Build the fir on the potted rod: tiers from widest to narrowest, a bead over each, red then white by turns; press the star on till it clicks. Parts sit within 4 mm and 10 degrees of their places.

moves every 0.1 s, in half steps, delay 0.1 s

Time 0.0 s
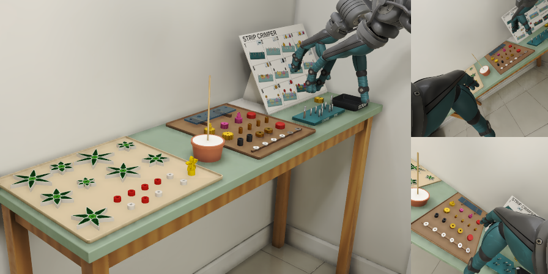C522 R583600634500600500426500567096t515488623i521606624m504606625r487607622e683552659 L576582522500600499575499434096t515512623i521394624m504394625r487393622e637554429

hold
Lm500502500
Li498500500m500519499r500511501
Li496500500m500544485r500542494
Li495500500m501555462r502564467
Lm502542456r503551448
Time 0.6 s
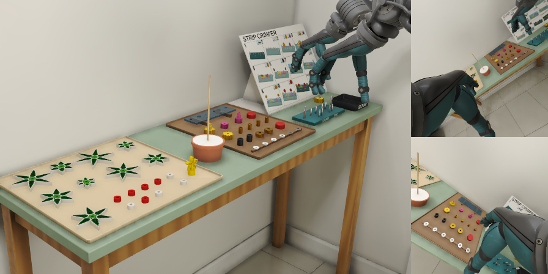C522 R582600634500600500426500567096t515488623i521606624m504606625r487607622e683552659 L576582522500600499575499434086t515512623i518395624m504427618r487422620e637554429

Li498500500m502518469r502524455
Lm501504487r501503476
Lm500501494r500500492
Lt500499500i500501500m500500495r500500496
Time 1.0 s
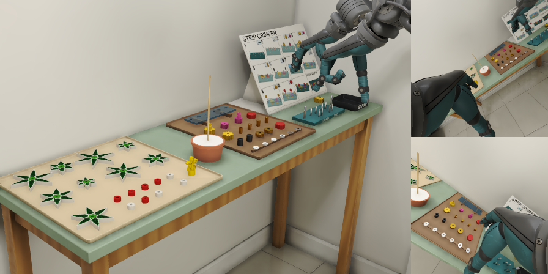C522 R582600634500600499426500567096t515488623i521606624m504606625r487607622e683552659 L576582522500600499575499434072t515512623i516395624m506456578r490460568e637554429

R503498499 L493502497503498499500t500488501i500511501r500500498
R504494495 L481506493504492500500t500486501i500512501
R509488491 L464510487508486497500t500485501i500515501
R516484485 L448516480512478497500t500487500i500514500
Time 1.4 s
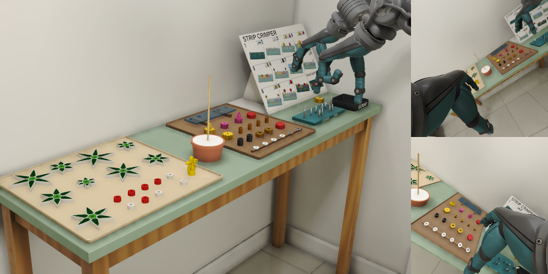C522 R583600633500600499426500567096t515488623i521606624m504606625r487607622e683552659 L573582522501600502577501436054t515500624i516406625m506456574r490460566e637554429

R519480483 L432520475517472497500t500497500i500503500
R520478481 L429522473517470497500t500485499i500514499m500500498r500500499
R520478481 L425524471518470495500t500495500i500505500m500501500r500499500
R522478482 L425524471520468496500r500500501
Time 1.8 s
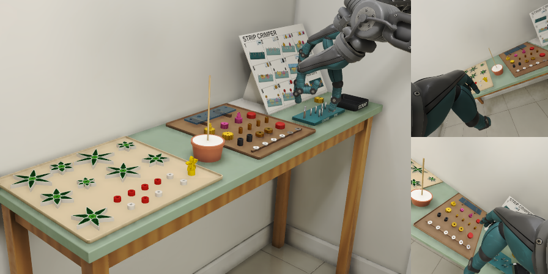C522 R587595629500600500426500567096t515488623i521606624m504606625r487607622e685549659 L560587517502599513588504453035t515488624i516420625m506456573r490460566e638553429

R522478482 L425524471520468496500t501489499i501511499m500501500r500500499
R522476482 L425524471517468497500t500501500i500499500m500499500r500501500
R520476481 L425524471517468497500i499497500m500499500
R520478481 L424524473519468498500t499506501r500500501
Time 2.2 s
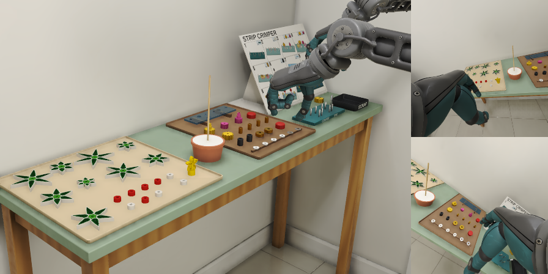C522 R592591626500600499426500567096t515488623i521606624m504606625r487607622e687547660 L544592511501596527596506474026t516482624i516425625m506457574r490460565e635552430

R520478481 L425524471520468496500
R522478482 L427524472518470495500
R520478481 L427524472517470497500
R520478481 L426524474519468498500e464514510
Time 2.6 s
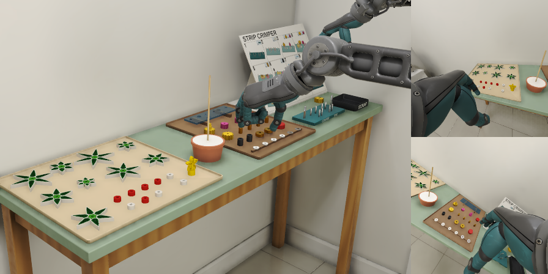C522 R596586622500600499426500567096t515488623i521606624m504606625r487607622e688544660 L529596506497592539600505497033t515487625i515420625m506456574r490460566e629553431

R520478481 L427522472519468498500e464518510
R519478483 L430522474517470497500
R518482486 L444520478512476497500
R511488490 L460514486510482498500
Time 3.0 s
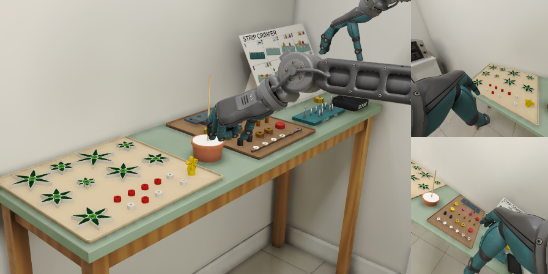C522 R600581618500600499426500567096t515488623i521606624m504606625r487607622e690541659 L513601500489586549598501521033t515487625i515420625m506456574r490460566e620556434

R507494494 L477506492
L492504498502496501500
L498500499
hold
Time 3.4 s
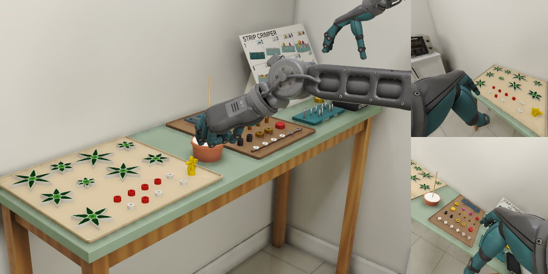C522 R601580617500600499426500567096t515488623i521606624m504606625r487607622e690540659 L510602499487585551597500525033t515487625i515420625m506456574r490460566e619557435

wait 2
B501500500
B507500498
L500500500 B517500495
B530500492
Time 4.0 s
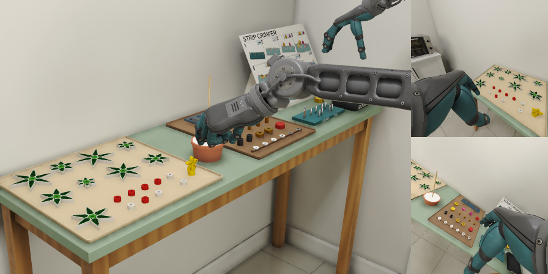C522 R601581617500600499426501567096t515488623i521606624m504606625r487607622e689540660 L509602500487585551597500525033t515487625i515420625m506456574r490460566e618557435

R496496505 B542500489
B552501486
B559502483
B565502482
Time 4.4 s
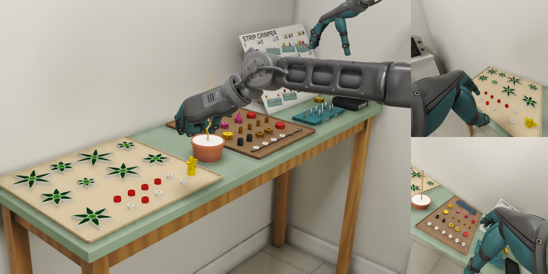C522 R591580631500600499428500570096t515488623i521606624m504606625r487607622e681540670 L496602516488585551598500522033t515487625i515420625m506456574r490460566e603557448

B568503481
B569504481
B567505481
B563505483
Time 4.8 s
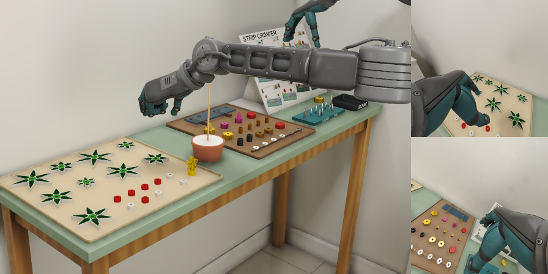C522 R575580655500600499432500573096t515488623i521606624m504606625r487607622e667540689 L473602545491585552599500517033t515487625i515420625m506456574r490460566e577557471

B556506485
B548506487
B539505489
B524503492
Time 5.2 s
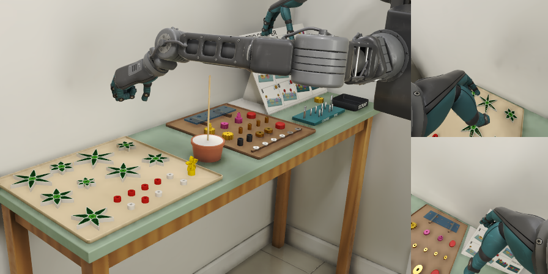C522 R560580675500600499435500576096t515488623i521606624m504606625r487607622e654540705 L454602570493585552599500512033t515487625i515420625m506456574r490460566e554557492

B509501495
hold
hold
hold
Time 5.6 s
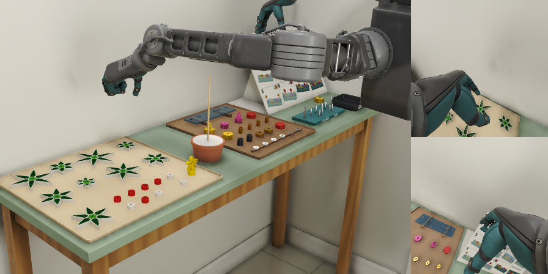C522 R557580681500600499437501577096t515488623i521606624m504606625r487607622e651540709 L449602578494585552599500511033t515487625i515420625m506456574r490460566e548557498

hold
hold
hold
R500500500
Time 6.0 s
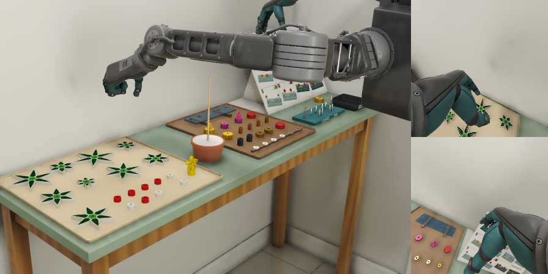C522 R557580680500600499437500577096t515488623i521606624m504606625r487607622e651540709 L449602577494585552599500511033t515487625i515420625m506456574r490460566e548557497

hold
hold
hold
hold
R500508500e500508500 L500508500e500508500
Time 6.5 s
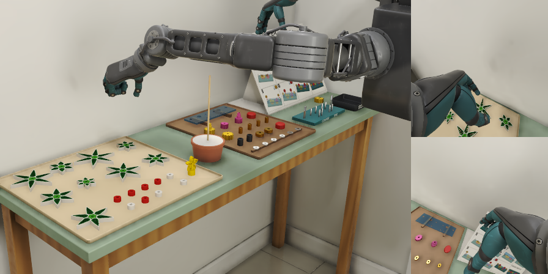C522 R557580681500600499437500577096t515488623i521606624m504606625r487607622e651540709 L449602577494585552599500511033t515487625i515420625m506456574r490460566e548557497

R500524500e500524500 L500524500e500524500
R500542500e500540500 L500542500e500538500
R500552500e499548502 L500552500e500546500
R500552500e499546502 L500552500e500544500
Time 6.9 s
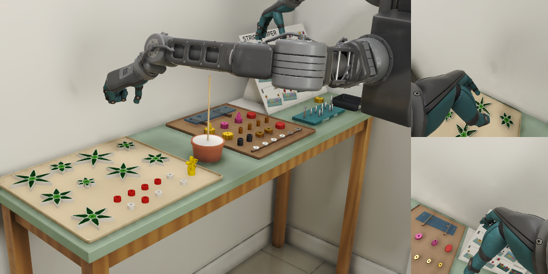C522 R557586681500600499437500577096t515488623i521606624m504606625r487607622e651545709 L449608577494585552599500511033t515487625i515420625m506456574r490460566e548561497

R500546500e500544500 L500546500e500540500
R500544500e500544500 L500544500e500542500
R500536500e501540498 L500536500e501544498
R500520500e501528498 L500520500e501536498
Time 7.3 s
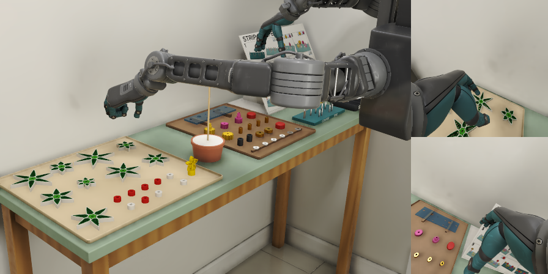C522 R557596681500600499437500577096t515488623i521606624m504606625r487607622e651554709 L449618577494585552599500511033t515487625i515420625m506456574r490460566e548570498

hold
hold
hold
hold
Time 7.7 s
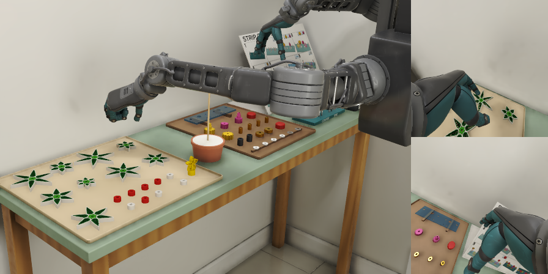C522 R557598681500600499437500577096t515488623i521606624m504606625r487607622e651558709 L449620577494585552599500511033t515487625i515420625m506456574r490460566e548575497

L492510503
L482520505500498500500
L464534510
L452548513
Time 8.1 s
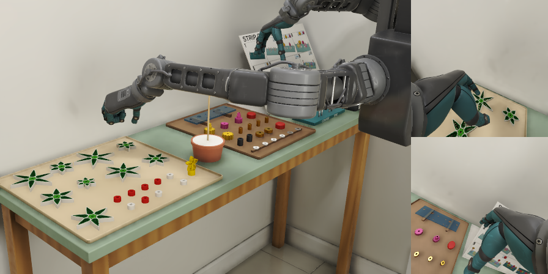C522 R557598680500600499437500577096t515488623i521606624m504606625r487607622e651558709 L445623578494585552599500512033t515487625i515420625m506456574r490460566e545576499

L442562515
L440568514
L448572511
L461570508
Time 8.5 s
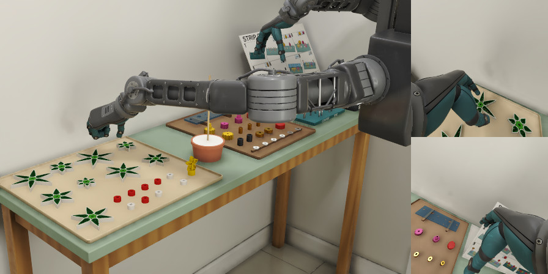C522 R557598681500600499437500577096t515488623i521606624m504606625r487607622e651558709 L435635581494585552599500511033t515487625i515420625m506456574r490460566e537580505

L476552504
L488532501
L494514499502498501500
L496508500
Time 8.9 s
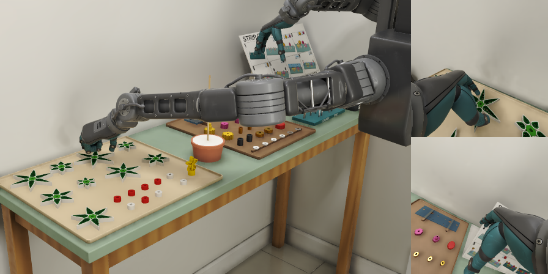C522 R557598681500600499437500577096t515488623i521606624m504606625r487607622e651558709 L431644581494585552599500511033t515487625i515420625m506456574r490460566e532584509

L497504501500500500500
hold
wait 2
L498502499
L498506499
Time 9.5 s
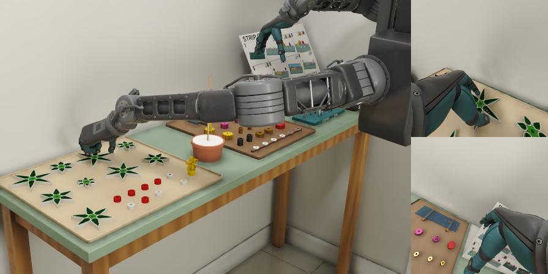C522 R557598681500600499437500577096t515488623i521606624m504606625r487607622e651558709 L430645582494585553599500512033t515487625i515420625m506456574r490460566e532585510

L496510500
L494510499
L493510501
L493510501
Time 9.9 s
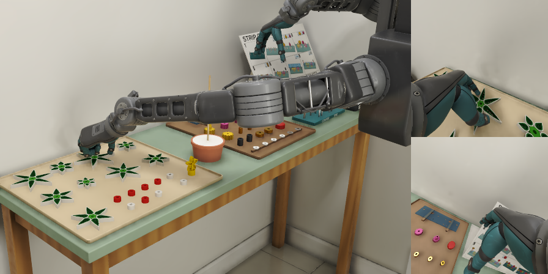C522 R557598681500600499437500577096t515488623i521606624m504606625r487607622e651558709 L429647581494585553599500512033t515487625i515420625m506456574r490460566e531585511

L495510502
L495510502
L493510501
L494510499
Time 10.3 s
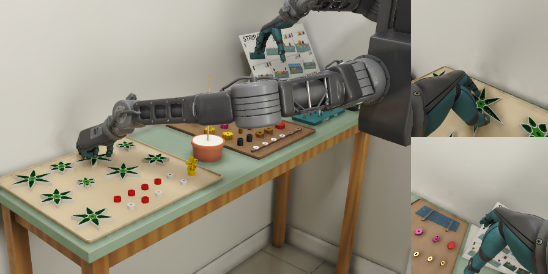C522 R557598681500600499437500577096t515488623i521606624m504606625r487607622e651558709 L428649582494585553599500512033t515487625i515420625m506456574r490460566e530586512

L496510500
L495510502
L493510501
L502500501t500498499
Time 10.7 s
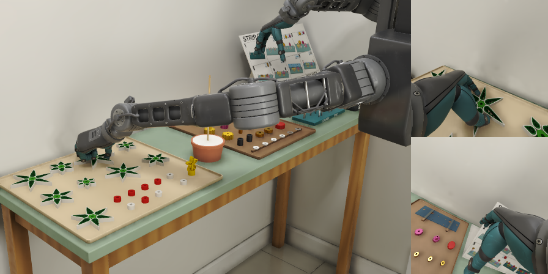C522 R557598680500600499437500577096t515488623i521606624m504606625r487607622e651558709 L426651582494585553599500512035t515489625i515420625m506456574r490460566e529587513

hold
Lt499497499
hold
hold
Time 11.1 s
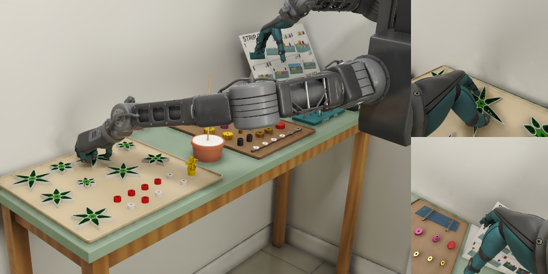C522 R557598681500600499437500577096t515488623i521606624m504606625r487607622e651558709 L427651582494585553599500512033t515486624i515420625m506456574r490460566e529587513

Lt500501500
Lt500496500i500505500
hold
Li500505500
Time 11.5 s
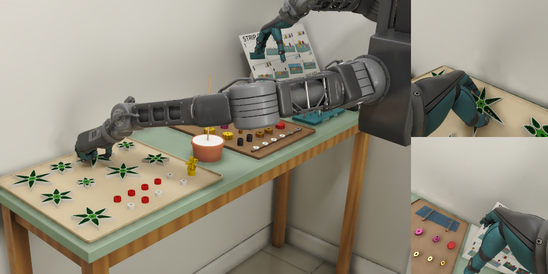C522 R557598681500600499437500577096t515488623i521606624m504606625r487607622e651558709 L427651582494585553599500512028t515483624i515424625m506456574r490460566e529587513

Lt500496500i500505500
Lt500499500i500502500
Lt501494499i501506499m500500499r500500498
Lt501489499i502511498m500500497r500500497
Lt501487498i502513497r500500497
Lt500486498i501514498m500500497r500500497
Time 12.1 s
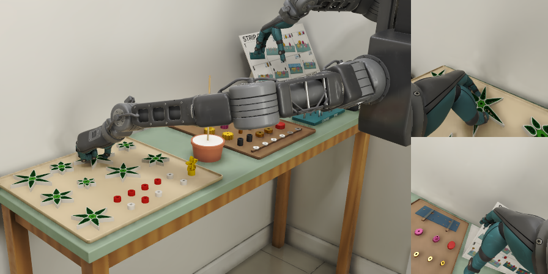C522 R557598681500600499437500577096t515488623i521606624m504606625r487607622e651558709 L427650582494585553599500512025t515481624i515426625m506456573r490460565e529587513

Lm500500497r500500497
Lt501486498m500500497r500500497
Lm500500497r500500497
hold
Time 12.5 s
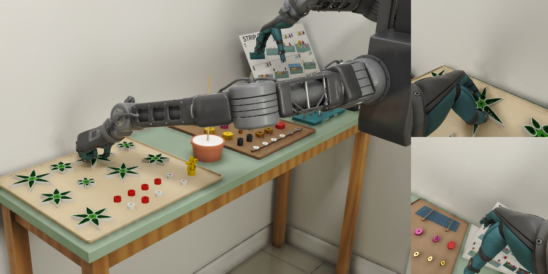C522 R557598681500600499437500577096t515488623i521606624m504606625r487607622e651558709 L427650582494585553599500512024t515480624i515427625m506456568r490460560e529587513

Lm500500497r500499497
hold
L500494500i502514497m500500497
L500478500r500499499
L504454500500502500500
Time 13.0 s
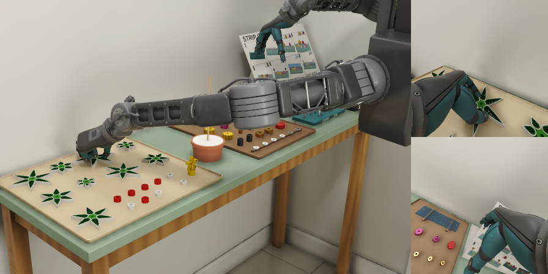C522 R557598681500600499437500577096t515488623i521606624m504606625r487607622e651558709 L427649582494585553599500512020t516478624i516430625m506456564r490459557e529587512

L518432500500508500500t500491498i501509498m500499499r500499499
L534418498500512500500t500494499i500506499r500499499
L550414497500516500500t500495499i500504499r500499500
L549426499500516500500t499503502i499497502m500501511r500502510
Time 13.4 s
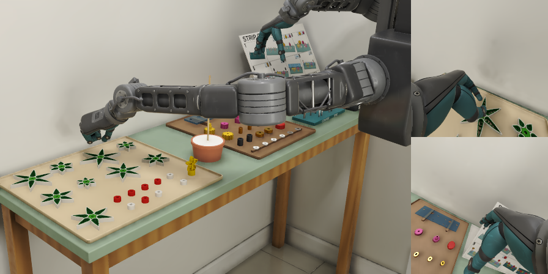C522 R557598681500600499437500577096t515488623i521606624m504606625r487607622e651558709 L433633582497585553600500504003t516467622i517441623m506455563r490457556e534582507

L529460498t499503502i499496502
Lt499502502i499497502
Lt499497501i499501501
L500500500t500496501i500503501
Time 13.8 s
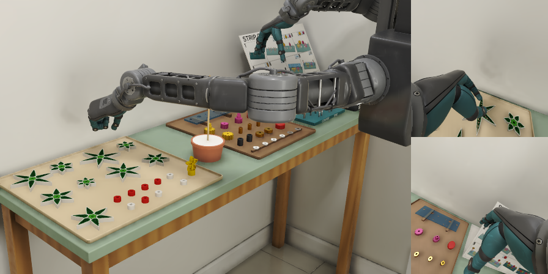C522 R557598681500600499437500577096t515488623i521606624m504606625r487607622e651558709 L437628582500585553600500500006t515468624i516438625m506456574r490460566e537580505

Lt500495500i500504500
Lt500495500i501506500
Lt500494500i501506500
Li501505500
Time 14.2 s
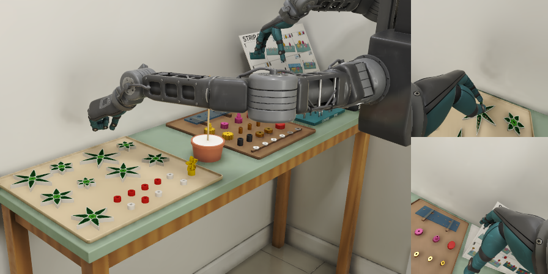C522 R557598681500600499437500577096t515488623i521606624m504606625r487607622e651558709 L437628581500585553600500500000t515463625i516443626m506456574r490460566e537580505

Lt500497500i500504500
L503508499t500514500i499486500
L510522498500498500500t500526500i499474500
L504546500500492500500i499476499
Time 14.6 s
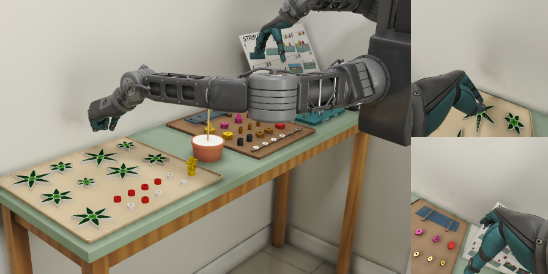C522 R557598681500600499437500577096t515488623i521606624m504606625r487607622e651558709 L438629581500585553600500500003t515467625i516440626m506456574r490460566e537580505

L490570502500486500500
L482570505500488500500
L482550505
L488526501500498500500
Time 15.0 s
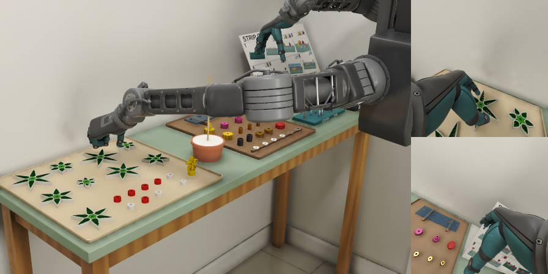C522 R557598681500600499437500577096t515488623i521606624m504606625r487607622e651558709 L435642582496585553600500508033t515486625i515420625m506456574r490460566e534581507

L494514499
L498506499
hold
hold
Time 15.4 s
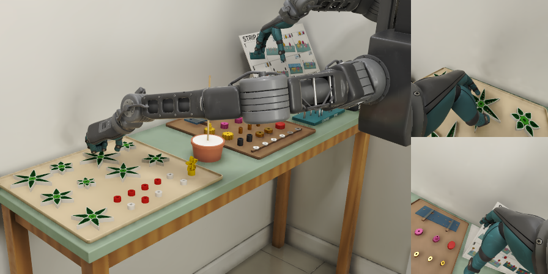C522 R557598681500600499437500577096t515488623i521606624m504606625r487607622e651558709 L434644582496585553600500508033t515486625i515420625m506456574r490460566e534582508

hold
L497502501
L497504501
L495508502
L495510502
L495510502
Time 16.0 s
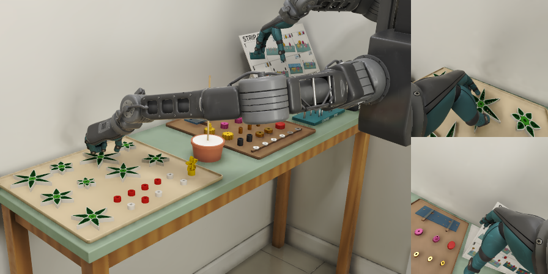C522 R557598681500600499437500577096t515488623i521606624m504606625r487607622e651558709 L434645582496585553600500508033t515486625i515420625m506456574r490460566e533583508

L494510499
L494510499
L493510501
L495510502
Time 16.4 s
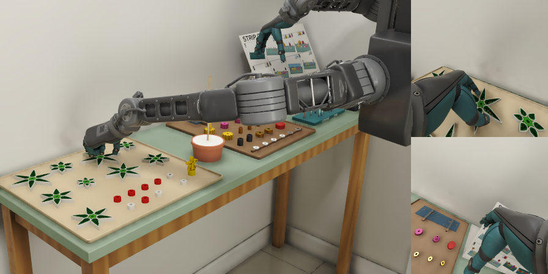C522 R557598681500600499437500577096t515488623i521606624m504606625r487607622e651558709 L433647582496585553600500508033t515486625i515420625m506456574r490460566e532584509

L495510502
L495510502
L493510501
L493510501
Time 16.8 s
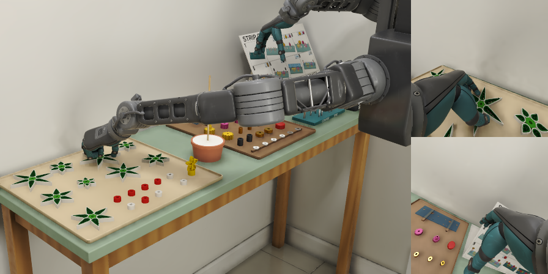C522 R557598681500600499437500577096t515488623i521606624m504606625r487607622e651558709 L432649583496585553600500508033t515486625i515420625m506456574r490460566e531585510

L493510501
L495510502
L500500500
L504500500
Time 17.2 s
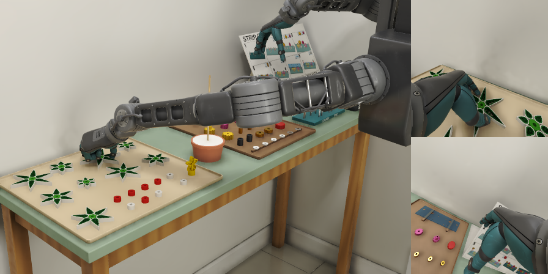C522 R557598680500600499437500577096t515488623i521606624m504606625r487607622e651558709 L430651583496585553600500508035t516488625i515420625m506456574r490460566e530586511

Lt499498499
hold
hold
Lt499500500
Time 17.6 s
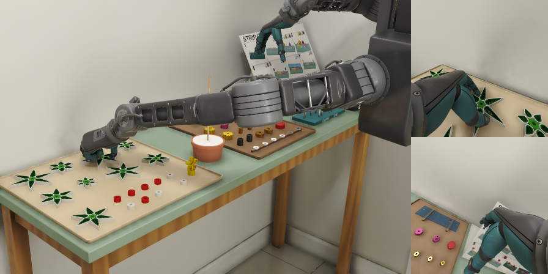C522 R557598681500600499437500577096t515488623i521606624m504606625r487607622e651558709 L431651582496585553600500508032t515486624i515420625m506456574r490460566e530585511

hold
Lt500495500i500505500
hold
Li500505500
Lt500496500i500505500
Lt500498500i500503500
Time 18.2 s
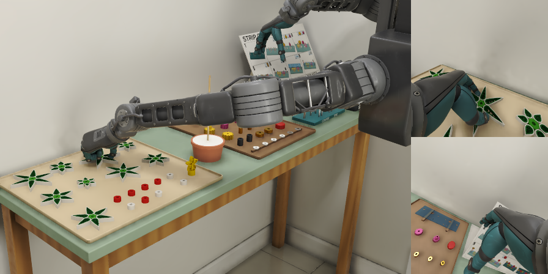C522 R557598681500600499437500577096t515488623i521606624m504606625r487607622e651558709 L431651583496585553600500508027t516482624i515425625m506456574r490460566e530585511

Lt500492499i501508499m500500498r500500498
Lt500487498i501513498m500500497r500500497
Lt500486498m500500497
Lt501485497i502514497m500500497r500500497
Li502514497m500500497r500500497
Lm500500497
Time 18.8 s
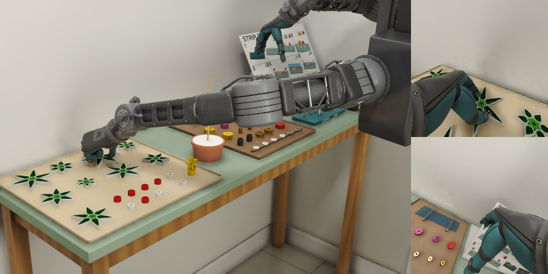C522 R557598681500600499437500577096t515488623i521606624m504606625r487607622e651558709 L431651583496585553600500508024t515480624i515427625m506456570r490460562e530585511

Lm500500497r500500497
hold
Lm500500497r500499497
hold
L500496500m500500497r500499498
L500480500
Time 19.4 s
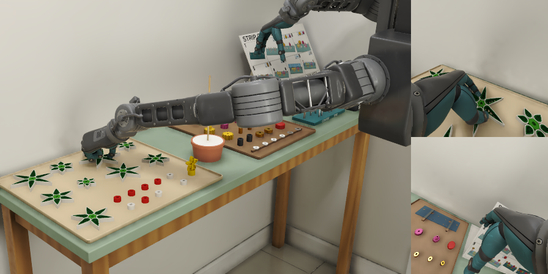C522 R557598681500600499437500577096t515488623i521606624m504606625r487607622e651558709 L431650583496585553600500508023t516480624i516427625m506456565r490459557e530585511

L504458502
L516432499500506500500m500499499r500499499
L532414497500512500500
L550404497500516500500
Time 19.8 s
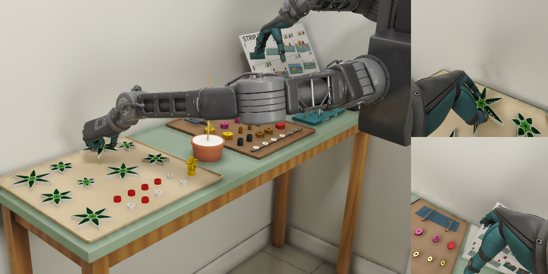C522 R557598681500600499437500577096t515488623i521606624m504606625r487607622e651558709 L433640583497585553600500506024t516480624i516427625m506456563r490458556e532583509

L561406498500518500500
L568408497500522500500
L570410497500522500500
L570410497498524499500
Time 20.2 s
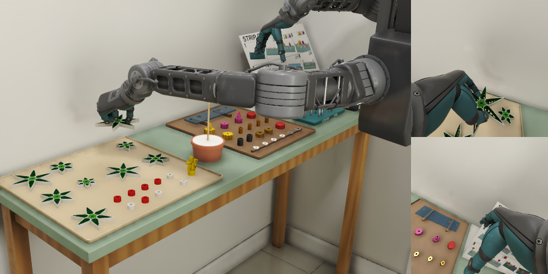C522 R557598681500600499437500577096t515488623i521606624m504606625r487607622e651558709 L446621582504585553600501492024t516480624i516427625m506455563r490457556e541577502

L572410498498524499500
L572412498501524498500e536502475
L574414497501524498500
L576416498501524498500
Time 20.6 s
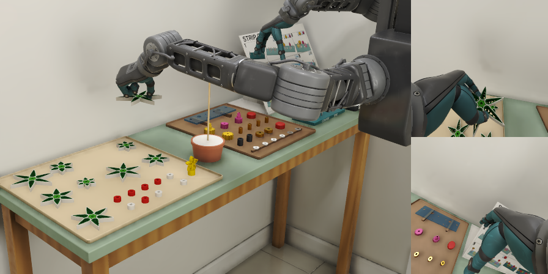C522 R557598681500600499437500577096t515488623i521606624m504606625r487607622e651558709 L461603582512585551597500476024t516480624i516427625m506455563r490457556e549574496

L579420497500524500500
L585426498500524500500
L592436497501524498500
L601456497499522497500
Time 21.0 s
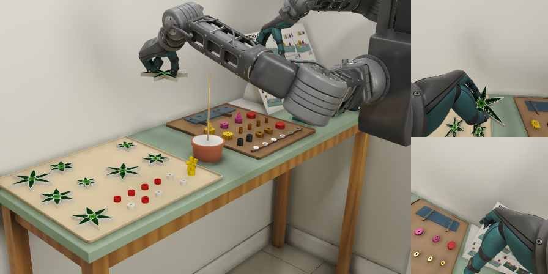C522 R557598681500600499437500577096t515488623i521606624m504606625r487607622e651558709 L481585581521585548591501459024t516480624i516427625m506455563r490457556e558575492

L607476497501520498500
L608496496501518498500
L597512497501516498500
L563524499
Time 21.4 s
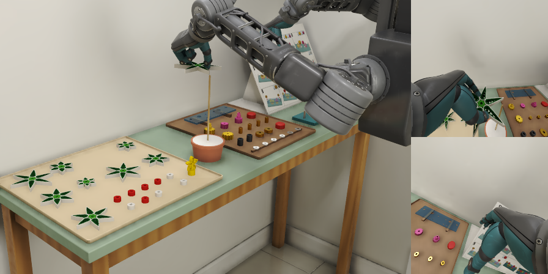C522 R557598681500600499437500577096t515488623i521606624m504606625r487607622e651558709 L500583581527585545586501449024t516480624i516427625m506455563r490457556e566576488

L530528501
L509520500
L503510499
hold
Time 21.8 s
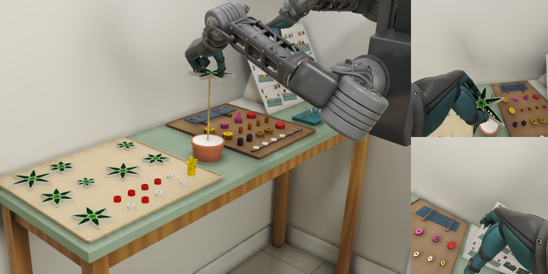C522 R557598681500600499437500577096t515488623i521606624m504606625r487607622e651558709 L506587581528585545584500446024t516480624i516427625m506455563r490457556e573579486

hold
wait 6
L499500515
L499502530
L499502553
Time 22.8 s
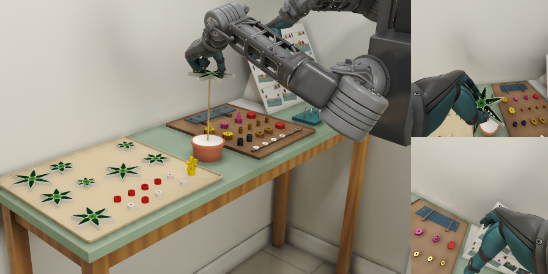C522 R557598680500600499437500577096t515488623i521606624m504606625r487607622e651558709 L506588582529585545584500446024t516480624i516427625m506455563r490457556e571578486

L498504565
L498506561
L498506541
L500504518
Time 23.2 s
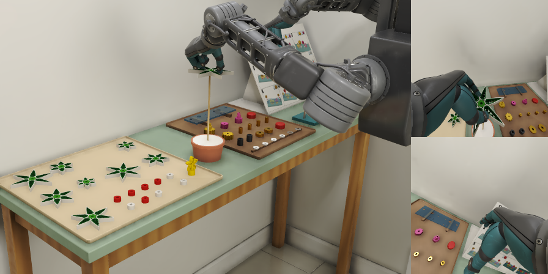C522 R557598681500600499437500577096t515488623i521606624m504606625r487607622e651558709 L506589594529585545584500446024t516480624i516427625m506455563r490457556e563575489

hold
L500500500t502486498i501514497r500499500
hold
hold
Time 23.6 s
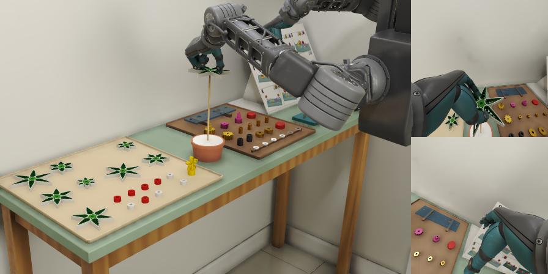C522 R557598680500600499437500577096t515488623i521606624m504606625r487607622e651558709 L506589596528585545584500446024t516480624i515427625m506455563r490457556e563575489

L498500499
L496502498
hold
L500504500
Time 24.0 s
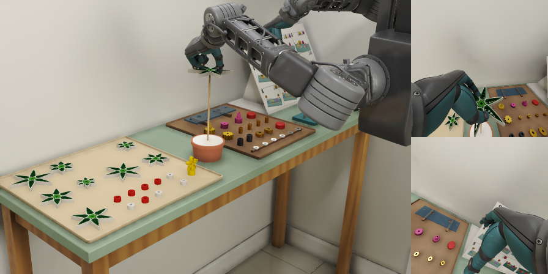C522 R557598681500600499437500577096t515488623i521606624m504606625r487607622e651558709 L505589595528585545584500446024t516480624i515427625m506455563r490457556e563575489

L500506500
L500510500
L500512500
L500512500
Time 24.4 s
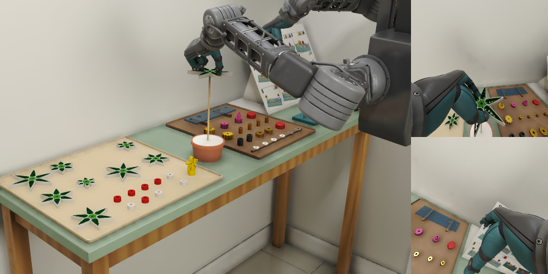C522 R557598681500600499437500577096t515488623i521606624m504606625r487607622e651558709 L505590595528585545584500446024t516480624i515427625m506455563r490457556e563575489

hold
hold
hold
L500514500
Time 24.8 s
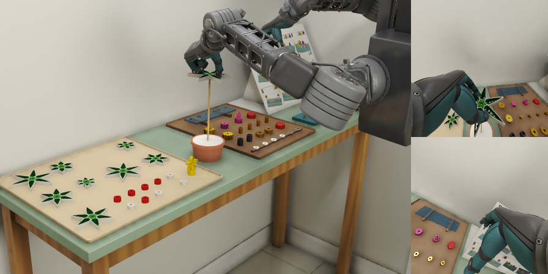C522 R557598681500600499437500577096t515488623i521606624m504606625r487607622e651558709 L505592595528585545584500446024t516480624i515427625m506455563r490457556e564575489

L500530500t500486497
L500554500
L500574500
L500592500
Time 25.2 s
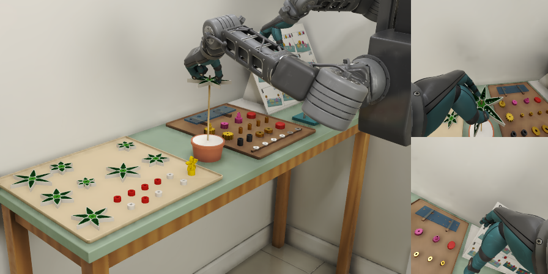C522 R557598681500600499437500577096t515488623i521606624m504606625r487607622e651558709 L505598595528585545584500446024t516480624i515427625m506455563r490457556e565575489

L500598500
L500602500
L500600500
L502594501
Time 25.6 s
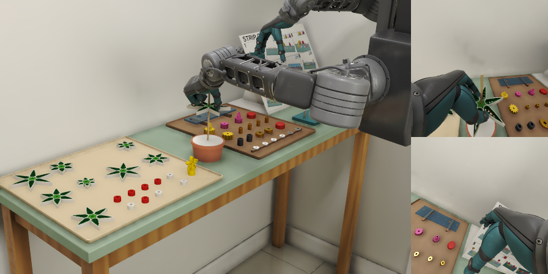C522 R557598681500600499437500577096t515488623i521606624m504606625r487607622e651558709 L505620595529585545584500446024t516480624i515427625m506455563r490457556e566575488

L502586501e484508506
L500564500e488508503
L498542499t500489498i501511498e489502504
L498522499t500496500i500504500
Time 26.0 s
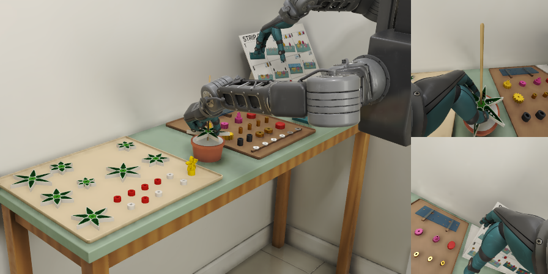C522 R557598681500600499437500577096t515488623i521606624m504606625r487607622e651558709 L505635596529585545584500446024t516480624i515427625m506455563r490457556e564576489

L500510500t500501500i500499500
Lt500503500i500497500
Lt500504500i500496500
hold
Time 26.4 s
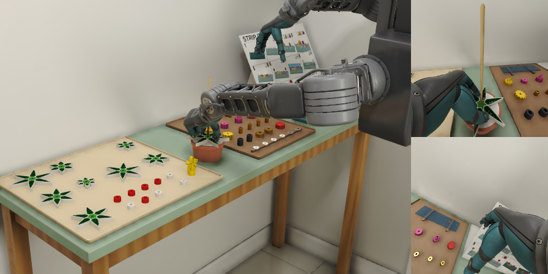C522 R557598681500600499437500577096t515488623i521606624m504606625r487607622e651558709 L505638595528585545584500446027t515482624i515425625m506455563r490457556e563575489

hold
L497484496500502500500m500501505r500502504
L492470489t500494500i501506500m500501512r500503510
L475464464500504500500
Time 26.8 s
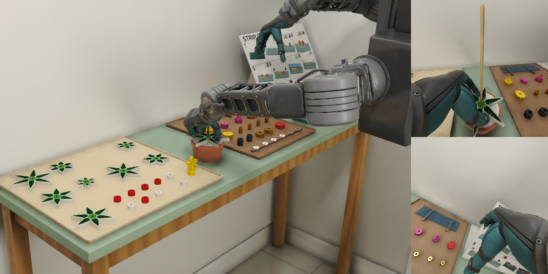C522 R557598681500600499437500577096t515488623i521606624m504606625r487607622e651558709 L505636595529585545584500446030t515485625i515423625m506456566r490458558e564576489

L456468438500506500500i500506500m500500506r500501506
L444476416500514500500t500495500i500505500
L442486411500522500500t500496500
L441496408500528500500t500496500i500503500
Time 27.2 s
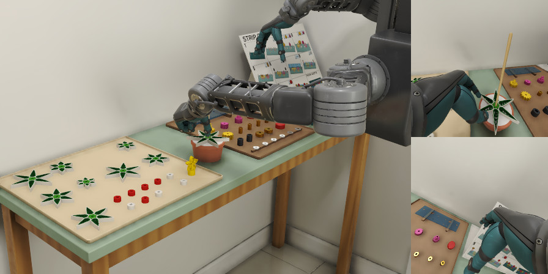C522 R557598681500600499437500577096t515488623i521606624m504606625r487607622e651558709 L498631584531585543581500442021t516479625i515429626m506457574r490460566e567581487

L442502407497530501500t500497499i500505499
L443510405497532501500t499500500i500501500
L442514407500532500500t500499500
L443520409500532500500
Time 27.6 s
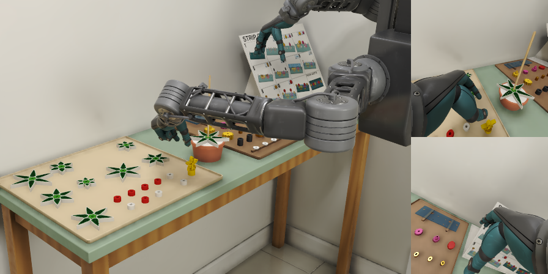C522 R557598681500600499437500577096t515488623i521606624m504606625r487607622e651558709 L487631564539585536567500426014t516475624i515434625m506457574r490460566e563588488

L445528415497530501500t500499500
L452546438497526501500
L463562465498520499500
L477558492498512499500
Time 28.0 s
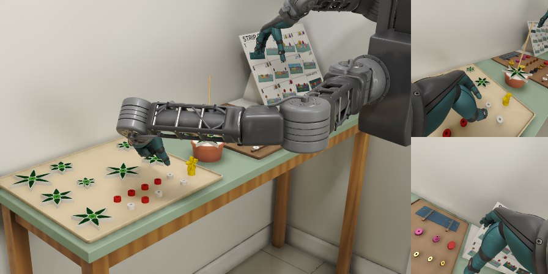C522 R557598680500600499437500577096t515488623i521606624m504606625r487607622e651558709 L476637547546585527550501414015t515474624i515432626m506457574r490460566e551590494

L490542506
L498524508
L500512504
hold
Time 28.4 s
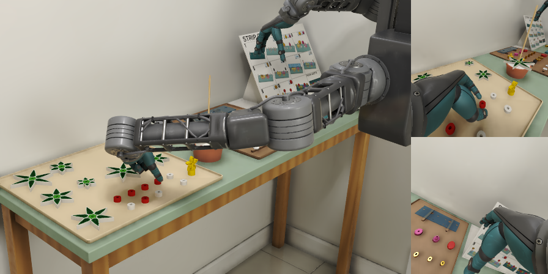C522 R557598681500600499437500577096t515488623i521606624m504606625r487607622e651558709 L473646546548585524545500411015t515474624i515432626m506457574r490460566e545591498

hold
L500500500
hold
hold
L501510512
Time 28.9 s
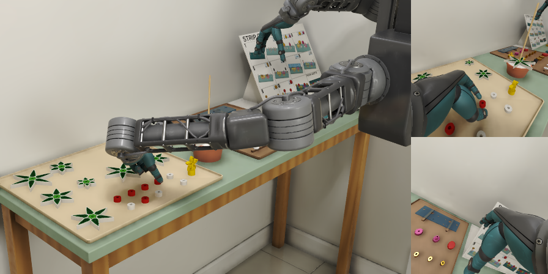C522 R557598681500600499437500577096t515488623i521606624m504606625r487607622e651558709 L473646547547585524546500411015t515474624i515432626m506457574r490460566e545591498

L503520521
L503522521
L501518512
L498510504
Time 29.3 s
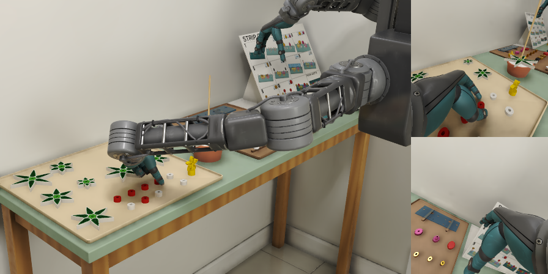C522 R557598681500600499437500577096t515488623i521606624m504606625r487607622e651558709 L474650550547585524546500411015t515474624i515432626m506457574r490460566e545591498

hold
L500502500
hold
Lt499495500i500505500
hold
Li500506500
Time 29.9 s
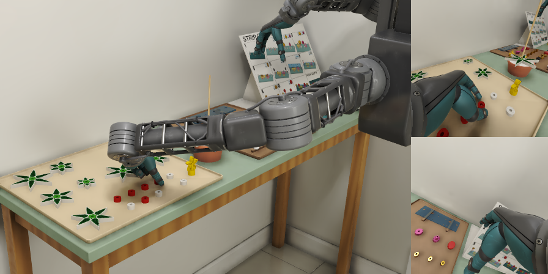C522 R557598681500600499437500577096t515488623i521606624m504606625r487607622e651558709 L473650550547585524546500411013t516474625i516434626m506457574r490460566e544591498

L502502501t499494500i500507500
Li500506500
Lt499494500i501507500
Lt499498499i501507499
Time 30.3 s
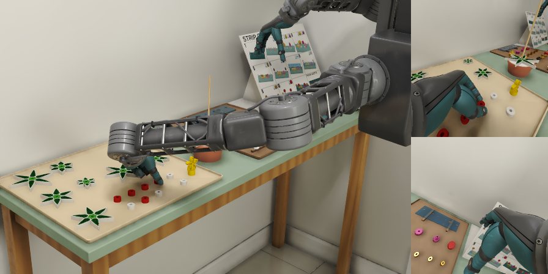C522 R557598681500600499437500577096t515488623i521606624m504606625r487607622e651558709 L473650550547585524546500411006t516470625i515440626m506457574r490460566e544591498

Lt499494498i501507498m500500499r500500499
L502502501m500500497r500500497
Li501505498
Lm500500497r500500497
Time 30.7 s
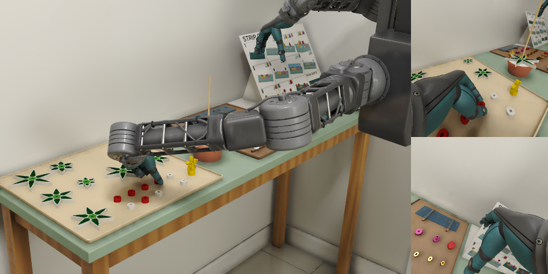C522 R557598681500600499437500577096t515488623i521606624m504606625r487607622e651558709 L474650550547585524546500411005t516470625i516442626m506456572r490460563e544591498

Lm500500497r500499498
hold
hold
L500486500
L502466501
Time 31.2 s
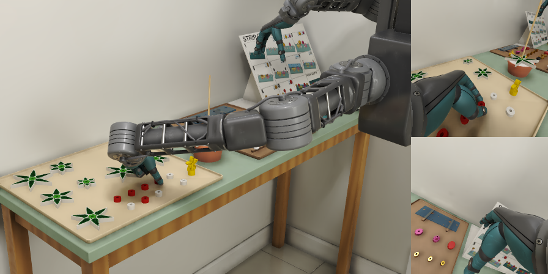C522 R557598681500600499437500577096t515488623i521606624m504606625r487607622e651558709 L474650550547585524546500411005t516469625i516442626m506456569r490459561e544591498

L505440509t501494498m500500499r500500499
L509420518e516500490
L518408528
L525404536
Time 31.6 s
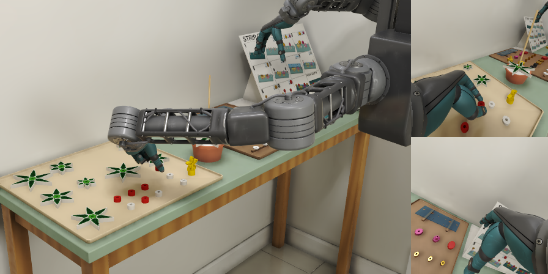C522 R557598680500600499437500577096t515488623i521606624m504606625r487607622e651558709 L475639552547585524546500411005t515469624i516441626m507456568r490459561e546591497

L531406543
L532408544
L532408546
L531410548
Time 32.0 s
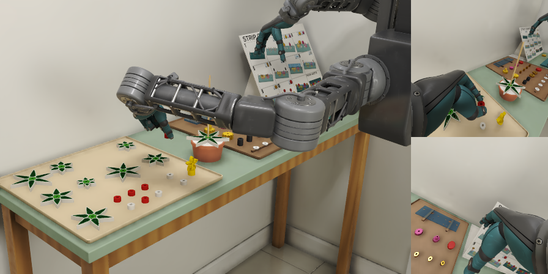C522 R557598681500600499437500577096t515488623i521606624m504606625r487607622e651558709 L481618562547585524546500411005t516469624i516441626m507456568r490459561e549589495

L531410548
L532410548
L534412549
L537416553t502494499
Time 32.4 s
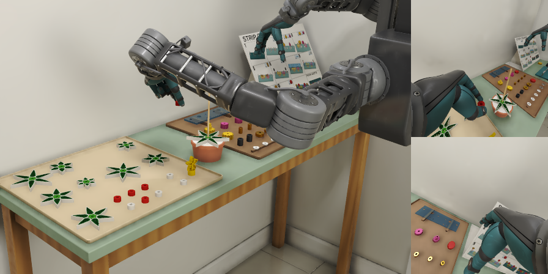C522 R557598681500600499437500577096t515488623i521606624m504606625r487607622e651558709 L487601570547585524546499411005t516469624i516441626m507456568r490459561e548588496

L541422559
L545434565e474504519
L548466571
L546496570502500501500
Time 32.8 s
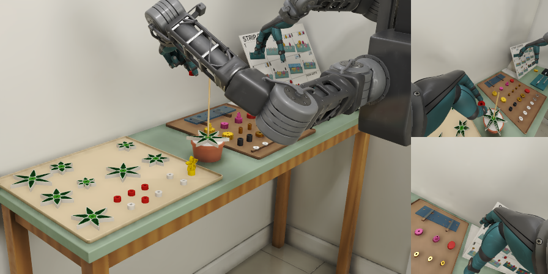C522 R557598681500600499437500577096t515488623i521606624m504606625r487607622e651558709 L495585582547585524546499411005t517469624i516441626m507456568r490459561e543587499

L532520546
L513528519
L503522504
L500510500
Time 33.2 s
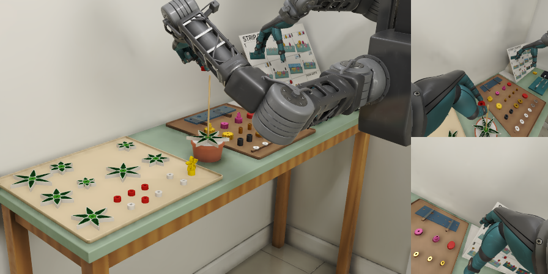C522 R557598681500600499437500577096t515488623i521606624m504606625r487607622e651558709 L501587592547585524546500411005t517469625i516441626m507456568r490459561e542587500

L500504500
hold
hold
hold
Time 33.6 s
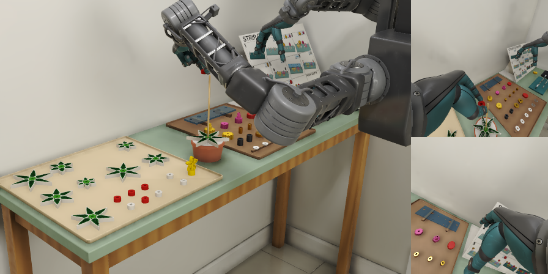C522 R557598681500600499437500577096t515488623i521606624m504606625r487607622e651558709 L501588592547585524546500411005t517469625i516441626m507456568r490459561e543587499

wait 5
L507498508
L517498515
L520502518
L517504515
L511504510
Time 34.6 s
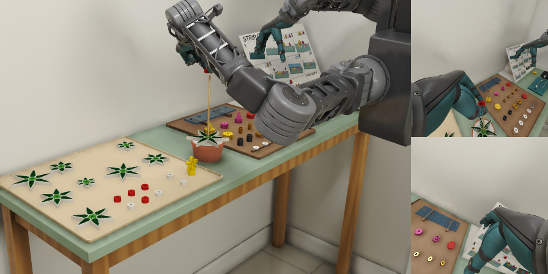C522 R557598681500600499437500577096t515488623i521606624m504606625r487607622e651558709 L504588595547585524546500411005t517469625i516441626m507456568r490459561e543587499

hold
hold
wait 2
L499502502
L499506502
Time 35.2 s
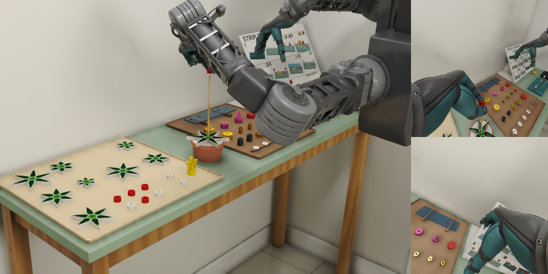C522 R557598681500600499437500577096t515488623i521606624m504606625r487607622e651558709 L505589596547585524546500411005t517469625i516441626m507456568r490459561e543587499

L500510500
L500512500
L500512500
L500512500t499495499
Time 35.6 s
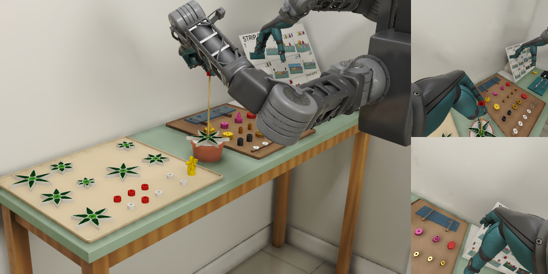C522 R557598681500600499437500577096t515488623i521606624m504606625r487607622e651558709 L505591596547585524546500411005t517469625i516441626m507456568r490459561e544587499

hold
L500504500
hold
hold
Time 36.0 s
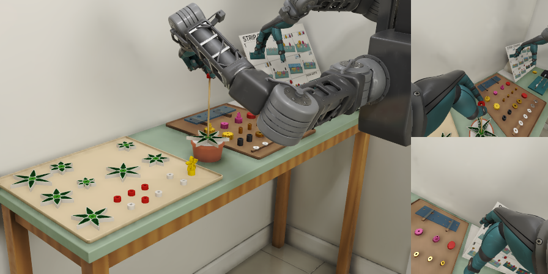C522 R557598681500600499437500577096t515488623i521606624m504606625r487607622e651558709 L505592596547585524546500411005t516469625i516441626m507456568r490459561e544587498

L500512500
L500528500
L500550500
L500570500
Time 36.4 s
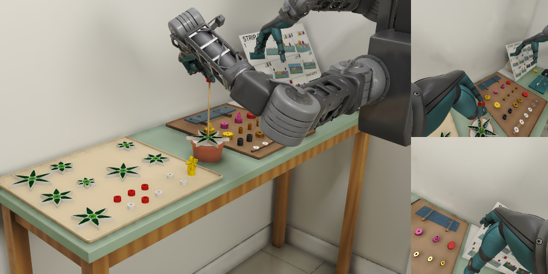C522 R557598681500600499437500577096t515488623i521606624m504606625r487607622e651558709 L505596596547585524546500411005t516469625i516441626m507456568r490459561e545587498

L500586500
L500594500
L500596500e513506491
L500596500e506508496
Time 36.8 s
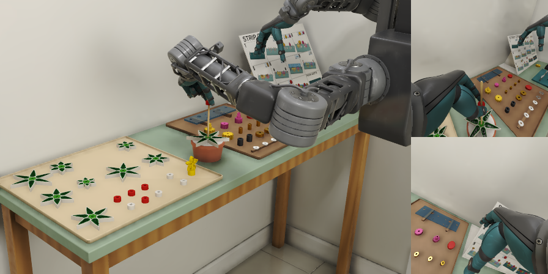C522 R557598681500600499437500577096t515488623i521606624m504606625r487607622e651558709 L505614596547585524546500411005t516469625i516441626m507456568r490459561e549587495

L500590500
L500582500
L501562498500500500500
L500540500t501495499i500504499
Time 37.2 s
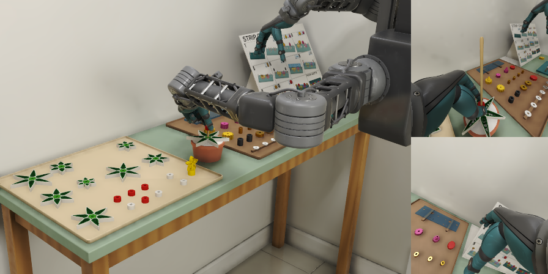C522 R557598681500600499437500577096t515488623i521606624m504606625r487607622e651558709 L505632596547585524546500411005t516469625i516441626m507456568r490459561e550588494

L500520500t500498500i500501500
L500508500t500501500i500499500
L500502500t500504500i500497500
Lt500506500i500495500
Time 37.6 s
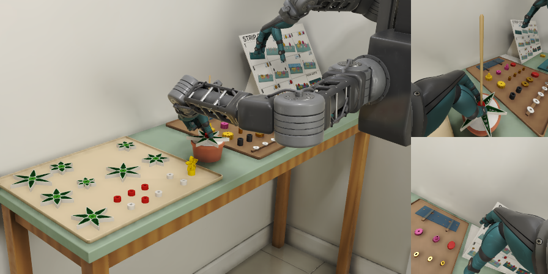C522 R557598681500600499437500577096t515488623i521606624m504606625r487607622e651558709 L505636596547585524546500411007t516470625i516440626m507456568r490459561e550588495

Lt499508499i499490499m500500502r500501502
Lt499507499i499493499r500501504
Lt499506499i499496499m500500502r500501504
L498496499t500499500m500500502r500500503
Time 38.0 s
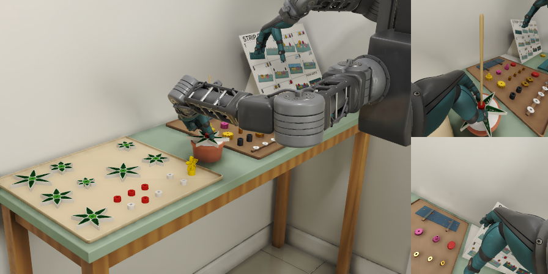C522 R557598681500600499437500577096t515488623i521606624m504606625r487607622e651558709 L505636596547585524546500411019t515478624i515432625m507456570r490460563e550588495

L495482497t500496500m500500502r500500502
L480470491t500506500i500489500m500500502
L451470477500496500500t500509500m500500502
L425476462500490500500i500491500m500500502
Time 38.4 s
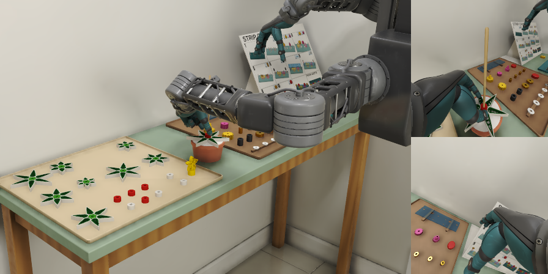C522 R557598681500600499437500577096t515488623i521606624m504606625r487607622e651558709 L501631594547585525547500412027t515482624i515424625m507456572r490460566e549588495

L409484453500478500500m500500502
L404492450500470500500
L406500451500464500500e495506502
L409502455500462500500
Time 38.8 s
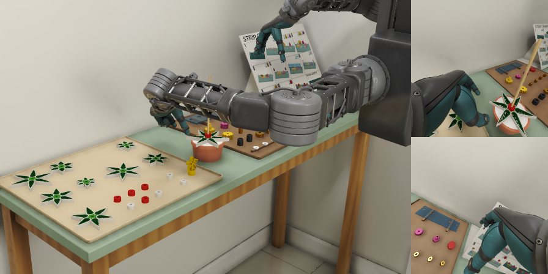C522 R557598681500600499437500577096t515488623i521606624m504606625r487607622e651558709 L481629584542585533563500422032t515486624i515421625m507456574r490460566e547588496

L412502456500462500500
L414504457500462500500
L419504460499462502500
L423506462499462502500
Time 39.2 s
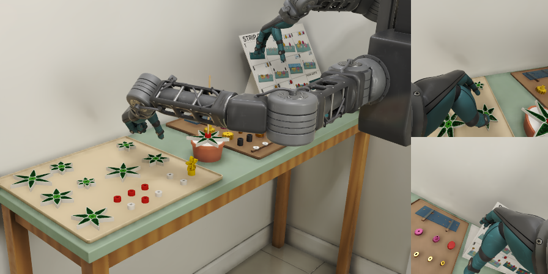C522 R557598681500600499437500577096t515488623i521606624m504606625r487607622e651558709 L463630576531585543581500442032t515486624i515421625m507456574r490460566e546588497

L423506462500462500500
L423506462500462500500
L424504464499460502500
L424504464499460502500
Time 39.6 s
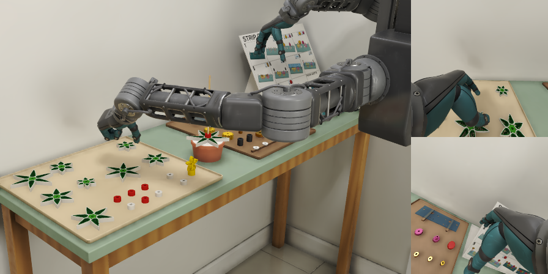C522 R557598681500600499437500577096t515488623i521606624m504606625r487607622e651558709 L447631568518585550594500466032t515486624i515421625m507456574r490460566e543586499

L425504462499462502500
L424506464500462500500
L422506463500462500500
L420506463499462502500
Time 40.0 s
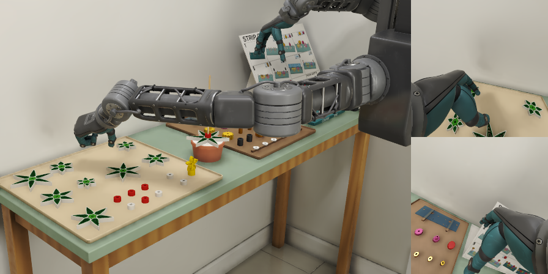C522 R557598681500600499437500577096t515488623i521606624m504606625r487607622e651558709 L433632561506585553599499489032t515486624i515421625m507456574r490460566e540586502

L419508462499462502500
L414510462499462502500
L410516462500462500500
L411524465500462500500
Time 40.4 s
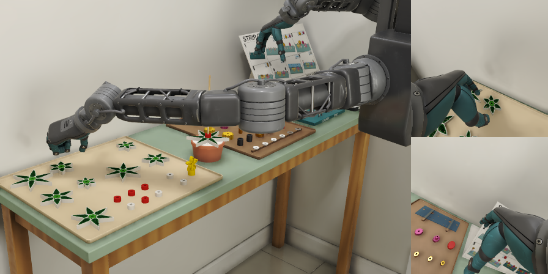C522 R557598680500600499437500577096t515488623i521606624m504606625r487607622e651558709 L415634553492585552599500516032t515486624i515421625m507456574r490460566e532587509

L420542469499466502500
L435554478499472502500
L459550488
L478538496
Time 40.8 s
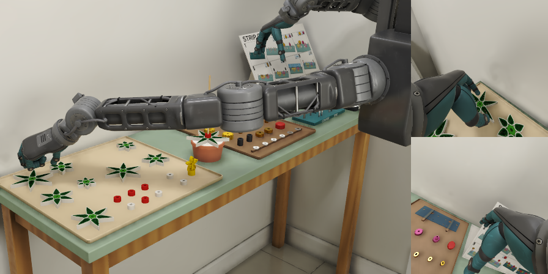C522 R557598681500600499437500577096t515488623i521606624m504606625r487607622e651558709 L399642547481584550593500537032t515486624i515421625m507456574r490460566e523591522

L490522498
L496510500
L498504499
hold
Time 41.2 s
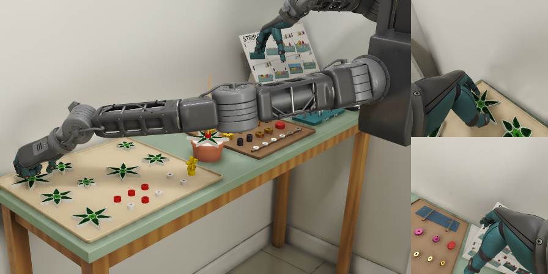C522 R557598681500600499437500577096t515488623i521606624m504606625r487607622e651558709 L398646547480585549593500537032t515486624i515421625m507456574r490460566e520594527

hold
L495512497500498500500
L486524496
L486526496
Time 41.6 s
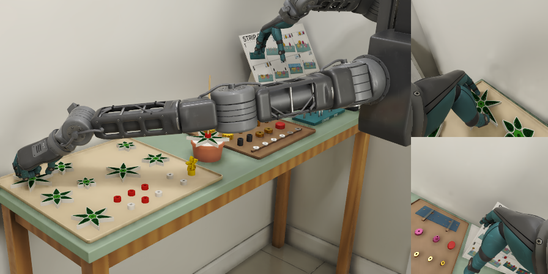C522 R557598680500600499437500577096t515488623i521606624m504606625r487607622e651558709 L396648546480585549592500538032t515486624i515421625m507456574r490460566e519596530

L491520500
L496512498
hold
hold
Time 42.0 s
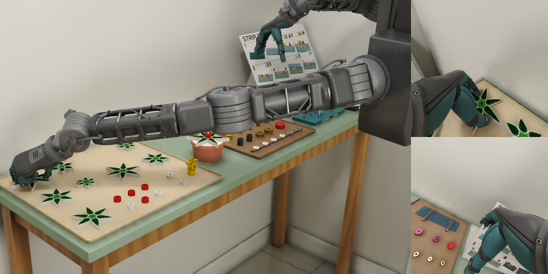C522 R557598681500600499437500577096t515488623i521606624m504606625r487607622e651558709 L395651546480584550592500538034t516487624i515421625m507456574r490460566e517597533

Li500499500
Lt499494500i500505500
hold
L500502500
L499500502i500505500
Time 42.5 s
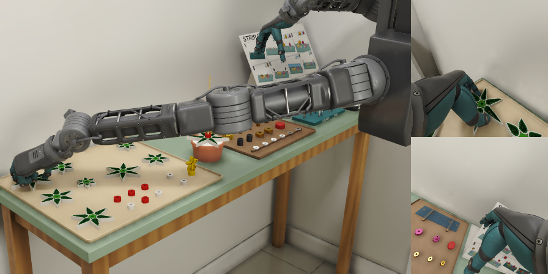C522 R557598681500600499437500577096t515488623i521606624m504606625r487607622e651558709 L395651546480584550592500538030t516485624i515424625m507456574r490460566e517597533

Lt499495500i500505500
Lt499496500i500505500
hold
Lt500490498i501509498m500500497r500500497
Lt501485498i502513497
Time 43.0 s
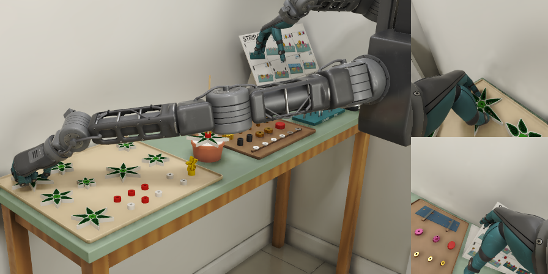C522 R557598681500600499437500577096t515488623i521606624m504606625r487607622e651558709 L395650546480585549592500538027t516484624i515427626m507456574r490460566e517597534

L500498500m500500497r500500497
L500482500t500484497i501513497m500500497r500500497
L502462501498502499500t500487498i500511498m500500497
L518438509498512499500t500492499i500507499m500500497r500500497
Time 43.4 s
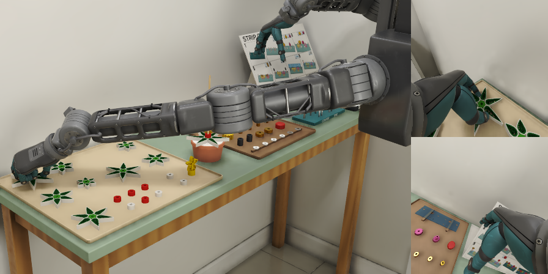C522 R557598681500600499437500577096t515488623i521606624m504606625r487607622e651558709 L395648546480585549593500538024t515481624i515428625m507456570r490460562e517597533

L540424519500520500500t501494499i501506499m500500497r500499497
L563422525500526500500t501493499i501507499m500500497
L578428532500530500500t501491499i501509499m500500497r500499498
L586434538502534501500t501490498i501510498m500500497r500499498
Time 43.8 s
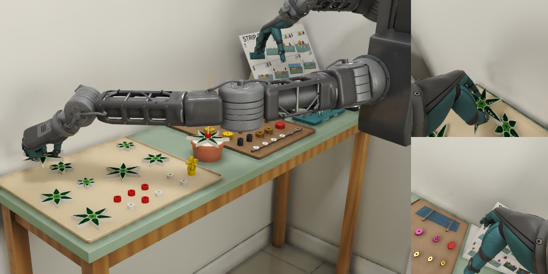C522 R557598680500600499437500577096t515488623i521606624m504606625r487607622e651558709 L404634550487585551597500524025t516482624i515428625m507456566r490459558e523591521

L587438541503536499500t500488498i501511498m500499498e546484440
L587440541501538498500t501487498i502513497m500499498r500499499e543492452
L587440541501538498500t501485498i502514497r500499499e536498462
L589440542501540498500
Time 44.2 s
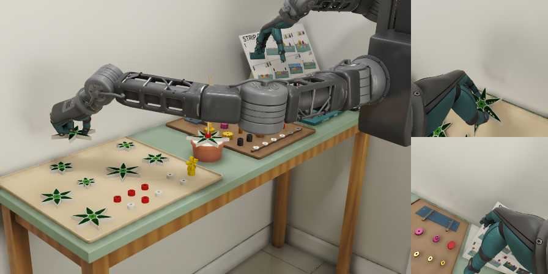C522 R557598681500600499437500577096t515488623i521606624m504606625r487607622e651558709 L422621558500585552600500500024t516481624i515428625m507455563r490458557e533587508

L589442542501540498500
L587440541501540498500
L585440540501542498500
L584442542500542500500
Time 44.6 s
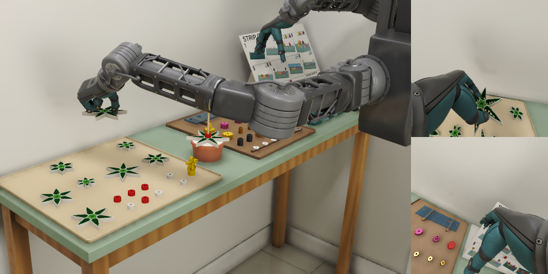C522 R557598681500600499437500577096t515488623i521606624m504606625r487607622e651558709 L441609567514585550596500473024t516481625i515428625m507455563r490457556e539586503

L586440543500542500500
L588442544501540498500
L588442544501540498500
L590444544501540498500
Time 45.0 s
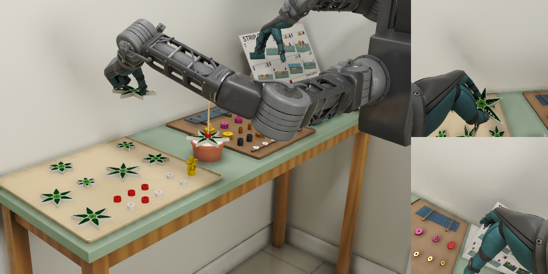C522 R557598681500600499437500577096t515488623i521606624m504606625r487607622e651558709 L459597575528585544585500447024t516481625i515428625m507455563r490457556e541586501

L591446545501540498500
L593452546501538498500
L595460547501536498500e490508506
L599472549501534498500
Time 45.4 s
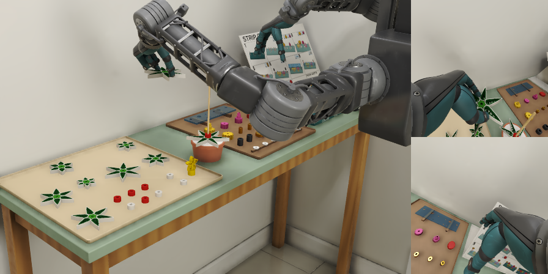C522 R557598681500600499437500577096t515488623i521606624m504606625r487607622e651558709 L480586585540585534566500425024t516481625i515428625m507455563r490457556e540586501

L600482549501534498500
L600498547500530500500
L590512543500526500500
L564526528501516498500
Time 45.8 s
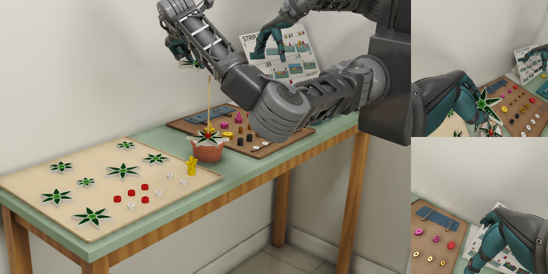C522 R557598681500600499437500577096t515488623i521606624m504606625r487607622e651558709 L501585595545585525548500412024t516481625i515428625m507455563r490457556e541587501

L533532515
L509522504t502487497i501512497
Lt501492499i500508499
Lt501494499i500505499
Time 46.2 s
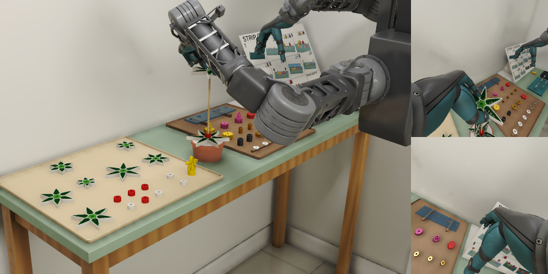C522 R557598680500600499437500577096t515488623i521606624m504606625r487607622e651558709 L505589597547585524546500411024t516481624i515428625m507455563r490457556e543587499

Lm500500501r500500501
Li501506499m500500502
L501500498t500494499
L501502498
L501502498
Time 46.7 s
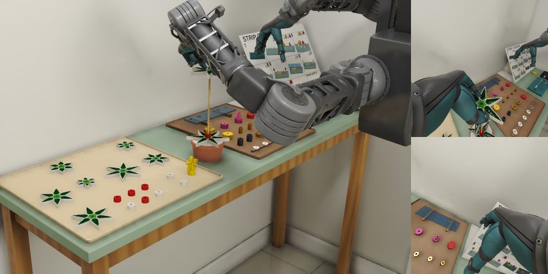C522 R557598681500600499437500577096t515488623i521606624m504606625r487607622e651558709 L505589596547585524546500411025t516481624i515427625m507455564r490457557e543587499

L501504498
L500506500
L500510500
L500512500
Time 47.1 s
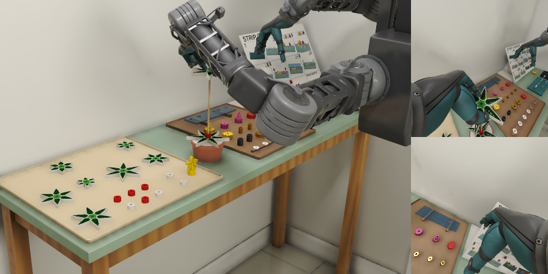C522 R557598681500600499437500577096t515488623i521606624m504606625r487607622e651558709 L505590596547585524546500411025t516482624i515427625m507455565r490457557e544587499

L501510498
hold
L500502500
hold
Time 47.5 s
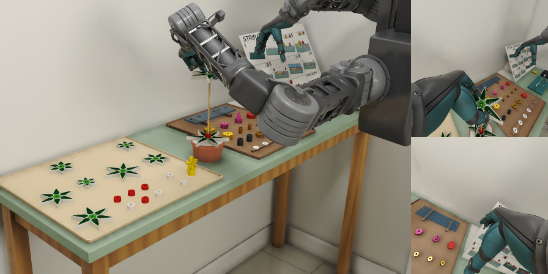C522 R557598681500600499437500577096t515488623i521606624m504606625r487607622e651558709 L505592596547585524546500411025t516482624i515427625m507455565r490457557e544587498

hold
L500516500
L500536500
L500564500
L500586500
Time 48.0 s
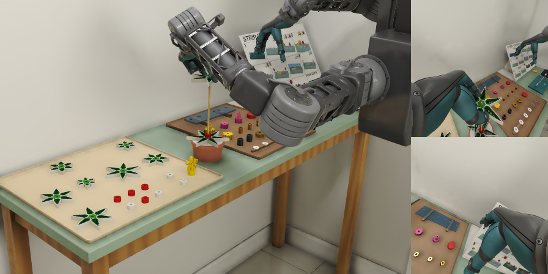C522 R557598681500600499437500577096t515488623i521606624m504606625r487607622e651558709 L505595596547585524546500411025t516482624i515427625m507455565r490457557e545587497

L500604500e520508485
L500610500
L500608500t499494499r500501501
L501600498t499492499i501508499
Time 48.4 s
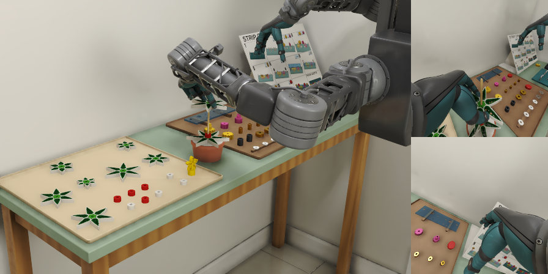C522 R557598681500600499437500577096t515488623i521606624m504606625r487607622e651558709 L505615596547585524546500411025t516482624i515427625m507455565r490457557e549588495

L501576498t499491498i501510498m500500499r500500499
L500550500t500492499i501508499r500499499
L499526502t500498500i500502500
Lt501501500i500498500m500500501r500500501
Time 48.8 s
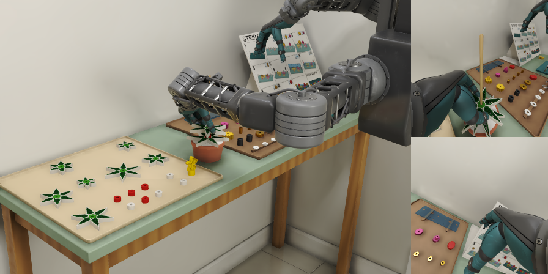C522 R557598681500600499437500577096t515488623i521606624m504606625r487607622e651558709 L505632596547585524546500411025t515481624i515428625m507455564r490457557e550588494

L500502500t501503500i500496500m500500501
Lt501504500i500496500
Li500497500
Lt500501500i500497500m500500501r500501501
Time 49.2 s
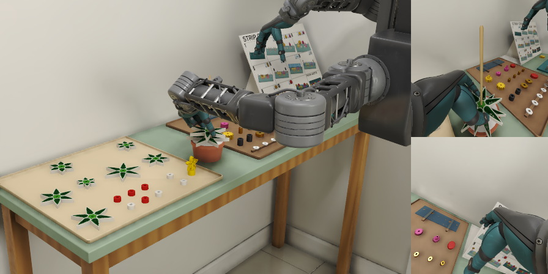C522 R557598681500600499437500577096t515488623i521606624m504606625r487607622e651558709 L505633596547585524546500411029t516484624i515424626m507455565r490457558e550588494

L498498499m500501505r500502504
L495486497m500500506r500501505
L486472493t499493500i500506500m500501508r500501507
L459470479500496500500t499498500i500502500
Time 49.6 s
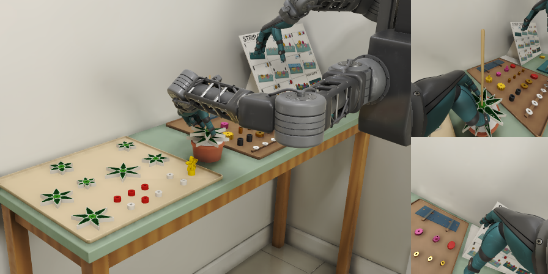C522 R557598681500600499437500577096t515488623i521606624m504606625r487607622e651558709 L505631596547585524546500411031t516485624i515421626m507456570r490459562e550588494

L431476459500492500500t500493499i501507499m500501502r500501502
L426488432500482500500t500496500i500506500m500500501r500500501e511508492
L437500413500472500500i500505500
L460514397500464500500t500497500i500504500
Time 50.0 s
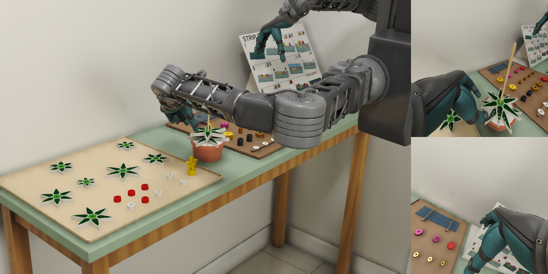C522 R557598681500600499437500577096t515488623i521606624m504606625r487607622e651558709 L492627586545585528554500416020t515478624i515429625m507457574r490460565e550588494

L476520391500462500500t500497500
L486526389500462500500t500499500
L488534395500462500500t500494499i501507499m500500499r500500499
L485554420500466500500t500499500i500501500m499500500r500501500
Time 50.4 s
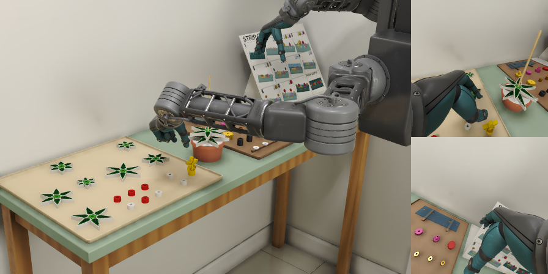C522 R557598680500600499437500577096t515488623i521606624m504606625r487607622e651558709 L487632564536585540574500433017t515476624i515432625m507457574r490459566e564588488

L483568452500474500500t500494499i500506499m500500499r500500499
L483562483500486500500t500499500i499500500m500500501r500500501
L488542501497494501500t500501501i500497501
L492522507i500496501
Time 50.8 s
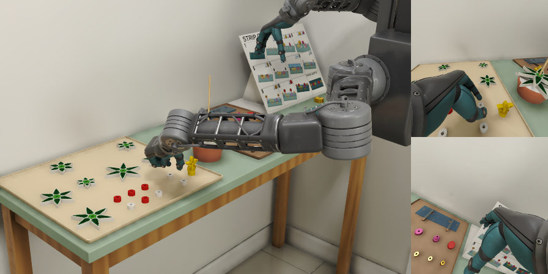C522 R557598681500600499437500577096t515488623i521606624m504606625r487607622e651558709 L483645555529585545584500446011t515472624i515435625m507457574r490460566e570590486

L496510505
L499504502500500500500
hold
hold
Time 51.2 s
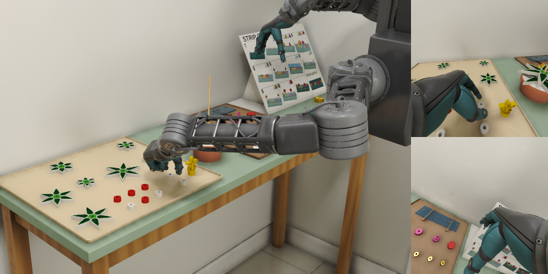C522 R557598681500600499437500577096t515488623i521606624m504606625r487607622e651558709 L483646556529585544584500446015t515474625i515433626m507457575r490460566e569590486

hold
L496510505
L493522510
L492524512
L494516508
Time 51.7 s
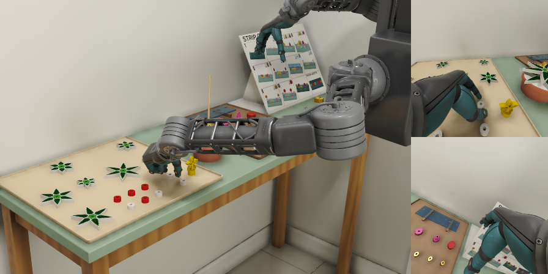C522 R557598681500600499437500577096t515488623i521606624m504606625r487607622e651558709 L482649557529585544584500446015t515474625i515433626m507457575r490460566e568590486

L496510503
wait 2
Lt498500500
Lt499493500i500505500
hold
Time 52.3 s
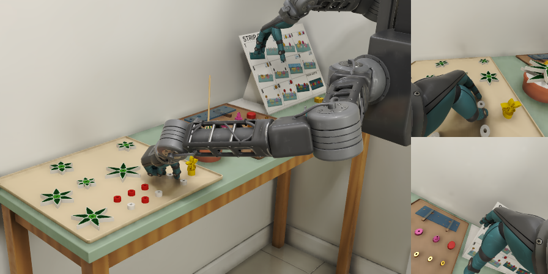C522 R557598681500600499437500577096t515488623i521606624m504606625r487607622e651558709 L481651558529585544584500446015t516475625i515433626m507457575r490460566e566591487

Li500505500
Lt498491499i500506500
Lt498492499i500506500
Lt498492499i500506500
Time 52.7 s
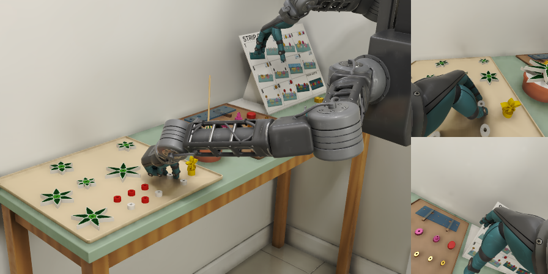C522 R557598680500600499437500577096t515488623i521606624m504606625r487607622e651558709 L481650558529585544584499446008t517470625i516439626m507457575r490460566e567591487

Lt499494498i501503499
L501502503t499493498i501505498m500500497r500500498
Lr500500497
L499500502t499493498m500500497
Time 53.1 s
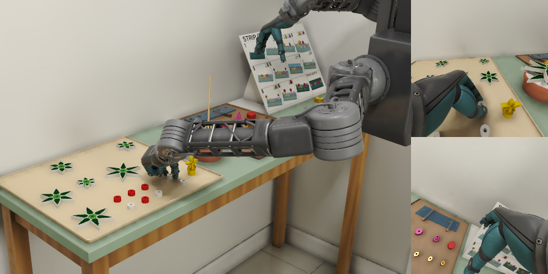C522 R557598680500600499437500577096t515488623i521606624m504606625r487607622e651558709 L481650558529585544584500446005t516469625i516441626m507457574r490460566e566591487

Lm500500497r500500497
hold
hold
Lt500494498m500500498r500499498
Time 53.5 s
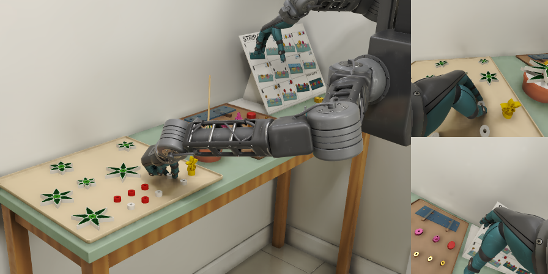C522 R557598681500600499437500577096t515488623i521606624m504606625r487607622e651558709 L481650558529585544584500446005t516468625i516441626m507456570r490460562e566591487

hold
hold
hold
L500482500
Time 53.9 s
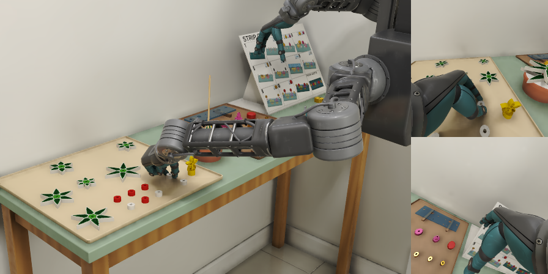C522 R557598681500600499437500577096t515488623i521606624m504606625r487607622e651558709 L481650558529585544584500446005t516468624i516440626m507456568r490459560e566591487

L502460501
L506432510
L513412519t502494499
L519400529
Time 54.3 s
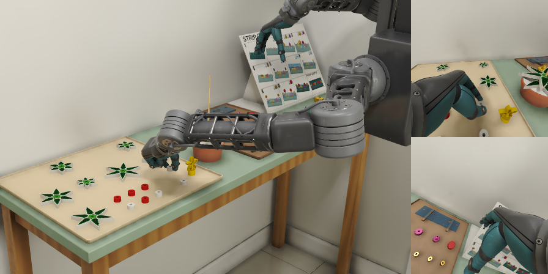C522 R557598681500600499437500577096t515488623i521606624m504606625r487607622e651558709 L481643559529585544584500446005t515468624i516440626m507456568r490459560e568589486

L525396536e512480497
L529396542
L530398545
L530400545
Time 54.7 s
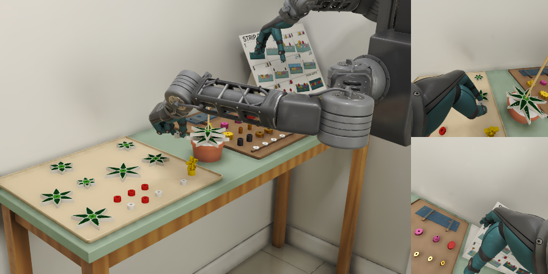C522 R557598681500600499437500577096t515488623i521606624m504606625r487607622e651558709 L487619567528585544584500446005t517468625i516440626m507456568r490459560e570582486

L529398547
L532400548
L533402551
L537408557
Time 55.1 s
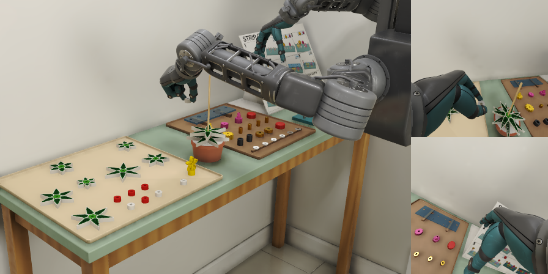C522 R557598681500600499437500577096t515488623i521606624m504606625r487607622e651558709 L493598577528585544584500446005t517468625i516440626m507456568r490459560e568578487

L541418563503500499500
L547452573
L551486575
L537516553
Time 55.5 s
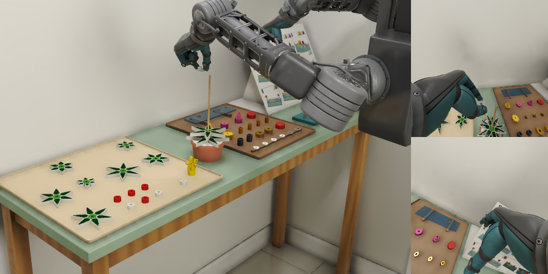C522 R557598681500600499437500577096t515488623i521606624m504606625r487607622e651558709 L501585588528585544584500446005t517468625i516440626m507456568r490459560e563575489

L519530526
L504524506
hold
hold
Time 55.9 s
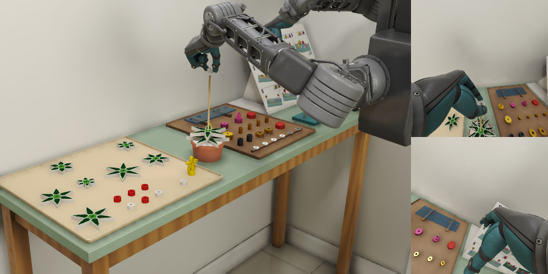C522 R557598681500600499437500577096t515488623i521606624m504606625r487607622e651558709 L506589596529585545584500446005t517468625i516440626m507456568r490459560e563574490

hold
L498502499
hold
L498506499
L500510500
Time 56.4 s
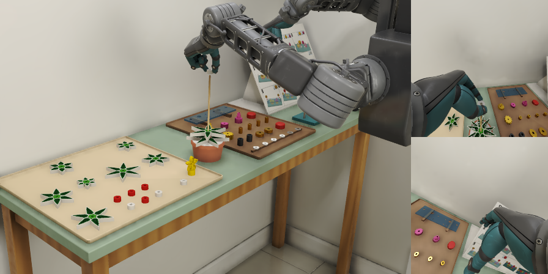C522 R557598681500600499437500577096t515488623i521606624m504606625r487607622e651558709 L505589596529585545584500446005t517468625i516440626m507456568r490459560e563574490

L500512500
L500512500
L500510500
L500506500
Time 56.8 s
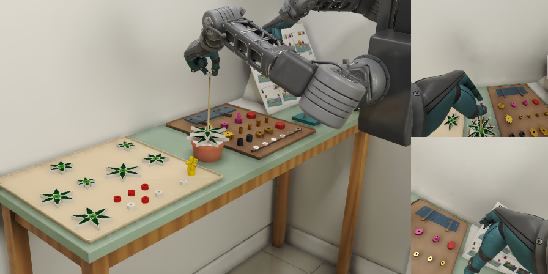C522 R557598681500600499437500577096t515488623i521606624m504606625r487607622e651558709 L505592596529585545584500446005t517468625i516440626m507456568r490459560e563574489

hold
hold
L500502500
L500514500
L500532500
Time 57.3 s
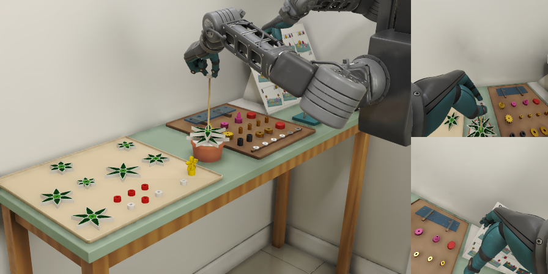C522 R557598681500600499437500577096t515488623i521606624m504606625r487607622e651558709 L505592596529585545584500446005t517468625i516440626m507456568r490459560e564574489

L500560500
L500582500
L500598500
L500604500
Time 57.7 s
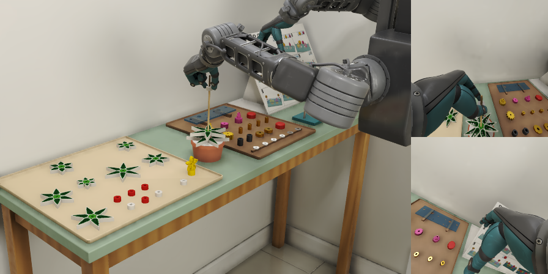C522 R557598681500600499437500577096t515488623i521606624m504606625r487607622e651558709 L505603596529585545584500446005t517468625i516440626m507456568r490459560e566574489

L500602500
L500594500
L500570500
L500546500t500496499i501504499
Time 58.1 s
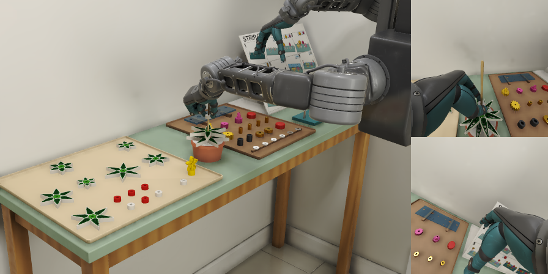C522 R557598681500600499437500577096t515488623i521606624m504606625r487607622e651558709 L505624596529585545584500446005t517468625i516440626m507456568r490459560e566574489

L500524500t500499500i500501500
L500510500500500500500t500501500i500499500
L500502500t500503500i499497500
Lt500505500i499495500
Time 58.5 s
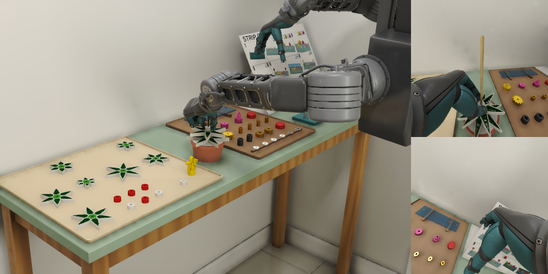C522 R557598681500600499437500577096t515488623i521606624m504606625r487607622e651558709 L505631596529585545584500446006t517469625i516439626m507456568r490459560e564574489

Lt499507499i499492499m500500502r500501503
Lt499504499i500494499m500501503r500501504
Lt499501500i500497500m500501504r500501504
L500496500r500500503
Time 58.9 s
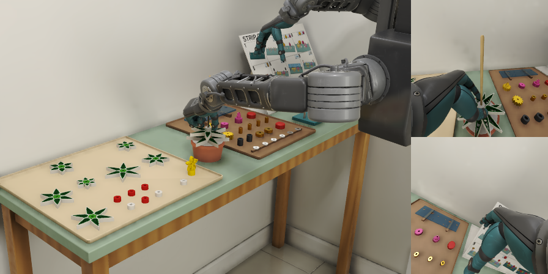C522 R557598681500600499437500577096t515488623i521606624m504606625r487607622e651558709 L505631596529585545584500446015t516475624i515433625m507457570r490459563e564574489

L496484494m500500502e506510496
L488472483t500507500i500494500m499499502
L469470457500496500500t500512500i500488500
L450478432500490500500
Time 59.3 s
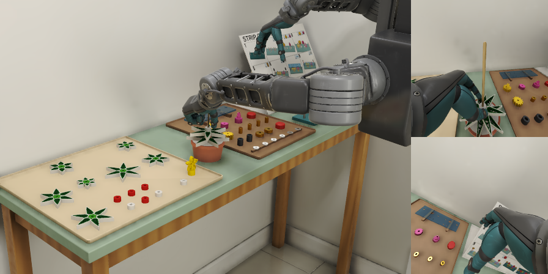C522 R557598681500600499437500577096t515488623i521606624m504606625r487607622e651558709 L504628594529585545584500446017t515476625i515431626m507457573r490460565e566575488

L432492419500478500500
L419504422500470500500
L414514433500464500500
L412520443500460500500
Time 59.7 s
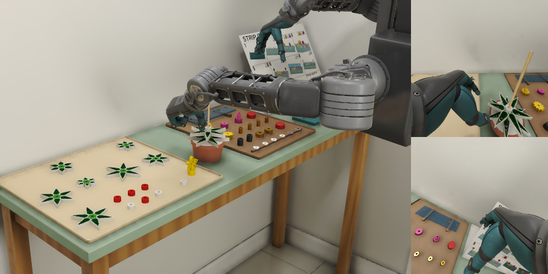C522 R557598680500600499437500577096t515488623i521606624m504606625r487607622e651558709 L491625580523585548591500458033t515486625i515420626m506457574r490459566e570576487

L413522450500460500500
L414526453499460502500
L413532455499460502500e462474520
L413540459500462500500
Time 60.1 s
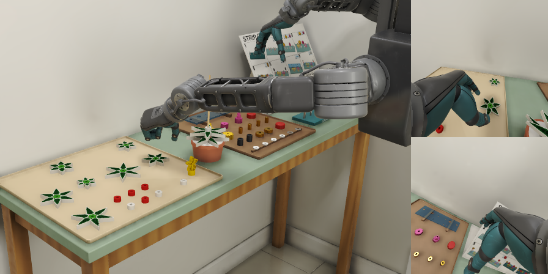C522 R557598681500600499437500577096t515488623i521606624m504606625r487607622e651558709 L473630568508585553599500485033t515486625i515420626m506457574r490459566e566571489

L420554469500466500500
L433564482500472500500
L459556494500482500500
L478540501
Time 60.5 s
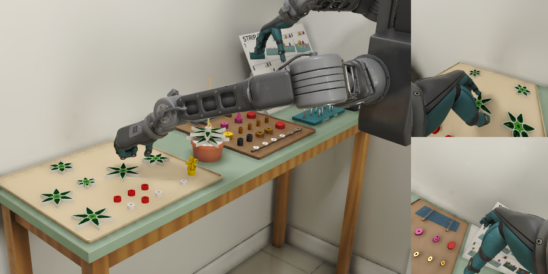C522 R557598681500600499437500577096t515488623i521606624m504606625r487607622e651557709 L456640561496585553600499509033t515486625i515420626m506457574r490459566e556568494

L491524500
L496512500499500502500
hold
hold
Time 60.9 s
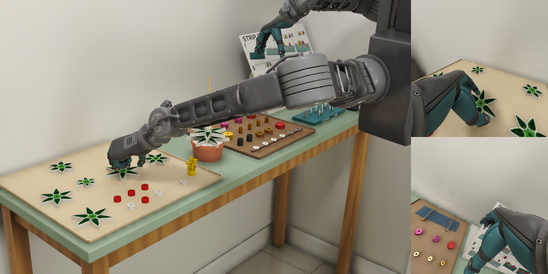C522 R557598681500600499437500577096t515488623i521606624m504606625r487607622e651557709 L453646561494585553599500512033t515486625i515420626m506457574r490459566e552569496

hold
L491512500
L483522499
L482526500
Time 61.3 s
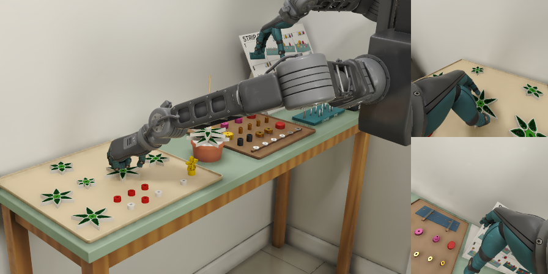C522 R557598681500600499437500577096t515488623i521606624m504606625r487607622e651557709 L452647561493585553599500512033t515486625i515420626m506457574r490459566e551570497

L487520499
L496512500
hold
Lt499499499
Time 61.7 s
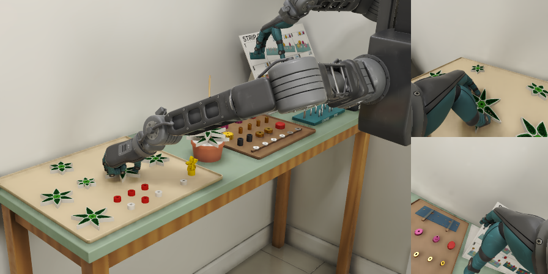C522 R557598681500600499437500577096t515488623i521606624m504606625r487607622e651557709 L449651561494585553599500512034t516488625i515420626m506457574r490459566e548572498

Lt498498499
Lt498493500i499505500
L500502500t499494500
hold
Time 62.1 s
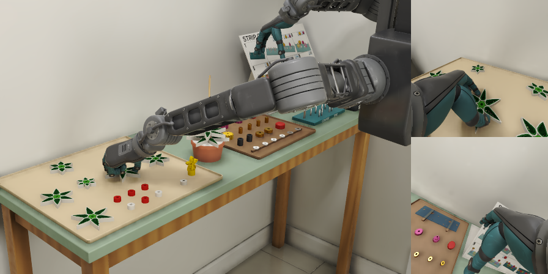C522 R557598681500600499437500577096t515488623i521606624m504606625r487607622e651557709 L449651561493585553599500512033t516486624i515421626m506457574r490459566e548572498

L500502500t499495500i500506500
Lt499496500i500507499
Lt499496500i500507499
Lt499499500i500504500
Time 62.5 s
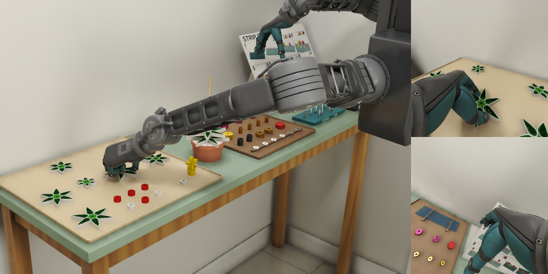C522 R557598681500600499437500577096t515488623i521606624m504606625r487607622e651557709 L449650561493585553599500512026t516482625i515425626m506457574r490459566e548572498

L502500501t500494499i501507499m500500499r500500499
Lt500488498i502513498m500500497r500500497
L502498501t500487498i502514497
L500484500t500493499i501508499m501500497r500500497
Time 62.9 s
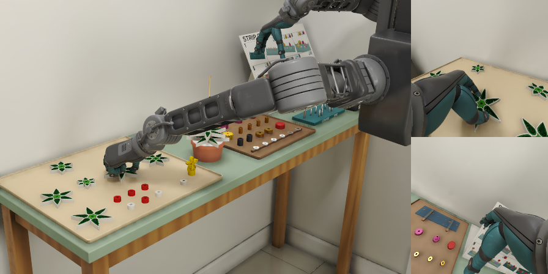C522 R557598681500600499437500577096t515488623i521606624m504606625r487607622e651557709 L449650561494585553599500512024t516481624i515427626m506457572r490459564e548572498

L500466500t500494499i500506499m501500497r500500497
L507440503500506500500i500505499m500500497
L517420510500512500500m500500497r500500497e534498480
L531408519500518500500m500500497r500499498
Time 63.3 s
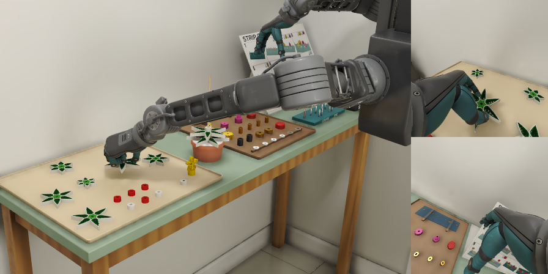C522 R557598681500600499437500577096t515488623i521606624m504606625r487607622e651557709 L450642562495585553600500509024t515481624i515427625m506457568r490459560e550570497

L543406527500520500500t501493499i501508499r500499498
L547408531500522500500t501491499i501509499m500499498r500499498
L549412532500524500500t501490498i501511498m500499498r500499498
L549412532500524500500t501488498i501512498m500499498
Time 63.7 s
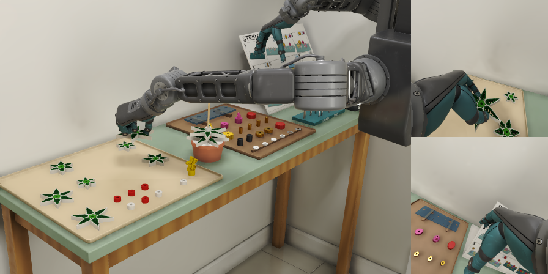C522 R557598681500600499437500577096t515488623i521606624m504606625r487607622e651558709 L459623567502585553600500495024t516481624i515427626m507456565r490458558e558570493

L552412531500524500500t501487497i501513497m500499498r500499499
L553412534500526500500t501486497i502514497
L553414534501526498500r500499499
L555416534501526498500i502513497
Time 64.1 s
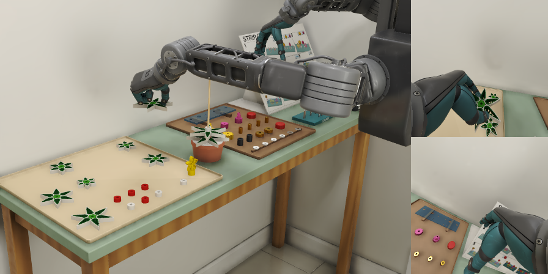C522 R557598681500600499437500577096t515488623i521606624m504606625r487607622e651558709 L472602575513585551597500475024t516480624i515428625m507455563r490457556e562571490

L558420536500526500500
L565428541500524500500
L571438547501524498500
L578456550501522498500
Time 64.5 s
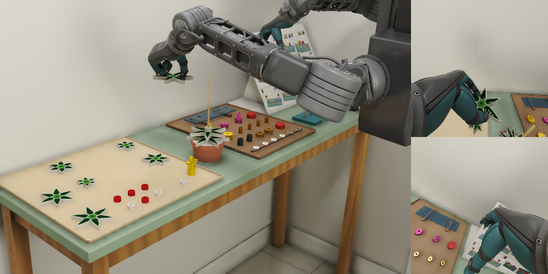C522 R557598681500600499437500577096t515488623i521606624m504606625r487607622e651558709 L483589582520585549592500461024t516480624i515428625m507455563r490457556e562572491

L584474553500522500500
L584496551500520500500
L577512547501516498500
L552524531
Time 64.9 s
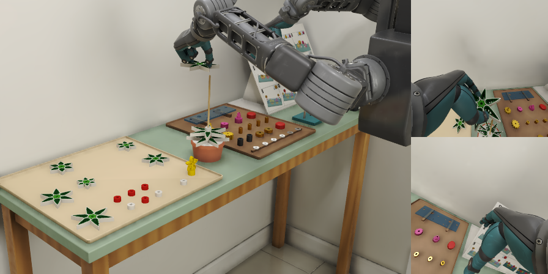C522 R557598681500600499437500577096t515488623i521606624m504606625r487607622e651558709 L500584593527585545585500448024t516480624i515428625m507455563r490457556e562573490

L524530516t501488498i501512498
L505522503500502500500t501492499i501507499
L500508500t501495499i500505499
Lm500501501r500501501
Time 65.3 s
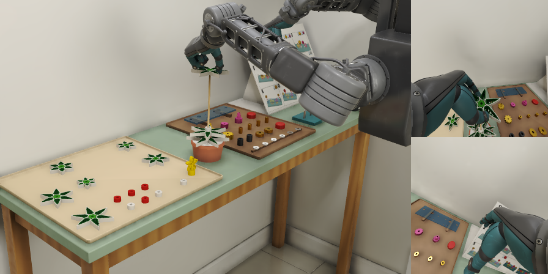C522 R557598681500600499437500577096t515488623i521606624m504606625r487607622e651558709 L506589596529585544584500445024t516481624i515427625m507455563r490457556e563573490

Lm500501502r500501502
hold
L500502500
L498504499
L498508499
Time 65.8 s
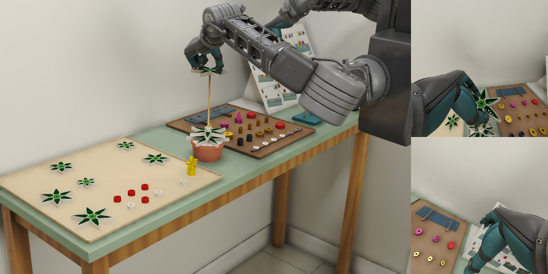C522 R557598681500600499437500577096t515488623i521606624m504606625r487607622e651558709 L505589596529585544584500445025t516481624i515427625m507456565r490458558e563573490

L500510500
L503512499
L501512498
hold
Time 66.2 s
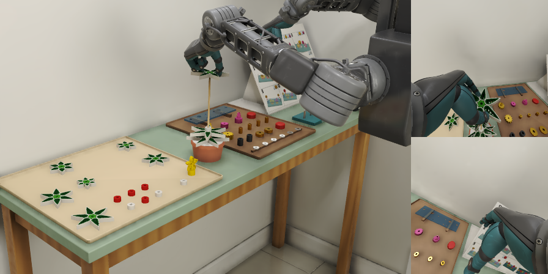C522 R557598681500600499437500577096t515488623i521606624m504606625r487607622e651558709 L505591596529585544584500445025t516481624i515427625m507456565r490458558e564573489

hold
Lt499494499
hold
L500502500
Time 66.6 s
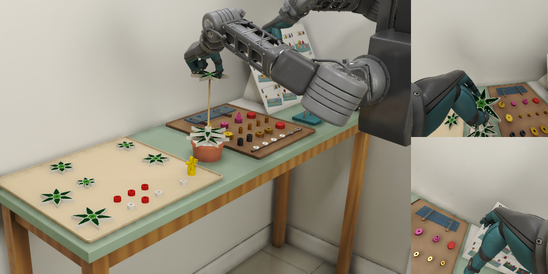C522 R557598681500600499437500577096t515488623i521606624m504606625r487607622e651558709 L505592595529585544584500445025t516481624i515427625m507456565r490458558e564573489

L500514500
L500530500
L500554500
L500576500
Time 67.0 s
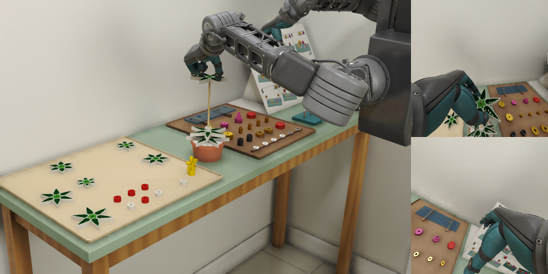C522 R557598681500600499437500577096t515488623i521606624m504606625r487607622e651558709 L505595596529585544584500445025t515481624i515427625m507456565r490458558e565573489

L500592500
L500598500t500492499i501507499
L500596500t501494499i501506499
L500588500t501492499i501507499
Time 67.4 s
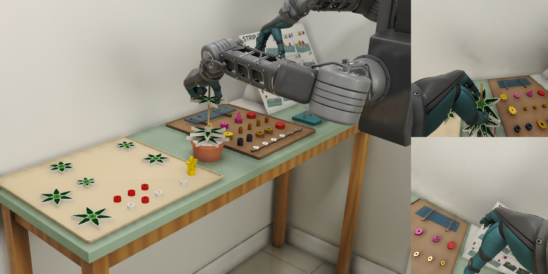C522 R557598681500600499437500577096t515488623i521606624m504606625r487607622e651558709 L505613596529585544584500445024t515481624i515427625m507456565r490458558e566573488

L500566500t501491499i501509499m500500499r500500499
L500542500t501493499i501507499
L500522500t500498500i500502500
L500510500t500501500i500499500m500500501r500500501
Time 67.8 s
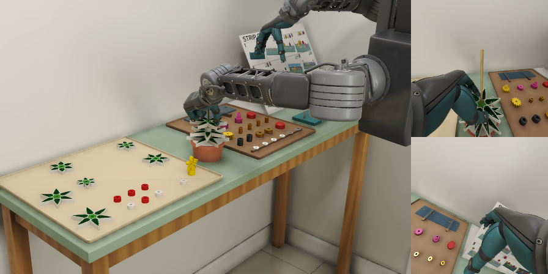C522 R557598681500600499437500577096t515488623i521606624m504606625r487607622e651558709 L505627596529585544584500445024t516481624i515427625m507456564r490458557e565573489

Lt500504500i500497500m500500501r500500501
L500500500i500497500
hold
Li500498500m500500502r500501502
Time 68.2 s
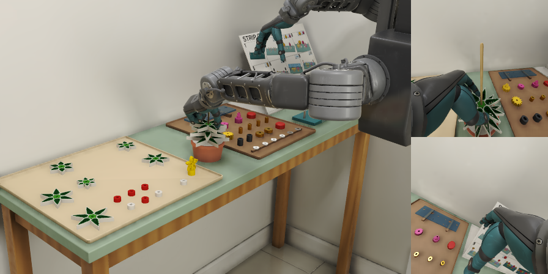C522 R557598681500600499437500577096t515488623i521606624m504606625r487607622e651558709 L505628596529585544584500445029t516484624i515424625m507456565r490458558e565573489

L501498498i500498500m500501505r500501505
L496484494t499500500m500501507r500501505
L489472486t499494500i500505500m500500507r500501506
L470470460t499489500
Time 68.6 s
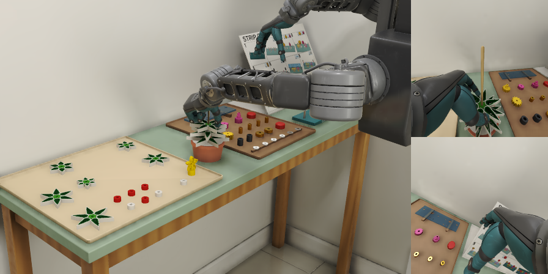C522 R557598681500600499437500577096t515488623i521606624m504606625r487607622e651558709 L505626595529585544584500445030t515485624i515422625m507457571r490459562e566573489

L453476431501504498500t500494500i500505500r500501503
L441486410501512498500t500497500i500506500
L437496404500518500500t500498500
L437502404499522502500i501504499r500500499
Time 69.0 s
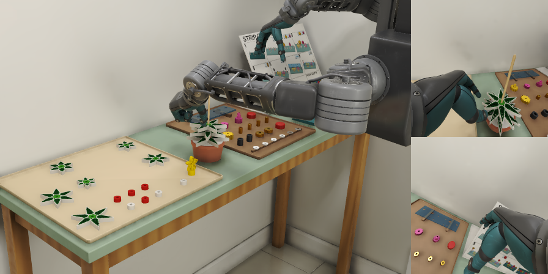C522 R557598680500600499437500577096t515488623i521606624m504606625r487607622e651558709 L494622578532585543580500440018t515477624i515431626m507456574r490460566e568580487

L437504404500524500500i500502500r500499500
L438506402498526499500t500497499i500505499r500500499
L438510402497526501500t500501500i499499500r500500501
L439514405497526501500t501495499i501504499r500500499
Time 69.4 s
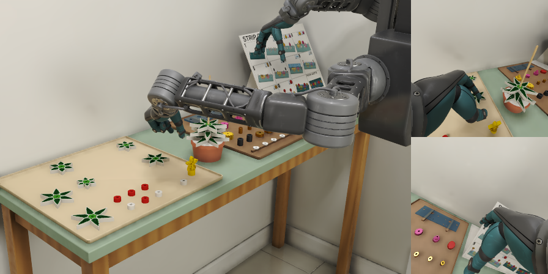C522 R557598681500600499437500577096t515488623i521606624m504606625r487607622e651558709 L483623560539584537569500428014t515474624i515434625m507456574r490460566e563585488

L439520405500526500500t500502501i500498501r500500501
L442534411500526500500t500497500i500504500r500500499
L448552423498524499500t500502501i499498501r500500501
L462576458497522501500
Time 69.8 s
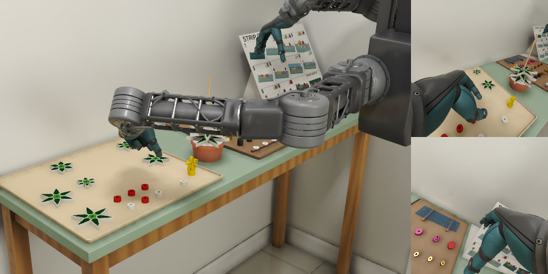C522 R557598680500600499437500577096t515488623i521606624m504606625r487607622e651558709 L472628540545584530555501416013t515473624i515435625m507456574r490460566e551588494

L475590493497518501500i500497500
L487576514
L493552514
L498526508
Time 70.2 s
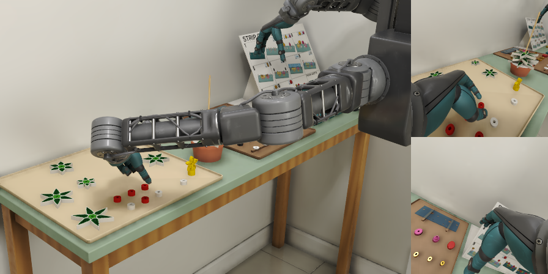C522 R557598681500600499437500577096t515488623i521606624m504606625r487607622e651558709 L467645539547584525546500411015t515474625i515432625m507456574r490460566e540590502

L498512504
hold
hold
hold
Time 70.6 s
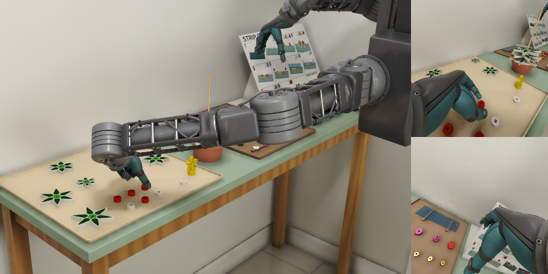C522 R557598681500600499437500577096t515488623i521606624m504606625r487607622e651558709 L467646539547585525546500411015t515474625i515432625m507456574r490460566e539590502

hold
L499510511
L498522519
L498524519
L498518510
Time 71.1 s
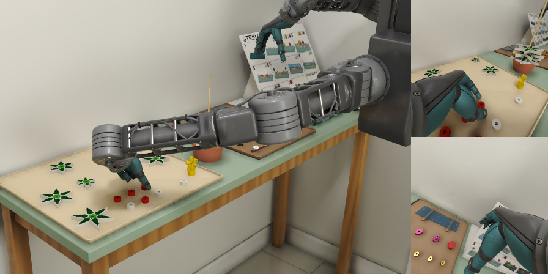C522 R557598681500600499437500577096t515488623i521606624m504606625r487607622e651558709 L466649541547585524546500411015t515474625i515432625m507456574r490460566e539590503

L498510504
hold
hold
Lt498499500
Lt498494500i500504500
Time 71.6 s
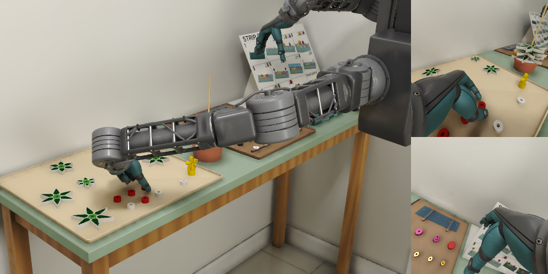C522 R557598680500600499437500577096t515488623i521606624m504606625r487607622e651558709 L466650542547585525546500411016t517475625i515432625m507456574r490460566e538590503

L502502501
L504500502t499493499i500505500
Lt498492499i500505500
Lt499493499i500505500
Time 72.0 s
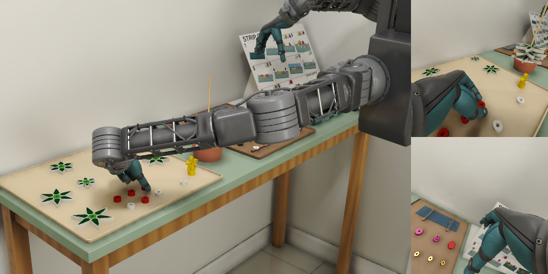C522 R557598680500600499437500577096t515488623i521606624m504606625r487607622e651558709 L466650542547585524546500411009t516470625i516437625m507456574r490460566e538590503

Li500505500
Lt499499500i500501500
L500500500t500496498i501505498m500500499r500500498
Lm500500497r500500497
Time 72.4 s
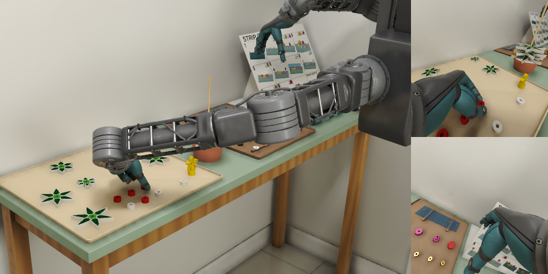C522 R557598681500600499437500577096t515488623i521606624m504606625r487607622e651558709 L466650542547585524546500411006t516468625i515440626m507456574r490460566e538590503

Lt500494499i501506499
Lt500494499m500500497r500500497
L500496500m500500497
L500482500r500499498
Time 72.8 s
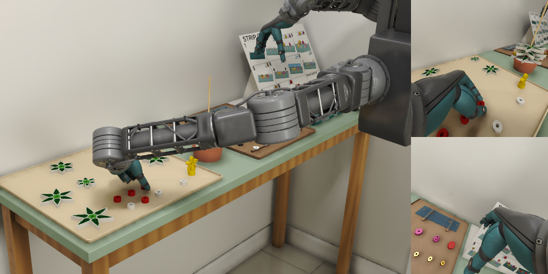C522 R557598681500600499437500577096t515488623i521606624m504606625r487607622e651558709 L466650542547585525546500411005t516468625i516440626m507456570r490460563e538590503

L501462503500502500500
L509436513
L520416527
L533406542e535496472
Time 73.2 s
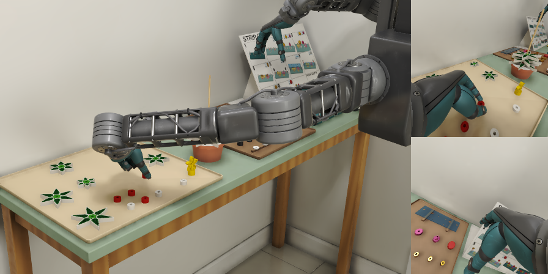C522 R557598681500600499437500577096t515488623i521606624m504606625r487607622e651558709 L467640544547585524545500411005t516468625i516440626m507456569r490459561e540589502

L541408554e532500475
L544410561
L546412562
L546414562
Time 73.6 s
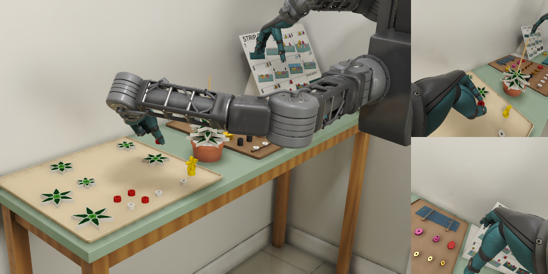C522 R557598681500600499437500577096t515488623i521606624m504606625r487607622e651558709 L476622555547585524546500411005t516468625i516440626m507456569r490459561e546589497

L548414562
L548414562
L547416564
L546416566
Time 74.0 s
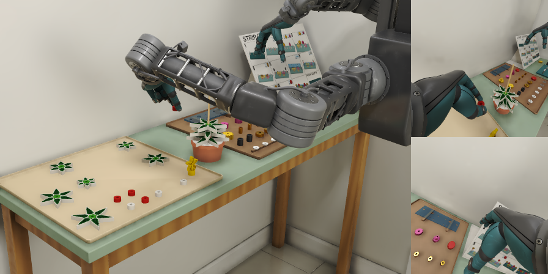C522 R557598681500600499437500577096t515488623i521606624m504606625r487607622e651558709 L485604568547585524546499411005t516468625i516440626m507456569r490459561e548587495

L548418567
L553424571
L555436575
L558464578
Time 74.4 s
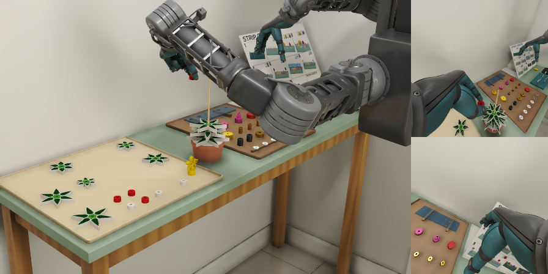C522 R557598681500600499437500577096t515488623i521606624m504606625r487607622e651558709 L495587583547585523546499411005t516468625i516440626m507456569r490459561e545586498

L557492576503500499500
L542518553
L519530525
L504524506
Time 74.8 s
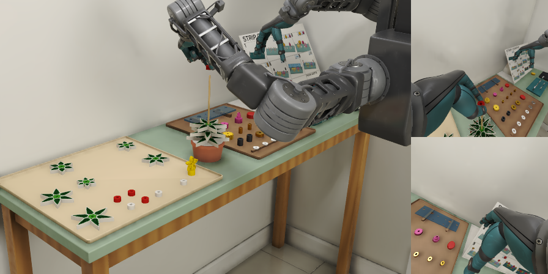C522 R557598681500600499437500577096t515488623i521606624m504606625r487607622e651558709 L505588596547585524545500411005t516468625i516440626m507456569r490459561e544585499

hold
hold
L500500500
hold
L500502500
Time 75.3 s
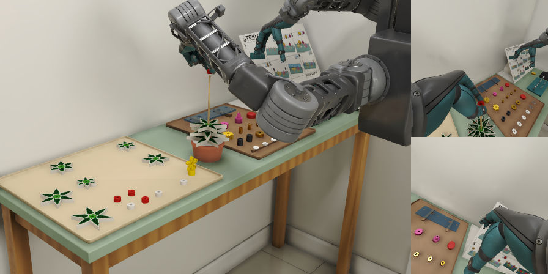C522 R557598681500600499437500577096t515488623i521606624m504606625r487607622e651558709 L505589596547585524546500411005t516468625i516440626m507456569r490459561e544585498

L500504500
L500508500e501508498
L500510500
L500512500
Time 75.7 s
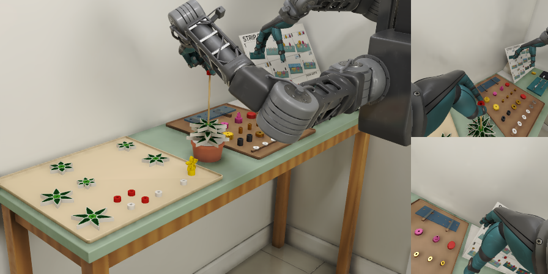C522 R557598681500600499437500577096t515488623i521606624m504606625r487607622e651558709 L505590596547585524546500411005t516468625i516440626m507456569r490459561e544586498

L500512500
L500508500
L500504500
hold
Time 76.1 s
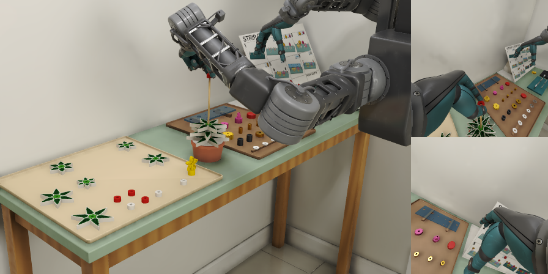C522 R557598681500600499437500577096t515488623i521606624m504606625r487607622e651558709 L505592596547585524546500411005t516468625i516440626m507456569r490459561e545586498

hold
L500512500
L500528500
L500550500
L500570500
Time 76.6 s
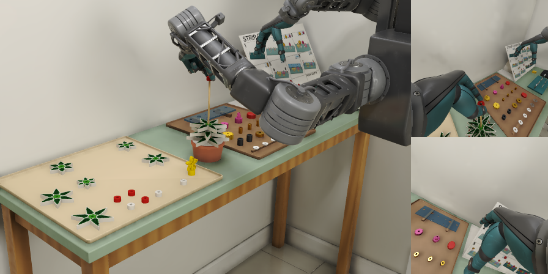C522 R557598681500600499437500577096t515488623i521606624m504606625r487607622e651558709 L505596596547585524546500411005t516468625i516440626m507456569r490459561e546586497

L500586500
L500594500
L500592500
L500582500
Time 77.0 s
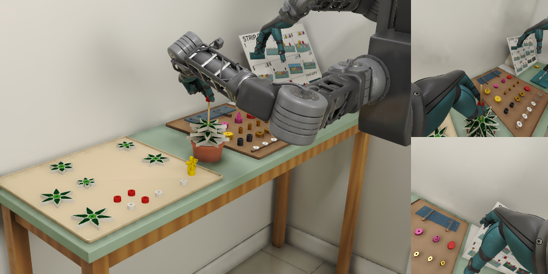C522 R557598681500600499437500577096t515488623i521606624m504606625r487607622e651558709 L505611596548585524545500411005t516468625i516440626m507456569r490459561e549586495

L500560500
L500540500t501496499i500504498
L500520500t500499500i500501500
L500510500t500501500i500499500
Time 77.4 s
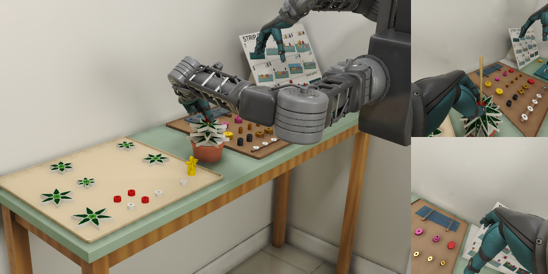C522 R557598681500600499437500577096t515488623i521606624m504606625r487607622e651558709 L505625596547585524546500411005t516468625i515440626m507456569r490459561e550586494

Lt500503500i500497500
Lt500505500i500495500
Lt500508500i500491500m500500502r500501502
Lt499506500i499494500r500501503
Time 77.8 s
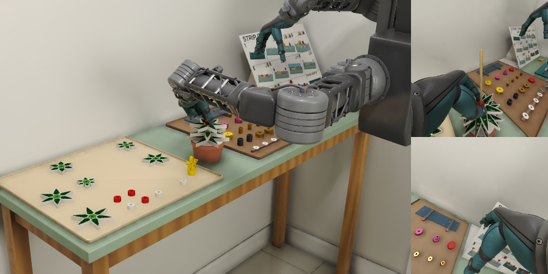C522 R557598681500600499437500577096t515488623i521606624m504606625r487607622e651558709 L505626596547585524546500411009t516471625i516437626m507456569r490459561e550586494

Lt499503500r500501504
L498496499t500499500m499500502
L495482497i500501500
L483472490500498500500t500504500i500495500m500500502r500500501e497510501
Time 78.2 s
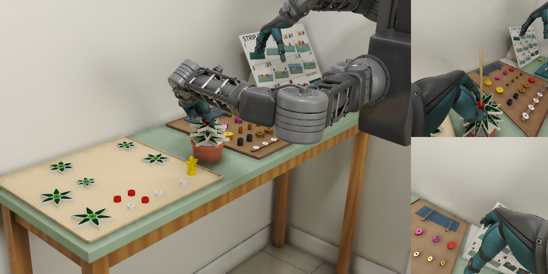C522 R557598681500600499437500577096t515488623i521606624m504606625r487607622e651558709 L505625596547585524546500411017t515476625i515431626m506456571r490460565e550586494

L453472473500494500500t500511500i500489500m500500502
L426478456500488500500
L418488435500476500500i500493499
L427500421500466500500m500500501
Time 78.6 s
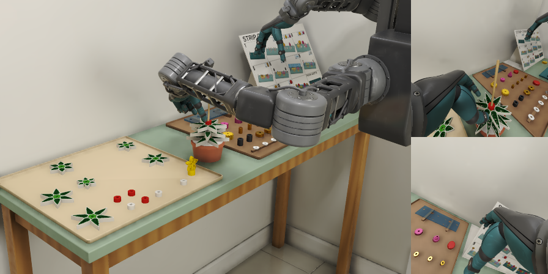C522 R557598681500600499437500577096t515488623i521606624m504606625r487607622e651558709 L494620590546585527551500414031t515485625i515421626m506456574r490460566e550587494

L442510413499460502500
L452512413497460501500
L457512418500460500500
L458512420500462500500
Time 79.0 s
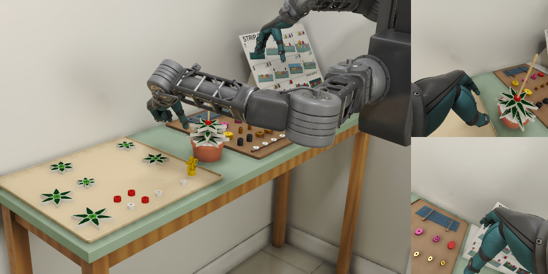C522 R557598680500600499437500577096t515488623i521606624m504606625r487607622e651558709 L483621574538585537570500429033t515486625i515420625m506456574r490460566e557586491

L462514420500462500500
L466514422500460500500
L468514423500460500500
L469512426500460500500
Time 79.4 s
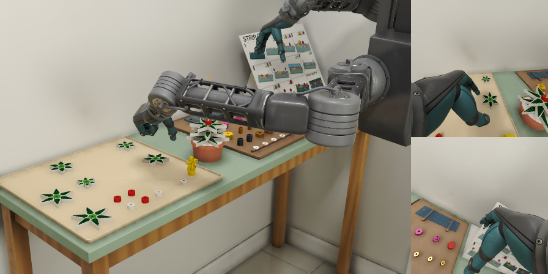C522 R557598681500600499437500577096t515488623i521606624m504606625r487607622e651558709 L475624558526585546587500451033t515486625i515420625m506456574r490460566e565584487

L468512427499460502500
L468512427499460502500
L469514426500462500500
L469514426500462500500
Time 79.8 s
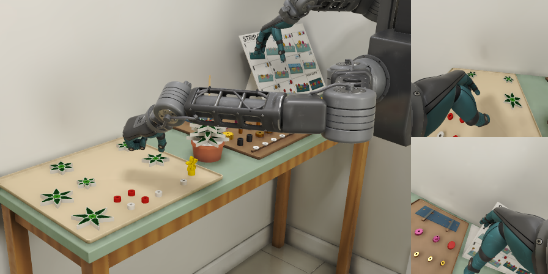C522 R557598681500600499437500577096t515488623i521606624m504606625r487607622e651558709 L468627543512585552597500478033t515486625i515420625m506456574r490460566e572581486

L467514425500460500500
L467514425500460500500
L466516422500460500500
L464518421500460500500
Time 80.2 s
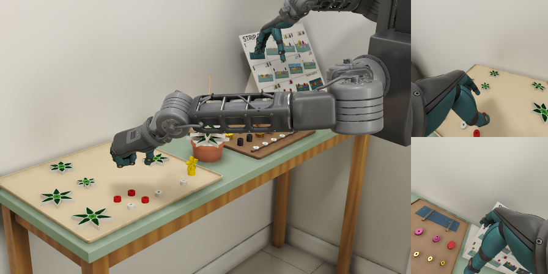C522 R557598681500600499437500577096t515488623i521606624m504606625r487607622e651558709 L461630527497585553600500506033t515486625i515420625m506456574r490460566e574577486

L460522420500460500500
L458530420497462501500
L455548430498464499500
L457558446500468500500
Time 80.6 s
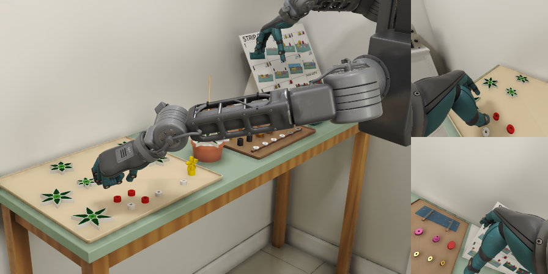C522 R557598681500600499437500577096t515488623i521606624m504606625r487607622e651558709 L453634511483585550594500533033t515486625i515420625m506456574r490460566e572572487

L467554471
L481540489499492502500
L492524498
L496512498
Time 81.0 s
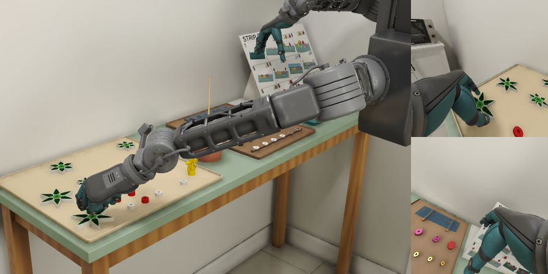C522 R557598681500600499437500577096t515488623i521606624m504606625r487607622e651558709 L445645503475585547588500547033t515486625i515420625m506456574r490460566e563572490

L498504499
hold
hold
L498502499
L494512495
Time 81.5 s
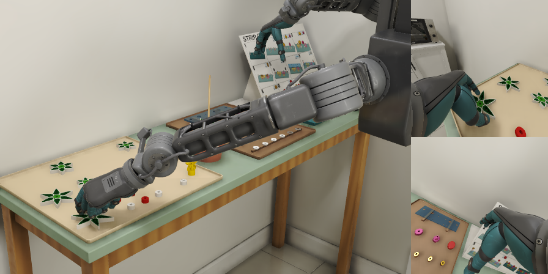C522 R557598681500600499437500577096t515488623i521606624m504606625r487607622e651558709 L445646503475585547588500547033t515486625i515420625m506456574r490460566e563572490

L486522491
L487524494
L491518496
L496510498
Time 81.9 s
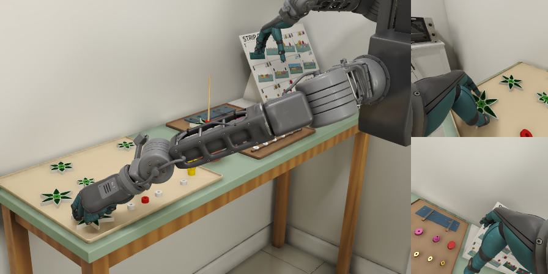C522 R557598681500600499437500577096t515488623i521606624m504606625r487607622e651558709 L443649502475585547588500547033t515486625i515420625m506456574r490460566e561576490

L498504499
hold
hold
L499502502t499494499i500505500
L499500502
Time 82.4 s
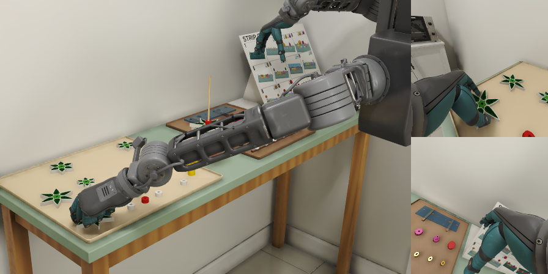C522 R557598680500600499437500577096t515488623i521606624m504606625r487607622e651558709 L442650501475585547588500547034t516488625i515420625m506456574r490460566e560577490

Lt499494500
Lt499495500i500504500
Li500504500
Lt500496500i500504500
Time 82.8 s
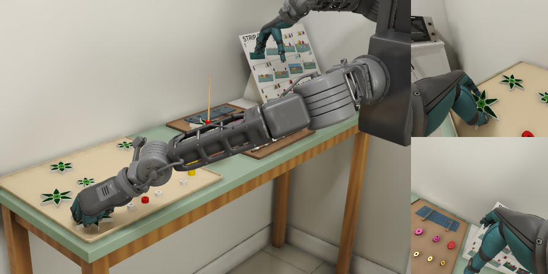C522 R557598681500600499437500577096t515488623i521606624m504606625r487607622e651558709 L442650501475585547588500547028t516483624i515425625m506456574r490460566e560577490

Lt499498500i500502500
Lt500492499i501507499m500500498r500500498
L500498500t500486498i501512498m500500497r500500497
L500482500500502500500t500485497i501513497m500500497
L501462503500504500500i501512498m500500497r500500497
L510438516500512500500t501492499i501508499m500500497r500500497
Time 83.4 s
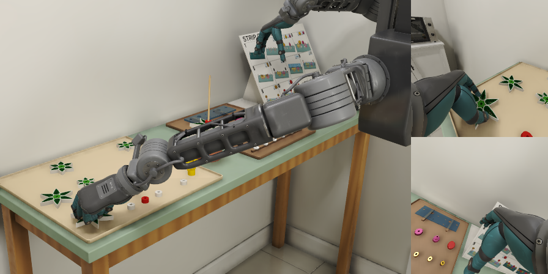C522 R557598681500600499437500577096t515488623i521606624m504606625r487607622e651558709 L442648502475585547589500546023t515480624i515427625m506456571r490460563e560576490

L523424535500522500500t501494499i501506499m500500497
L536422555500530500500i501507499m500500497r500500497
L545428568500534500500t501493499i501509499m500500497
L548432576500536500500t501490499i501510499m500500497r500499497
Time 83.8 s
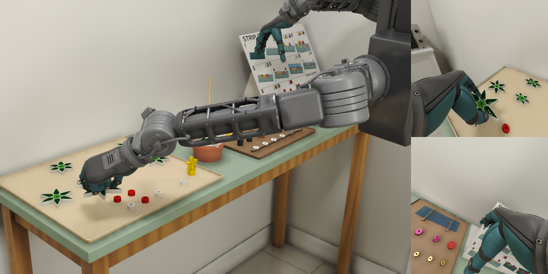C522 R557598681500600499437500577096t515488623i521606624m504606625r487607622e651558709 L448633510483585550595500531024t515481624i515427625m506456567r490460560e567575488

L549436578500538500500t501489498i501511498m500500497
L549440578501540498500t500487498i501512497
L548442576501540498500t501486497i502514497m500499498r500499499
L547444573500540500500t501485497r500499499
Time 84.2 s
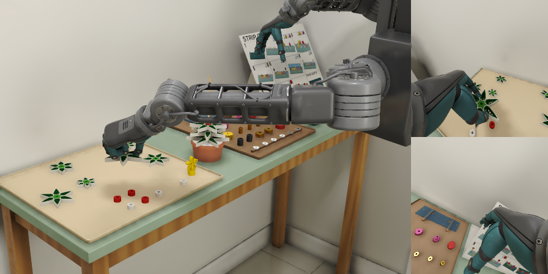C522 R557598681500600499437500577096t515488623i521606624m504606625r487607622e651558709 L459620526497585552600500505023t515481624i515428625m506456564r490459557e573576486

L546446572500540500500
L545446574501542498500i501514497r500499499
L543446573503542499500
L544446571503540499500
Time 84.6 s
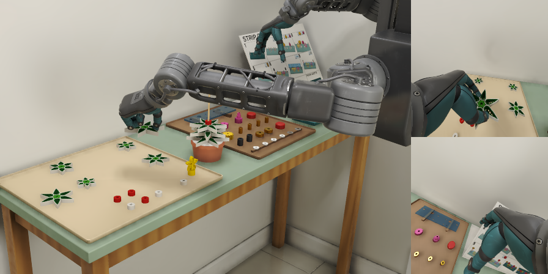C522 R557598681500600499437500577096t515488623i521606624m504606625r487607622e651558709 L469609541512585551597500477024t515480624i515428625m506455563r490457556e573578486

L544446571501538498500
L546446572500540500500
L545446574500540500500
L547448575501540498500
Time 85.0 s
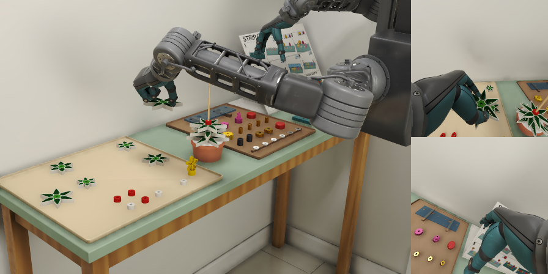C522 R557598681500600499437500577096t515488623i521606624m504606625r487607622e651558709 L478598556526585545587500450024t515480624i515428625m506455563r490457556e568579487

L549450578501540498500
L551452584500538500500
L554456587500538500500
L559468592501538498500
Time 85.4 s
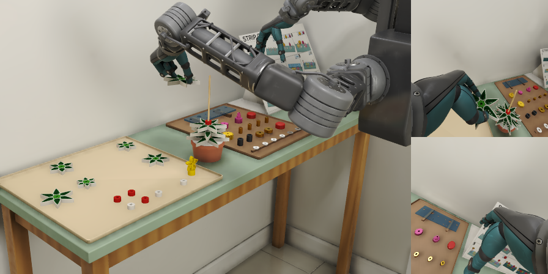C522 R557598681500600499437500577096t515488623i521606624m504606625r487607622e651558709 L490586574539585535567500426024t515480624i515428625m506455563r490457556e556579492

L560480592501536498500
L560496592501532498500
L555510585500528500500t501488498i501512498
L539524558500516500500t501489498i501510498m500500499
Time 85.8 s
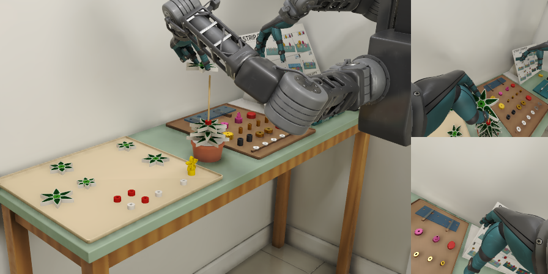C522 R557598681500600499437500577096t515488623i521606624m504606625r487607622e651558709 L501584591546585526550499413024t515480624i515428625m506455563r490457556e548580496

L519532529t501494499i501506499
L506524507503500499500i501507499m500500501r500500501
Lt500494499i501506499
hold
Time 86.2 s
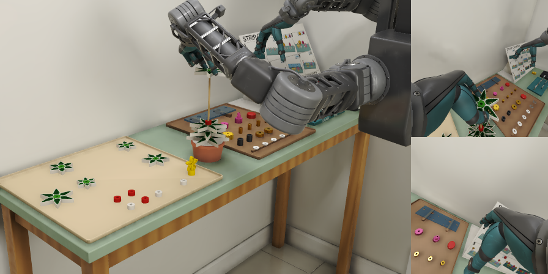C522 R557598680500600499437500577096t515488623i521606624m504606625r487607622e651558709 L505589597547585524546500411025t516481624i515427625m506455563r490457556e545581498

Lm500501501r500501501
hold
L501500498
L500502496
hold
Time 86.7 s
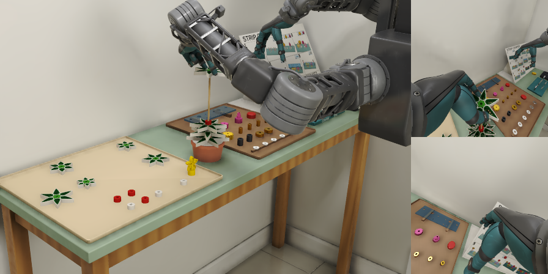C522 R557598681500600499437500577096t515488623i521606624m504606625r487607622e651558709 L505589596547585524546500411024t516481624i515427625m506456564r490458557e546581498

L501504498
L500506500
L500510500
L500512500
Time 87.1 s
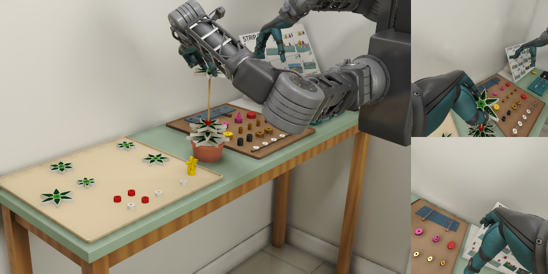C522 R557598681500600499437500577096t515488623i521606624m504606625r487607622e651558709 L505590596547585525546500411024t515481624i515427625m506456565r490458557e546581497

L500510500
hold
hold
L500502500
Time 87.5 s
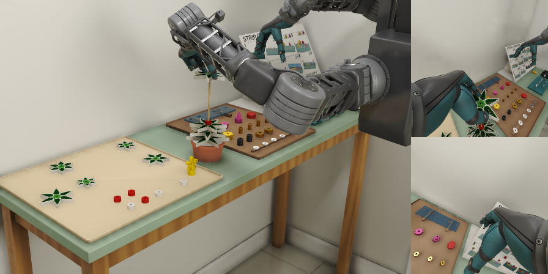C522 R557598681500600499437500577096t515488623i521606624m504606625r487607622e651558709 L505592596547585524546500411024t515481624i515427625m506456565r490458557e547581497

L500510500
L500524500
L500546500
L501566498
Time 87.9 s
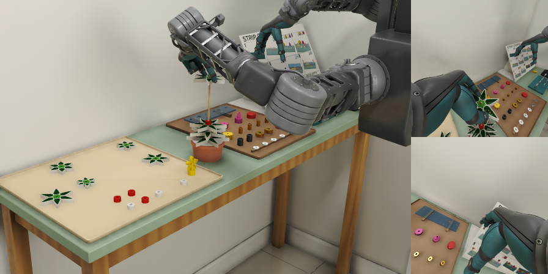C522 R557598681500600499437500577096t515488623i521606624m504606625r487607622e651558709 L505595596547585524546500411024t516481624i515427625m506456564r490458557e547580497

L501582498
L500588500
L500584500
L500574500t501492499i501508498
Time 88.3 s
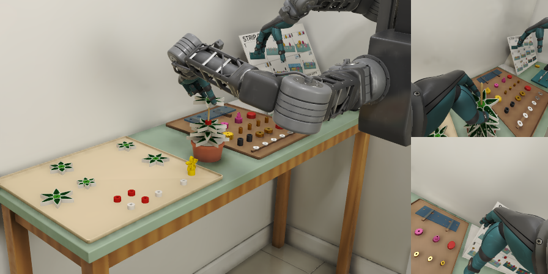C522 R557598681500600499437500577096t515488623i521606624m504606625r487607622e651558709 L505614596547585524546500411024t515481624i515427625m506456564r490458557e551580495

L500556500t501494500i501507499r500499500
L500538500t500495499i500505499
L500520500t500498500i500501500r499500500
Lt500501499i500499500r500501500
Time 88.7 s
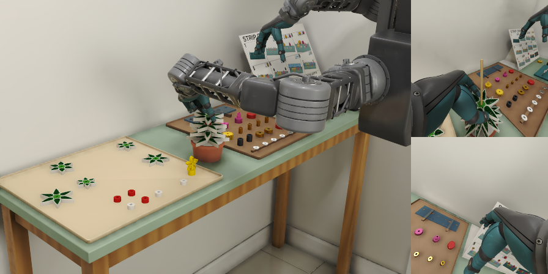C522 R557598681500600499437500577096t515488623i521606624m504606625r487607622e651558709 L505623596547585525546500411024t516481624i515427625m506456564r490457557e551580494

Lt500503500i500496500
Lt500504500i500496500
hold
Lt500501500i500498500m500501503r500501503
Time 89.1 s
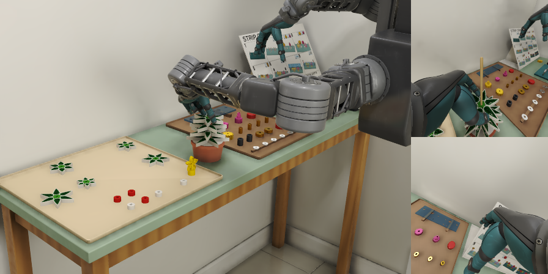C522 R557598681500600499437500577096t515488623i521606624m504606625r487607622e651558709 L505623596547585524546500411030t515485624i515423625m506456564r490458557e551580494

L498498499m500500506r500501505
L495486497i500499500m500500506r500501506
L487474494t499493500i500506500m500500507r500501506
L459470479t500497500i501502500
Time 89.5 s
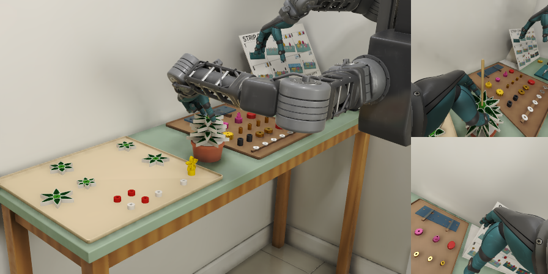C522 R557598681500600499437500577096t515488623i521606624m504606625r487607622e651558709 L504621596547585524546500411030t515485624i515422625m506456570r490460563e551580494

L433478460498498499500t500493499i501507499m500500501r500500501
L432494433498494499500t500496500i500505500m500500501r500500501
L449512412500490500500i500504500
L473528397500486500500t500498501i500502501
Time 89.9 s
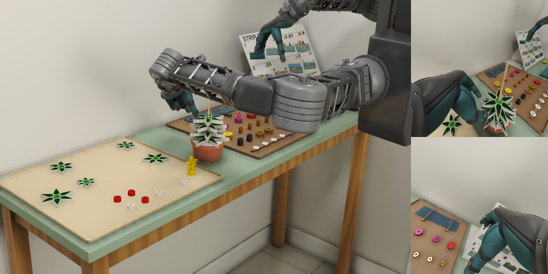C522 R557598681500600499437500577096t515488623i521606624m504606625r487607622e651558709 L493618585547585525548500412020t515478624i515429625m506457574r490460566e549581495

L492536395500486500500t500499500i499500500
L503540395500486500500t500495499i500505499m500500499r500500499e563502470
L506542397500486500500t500499500i500501500m500499500r500499500e564506473
L508548398498486499500t500495499i501505499m500500499r500500499e559506477
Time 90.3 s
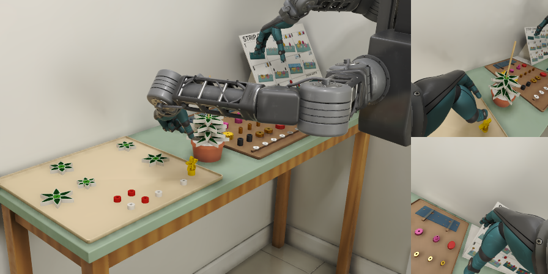C522 R557598681500600499437500577096t515488623i521606624m504606625r487607622e651558709 L491625564544585530557500418015t515475624i515432625m506457574r490460566e560580490

L508554404498486499500t500491498i501509498m500500497r500500497e551510482
L504568431500488500500t500501500i500499500m500500501r500500501
L496576461499490502500t500498500i500502500m500500501r500500501
L494564489t500505502i499495502m500500502
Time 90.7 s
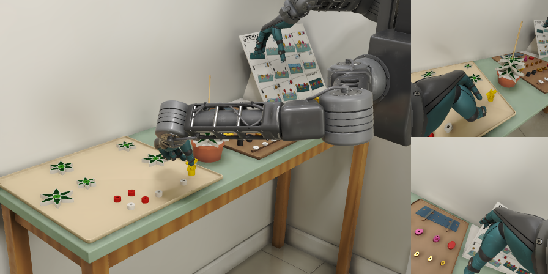C522 R557598680500600499437500577096t515488623i521606624m504606625r487607622e651557709 L492638547541585535564500424009t515471623i516435624m506457573r490460565e570583486

L493542506t500503501
L496522509
L497510505
hold
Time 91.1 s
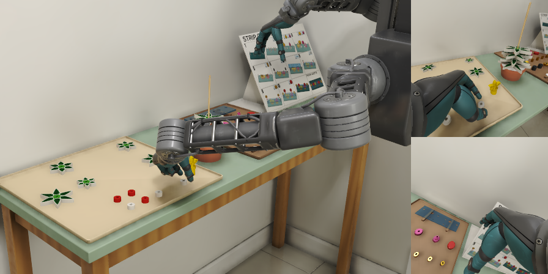C522 R557598681500600499437500577096t515488623i521606624m504606625r487607622e651558709 L491646547540585534565500424014t515474624i515432626m507457574r490460566e569585486

hold
hold
L497512505
L494522513
L493524514
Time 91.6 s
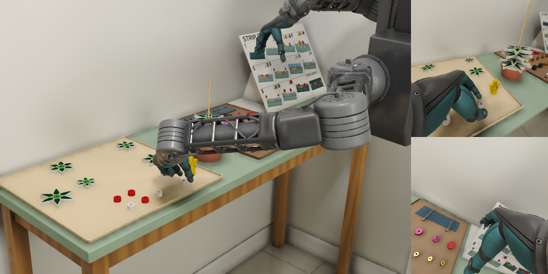C522 R557598681500600499437500577096t515488623i521606624m504606625r487607622e651558709 L491647548540585534566500424014t515474624i515432626m507457574r490460566e569585486

L496518509
L498510504
hold
hold
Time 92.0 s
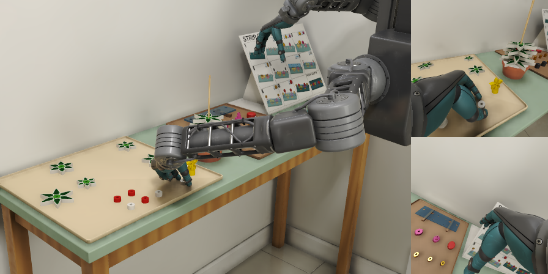C522 R557598680500600499437500577096t515488623i521606624m504606625r487607622e651557709 L490650550540585534565500424015t516475625i515433626m507457574r490460566e566586487

Lt499499500
Lt499494500i500506500
L502502501
Li500507500
L502502501t499493499i500508499
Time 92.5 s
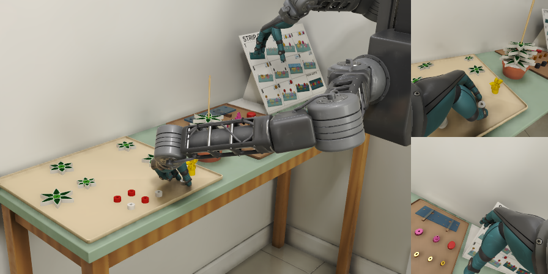C522 R557598680500600499437500577096t515488623i521606624m504606625r487607622e651558709 L490650550540585534565500424010t516472625i516436626m507457574r490460566e566586487

Li501508499
L502500501t499494499i501508499
Lt500496499i501504499
Lt500495498i501505498m500500498r500500498
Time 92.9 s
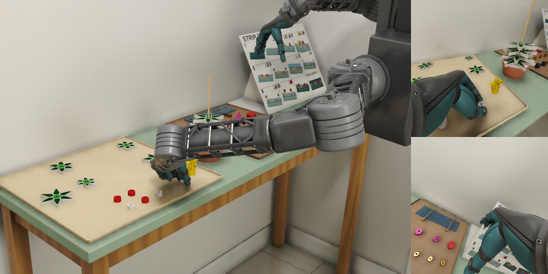C522 R557598680500600499437500577096t515488623i521606624m504606625r487607622e651558709 L490650550540585534565500424006t516470625i516441626m507457574r490460566e566586487

Lm500500497r500500497
Lm500500497
Lt500495499m500500497r500500497
L500498500
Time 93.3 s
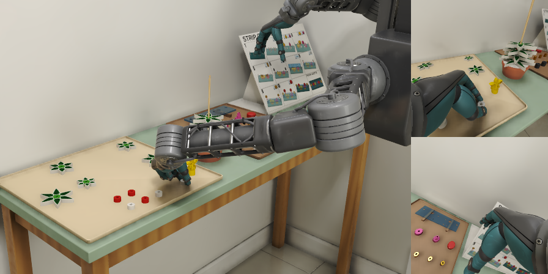C522 R557598681500600499437500577096t515488623i521606624m504606625r487607622e651558709 L490650550540585534565500424005t516470624i516442626m507457571r490460563e566586487

L500486500
L500468500501498498500i500504499m500500498r500499499
L503442508501496498500
L507422519500494500500
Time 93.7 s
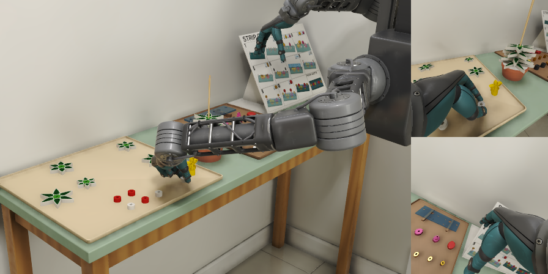C522 R557598681500600499437500577096t515488623i521606624m504606625r487607622e651558709 L490647550540585535566500425006t515470624i516442626m507457569r490460561e567585487

L512410530500492500500
L515408538500492500500
L516406545502490501500
L516408550503490499500
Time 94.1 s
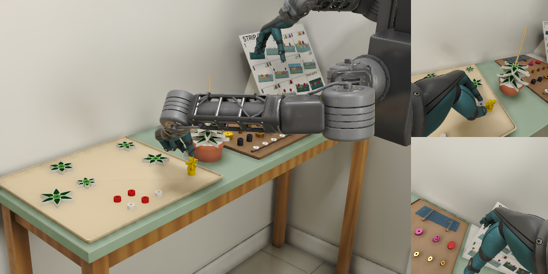C522 R557598681500600499437500577096t515488623i521606624m504606625r487607622e651558709 L493627557538585537570500429005t516469624i516441626m507456568r490459561e572579486

L516408550501490498500
L518410551501490498500
L518410551500488500500
L520412551502488501500
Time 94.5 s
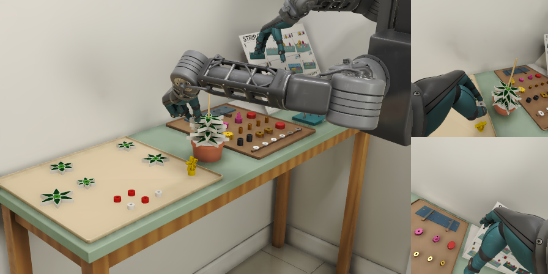C522 R557598681500600499437500577096t515488623i521606624m504606625r487607622e651558709 L495611566535585539575500434005t516469624i516441626m507456568r490459561e574574486

L520412556502488501500e490486506
L521416559503490499500e483490508
L522422566501490498500e477480511
L524436571501490498500
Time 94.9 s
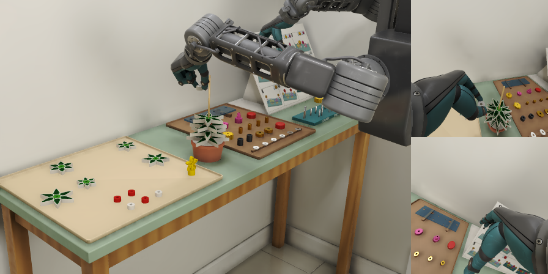C522 R557598681500600499437500577096t515488623i521606624m504606625r487607622e651558709 L500591579531585543581500441005t516469624i516441626m507456568r490459561e571569488

L527466579502492501500t502495499
L528500577502494501500
L519522553
L507530523
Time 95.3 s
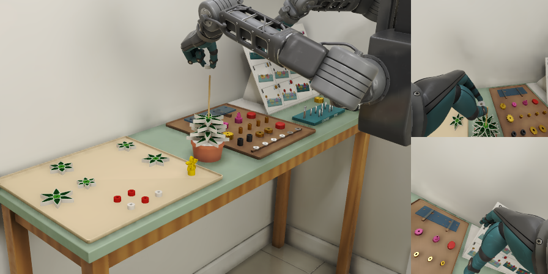C522 R557598681500600499437500577096t515488623i521606624m504606625r487607622e651558709 L505585594529585544584500446005t517469624i516441626m507456568r490459561e567564491

L500520504t499495499
L501508498
hold
hold
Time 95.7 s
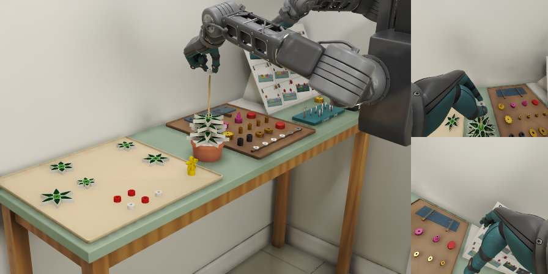C522 R557598680500600499437500577096t515488623i521606624m504606625r487607622e651558709 L505589596529585545584500446005t517469624i516441626m507456568r490459561e567564491

hold
L498502499
L498506499
L500508500
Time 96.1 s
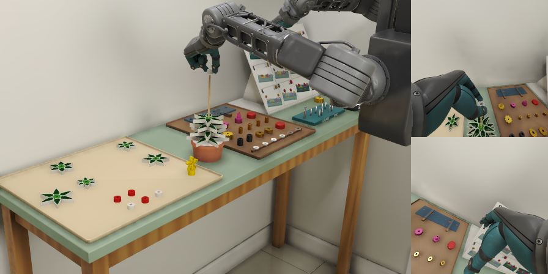C522 R557598681500600499437500577096t515488623i521606624m504606625r487607622e651558709 L505589596529585545584500446005t516469624i516441626m507456568r490459561e567564491

L500510500
L500512500
L500512500
L500508500
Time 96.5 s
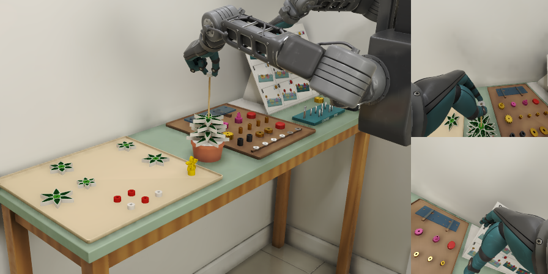C522 R557598681500600499437500577096t515488623i521606624m504606625r487607622e651558709 L505591596529585545584500446005t516469624i516441626m507456568r490459561e568564490

hold
hold
L500516500
L500534500
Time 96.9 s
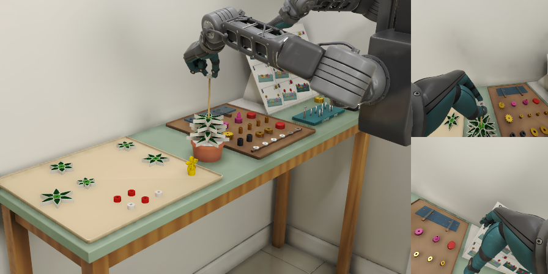C522 R557598681500600499437500577096t515488623i521606624m504606625r487607622e651558709 L505592596529585545584500446005t516469624i516441626m507456568r490459561e568564490

L500562500
L500586500
L500598500
L500594500
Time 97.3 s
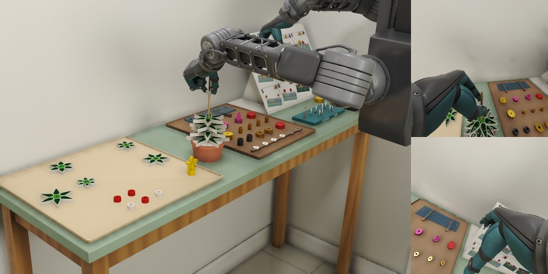C522 R557598681500600499437500577096t515488623i521606624m504606625r487607622e651558709 L505606596529585545584500446005t516469624i516441626m507456568r490459561e568565490

L503574499
L501550498t500497499i501504499
L500526500t500499500i500501500
L500510500t500501500i500499500
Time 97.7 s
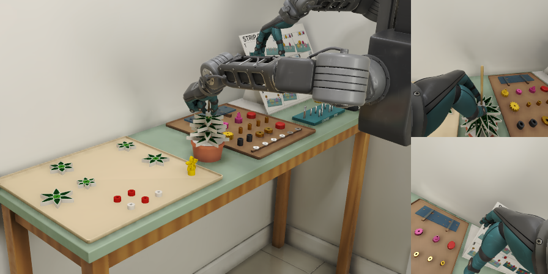C522 R557598681500600499437500577096t515488623i521606624m504606625r487607622e651558709 L505620596529585545584500446005t516469624i516441626m507456568r490459561e567566490

L500502500t500503500i499497500
Lt500505500i499495500
Lt499507500i499491500m500500502r500501502
Lt500502500i500493500m500500504r500501504
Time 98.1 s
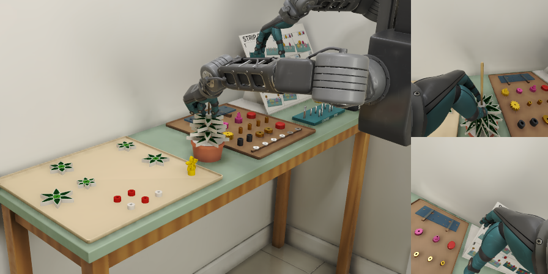C522 R557598681500600499437500577096t515488623i521606624m504606625r487607622e651558709 L505621596529585544584500446013t516474625i515436626m507457568r490459561e567566490

Lt499500500m500500505
Lm500501503r500500503
L498496499i500500499m499500502
L496482494
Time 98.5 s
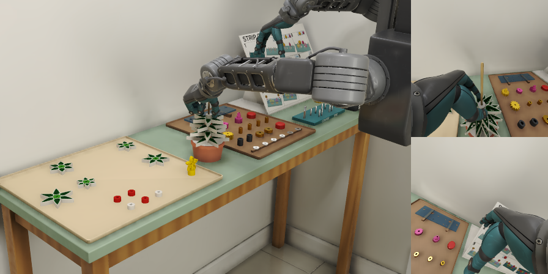C522 R557598681500600499437500577096t515488623i521606624m504606625r487607622e651558709 L505621596529585544584500446015t515475625i515431626m507457573r490460565e567566490

L487470481500498500500t500507500i500494500m500499501
L468472452500496500500t500512500i499488500
L448480427500492500500
L434494416500486500500i500494500
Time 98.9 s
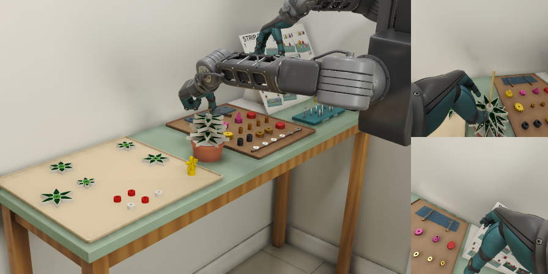C522 R557598681500600499437500577096t515488623i521606624m504606625r487607622e651558709 L501616589528585545585500447027t515482625i515424626m506456574r490460566e569567489

L426504419500480500500
L419514422500476500500
L416518425500474500500e491494505
L415522427498474499500e483490508
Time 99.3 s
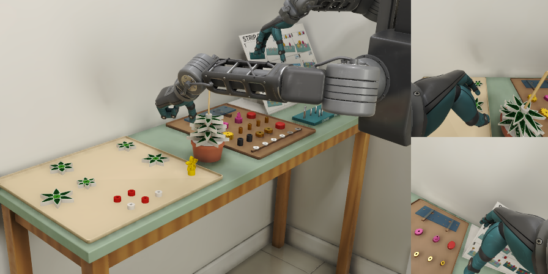C522 R557598681500600499437500577096t515488623i521606624m504606625r487607622e651558709 L483618570520584550593500462033t515486625i515420626m507456574r490460566e571570488

L416522430498472499500e479496508
L415524431500470500500
L415526431499470502500
L415524431499470502500
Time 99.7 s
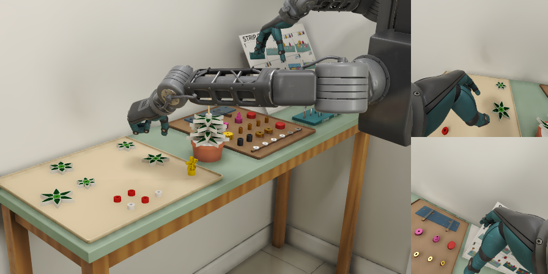C522 R557598681500600499437500577096t515488623i521606624m504606625r487607622e651558709 L467622558512584552598499479033t515486625i515420626m507456574r490460566e567570489

L414524433499470502500
L414524433499470502500
L414526433500470500500
L414528433500470500500
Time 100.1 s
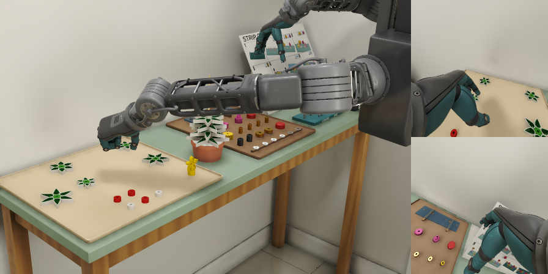C522 R557598681500600499437500577096t515488623i521606624m504606625r487607622e651558709 L449627543500585553600500500033t515486625i515420626m507456574r490460566e560571492

L413528435499472502500
L415532436499472502500
L417540441498474499500
L425554453498478499500
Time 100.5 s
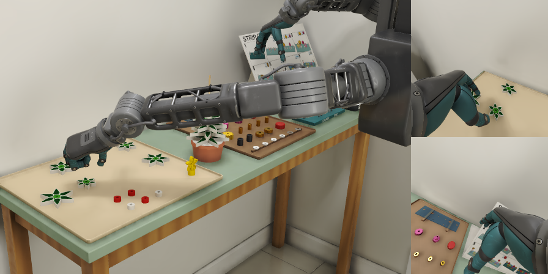C522 R557598681500600499437500577096t515488623i521606624m504606625r487607622e651558709 L431633530490584553598500519033t515486625i515420626m507456574r490460566e550575496

L438560468499482502500
L460554486
L479540497
L491522500
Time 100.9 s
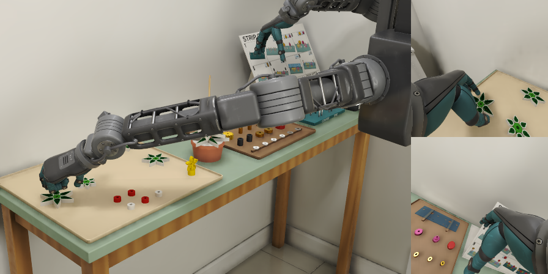C522 R557598681500600499437500577096t515488623i521606624m504606625r487607622e651558709 L420644524485585551596500529033t515486625i515420626m507456574r490460566e539582502

L496510500
L498504499
hold
hold
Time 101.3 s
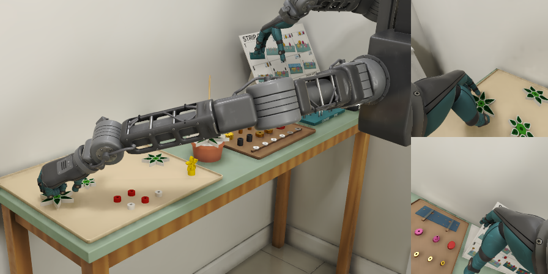C522 R557598681500600499437500577096t515488623i521606624m504606625r487607622e651558709 L419646524485585551596500529033t515486625i515420626m507456574r490460566e538583504

L491512500
L482524496
L483526499
L489520499
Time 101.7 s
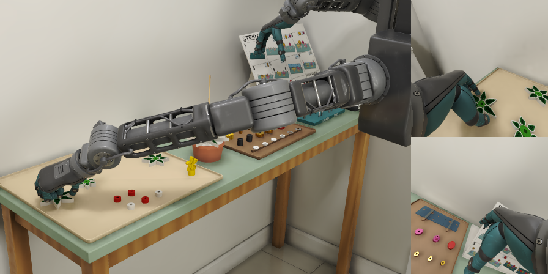C522 R557598681500600499437500577096t515488623i521606624m504606625r487607622e651558709 L417650523485585551596500529033t515486625i515420626m507456574r490460566e535586506

hold
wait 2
Lt499492500i500505500
L501502503
Lt499493500
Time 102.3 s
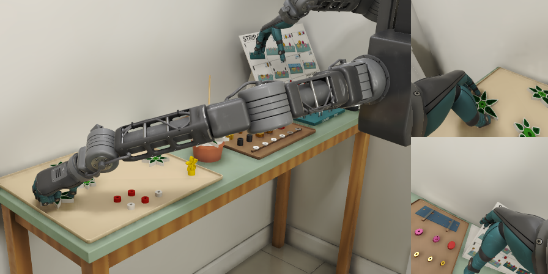C522 R557598680500600499437500577096t515488623i521606624m504606625r487607622e651558709 L416650523485585551596500529034t516488625i515421626m507456574r490460566e534586507

Lt499494500i500505500
Li500506500
Lt499495500i500506500
Lt499498499i500502499
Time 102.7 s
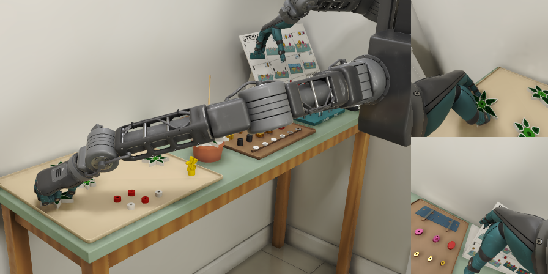C522 R557598681500600499437500577096t515488623i521606624m504606625r487607622e651558709 L416650523485585551596500529027t517484625i515428626m507456574r490460566e534586507

Lt499492498i500507498m500500499
L502498501t499486497i501512497m500500497r500500497
L500482500t500483497i502514497
L500464500i502514497m500500497r500500497
L513442510500506500500t501490499i501510499m500500497r500500497
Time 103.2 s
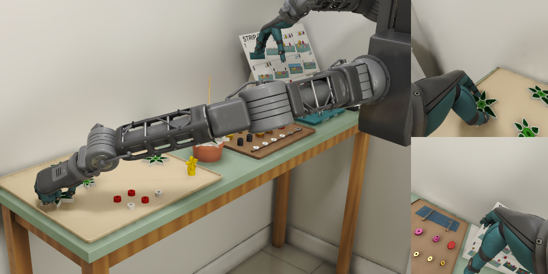C522 R557598681500600499437500577096t515488623i521606624m504606625r487607622e651558709 L416649523485585551596500529024t515482624i515429625m507456572r490460563e535586507

L530426525500512500500t500494499i500506499m500500497
L550424539500516500500m500500497r500500497
L561430549500518500500t501492499i501508498m500500497r500499497
L567436556500520500500t501490499i501509498m500500497
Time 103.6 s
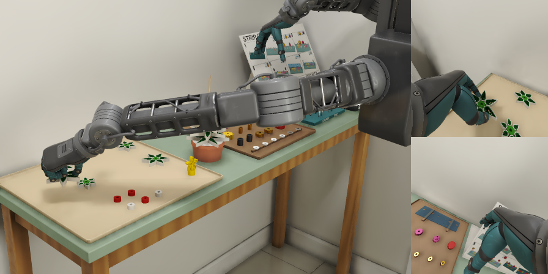C522 R557598681500600499437500577096t515488623i521606624m504606625r487607622e651558709 L422636528488585552597500523025t515482624i515429625m507456568r490460560e541581502

L569440559501520498500t501488498i501510498m500500497r500499498
L572442558501522498500t501487498i501512498m500500497r500499498
L572442558501522498500t501486497i501513497m500499498
L572442558500524500500t501485498i502514497r500499499e538472485
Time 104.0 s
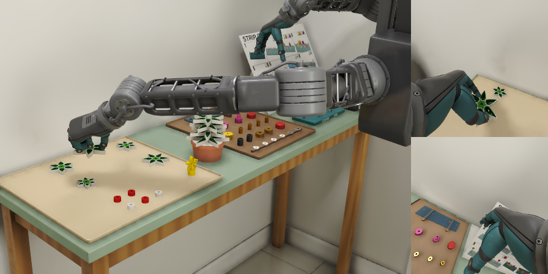C522 R557598681500600499437500577096t515488623i521606624m504606625r487607622e651558709 L436623540495585552600500509024t516482624i515429625m507456564r490458557e551574496

L571442560500524500500m500499499e535476488
L571442560503524499500r500499499
L571442560503524499500
L570442557501524498500
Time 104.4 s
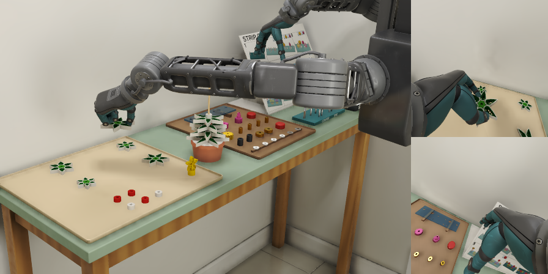C522 R557598681500600499437500577096t515488623i521606624m504606625r487607622e651558709 L453610554505585552600500491024t516481625i515429625m507455563r490457556e560568492

L570442557501524498500
L570442557501524498500
L571444560501524498500
L573446561500524500500
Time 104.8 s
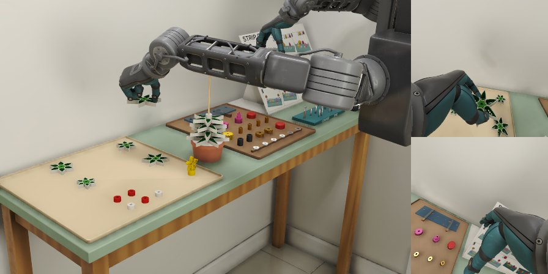C522 R557598681500600499437500577096t515488623i521606624m504606625r487607622e651558709 L466599564512585551597500476024t516481625i515429625m507455563r490457555e563567491

L573448561500522500500
L575452562501522498500
L576458564501522498500
L579468566503520499500e502494501
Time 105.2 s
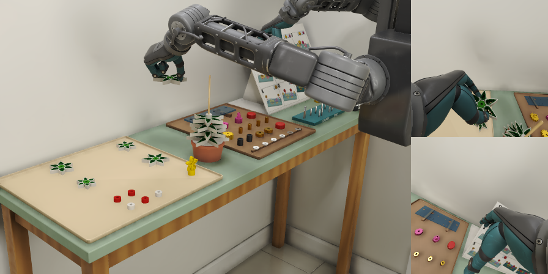C522 R557598681500600499437500577096t515488623i521606624m504606625r487607622e651558709 L482588577520585548592500461024t516481625i515429625m507455563r490457555e565567491

L581480567503518499500
L580498564501516498500
L571512560500516500500
L547524540
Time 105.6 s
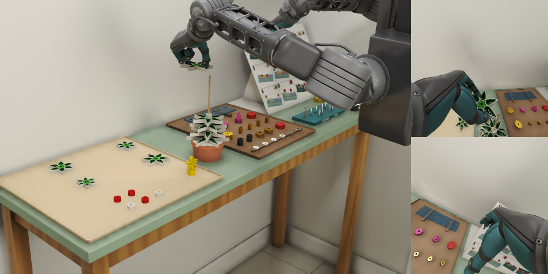C522 R557598681500600499437500577096t515488623i521606624m504606625r487607622e651557709 L500584592527585545586500449024t516481625i515429625m507455563r490457555e565566491

L524530520
L506522505t502490498i501509498
Lt501494499i500506499r500500501
Lm500500501
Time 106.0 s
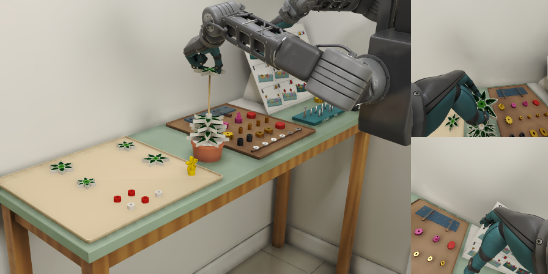C522 R557598681500600499437500577096t515488623i521606624m504606625r487607622e651557709 L505589596528585544584500446024t516481625i515429625m507455563r490457555e566566490

L500500500m500501502r500501502
Li501506499
L501500498
L501502498
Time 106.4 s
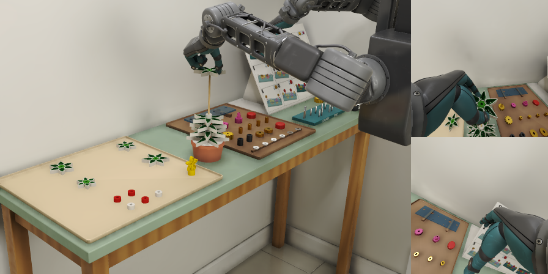C522 R557598681500600499437500577096t515488623i521606624m504606625r487607622e651557709 L505589596528585545584500446025t517482624i514429625m507456564r490458557e566566490

L501502498
L501504498
L500506500
L500510500
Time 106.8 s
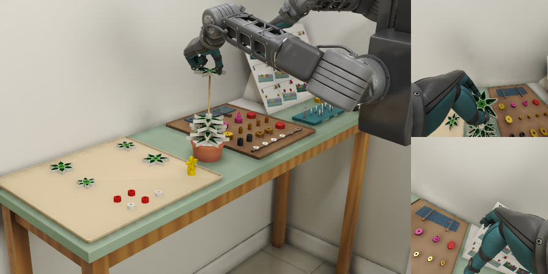C522 R557598681500600499437500577096t515488623i521606624m504606625r487607622e651557709 L505590596528585545584500446025t517482624i515428625m507456564r490458557e566566490

L500512500
L500510500
L500506500
hold
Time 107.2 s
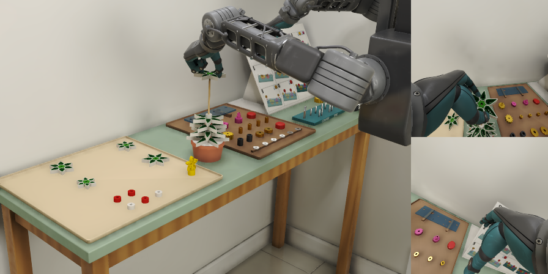C522 R557598681500600499437500577096t515488623i521606624m504606625r487607622e651557709 L505592596529585545584500446025t517482624i515428625m507456564r490458557e567566490

hold
L500514500
L500532500
L500558500
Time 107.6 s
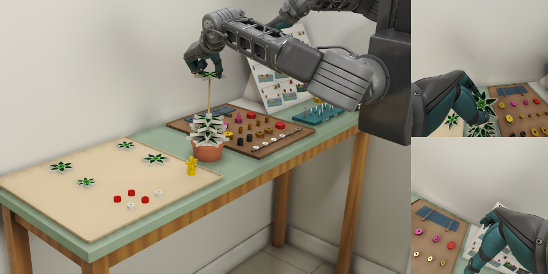C522 R557598681500600499437500577096t515488623i521606624m504606625r487607622e651557709 L505593596528585545584500446025t517482624i515428625m507456564r490458557e567566490

L500576500
L500588500
L502586501t499492499i501508499
L502568501t499491498i501510498r500500499
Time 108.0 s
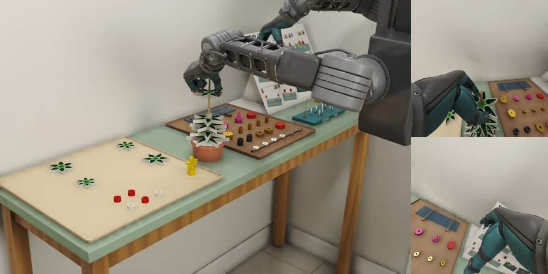C522 R557598681500600499437500577096t515488623i521606624m504606625r487607622e651557709 L505607596529585545584500446025t517482624i515428625m507456564r490458557e568567490

L500546500500500500500t499492499i501508499m500500499
L498524499t501498500i501503500m500500499r500499500
Lt501501500i500499500m500500501r500500501
L500502500t501503500i500496500m500500501
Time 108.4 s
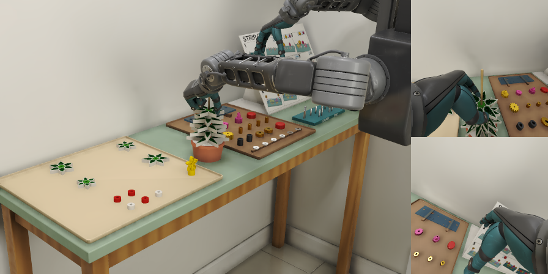C522 R557598681500600499437500577096t515488623i521606624m504606625r487607622e651557709 L505618596529585545584500446025t515482624i515428626m507456564r490458557e567567490

Lt501504500i500495500
hold
Lt500501500i500497500m500500503r500501502
L501498498t499499500m500501506r500501505
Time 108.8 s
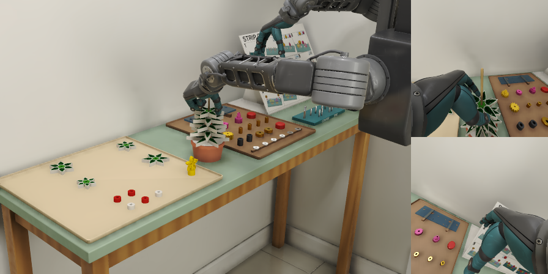C522 R557598681500600499437500577096t515488623i521606624m504606625r487607622e651557709 L505618596529585545584500446031t517486624i515424626m507456565r490458558e567567490

L498486495m500500506r500501506
L491472487t498493500i500506500m500500507r500501506
L471470462500502500500t499489500i500506500
L454478434500504500500t499495500i500506500
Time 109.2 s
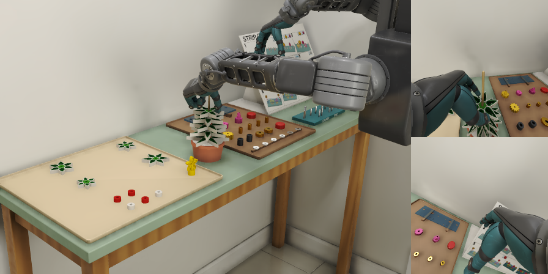C522 R557598681500600499437500577096t515488623i521606624m504606625r487607622e651557709 L504615594529585544584500446026t515482625i515425626m507456573r490460565e568569489

L443492415500510500500t500496500i500506500r500500501
L441506410500516500500t500499500i500503500
L438520411500520500500t501494499i501507499m500500499r500500499
L438528411500520500500t500498499i500503499m499500500r499500500
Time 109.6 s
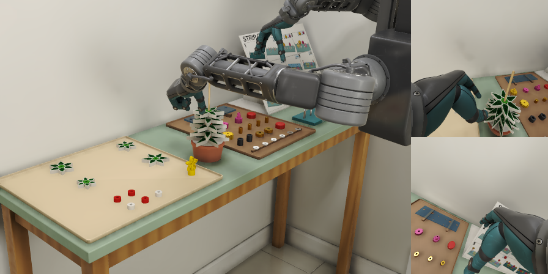C522 R557598680500600499437500577096t515488623i521606624m504606625r487607622e651557709 L493614576532585542579500439018t515477625i515431626m507456574r490460566e567577487

L440532412499522502500t500494498i501508498m500500498r500500499
L442534413497522501500t499501500i499498500m500500501r500500501
L442536413498522499500m500500501
L440536412498522499500t500502501
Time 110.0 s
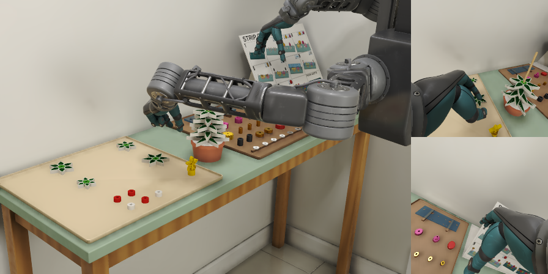C522 R557598681500600499437500577096t515488623i521606624m504606625r487607622e651557709 L482620560538585538570500429011t515472623i516437624m506456573r490460565e562582489

L441538415499524502500
L441540415499524502500
L442546417497522501500
L441552424498518499500
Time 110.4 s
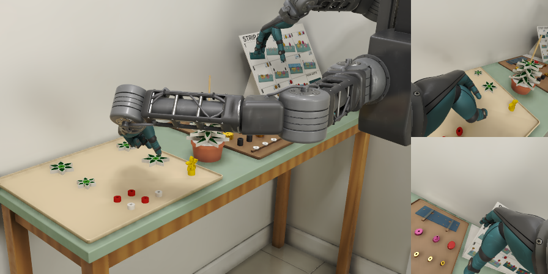C522 R557598681500600499437500577096t515488623i521606624m504606625r487607622e651557709 L469629540544585530556501417015t515474624i515433625m506456575r490460566e545586497

L450564446498516499500
L463572471498514499500
L478564494497510501500
L490546506
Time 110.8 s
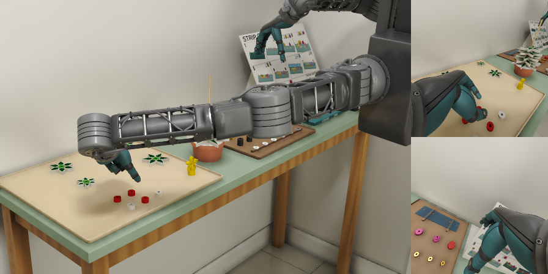C522 R557598681500600499437500577096t515488623i521606624m504606625r487607622e651557709 L460641530548584525546501411015t515474624i515433625m506456575r490460566e531590510

L497526505
L499510502
hold
L499500502
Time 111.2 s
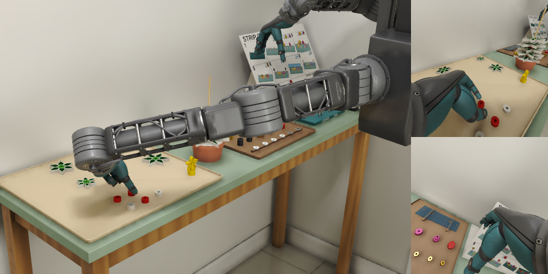C522 R557598680500600499437500577096t515488623i521606624m504606625r487607622e651557709 L460646531547585524545500411015t515474624i515433625m506456575r490460566e530590511

hold
hold
L498512510
L496522518
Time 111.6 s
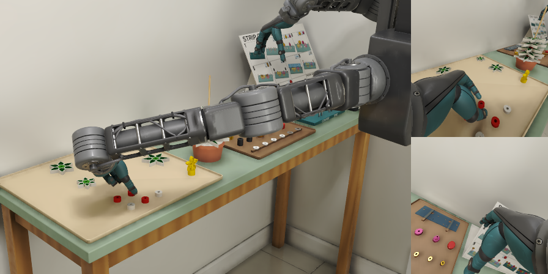C522 R557598680500600499437500577096t515488623i521606624m504606625r487607622e651557709 L459647531547585524546500411015t515474624i515433625m506456575r490460566e530590511

L498524519
L499518513
L499510506
hold
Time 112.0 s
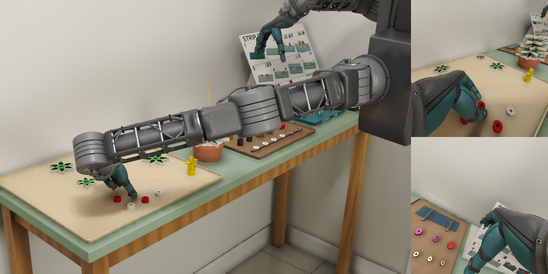C522 R557598681500600499437500577096t515488623i521606624m504606625r487607622e651557709 L459650534547585524545500411015t516475624i515433625m506456575r490460566e529591512

hold
Lt499497500i500502500m500500499r500500499
Lt499495500i500503500m500500497r500500497
L503502499t499495499
L503500499t499494499i500503499m500500497r500500497
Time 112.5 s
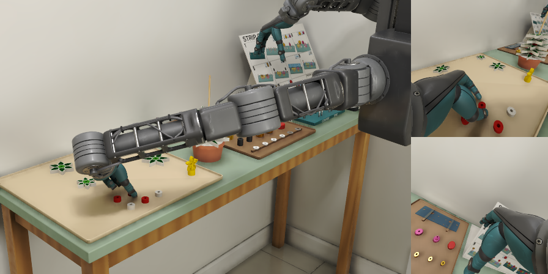C522 R557598680500600499437500577096t515488623i521606624m504606625r487607622e651557709 L458650534547585524545500411014t516474625i515434625m506456573r490460564e529591512

Li500503500m500500497r500500497
Lm500500497r500499498
Li500501500r500499498
Lt499497500i500502500
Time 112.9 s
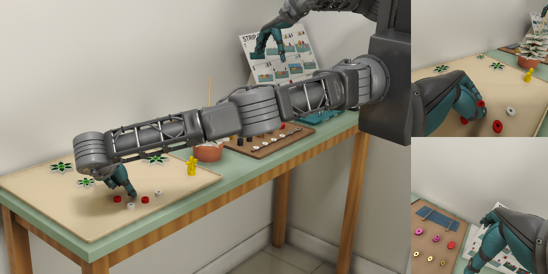C522 R557598681500600499437500577096t515488623i521606624m504606625r487607622e651557709 L459650534547585524545500411007t516469624i515438625m506456569r490459561e529591512

Lt500497500m500500499
hold
Lt500497499i500503499
hold
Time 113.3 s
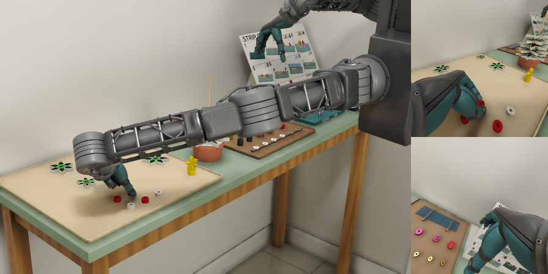C522 R557598681500600499437500577096t515488623i521606624m504606625r487607622e651557709 L459650534547585524545500411006t516468624i515438625m507456568r490459560e529591512

hold
Lt500497500
hold
hold
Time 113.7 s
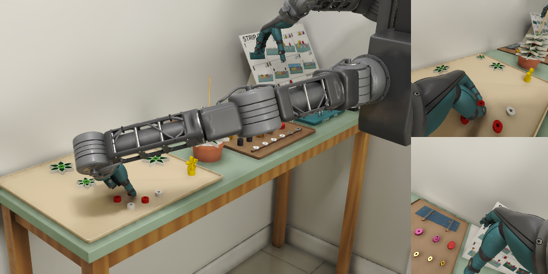C522 R557598681500600499437500577096t515488623i521606624m504606625r487607622e651557709 L459650534547585524545500411005t515468624i515439625m507456568r490459560e529591512

hold
L499500502
hold
hold
hold
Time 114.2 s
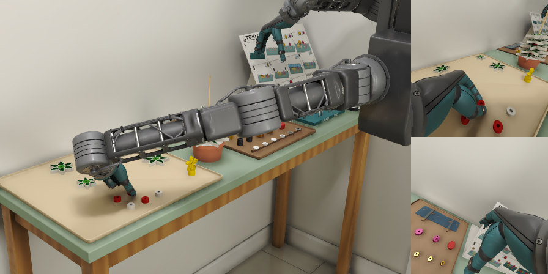C522 R557598681500600499437500577096t515488623i521606624m504606625r487607622e651557709 L459650534547585524545500411005t515468624i515439625m507456568r490459560e529591512

hold
L500482500
L501462503
L511438514
L522422528
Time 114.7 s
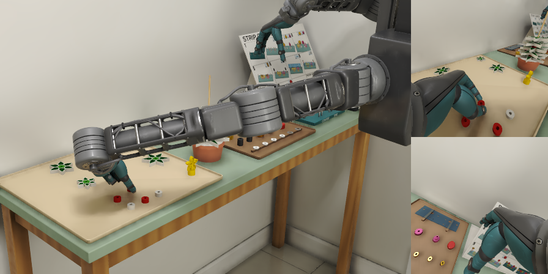C522 R557598681500600499437500577096t515488623i521606624m504606625r487607622e651557709 L459646535547585524546500411005t515467624i515439625m507456568r490459560e530590511

L535414543
L542416555
L548418562
L549420565
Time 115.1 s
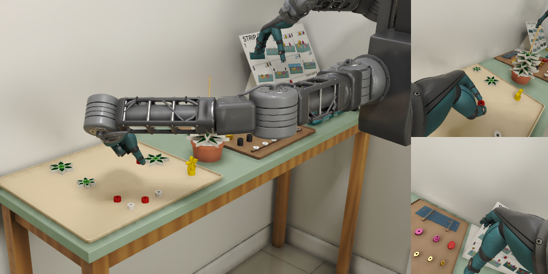C522 R557598680500600499437500577096t515488623i521606624m504606625r487607622e651557709 L465630543547585524545500411005t515467624i515439625m507456568r490459560e539587502

L551422566
L551424566
L551426566
L551426566
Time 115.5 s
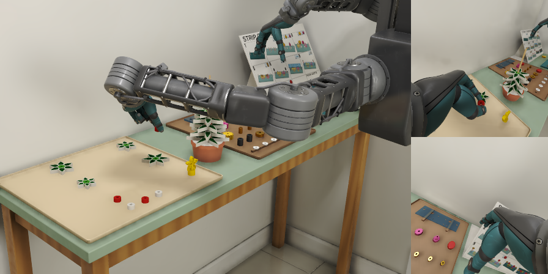C522 R557598681500600499437500577096t515488623i521606624m504606625r487607622e651557709 L476612558547585523545499411005t515467624i515439625m507456568r490459560e547585497

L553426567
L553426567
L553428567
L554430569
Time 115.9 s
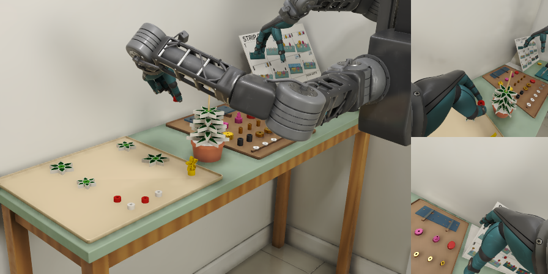C522 R557598681500600499437500577096t515488623i521606624m504606625r487607622e651557709 L486599570547585523545499411005t515467624i515439625m507456568r490459560e548584496

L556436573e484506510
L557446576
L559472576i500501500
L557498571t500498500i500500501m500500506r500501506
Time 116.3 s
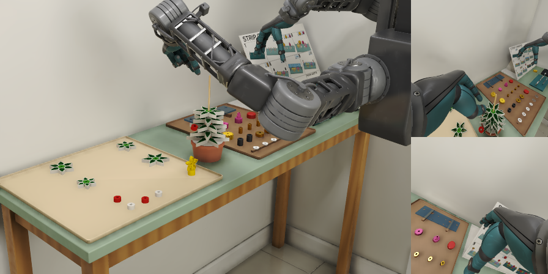C522 R557598681500600499437500577096t515488623i521606624m504606625r487607622e651557709 L499584587547585523545499411002t516465624i516441624m507456568r490459560e544584499

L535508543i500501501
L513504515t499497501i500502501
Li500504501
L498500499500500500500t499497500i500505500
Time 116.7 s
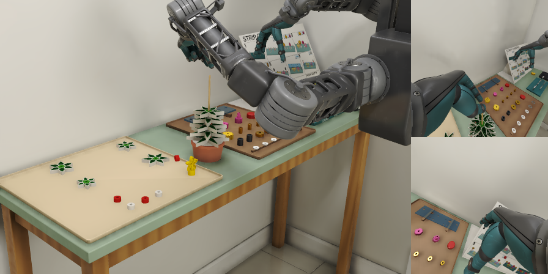C522 R557598681500600499437500577096t515488623i521606624m504606625r487607622e651557709 L505585595547585524545499411000t515463624i516442626m507456574r490460566e543584499

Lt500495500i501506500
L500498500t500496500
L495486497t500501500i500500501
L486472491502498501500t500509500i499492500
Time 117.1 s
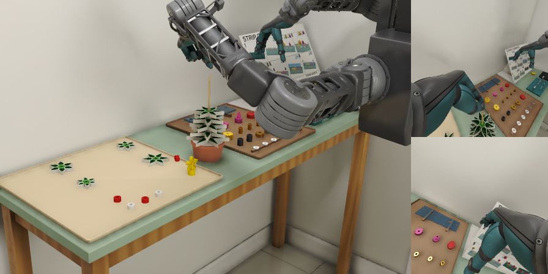C522 R557598681500600499437500577096t515488623i521606624m504606625r487607622e651557709 L504585595547585523545499411000t515459625i516446626m507456574r490460566e543584499

L456470475502496501500t500514499i498487499
L429480458500494500500i499487499
L423508437500488500500t500508500
L435534421500482500500
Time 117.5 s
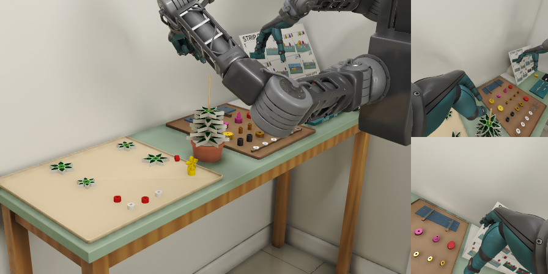C522 R557598681500600499437500577096t515488623i521606624m504606625r487607622e651557709 L496580590547585525548500412010t515471624i515436625m507456574r490460566e541583501

L452556409500478500500
L466566407500476500500
L475570408500474500500
L478572410500474500500e563510465
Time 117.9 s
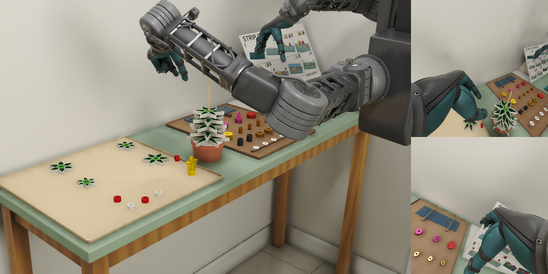C522 R557598680500600499437500577096t515488623i521606624m504606625r487607622e651557709 L485592570542585533562500421015t515475625i515432626m507456574r490460566e553583493

L481574409499474502500e564516468
L483574410499472502500
L484574411500472500500
L483578410498472499500
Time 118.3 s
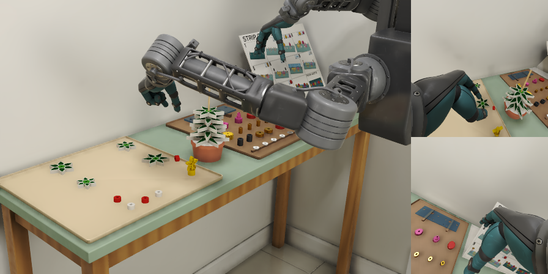C522 R557597681500600499437500577096t515488623i521606624m504606625r487607622e651557709 L481605554535585540574501433015t515475625i515432626m507456574r490460566e563585488

L482574412497474501500
L482574412499474502500
L480578415500474500500
L480582420500476500500
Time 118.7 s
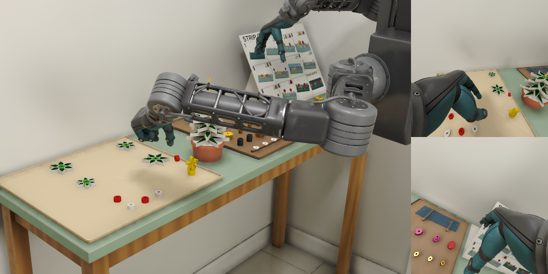C522 R557598681500600499437500577096t515488623i521606624m504606625r487607622e651557709 L478621536527585546585500448015t515475625i515432626m507456574r490460566e572588485

L477588441500478500500
L475590459499482502500
L476574484497488501500
L482552500
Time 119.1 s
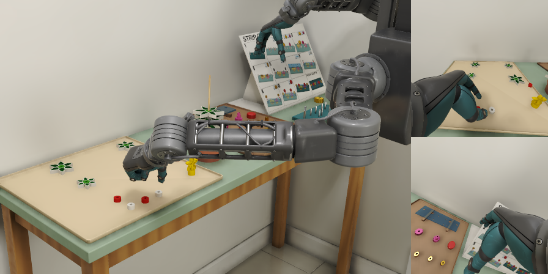C522 R557598681500600499437500577096t515488623i521606624m504606625r487607622e651557709 L472641522519584550593500463015t515475625i515432626m507456574r490460566e573594485

L490528506
L496512503
hold
hold
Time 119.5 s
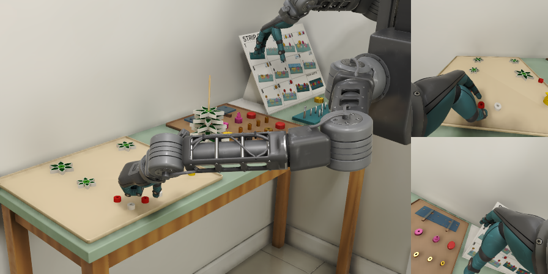C522 R557598681500600499437500577096t515488623i521606624m504606625r487607622e651557709 L471646523519585549593500464015t515475625i515432626m507456574r490460566e572595486

hold
hold
L496510505
L489522508
L489524508
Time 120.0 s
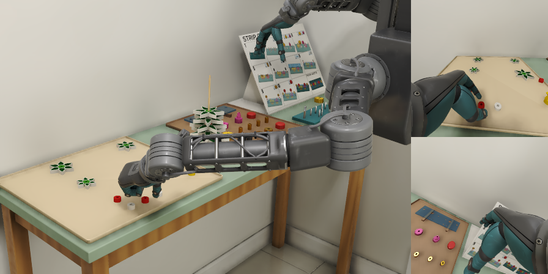C522 R557598680500600499437500577096t515488623i521606624m504606625r487607622e651557709 L470647523519585549593500464015t515475625i515432626m507456574r490460566e572595486

L493518506
L496510503
hold
L500502500
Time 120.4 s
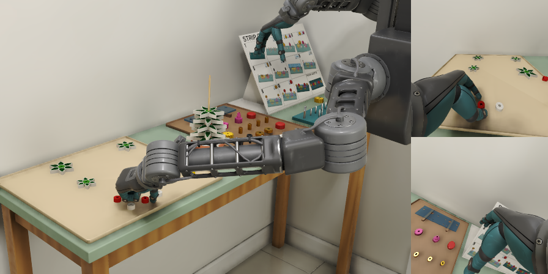C522 R557598681500600499437500577096t515488623i521606624m504606625r487607622e651557709 L469650525519585549593500464015t515475625i515432626m507456574r490460566e570596486

Lt500499500
Lt500493500i500505500
hold
Li500505500
Lt499493499i500506500
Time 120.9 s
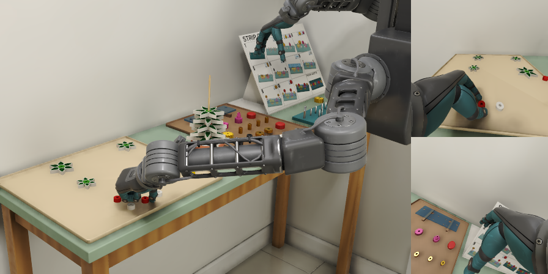C522 R557598680500600499437500577096t515488623i521606624m504606625r487607622e651557709 L469650525519585549593500464009t516471625i515437626m507456574r490460566e570596486

Lt499493499i501506500
L499500502i501506500
Lt499496499i500503499
Lt499495498i500505498m500500498r500500498
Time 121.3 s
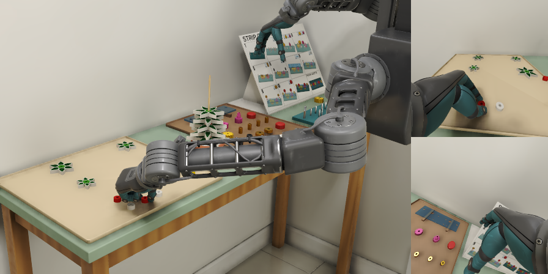C522 R557598681500600499437500577096t515488623i521606624m504606625r487607622e651557709 L469650525519585549593500464005t516468625i516440626m507456574r490460566e570596486

Lt500495498m500500497r500500497
Lm500500497
Lm500500497r500500497
hold
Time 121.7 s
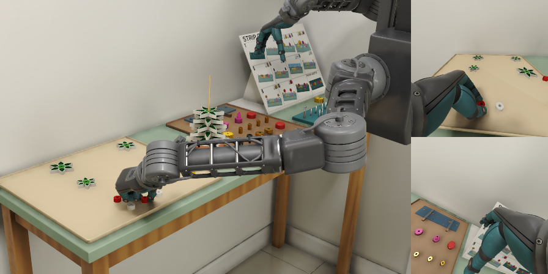C522 R557598681500600499437500577096t515488623i521606624m504606625r487607622e651557709 L469650525519585549593500464005t516468624i516441626m507456571r490460563e569596486

hold
Lm500500498r500499498
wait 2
L500482500
L501462503500502500500
L508436517501508498500
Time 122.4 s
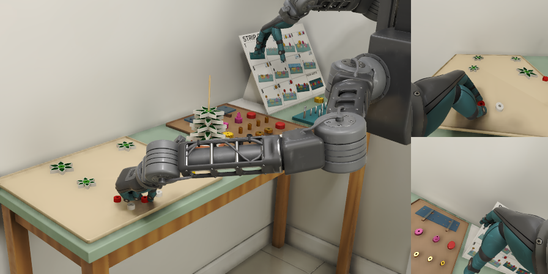C522 R557598681500600499437500577096t515488623i521606624m504606625r487607622e651557709 L469649525519585549593500464005t516468624i516441626m507456568r490459560e570596486

L517420534501514498500
L525414554500518500500
L533418566500520500500
L538420573502522501500
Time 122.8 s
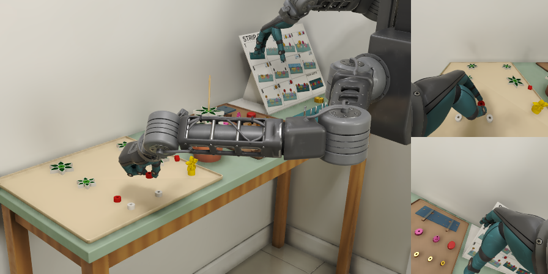C522 R557598680500600499437500577096t515488623i521606624m504606625r487607622e651557709 L472634531523585547590500457005t516468624i516441626m507456568r490459560e570591486

L538422575503524499500
L537424577501526498500
L539426578500526500500
L539426578500526500500
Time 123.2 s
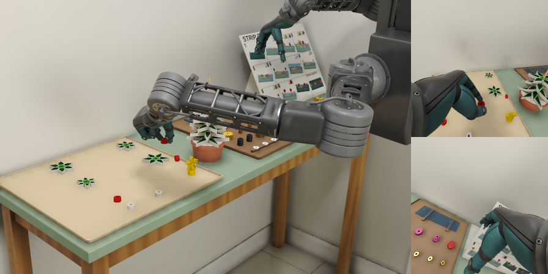C522 R557598681500600499437500577096t515488623i521606624m504606625r487607622e651557709 L479618546531585543582500442005t516468624i516441626m507456568r490459560e569588486

L539426578501526498500
L540426580501528498500t502495499
L540426580501526498500
L540428579500526500500
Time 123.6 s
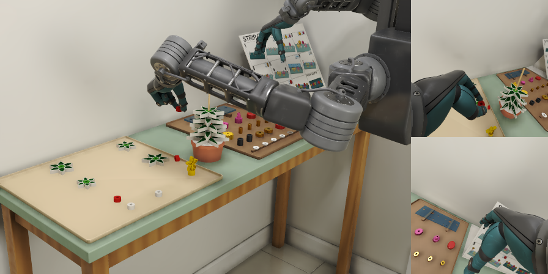C522 R557598681500600499437500577096t515488623i521606624m504606625r487607622e651557709 L488603563538585537569500428005t516468624i516441626m507456568r490459560e562585488

L540430580502524501500
L542436584503524499500
L545446587501522498500
L546470590500520500500
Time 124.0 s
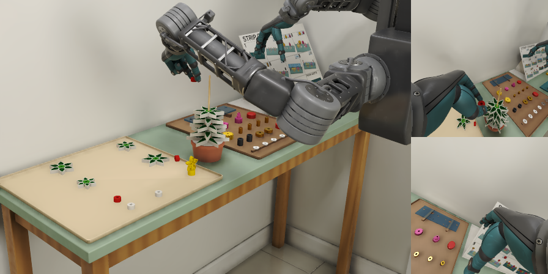C522 R557598680500600499437500577096t515488623i521606624m504606625r487607622e651557709 L496588579544585530556500417005t517468624i516441626m507456568r490459560e552584493

L546496586500516500500t499495499
L532520559501510498500
L516530527
L504524506
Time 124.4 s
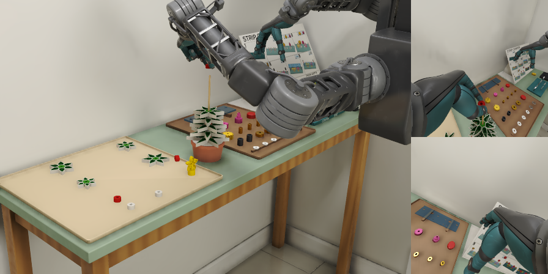C522 R557598681500600499437500577096t515488623i521606624m504606625r487607622e651557709 L505586596547585524546499411005t516468625i516441626m507456568r490459560e544583499

hold
hold
hold
hold
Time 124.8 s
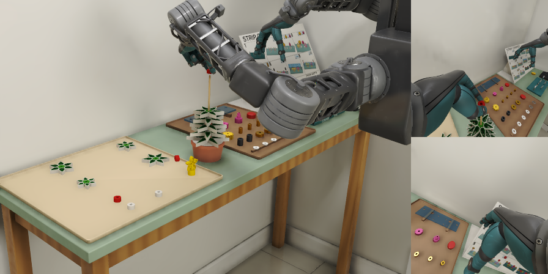C522 R557598681500600499437500577096t515488623i521606624m504606625r487607622e651557709 L505589596548585524546500411005t516468625i516441626m507456568r490459560e544583498

L499502497
L499506497
L500510500
L502512501e500508500
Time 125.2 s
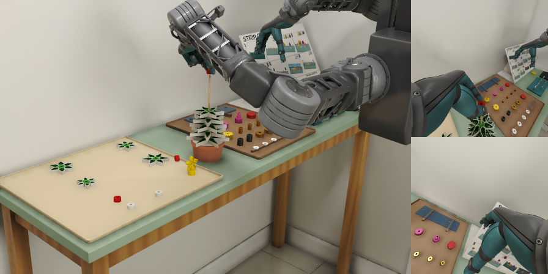C522 R557598681500600499437500577096t515488623i521606624m504606625r487607622e651557709 L505589596548585524546500411005t516468625i516441626m507456568r490459560e545583498

L500514500
L500510500
L500506500
hold
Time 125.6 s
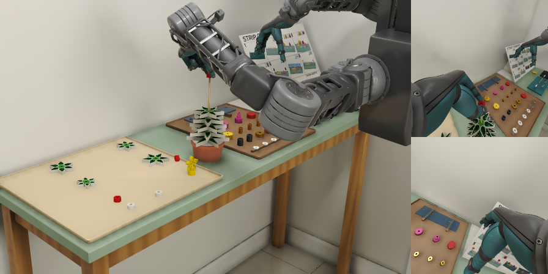C522 R557598681500600499437500577096t515488623i521606624m504606625r487607622e651557709 L505592596548585524546500411005t516468625i516441626m507456568r490459560e545584498

hold
hold
L500512500
L500526500
L500552500
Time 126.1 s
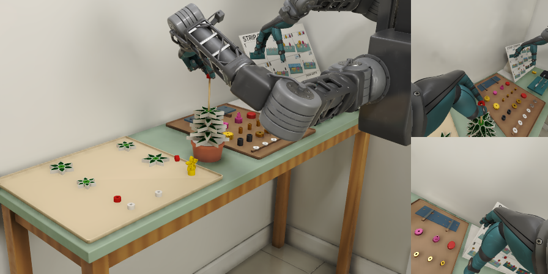C522 R557598681500600499437500577096t515488623i521606624m504606625r487607622e651557709 L505593596548585524546500411005t516468625i516441626m507456568r490459560e546584497

L500570500
L500582500
L500580500
L500562500
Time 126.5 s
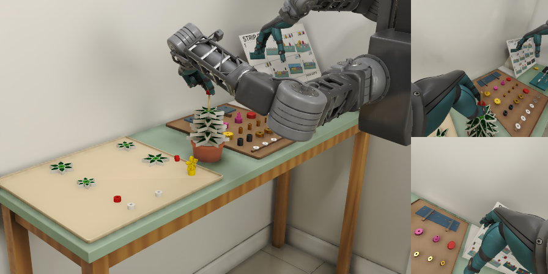C522 R557598681500600499437500577096t515488623i521606624m504606625r487607622e651557709 L505606596548584524546500411005t516468625i516441626m507456568r490459560e549584495

L500540500t501497499i501503499
L498520499t500499500i500501500
L500508500t500501500i500499500
L500502500t500503500i500497500
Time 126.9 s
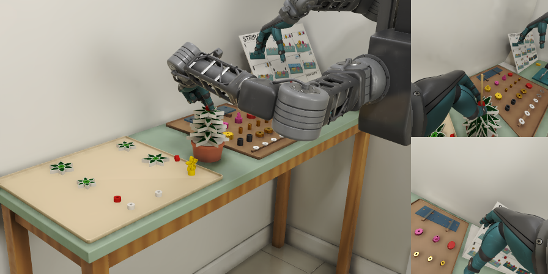C522 R557598681500600499437500577096t515488623i521606624m504606625r487607622e651557709 L505616596548584524546500411006t516469625i516440626m507456568r490459560e550584495

Lt500505500i499495500
Lt499506500i499492500m500500502r500501503
Lt499503500i499494500r500501504
Lr500501504
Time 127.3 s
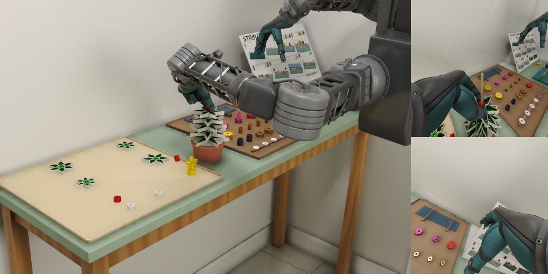C522 R557598681500600499437500577096t515488623i521606624m504606625r487607622e651557709 L505616596548585524546500411013t516473625i515435626m507456568r490459561e550584495

L498496499m499500502r500500503
L495482497m499500502
L482472491501498503500t500507500i500493500m500500502
L450470474501494503500t500512500i500489500m500500502
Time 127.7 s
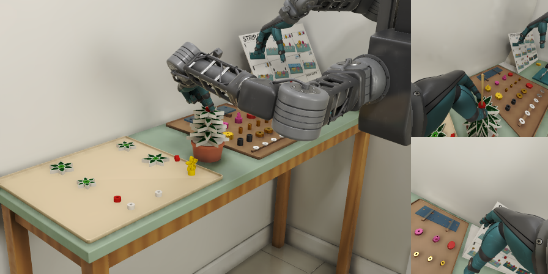C522 R557598681500600499437500577096t515488623i521606624m504606625r487607622e651557709 L504614596547585524546500411016t515475625i515431626m506456571r490460565e550584495

L426482461500486500500m500500502
L421506456500476500500
L431528459500466500500
L447546462500460500500
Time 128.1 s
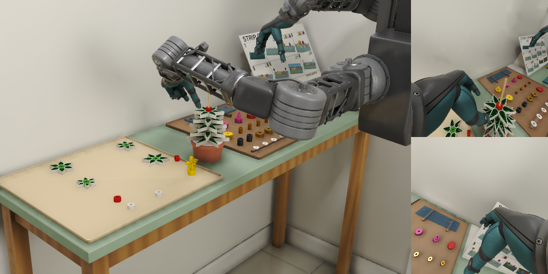C522 R557598681500600499437500577096t515488623i521606624m504606625r487607622e651557709 L492611589544585529554501416032t515486625i515421626m506456573r490459566e549583495

L458554467500460500500e527498484
L464560472500460500500e530498483
L467562476499460502500
L470568479499460502500
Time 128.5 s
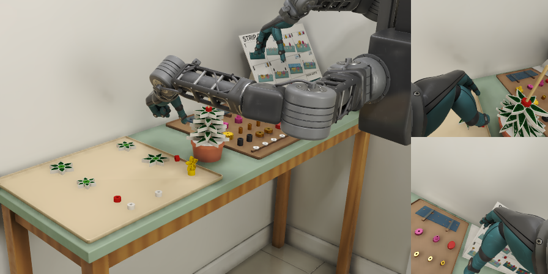C522 R557598681500600499437500577096t515488623i521606624m504606625r487607622e651557709 L482622583535585540575500434033t515486625i515421626m506456574r490459566e554583492

L470570484500462500500
L470576493500464500500
L472576502500468500500
L481560509
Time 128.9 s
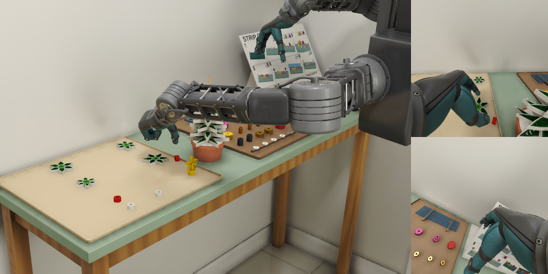C522 R557598680500600499437500577096t515488623i521606624m504606625r487607622e651557709 L475636580523585548590500457033t515486625i515421626m506456574r490459566e556579492

L488538507
L493520506499498502500
L495510502
hold
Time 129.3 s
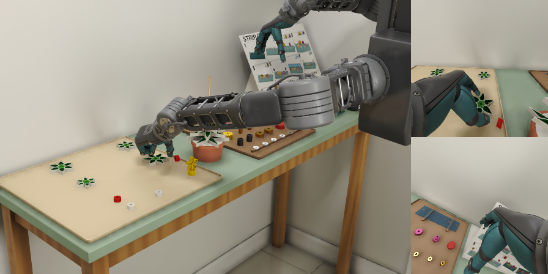C522 R557598681500600499437500577096t515488623i521606624m504606625r487607622e651557709 L472646581518585550594500465033t515486625i515421626m506456574r490459566e552579494

hold
hold
L493512506
L485524508
L485528508
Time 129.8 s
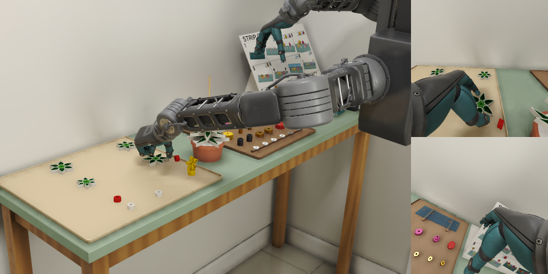C522 R557598680500600499437500577096t515488623i521606624m504606625r487607622e651557709 L471647581518585549594500465033t515486625i515421626m506456574r490459566e551579494

L491520505
L496512503
L500506500
hold
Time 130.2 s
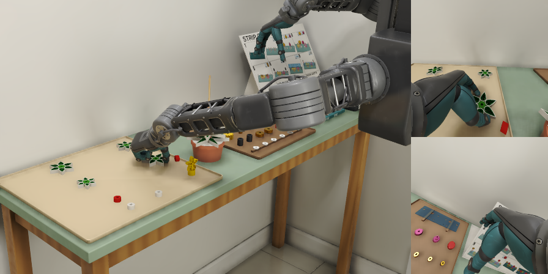C522 R557598680500600499437500577096t515488623i521606624m504606625r487607622e651557709 L468651583518585550594500465034t516488625i515421626m506456574r490459566e548580496

Lt498498500i500499500
Lt498492500i500505500
L502502501t499493500
L502500501t499494500i500506500
Lt499495500i500506500
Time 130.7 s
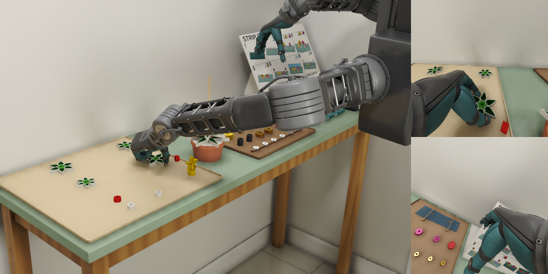C522 R557598680500600499437500577096t515488623i521606624m504606625r487607622e651557709 L469651583518585549594500465029t516485625i515425626m506456574r490459566e548580496

Lt499495500i500507500
Lt499495499i500507499
Li500505499
Lt499489498i501509498m500500498r500500498
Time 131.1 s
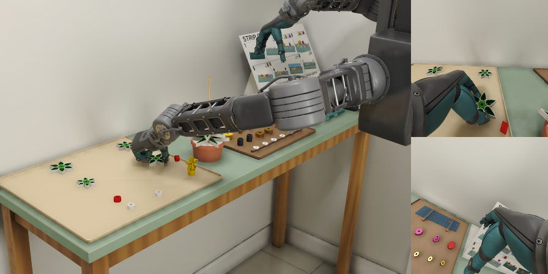C522 R557598681500600499437500577096t515488623i521606624m504606625r487607622e651557709 L469651583518585549594500465026t516484625i515429626m506456574r490459566e548580496

L500500500t500486498i502512497m500500497r500500497
L500496500t500492499i501506499m500500497
L500482500m500500497r500500497
L500462500500502500500m500500497r500500497
L505432503500510500500m500500497
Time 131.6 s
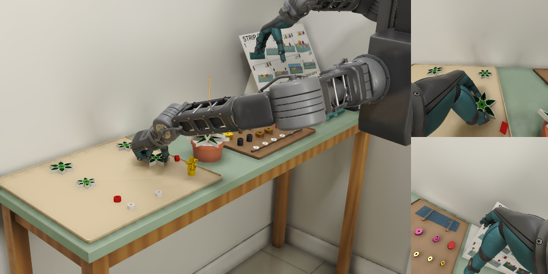C522 R557598681500600499437500577096t515488623i521606624m504606625r487607622e651557709 L469649583518585549594500465025t516483624i515429626m506456570r490459562e549580496

L511408505500518500500m500500497r500499497
L515392509500526500500
L522388510500528500500t500492499i501508498m500500498
L525388512500532500500t500490499i501509498m500499497r500499498
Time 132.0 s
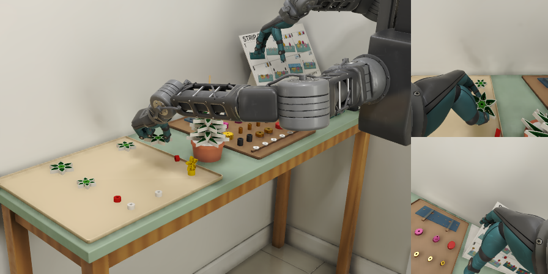C522 R557598681500600499437500577096t515488623i521606624m504606625r487607622e651557709 L471632584523585547589500455025t516483624i515429626m506456567r490459559e551580494

L525390512501532498500t500489498i501511497
L526388515501534498500t501487498i501512497r500499498
L530390516500534500500t501486498i501513497m500500499e469514519
L536392517500534500500t501485497
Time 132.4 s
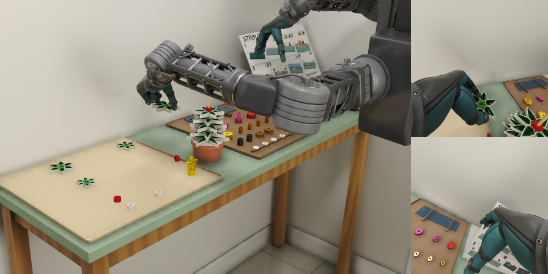C522 R557598681500600499437500577096t515488623i521606624m504606625r487607622e651557709 L478606586535585540575500434025t516482624i515430625m506455564r490457556e547582496

L546398519500534500500i502513497
L561414524499532497500
L576434531498530499500
L589470537500528500500
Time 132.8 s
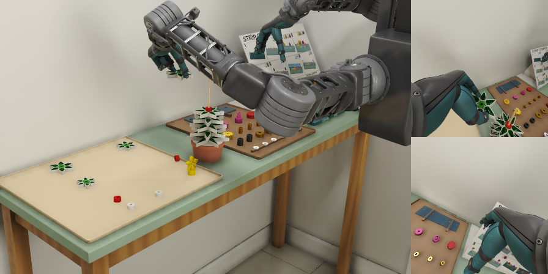C522 R557598681500600499437500577096t515488623i521606624m504606625r487607622e651557709 L489586590543585530557500418024t516482624i515430625m506455563r490457556e541583501

L591502536501524498500
L566526524501514498500
L532532511
L507522503t501488498i501512497
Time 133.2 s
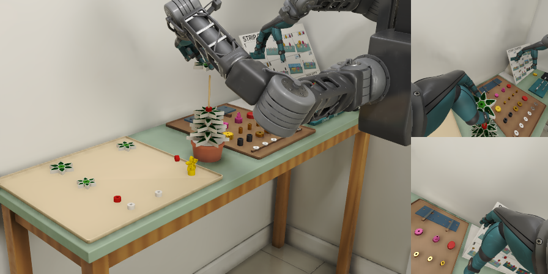C522 R557598681500600499437500577096t515488623i521606624m504606625r487607622e651557709 L504586596547585524546500411024t516482624i515430625m506455563r490457556e543583499

Lt501492499i501508498m500500499
Lt501494499i501506499m500500501
Lr500500501
hold
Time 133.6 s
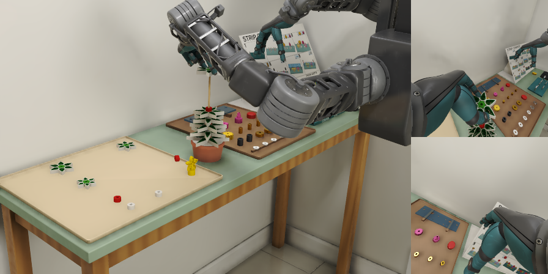C522 R557598681500600499437500577096t515488623i521606624m504606625r487607622e651557709 L504589597547585524546500411025t516482624i515429625m506455563r490457556e544583498

L501500498m500500501
L503500499
L503502499
L501504498
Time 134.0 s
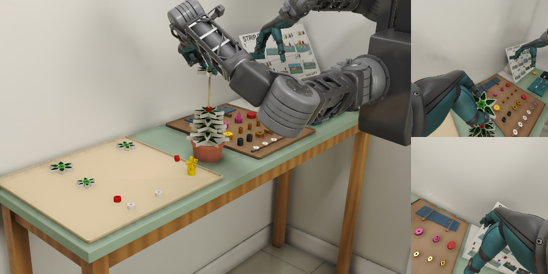C522 R557598681500600499437500577096t515488623i521606624m504606625r487607622e651557709 L505589597547585524546500411025t516482624i515429625m506455564r490457557e545583498

L500508500
L500510500
L500512500
L500512500
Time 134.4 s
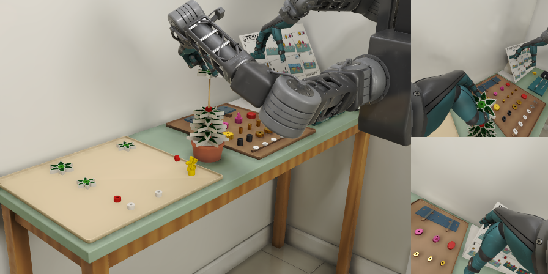C522 R557598681500600499437500577096t515488623i521606624m504606625r487607622e651557709 L505591596547585524546500411025t516482624i515429625m506455565r490457557e545583498

L500510500
hold
hold
hold
L500510500
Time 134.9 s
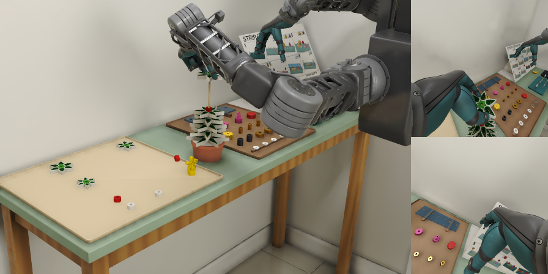C522 R557598681500600499437500577096t515488623i521606624m504606625r487607622e651557709 L505592596547585524546500411025t516482624i515429625m506455565r490457557e546583497

L500524500
L500546500
L500564500
L502572501
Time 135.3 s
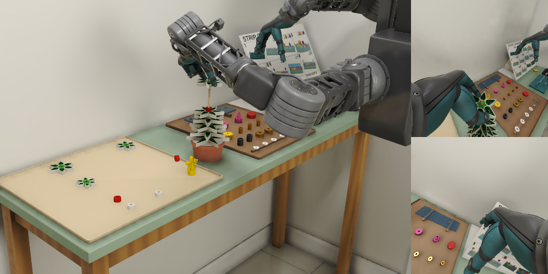C522 R557598681500600499437500577096t515488623i521606624m504606625r487607622e651557709 L505599596547585524546500411025t516482624i515429625m506455565r490457557e547582497

L500570500e510506494
L500554500
L500536500t500495499i500505499r500500501
L500520500t500498500i500502500
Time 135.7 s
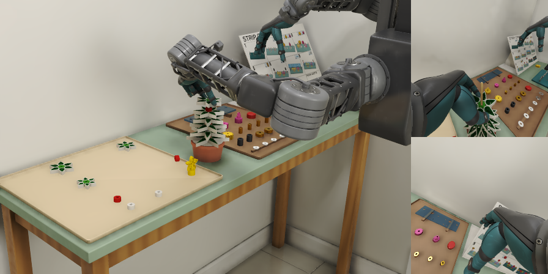C522 R557598681500600499437500577096t515488623i521606624m504606625r487607622e651557709 L505612596547585524546500411025t516483624i515429625m506455565r490457557e550583495

Lt500501500i500499500r500500499
L500502500t500503500i500497500r500500499
Lt500504500i500496500
hold
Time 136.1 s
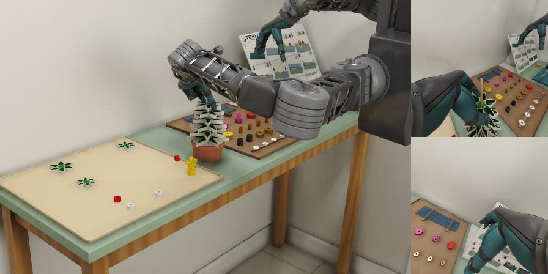C522 R557598681500600499437500577096t515488623i521606624m504606625r487607622e651557709 L505613597547585524546500411029t516485624i515427625m506455565r490457557e550583495

Lt500501500i500496500m500501503r500501503
L498496499t499499500m500501505r500501505
L496486498i500497500m500500506r500501505
L487474494t499493500i500505500m500500507r500502507
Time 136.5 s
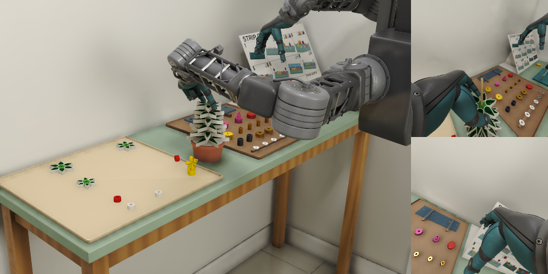C522 R557598681500600499437500577096t515488623i521606624m504606625r487607622e651557709 L505613596547585524546500411032t516486624i515423625m506456568r490458560e550583495

L460470481t500488500i500505500
L436478463500496500500t500498500i500501500
L429494440500490500500t501495499i501505499m500501500r500499500
L438512420500486500500t500497500i500505500m500500501r500499500
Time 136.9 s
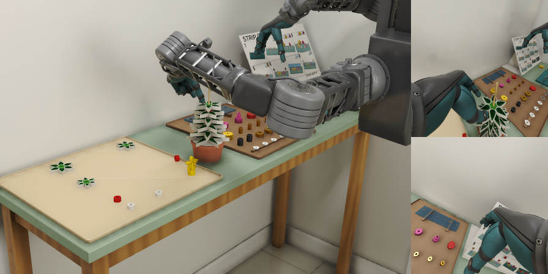C522 R557598681500600499437500577096t515488623i521606624m504606625r487607622e651557709 L494608589546585526549500413023t515479624i515426625m506456574r490460566e548583496

L453528407500482500500t500497500
L466536402498480499500t499498501i499503501r500500501
L476540400498478499500t500498500i500503500m500500499r500501500
L482542401500476500500t500491498i501509498m500500497r500500498e557508472
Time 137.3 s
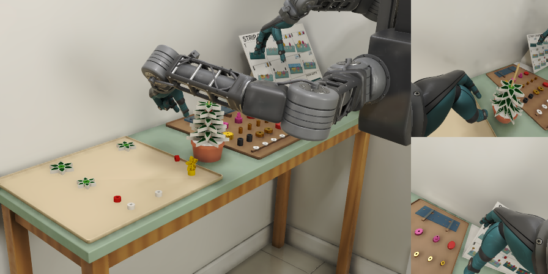C522 R557598681500600499437500577096t515488623i521606624m504606625r487607622e651557709 L487614572543585531559500419017t515476624i515431626m506456575r490459566e554583492

L487544401499476502500t500499500i500501500m499500500r500501500
L490544400500476500500m500500501r500500501
L487546401500478500500r500500501
L486548403500478500500
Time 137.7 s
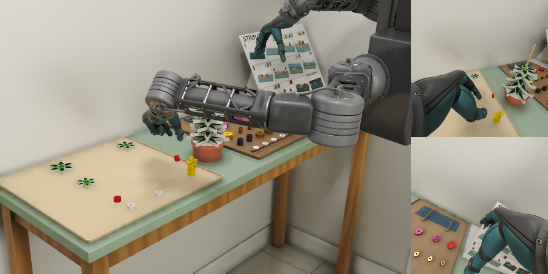C522 R557598681500600499437500577096t515488623i521606624m504606625r487607622e651557709 L483624549536584539573500432014t515474624i515433626m506457574r490460566e568585487

L485552405497478501500
L486558412498480499500
L481568436500484500500
L479574464500486500500
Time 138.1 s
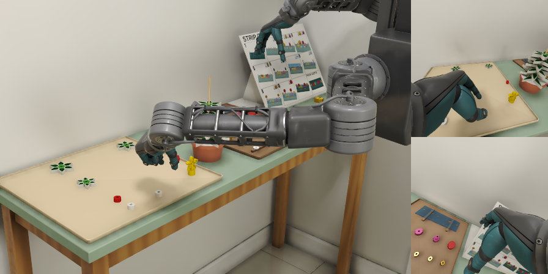C522 R557598680500600499437500577096t515488623i521606624m504606625r487607622e651557709 L481634533532584543581500442015t515474624i515432626m506456574r490460566e572586485

L483560490
L489542504
L492522507
L496510503
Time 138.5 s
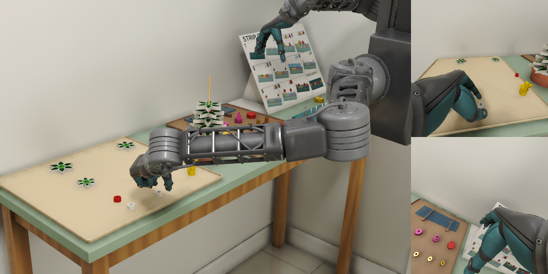C522 R557598681500600499437500577096t515488623i521606624m504606625r487607622e651557709 L478645531529584545584500445015t515474624i515432626m507456574r490460566e570590486

hold
hold
hold
L496510505
L491522509
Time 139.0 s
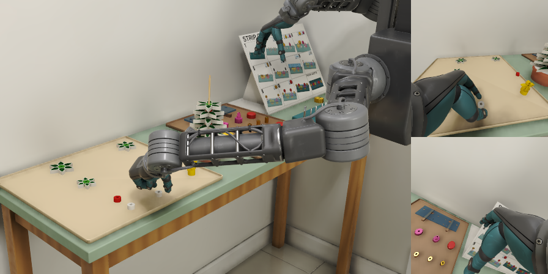C522 R557598681500600499437500577096t515488623i521606624m504606625r487607622e651557709 L477646531529585545584500445015t515474624i515432626m506456574r490460566e570591486

L490524511
L494518508
hold
hold
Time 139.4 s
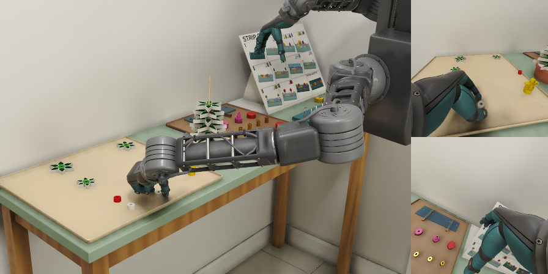C522 R557598681500600499437500577096t515488623i521606624m504606625r487607622e651557709 L476650533529585545584500445015t515474624i515432626m506456574r490460566e567592487

L500502500
hold
Lt499494500i500507500
hold
Lt500493500i501507500
Lt500494500i501508500
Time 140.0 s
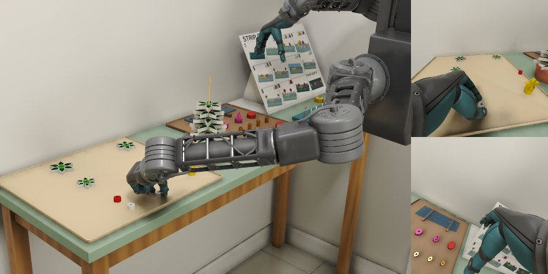C522 R557598680500600499437500577096t515488623i521606624m504606625r487607622e651557709 L476650533529585545584500445008t515471625i515439626m506456574r490460566e567592487

Lt500494500i501507500
Lt499497499i500504499
Lt500494498i501506498m500500499r500500499
Lm500500497r500500497
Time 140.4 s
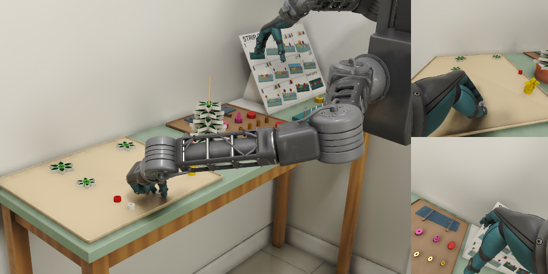C522 R557598680500600499437500577096t515488623i521606624m504606625r487607622e651557709 L476650533529585545584500445006t516470625i516441626m506456574r490460566e567592487

Lt500491498i501507498
Lm500500497r500500497
hold
Lm500500497r500499498
hold
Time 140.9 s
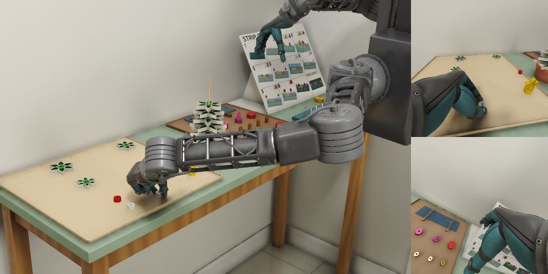C522 R557598680500600499437500577096t515488623i521606624m504606625r487607622e651557709 L476650533529585544584500445005t516470625i516442626m507456570r490459562e567592487

hold
L500484500
L501466503499498502500
L506440511
L512424526
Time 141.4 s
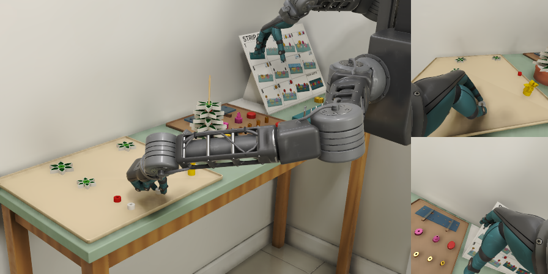C522 R557598681500600499437500577096t515488623i521606624m504606625r487607622e651557709 L476646533529585544584500446005t515469625i516442626m507456568r490459561e569590486

L521416541
L527416555
L530418563
L531420565
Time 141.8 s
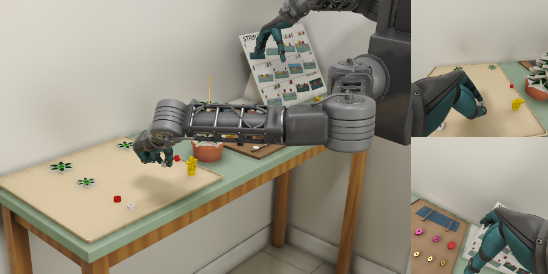C522 R557598681500600499437500577096t515488623i521606624m504606625r487607622e651557709 L479631541528585544584500446005t515469625i516442626m507456568r490459561e572585485

L531422565
L532422568
L532422568503502499500
L532422568
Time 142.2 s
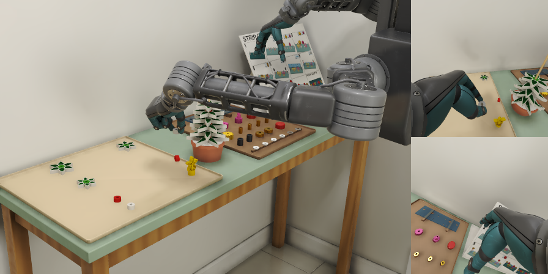C522 R557598681500600499437500577096t515488623i521606624m504606625r487607622e651557709 L486614554528585544584500446005t515469625i516442626m507456568r490459561e575579485

L532424568
L534426569
L534426569
L535430572
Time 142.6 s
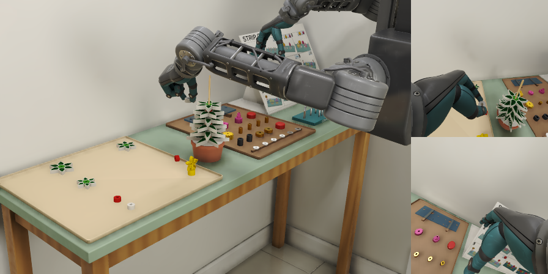C522 R557598681500600499437500577096t515488623i521606624m504606625r487607622e651557709 L493597570529585544584500446005t515469625i516442626m507456568r490459561e573573487

L535436576e481470511
L537448581
L539474582
L539500578
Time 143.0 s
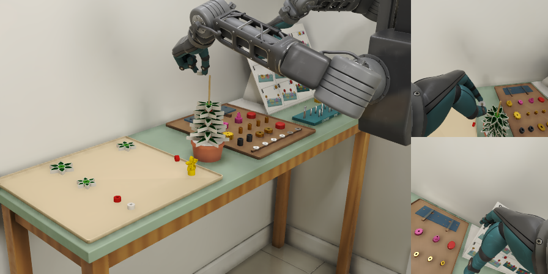C522 R557598681500600499437500577096t515488623i521606624m504606625r487607622e651557709 L499585584529585544584500446005t515469625i516442626m507456568r490459561e569568489

L526522552
L511530523
L502522505
hold
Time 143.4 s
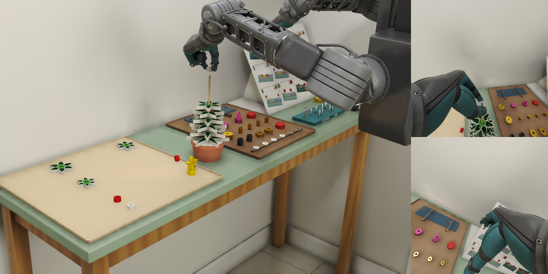C522 R557598681500600499437500577096t515488623i521606624m504606625r487607622e651557709 L505589596529585544584500446005t515469625i516442626m507456568r490459561e566566490

hold
hold
L501502498t502492498
L501504498
L500506500
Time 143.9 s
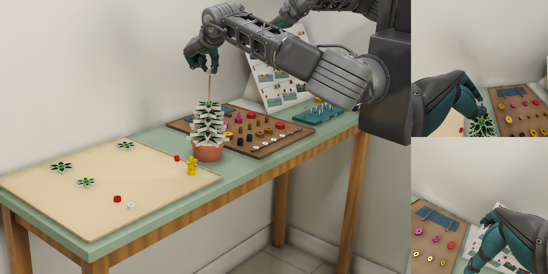C522 R557598681500600499437500577096t515488623i521606624m504606625r487607622e651557709 L505589596529585544584500446005t515469625i516442626m507456568r490459561e566566490

L500508500
L500512500
L500512500
L500508500
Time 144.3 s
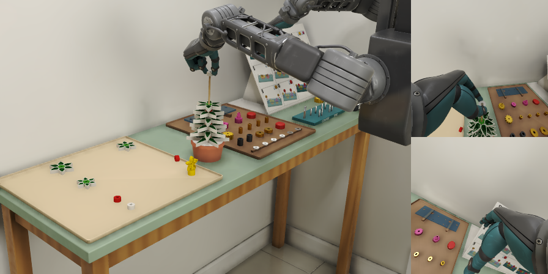C522 R557598681500600499437500577096t515488623i521606624m504606625r487607622e651557709 L505591596529585544584500446005t516469625i516442626m507456568r490459561e567566490

hold
hold
L500510500
L500522500
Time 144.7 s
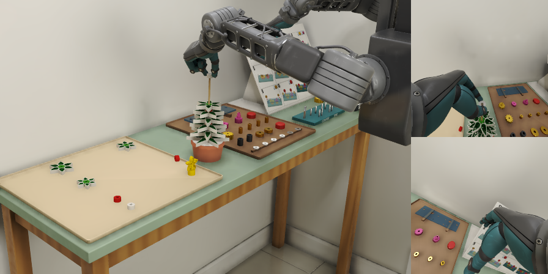C522 R557598681500600499437500577096t515488623i521606624m504606625r487607622e651557709 L505592596529585544584500446005t516469625i516442626m507456568r490459561e567566490

L500542500
L500556500
L500564500
L502562501
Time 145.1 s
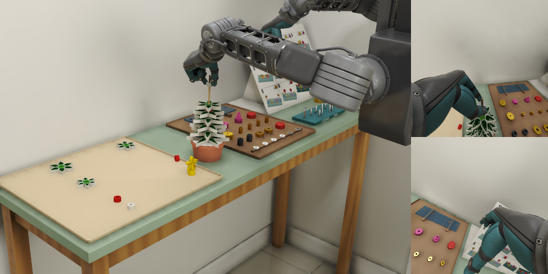C522 R557598681500600499437500577096t515488623i521606624m504606625r487607622e651557709 L505599596529585544584500446005t516469625i516442626m507456568r490459561e567567490

L502548501
L500532500t500494499i501506499
L500518500t500498500i500502500
Lt500501500i500499500
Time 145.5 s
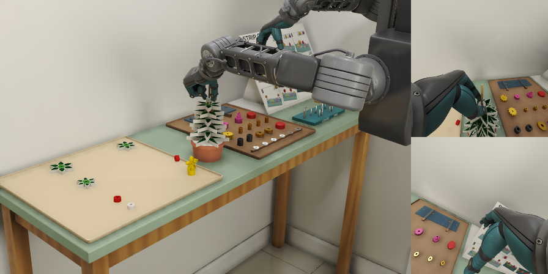C522 R557598681500600499437500577096t515488623i521606624m504606625r487607622e651557709 L505610596529585545584500446005t516469625i516441626m507456568r490459561e568567490

L500502500t501503499i500497499
Lt501505499i500495499
Lt500509499i499489498m500500502r500501502
Lt499505500i499492499m500501503r500501504
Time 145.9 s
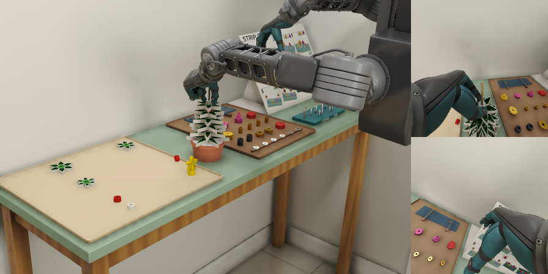C522 R557598681500600499437500577096t515488623i521606624m504606625r487607622e651557709 L505611596529585544584500446009t516472624i516439626m507456568r490459561e568567490

Lt499500500i500496500m500500505
L498496499m500501503r500500503
L497482496m500500502
L490472484t500509500i500492500m500499501
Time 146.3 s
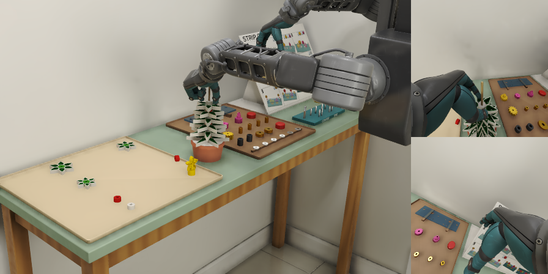C522 R557598681500600499437500577096t515488623i521606624m504606625r487607622e651557709 L505610595529585544584500446016t515475624i515431626m507457573r490460565e568567489

L471472458500498500500t500512500i500489500
L451482435500492500500
L430496432500486500500
L417510441500480500500m500500501
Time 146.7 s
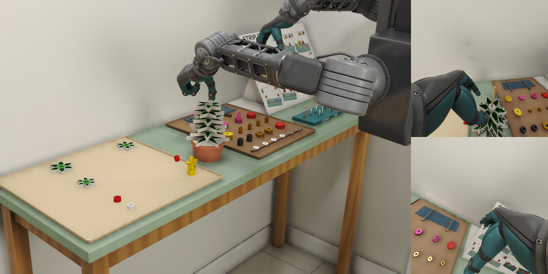C522 R557598681500600499437500577096t515488623i521606624m504606625r487607622e651557709 L499606588528585545585500448031t515485624i515422626m507456574r490460566e570569488

L408524457500476500500
L405530466500474500500
L404534475500472500500
L402534478499470502500
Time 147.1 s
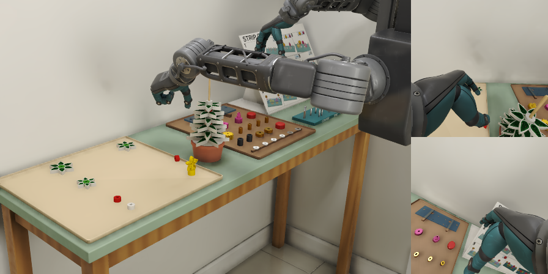C522 R557598681500600499437500577096t515488623i521606624m504606625r487607622e651557709 L481609578521585549592500462033t515487624i515420626m507456574r490460566e566569490

L403538481499468502500
L404538484500468500500
L403538485500468500500
L403538485499468502500
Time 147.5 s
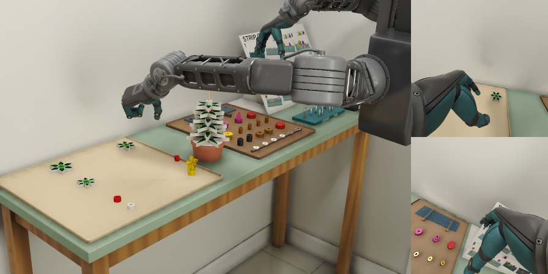C522 R557598681500600499437500577096t515488623i521606624m504606625r487607622e651557709 L461617573510585552598499482033t515487624i515420626m507456575r490460566e556568494

L403538485499468502500
L403538485501470503500
L403540485501470503500
L405542486499470502500
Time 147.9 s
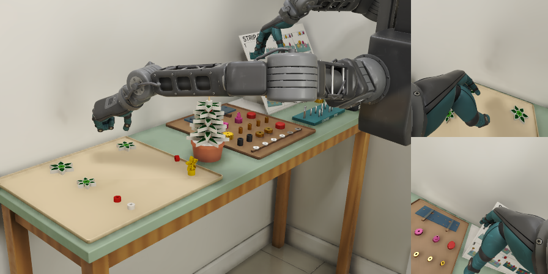C522 R557598681500600499437500577096t515488623i521606624m504606625r487607622e651557709 L440625570498585553600499504033t515487624i515420626m507456575r490460566e544569501

L407546487500472500500
L411552487500474500500
L423560490499476502500
L439564493499482502500
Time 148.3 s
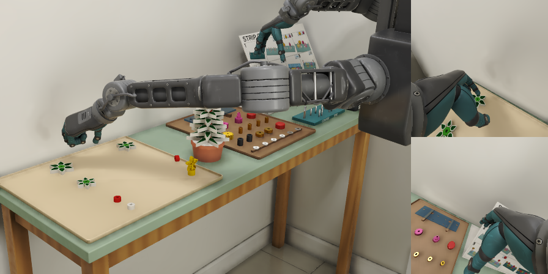C522 R557598681500600499437500577096t515488623i521606624m504606625r487607622e651557709 L419636566487585551597499525033t515487624i515420626m507456575r490460566e530582512

L461552497
L480538500499496502500
L491520500
L496510500
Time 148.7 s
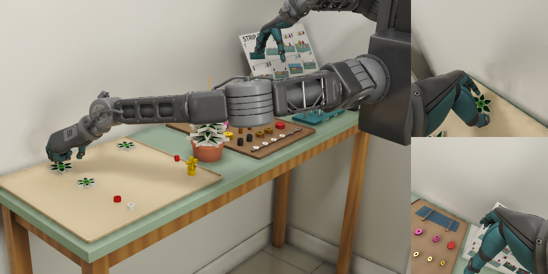C522 R557598681500600499437500577096t515488623i521606624m504606625r487607622e651557709 L412646565484585550595500531033t515487624i515420626m507456575r490460566e526588516

hold
hold
hold
L492512498
L482522496
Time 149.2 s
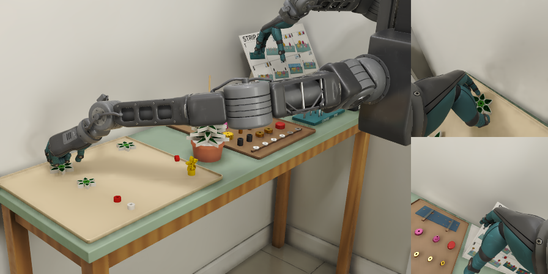C522 R557598681500600499437500577096t515488623i521606624m504606625r487607622e651557709 L411646565483585550595501531033t515487624i515420626m507456575r490460566e526589517

L483526499
L489518499
L496512500
L498504499
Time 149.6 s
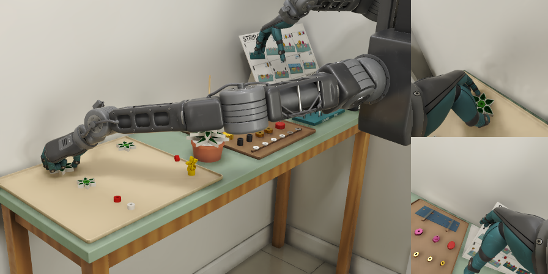C522 R557598681500600499437500577096t515488623i521606624m504606625r487607622e651557709 L408651565483585550595500531034t516487624i515420626m507456575r490460566e524592519

Lt499498500
Lt498498500
Lt498494500i499505500
L500502500t499494500
Li500505500
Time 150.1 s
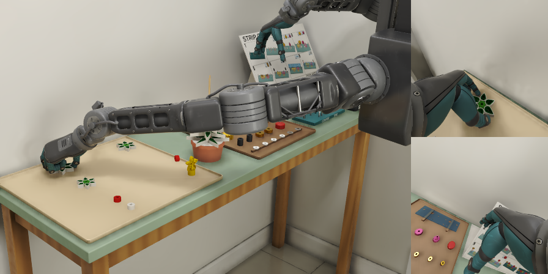C522 R557598681500600499437500577096t515488623i521606624m504606625r487607622e651557709 L408651565483585550595500531033t516487624i515422626m507456575r490460566e524592519

L500502500t499495500i500506500
Lt499496500i500506500
Li500506500
Lt499495500i500507500
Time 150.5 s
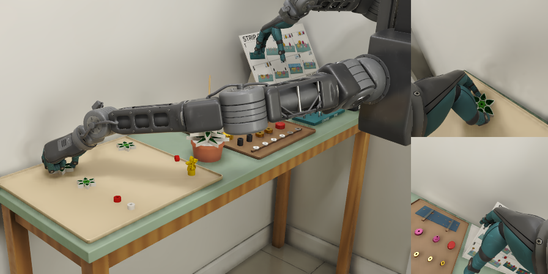C522 R557598681500600499437500577096t515488623i521606624m504606625r487607622e651557709 L408650565483585550595500531027t516484625i515428626m507456575r490460566e524592519

Li501506499m500500499
Lt500489498i502511497m500500497r500500497
L501498503t500484497i502515496
L500484500m500500497r500500497
L502462501t500486497i501512497m500500497r500500497
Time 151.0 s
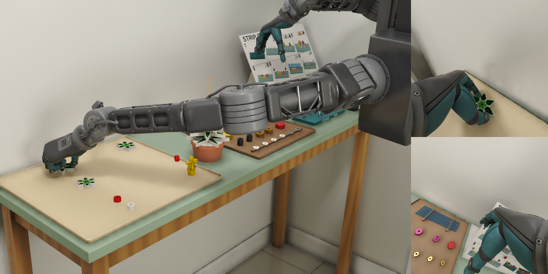C522 R557598681500600499437500577096t515488623i521606624m504606625r487607622e651557709 L408650565483585550595500531024t515482625i515430625m507456571r490460563e524592519

L516438503500506500500t501491499i501508499m500500497
L535424510500512500500t501492499i501507499m500500497r500500497
L557422516500518500500m500500497r500499497
L571426522501520498500t501491499i501509498m500500497
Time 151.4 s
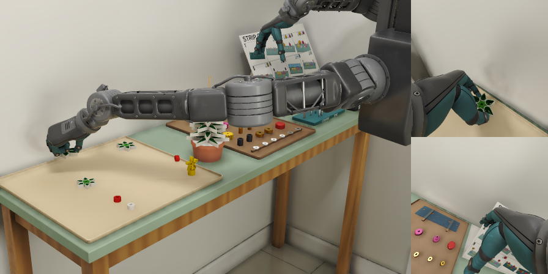C522 R557598681500600499437500577096t515488623i521606624m504606625r487607622e651557709 L413637566486585551597501526025t516482624i515429626m507456568r490459560e527587516

L581432525501522498500t501489499i501511498m500500497r500499498
L585434527501524498500t501488498i501512497m500500497r500499498
L585436527500526500500t501486498i501513497
L585436527500526500500t501485497i501515496m500499498r500499498
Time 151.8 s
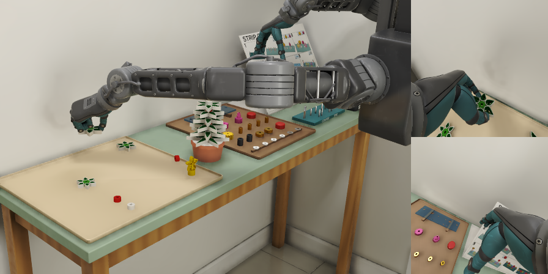C522 R557598681500600499437500577096t515488623i521606624m504606625r487607622e651557709 L430623572494585552599500511024t516482625i515430626m507456564r490458557e536574507

L585436527501526498500t501484497i502515496
L585436527501526498500
L584438528501528498500
L584438528500528500500
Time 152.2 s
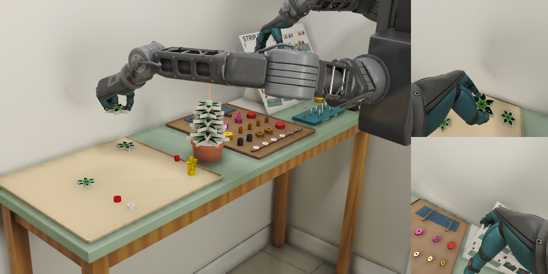C522 R557598681500600499437500577096t515488623i521606624m504606625r487607622e651557709 L447610577503585553600500493024t516482624i515430625m507455563r490457556e545567501

L584436528500528500500
L585436527501528498500
L585438527501526498500
L587440527501526498500
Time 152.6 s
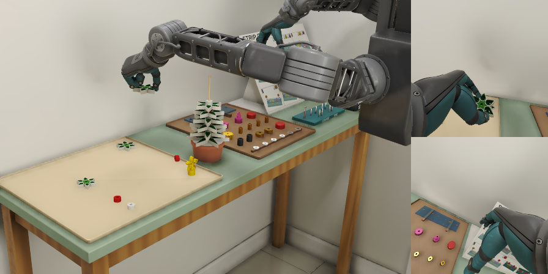C522 R557598681500600499437500577096t515488623i521606624m504606625r487607622e651557709 L467596584515585551596500472024t516482624i515430625m507455563r490457556e554565496

L589444531500526500500
L591448532500524500500
L594458531501522498500
L598472531501522498500
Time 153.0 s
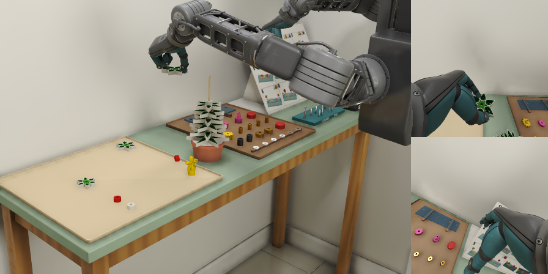C522 R557598681500600499437500577096t515488623i521606624m504606625r487607622e651557709 L484586589522585548591500458024t516482624i515430625m507455563r490457556e558566494

L598492531501520498500
L588510528500518500500
L559524521
L528530511501504498500
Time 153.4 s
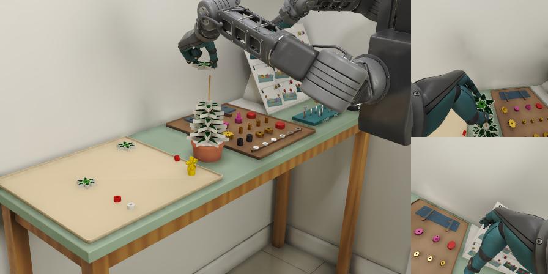C522 R557598681500600499437500577096t515488623i521606624m504606625r487607622e651557709 L503585595528585545585501447024t516482624i515430625m507455563r490457556e564567491

L507522503t501489498i501510498
Lt501493499i501506499
Lm500500501r500500501
Li501507499r500500502
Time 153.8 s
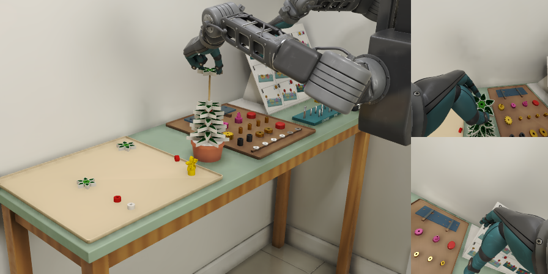C522 R557598681500600499437500577096t515488623i521606624m504606625r487607622e651557709 L505589596529585545584500446025t516483624i515430625m507455563r490457556e565567490

Lt500492499m500501502
L501502498
L501504498
L501508498
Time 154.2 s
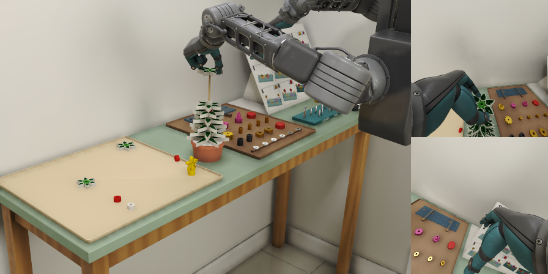C522 R557598681500600499437500577096t515488623i521606624m504606625r487607622e651557709 L505589596529585545584500446025t516482624i515429626m507456565r490457557e565567490

L500510500
L500512500
L500512500
hold
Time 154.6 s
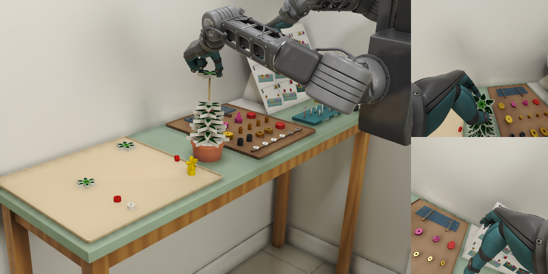C522 R557598681500600499437500577096t515488623i521606624m504606625r487607622e651557709 L505591596529585545584500446025t516482624i515429626m507456565r490457557e566568490

hold
hold
L500514500
L500532500
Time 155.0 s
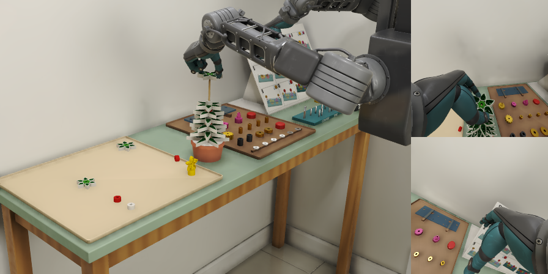C522 R557598681500600499437500577096t515488623i521606624m504606625r487607622e651557709 L505593596529585545584500446025t516482624i515429626m507456565r490457557e566568490

L502554501
L500568500
L500562500
L500546500t500494499i501506499
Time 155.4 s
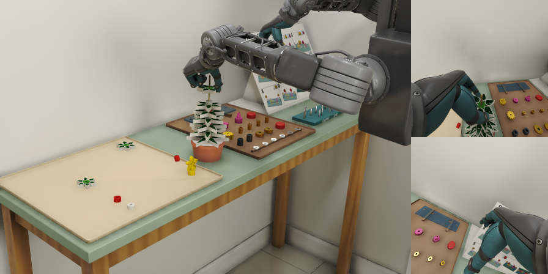C522 R557598681500600499437500577096t515488623i521606624m504606625r487607622e651557709 L505604596529585545584500446025t516482624i515429626m507456565r490457557e567568489

L500524500t500498500i500502500
L500510500t500501500i500499500
L500502500t500503500i500497500
Lt500505500i500495500
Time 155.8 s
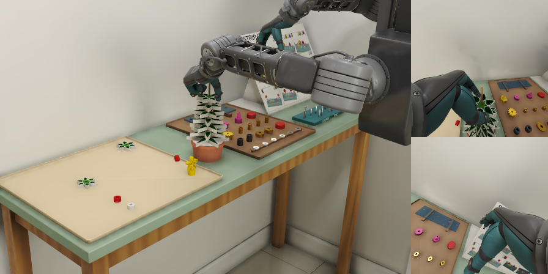C522 R557598681500600499437500577096t515488623i521606624m504606625r487607622e651557709 L505608596529585545584500446027t516484625i515428626m507456565r490457557e567568489

Lt499506500i500491500m500501504r500502504
L500500500t499501500i500494500m500500506r500501505
Lm500500506r500501505
L500498500t500497500m499500505r500501505
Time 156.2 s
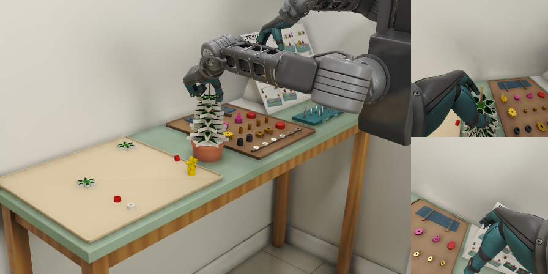C522 R557598681500600499437500577096t515488623i521606624m504606625r487607622e651557709 L505608596529585545584500446035t515488624i515420626m507456569r490459561e567568489

L499486497i500501500
L492474489500502500500t500492500i500508500m500500503r500501503
L475470464t500498500i501503500m500500501r500500501
L457480440500506500500t500493499i501508499m500500499r500500499
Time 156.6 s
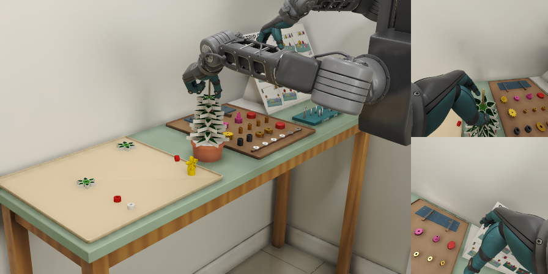C522 R557598681500600499437500577096t515488623i521606624m504606625r487607622e651557709 L504605594529585545584500445027t515483625i515424626m506457574r490460566e567568489

L445506430504518497500t500496500i500507500m500500501r500500501
L441534437506530496500i500506500m500500501r500500501
L447556453507534494500t500497500i500504500r500500501
L455570470505534494500t500496500i500502500
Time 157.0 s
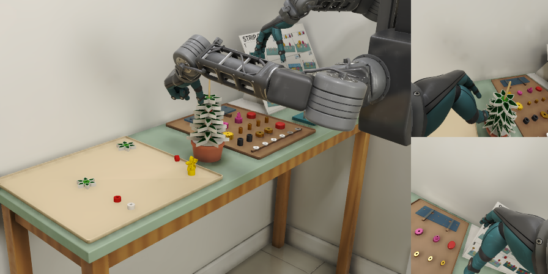C522 R557598680500600499437500577096t515488623i521606624m504606625r487607622e651557709 L492609580539582542573500432019t515478624i515431626m506457574r490460567e562578489

L462578482505536494500t500497499i500505499m500500499r500500499
L464580487505536494500t500492498i501510497m500500497r500500497
L466584493503534493500t500498500i500503499m500499500r500500499
L471588500503534495500t499500501i499496501m500500501r500500501
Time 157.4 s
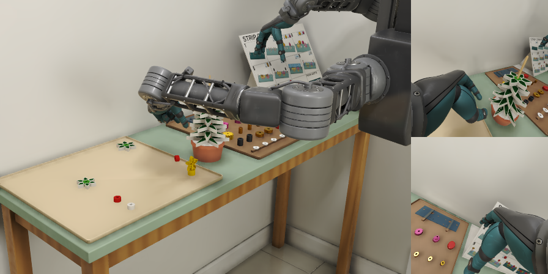C522 R557598681500600499437500577096t515488623i521606624m504606625r487607622e651557709 L485626576553578534554500416009t516472623i516439624m506457572r490460565e549584495

L481590511503530495500
L489582519503524495500m500500501r500500501
L495562520499514497500
L499538515
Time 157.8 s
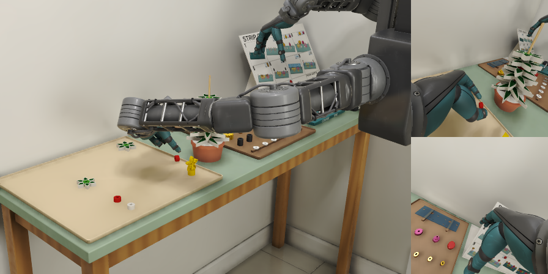C522 R557598681500600499437500577096t515488623i521606624m504606625r487607622e651557709 L483642579561575525538500407014t515474624i515432626m506457574r490460566e537587504

L501518507
L503508504
L501504503
hold
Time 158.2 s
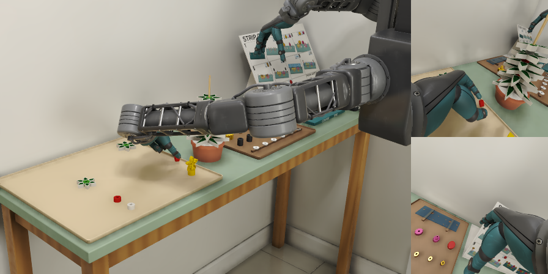C522 R557598680500600499437500577096t515488623i521606624m504606625r487607622e651557709 L483644580561576525538500407014t515474625i515432626m506456574r490460566e537588504

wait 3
L500502504
L500506509
L499508511
L500506509
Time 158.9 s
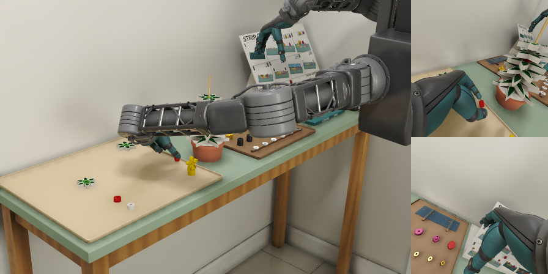C522 R557598681500600499437500577096t515488623i521606624m504606625r487607622e651557709 L483645582560576525538500407014t515474625i515432626m506456574r490460566e536588505

L500506509
L500508509
L500508509
L500506509
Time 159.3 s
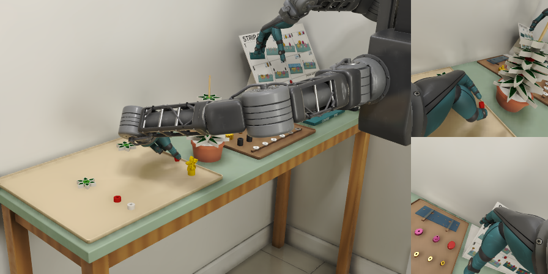C522 R557598681500600499437500577096t515488623i521606624m504606625r487607622e651557709 L483647583561576525538500407014t515474625i515432626m506456574r490460566e535588506

L501508507
L503510504
L503510499
L505506494
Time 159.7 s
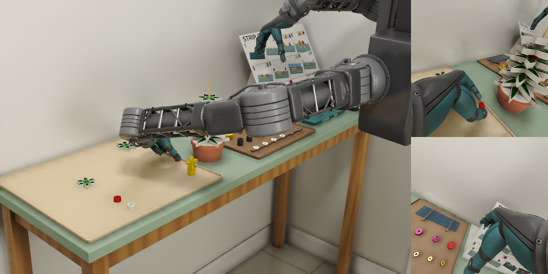C522 R557598681500600499437500577096t515488623i521606624m504606625r487607622e651557709 L483648585560576525538500407014t515474625i515432626m506456574r490460566e535588506

L505504489
L505504489
L505504489
L505504489
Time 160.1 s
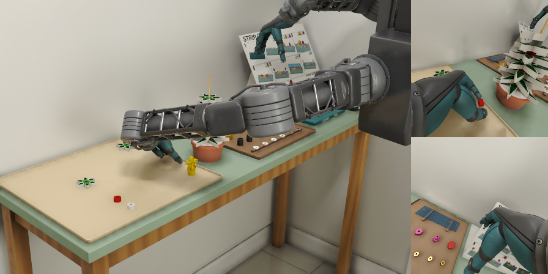C522 R557598681500600499437500577096t515488623i521606624m504606625r487607622e651557709 L484649583560576525538500407014t515474625i515432626m506456574r490460566e536588505

L503506493
L504510497
L502512501
L500500500
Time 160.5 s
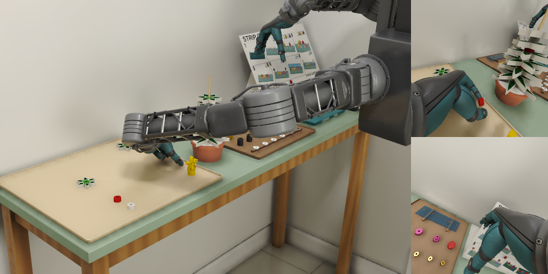C522 R557598680500600499437500577096t515488623i521606624m504606625r487607622e651557709 L485650581560576525538500408014t516474624i515432626m506456574r490460566e536588505

L502498501t499500500
hold
hold
hold
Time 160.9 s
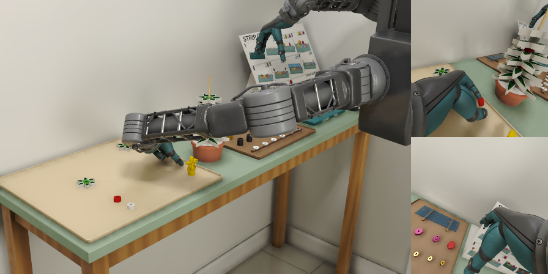C522 R557598681500600499437500577096t515488623i521606624m504606625r487607622e651557709 L485650581561576524538500407014t515474624i515432626m506456574r490460566e536588505

hold
hold
hold
L499498502t500494500i500506500
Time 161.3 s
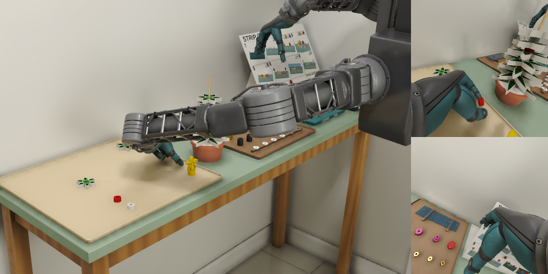C522 R557598681500600499437500577096t515488623i521606624m504606625r487607622e651557709 L485650581560576525538500407015t515474625i515432626m506456574r490460566e536588505

hold
L501498503i501506500
Lt500495500i501506500
Lt500495500i501506500
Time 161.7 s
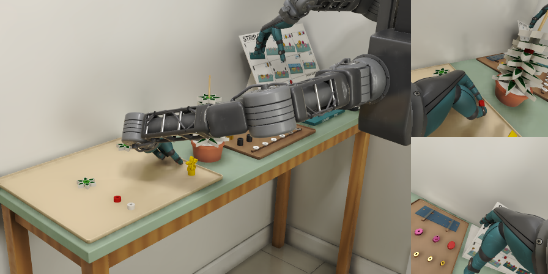C522 R557598681500600499437500577096t515488623i521606624m504606625r487607622e651557709 L485650582560576525538500407007t515469625i515438626m506456574r490460566e536588505

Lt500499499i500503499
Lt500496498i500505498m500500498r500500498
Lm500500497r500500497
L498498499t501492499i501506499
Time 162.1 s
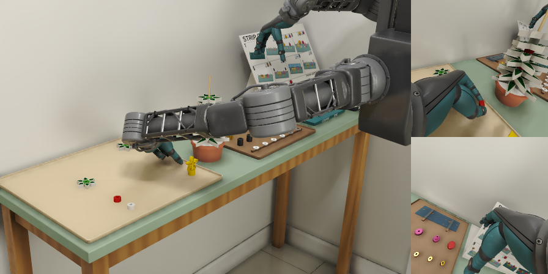C522 R557598681500600499437500577096t515488623i521606624m504606625r487607622e651557709 L485650582560576525538500407005t515469624i516440626m506456574r490460565e536588505

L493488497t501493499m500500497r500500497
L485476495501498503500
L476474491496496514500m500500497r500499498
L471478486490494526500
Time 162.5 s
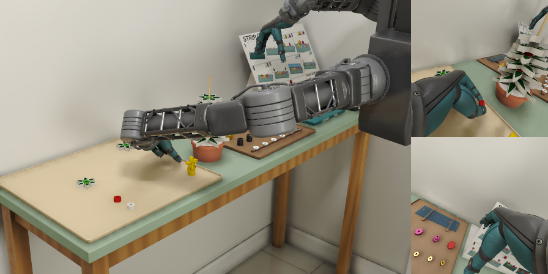C522 R557598681500600499437500577096t515488623i521606624m504606625r487607622e651557709 L483648581560576525538500408004t515468625i516440626m506456570r490460562e536588505

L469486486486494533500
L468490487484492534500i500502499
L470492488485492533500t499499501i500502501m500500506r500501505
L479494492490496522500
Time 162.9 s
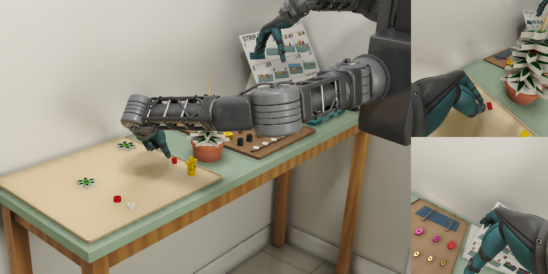C522 R557598680500600499437500577096t515488623i521606624m504606625r487607622e651557709 L476645578542589520542500409000t516462623i517446625m506456568r490459561e540586502

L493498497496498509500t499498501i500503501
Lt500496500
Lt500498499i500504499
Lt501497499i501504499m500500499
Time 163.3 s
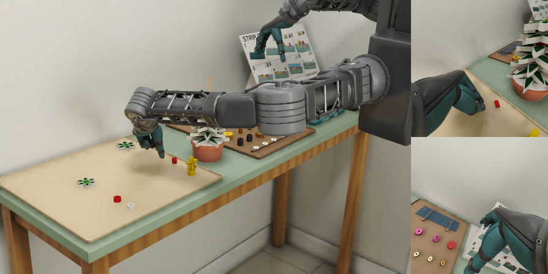C522 R557598681500600499437500577096t515488623i521606624m504606625r487607622e651557709 L474644577532593516545500410000t515461625i517449626m506456574r490460566e541585501

L504500500502502496500t500502499i500497500
L511502501504504491500t500509500i498487501m499500500
L520502500507508486500t500513500i498482500m500500501
L524502500509510480500i498483500
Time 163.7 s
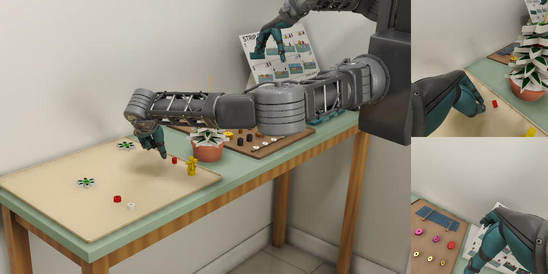C522 R557598681500600499437500577096t515488623i521606624m504606625r487607622e651557709 L476644577538591518542500409005t515468624i516440626m506456574r490460566e541585501

L524504500508510477500i499492499
L522504501508508477500
L517504501505506485500
L511502501502504490500
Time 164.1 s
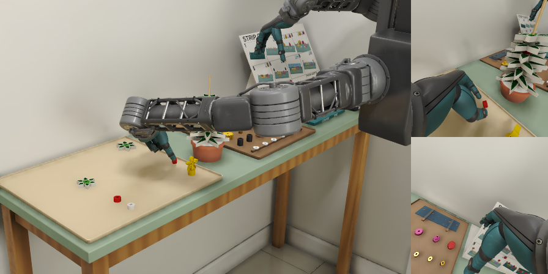C522 R557598681500600499437500577096t515488623i521606624m504606625r487607622e651557709 L480645578551584520537500407015t515474624i515432625m507456575r490460566e539586502

L506502501
L504500500501502498500
hold
hold
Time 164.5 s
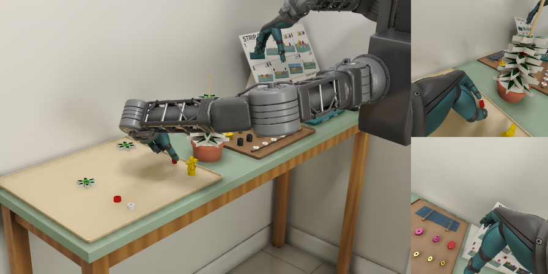C522 R557598681500600499437500577096t515488623i521606624m504606625r487607622e651557709 L482645578553582520535500406015t515474624i515432625m507456575r490460566e538586503

hold
L500514513
L502528523
L505532522501500498500
L502526510
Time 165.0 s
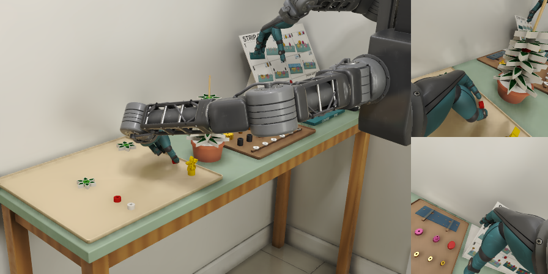C522 R557598681500600499437500577096t515488623i521606624m504606625r487607622e651557709 L482649581554582520535500406015t515474624i515432625m507456575r490460566e537587504

L501514503
hold
Lt499500500i500499500
hold
Lt499494500i500504500
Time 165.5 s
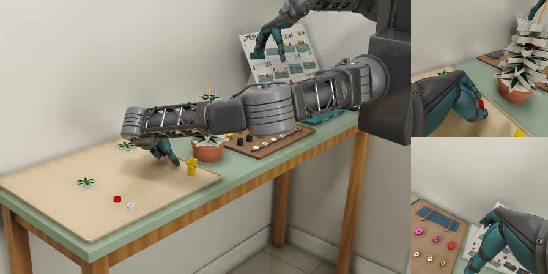C522 R557598680500600499437500577096t515488623i521606624m504606625r487607622e651557709 L482650581554582520535500406015t516475624i515432625m507456575r490460566e536587505

hold
L502502501i500505500
L502502501t499493499i501505500
Lt499493499i501505500
Lt499493499i501505500
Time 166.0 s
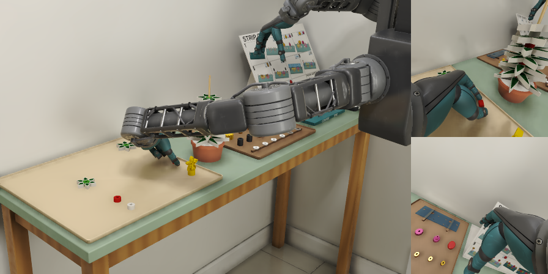C522 R557598680500600499437500577096t515488623i521606624m504606625r487607622e651557709 L482650581554582520535500406008t516471625i516438626m507456575r490460566e536587505

Li500505500
L502500501t499497499i500503499m500500499
Lt499496498i500504498m500500497r500500498
Lt499493498i501506498r500500497
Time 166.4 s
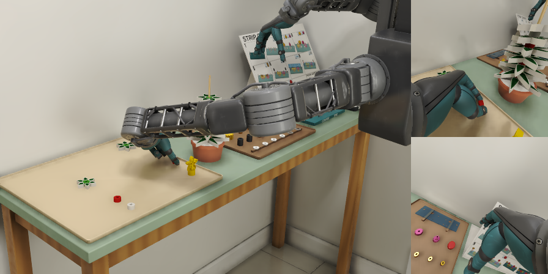C522 R557598681500600499437500577096t515488623i521606624m504606625r487607622e651557709 L482650581554582520535500406005t516469625i516440626m507456575r490460566e536587505

Lt500493499m500500497
L498498499m500500497r500500497
L494488499
L488476497498500504500
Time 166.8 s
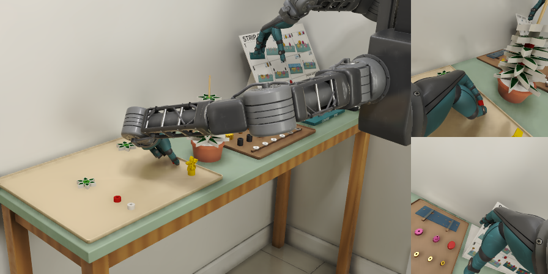C522 R557598681500600499437500577096t515488623i521606624m504606625r487607622e651557709 L482650581554582520535500406005t516468625i516440626m507456571r490460563e536587505

L479474492496500514500
L473478487491500524500
L471484486489500532500
L469490486488500534500m500500499r500499499
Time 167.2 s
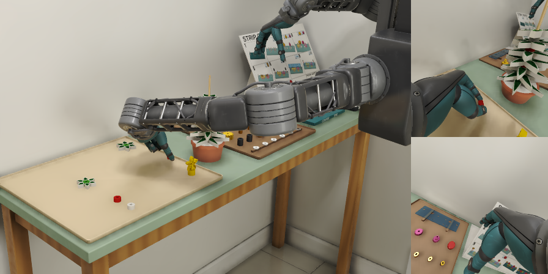C522 R557598681500600499437500577096t515488623i521606624m504606625r487607622e651557709 L478646580546587518535500406005t516468625i516440626m507456570r490460561e537586504

L470494488488500534500
L472494489486500535500
L475496488486500535500
L476496489487500536500
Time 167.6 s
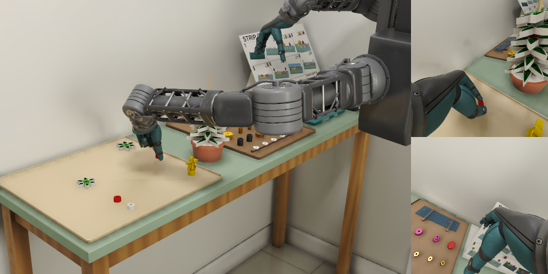C522 R557598681500600499437500577096t515488623i521606624m504606625r487607622e651557709 L471645577524597509536500407005t516468625i516440626m507456569r490459561e540585501

L476498491488500534500
L476498491488500534500
L476500491488500534500
L476500489487498536500e517496488
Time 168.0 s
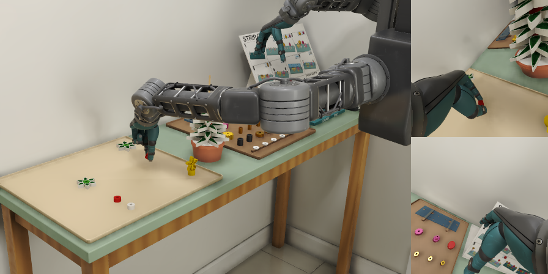C522 R557598681500600499437500577096t515488623i521606624m504606625r487607622e651557709 L465644574499600500535500406005t516468625i516440626m507456569r490459560e543583499

L476500489487500536500
L476500491487500536500
L476504491486500533500
L474504490486500533500
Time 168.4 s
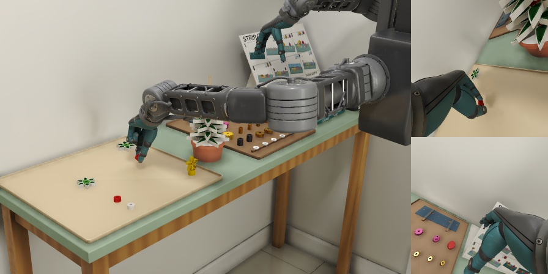C522 R557598681500600499437500577096t515488623i521606624m504606625r487607622e651557709 L459644571474596490536500407005t516468625i516440626m507456569r490459560e546582497

L473504487488500534500
L471506486487500536500
L471514486488500534500
L476520491488500530500
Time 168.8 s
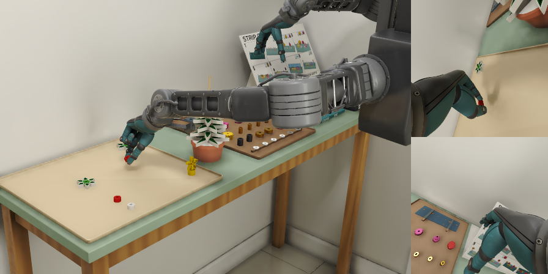C522 R557598681500600499437500577096t515488623i521606624m504606625r487607622e651557709 L452645568452586481536500407005t516468625i516440626m507456569r490459560e547580497

L485522495492500521500
L494522499497500512500t502494498
L500516500
hold
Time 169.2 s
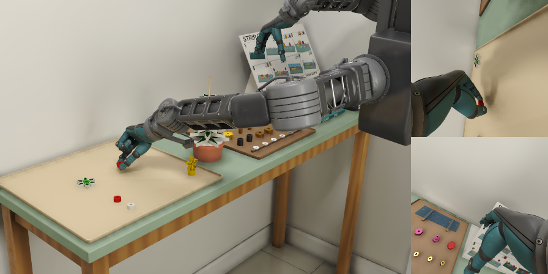C522 R557598681500600499437500577096t515488623i521606624m504606625r487607622e651557709 L448649567439576477536500407005t516468625i516440626m507456569r490459560e547581497

hold
hold
L498502499
L498508499t499495499
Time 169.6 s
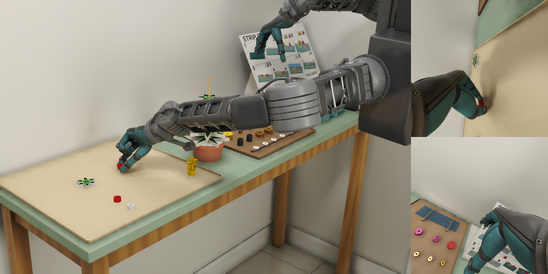C522 R557598681500600499437500577096t515488623i521606624m504606625r487607622e651557709 L448650567439576477536500407005t517468624i516440626m507456569r490459560e547582497

L500512500
L500512500
L500498500
Lt503494499
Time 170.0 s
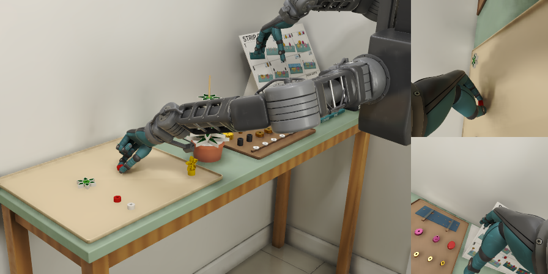C522 R557598681500600499437500577096t515488623i521606624m504606625r487607622e651557709 L448651567439575477536501407005t515468625i516441626m507456569r490459560e546582497

L498498499
hold
hold
hold
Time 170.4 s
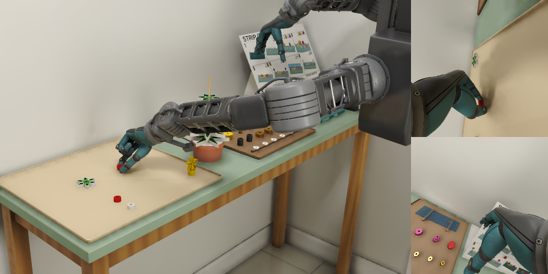C522 R557598681500600499437500577096t515488623i521606624m504606625r487607622e651557709 L448650567439576477536500407005t517468625i516441626m507456569r490459560e546582497

Lt500497499i500503499
L500500500t499500500i500501500
Lt500502500i500498500
Lt500504500i500496500
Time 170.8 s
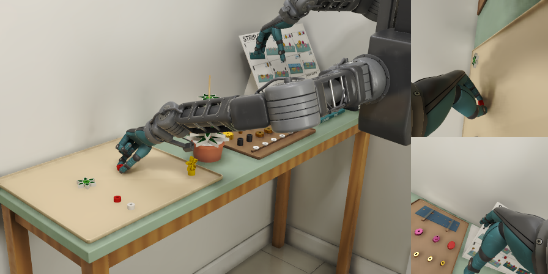C522 R557598681500600499437500577096t515488623i521606624m504606625r487607622e651557709 L448650567439576477536500407006t516469625i515440626m507456569r490459560e546582497

Lt500509499i500490499m500500501r500500501
Lm500501503r500501503
Lt499504500i499494500m500501504r500501504
Lt499500500i499499500r500501504
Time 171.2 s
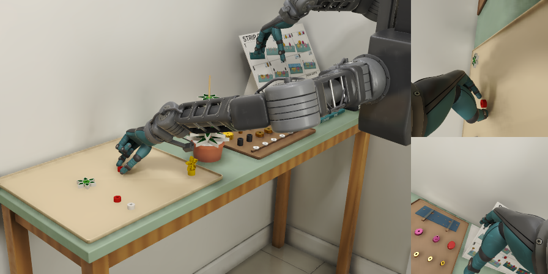C522 R557598681500600499437500577096t515488623i521606624m504606625r487607622e651557709 L448650567439576477536500407018t516477624i516431625m507457571r490459562e546582497

Lm500500502
Li500501500m499499502
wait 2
L500498500500498496500
L498496499502498490500
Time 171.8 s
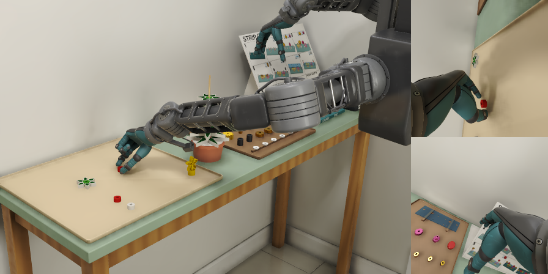C522 R557598681500600499437500577096t515488623i521606624m504606625r487607622e651557709 L448650567439576477536500407018t515476624i515430625m506456574r490460565e546582497

L496494498508494479500
L493490497511492472500
L492490498513492468500
L492490498514492467500
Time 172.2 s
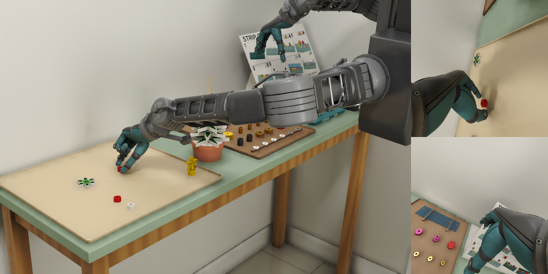C522 R557598681500600499437500577096t515488623i521606624m504606625r487607622e651557709 L448650566450584478540500408018t515476624i515430625m506456574r490460565e545580499

L495492497516492466500
L495492497516492466500
L493494497515490467500
L495494497517490468500
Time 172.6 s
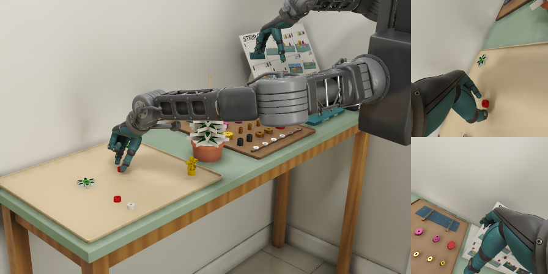C522 R557598681500600499437500577096t515488623i521606624m504606625r487607622e651557709 L448648566476596487545499411018t515476624i515430625m506456574r490460565e540582502

L495494496518490466500
L495496496518492466500
L494496495518492466500
L494498495519492469500
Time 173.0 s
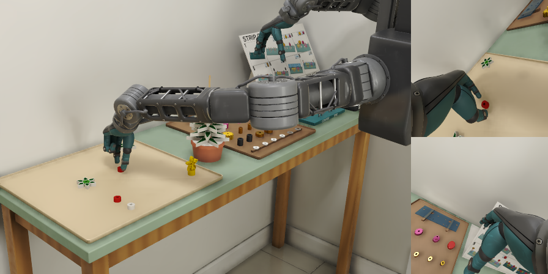C522 R557598681500600499437500577096t515488623i521606624m504606625r487607622e651557709 L448647566496600498550500413018t515476624i515430625m506456574r490460565e537584504

L496498494519492469500
L497500492519490469500i500501500
L497500492520490467500t500496499i500505499m500500499r500500499
L497500492522492468500t499500500i500501500m501500500r500500501
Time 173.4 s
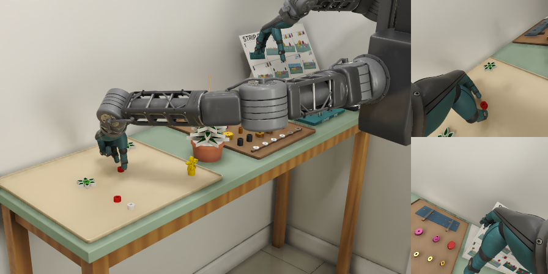C522 R557598681500600499437500577096t515488623i521606624m504606625r487607622e651557709 L448647566518598512555500417018t515476624i515430625m506456574r490460565e533586508

L499500493520492472500t500496499i500504499m500500499r500500499
L499502493519492474500t500497500m500500498r500499498
L499502493514494480500t500499500i500501500m500500501r500499500
L500500496508496488500t500499500i500502500m500500499r500500499
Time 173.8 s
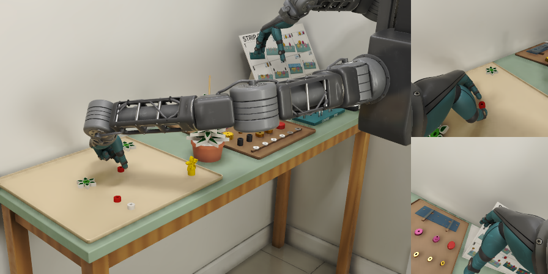C522 R557598681500600499437500577096t515488623i521606624m504606625r487607622e651557709 L448646565537589528560500420013t515473624i515434625m506456573r490460565e529588513

L501500498503498495500t500502501i500498501m500500502r500500502
L500500500502500496500
L500500500r500500502
L500500500
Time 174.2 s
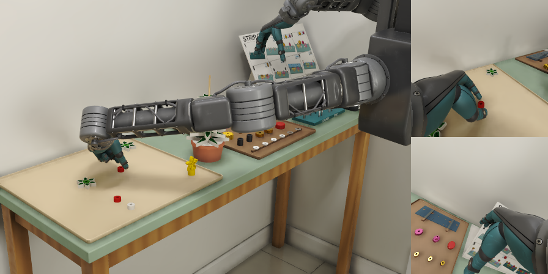C522 R557598681500600499437500577096t515488623i521606624m504606625r487607622e651557709 L448646564541585532561500421014t515474624i515433625m506457574r490459565e527589515

hold
hold
L497512507
L493522514
L493524514
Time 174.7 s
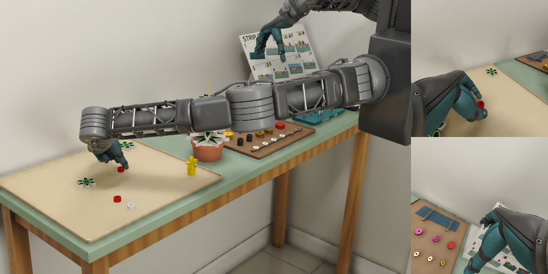C522 R557598680500600499437500577096t515488623i521606624m504606625r487607622e651557709 L448647565542585532561500421015t515474625i516432626m506456574r490460566e526590516

L496518509
L498512504
hold
hold
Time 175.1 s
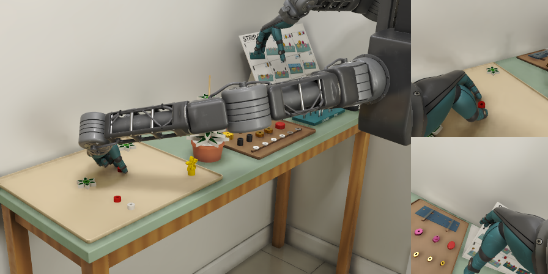C522 R557598681500600499437500577096t515488623i521606624m504606625r487607622e651557709 L447650567542585532561500421015t516474625i516432626m506456574r490460566e525591517

Li499500500
Lt499493500i500505500
L502502501
Li500506500
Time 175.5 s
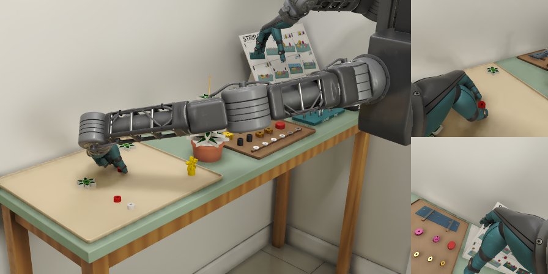C522 R557598680500600499437500577096t515488623i521606624m504606625r487607622e651557709 L447650566542585532561499421012t517473625i516435626m506456574r490460566e525591517

Lt498491499i500506500
L501500503t498492499i500506500
Lt499492499i501507500
Lt499495498i501505498m500500499r500500499
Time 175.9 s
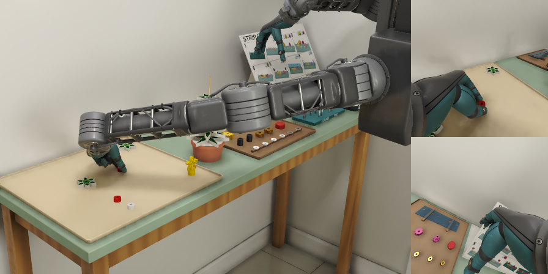C522 R557598681500600499437500577096t515488623i521606624m504606625r487607622e651557709 L447650567542585532561500421006t516469625i515439626m506456574r490460566e525591517

Lt500494498i501506498m500500497r500500497
L501502503
Lm500500497r500500497
Lm500500497r500500497
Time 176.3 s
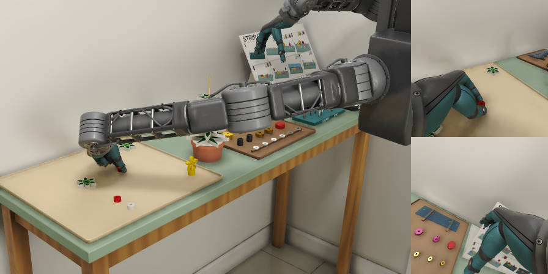C522 R557598681500600499437500577096t515488623i521606624m504606625r487607622e651557709 L447650567542585532561500421006t516469625i516440626m506456572r490459564e525591517

L502498501
L500482500
L502462501503498499500
L514434504503500499500
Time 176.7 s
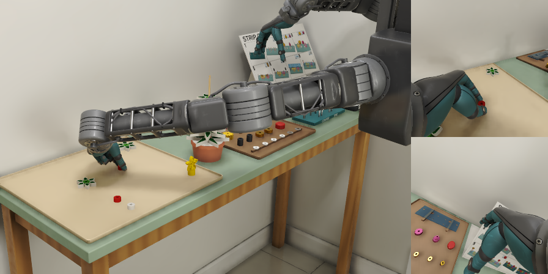C522 R557598681500600499437500577096t515488623i521606624m504606625r487607622e651557709 L447647567542585533562500421006t516469625i516440626m506456569r490459561e526590516

L530416512500504500500
L544406523500506500500
L557408529500506500500
L564410532500508500500e536490462
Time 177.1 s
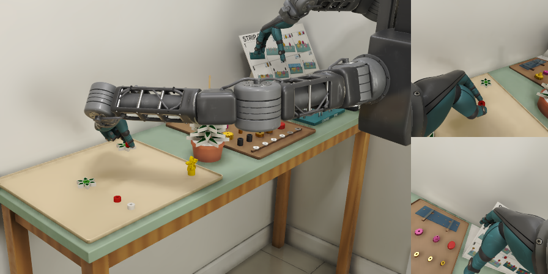C522 R557598681500600499437500577096t515488623i521606624m504606625r487607622e651557709 L456628571543585531559500419006t516469625i516440626m506456569r490459561e533586509

L566412533500508500500e530496470
L568412534501508498500
L568414534501508498500
L568414534501508498500
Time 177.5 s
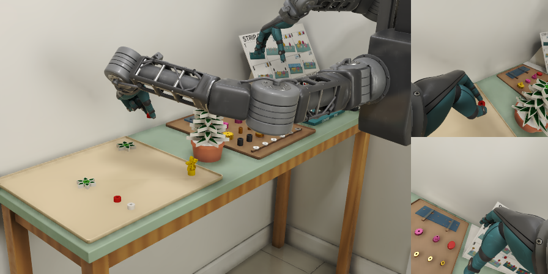C522 R557598681500600499437500577096t515488623i521606624m504606625r487607622e651557709 L470610578544585529555500416006t516469625i516440626m506456569r490459561e538584503

L568414534501508498500t501494498m500500499r500499499
L570416535501508498500
L572418539502508501500
L579426539500508500500
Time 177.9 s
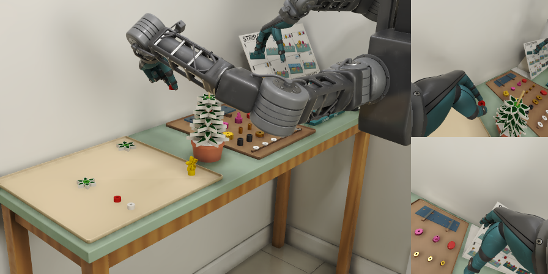C522 R557598681500600499437500577096t515488623i521606624m504606625r487607622e651557709 L482595584546585527551500414005t516469625i516440626m506456569r490459560e540583502

L582436541501508498500
L586462543501506498500
L583492544501504498500
L559518530501504498500
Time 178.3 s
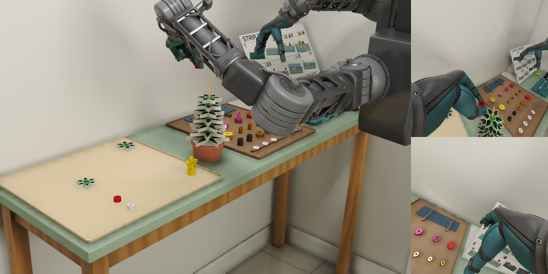C522 R557598681500600499437500577096t515488623i521606624m504606625r487607622e651557709 L499584593546585524547500412005t517469624i516440626m506456568r490459560e542583501

L527530513
L505524503
hold
hold
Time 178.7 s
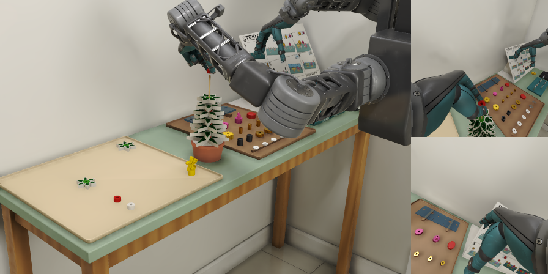C522 R557598680500600499437500577096t515488623i521606624m504606625r487607622e651557709 L505589596547585524546500411005t517469624i516440626m506456568r490459560e545583498

hold
L500500500
L500502500
L500506500
L500510500
L500512500
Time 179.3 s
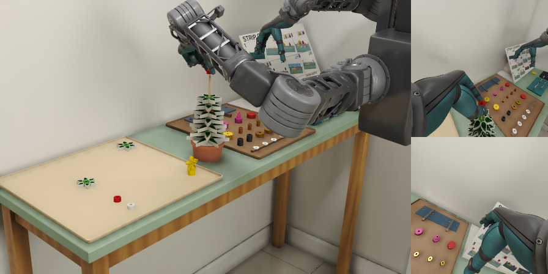C522 R557598681500600499437500577096t515488623i521606624m504606625r487607622e651557709 L505589596548585524546500411005t517469624i516440626m506456568r490459560e545583498

L500512500
L500510500
hold
hold
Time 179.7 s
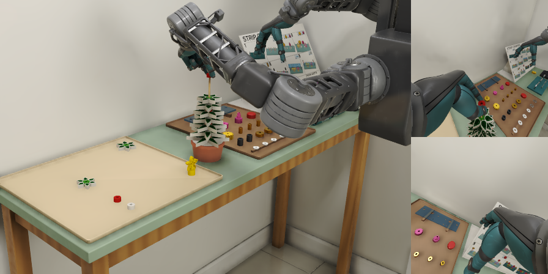C522 R557598681500600499437500577096t515488623i521606624m504606625r487607622e651557709 L505592596548585524545500411005t517469624i516440626m506456568r490459560e546583497

hold
L500512500
L500528500
L500548500e511508492
L500558500
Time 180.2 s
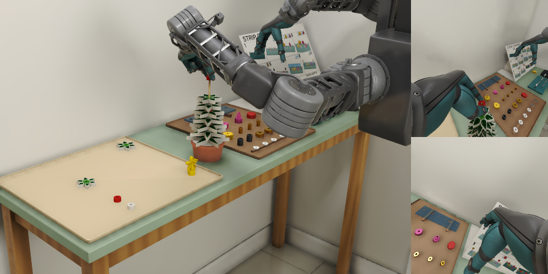C522 R557598681500600499437500577096t515488623i521606624m504606625r487607622e651557709 L505595596548585524545500411005t517469624i516440626m506456568r490459560e546582497

L500552500
L501538498t500496499i501504498
L500520500t500499500i500501500
L500510500t500501500i500499500
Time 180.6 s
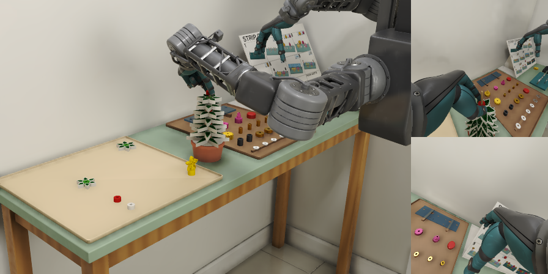C522 R557598681500600499437500577096t515488623i521606624m504606625r487607622e651557709 L505605596548585524546500411005t517469624i516440626m506456568r490459560e549583495

Lt500503500i499497500
Lt500505500i499495500
Lt499507500i499491500m500500502r500501503
Lt499503500i500494500r500501504
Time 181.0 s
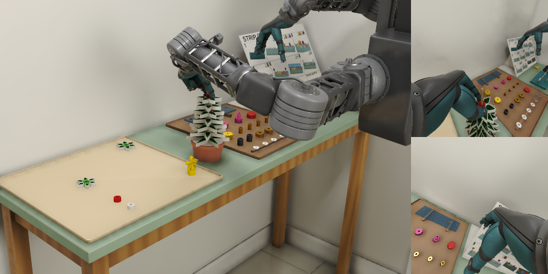C522 R557598681500600499437500577096t515488623i521606624m504606625r487607622e651557709 L505606596548585524546500411010t516472625i515437626m506456568r490459560e549583495

Lm500500502r500501504
L500496500i500500499m500500502r500500503
L496484498m500500502r500500502
L484474492t500506500i500495500m500500502
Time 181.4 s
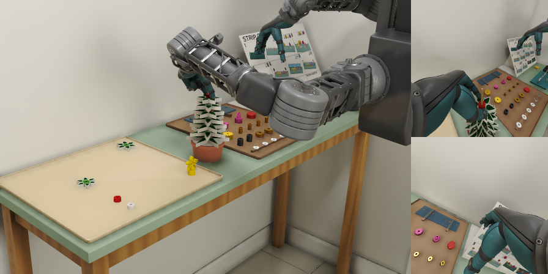C522 R557598681500600499437500577096t515488623i521606624m504606625r487607622e651557709 L505606596548585524546500411016t516475625i515432625m507456571r490460565e549583495

L455472479500498500500t500509500i500491500m500500502
L427482468500494500500
L410504471499490502500m500500502
L406528484499486502500
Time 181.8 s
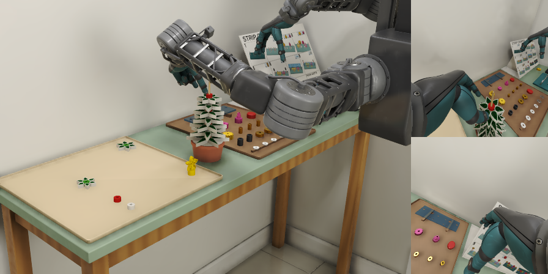C522 R557598681500600499437500577096t515488623i521606624m504606625r487607622e651557709 L497601592547585525547500412027t516482625i515424625m507456573r490460566e546583497

L407548500500482500500
L411560511500480500500
L416568518500478500500
L419570522499478502500
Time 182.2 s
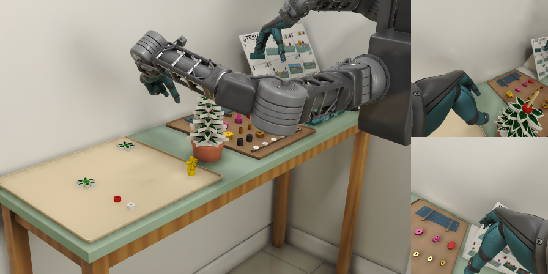C522 R557598681500600499437500577096t515488623i521606624m504606625r487607622e651557709 L477609591544585530557500418029t516483625i515423625m507456575r490460566e539584502

L422572525501478503500
L424574526501478503500
L427576528500480500500
L432580528500480500500
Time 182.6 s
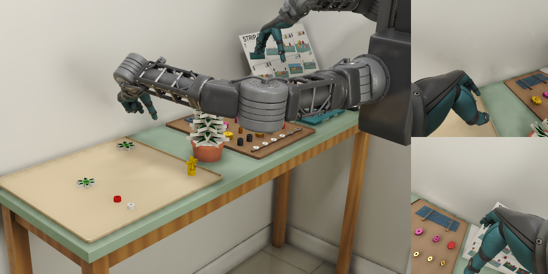C522 R557598681500600499437500577096t515488623i521606624m504606625r487607622e651557709 L459626596538585537570500429029t516484625i515423625m507456575r490460566e530587512

L443584528499482502500
L457578526499486502500
L475562521
L487540514
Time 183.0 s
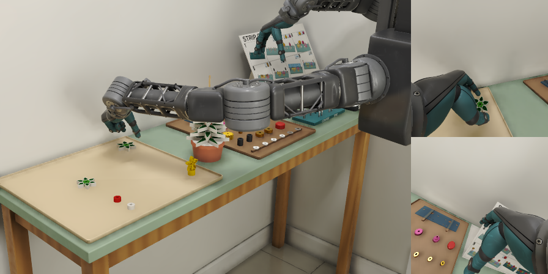C522 R557598681500600499437500577096t515488623i521606624m504606625r487607622e651557709 L448642602534585541577499436029t516484625i515423625m507456575r490460566e524590519

L495520506
L498510504
hold
hold
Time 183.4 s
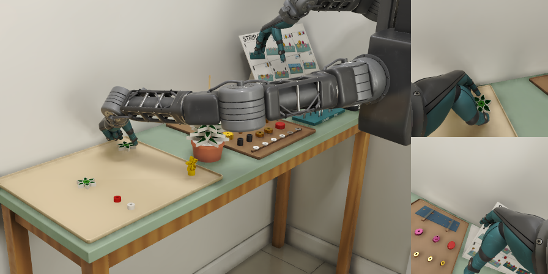C522 R557598681500600499437500577096t515488623i521606624m504606625r487607622e651557709 L447646603534585541577500436029t516484625i515423625m507456575r490460566e523591521

hold
L499502502
L496512509
L491520514
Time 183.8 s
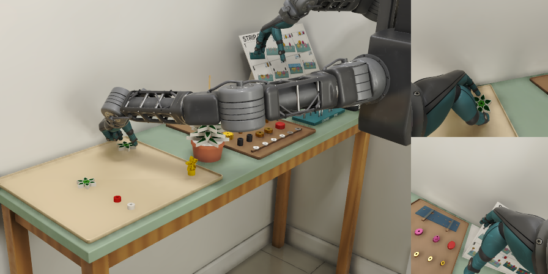C522 R557598680500600499437500577096t515488623i521606624m504606625r487607622e651557709 L446647604534585541577500437029t516484625i515423625m507456575r490460566e523591521

L491522514
L493518510
L496512503
hold
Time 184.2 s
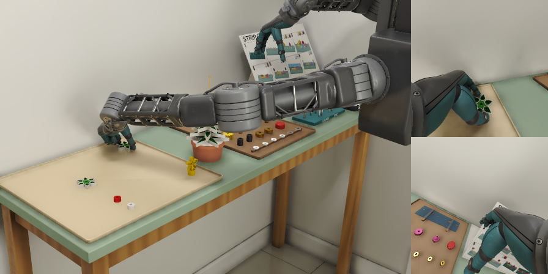C522 R557598681500600499437500577096t515488623i521606624m504606625r487607622e651557709 L445650606534585541577500437029t516484625i515423625m507456575r490460566e521593524

Lt499500500
Lt498500500
Lt498494500i500505500
L501502503
Li500505500
L500500504t499494499i500505500
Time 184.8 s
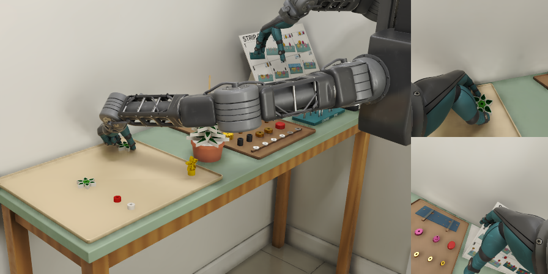C522 R557598680500600499437500577096t515488623i521606624m504606625r487607622e651557709 L445650606534585541577500437027t516483625i515426625m507456575r490460566e521593524

Lt499494499
Lt499494499i500502500
Li501505499m500500499
Lt500491499i501510498m500500497r500500497
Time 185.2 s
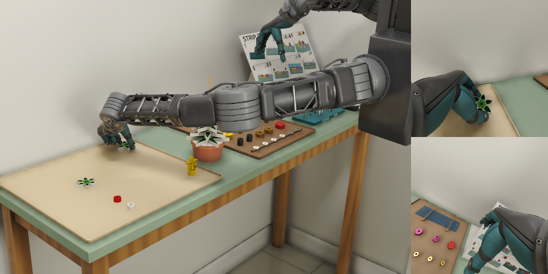C522 R557598681500600499437500577096t515488623i521606624m504606625r487607622e651557709 L445650606534585541577500437023t516480624i515429626m507456575r490460566e521593524

Lt500494499i501507499
L500498500t500493499m500500497r500500497
L500484500m500500497r500500497
L503462499m500500497
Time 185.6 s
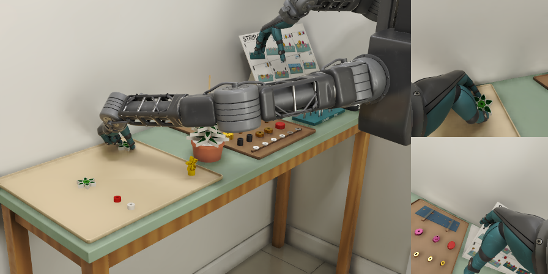C522 R557598681500600499437500577096t515488623i521606624m504606625r487607622e651557709 L445650606534585541577500437022t516480625i516430625m507456572r490460563e521593524

L512434497502504501500m500500497r500500497
L527412495502508501500
L542402491500512500500t501493499m500500497r500499498
L553402490498514499500t501492499i500508498m500500497
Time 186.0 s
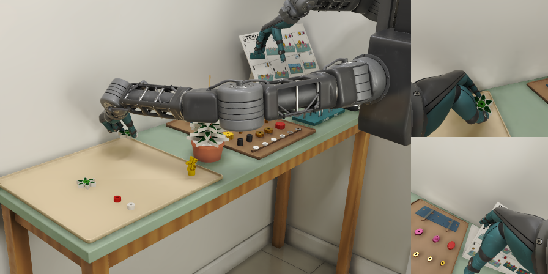C522 R557598681500600499437500577096t515488623i521606624m504606625r487607622e651557709 L448638606534585541576501435022t515480624i516430626m507456568r490460559e523590521

L560406491500516500500t501490498i500510498m500500497r500499498
L564406490500516500500t501489498i501511497m500499498r500499498
L565406489501516498500t501487497i502512497m500499498
L565408489501516498500t501486497i502513497r500499499
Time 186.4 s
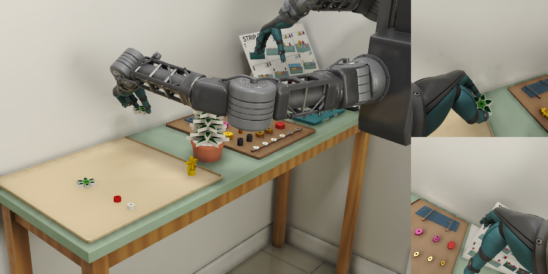C522 R557598681500600499437500577096t515488623i521606624m504606625r487607622e651557709 L461616604538585536568501426021t516479624i515430625m507455564r490458557e529586512

L564408490501518498500t501485497i502514497e510500483
L567410489498518499500e510504489
L571412489500516500500
L577420487501516498500t501486497
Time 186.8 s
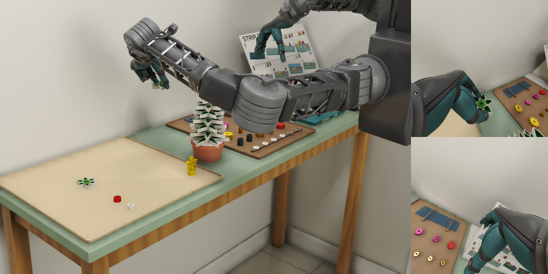C522 R557598681500600499437500577096t515488623i521606624m504606625r487607622e651557709 L475597601542585531559501419021t516479624i515430625m507455563r490457556e532586509

L585430485501516498500
L592446483498516499500
L598476484498514499500
L594502484501512498500
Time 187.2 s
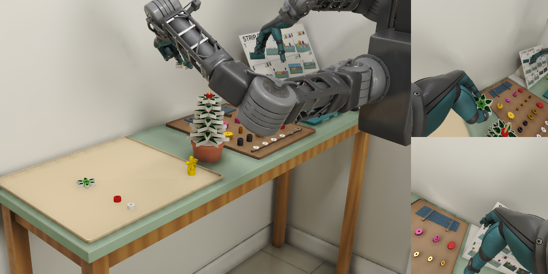C522 R557598681500600499437500577096t515488623i521606624m504606625r487607622e651557709 L491585598545585527551501414021t516479624i515430625m507455563r490457556e535585506

L565524489
L531532495
L509524500t501488498i502512497m500500499r500499499
Lt500493499i501507499
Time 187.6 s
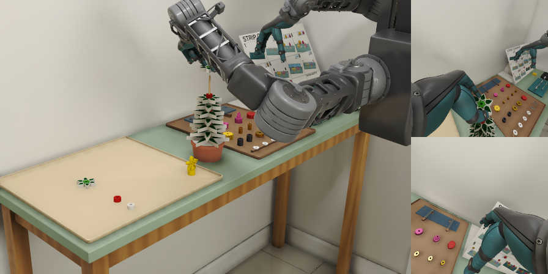C522 R557598680500600499437501577096t515488623i521606624m504606625r487607622e651557709 L505588596547585525546501411021t516479624i515430625m507455563r490457556e544585499

Lt500494499i500506499m500500501r499500500
Li500506499r500501501
Lr500501502
L500502500m500500501
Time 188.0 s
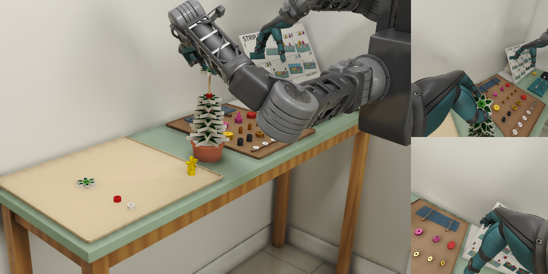C522 R557598681500600499437500577096t515488623i521606624m504606625r487607622e651557709 L505589596547585525546501411022t516479624i515430625m507455564r490457556e544585498

L500504500
L500508500
L500510500
L500512500
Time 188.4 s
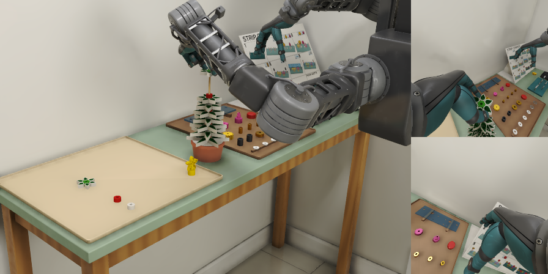C522 R557598681500600499437500577096t515488623i521606624m504606625r487607622e651557709 L505590596547585525546500411022t516479624i515430625m507455564r490457557e544585498

L500512500
L500508500
hold
hold
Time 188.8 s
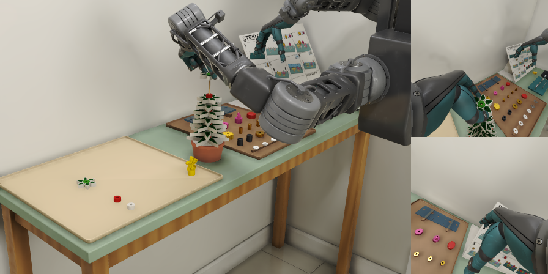C522 R557598681500600499437500577096t515488623i521606624m504606625r487607622e651557709 L505592596547585525546500411022t516479624i515430625m507455564r490457557e545585498

L500510500e501508498
L500522500
L500538500
L500548500
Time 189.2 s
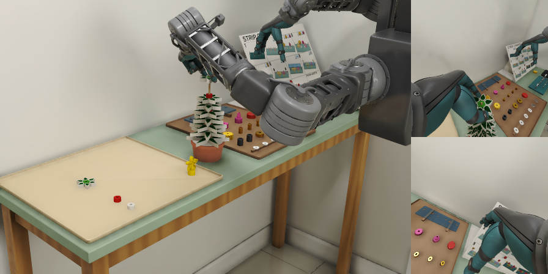C522 R557598681500600499437500577096t515488623i521606624m504606625r487607622e651557709 L505596596547585525546501411022t516479624i515430625m507455564r490457557e546586497

L501544498
L500530500t500495499i501505499
L500516500t500498500i500502500
L500508500t500501500i500499500
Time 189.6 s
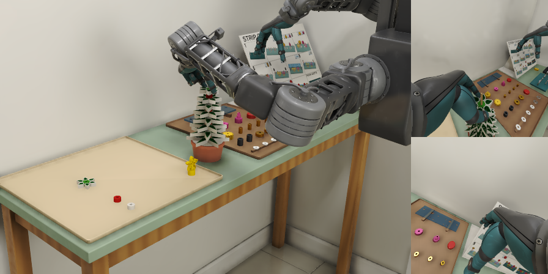C522 R557598681500600499437500577096t515488623i521606624m504606625r487607622e651557709 L505603596547585525546501411022t516480624i515430625m507455564r490457557e548586496

Lt500503500i500497500
Lt500504500i500496500
hold
Lt500501500i500497500m500501504r500501503
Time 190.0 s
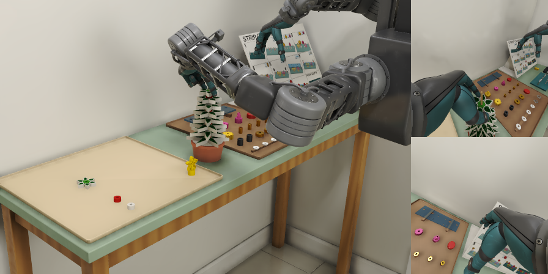C522 R557598681500600499437500577096t515488623i521606624m504606625r487607622e651557709 L505604596547585525546500411027t516483624i515426626m507455564r490457557e548586496

L498498499m500501506r500501505
L495484497t499499500m500501507r500502506
L484472492t499494500i500506500m499500506r500501506
L455470474498498499500r500501504
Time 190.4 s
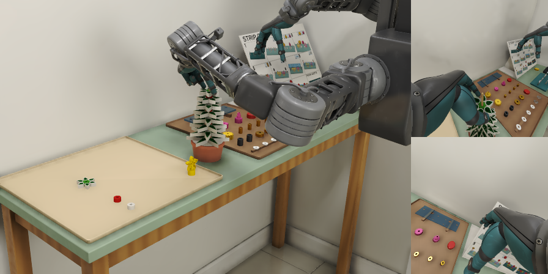C522 R557598681500600499437500577096t515488623i521606624m504606625r487607622e651557709 L504601595547585525546500411026t515482624i515425626m506456572r490460564e547586496

L426480454498496499500t500495500i500506500m500500502
L420500431500490500500t500496500i500504500
L432520415499484502500t500499500
L447536402499480502500t500494499i501508499m500500499r500500499e536510475
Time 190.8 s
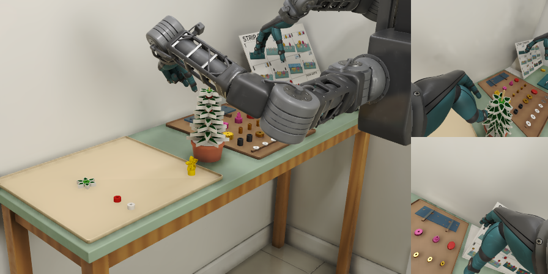C522 R557598681500600499437500577096t515488623i521606624m504606625r487607622e651557709 L490599585546585527550500414018t515477624i515431626m506457574r490460566e545586498

L457544398500478500500t500498499i500504499m500500501r500500499e544512472
L464546397500476500500t500499500i500499500r500500501
L469548397500476500500r500500501
L469550397500476500500
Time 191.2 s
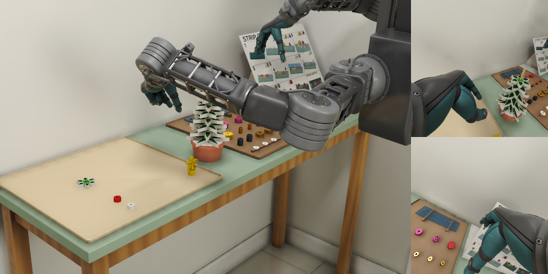C522 R557598681500600499437500577096t515488623i521606624m504606625r487607622e651557709 L482608564541585534564500423014t515474624i515434625m507457574r490460566e554587492

L471550398498476499500i500499500
L471550398497476501500
L472550396499476502500
L472550396500476500500
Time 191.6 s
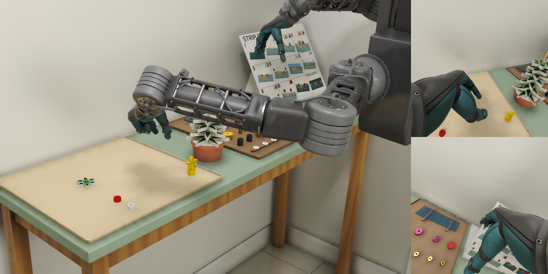C522 R557598681500600499437500577096t515488623i521606624m504606625r487607622e651557709 L476618543535585540576500435015t515475624i515432625m507457575r490460566e562589488

L471552398500476500500
L469556401497478501500
L468560408497480501500
L467570429500482500500
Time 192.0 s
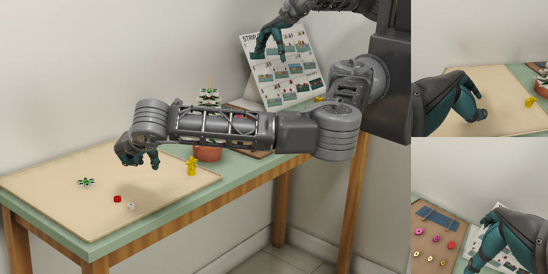C522 R557598681500600499437500577096t515488623i521606624m504606625r487607622e651557709 L469631520527585546586500450015t515475624i515432625m507457575r490460566e565592487

L468578454500484500500
L475568482
L485548499
L490526506
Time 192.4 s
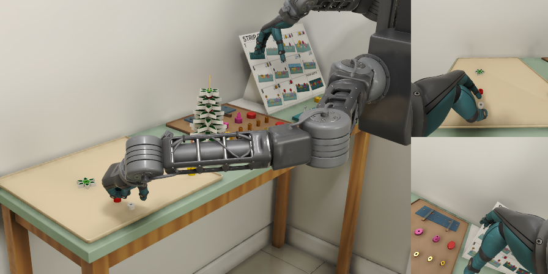C522 R557598681500600499437500577096t515488623i521606624m504606625r487607622e651557709 L464645514524585548590500456015t515475624i515432625m507457575r490460566e561596489

hold
L499502502
hold
hold
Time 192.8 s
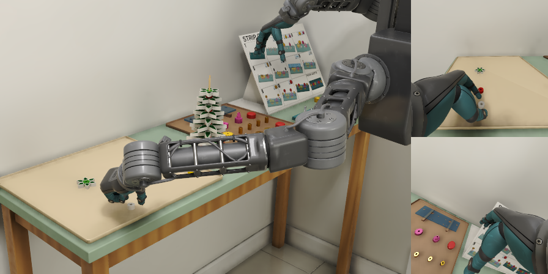C522 R557598681500600499437500577096t515488623i521606624m504606625r487607622e651557709 L463646515523585548590500456015t515475624i515432625m507457575r490460566e560596489

hold
L496512505
L490522511
L490524513
L494518508
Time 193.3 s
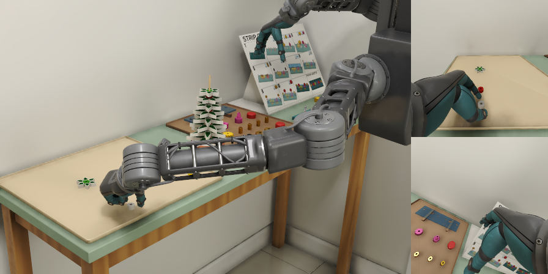C522 R557598680500600499437500577096t515488623i521606624m504606625r487607622e651557709 L462648516524585548590500456015t515475624i515432625m507457575r490460566e559597490

L496510503
hold
hold
Lt499499500
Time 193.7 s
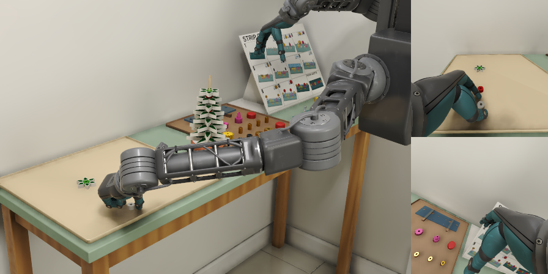C522 R557598680500600499437500577096t515488623i521606624m504606625r487607622e651557709 L461650517524585548590500456016t516475624i515432625m507457575r490460566e558597491

Lt499495500i500505500
hold
Lt499494500i500505500
Lt499493500i500505500
L499502502i500505500
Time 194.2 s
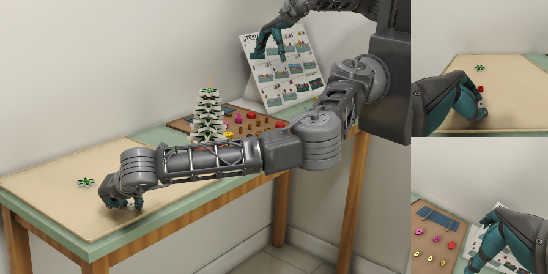C522 R557598680500600499437500577096t515488623i521606624m504606625r487607622e651557709 L461650517524585547590500456012t516474625i515437626m507457575r490460566e558597491

Lt499492499i501505500
Lt499491499i501506500
Lt499493499i501502500
Lt499493498i500505498m500500499r500500499
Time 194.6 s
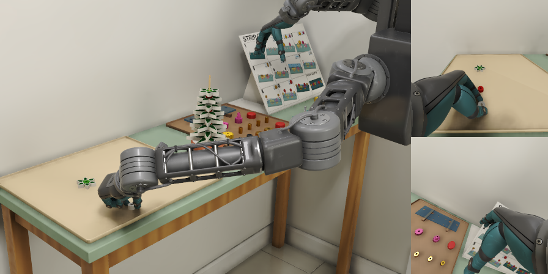C522 R557598680500600499437500577096t515488623i521606624m504606625r487607622e651557709 L461650517524585547590500456006t516470626i516442626m507457575r490460566e558597491

Lm500500497r500500497
Lt499491498i501507498
Lt499490498m500500497r500500497
Lm500500497r500500497
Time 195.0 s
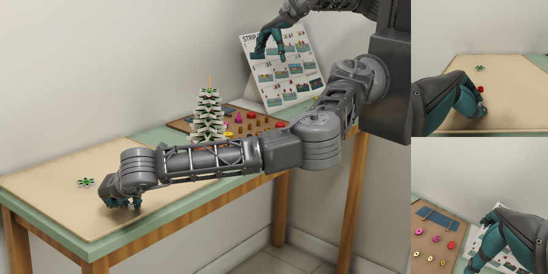C522 R557598680500600499437500577096t515488623i521606624m504606625r487607622e651557709 L461650517524585547590500456006t516470625i516442626m507456572r490460564e558597491

hold
hold
hold
L500484500
L503462504
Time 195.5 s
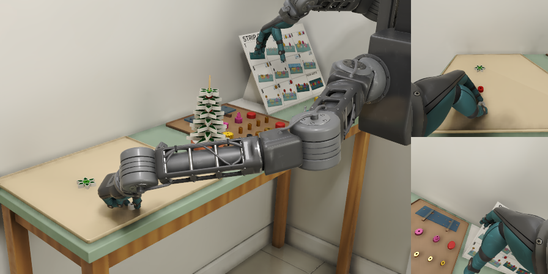C522 R557598680500600499437500577096t515488623i521606624m504606625r487607622e651557709 L461650517524585547590500456005t516469626i516442626m507456570r490460561e558597491

L510438516
L518424533
L529420551500502500500t502492498m500500499r500499499
L537424566500504500500
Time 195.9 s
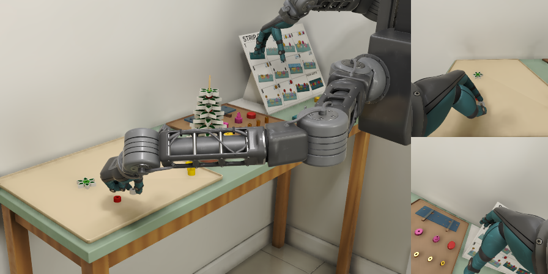C522 R557598680500600499437500577096t515488623i521606624m504606625r487607622e651557709 L463639520523585547590500456005t515469625i516442626m507456570r490460561e561594489

L542428575
L543430578503504499500
L544432576503504499500
L543432578503504499500
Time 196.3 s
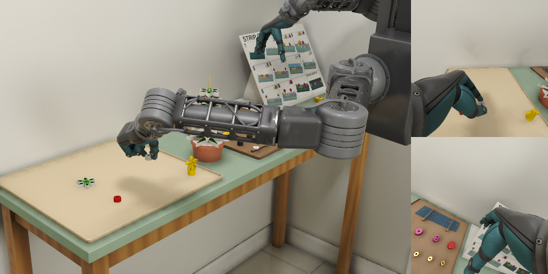C522 R557598681500600499437500577096t515488623i521606624m504606625r487607622e651557709 L471624535524585546589500454005t516469625i516441626m507456569r490459560e568589486

L543434578500504500500
L543434578500504500500
L543434578500504500500
L543434578503504499500
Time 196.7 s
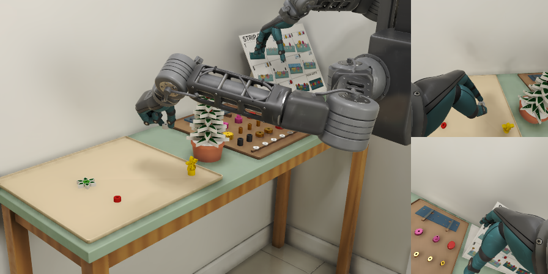C522 R557598681500600499437500577096t515488623i521606624m504606625r487607622e651557709 L480610551525585546588500452005t516469625i516441626m507456569r490459560e572584485

L543434578503506499500
L545434579
L545436579500504500500
L546440581500504500500
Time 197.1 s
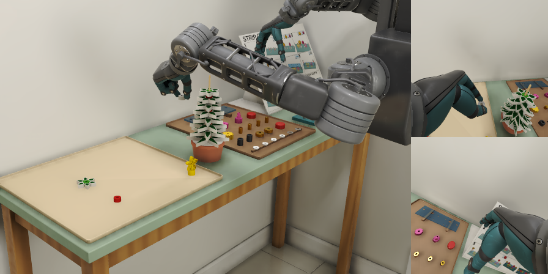C522 R557598681500600499437500577096t515488623i521606624m504606625r487607622e651557709 L489596567527585545586500449005t516469625i516441626m507456569r490459560e570580486

L547446584
L548454587503504499500
L548476587
L546500581501504498500
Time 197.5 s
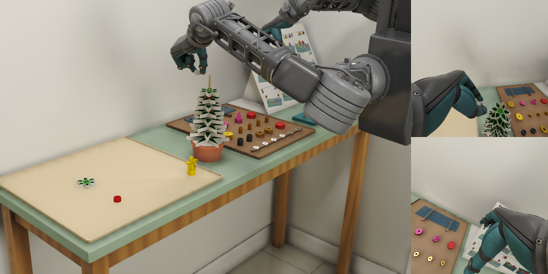C522 R557598681500600499437500577096t515488623i521606624m504606625r487607622e651557709 L499584586528585545585500447005t516469625i516441626m507456569r490459560e563576489

L533522553
L515532525
L504524506
hold
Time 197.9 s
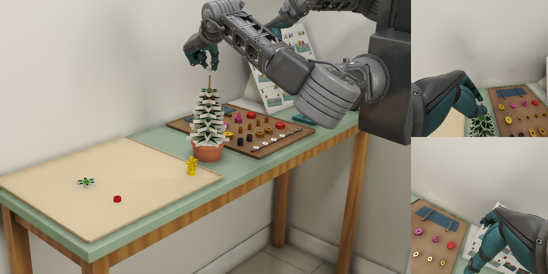C522 R557598681500600499437500577096t515488623i521606624m504606625r487607622e651557709 L505588596529585544584499446005t516469625i516441626m507456569r490459560e561575490

hold
hold
L501500498
L501502498
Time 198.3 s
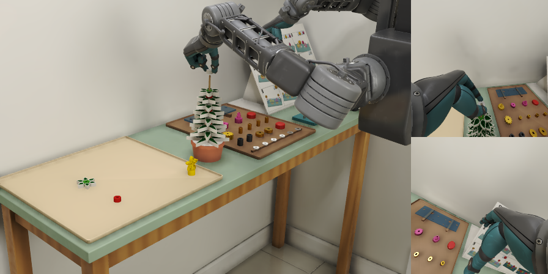C522 R557598681500600499437500577096t515488623i521606624m504606625r487607622e651557709 L505589596529585544584500446005t516469625i516441626m507456569r490459560e562575490

L501506498
L500510500
L500512500
L500512500
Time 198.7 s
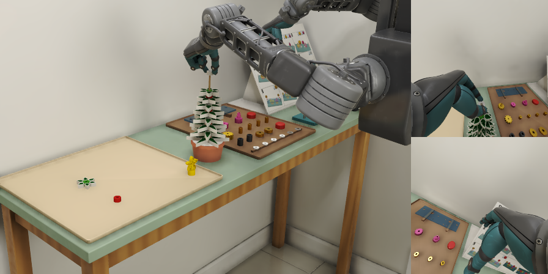C522 R557598681500600499437500577096t515488623i521606624m504606625r487607622e651557709 L505590596529585544584500446005t516469625i516441626m507456569r490459560e562575490

L500508500
L500504500
hold
hold
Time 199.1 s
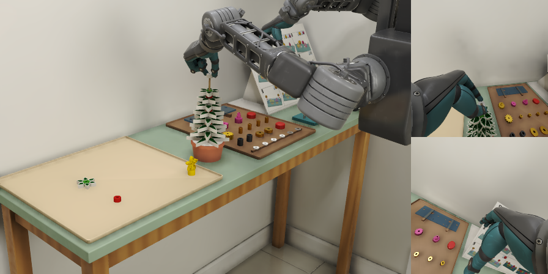C522 R557598681500600499437500577096t515488623i521606624m504606625r487607622e651557709 L505592596529585544584500446005t516469625i516441626m507456569r490459560e563575489

L500502500
L500516500
L500532500
L500540500
L501540498t501494499i500505499
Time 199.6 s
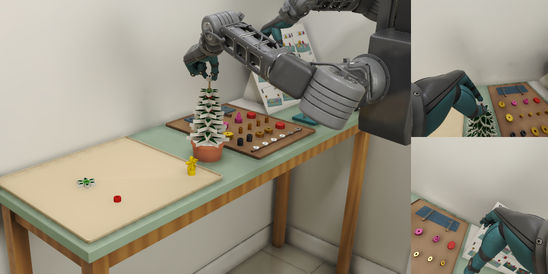C522 R557598681500600499437500577096t515488623i521606624m504606625r487607622e651557709 L505595596529585544584500446005t516469625i516441626m507456569r490459560e563575489

L501526498t500498500i500502500
L500512500t500501500i500499500
Lt500504500i500497500
Lt500505499i500495499
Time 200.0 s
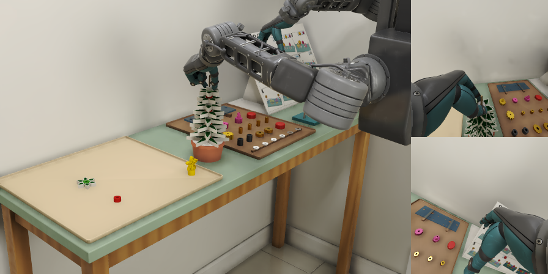C522 R557598681500600499437500577096t515488623i521606624m504606625r487607622e651557709 L505601596529585544584500446007t516470626i516440627m507456569r490459560e565575489

Lt500508499i500490499m500500502r500501503
Lt499504499i499493499r500501504
Lt499501500m500500502r500501504
L498496499i499500500m500500502r500500503
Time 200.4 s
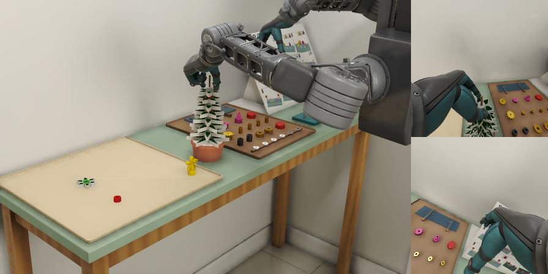C522 R557598681500600499437500577096t515488623i521606624m504606625r487607622e651557709 L505601596529585544584500446017t516476625i516432625m507456570r490460563e565575489

L496482494t500498500m500500502
L489472481501498503500t500506500i500494500m499500502
L468472454501496503500m499500502r500500501e511514494
L449482430500492500500m500500502
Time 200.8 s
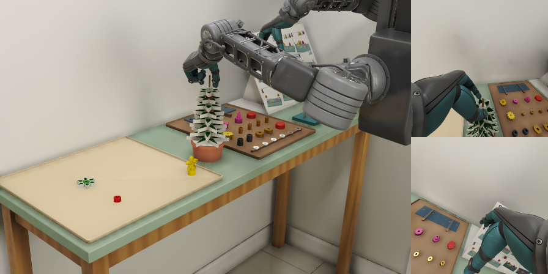C522 R557598681500600499437500577096t515488623i521606624m504606625r487607622e651557709 L504598594528585545584500446017t515476625i515431626m507456572r490460565e565575488

L434502420501484498500
L425522425500476500500m500500501
L422540435500470500500
L422548441498468499500
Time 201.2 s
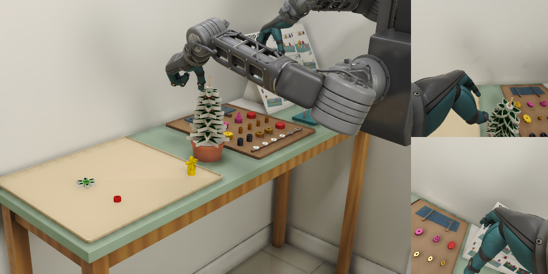C522 R557598680500600499437500577096t515488623i521606624m504606625r487607622e651557709 L491597579524585548589500455025t515481625i515425625m506457574r490460566e569577487

L420552445500468500500
L419554446499466502500
L420556449499464502500
L421556452499464502500
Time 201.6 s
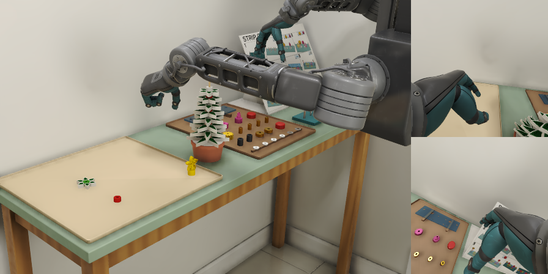C522 R557598681500600499437500577096t515488623i521606624m504606625r487607622e651557709 L472609566511585552598500480026t515482625i515425625m506457574r490460566e568574488

L421558452500464500500
L421558452500464500500
L420558454500464500500
L420560454499466502500
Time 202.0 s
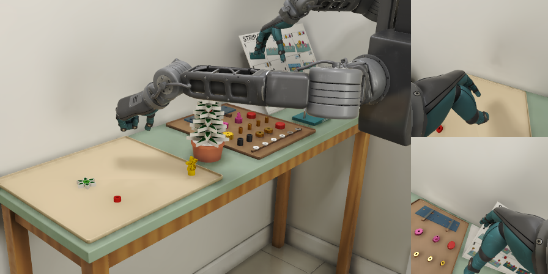C522 R557598681500600499437500577096t515488623i521606624m504606625r487607622e651557709 L458620557499585553600500502026t515482625i515425625m506457574r490460566e563572490

L421564456499468502500e452504522
L426568461500470500500
L434572471500474500500
L445574481500478500500
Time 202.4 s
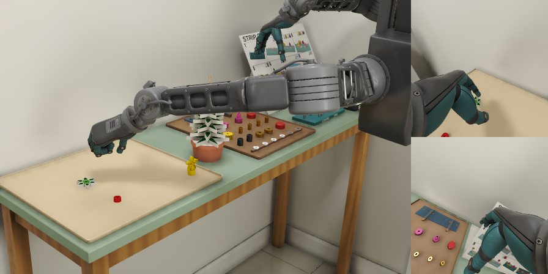C522 R557598681500600499437500577096t515488623i521606624m504606625r487607622e651557709 L441633547487585552597500525026t515482625i515425625m506457574r490460566e553572494

L462560491
L479542497
L492522498
hold
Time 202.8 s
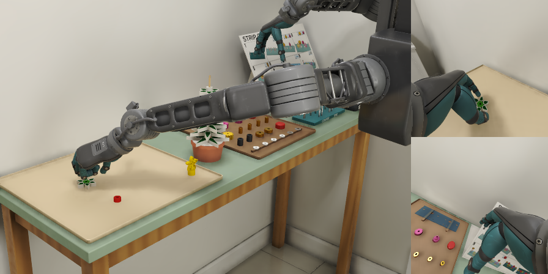C522 R557598681500600499437500577096t515488623i521606624m504606625r487607622e651557709 L433645544482585550594500534026t515482625i515425625m506457574r490460566e545575499

hold
L499500502
hold
hold
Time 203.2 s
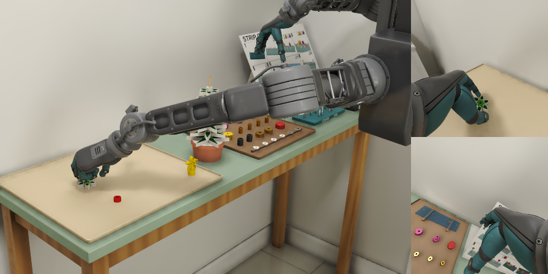C522 R557598681500600499437500577096t515488623i521606624m504606625r487607622e651557709 L433646544482585550594500534026t515482625i515425625m506457574r490460566e545576499

L490510498
L482522496
L482524496
L490518498
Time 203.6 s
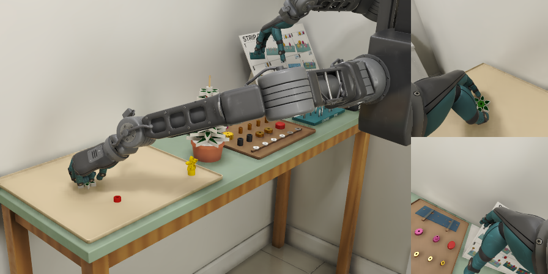C522 R557598681500600499437500577096t515488623i521606624m504606625r487607622e651557709 L430649544482585550594500534026t515482625i515425625m506457574r490460566e543577500

L496510498
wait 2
Lt499499499
Lt499493499i500505500
Lt499494500
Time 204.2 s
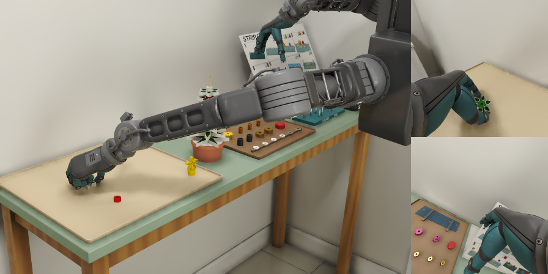C522 R557598681500600499437500577096t515488623i521606624m504606625r487607622e651557709 L429650544482585550594500534026t516482625i515425625m506457574r490460566e542578501

L497500501i500505500
Lt500496500i500506500
Lt500494500i500505500
Li500506500
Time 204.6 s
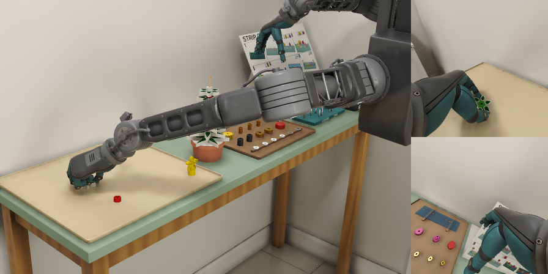C522 R557598680500600499437500577096t515488623i521606624m504606625r487607622e651557709 L429650544482585550594500534019t515478625i515431626m506457574r490460566e542578501

Lt500496499i500504499
L500502500t500490498i501509498m500500498r500500498
Lt501485496i502514496m500500497r500500497
Li502513496m500500497
Lt501484496i502513496m500500497r500500497
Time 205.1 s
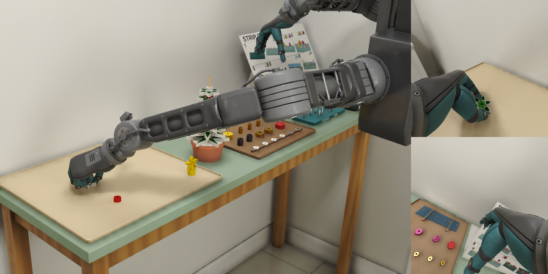C522 R557598681500600499437500577096t515488623i521606624m504606625r487607622e651557709 L429650544482585550594500534016t516477625i515434625m506456572r490460564e542578501

Lt500485496m500500497r500500497
L500500500m500500497
Lt500490498i501508498m500500497r500500497
Lt499494499i500505499m500500497
Lm500500497r500499498
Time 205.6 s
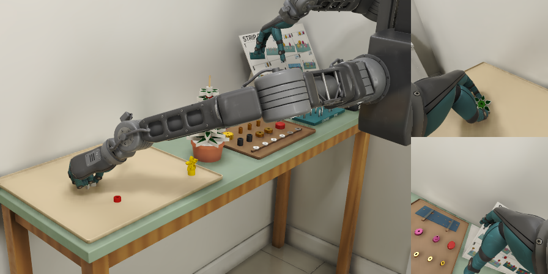C522 R557598681500600499437500577096t515488623i521606624m504606625r487607622e651557709 L429650544482585550594500534017t516476624i515433625m506456568r490460560e542578501

Lm500499498
L500496500r500499499
L500482500
L504462502
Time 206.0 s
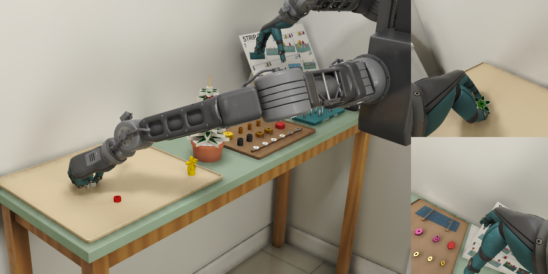C522 R557598681500600499437500577096t515488623i521606624m504606625r487607622e651557709 L429649544482585550594500534018t515477624i515433625m506456565r490459558e542578501

L515440509500506500500
L532422522500514500500
L549418532499520502500
L562422542500524500500t501493499r500499500
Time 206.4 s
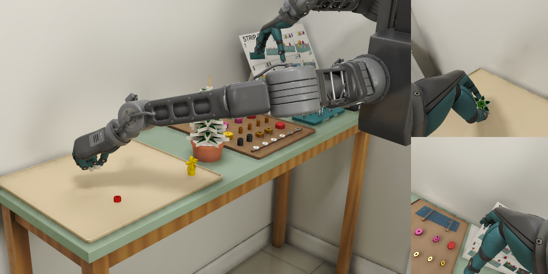C522 R557598681500600499437500577096t515488623i521606624m504606625r487607622e651557709 L434637547485585551596500528018t515477624i515433625m506455565r490459558e546575498

L568426548500526500500t501492498i501508498
L570428548500528500500t501490498i501509498m500500499r500499499
L570430548500528500500t501489497i502511497m500500498
L572432549501530498500t501487497i502512497r500499498e533508482
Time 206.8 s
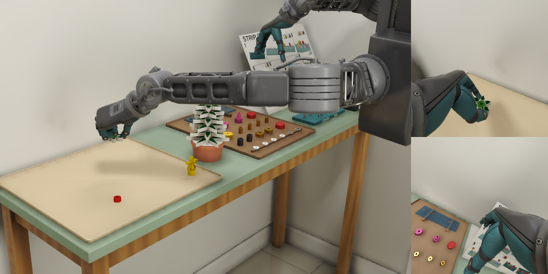C522 R557598681500600499437500577096t515488623i521606624m504606625r487607622e651557709 L448622556494585552599501510017t515476624i515433625m506455565r490457557e555571494

L571432551501530498500t501486497i502513496e527512484
L571430551501530498500i502514496
L571430551500530500500
L571432551500532500500
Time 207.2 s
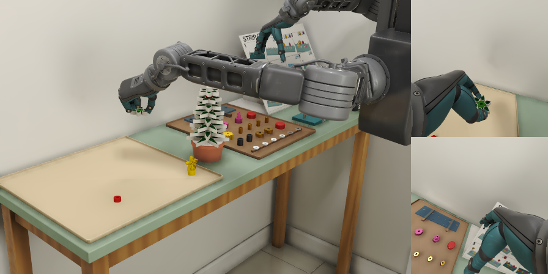C522 R557598681500600499437500577096t515488623i521606624m504606625r487607622e651557709 L463607567505585553599500490017t515476624i515434625m506456563r490457556e561572490

L573432552501530498500t502485497
L573434552501530498500
L575436553500530500500
L576440554500528500500
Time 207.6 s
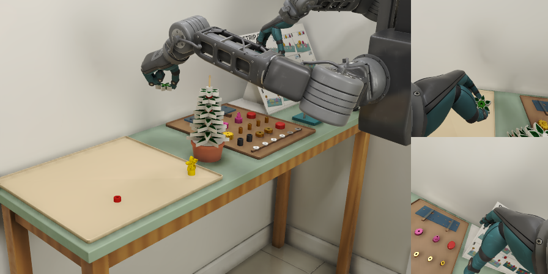C522 R557598681500600499437500577096t515488623i521606624m504606625r487607622e651557709 L478593577516585550595501469016t516476624i515434625m506456563r490457556e563574490

L581450558501526498500
L583462559501524498500
L583484559501522498500
L578504554501520498500
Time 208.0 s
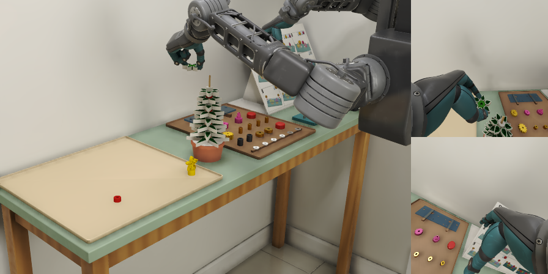C522 R557598681500600499437500577096t515488623i521606624m504606625r487607622e651557709 L495584589525585546588501452016t516476624i515433625m506456563r490457556e561574490

L554524536
L525532516t501487497i502512497
L507524503500502500500t500492498i501507498m500499499
L502508501t500494499i500505499m500499500
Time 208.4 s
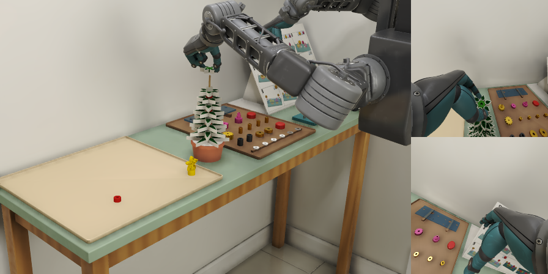C522 R557598681500600499437500577096t515488623i521606624m504606625r487607622e651557709 L505589596528585545584500446017t516476624i516433625m506455563r490457556e562575490

Lm500500501r500501501
Lm500501502
Lr500501502
L501502498
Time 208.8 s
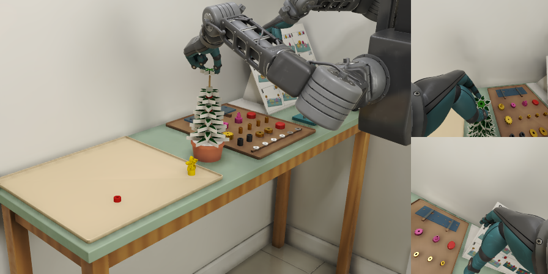C522 R557598681500600499437500577096t515488623i521606624m504606625r487607622e651557709 L505589596529585544584500446017t515476624i515432625m506456564r490458557e562575490

L501504498
L501508498
L500510500
L500512500
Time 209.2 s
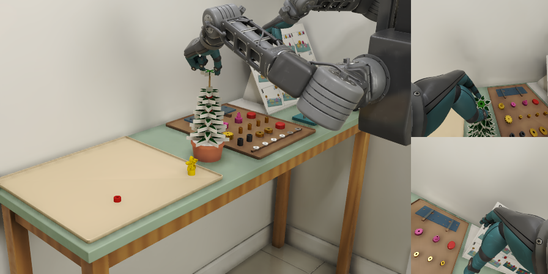C522 R557598681500600499437500577096t515488623i521606624m504606625r487607622e651557709 L505590596529585544584500446017t515476624i515432625m506456564r490458558e562575489

L500512500
hold
hold
hold
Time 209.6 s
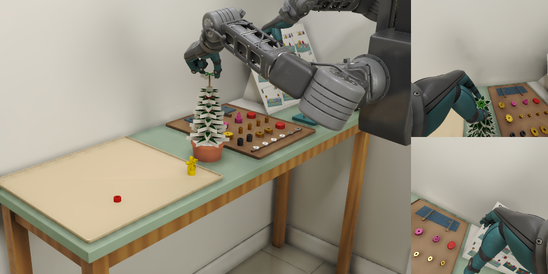C522 R557598681500600499437500577096t515488623i521606624m504606625r487607622e651557709 L505592596529585544584500446017t515476624i515432625m506456564r490458558e563575489

L500512500
L500524500
L500530500
L500528500t500495499i501505499
L500518500t500498500i500502500
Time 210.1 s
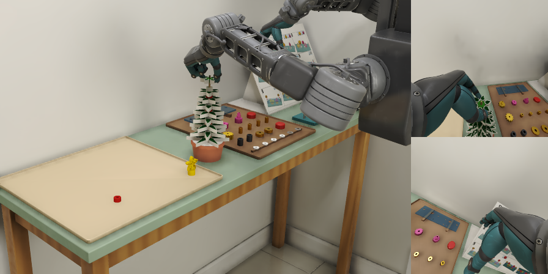C522 R557598681500600499437500577096t515488623i521606624m504606625r487607622e651557709 L505596596529585544584500446017t515476624i515432625m506456564r490458558e564575489

L500508500t500501500i500499500
L500502500t500503500i500497500
Lt500505500i500496500
hold
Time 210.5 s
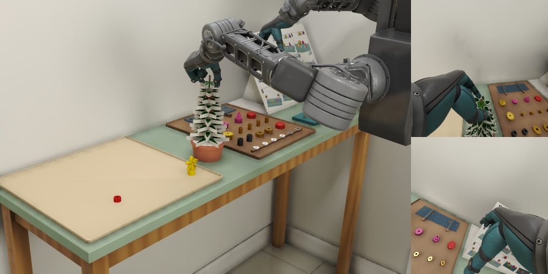C522 R557598681500600499437500577096t515488623i521606624m504606625r487607622e651557709 L505598596529585544584500446020t515478625i515431625m506456564r490458558e565575489

Lt500501500i500497500m500501504r500501503
L500498500m500500506r500501505
L496484494m500500506r500501506
L490472484500498500500t500494500i501505500m500500506r500501506
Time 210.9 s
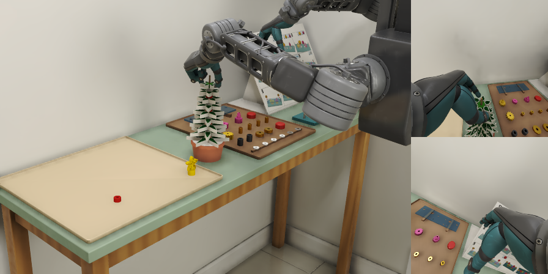C522 R557598681500600499437500577096t515488623i521606624m504606625r487607622e651557709 L505598596529585544584500446024t515481625i515427625m506457568r490459560e565575489

L471470458
L453480431t500498500i500502500m500500503
L442502413t500495499i500505499m500500501r500500499
L440522408500498500500t499500500i500501500r500500499
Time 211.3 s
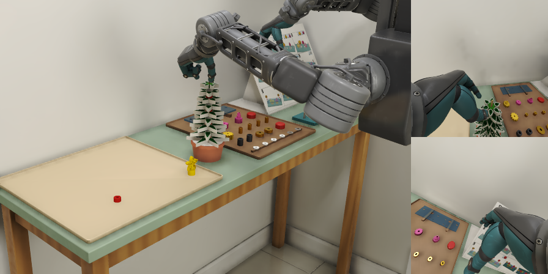C522 R557598681500600499437500577096t515488623i521606624m504606625r487607622e651557709 L500593588528585545584500446017t515476625i516431625m506457574r490460566e566576488

L441538408t500495499i500506499m500500499
L444546412500496500500t501490498i501509498m500500497r500500497
L446552413t500500501i499499500m500500501r500500501
L447556415498496499500t499503501i499496501
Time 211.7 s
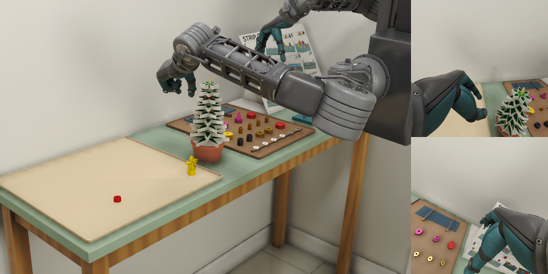C522 R557598681500600499437500577096t515488623i521606624m504606625r487607622e651557709 L488600569528584546585500448009t515471624i516436624m506457573r490460565e569580486

L446558417t499506501
L446558417499496502500
L446558417499496502500
L447560415
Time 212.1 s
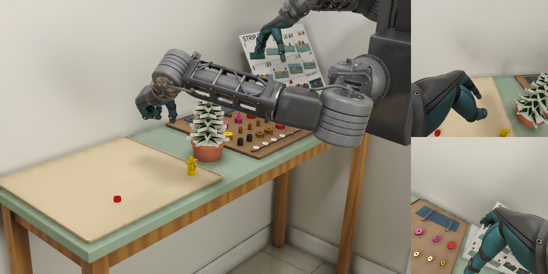C522 R557598681500600499437500577096t515488623i521606624m504606625r487607622e651557709 L476613549526584547586501450014t515474624i515433625m507457575r490460566e568585487

L446560417498496499500
L447560420
L446564422
L447570429499498502500
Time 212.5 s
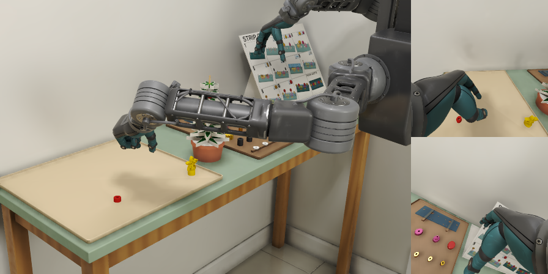C522 R557598681500600499437500577096t515488623i521606624m504606625r487607622e651557709 L466624534526584547587500451015t515474624i515433625m507457575r490460566e563588488

L450578448499496502500
L457580469
L469568490
L483548503
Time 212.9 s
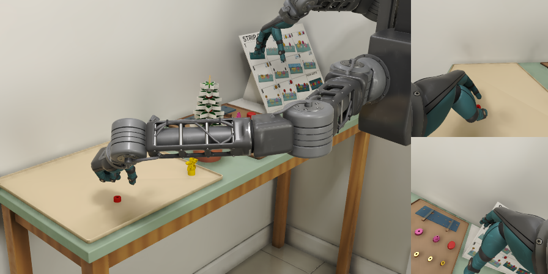C522 R557598680500600499437500577096t515488623i521606624m504606625r487607622e651557709 L456639523525584547588500453015t515474624i515433625m507457575r490460566e553592493

L493526506
L496510503
hold
hold
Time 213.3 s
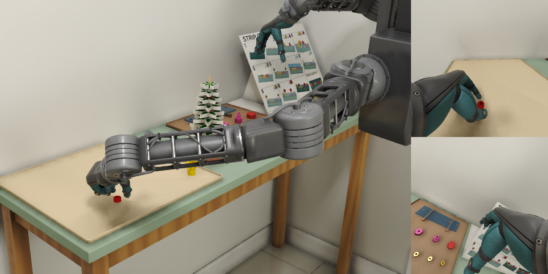C522 R557598681500600499437500577096t515488623i521606624m504606625r487607622e651557709 L454646523525585547588500453015t515474624i515433625m507457575r490460566e550594495

hold
hold
L495512506
L488524512
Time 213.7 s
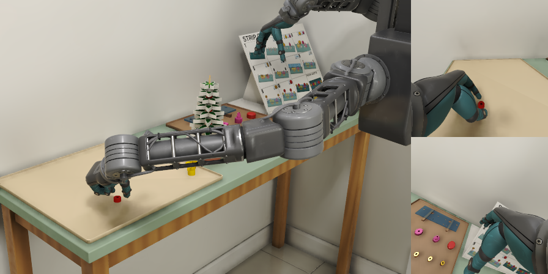C522 R557598680500600499437500577096t515488623i521606624m504606625r487607622e651557709 L453647523525585547588500453015t515474624i515433625m507457575r490460566e549594495

L488524512
L492518507
L498510504
hold
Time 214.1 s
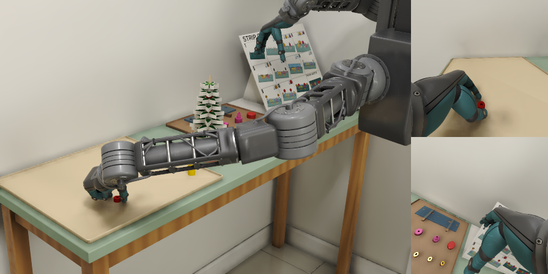C522 R557598680500600499437500577096t515488623i521606624m504606625r487607622e651557709 L452650525525585547588500453015t515475624i515433625m507457575r490460566e547595497

hold
hold
Lt499495500i500505500
hold
Lt500494500i501506500
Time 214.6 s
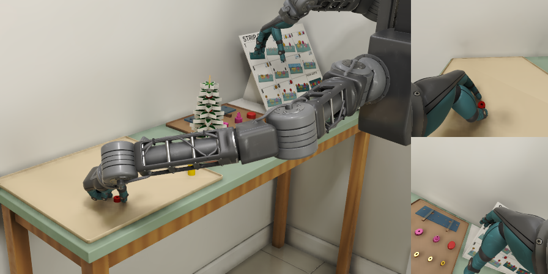C522 R557598680500600499437500577096t515488623i521606624m504606625r487607622e651557709 L452650525525585547588500453013t515474625i515435626m507457575r490460566e547595496

L501502503t500494500i501506500
Lt499493499i500505500
Lt499493499i500505500
L499502502t499493499i501506500
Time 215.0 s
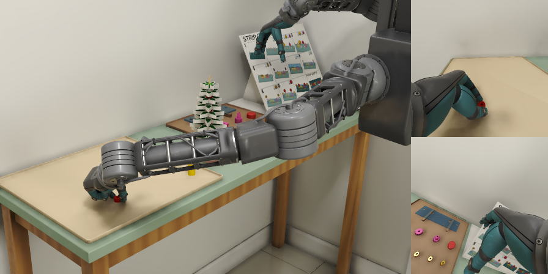C522 R557598680500600499437500577096t515488623i521606624m504606625r487607622e651557709 L452650525525585547588500453007t516471625i516441626m507457575r490460566e547595496

Lt500495499i501504499m500500499r500500499
Lt500494498i501505498m500500497r500500497
Lt499494498
Lm500500497r500500497
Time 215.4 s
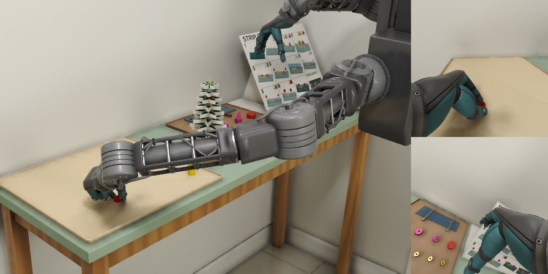C522 R557598680500600499437500577096t515488623i521606624m504606625r487607622e651557709 L452650525525585547588500453006t516471625i516442626m507457573r490460564e547595497

Lm500500497r500499497
hold
hold
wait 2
L500484500
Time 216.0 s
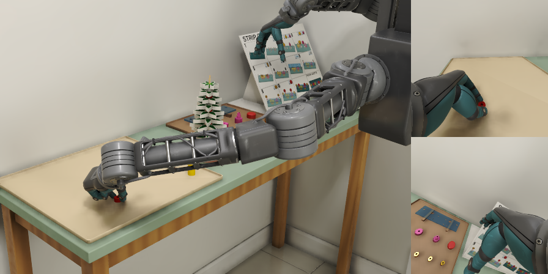C522 R557598680500600499437500577096t515488623i521606624m504606625r487607622e651557709 L452650525525585547588500453006t516471625i516442626m507456570r490459561e547595497

L501464503
L511440514500504500500
L521424530500510500500
L535420547500514500500t502494499m500500499
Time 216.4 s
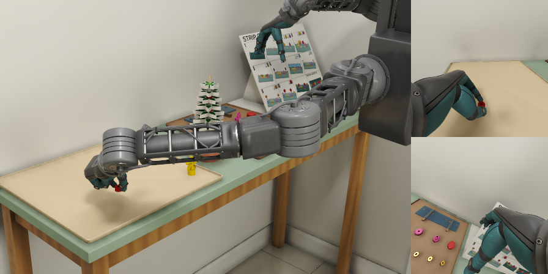C522 R557598681500600499437500577096t515488623i521606624m504606625r487607622e651557709 L453642527526585546587500451006t515470625i516442626m507456570r490459561e549593495

L544422561500516500500
L550428568500516500500
L550430568501518498500
L551432570501518498500
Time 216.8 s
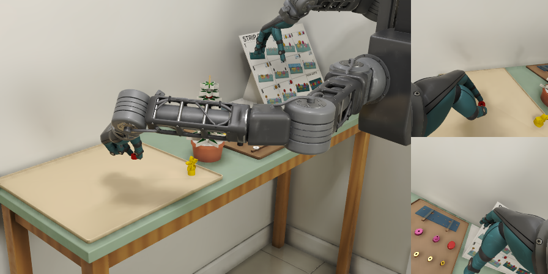C522 R557598681500600499437500577096t515488623i521606624m504606625r487607622e651557709 L463624541531585542580500441005t516470625i516442626m507456569r490459561e555589492

L551432570501518498500
L553434571500520500500e501500498
L553434571501520498500
L552432573503520499500
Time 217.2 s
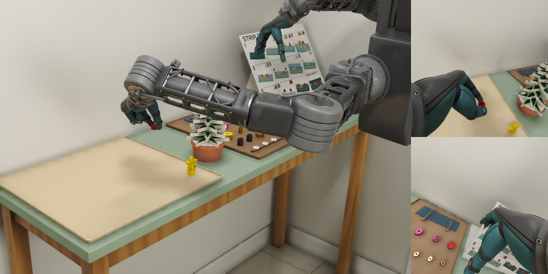C522 R557598681500600499437500577096t515488623i521606624m504606625r487607622e651557709 L473612554536585538573500432005t516470625i516442626m507456569r490459561e556588491

L550432572501520498500
L551434570500520500500
L553436571500520500500
L554436574503520499500
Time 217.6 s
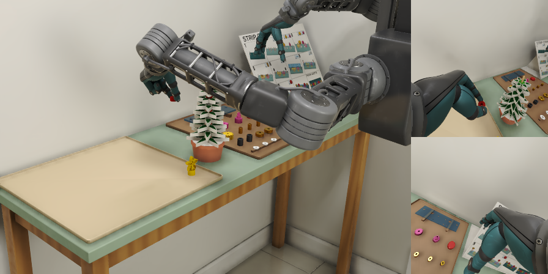C522 R557598681500600499437500577096t515488623i521606624m504606625r487607622e651557709 L485597570542585532561500421005t516470625i516442626m507456569r490459561e552587493

L555438575501518498500
L556444577500516500500
L558454578500516500500
L558478578503514499500
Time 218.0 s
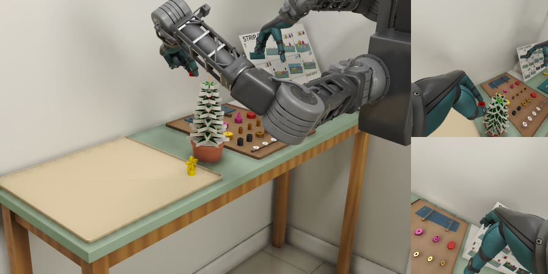C522 R557598681500600499437500577096t515488623i521606624m504606625r487607622e651557709 L495586584545585527553500415005t516470625i516442626m507456569r490459561e547586497

L556502573501512498500
L539522549501508498500
L518530524
L503522504
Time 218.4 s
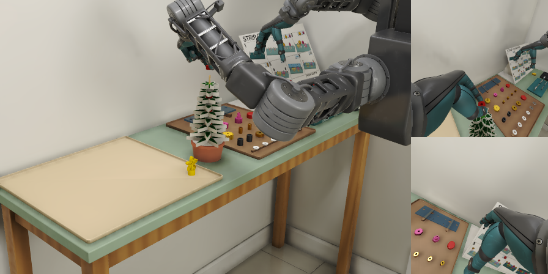C522 R557598681500600499437500577096t515488623i521606624m504606625r487607622e651557709 L505588597547585524546500411005t516470625i516442626m507456569r490459561e543585499

L500510500
hold
hold
hold
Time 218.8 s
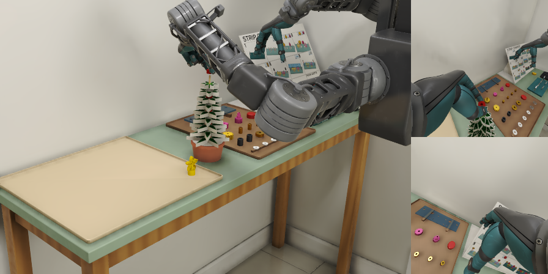C522 R557598681500600499437500577096t515488623i521606624m504606625r487607622e651557709 L505589597547585524546500411005t516470625i516442626m507456569r490459561e543585499

L499502497
L501504498
L501508498
L500510500
L500512500
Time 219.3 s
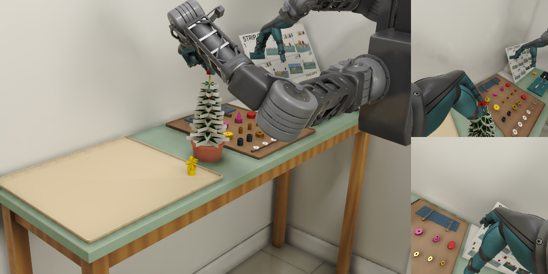C522 R557598681500600499437500577096t515488623i521606624m504606625r487607622e651557709 L505590597547585524546500411005t516470625i516442626m507456569r490459561e544585499

L500512500
L500508500
hold
hold
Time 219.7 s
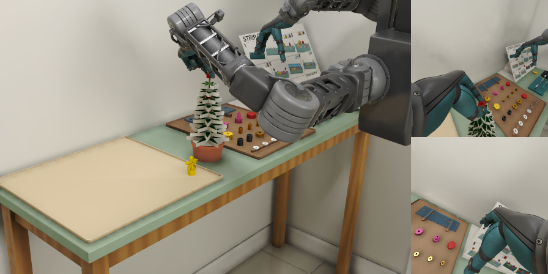C522 R557598681500600499437500577096t515488623i521606624m504606625r487607622e651557709 L505592597547585524546500411005t516470625i516442626m507456569r490459561e545585498

L500508500e501508498
L500514500
L500518500
L500516500t501496499i500503499
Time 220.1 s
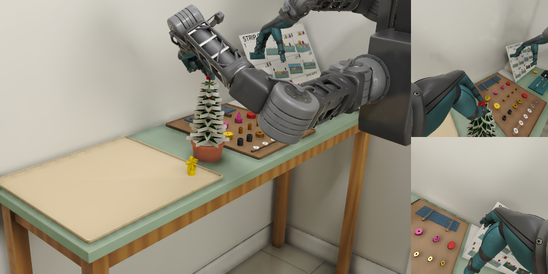C522 R557598681500600499437500577096t515488623i521606624m504606625r487607622e651557709 L505593597547585524546500411005t516470625i516442626m507456569r490459561e545586498

L500512500t500499500i500501500
L500506500t500501500i500499500
Lt500503500i500497500
Lt500505500i500495500
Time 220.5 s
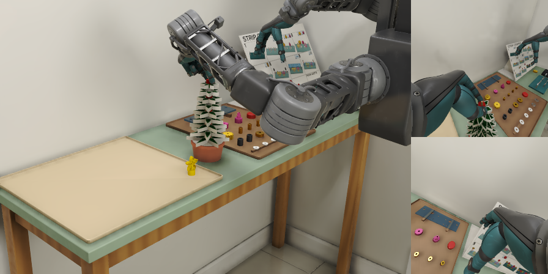C522 R557598681500600499437500577096t515488623i521606624m504606625r487607622e651557709 L505596597547585524546500411007t516470625i516441626m507456569r490459561e546586497

Lt499507500i499490500m500500502r500501502
Lt499502500i499493500m500501503r500501504
Lm500501503
Lm500500502r500500503
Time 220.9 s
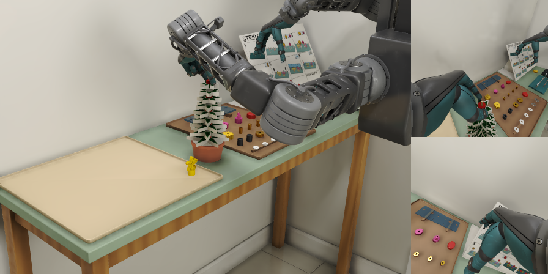C522 R557598681500600499437500577096t515488623i521606624m504606625r487607622e651557709 L505596597547585524546500411017t515476625i515433626m507457570r490460563e546586497

L498494499m500500502
L496482498
L480472491t500498500i500502500m499499502
L453472478
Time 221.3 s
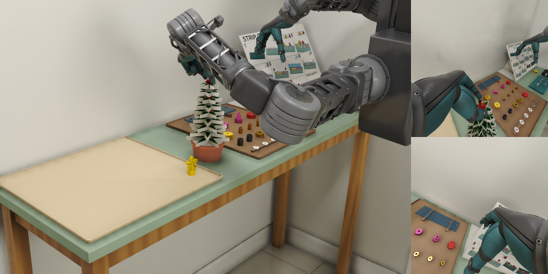C522 R557598681500600499437500577096t515488623i521606624m504606625r487607622e651557709 L504595596547585524546500411015t515475625i515432626m507457573r490460566e545586498

L435488460499496502500
L432516443499490502500
L445542434500486500500
L463562429500484500500
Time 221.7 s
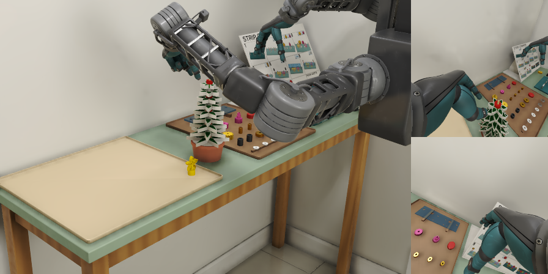C522 R557598681500600499437500577096t515488623i521606624m504606625r487607622e651557709 L493592589546585526549500413013t515473625i515433626m506456574r490460566e543585499

L478574430500484500500
L486580431500482500500e553510467
L490582436500482500500
L494584438499482502500
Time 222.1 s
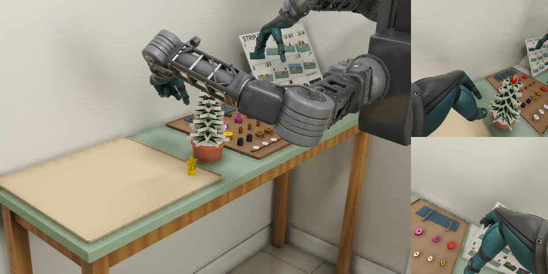C522 R557598681500600499437500577096t515488623i521606624m504606625r487607622e651557709 L487609573543585532560500420013t515473625i515433626m506456574r490460566e556587491

L499584437499484502500
L498586439500484500500
L501586447500484500500
L509584462500486500500
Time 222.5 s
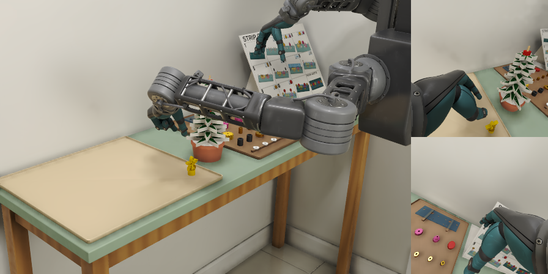C522 R557598681500600499437500577096t515488623i521606624m504606625r487607622e651557709 L486624562539585536568500427013t515473625i515433626m506456574r490460566e564588488

L516570481
L516546499498496499500
L511524510
L506512510
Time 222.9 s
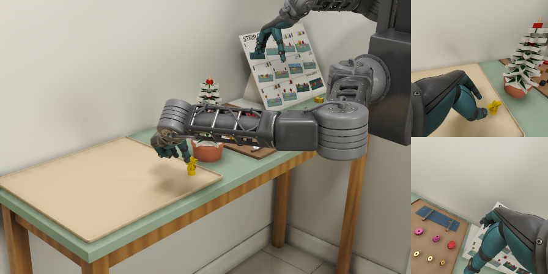C522 R557598681500600499437500577096t515488623i521606624m504606625r487607622e651557709 L489639558537585539573500432013t515473625i515433626m506456574r490460566e569590486

hold
L502502501
hold
hold
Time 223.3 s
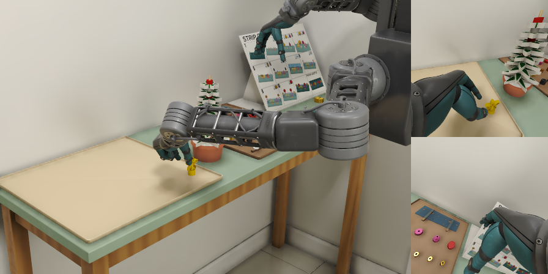C522 R557598681500600499437500577096t515488623i521606624m504606625r487607622e651557709 L490640558536585539573500432013t515473625i515433626m506456574r490460566e570590486

L511508510
L522518519502498501500
L527522526
L526518525500498500500
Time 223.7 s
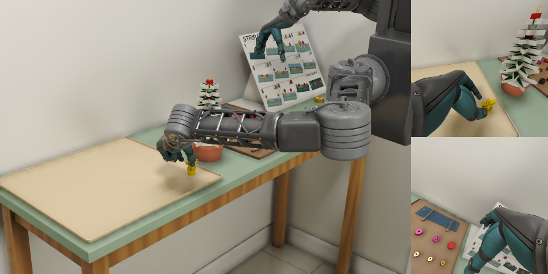C522 R557598681500600499437500577096t515488623i521606624m504606625r487607622e651557709 L493643562536585539574500432013t515473625i515433626m506456574r490460566e571590485

L517510517500498500500
hold
hold
Lt500494500i501507500
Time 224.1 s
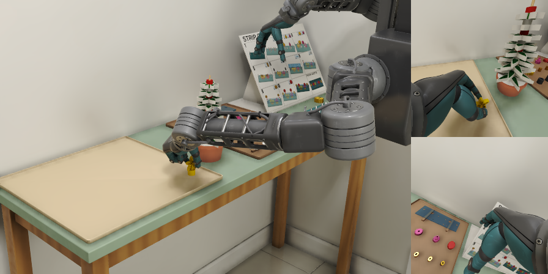C522 R557598681500600499437500577096t515488623i521606624m504606625r487607622e651557709 L495644564535585540574500433013t515473625i515433626m506456574r490460566e572589485

hold
Lt500494500i501507500
Lt500494499i500507499
Lt500495500i500507500
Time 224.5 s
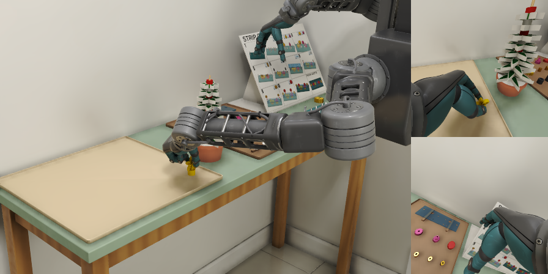C522 R557598681500600499437500577096t515488623i521606624m504606625r487607622e651557709 L495644564535585540574500433003t515467625i516441626m506456574r490460566e572589485

Lt499495500i500506500
Lt500499499i501502499
Lt500495498i501505497m501500498r500500498
Lm501500497r500500497
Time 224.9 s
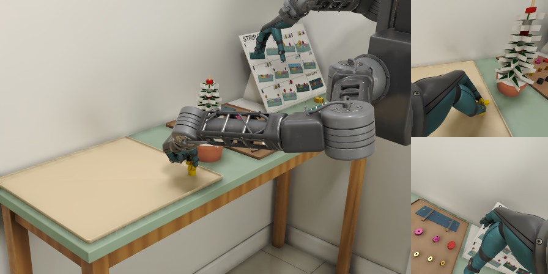C522 R557598681500600499437500577096t515488623i521606624m504606625r487607622e651557709 L495644564535585540574500433000t515465625i516445626m506456574r490460566e572589485

Lt501490498i501507498m500500497
Lt501491498m500500497r500500497
Li501509498m500500497
hold
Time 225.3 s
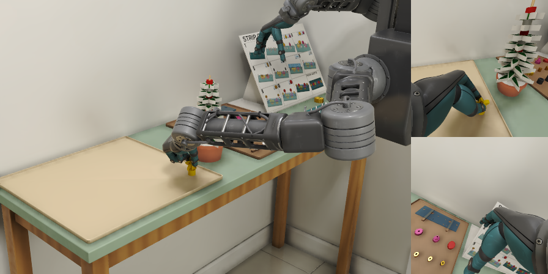C522 R557598681500600499437500577096t515488623i521606624m504606625r487607622e651557709 L495644564535585540574500433000t515463625i516445627m506456570r490459562e572589485

L500498500t501493498m500500497r500499498
L500484500
L500464500e505496498
L502436505498498499500e509494495
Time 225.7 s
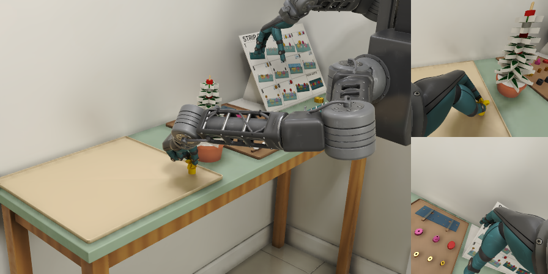C522 R557598681500600499437500577096t515488623i521606624m504606625r487607622e651557709 L495641564535585540574500433000t515463625i516445626m506456567r490459560e573589485

Re498500499 L504414511498496499500e510486498
L508400517500494500500
L509396522500494500500
L510394525500494500500
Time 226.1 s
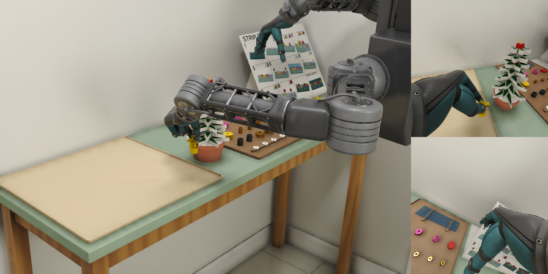C522 R557598681500600499437500577096t515488623i521606624m504606625r487607622e651557709 L496624566534585540576500435000t515463625i516445626m506456567r490459560e574586485

L510394527500494500500
L509392528502492501500
L510394531503492499500
L512396535501494498500
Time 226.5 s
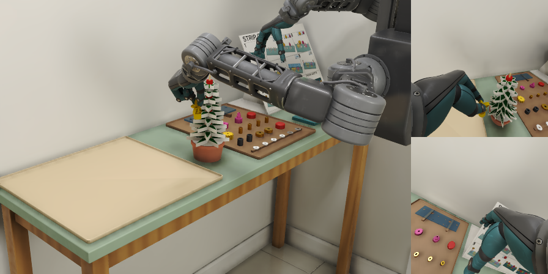C522 R557598681500600499437500577096t515488623i521606624m504606625r487607622e651557709 L498602572531585542580500440000t515463625i516445626m506456567r490459560e573581485

L514400540501494498500
L518408551500494500500
L523422564500494500500
L528458577502494501500
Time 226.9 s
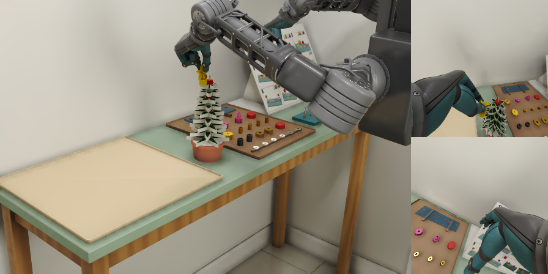C522 R557598680500600499437500577096t515488623i521606624m504606625r487607622e651557709 L502580583529585543583500444000t515463625i516445626m506456567r490459560e565575488

L530496582
L521524559501498498500
L510532527
L502522505
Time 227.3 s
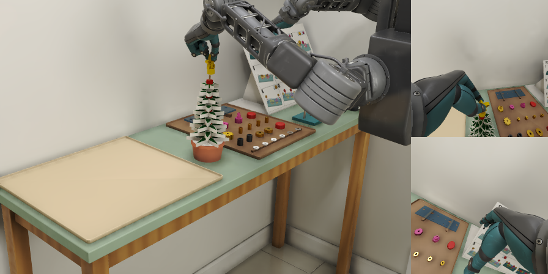C522 R557598681500600499437500577096t515488623i521606624m504606625r487607622e651557709 L506582596529585544584499446000t515464625i516445626m506456567r490459560e561572491

hold
hold
hold
L495502502
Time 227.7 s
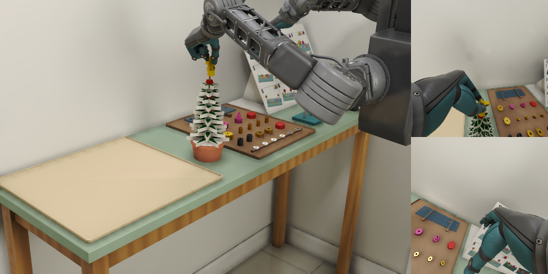C522 R557598681500600499437500577096t515488623i521606624m504606625r487607622e651557709 L506583596529585544584500446000t515464625i516445626m506456567r490459560e562572490

L491502505
L491502505
hold
hold
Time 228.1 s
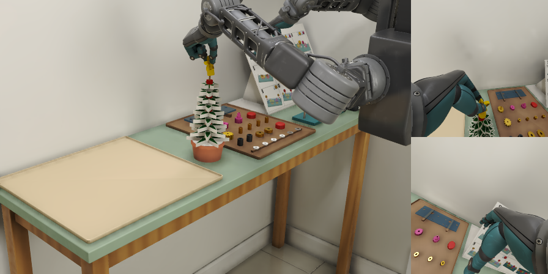C522 R557598681500600499437500577096t515488623i521606624m504606625r487607622e651557709 L504583596529585544584500446000t516464625i516445626m506456567r490459560e560572491

hold
hold
L496502503
hold
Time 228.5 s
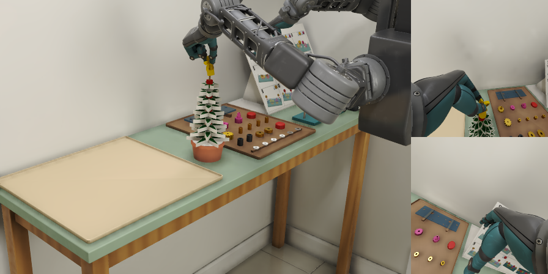C522 R557598681500600499437500577096t515488623i521606624m504606625r487607622e651557709 L504583596529585544584500446000t516464625i516445626m506456567r490459560e560572491

L496504503
L498506499
L500510500t498493498
L500500500
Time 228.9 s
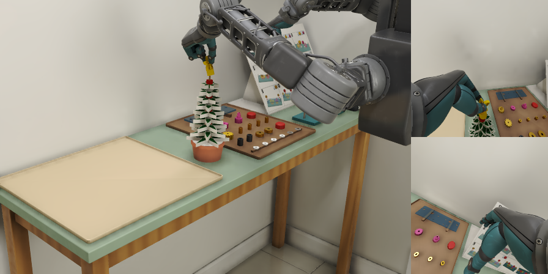C522 R557598681500600499437500577096t515488623i521606624m504606625r487607622e651557709 L504583597529585544584500446000t517463625i516445626m506456567r490459560e559572491

hold
hold
hold
hold
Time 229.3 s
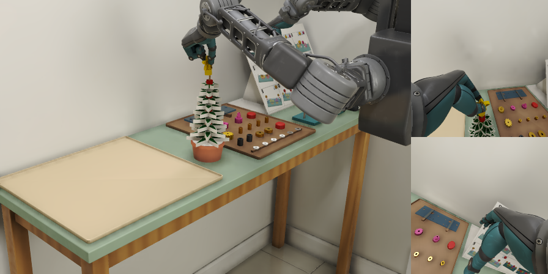C522 R557598681500600499437500577096t515488623i521606624m504606625r487607622e651557709 L504583597529585544584500446000t514464625i516445626m506456567r490459560e559572491

hold
L500498500
L499496497
L495496487
L491498476
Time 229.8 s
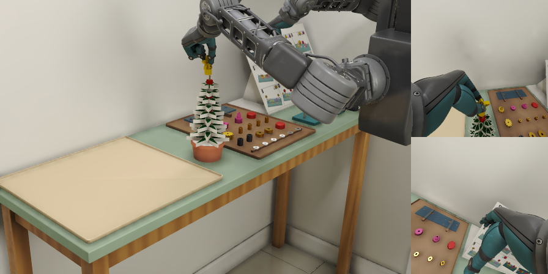C522 R557598681500600499437500577096t515488623i521606624m504606625r487607622e651557709 L503583596529585544584500446000t514464625i516445626m506456567r490459560e559572491

L490498473
L492498474
L493498481t502493498
hold
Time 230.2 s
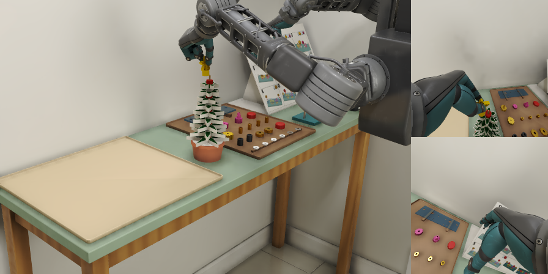C522 R557598681500600499437500577096t515488623i521606624m504606625r487607622e651557709 L502582591529585544584500446000t514464625i516445626m506456567r490459560e562573490

L498500499
hold
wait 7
L506498510
L514496522
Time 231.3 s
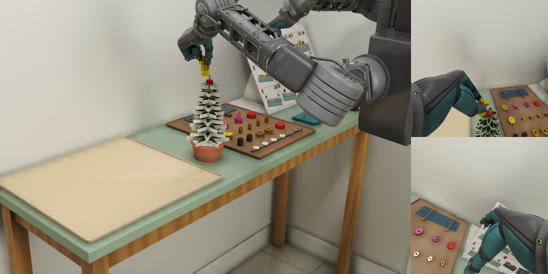C522 R557598681500600499437500577096t515488623i521606624m504606625r487607622e651557709 L501582590529585544584500446000t515464625i516445626m506456567r490459560e562573490

L516498527
L513500524
L508502515
L504500506502500501500
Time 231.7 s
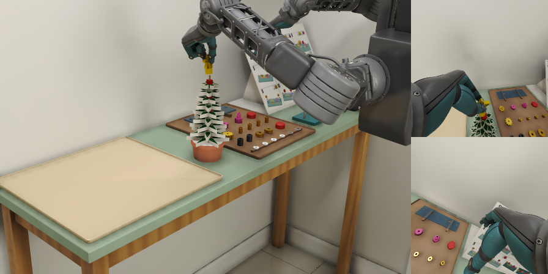C522 R557598681500600499437500577096t515488623i521606624m504606625r487607622e651557709 L504582596529585544584500446000t515464625i516445626m506456567r490459560e560572491

hold
hold
hold
L500502500
L500504500
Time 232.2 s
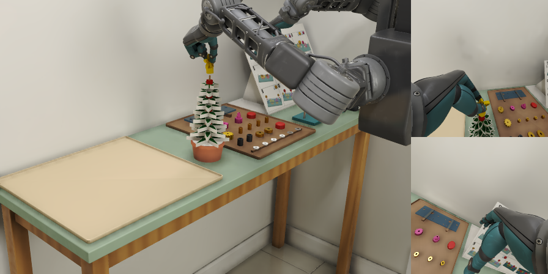C522 R557598681500600499437500577096t515488623i521606624m504606625r487607622e651557709 L504582596529585545584500446000t515464625i516445626m506456567r490459560e560572491

L500508500
L500510500
L500512500
L500512500
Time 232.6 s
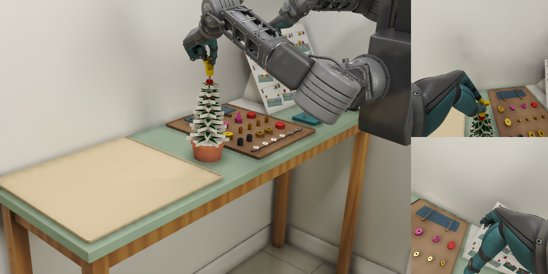C522 R557598681500600499437500577096t515488623i521606624m504606625r487607622e651557709 L505584596529585545584500446000t515464625i516445626m506456567r490459560e561572491

L500508500
L500504500
hold
hold
hold
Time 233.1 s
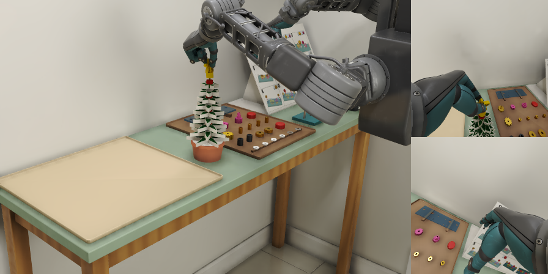C522 R557598681500600499437500577096t515488623i521606624m504606625r487607622e651557709 L505585596529585545584500446000t515464625i516445626m506456567r490459560e561573490

L500504500t501489497i502512496
L500508500t501487496i502514495m500500498r500499498
L500510500m500500497
L498508499r500499497
L500508500m500499498
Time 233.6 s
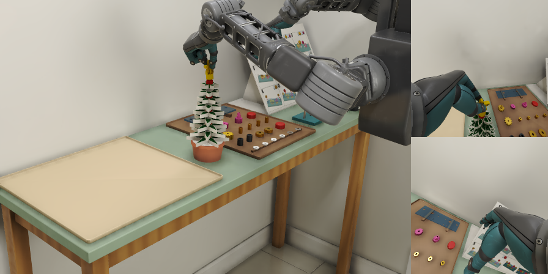C522 R557598681500600499437500577096t515488623i521606624m504606625r487607622e651557709 L505586596529585545584500446000t515464625i516446626m506456565r490458558e562573490

L500508500
L500508500
hold
L502508501
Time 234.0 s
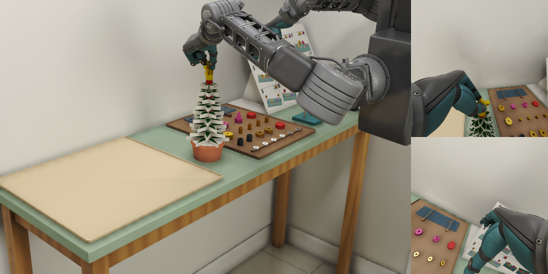C522 R557598681500600499437500577096t515488623i521606624m504606625r487607622e651557709 L504587596528585545584501446000t516464625i516446626m506455563r490457556e562573490

hold
hold
hold
L502502501
L502496501t500489497i502511496m500500499
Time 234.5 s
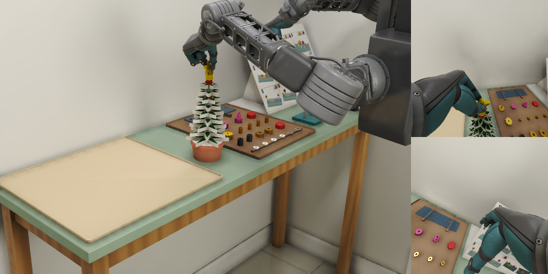C522 R557598681500600499437500577096t515488623i521606624m504606625r487607622e651557709 L504587596528585545584501446000t516464625i516446626m506455563r490457556e562573490

L500494500t500490497i502510496
Li502509497m500500501
Lt501491497r500500501
Li501508497
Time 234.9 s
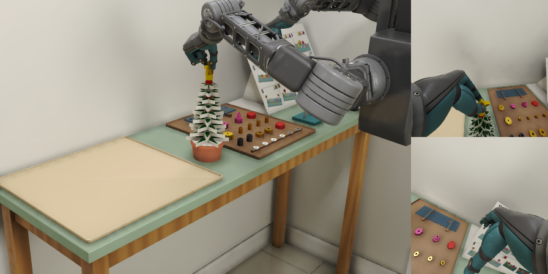C522 R557598681500600499437500577096t515488623i521606624m504606625r487607622e651557709 L505586596529585544584500446000t515464625i517446626m506455564r490457557e562573490

Lm500501501
L500496500m500501501r500501501
Lt501494498i501506498
Lt501498500i501502500m500499500r499500500
L497498496t500501500i500499500m500499499r500499499
L492496489t501503500i500497500
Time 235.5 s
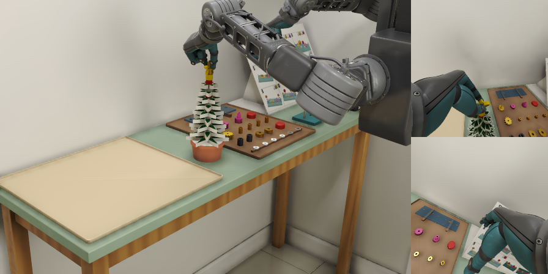C522 R557598681500600499437500577096t515488623i521606624m504606625r487607622e651557709 L505586596529585545584500446000t515465625i517445626m506455565r490458558e562573490

L484492477t500506499i499492499m500500501r501500501
L477484454t500518499i498480499m500499503r500502504
L472478434t500514499i499482499m500501506r500501505
L470472418t500509500i499488500r500501506
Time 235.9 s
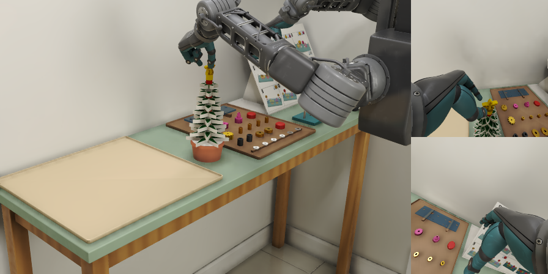C522 R557598681500600499437500577096t515488623i521606624m504606625r487607622e651557709 L501584589529585545584500446018t515477625i515433626m506455566r490459559e563573490

L471470411498498499500r500501505
L472468414m500501504
L475472422t500499500
L481478442m500500503r500500501
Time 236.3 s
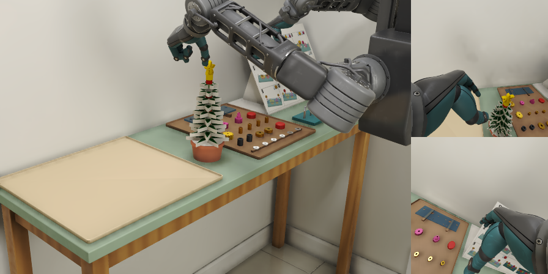C522 R557598681500600499437500577096t515488623i521606624m504606625r487607622e651557709 L495577571529585545584500446026t515481625i515425626m506457572r490460565e567575488

L487486461
L495494482
hold
hold
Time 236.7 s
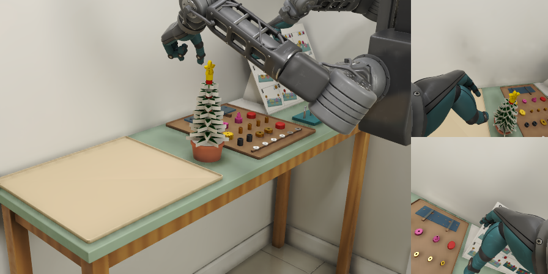C522 R557598681500600499437500577096t515488623i521606624m504606625r487607622e651557709 L493575564529585545584500446025t515481624i515425626m506456574r490460566e568576487

hold
hold
hold
hold
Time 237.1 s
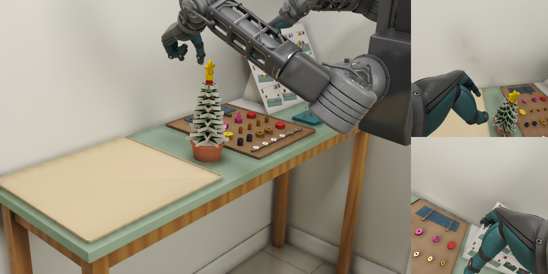C522 R557598681500600499437500577096t515488623i521606624m504606625r487607622e651557709 L493575564529585545584500446025t515481624i515425626m506456574r490460566e568576487

hold
hold
hold
hold
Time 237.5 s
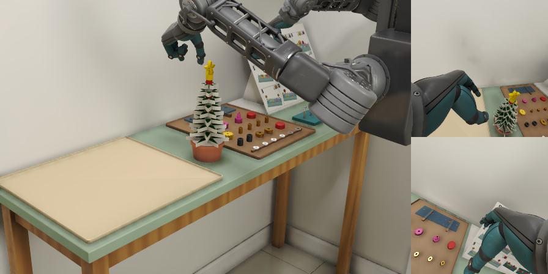C522 R557598681500600499437500577096t515488623i521606624m504606625r487607622e651557709 L493575564529585545584500446025t515481624i515425626m506456574r490460566e568576487

done
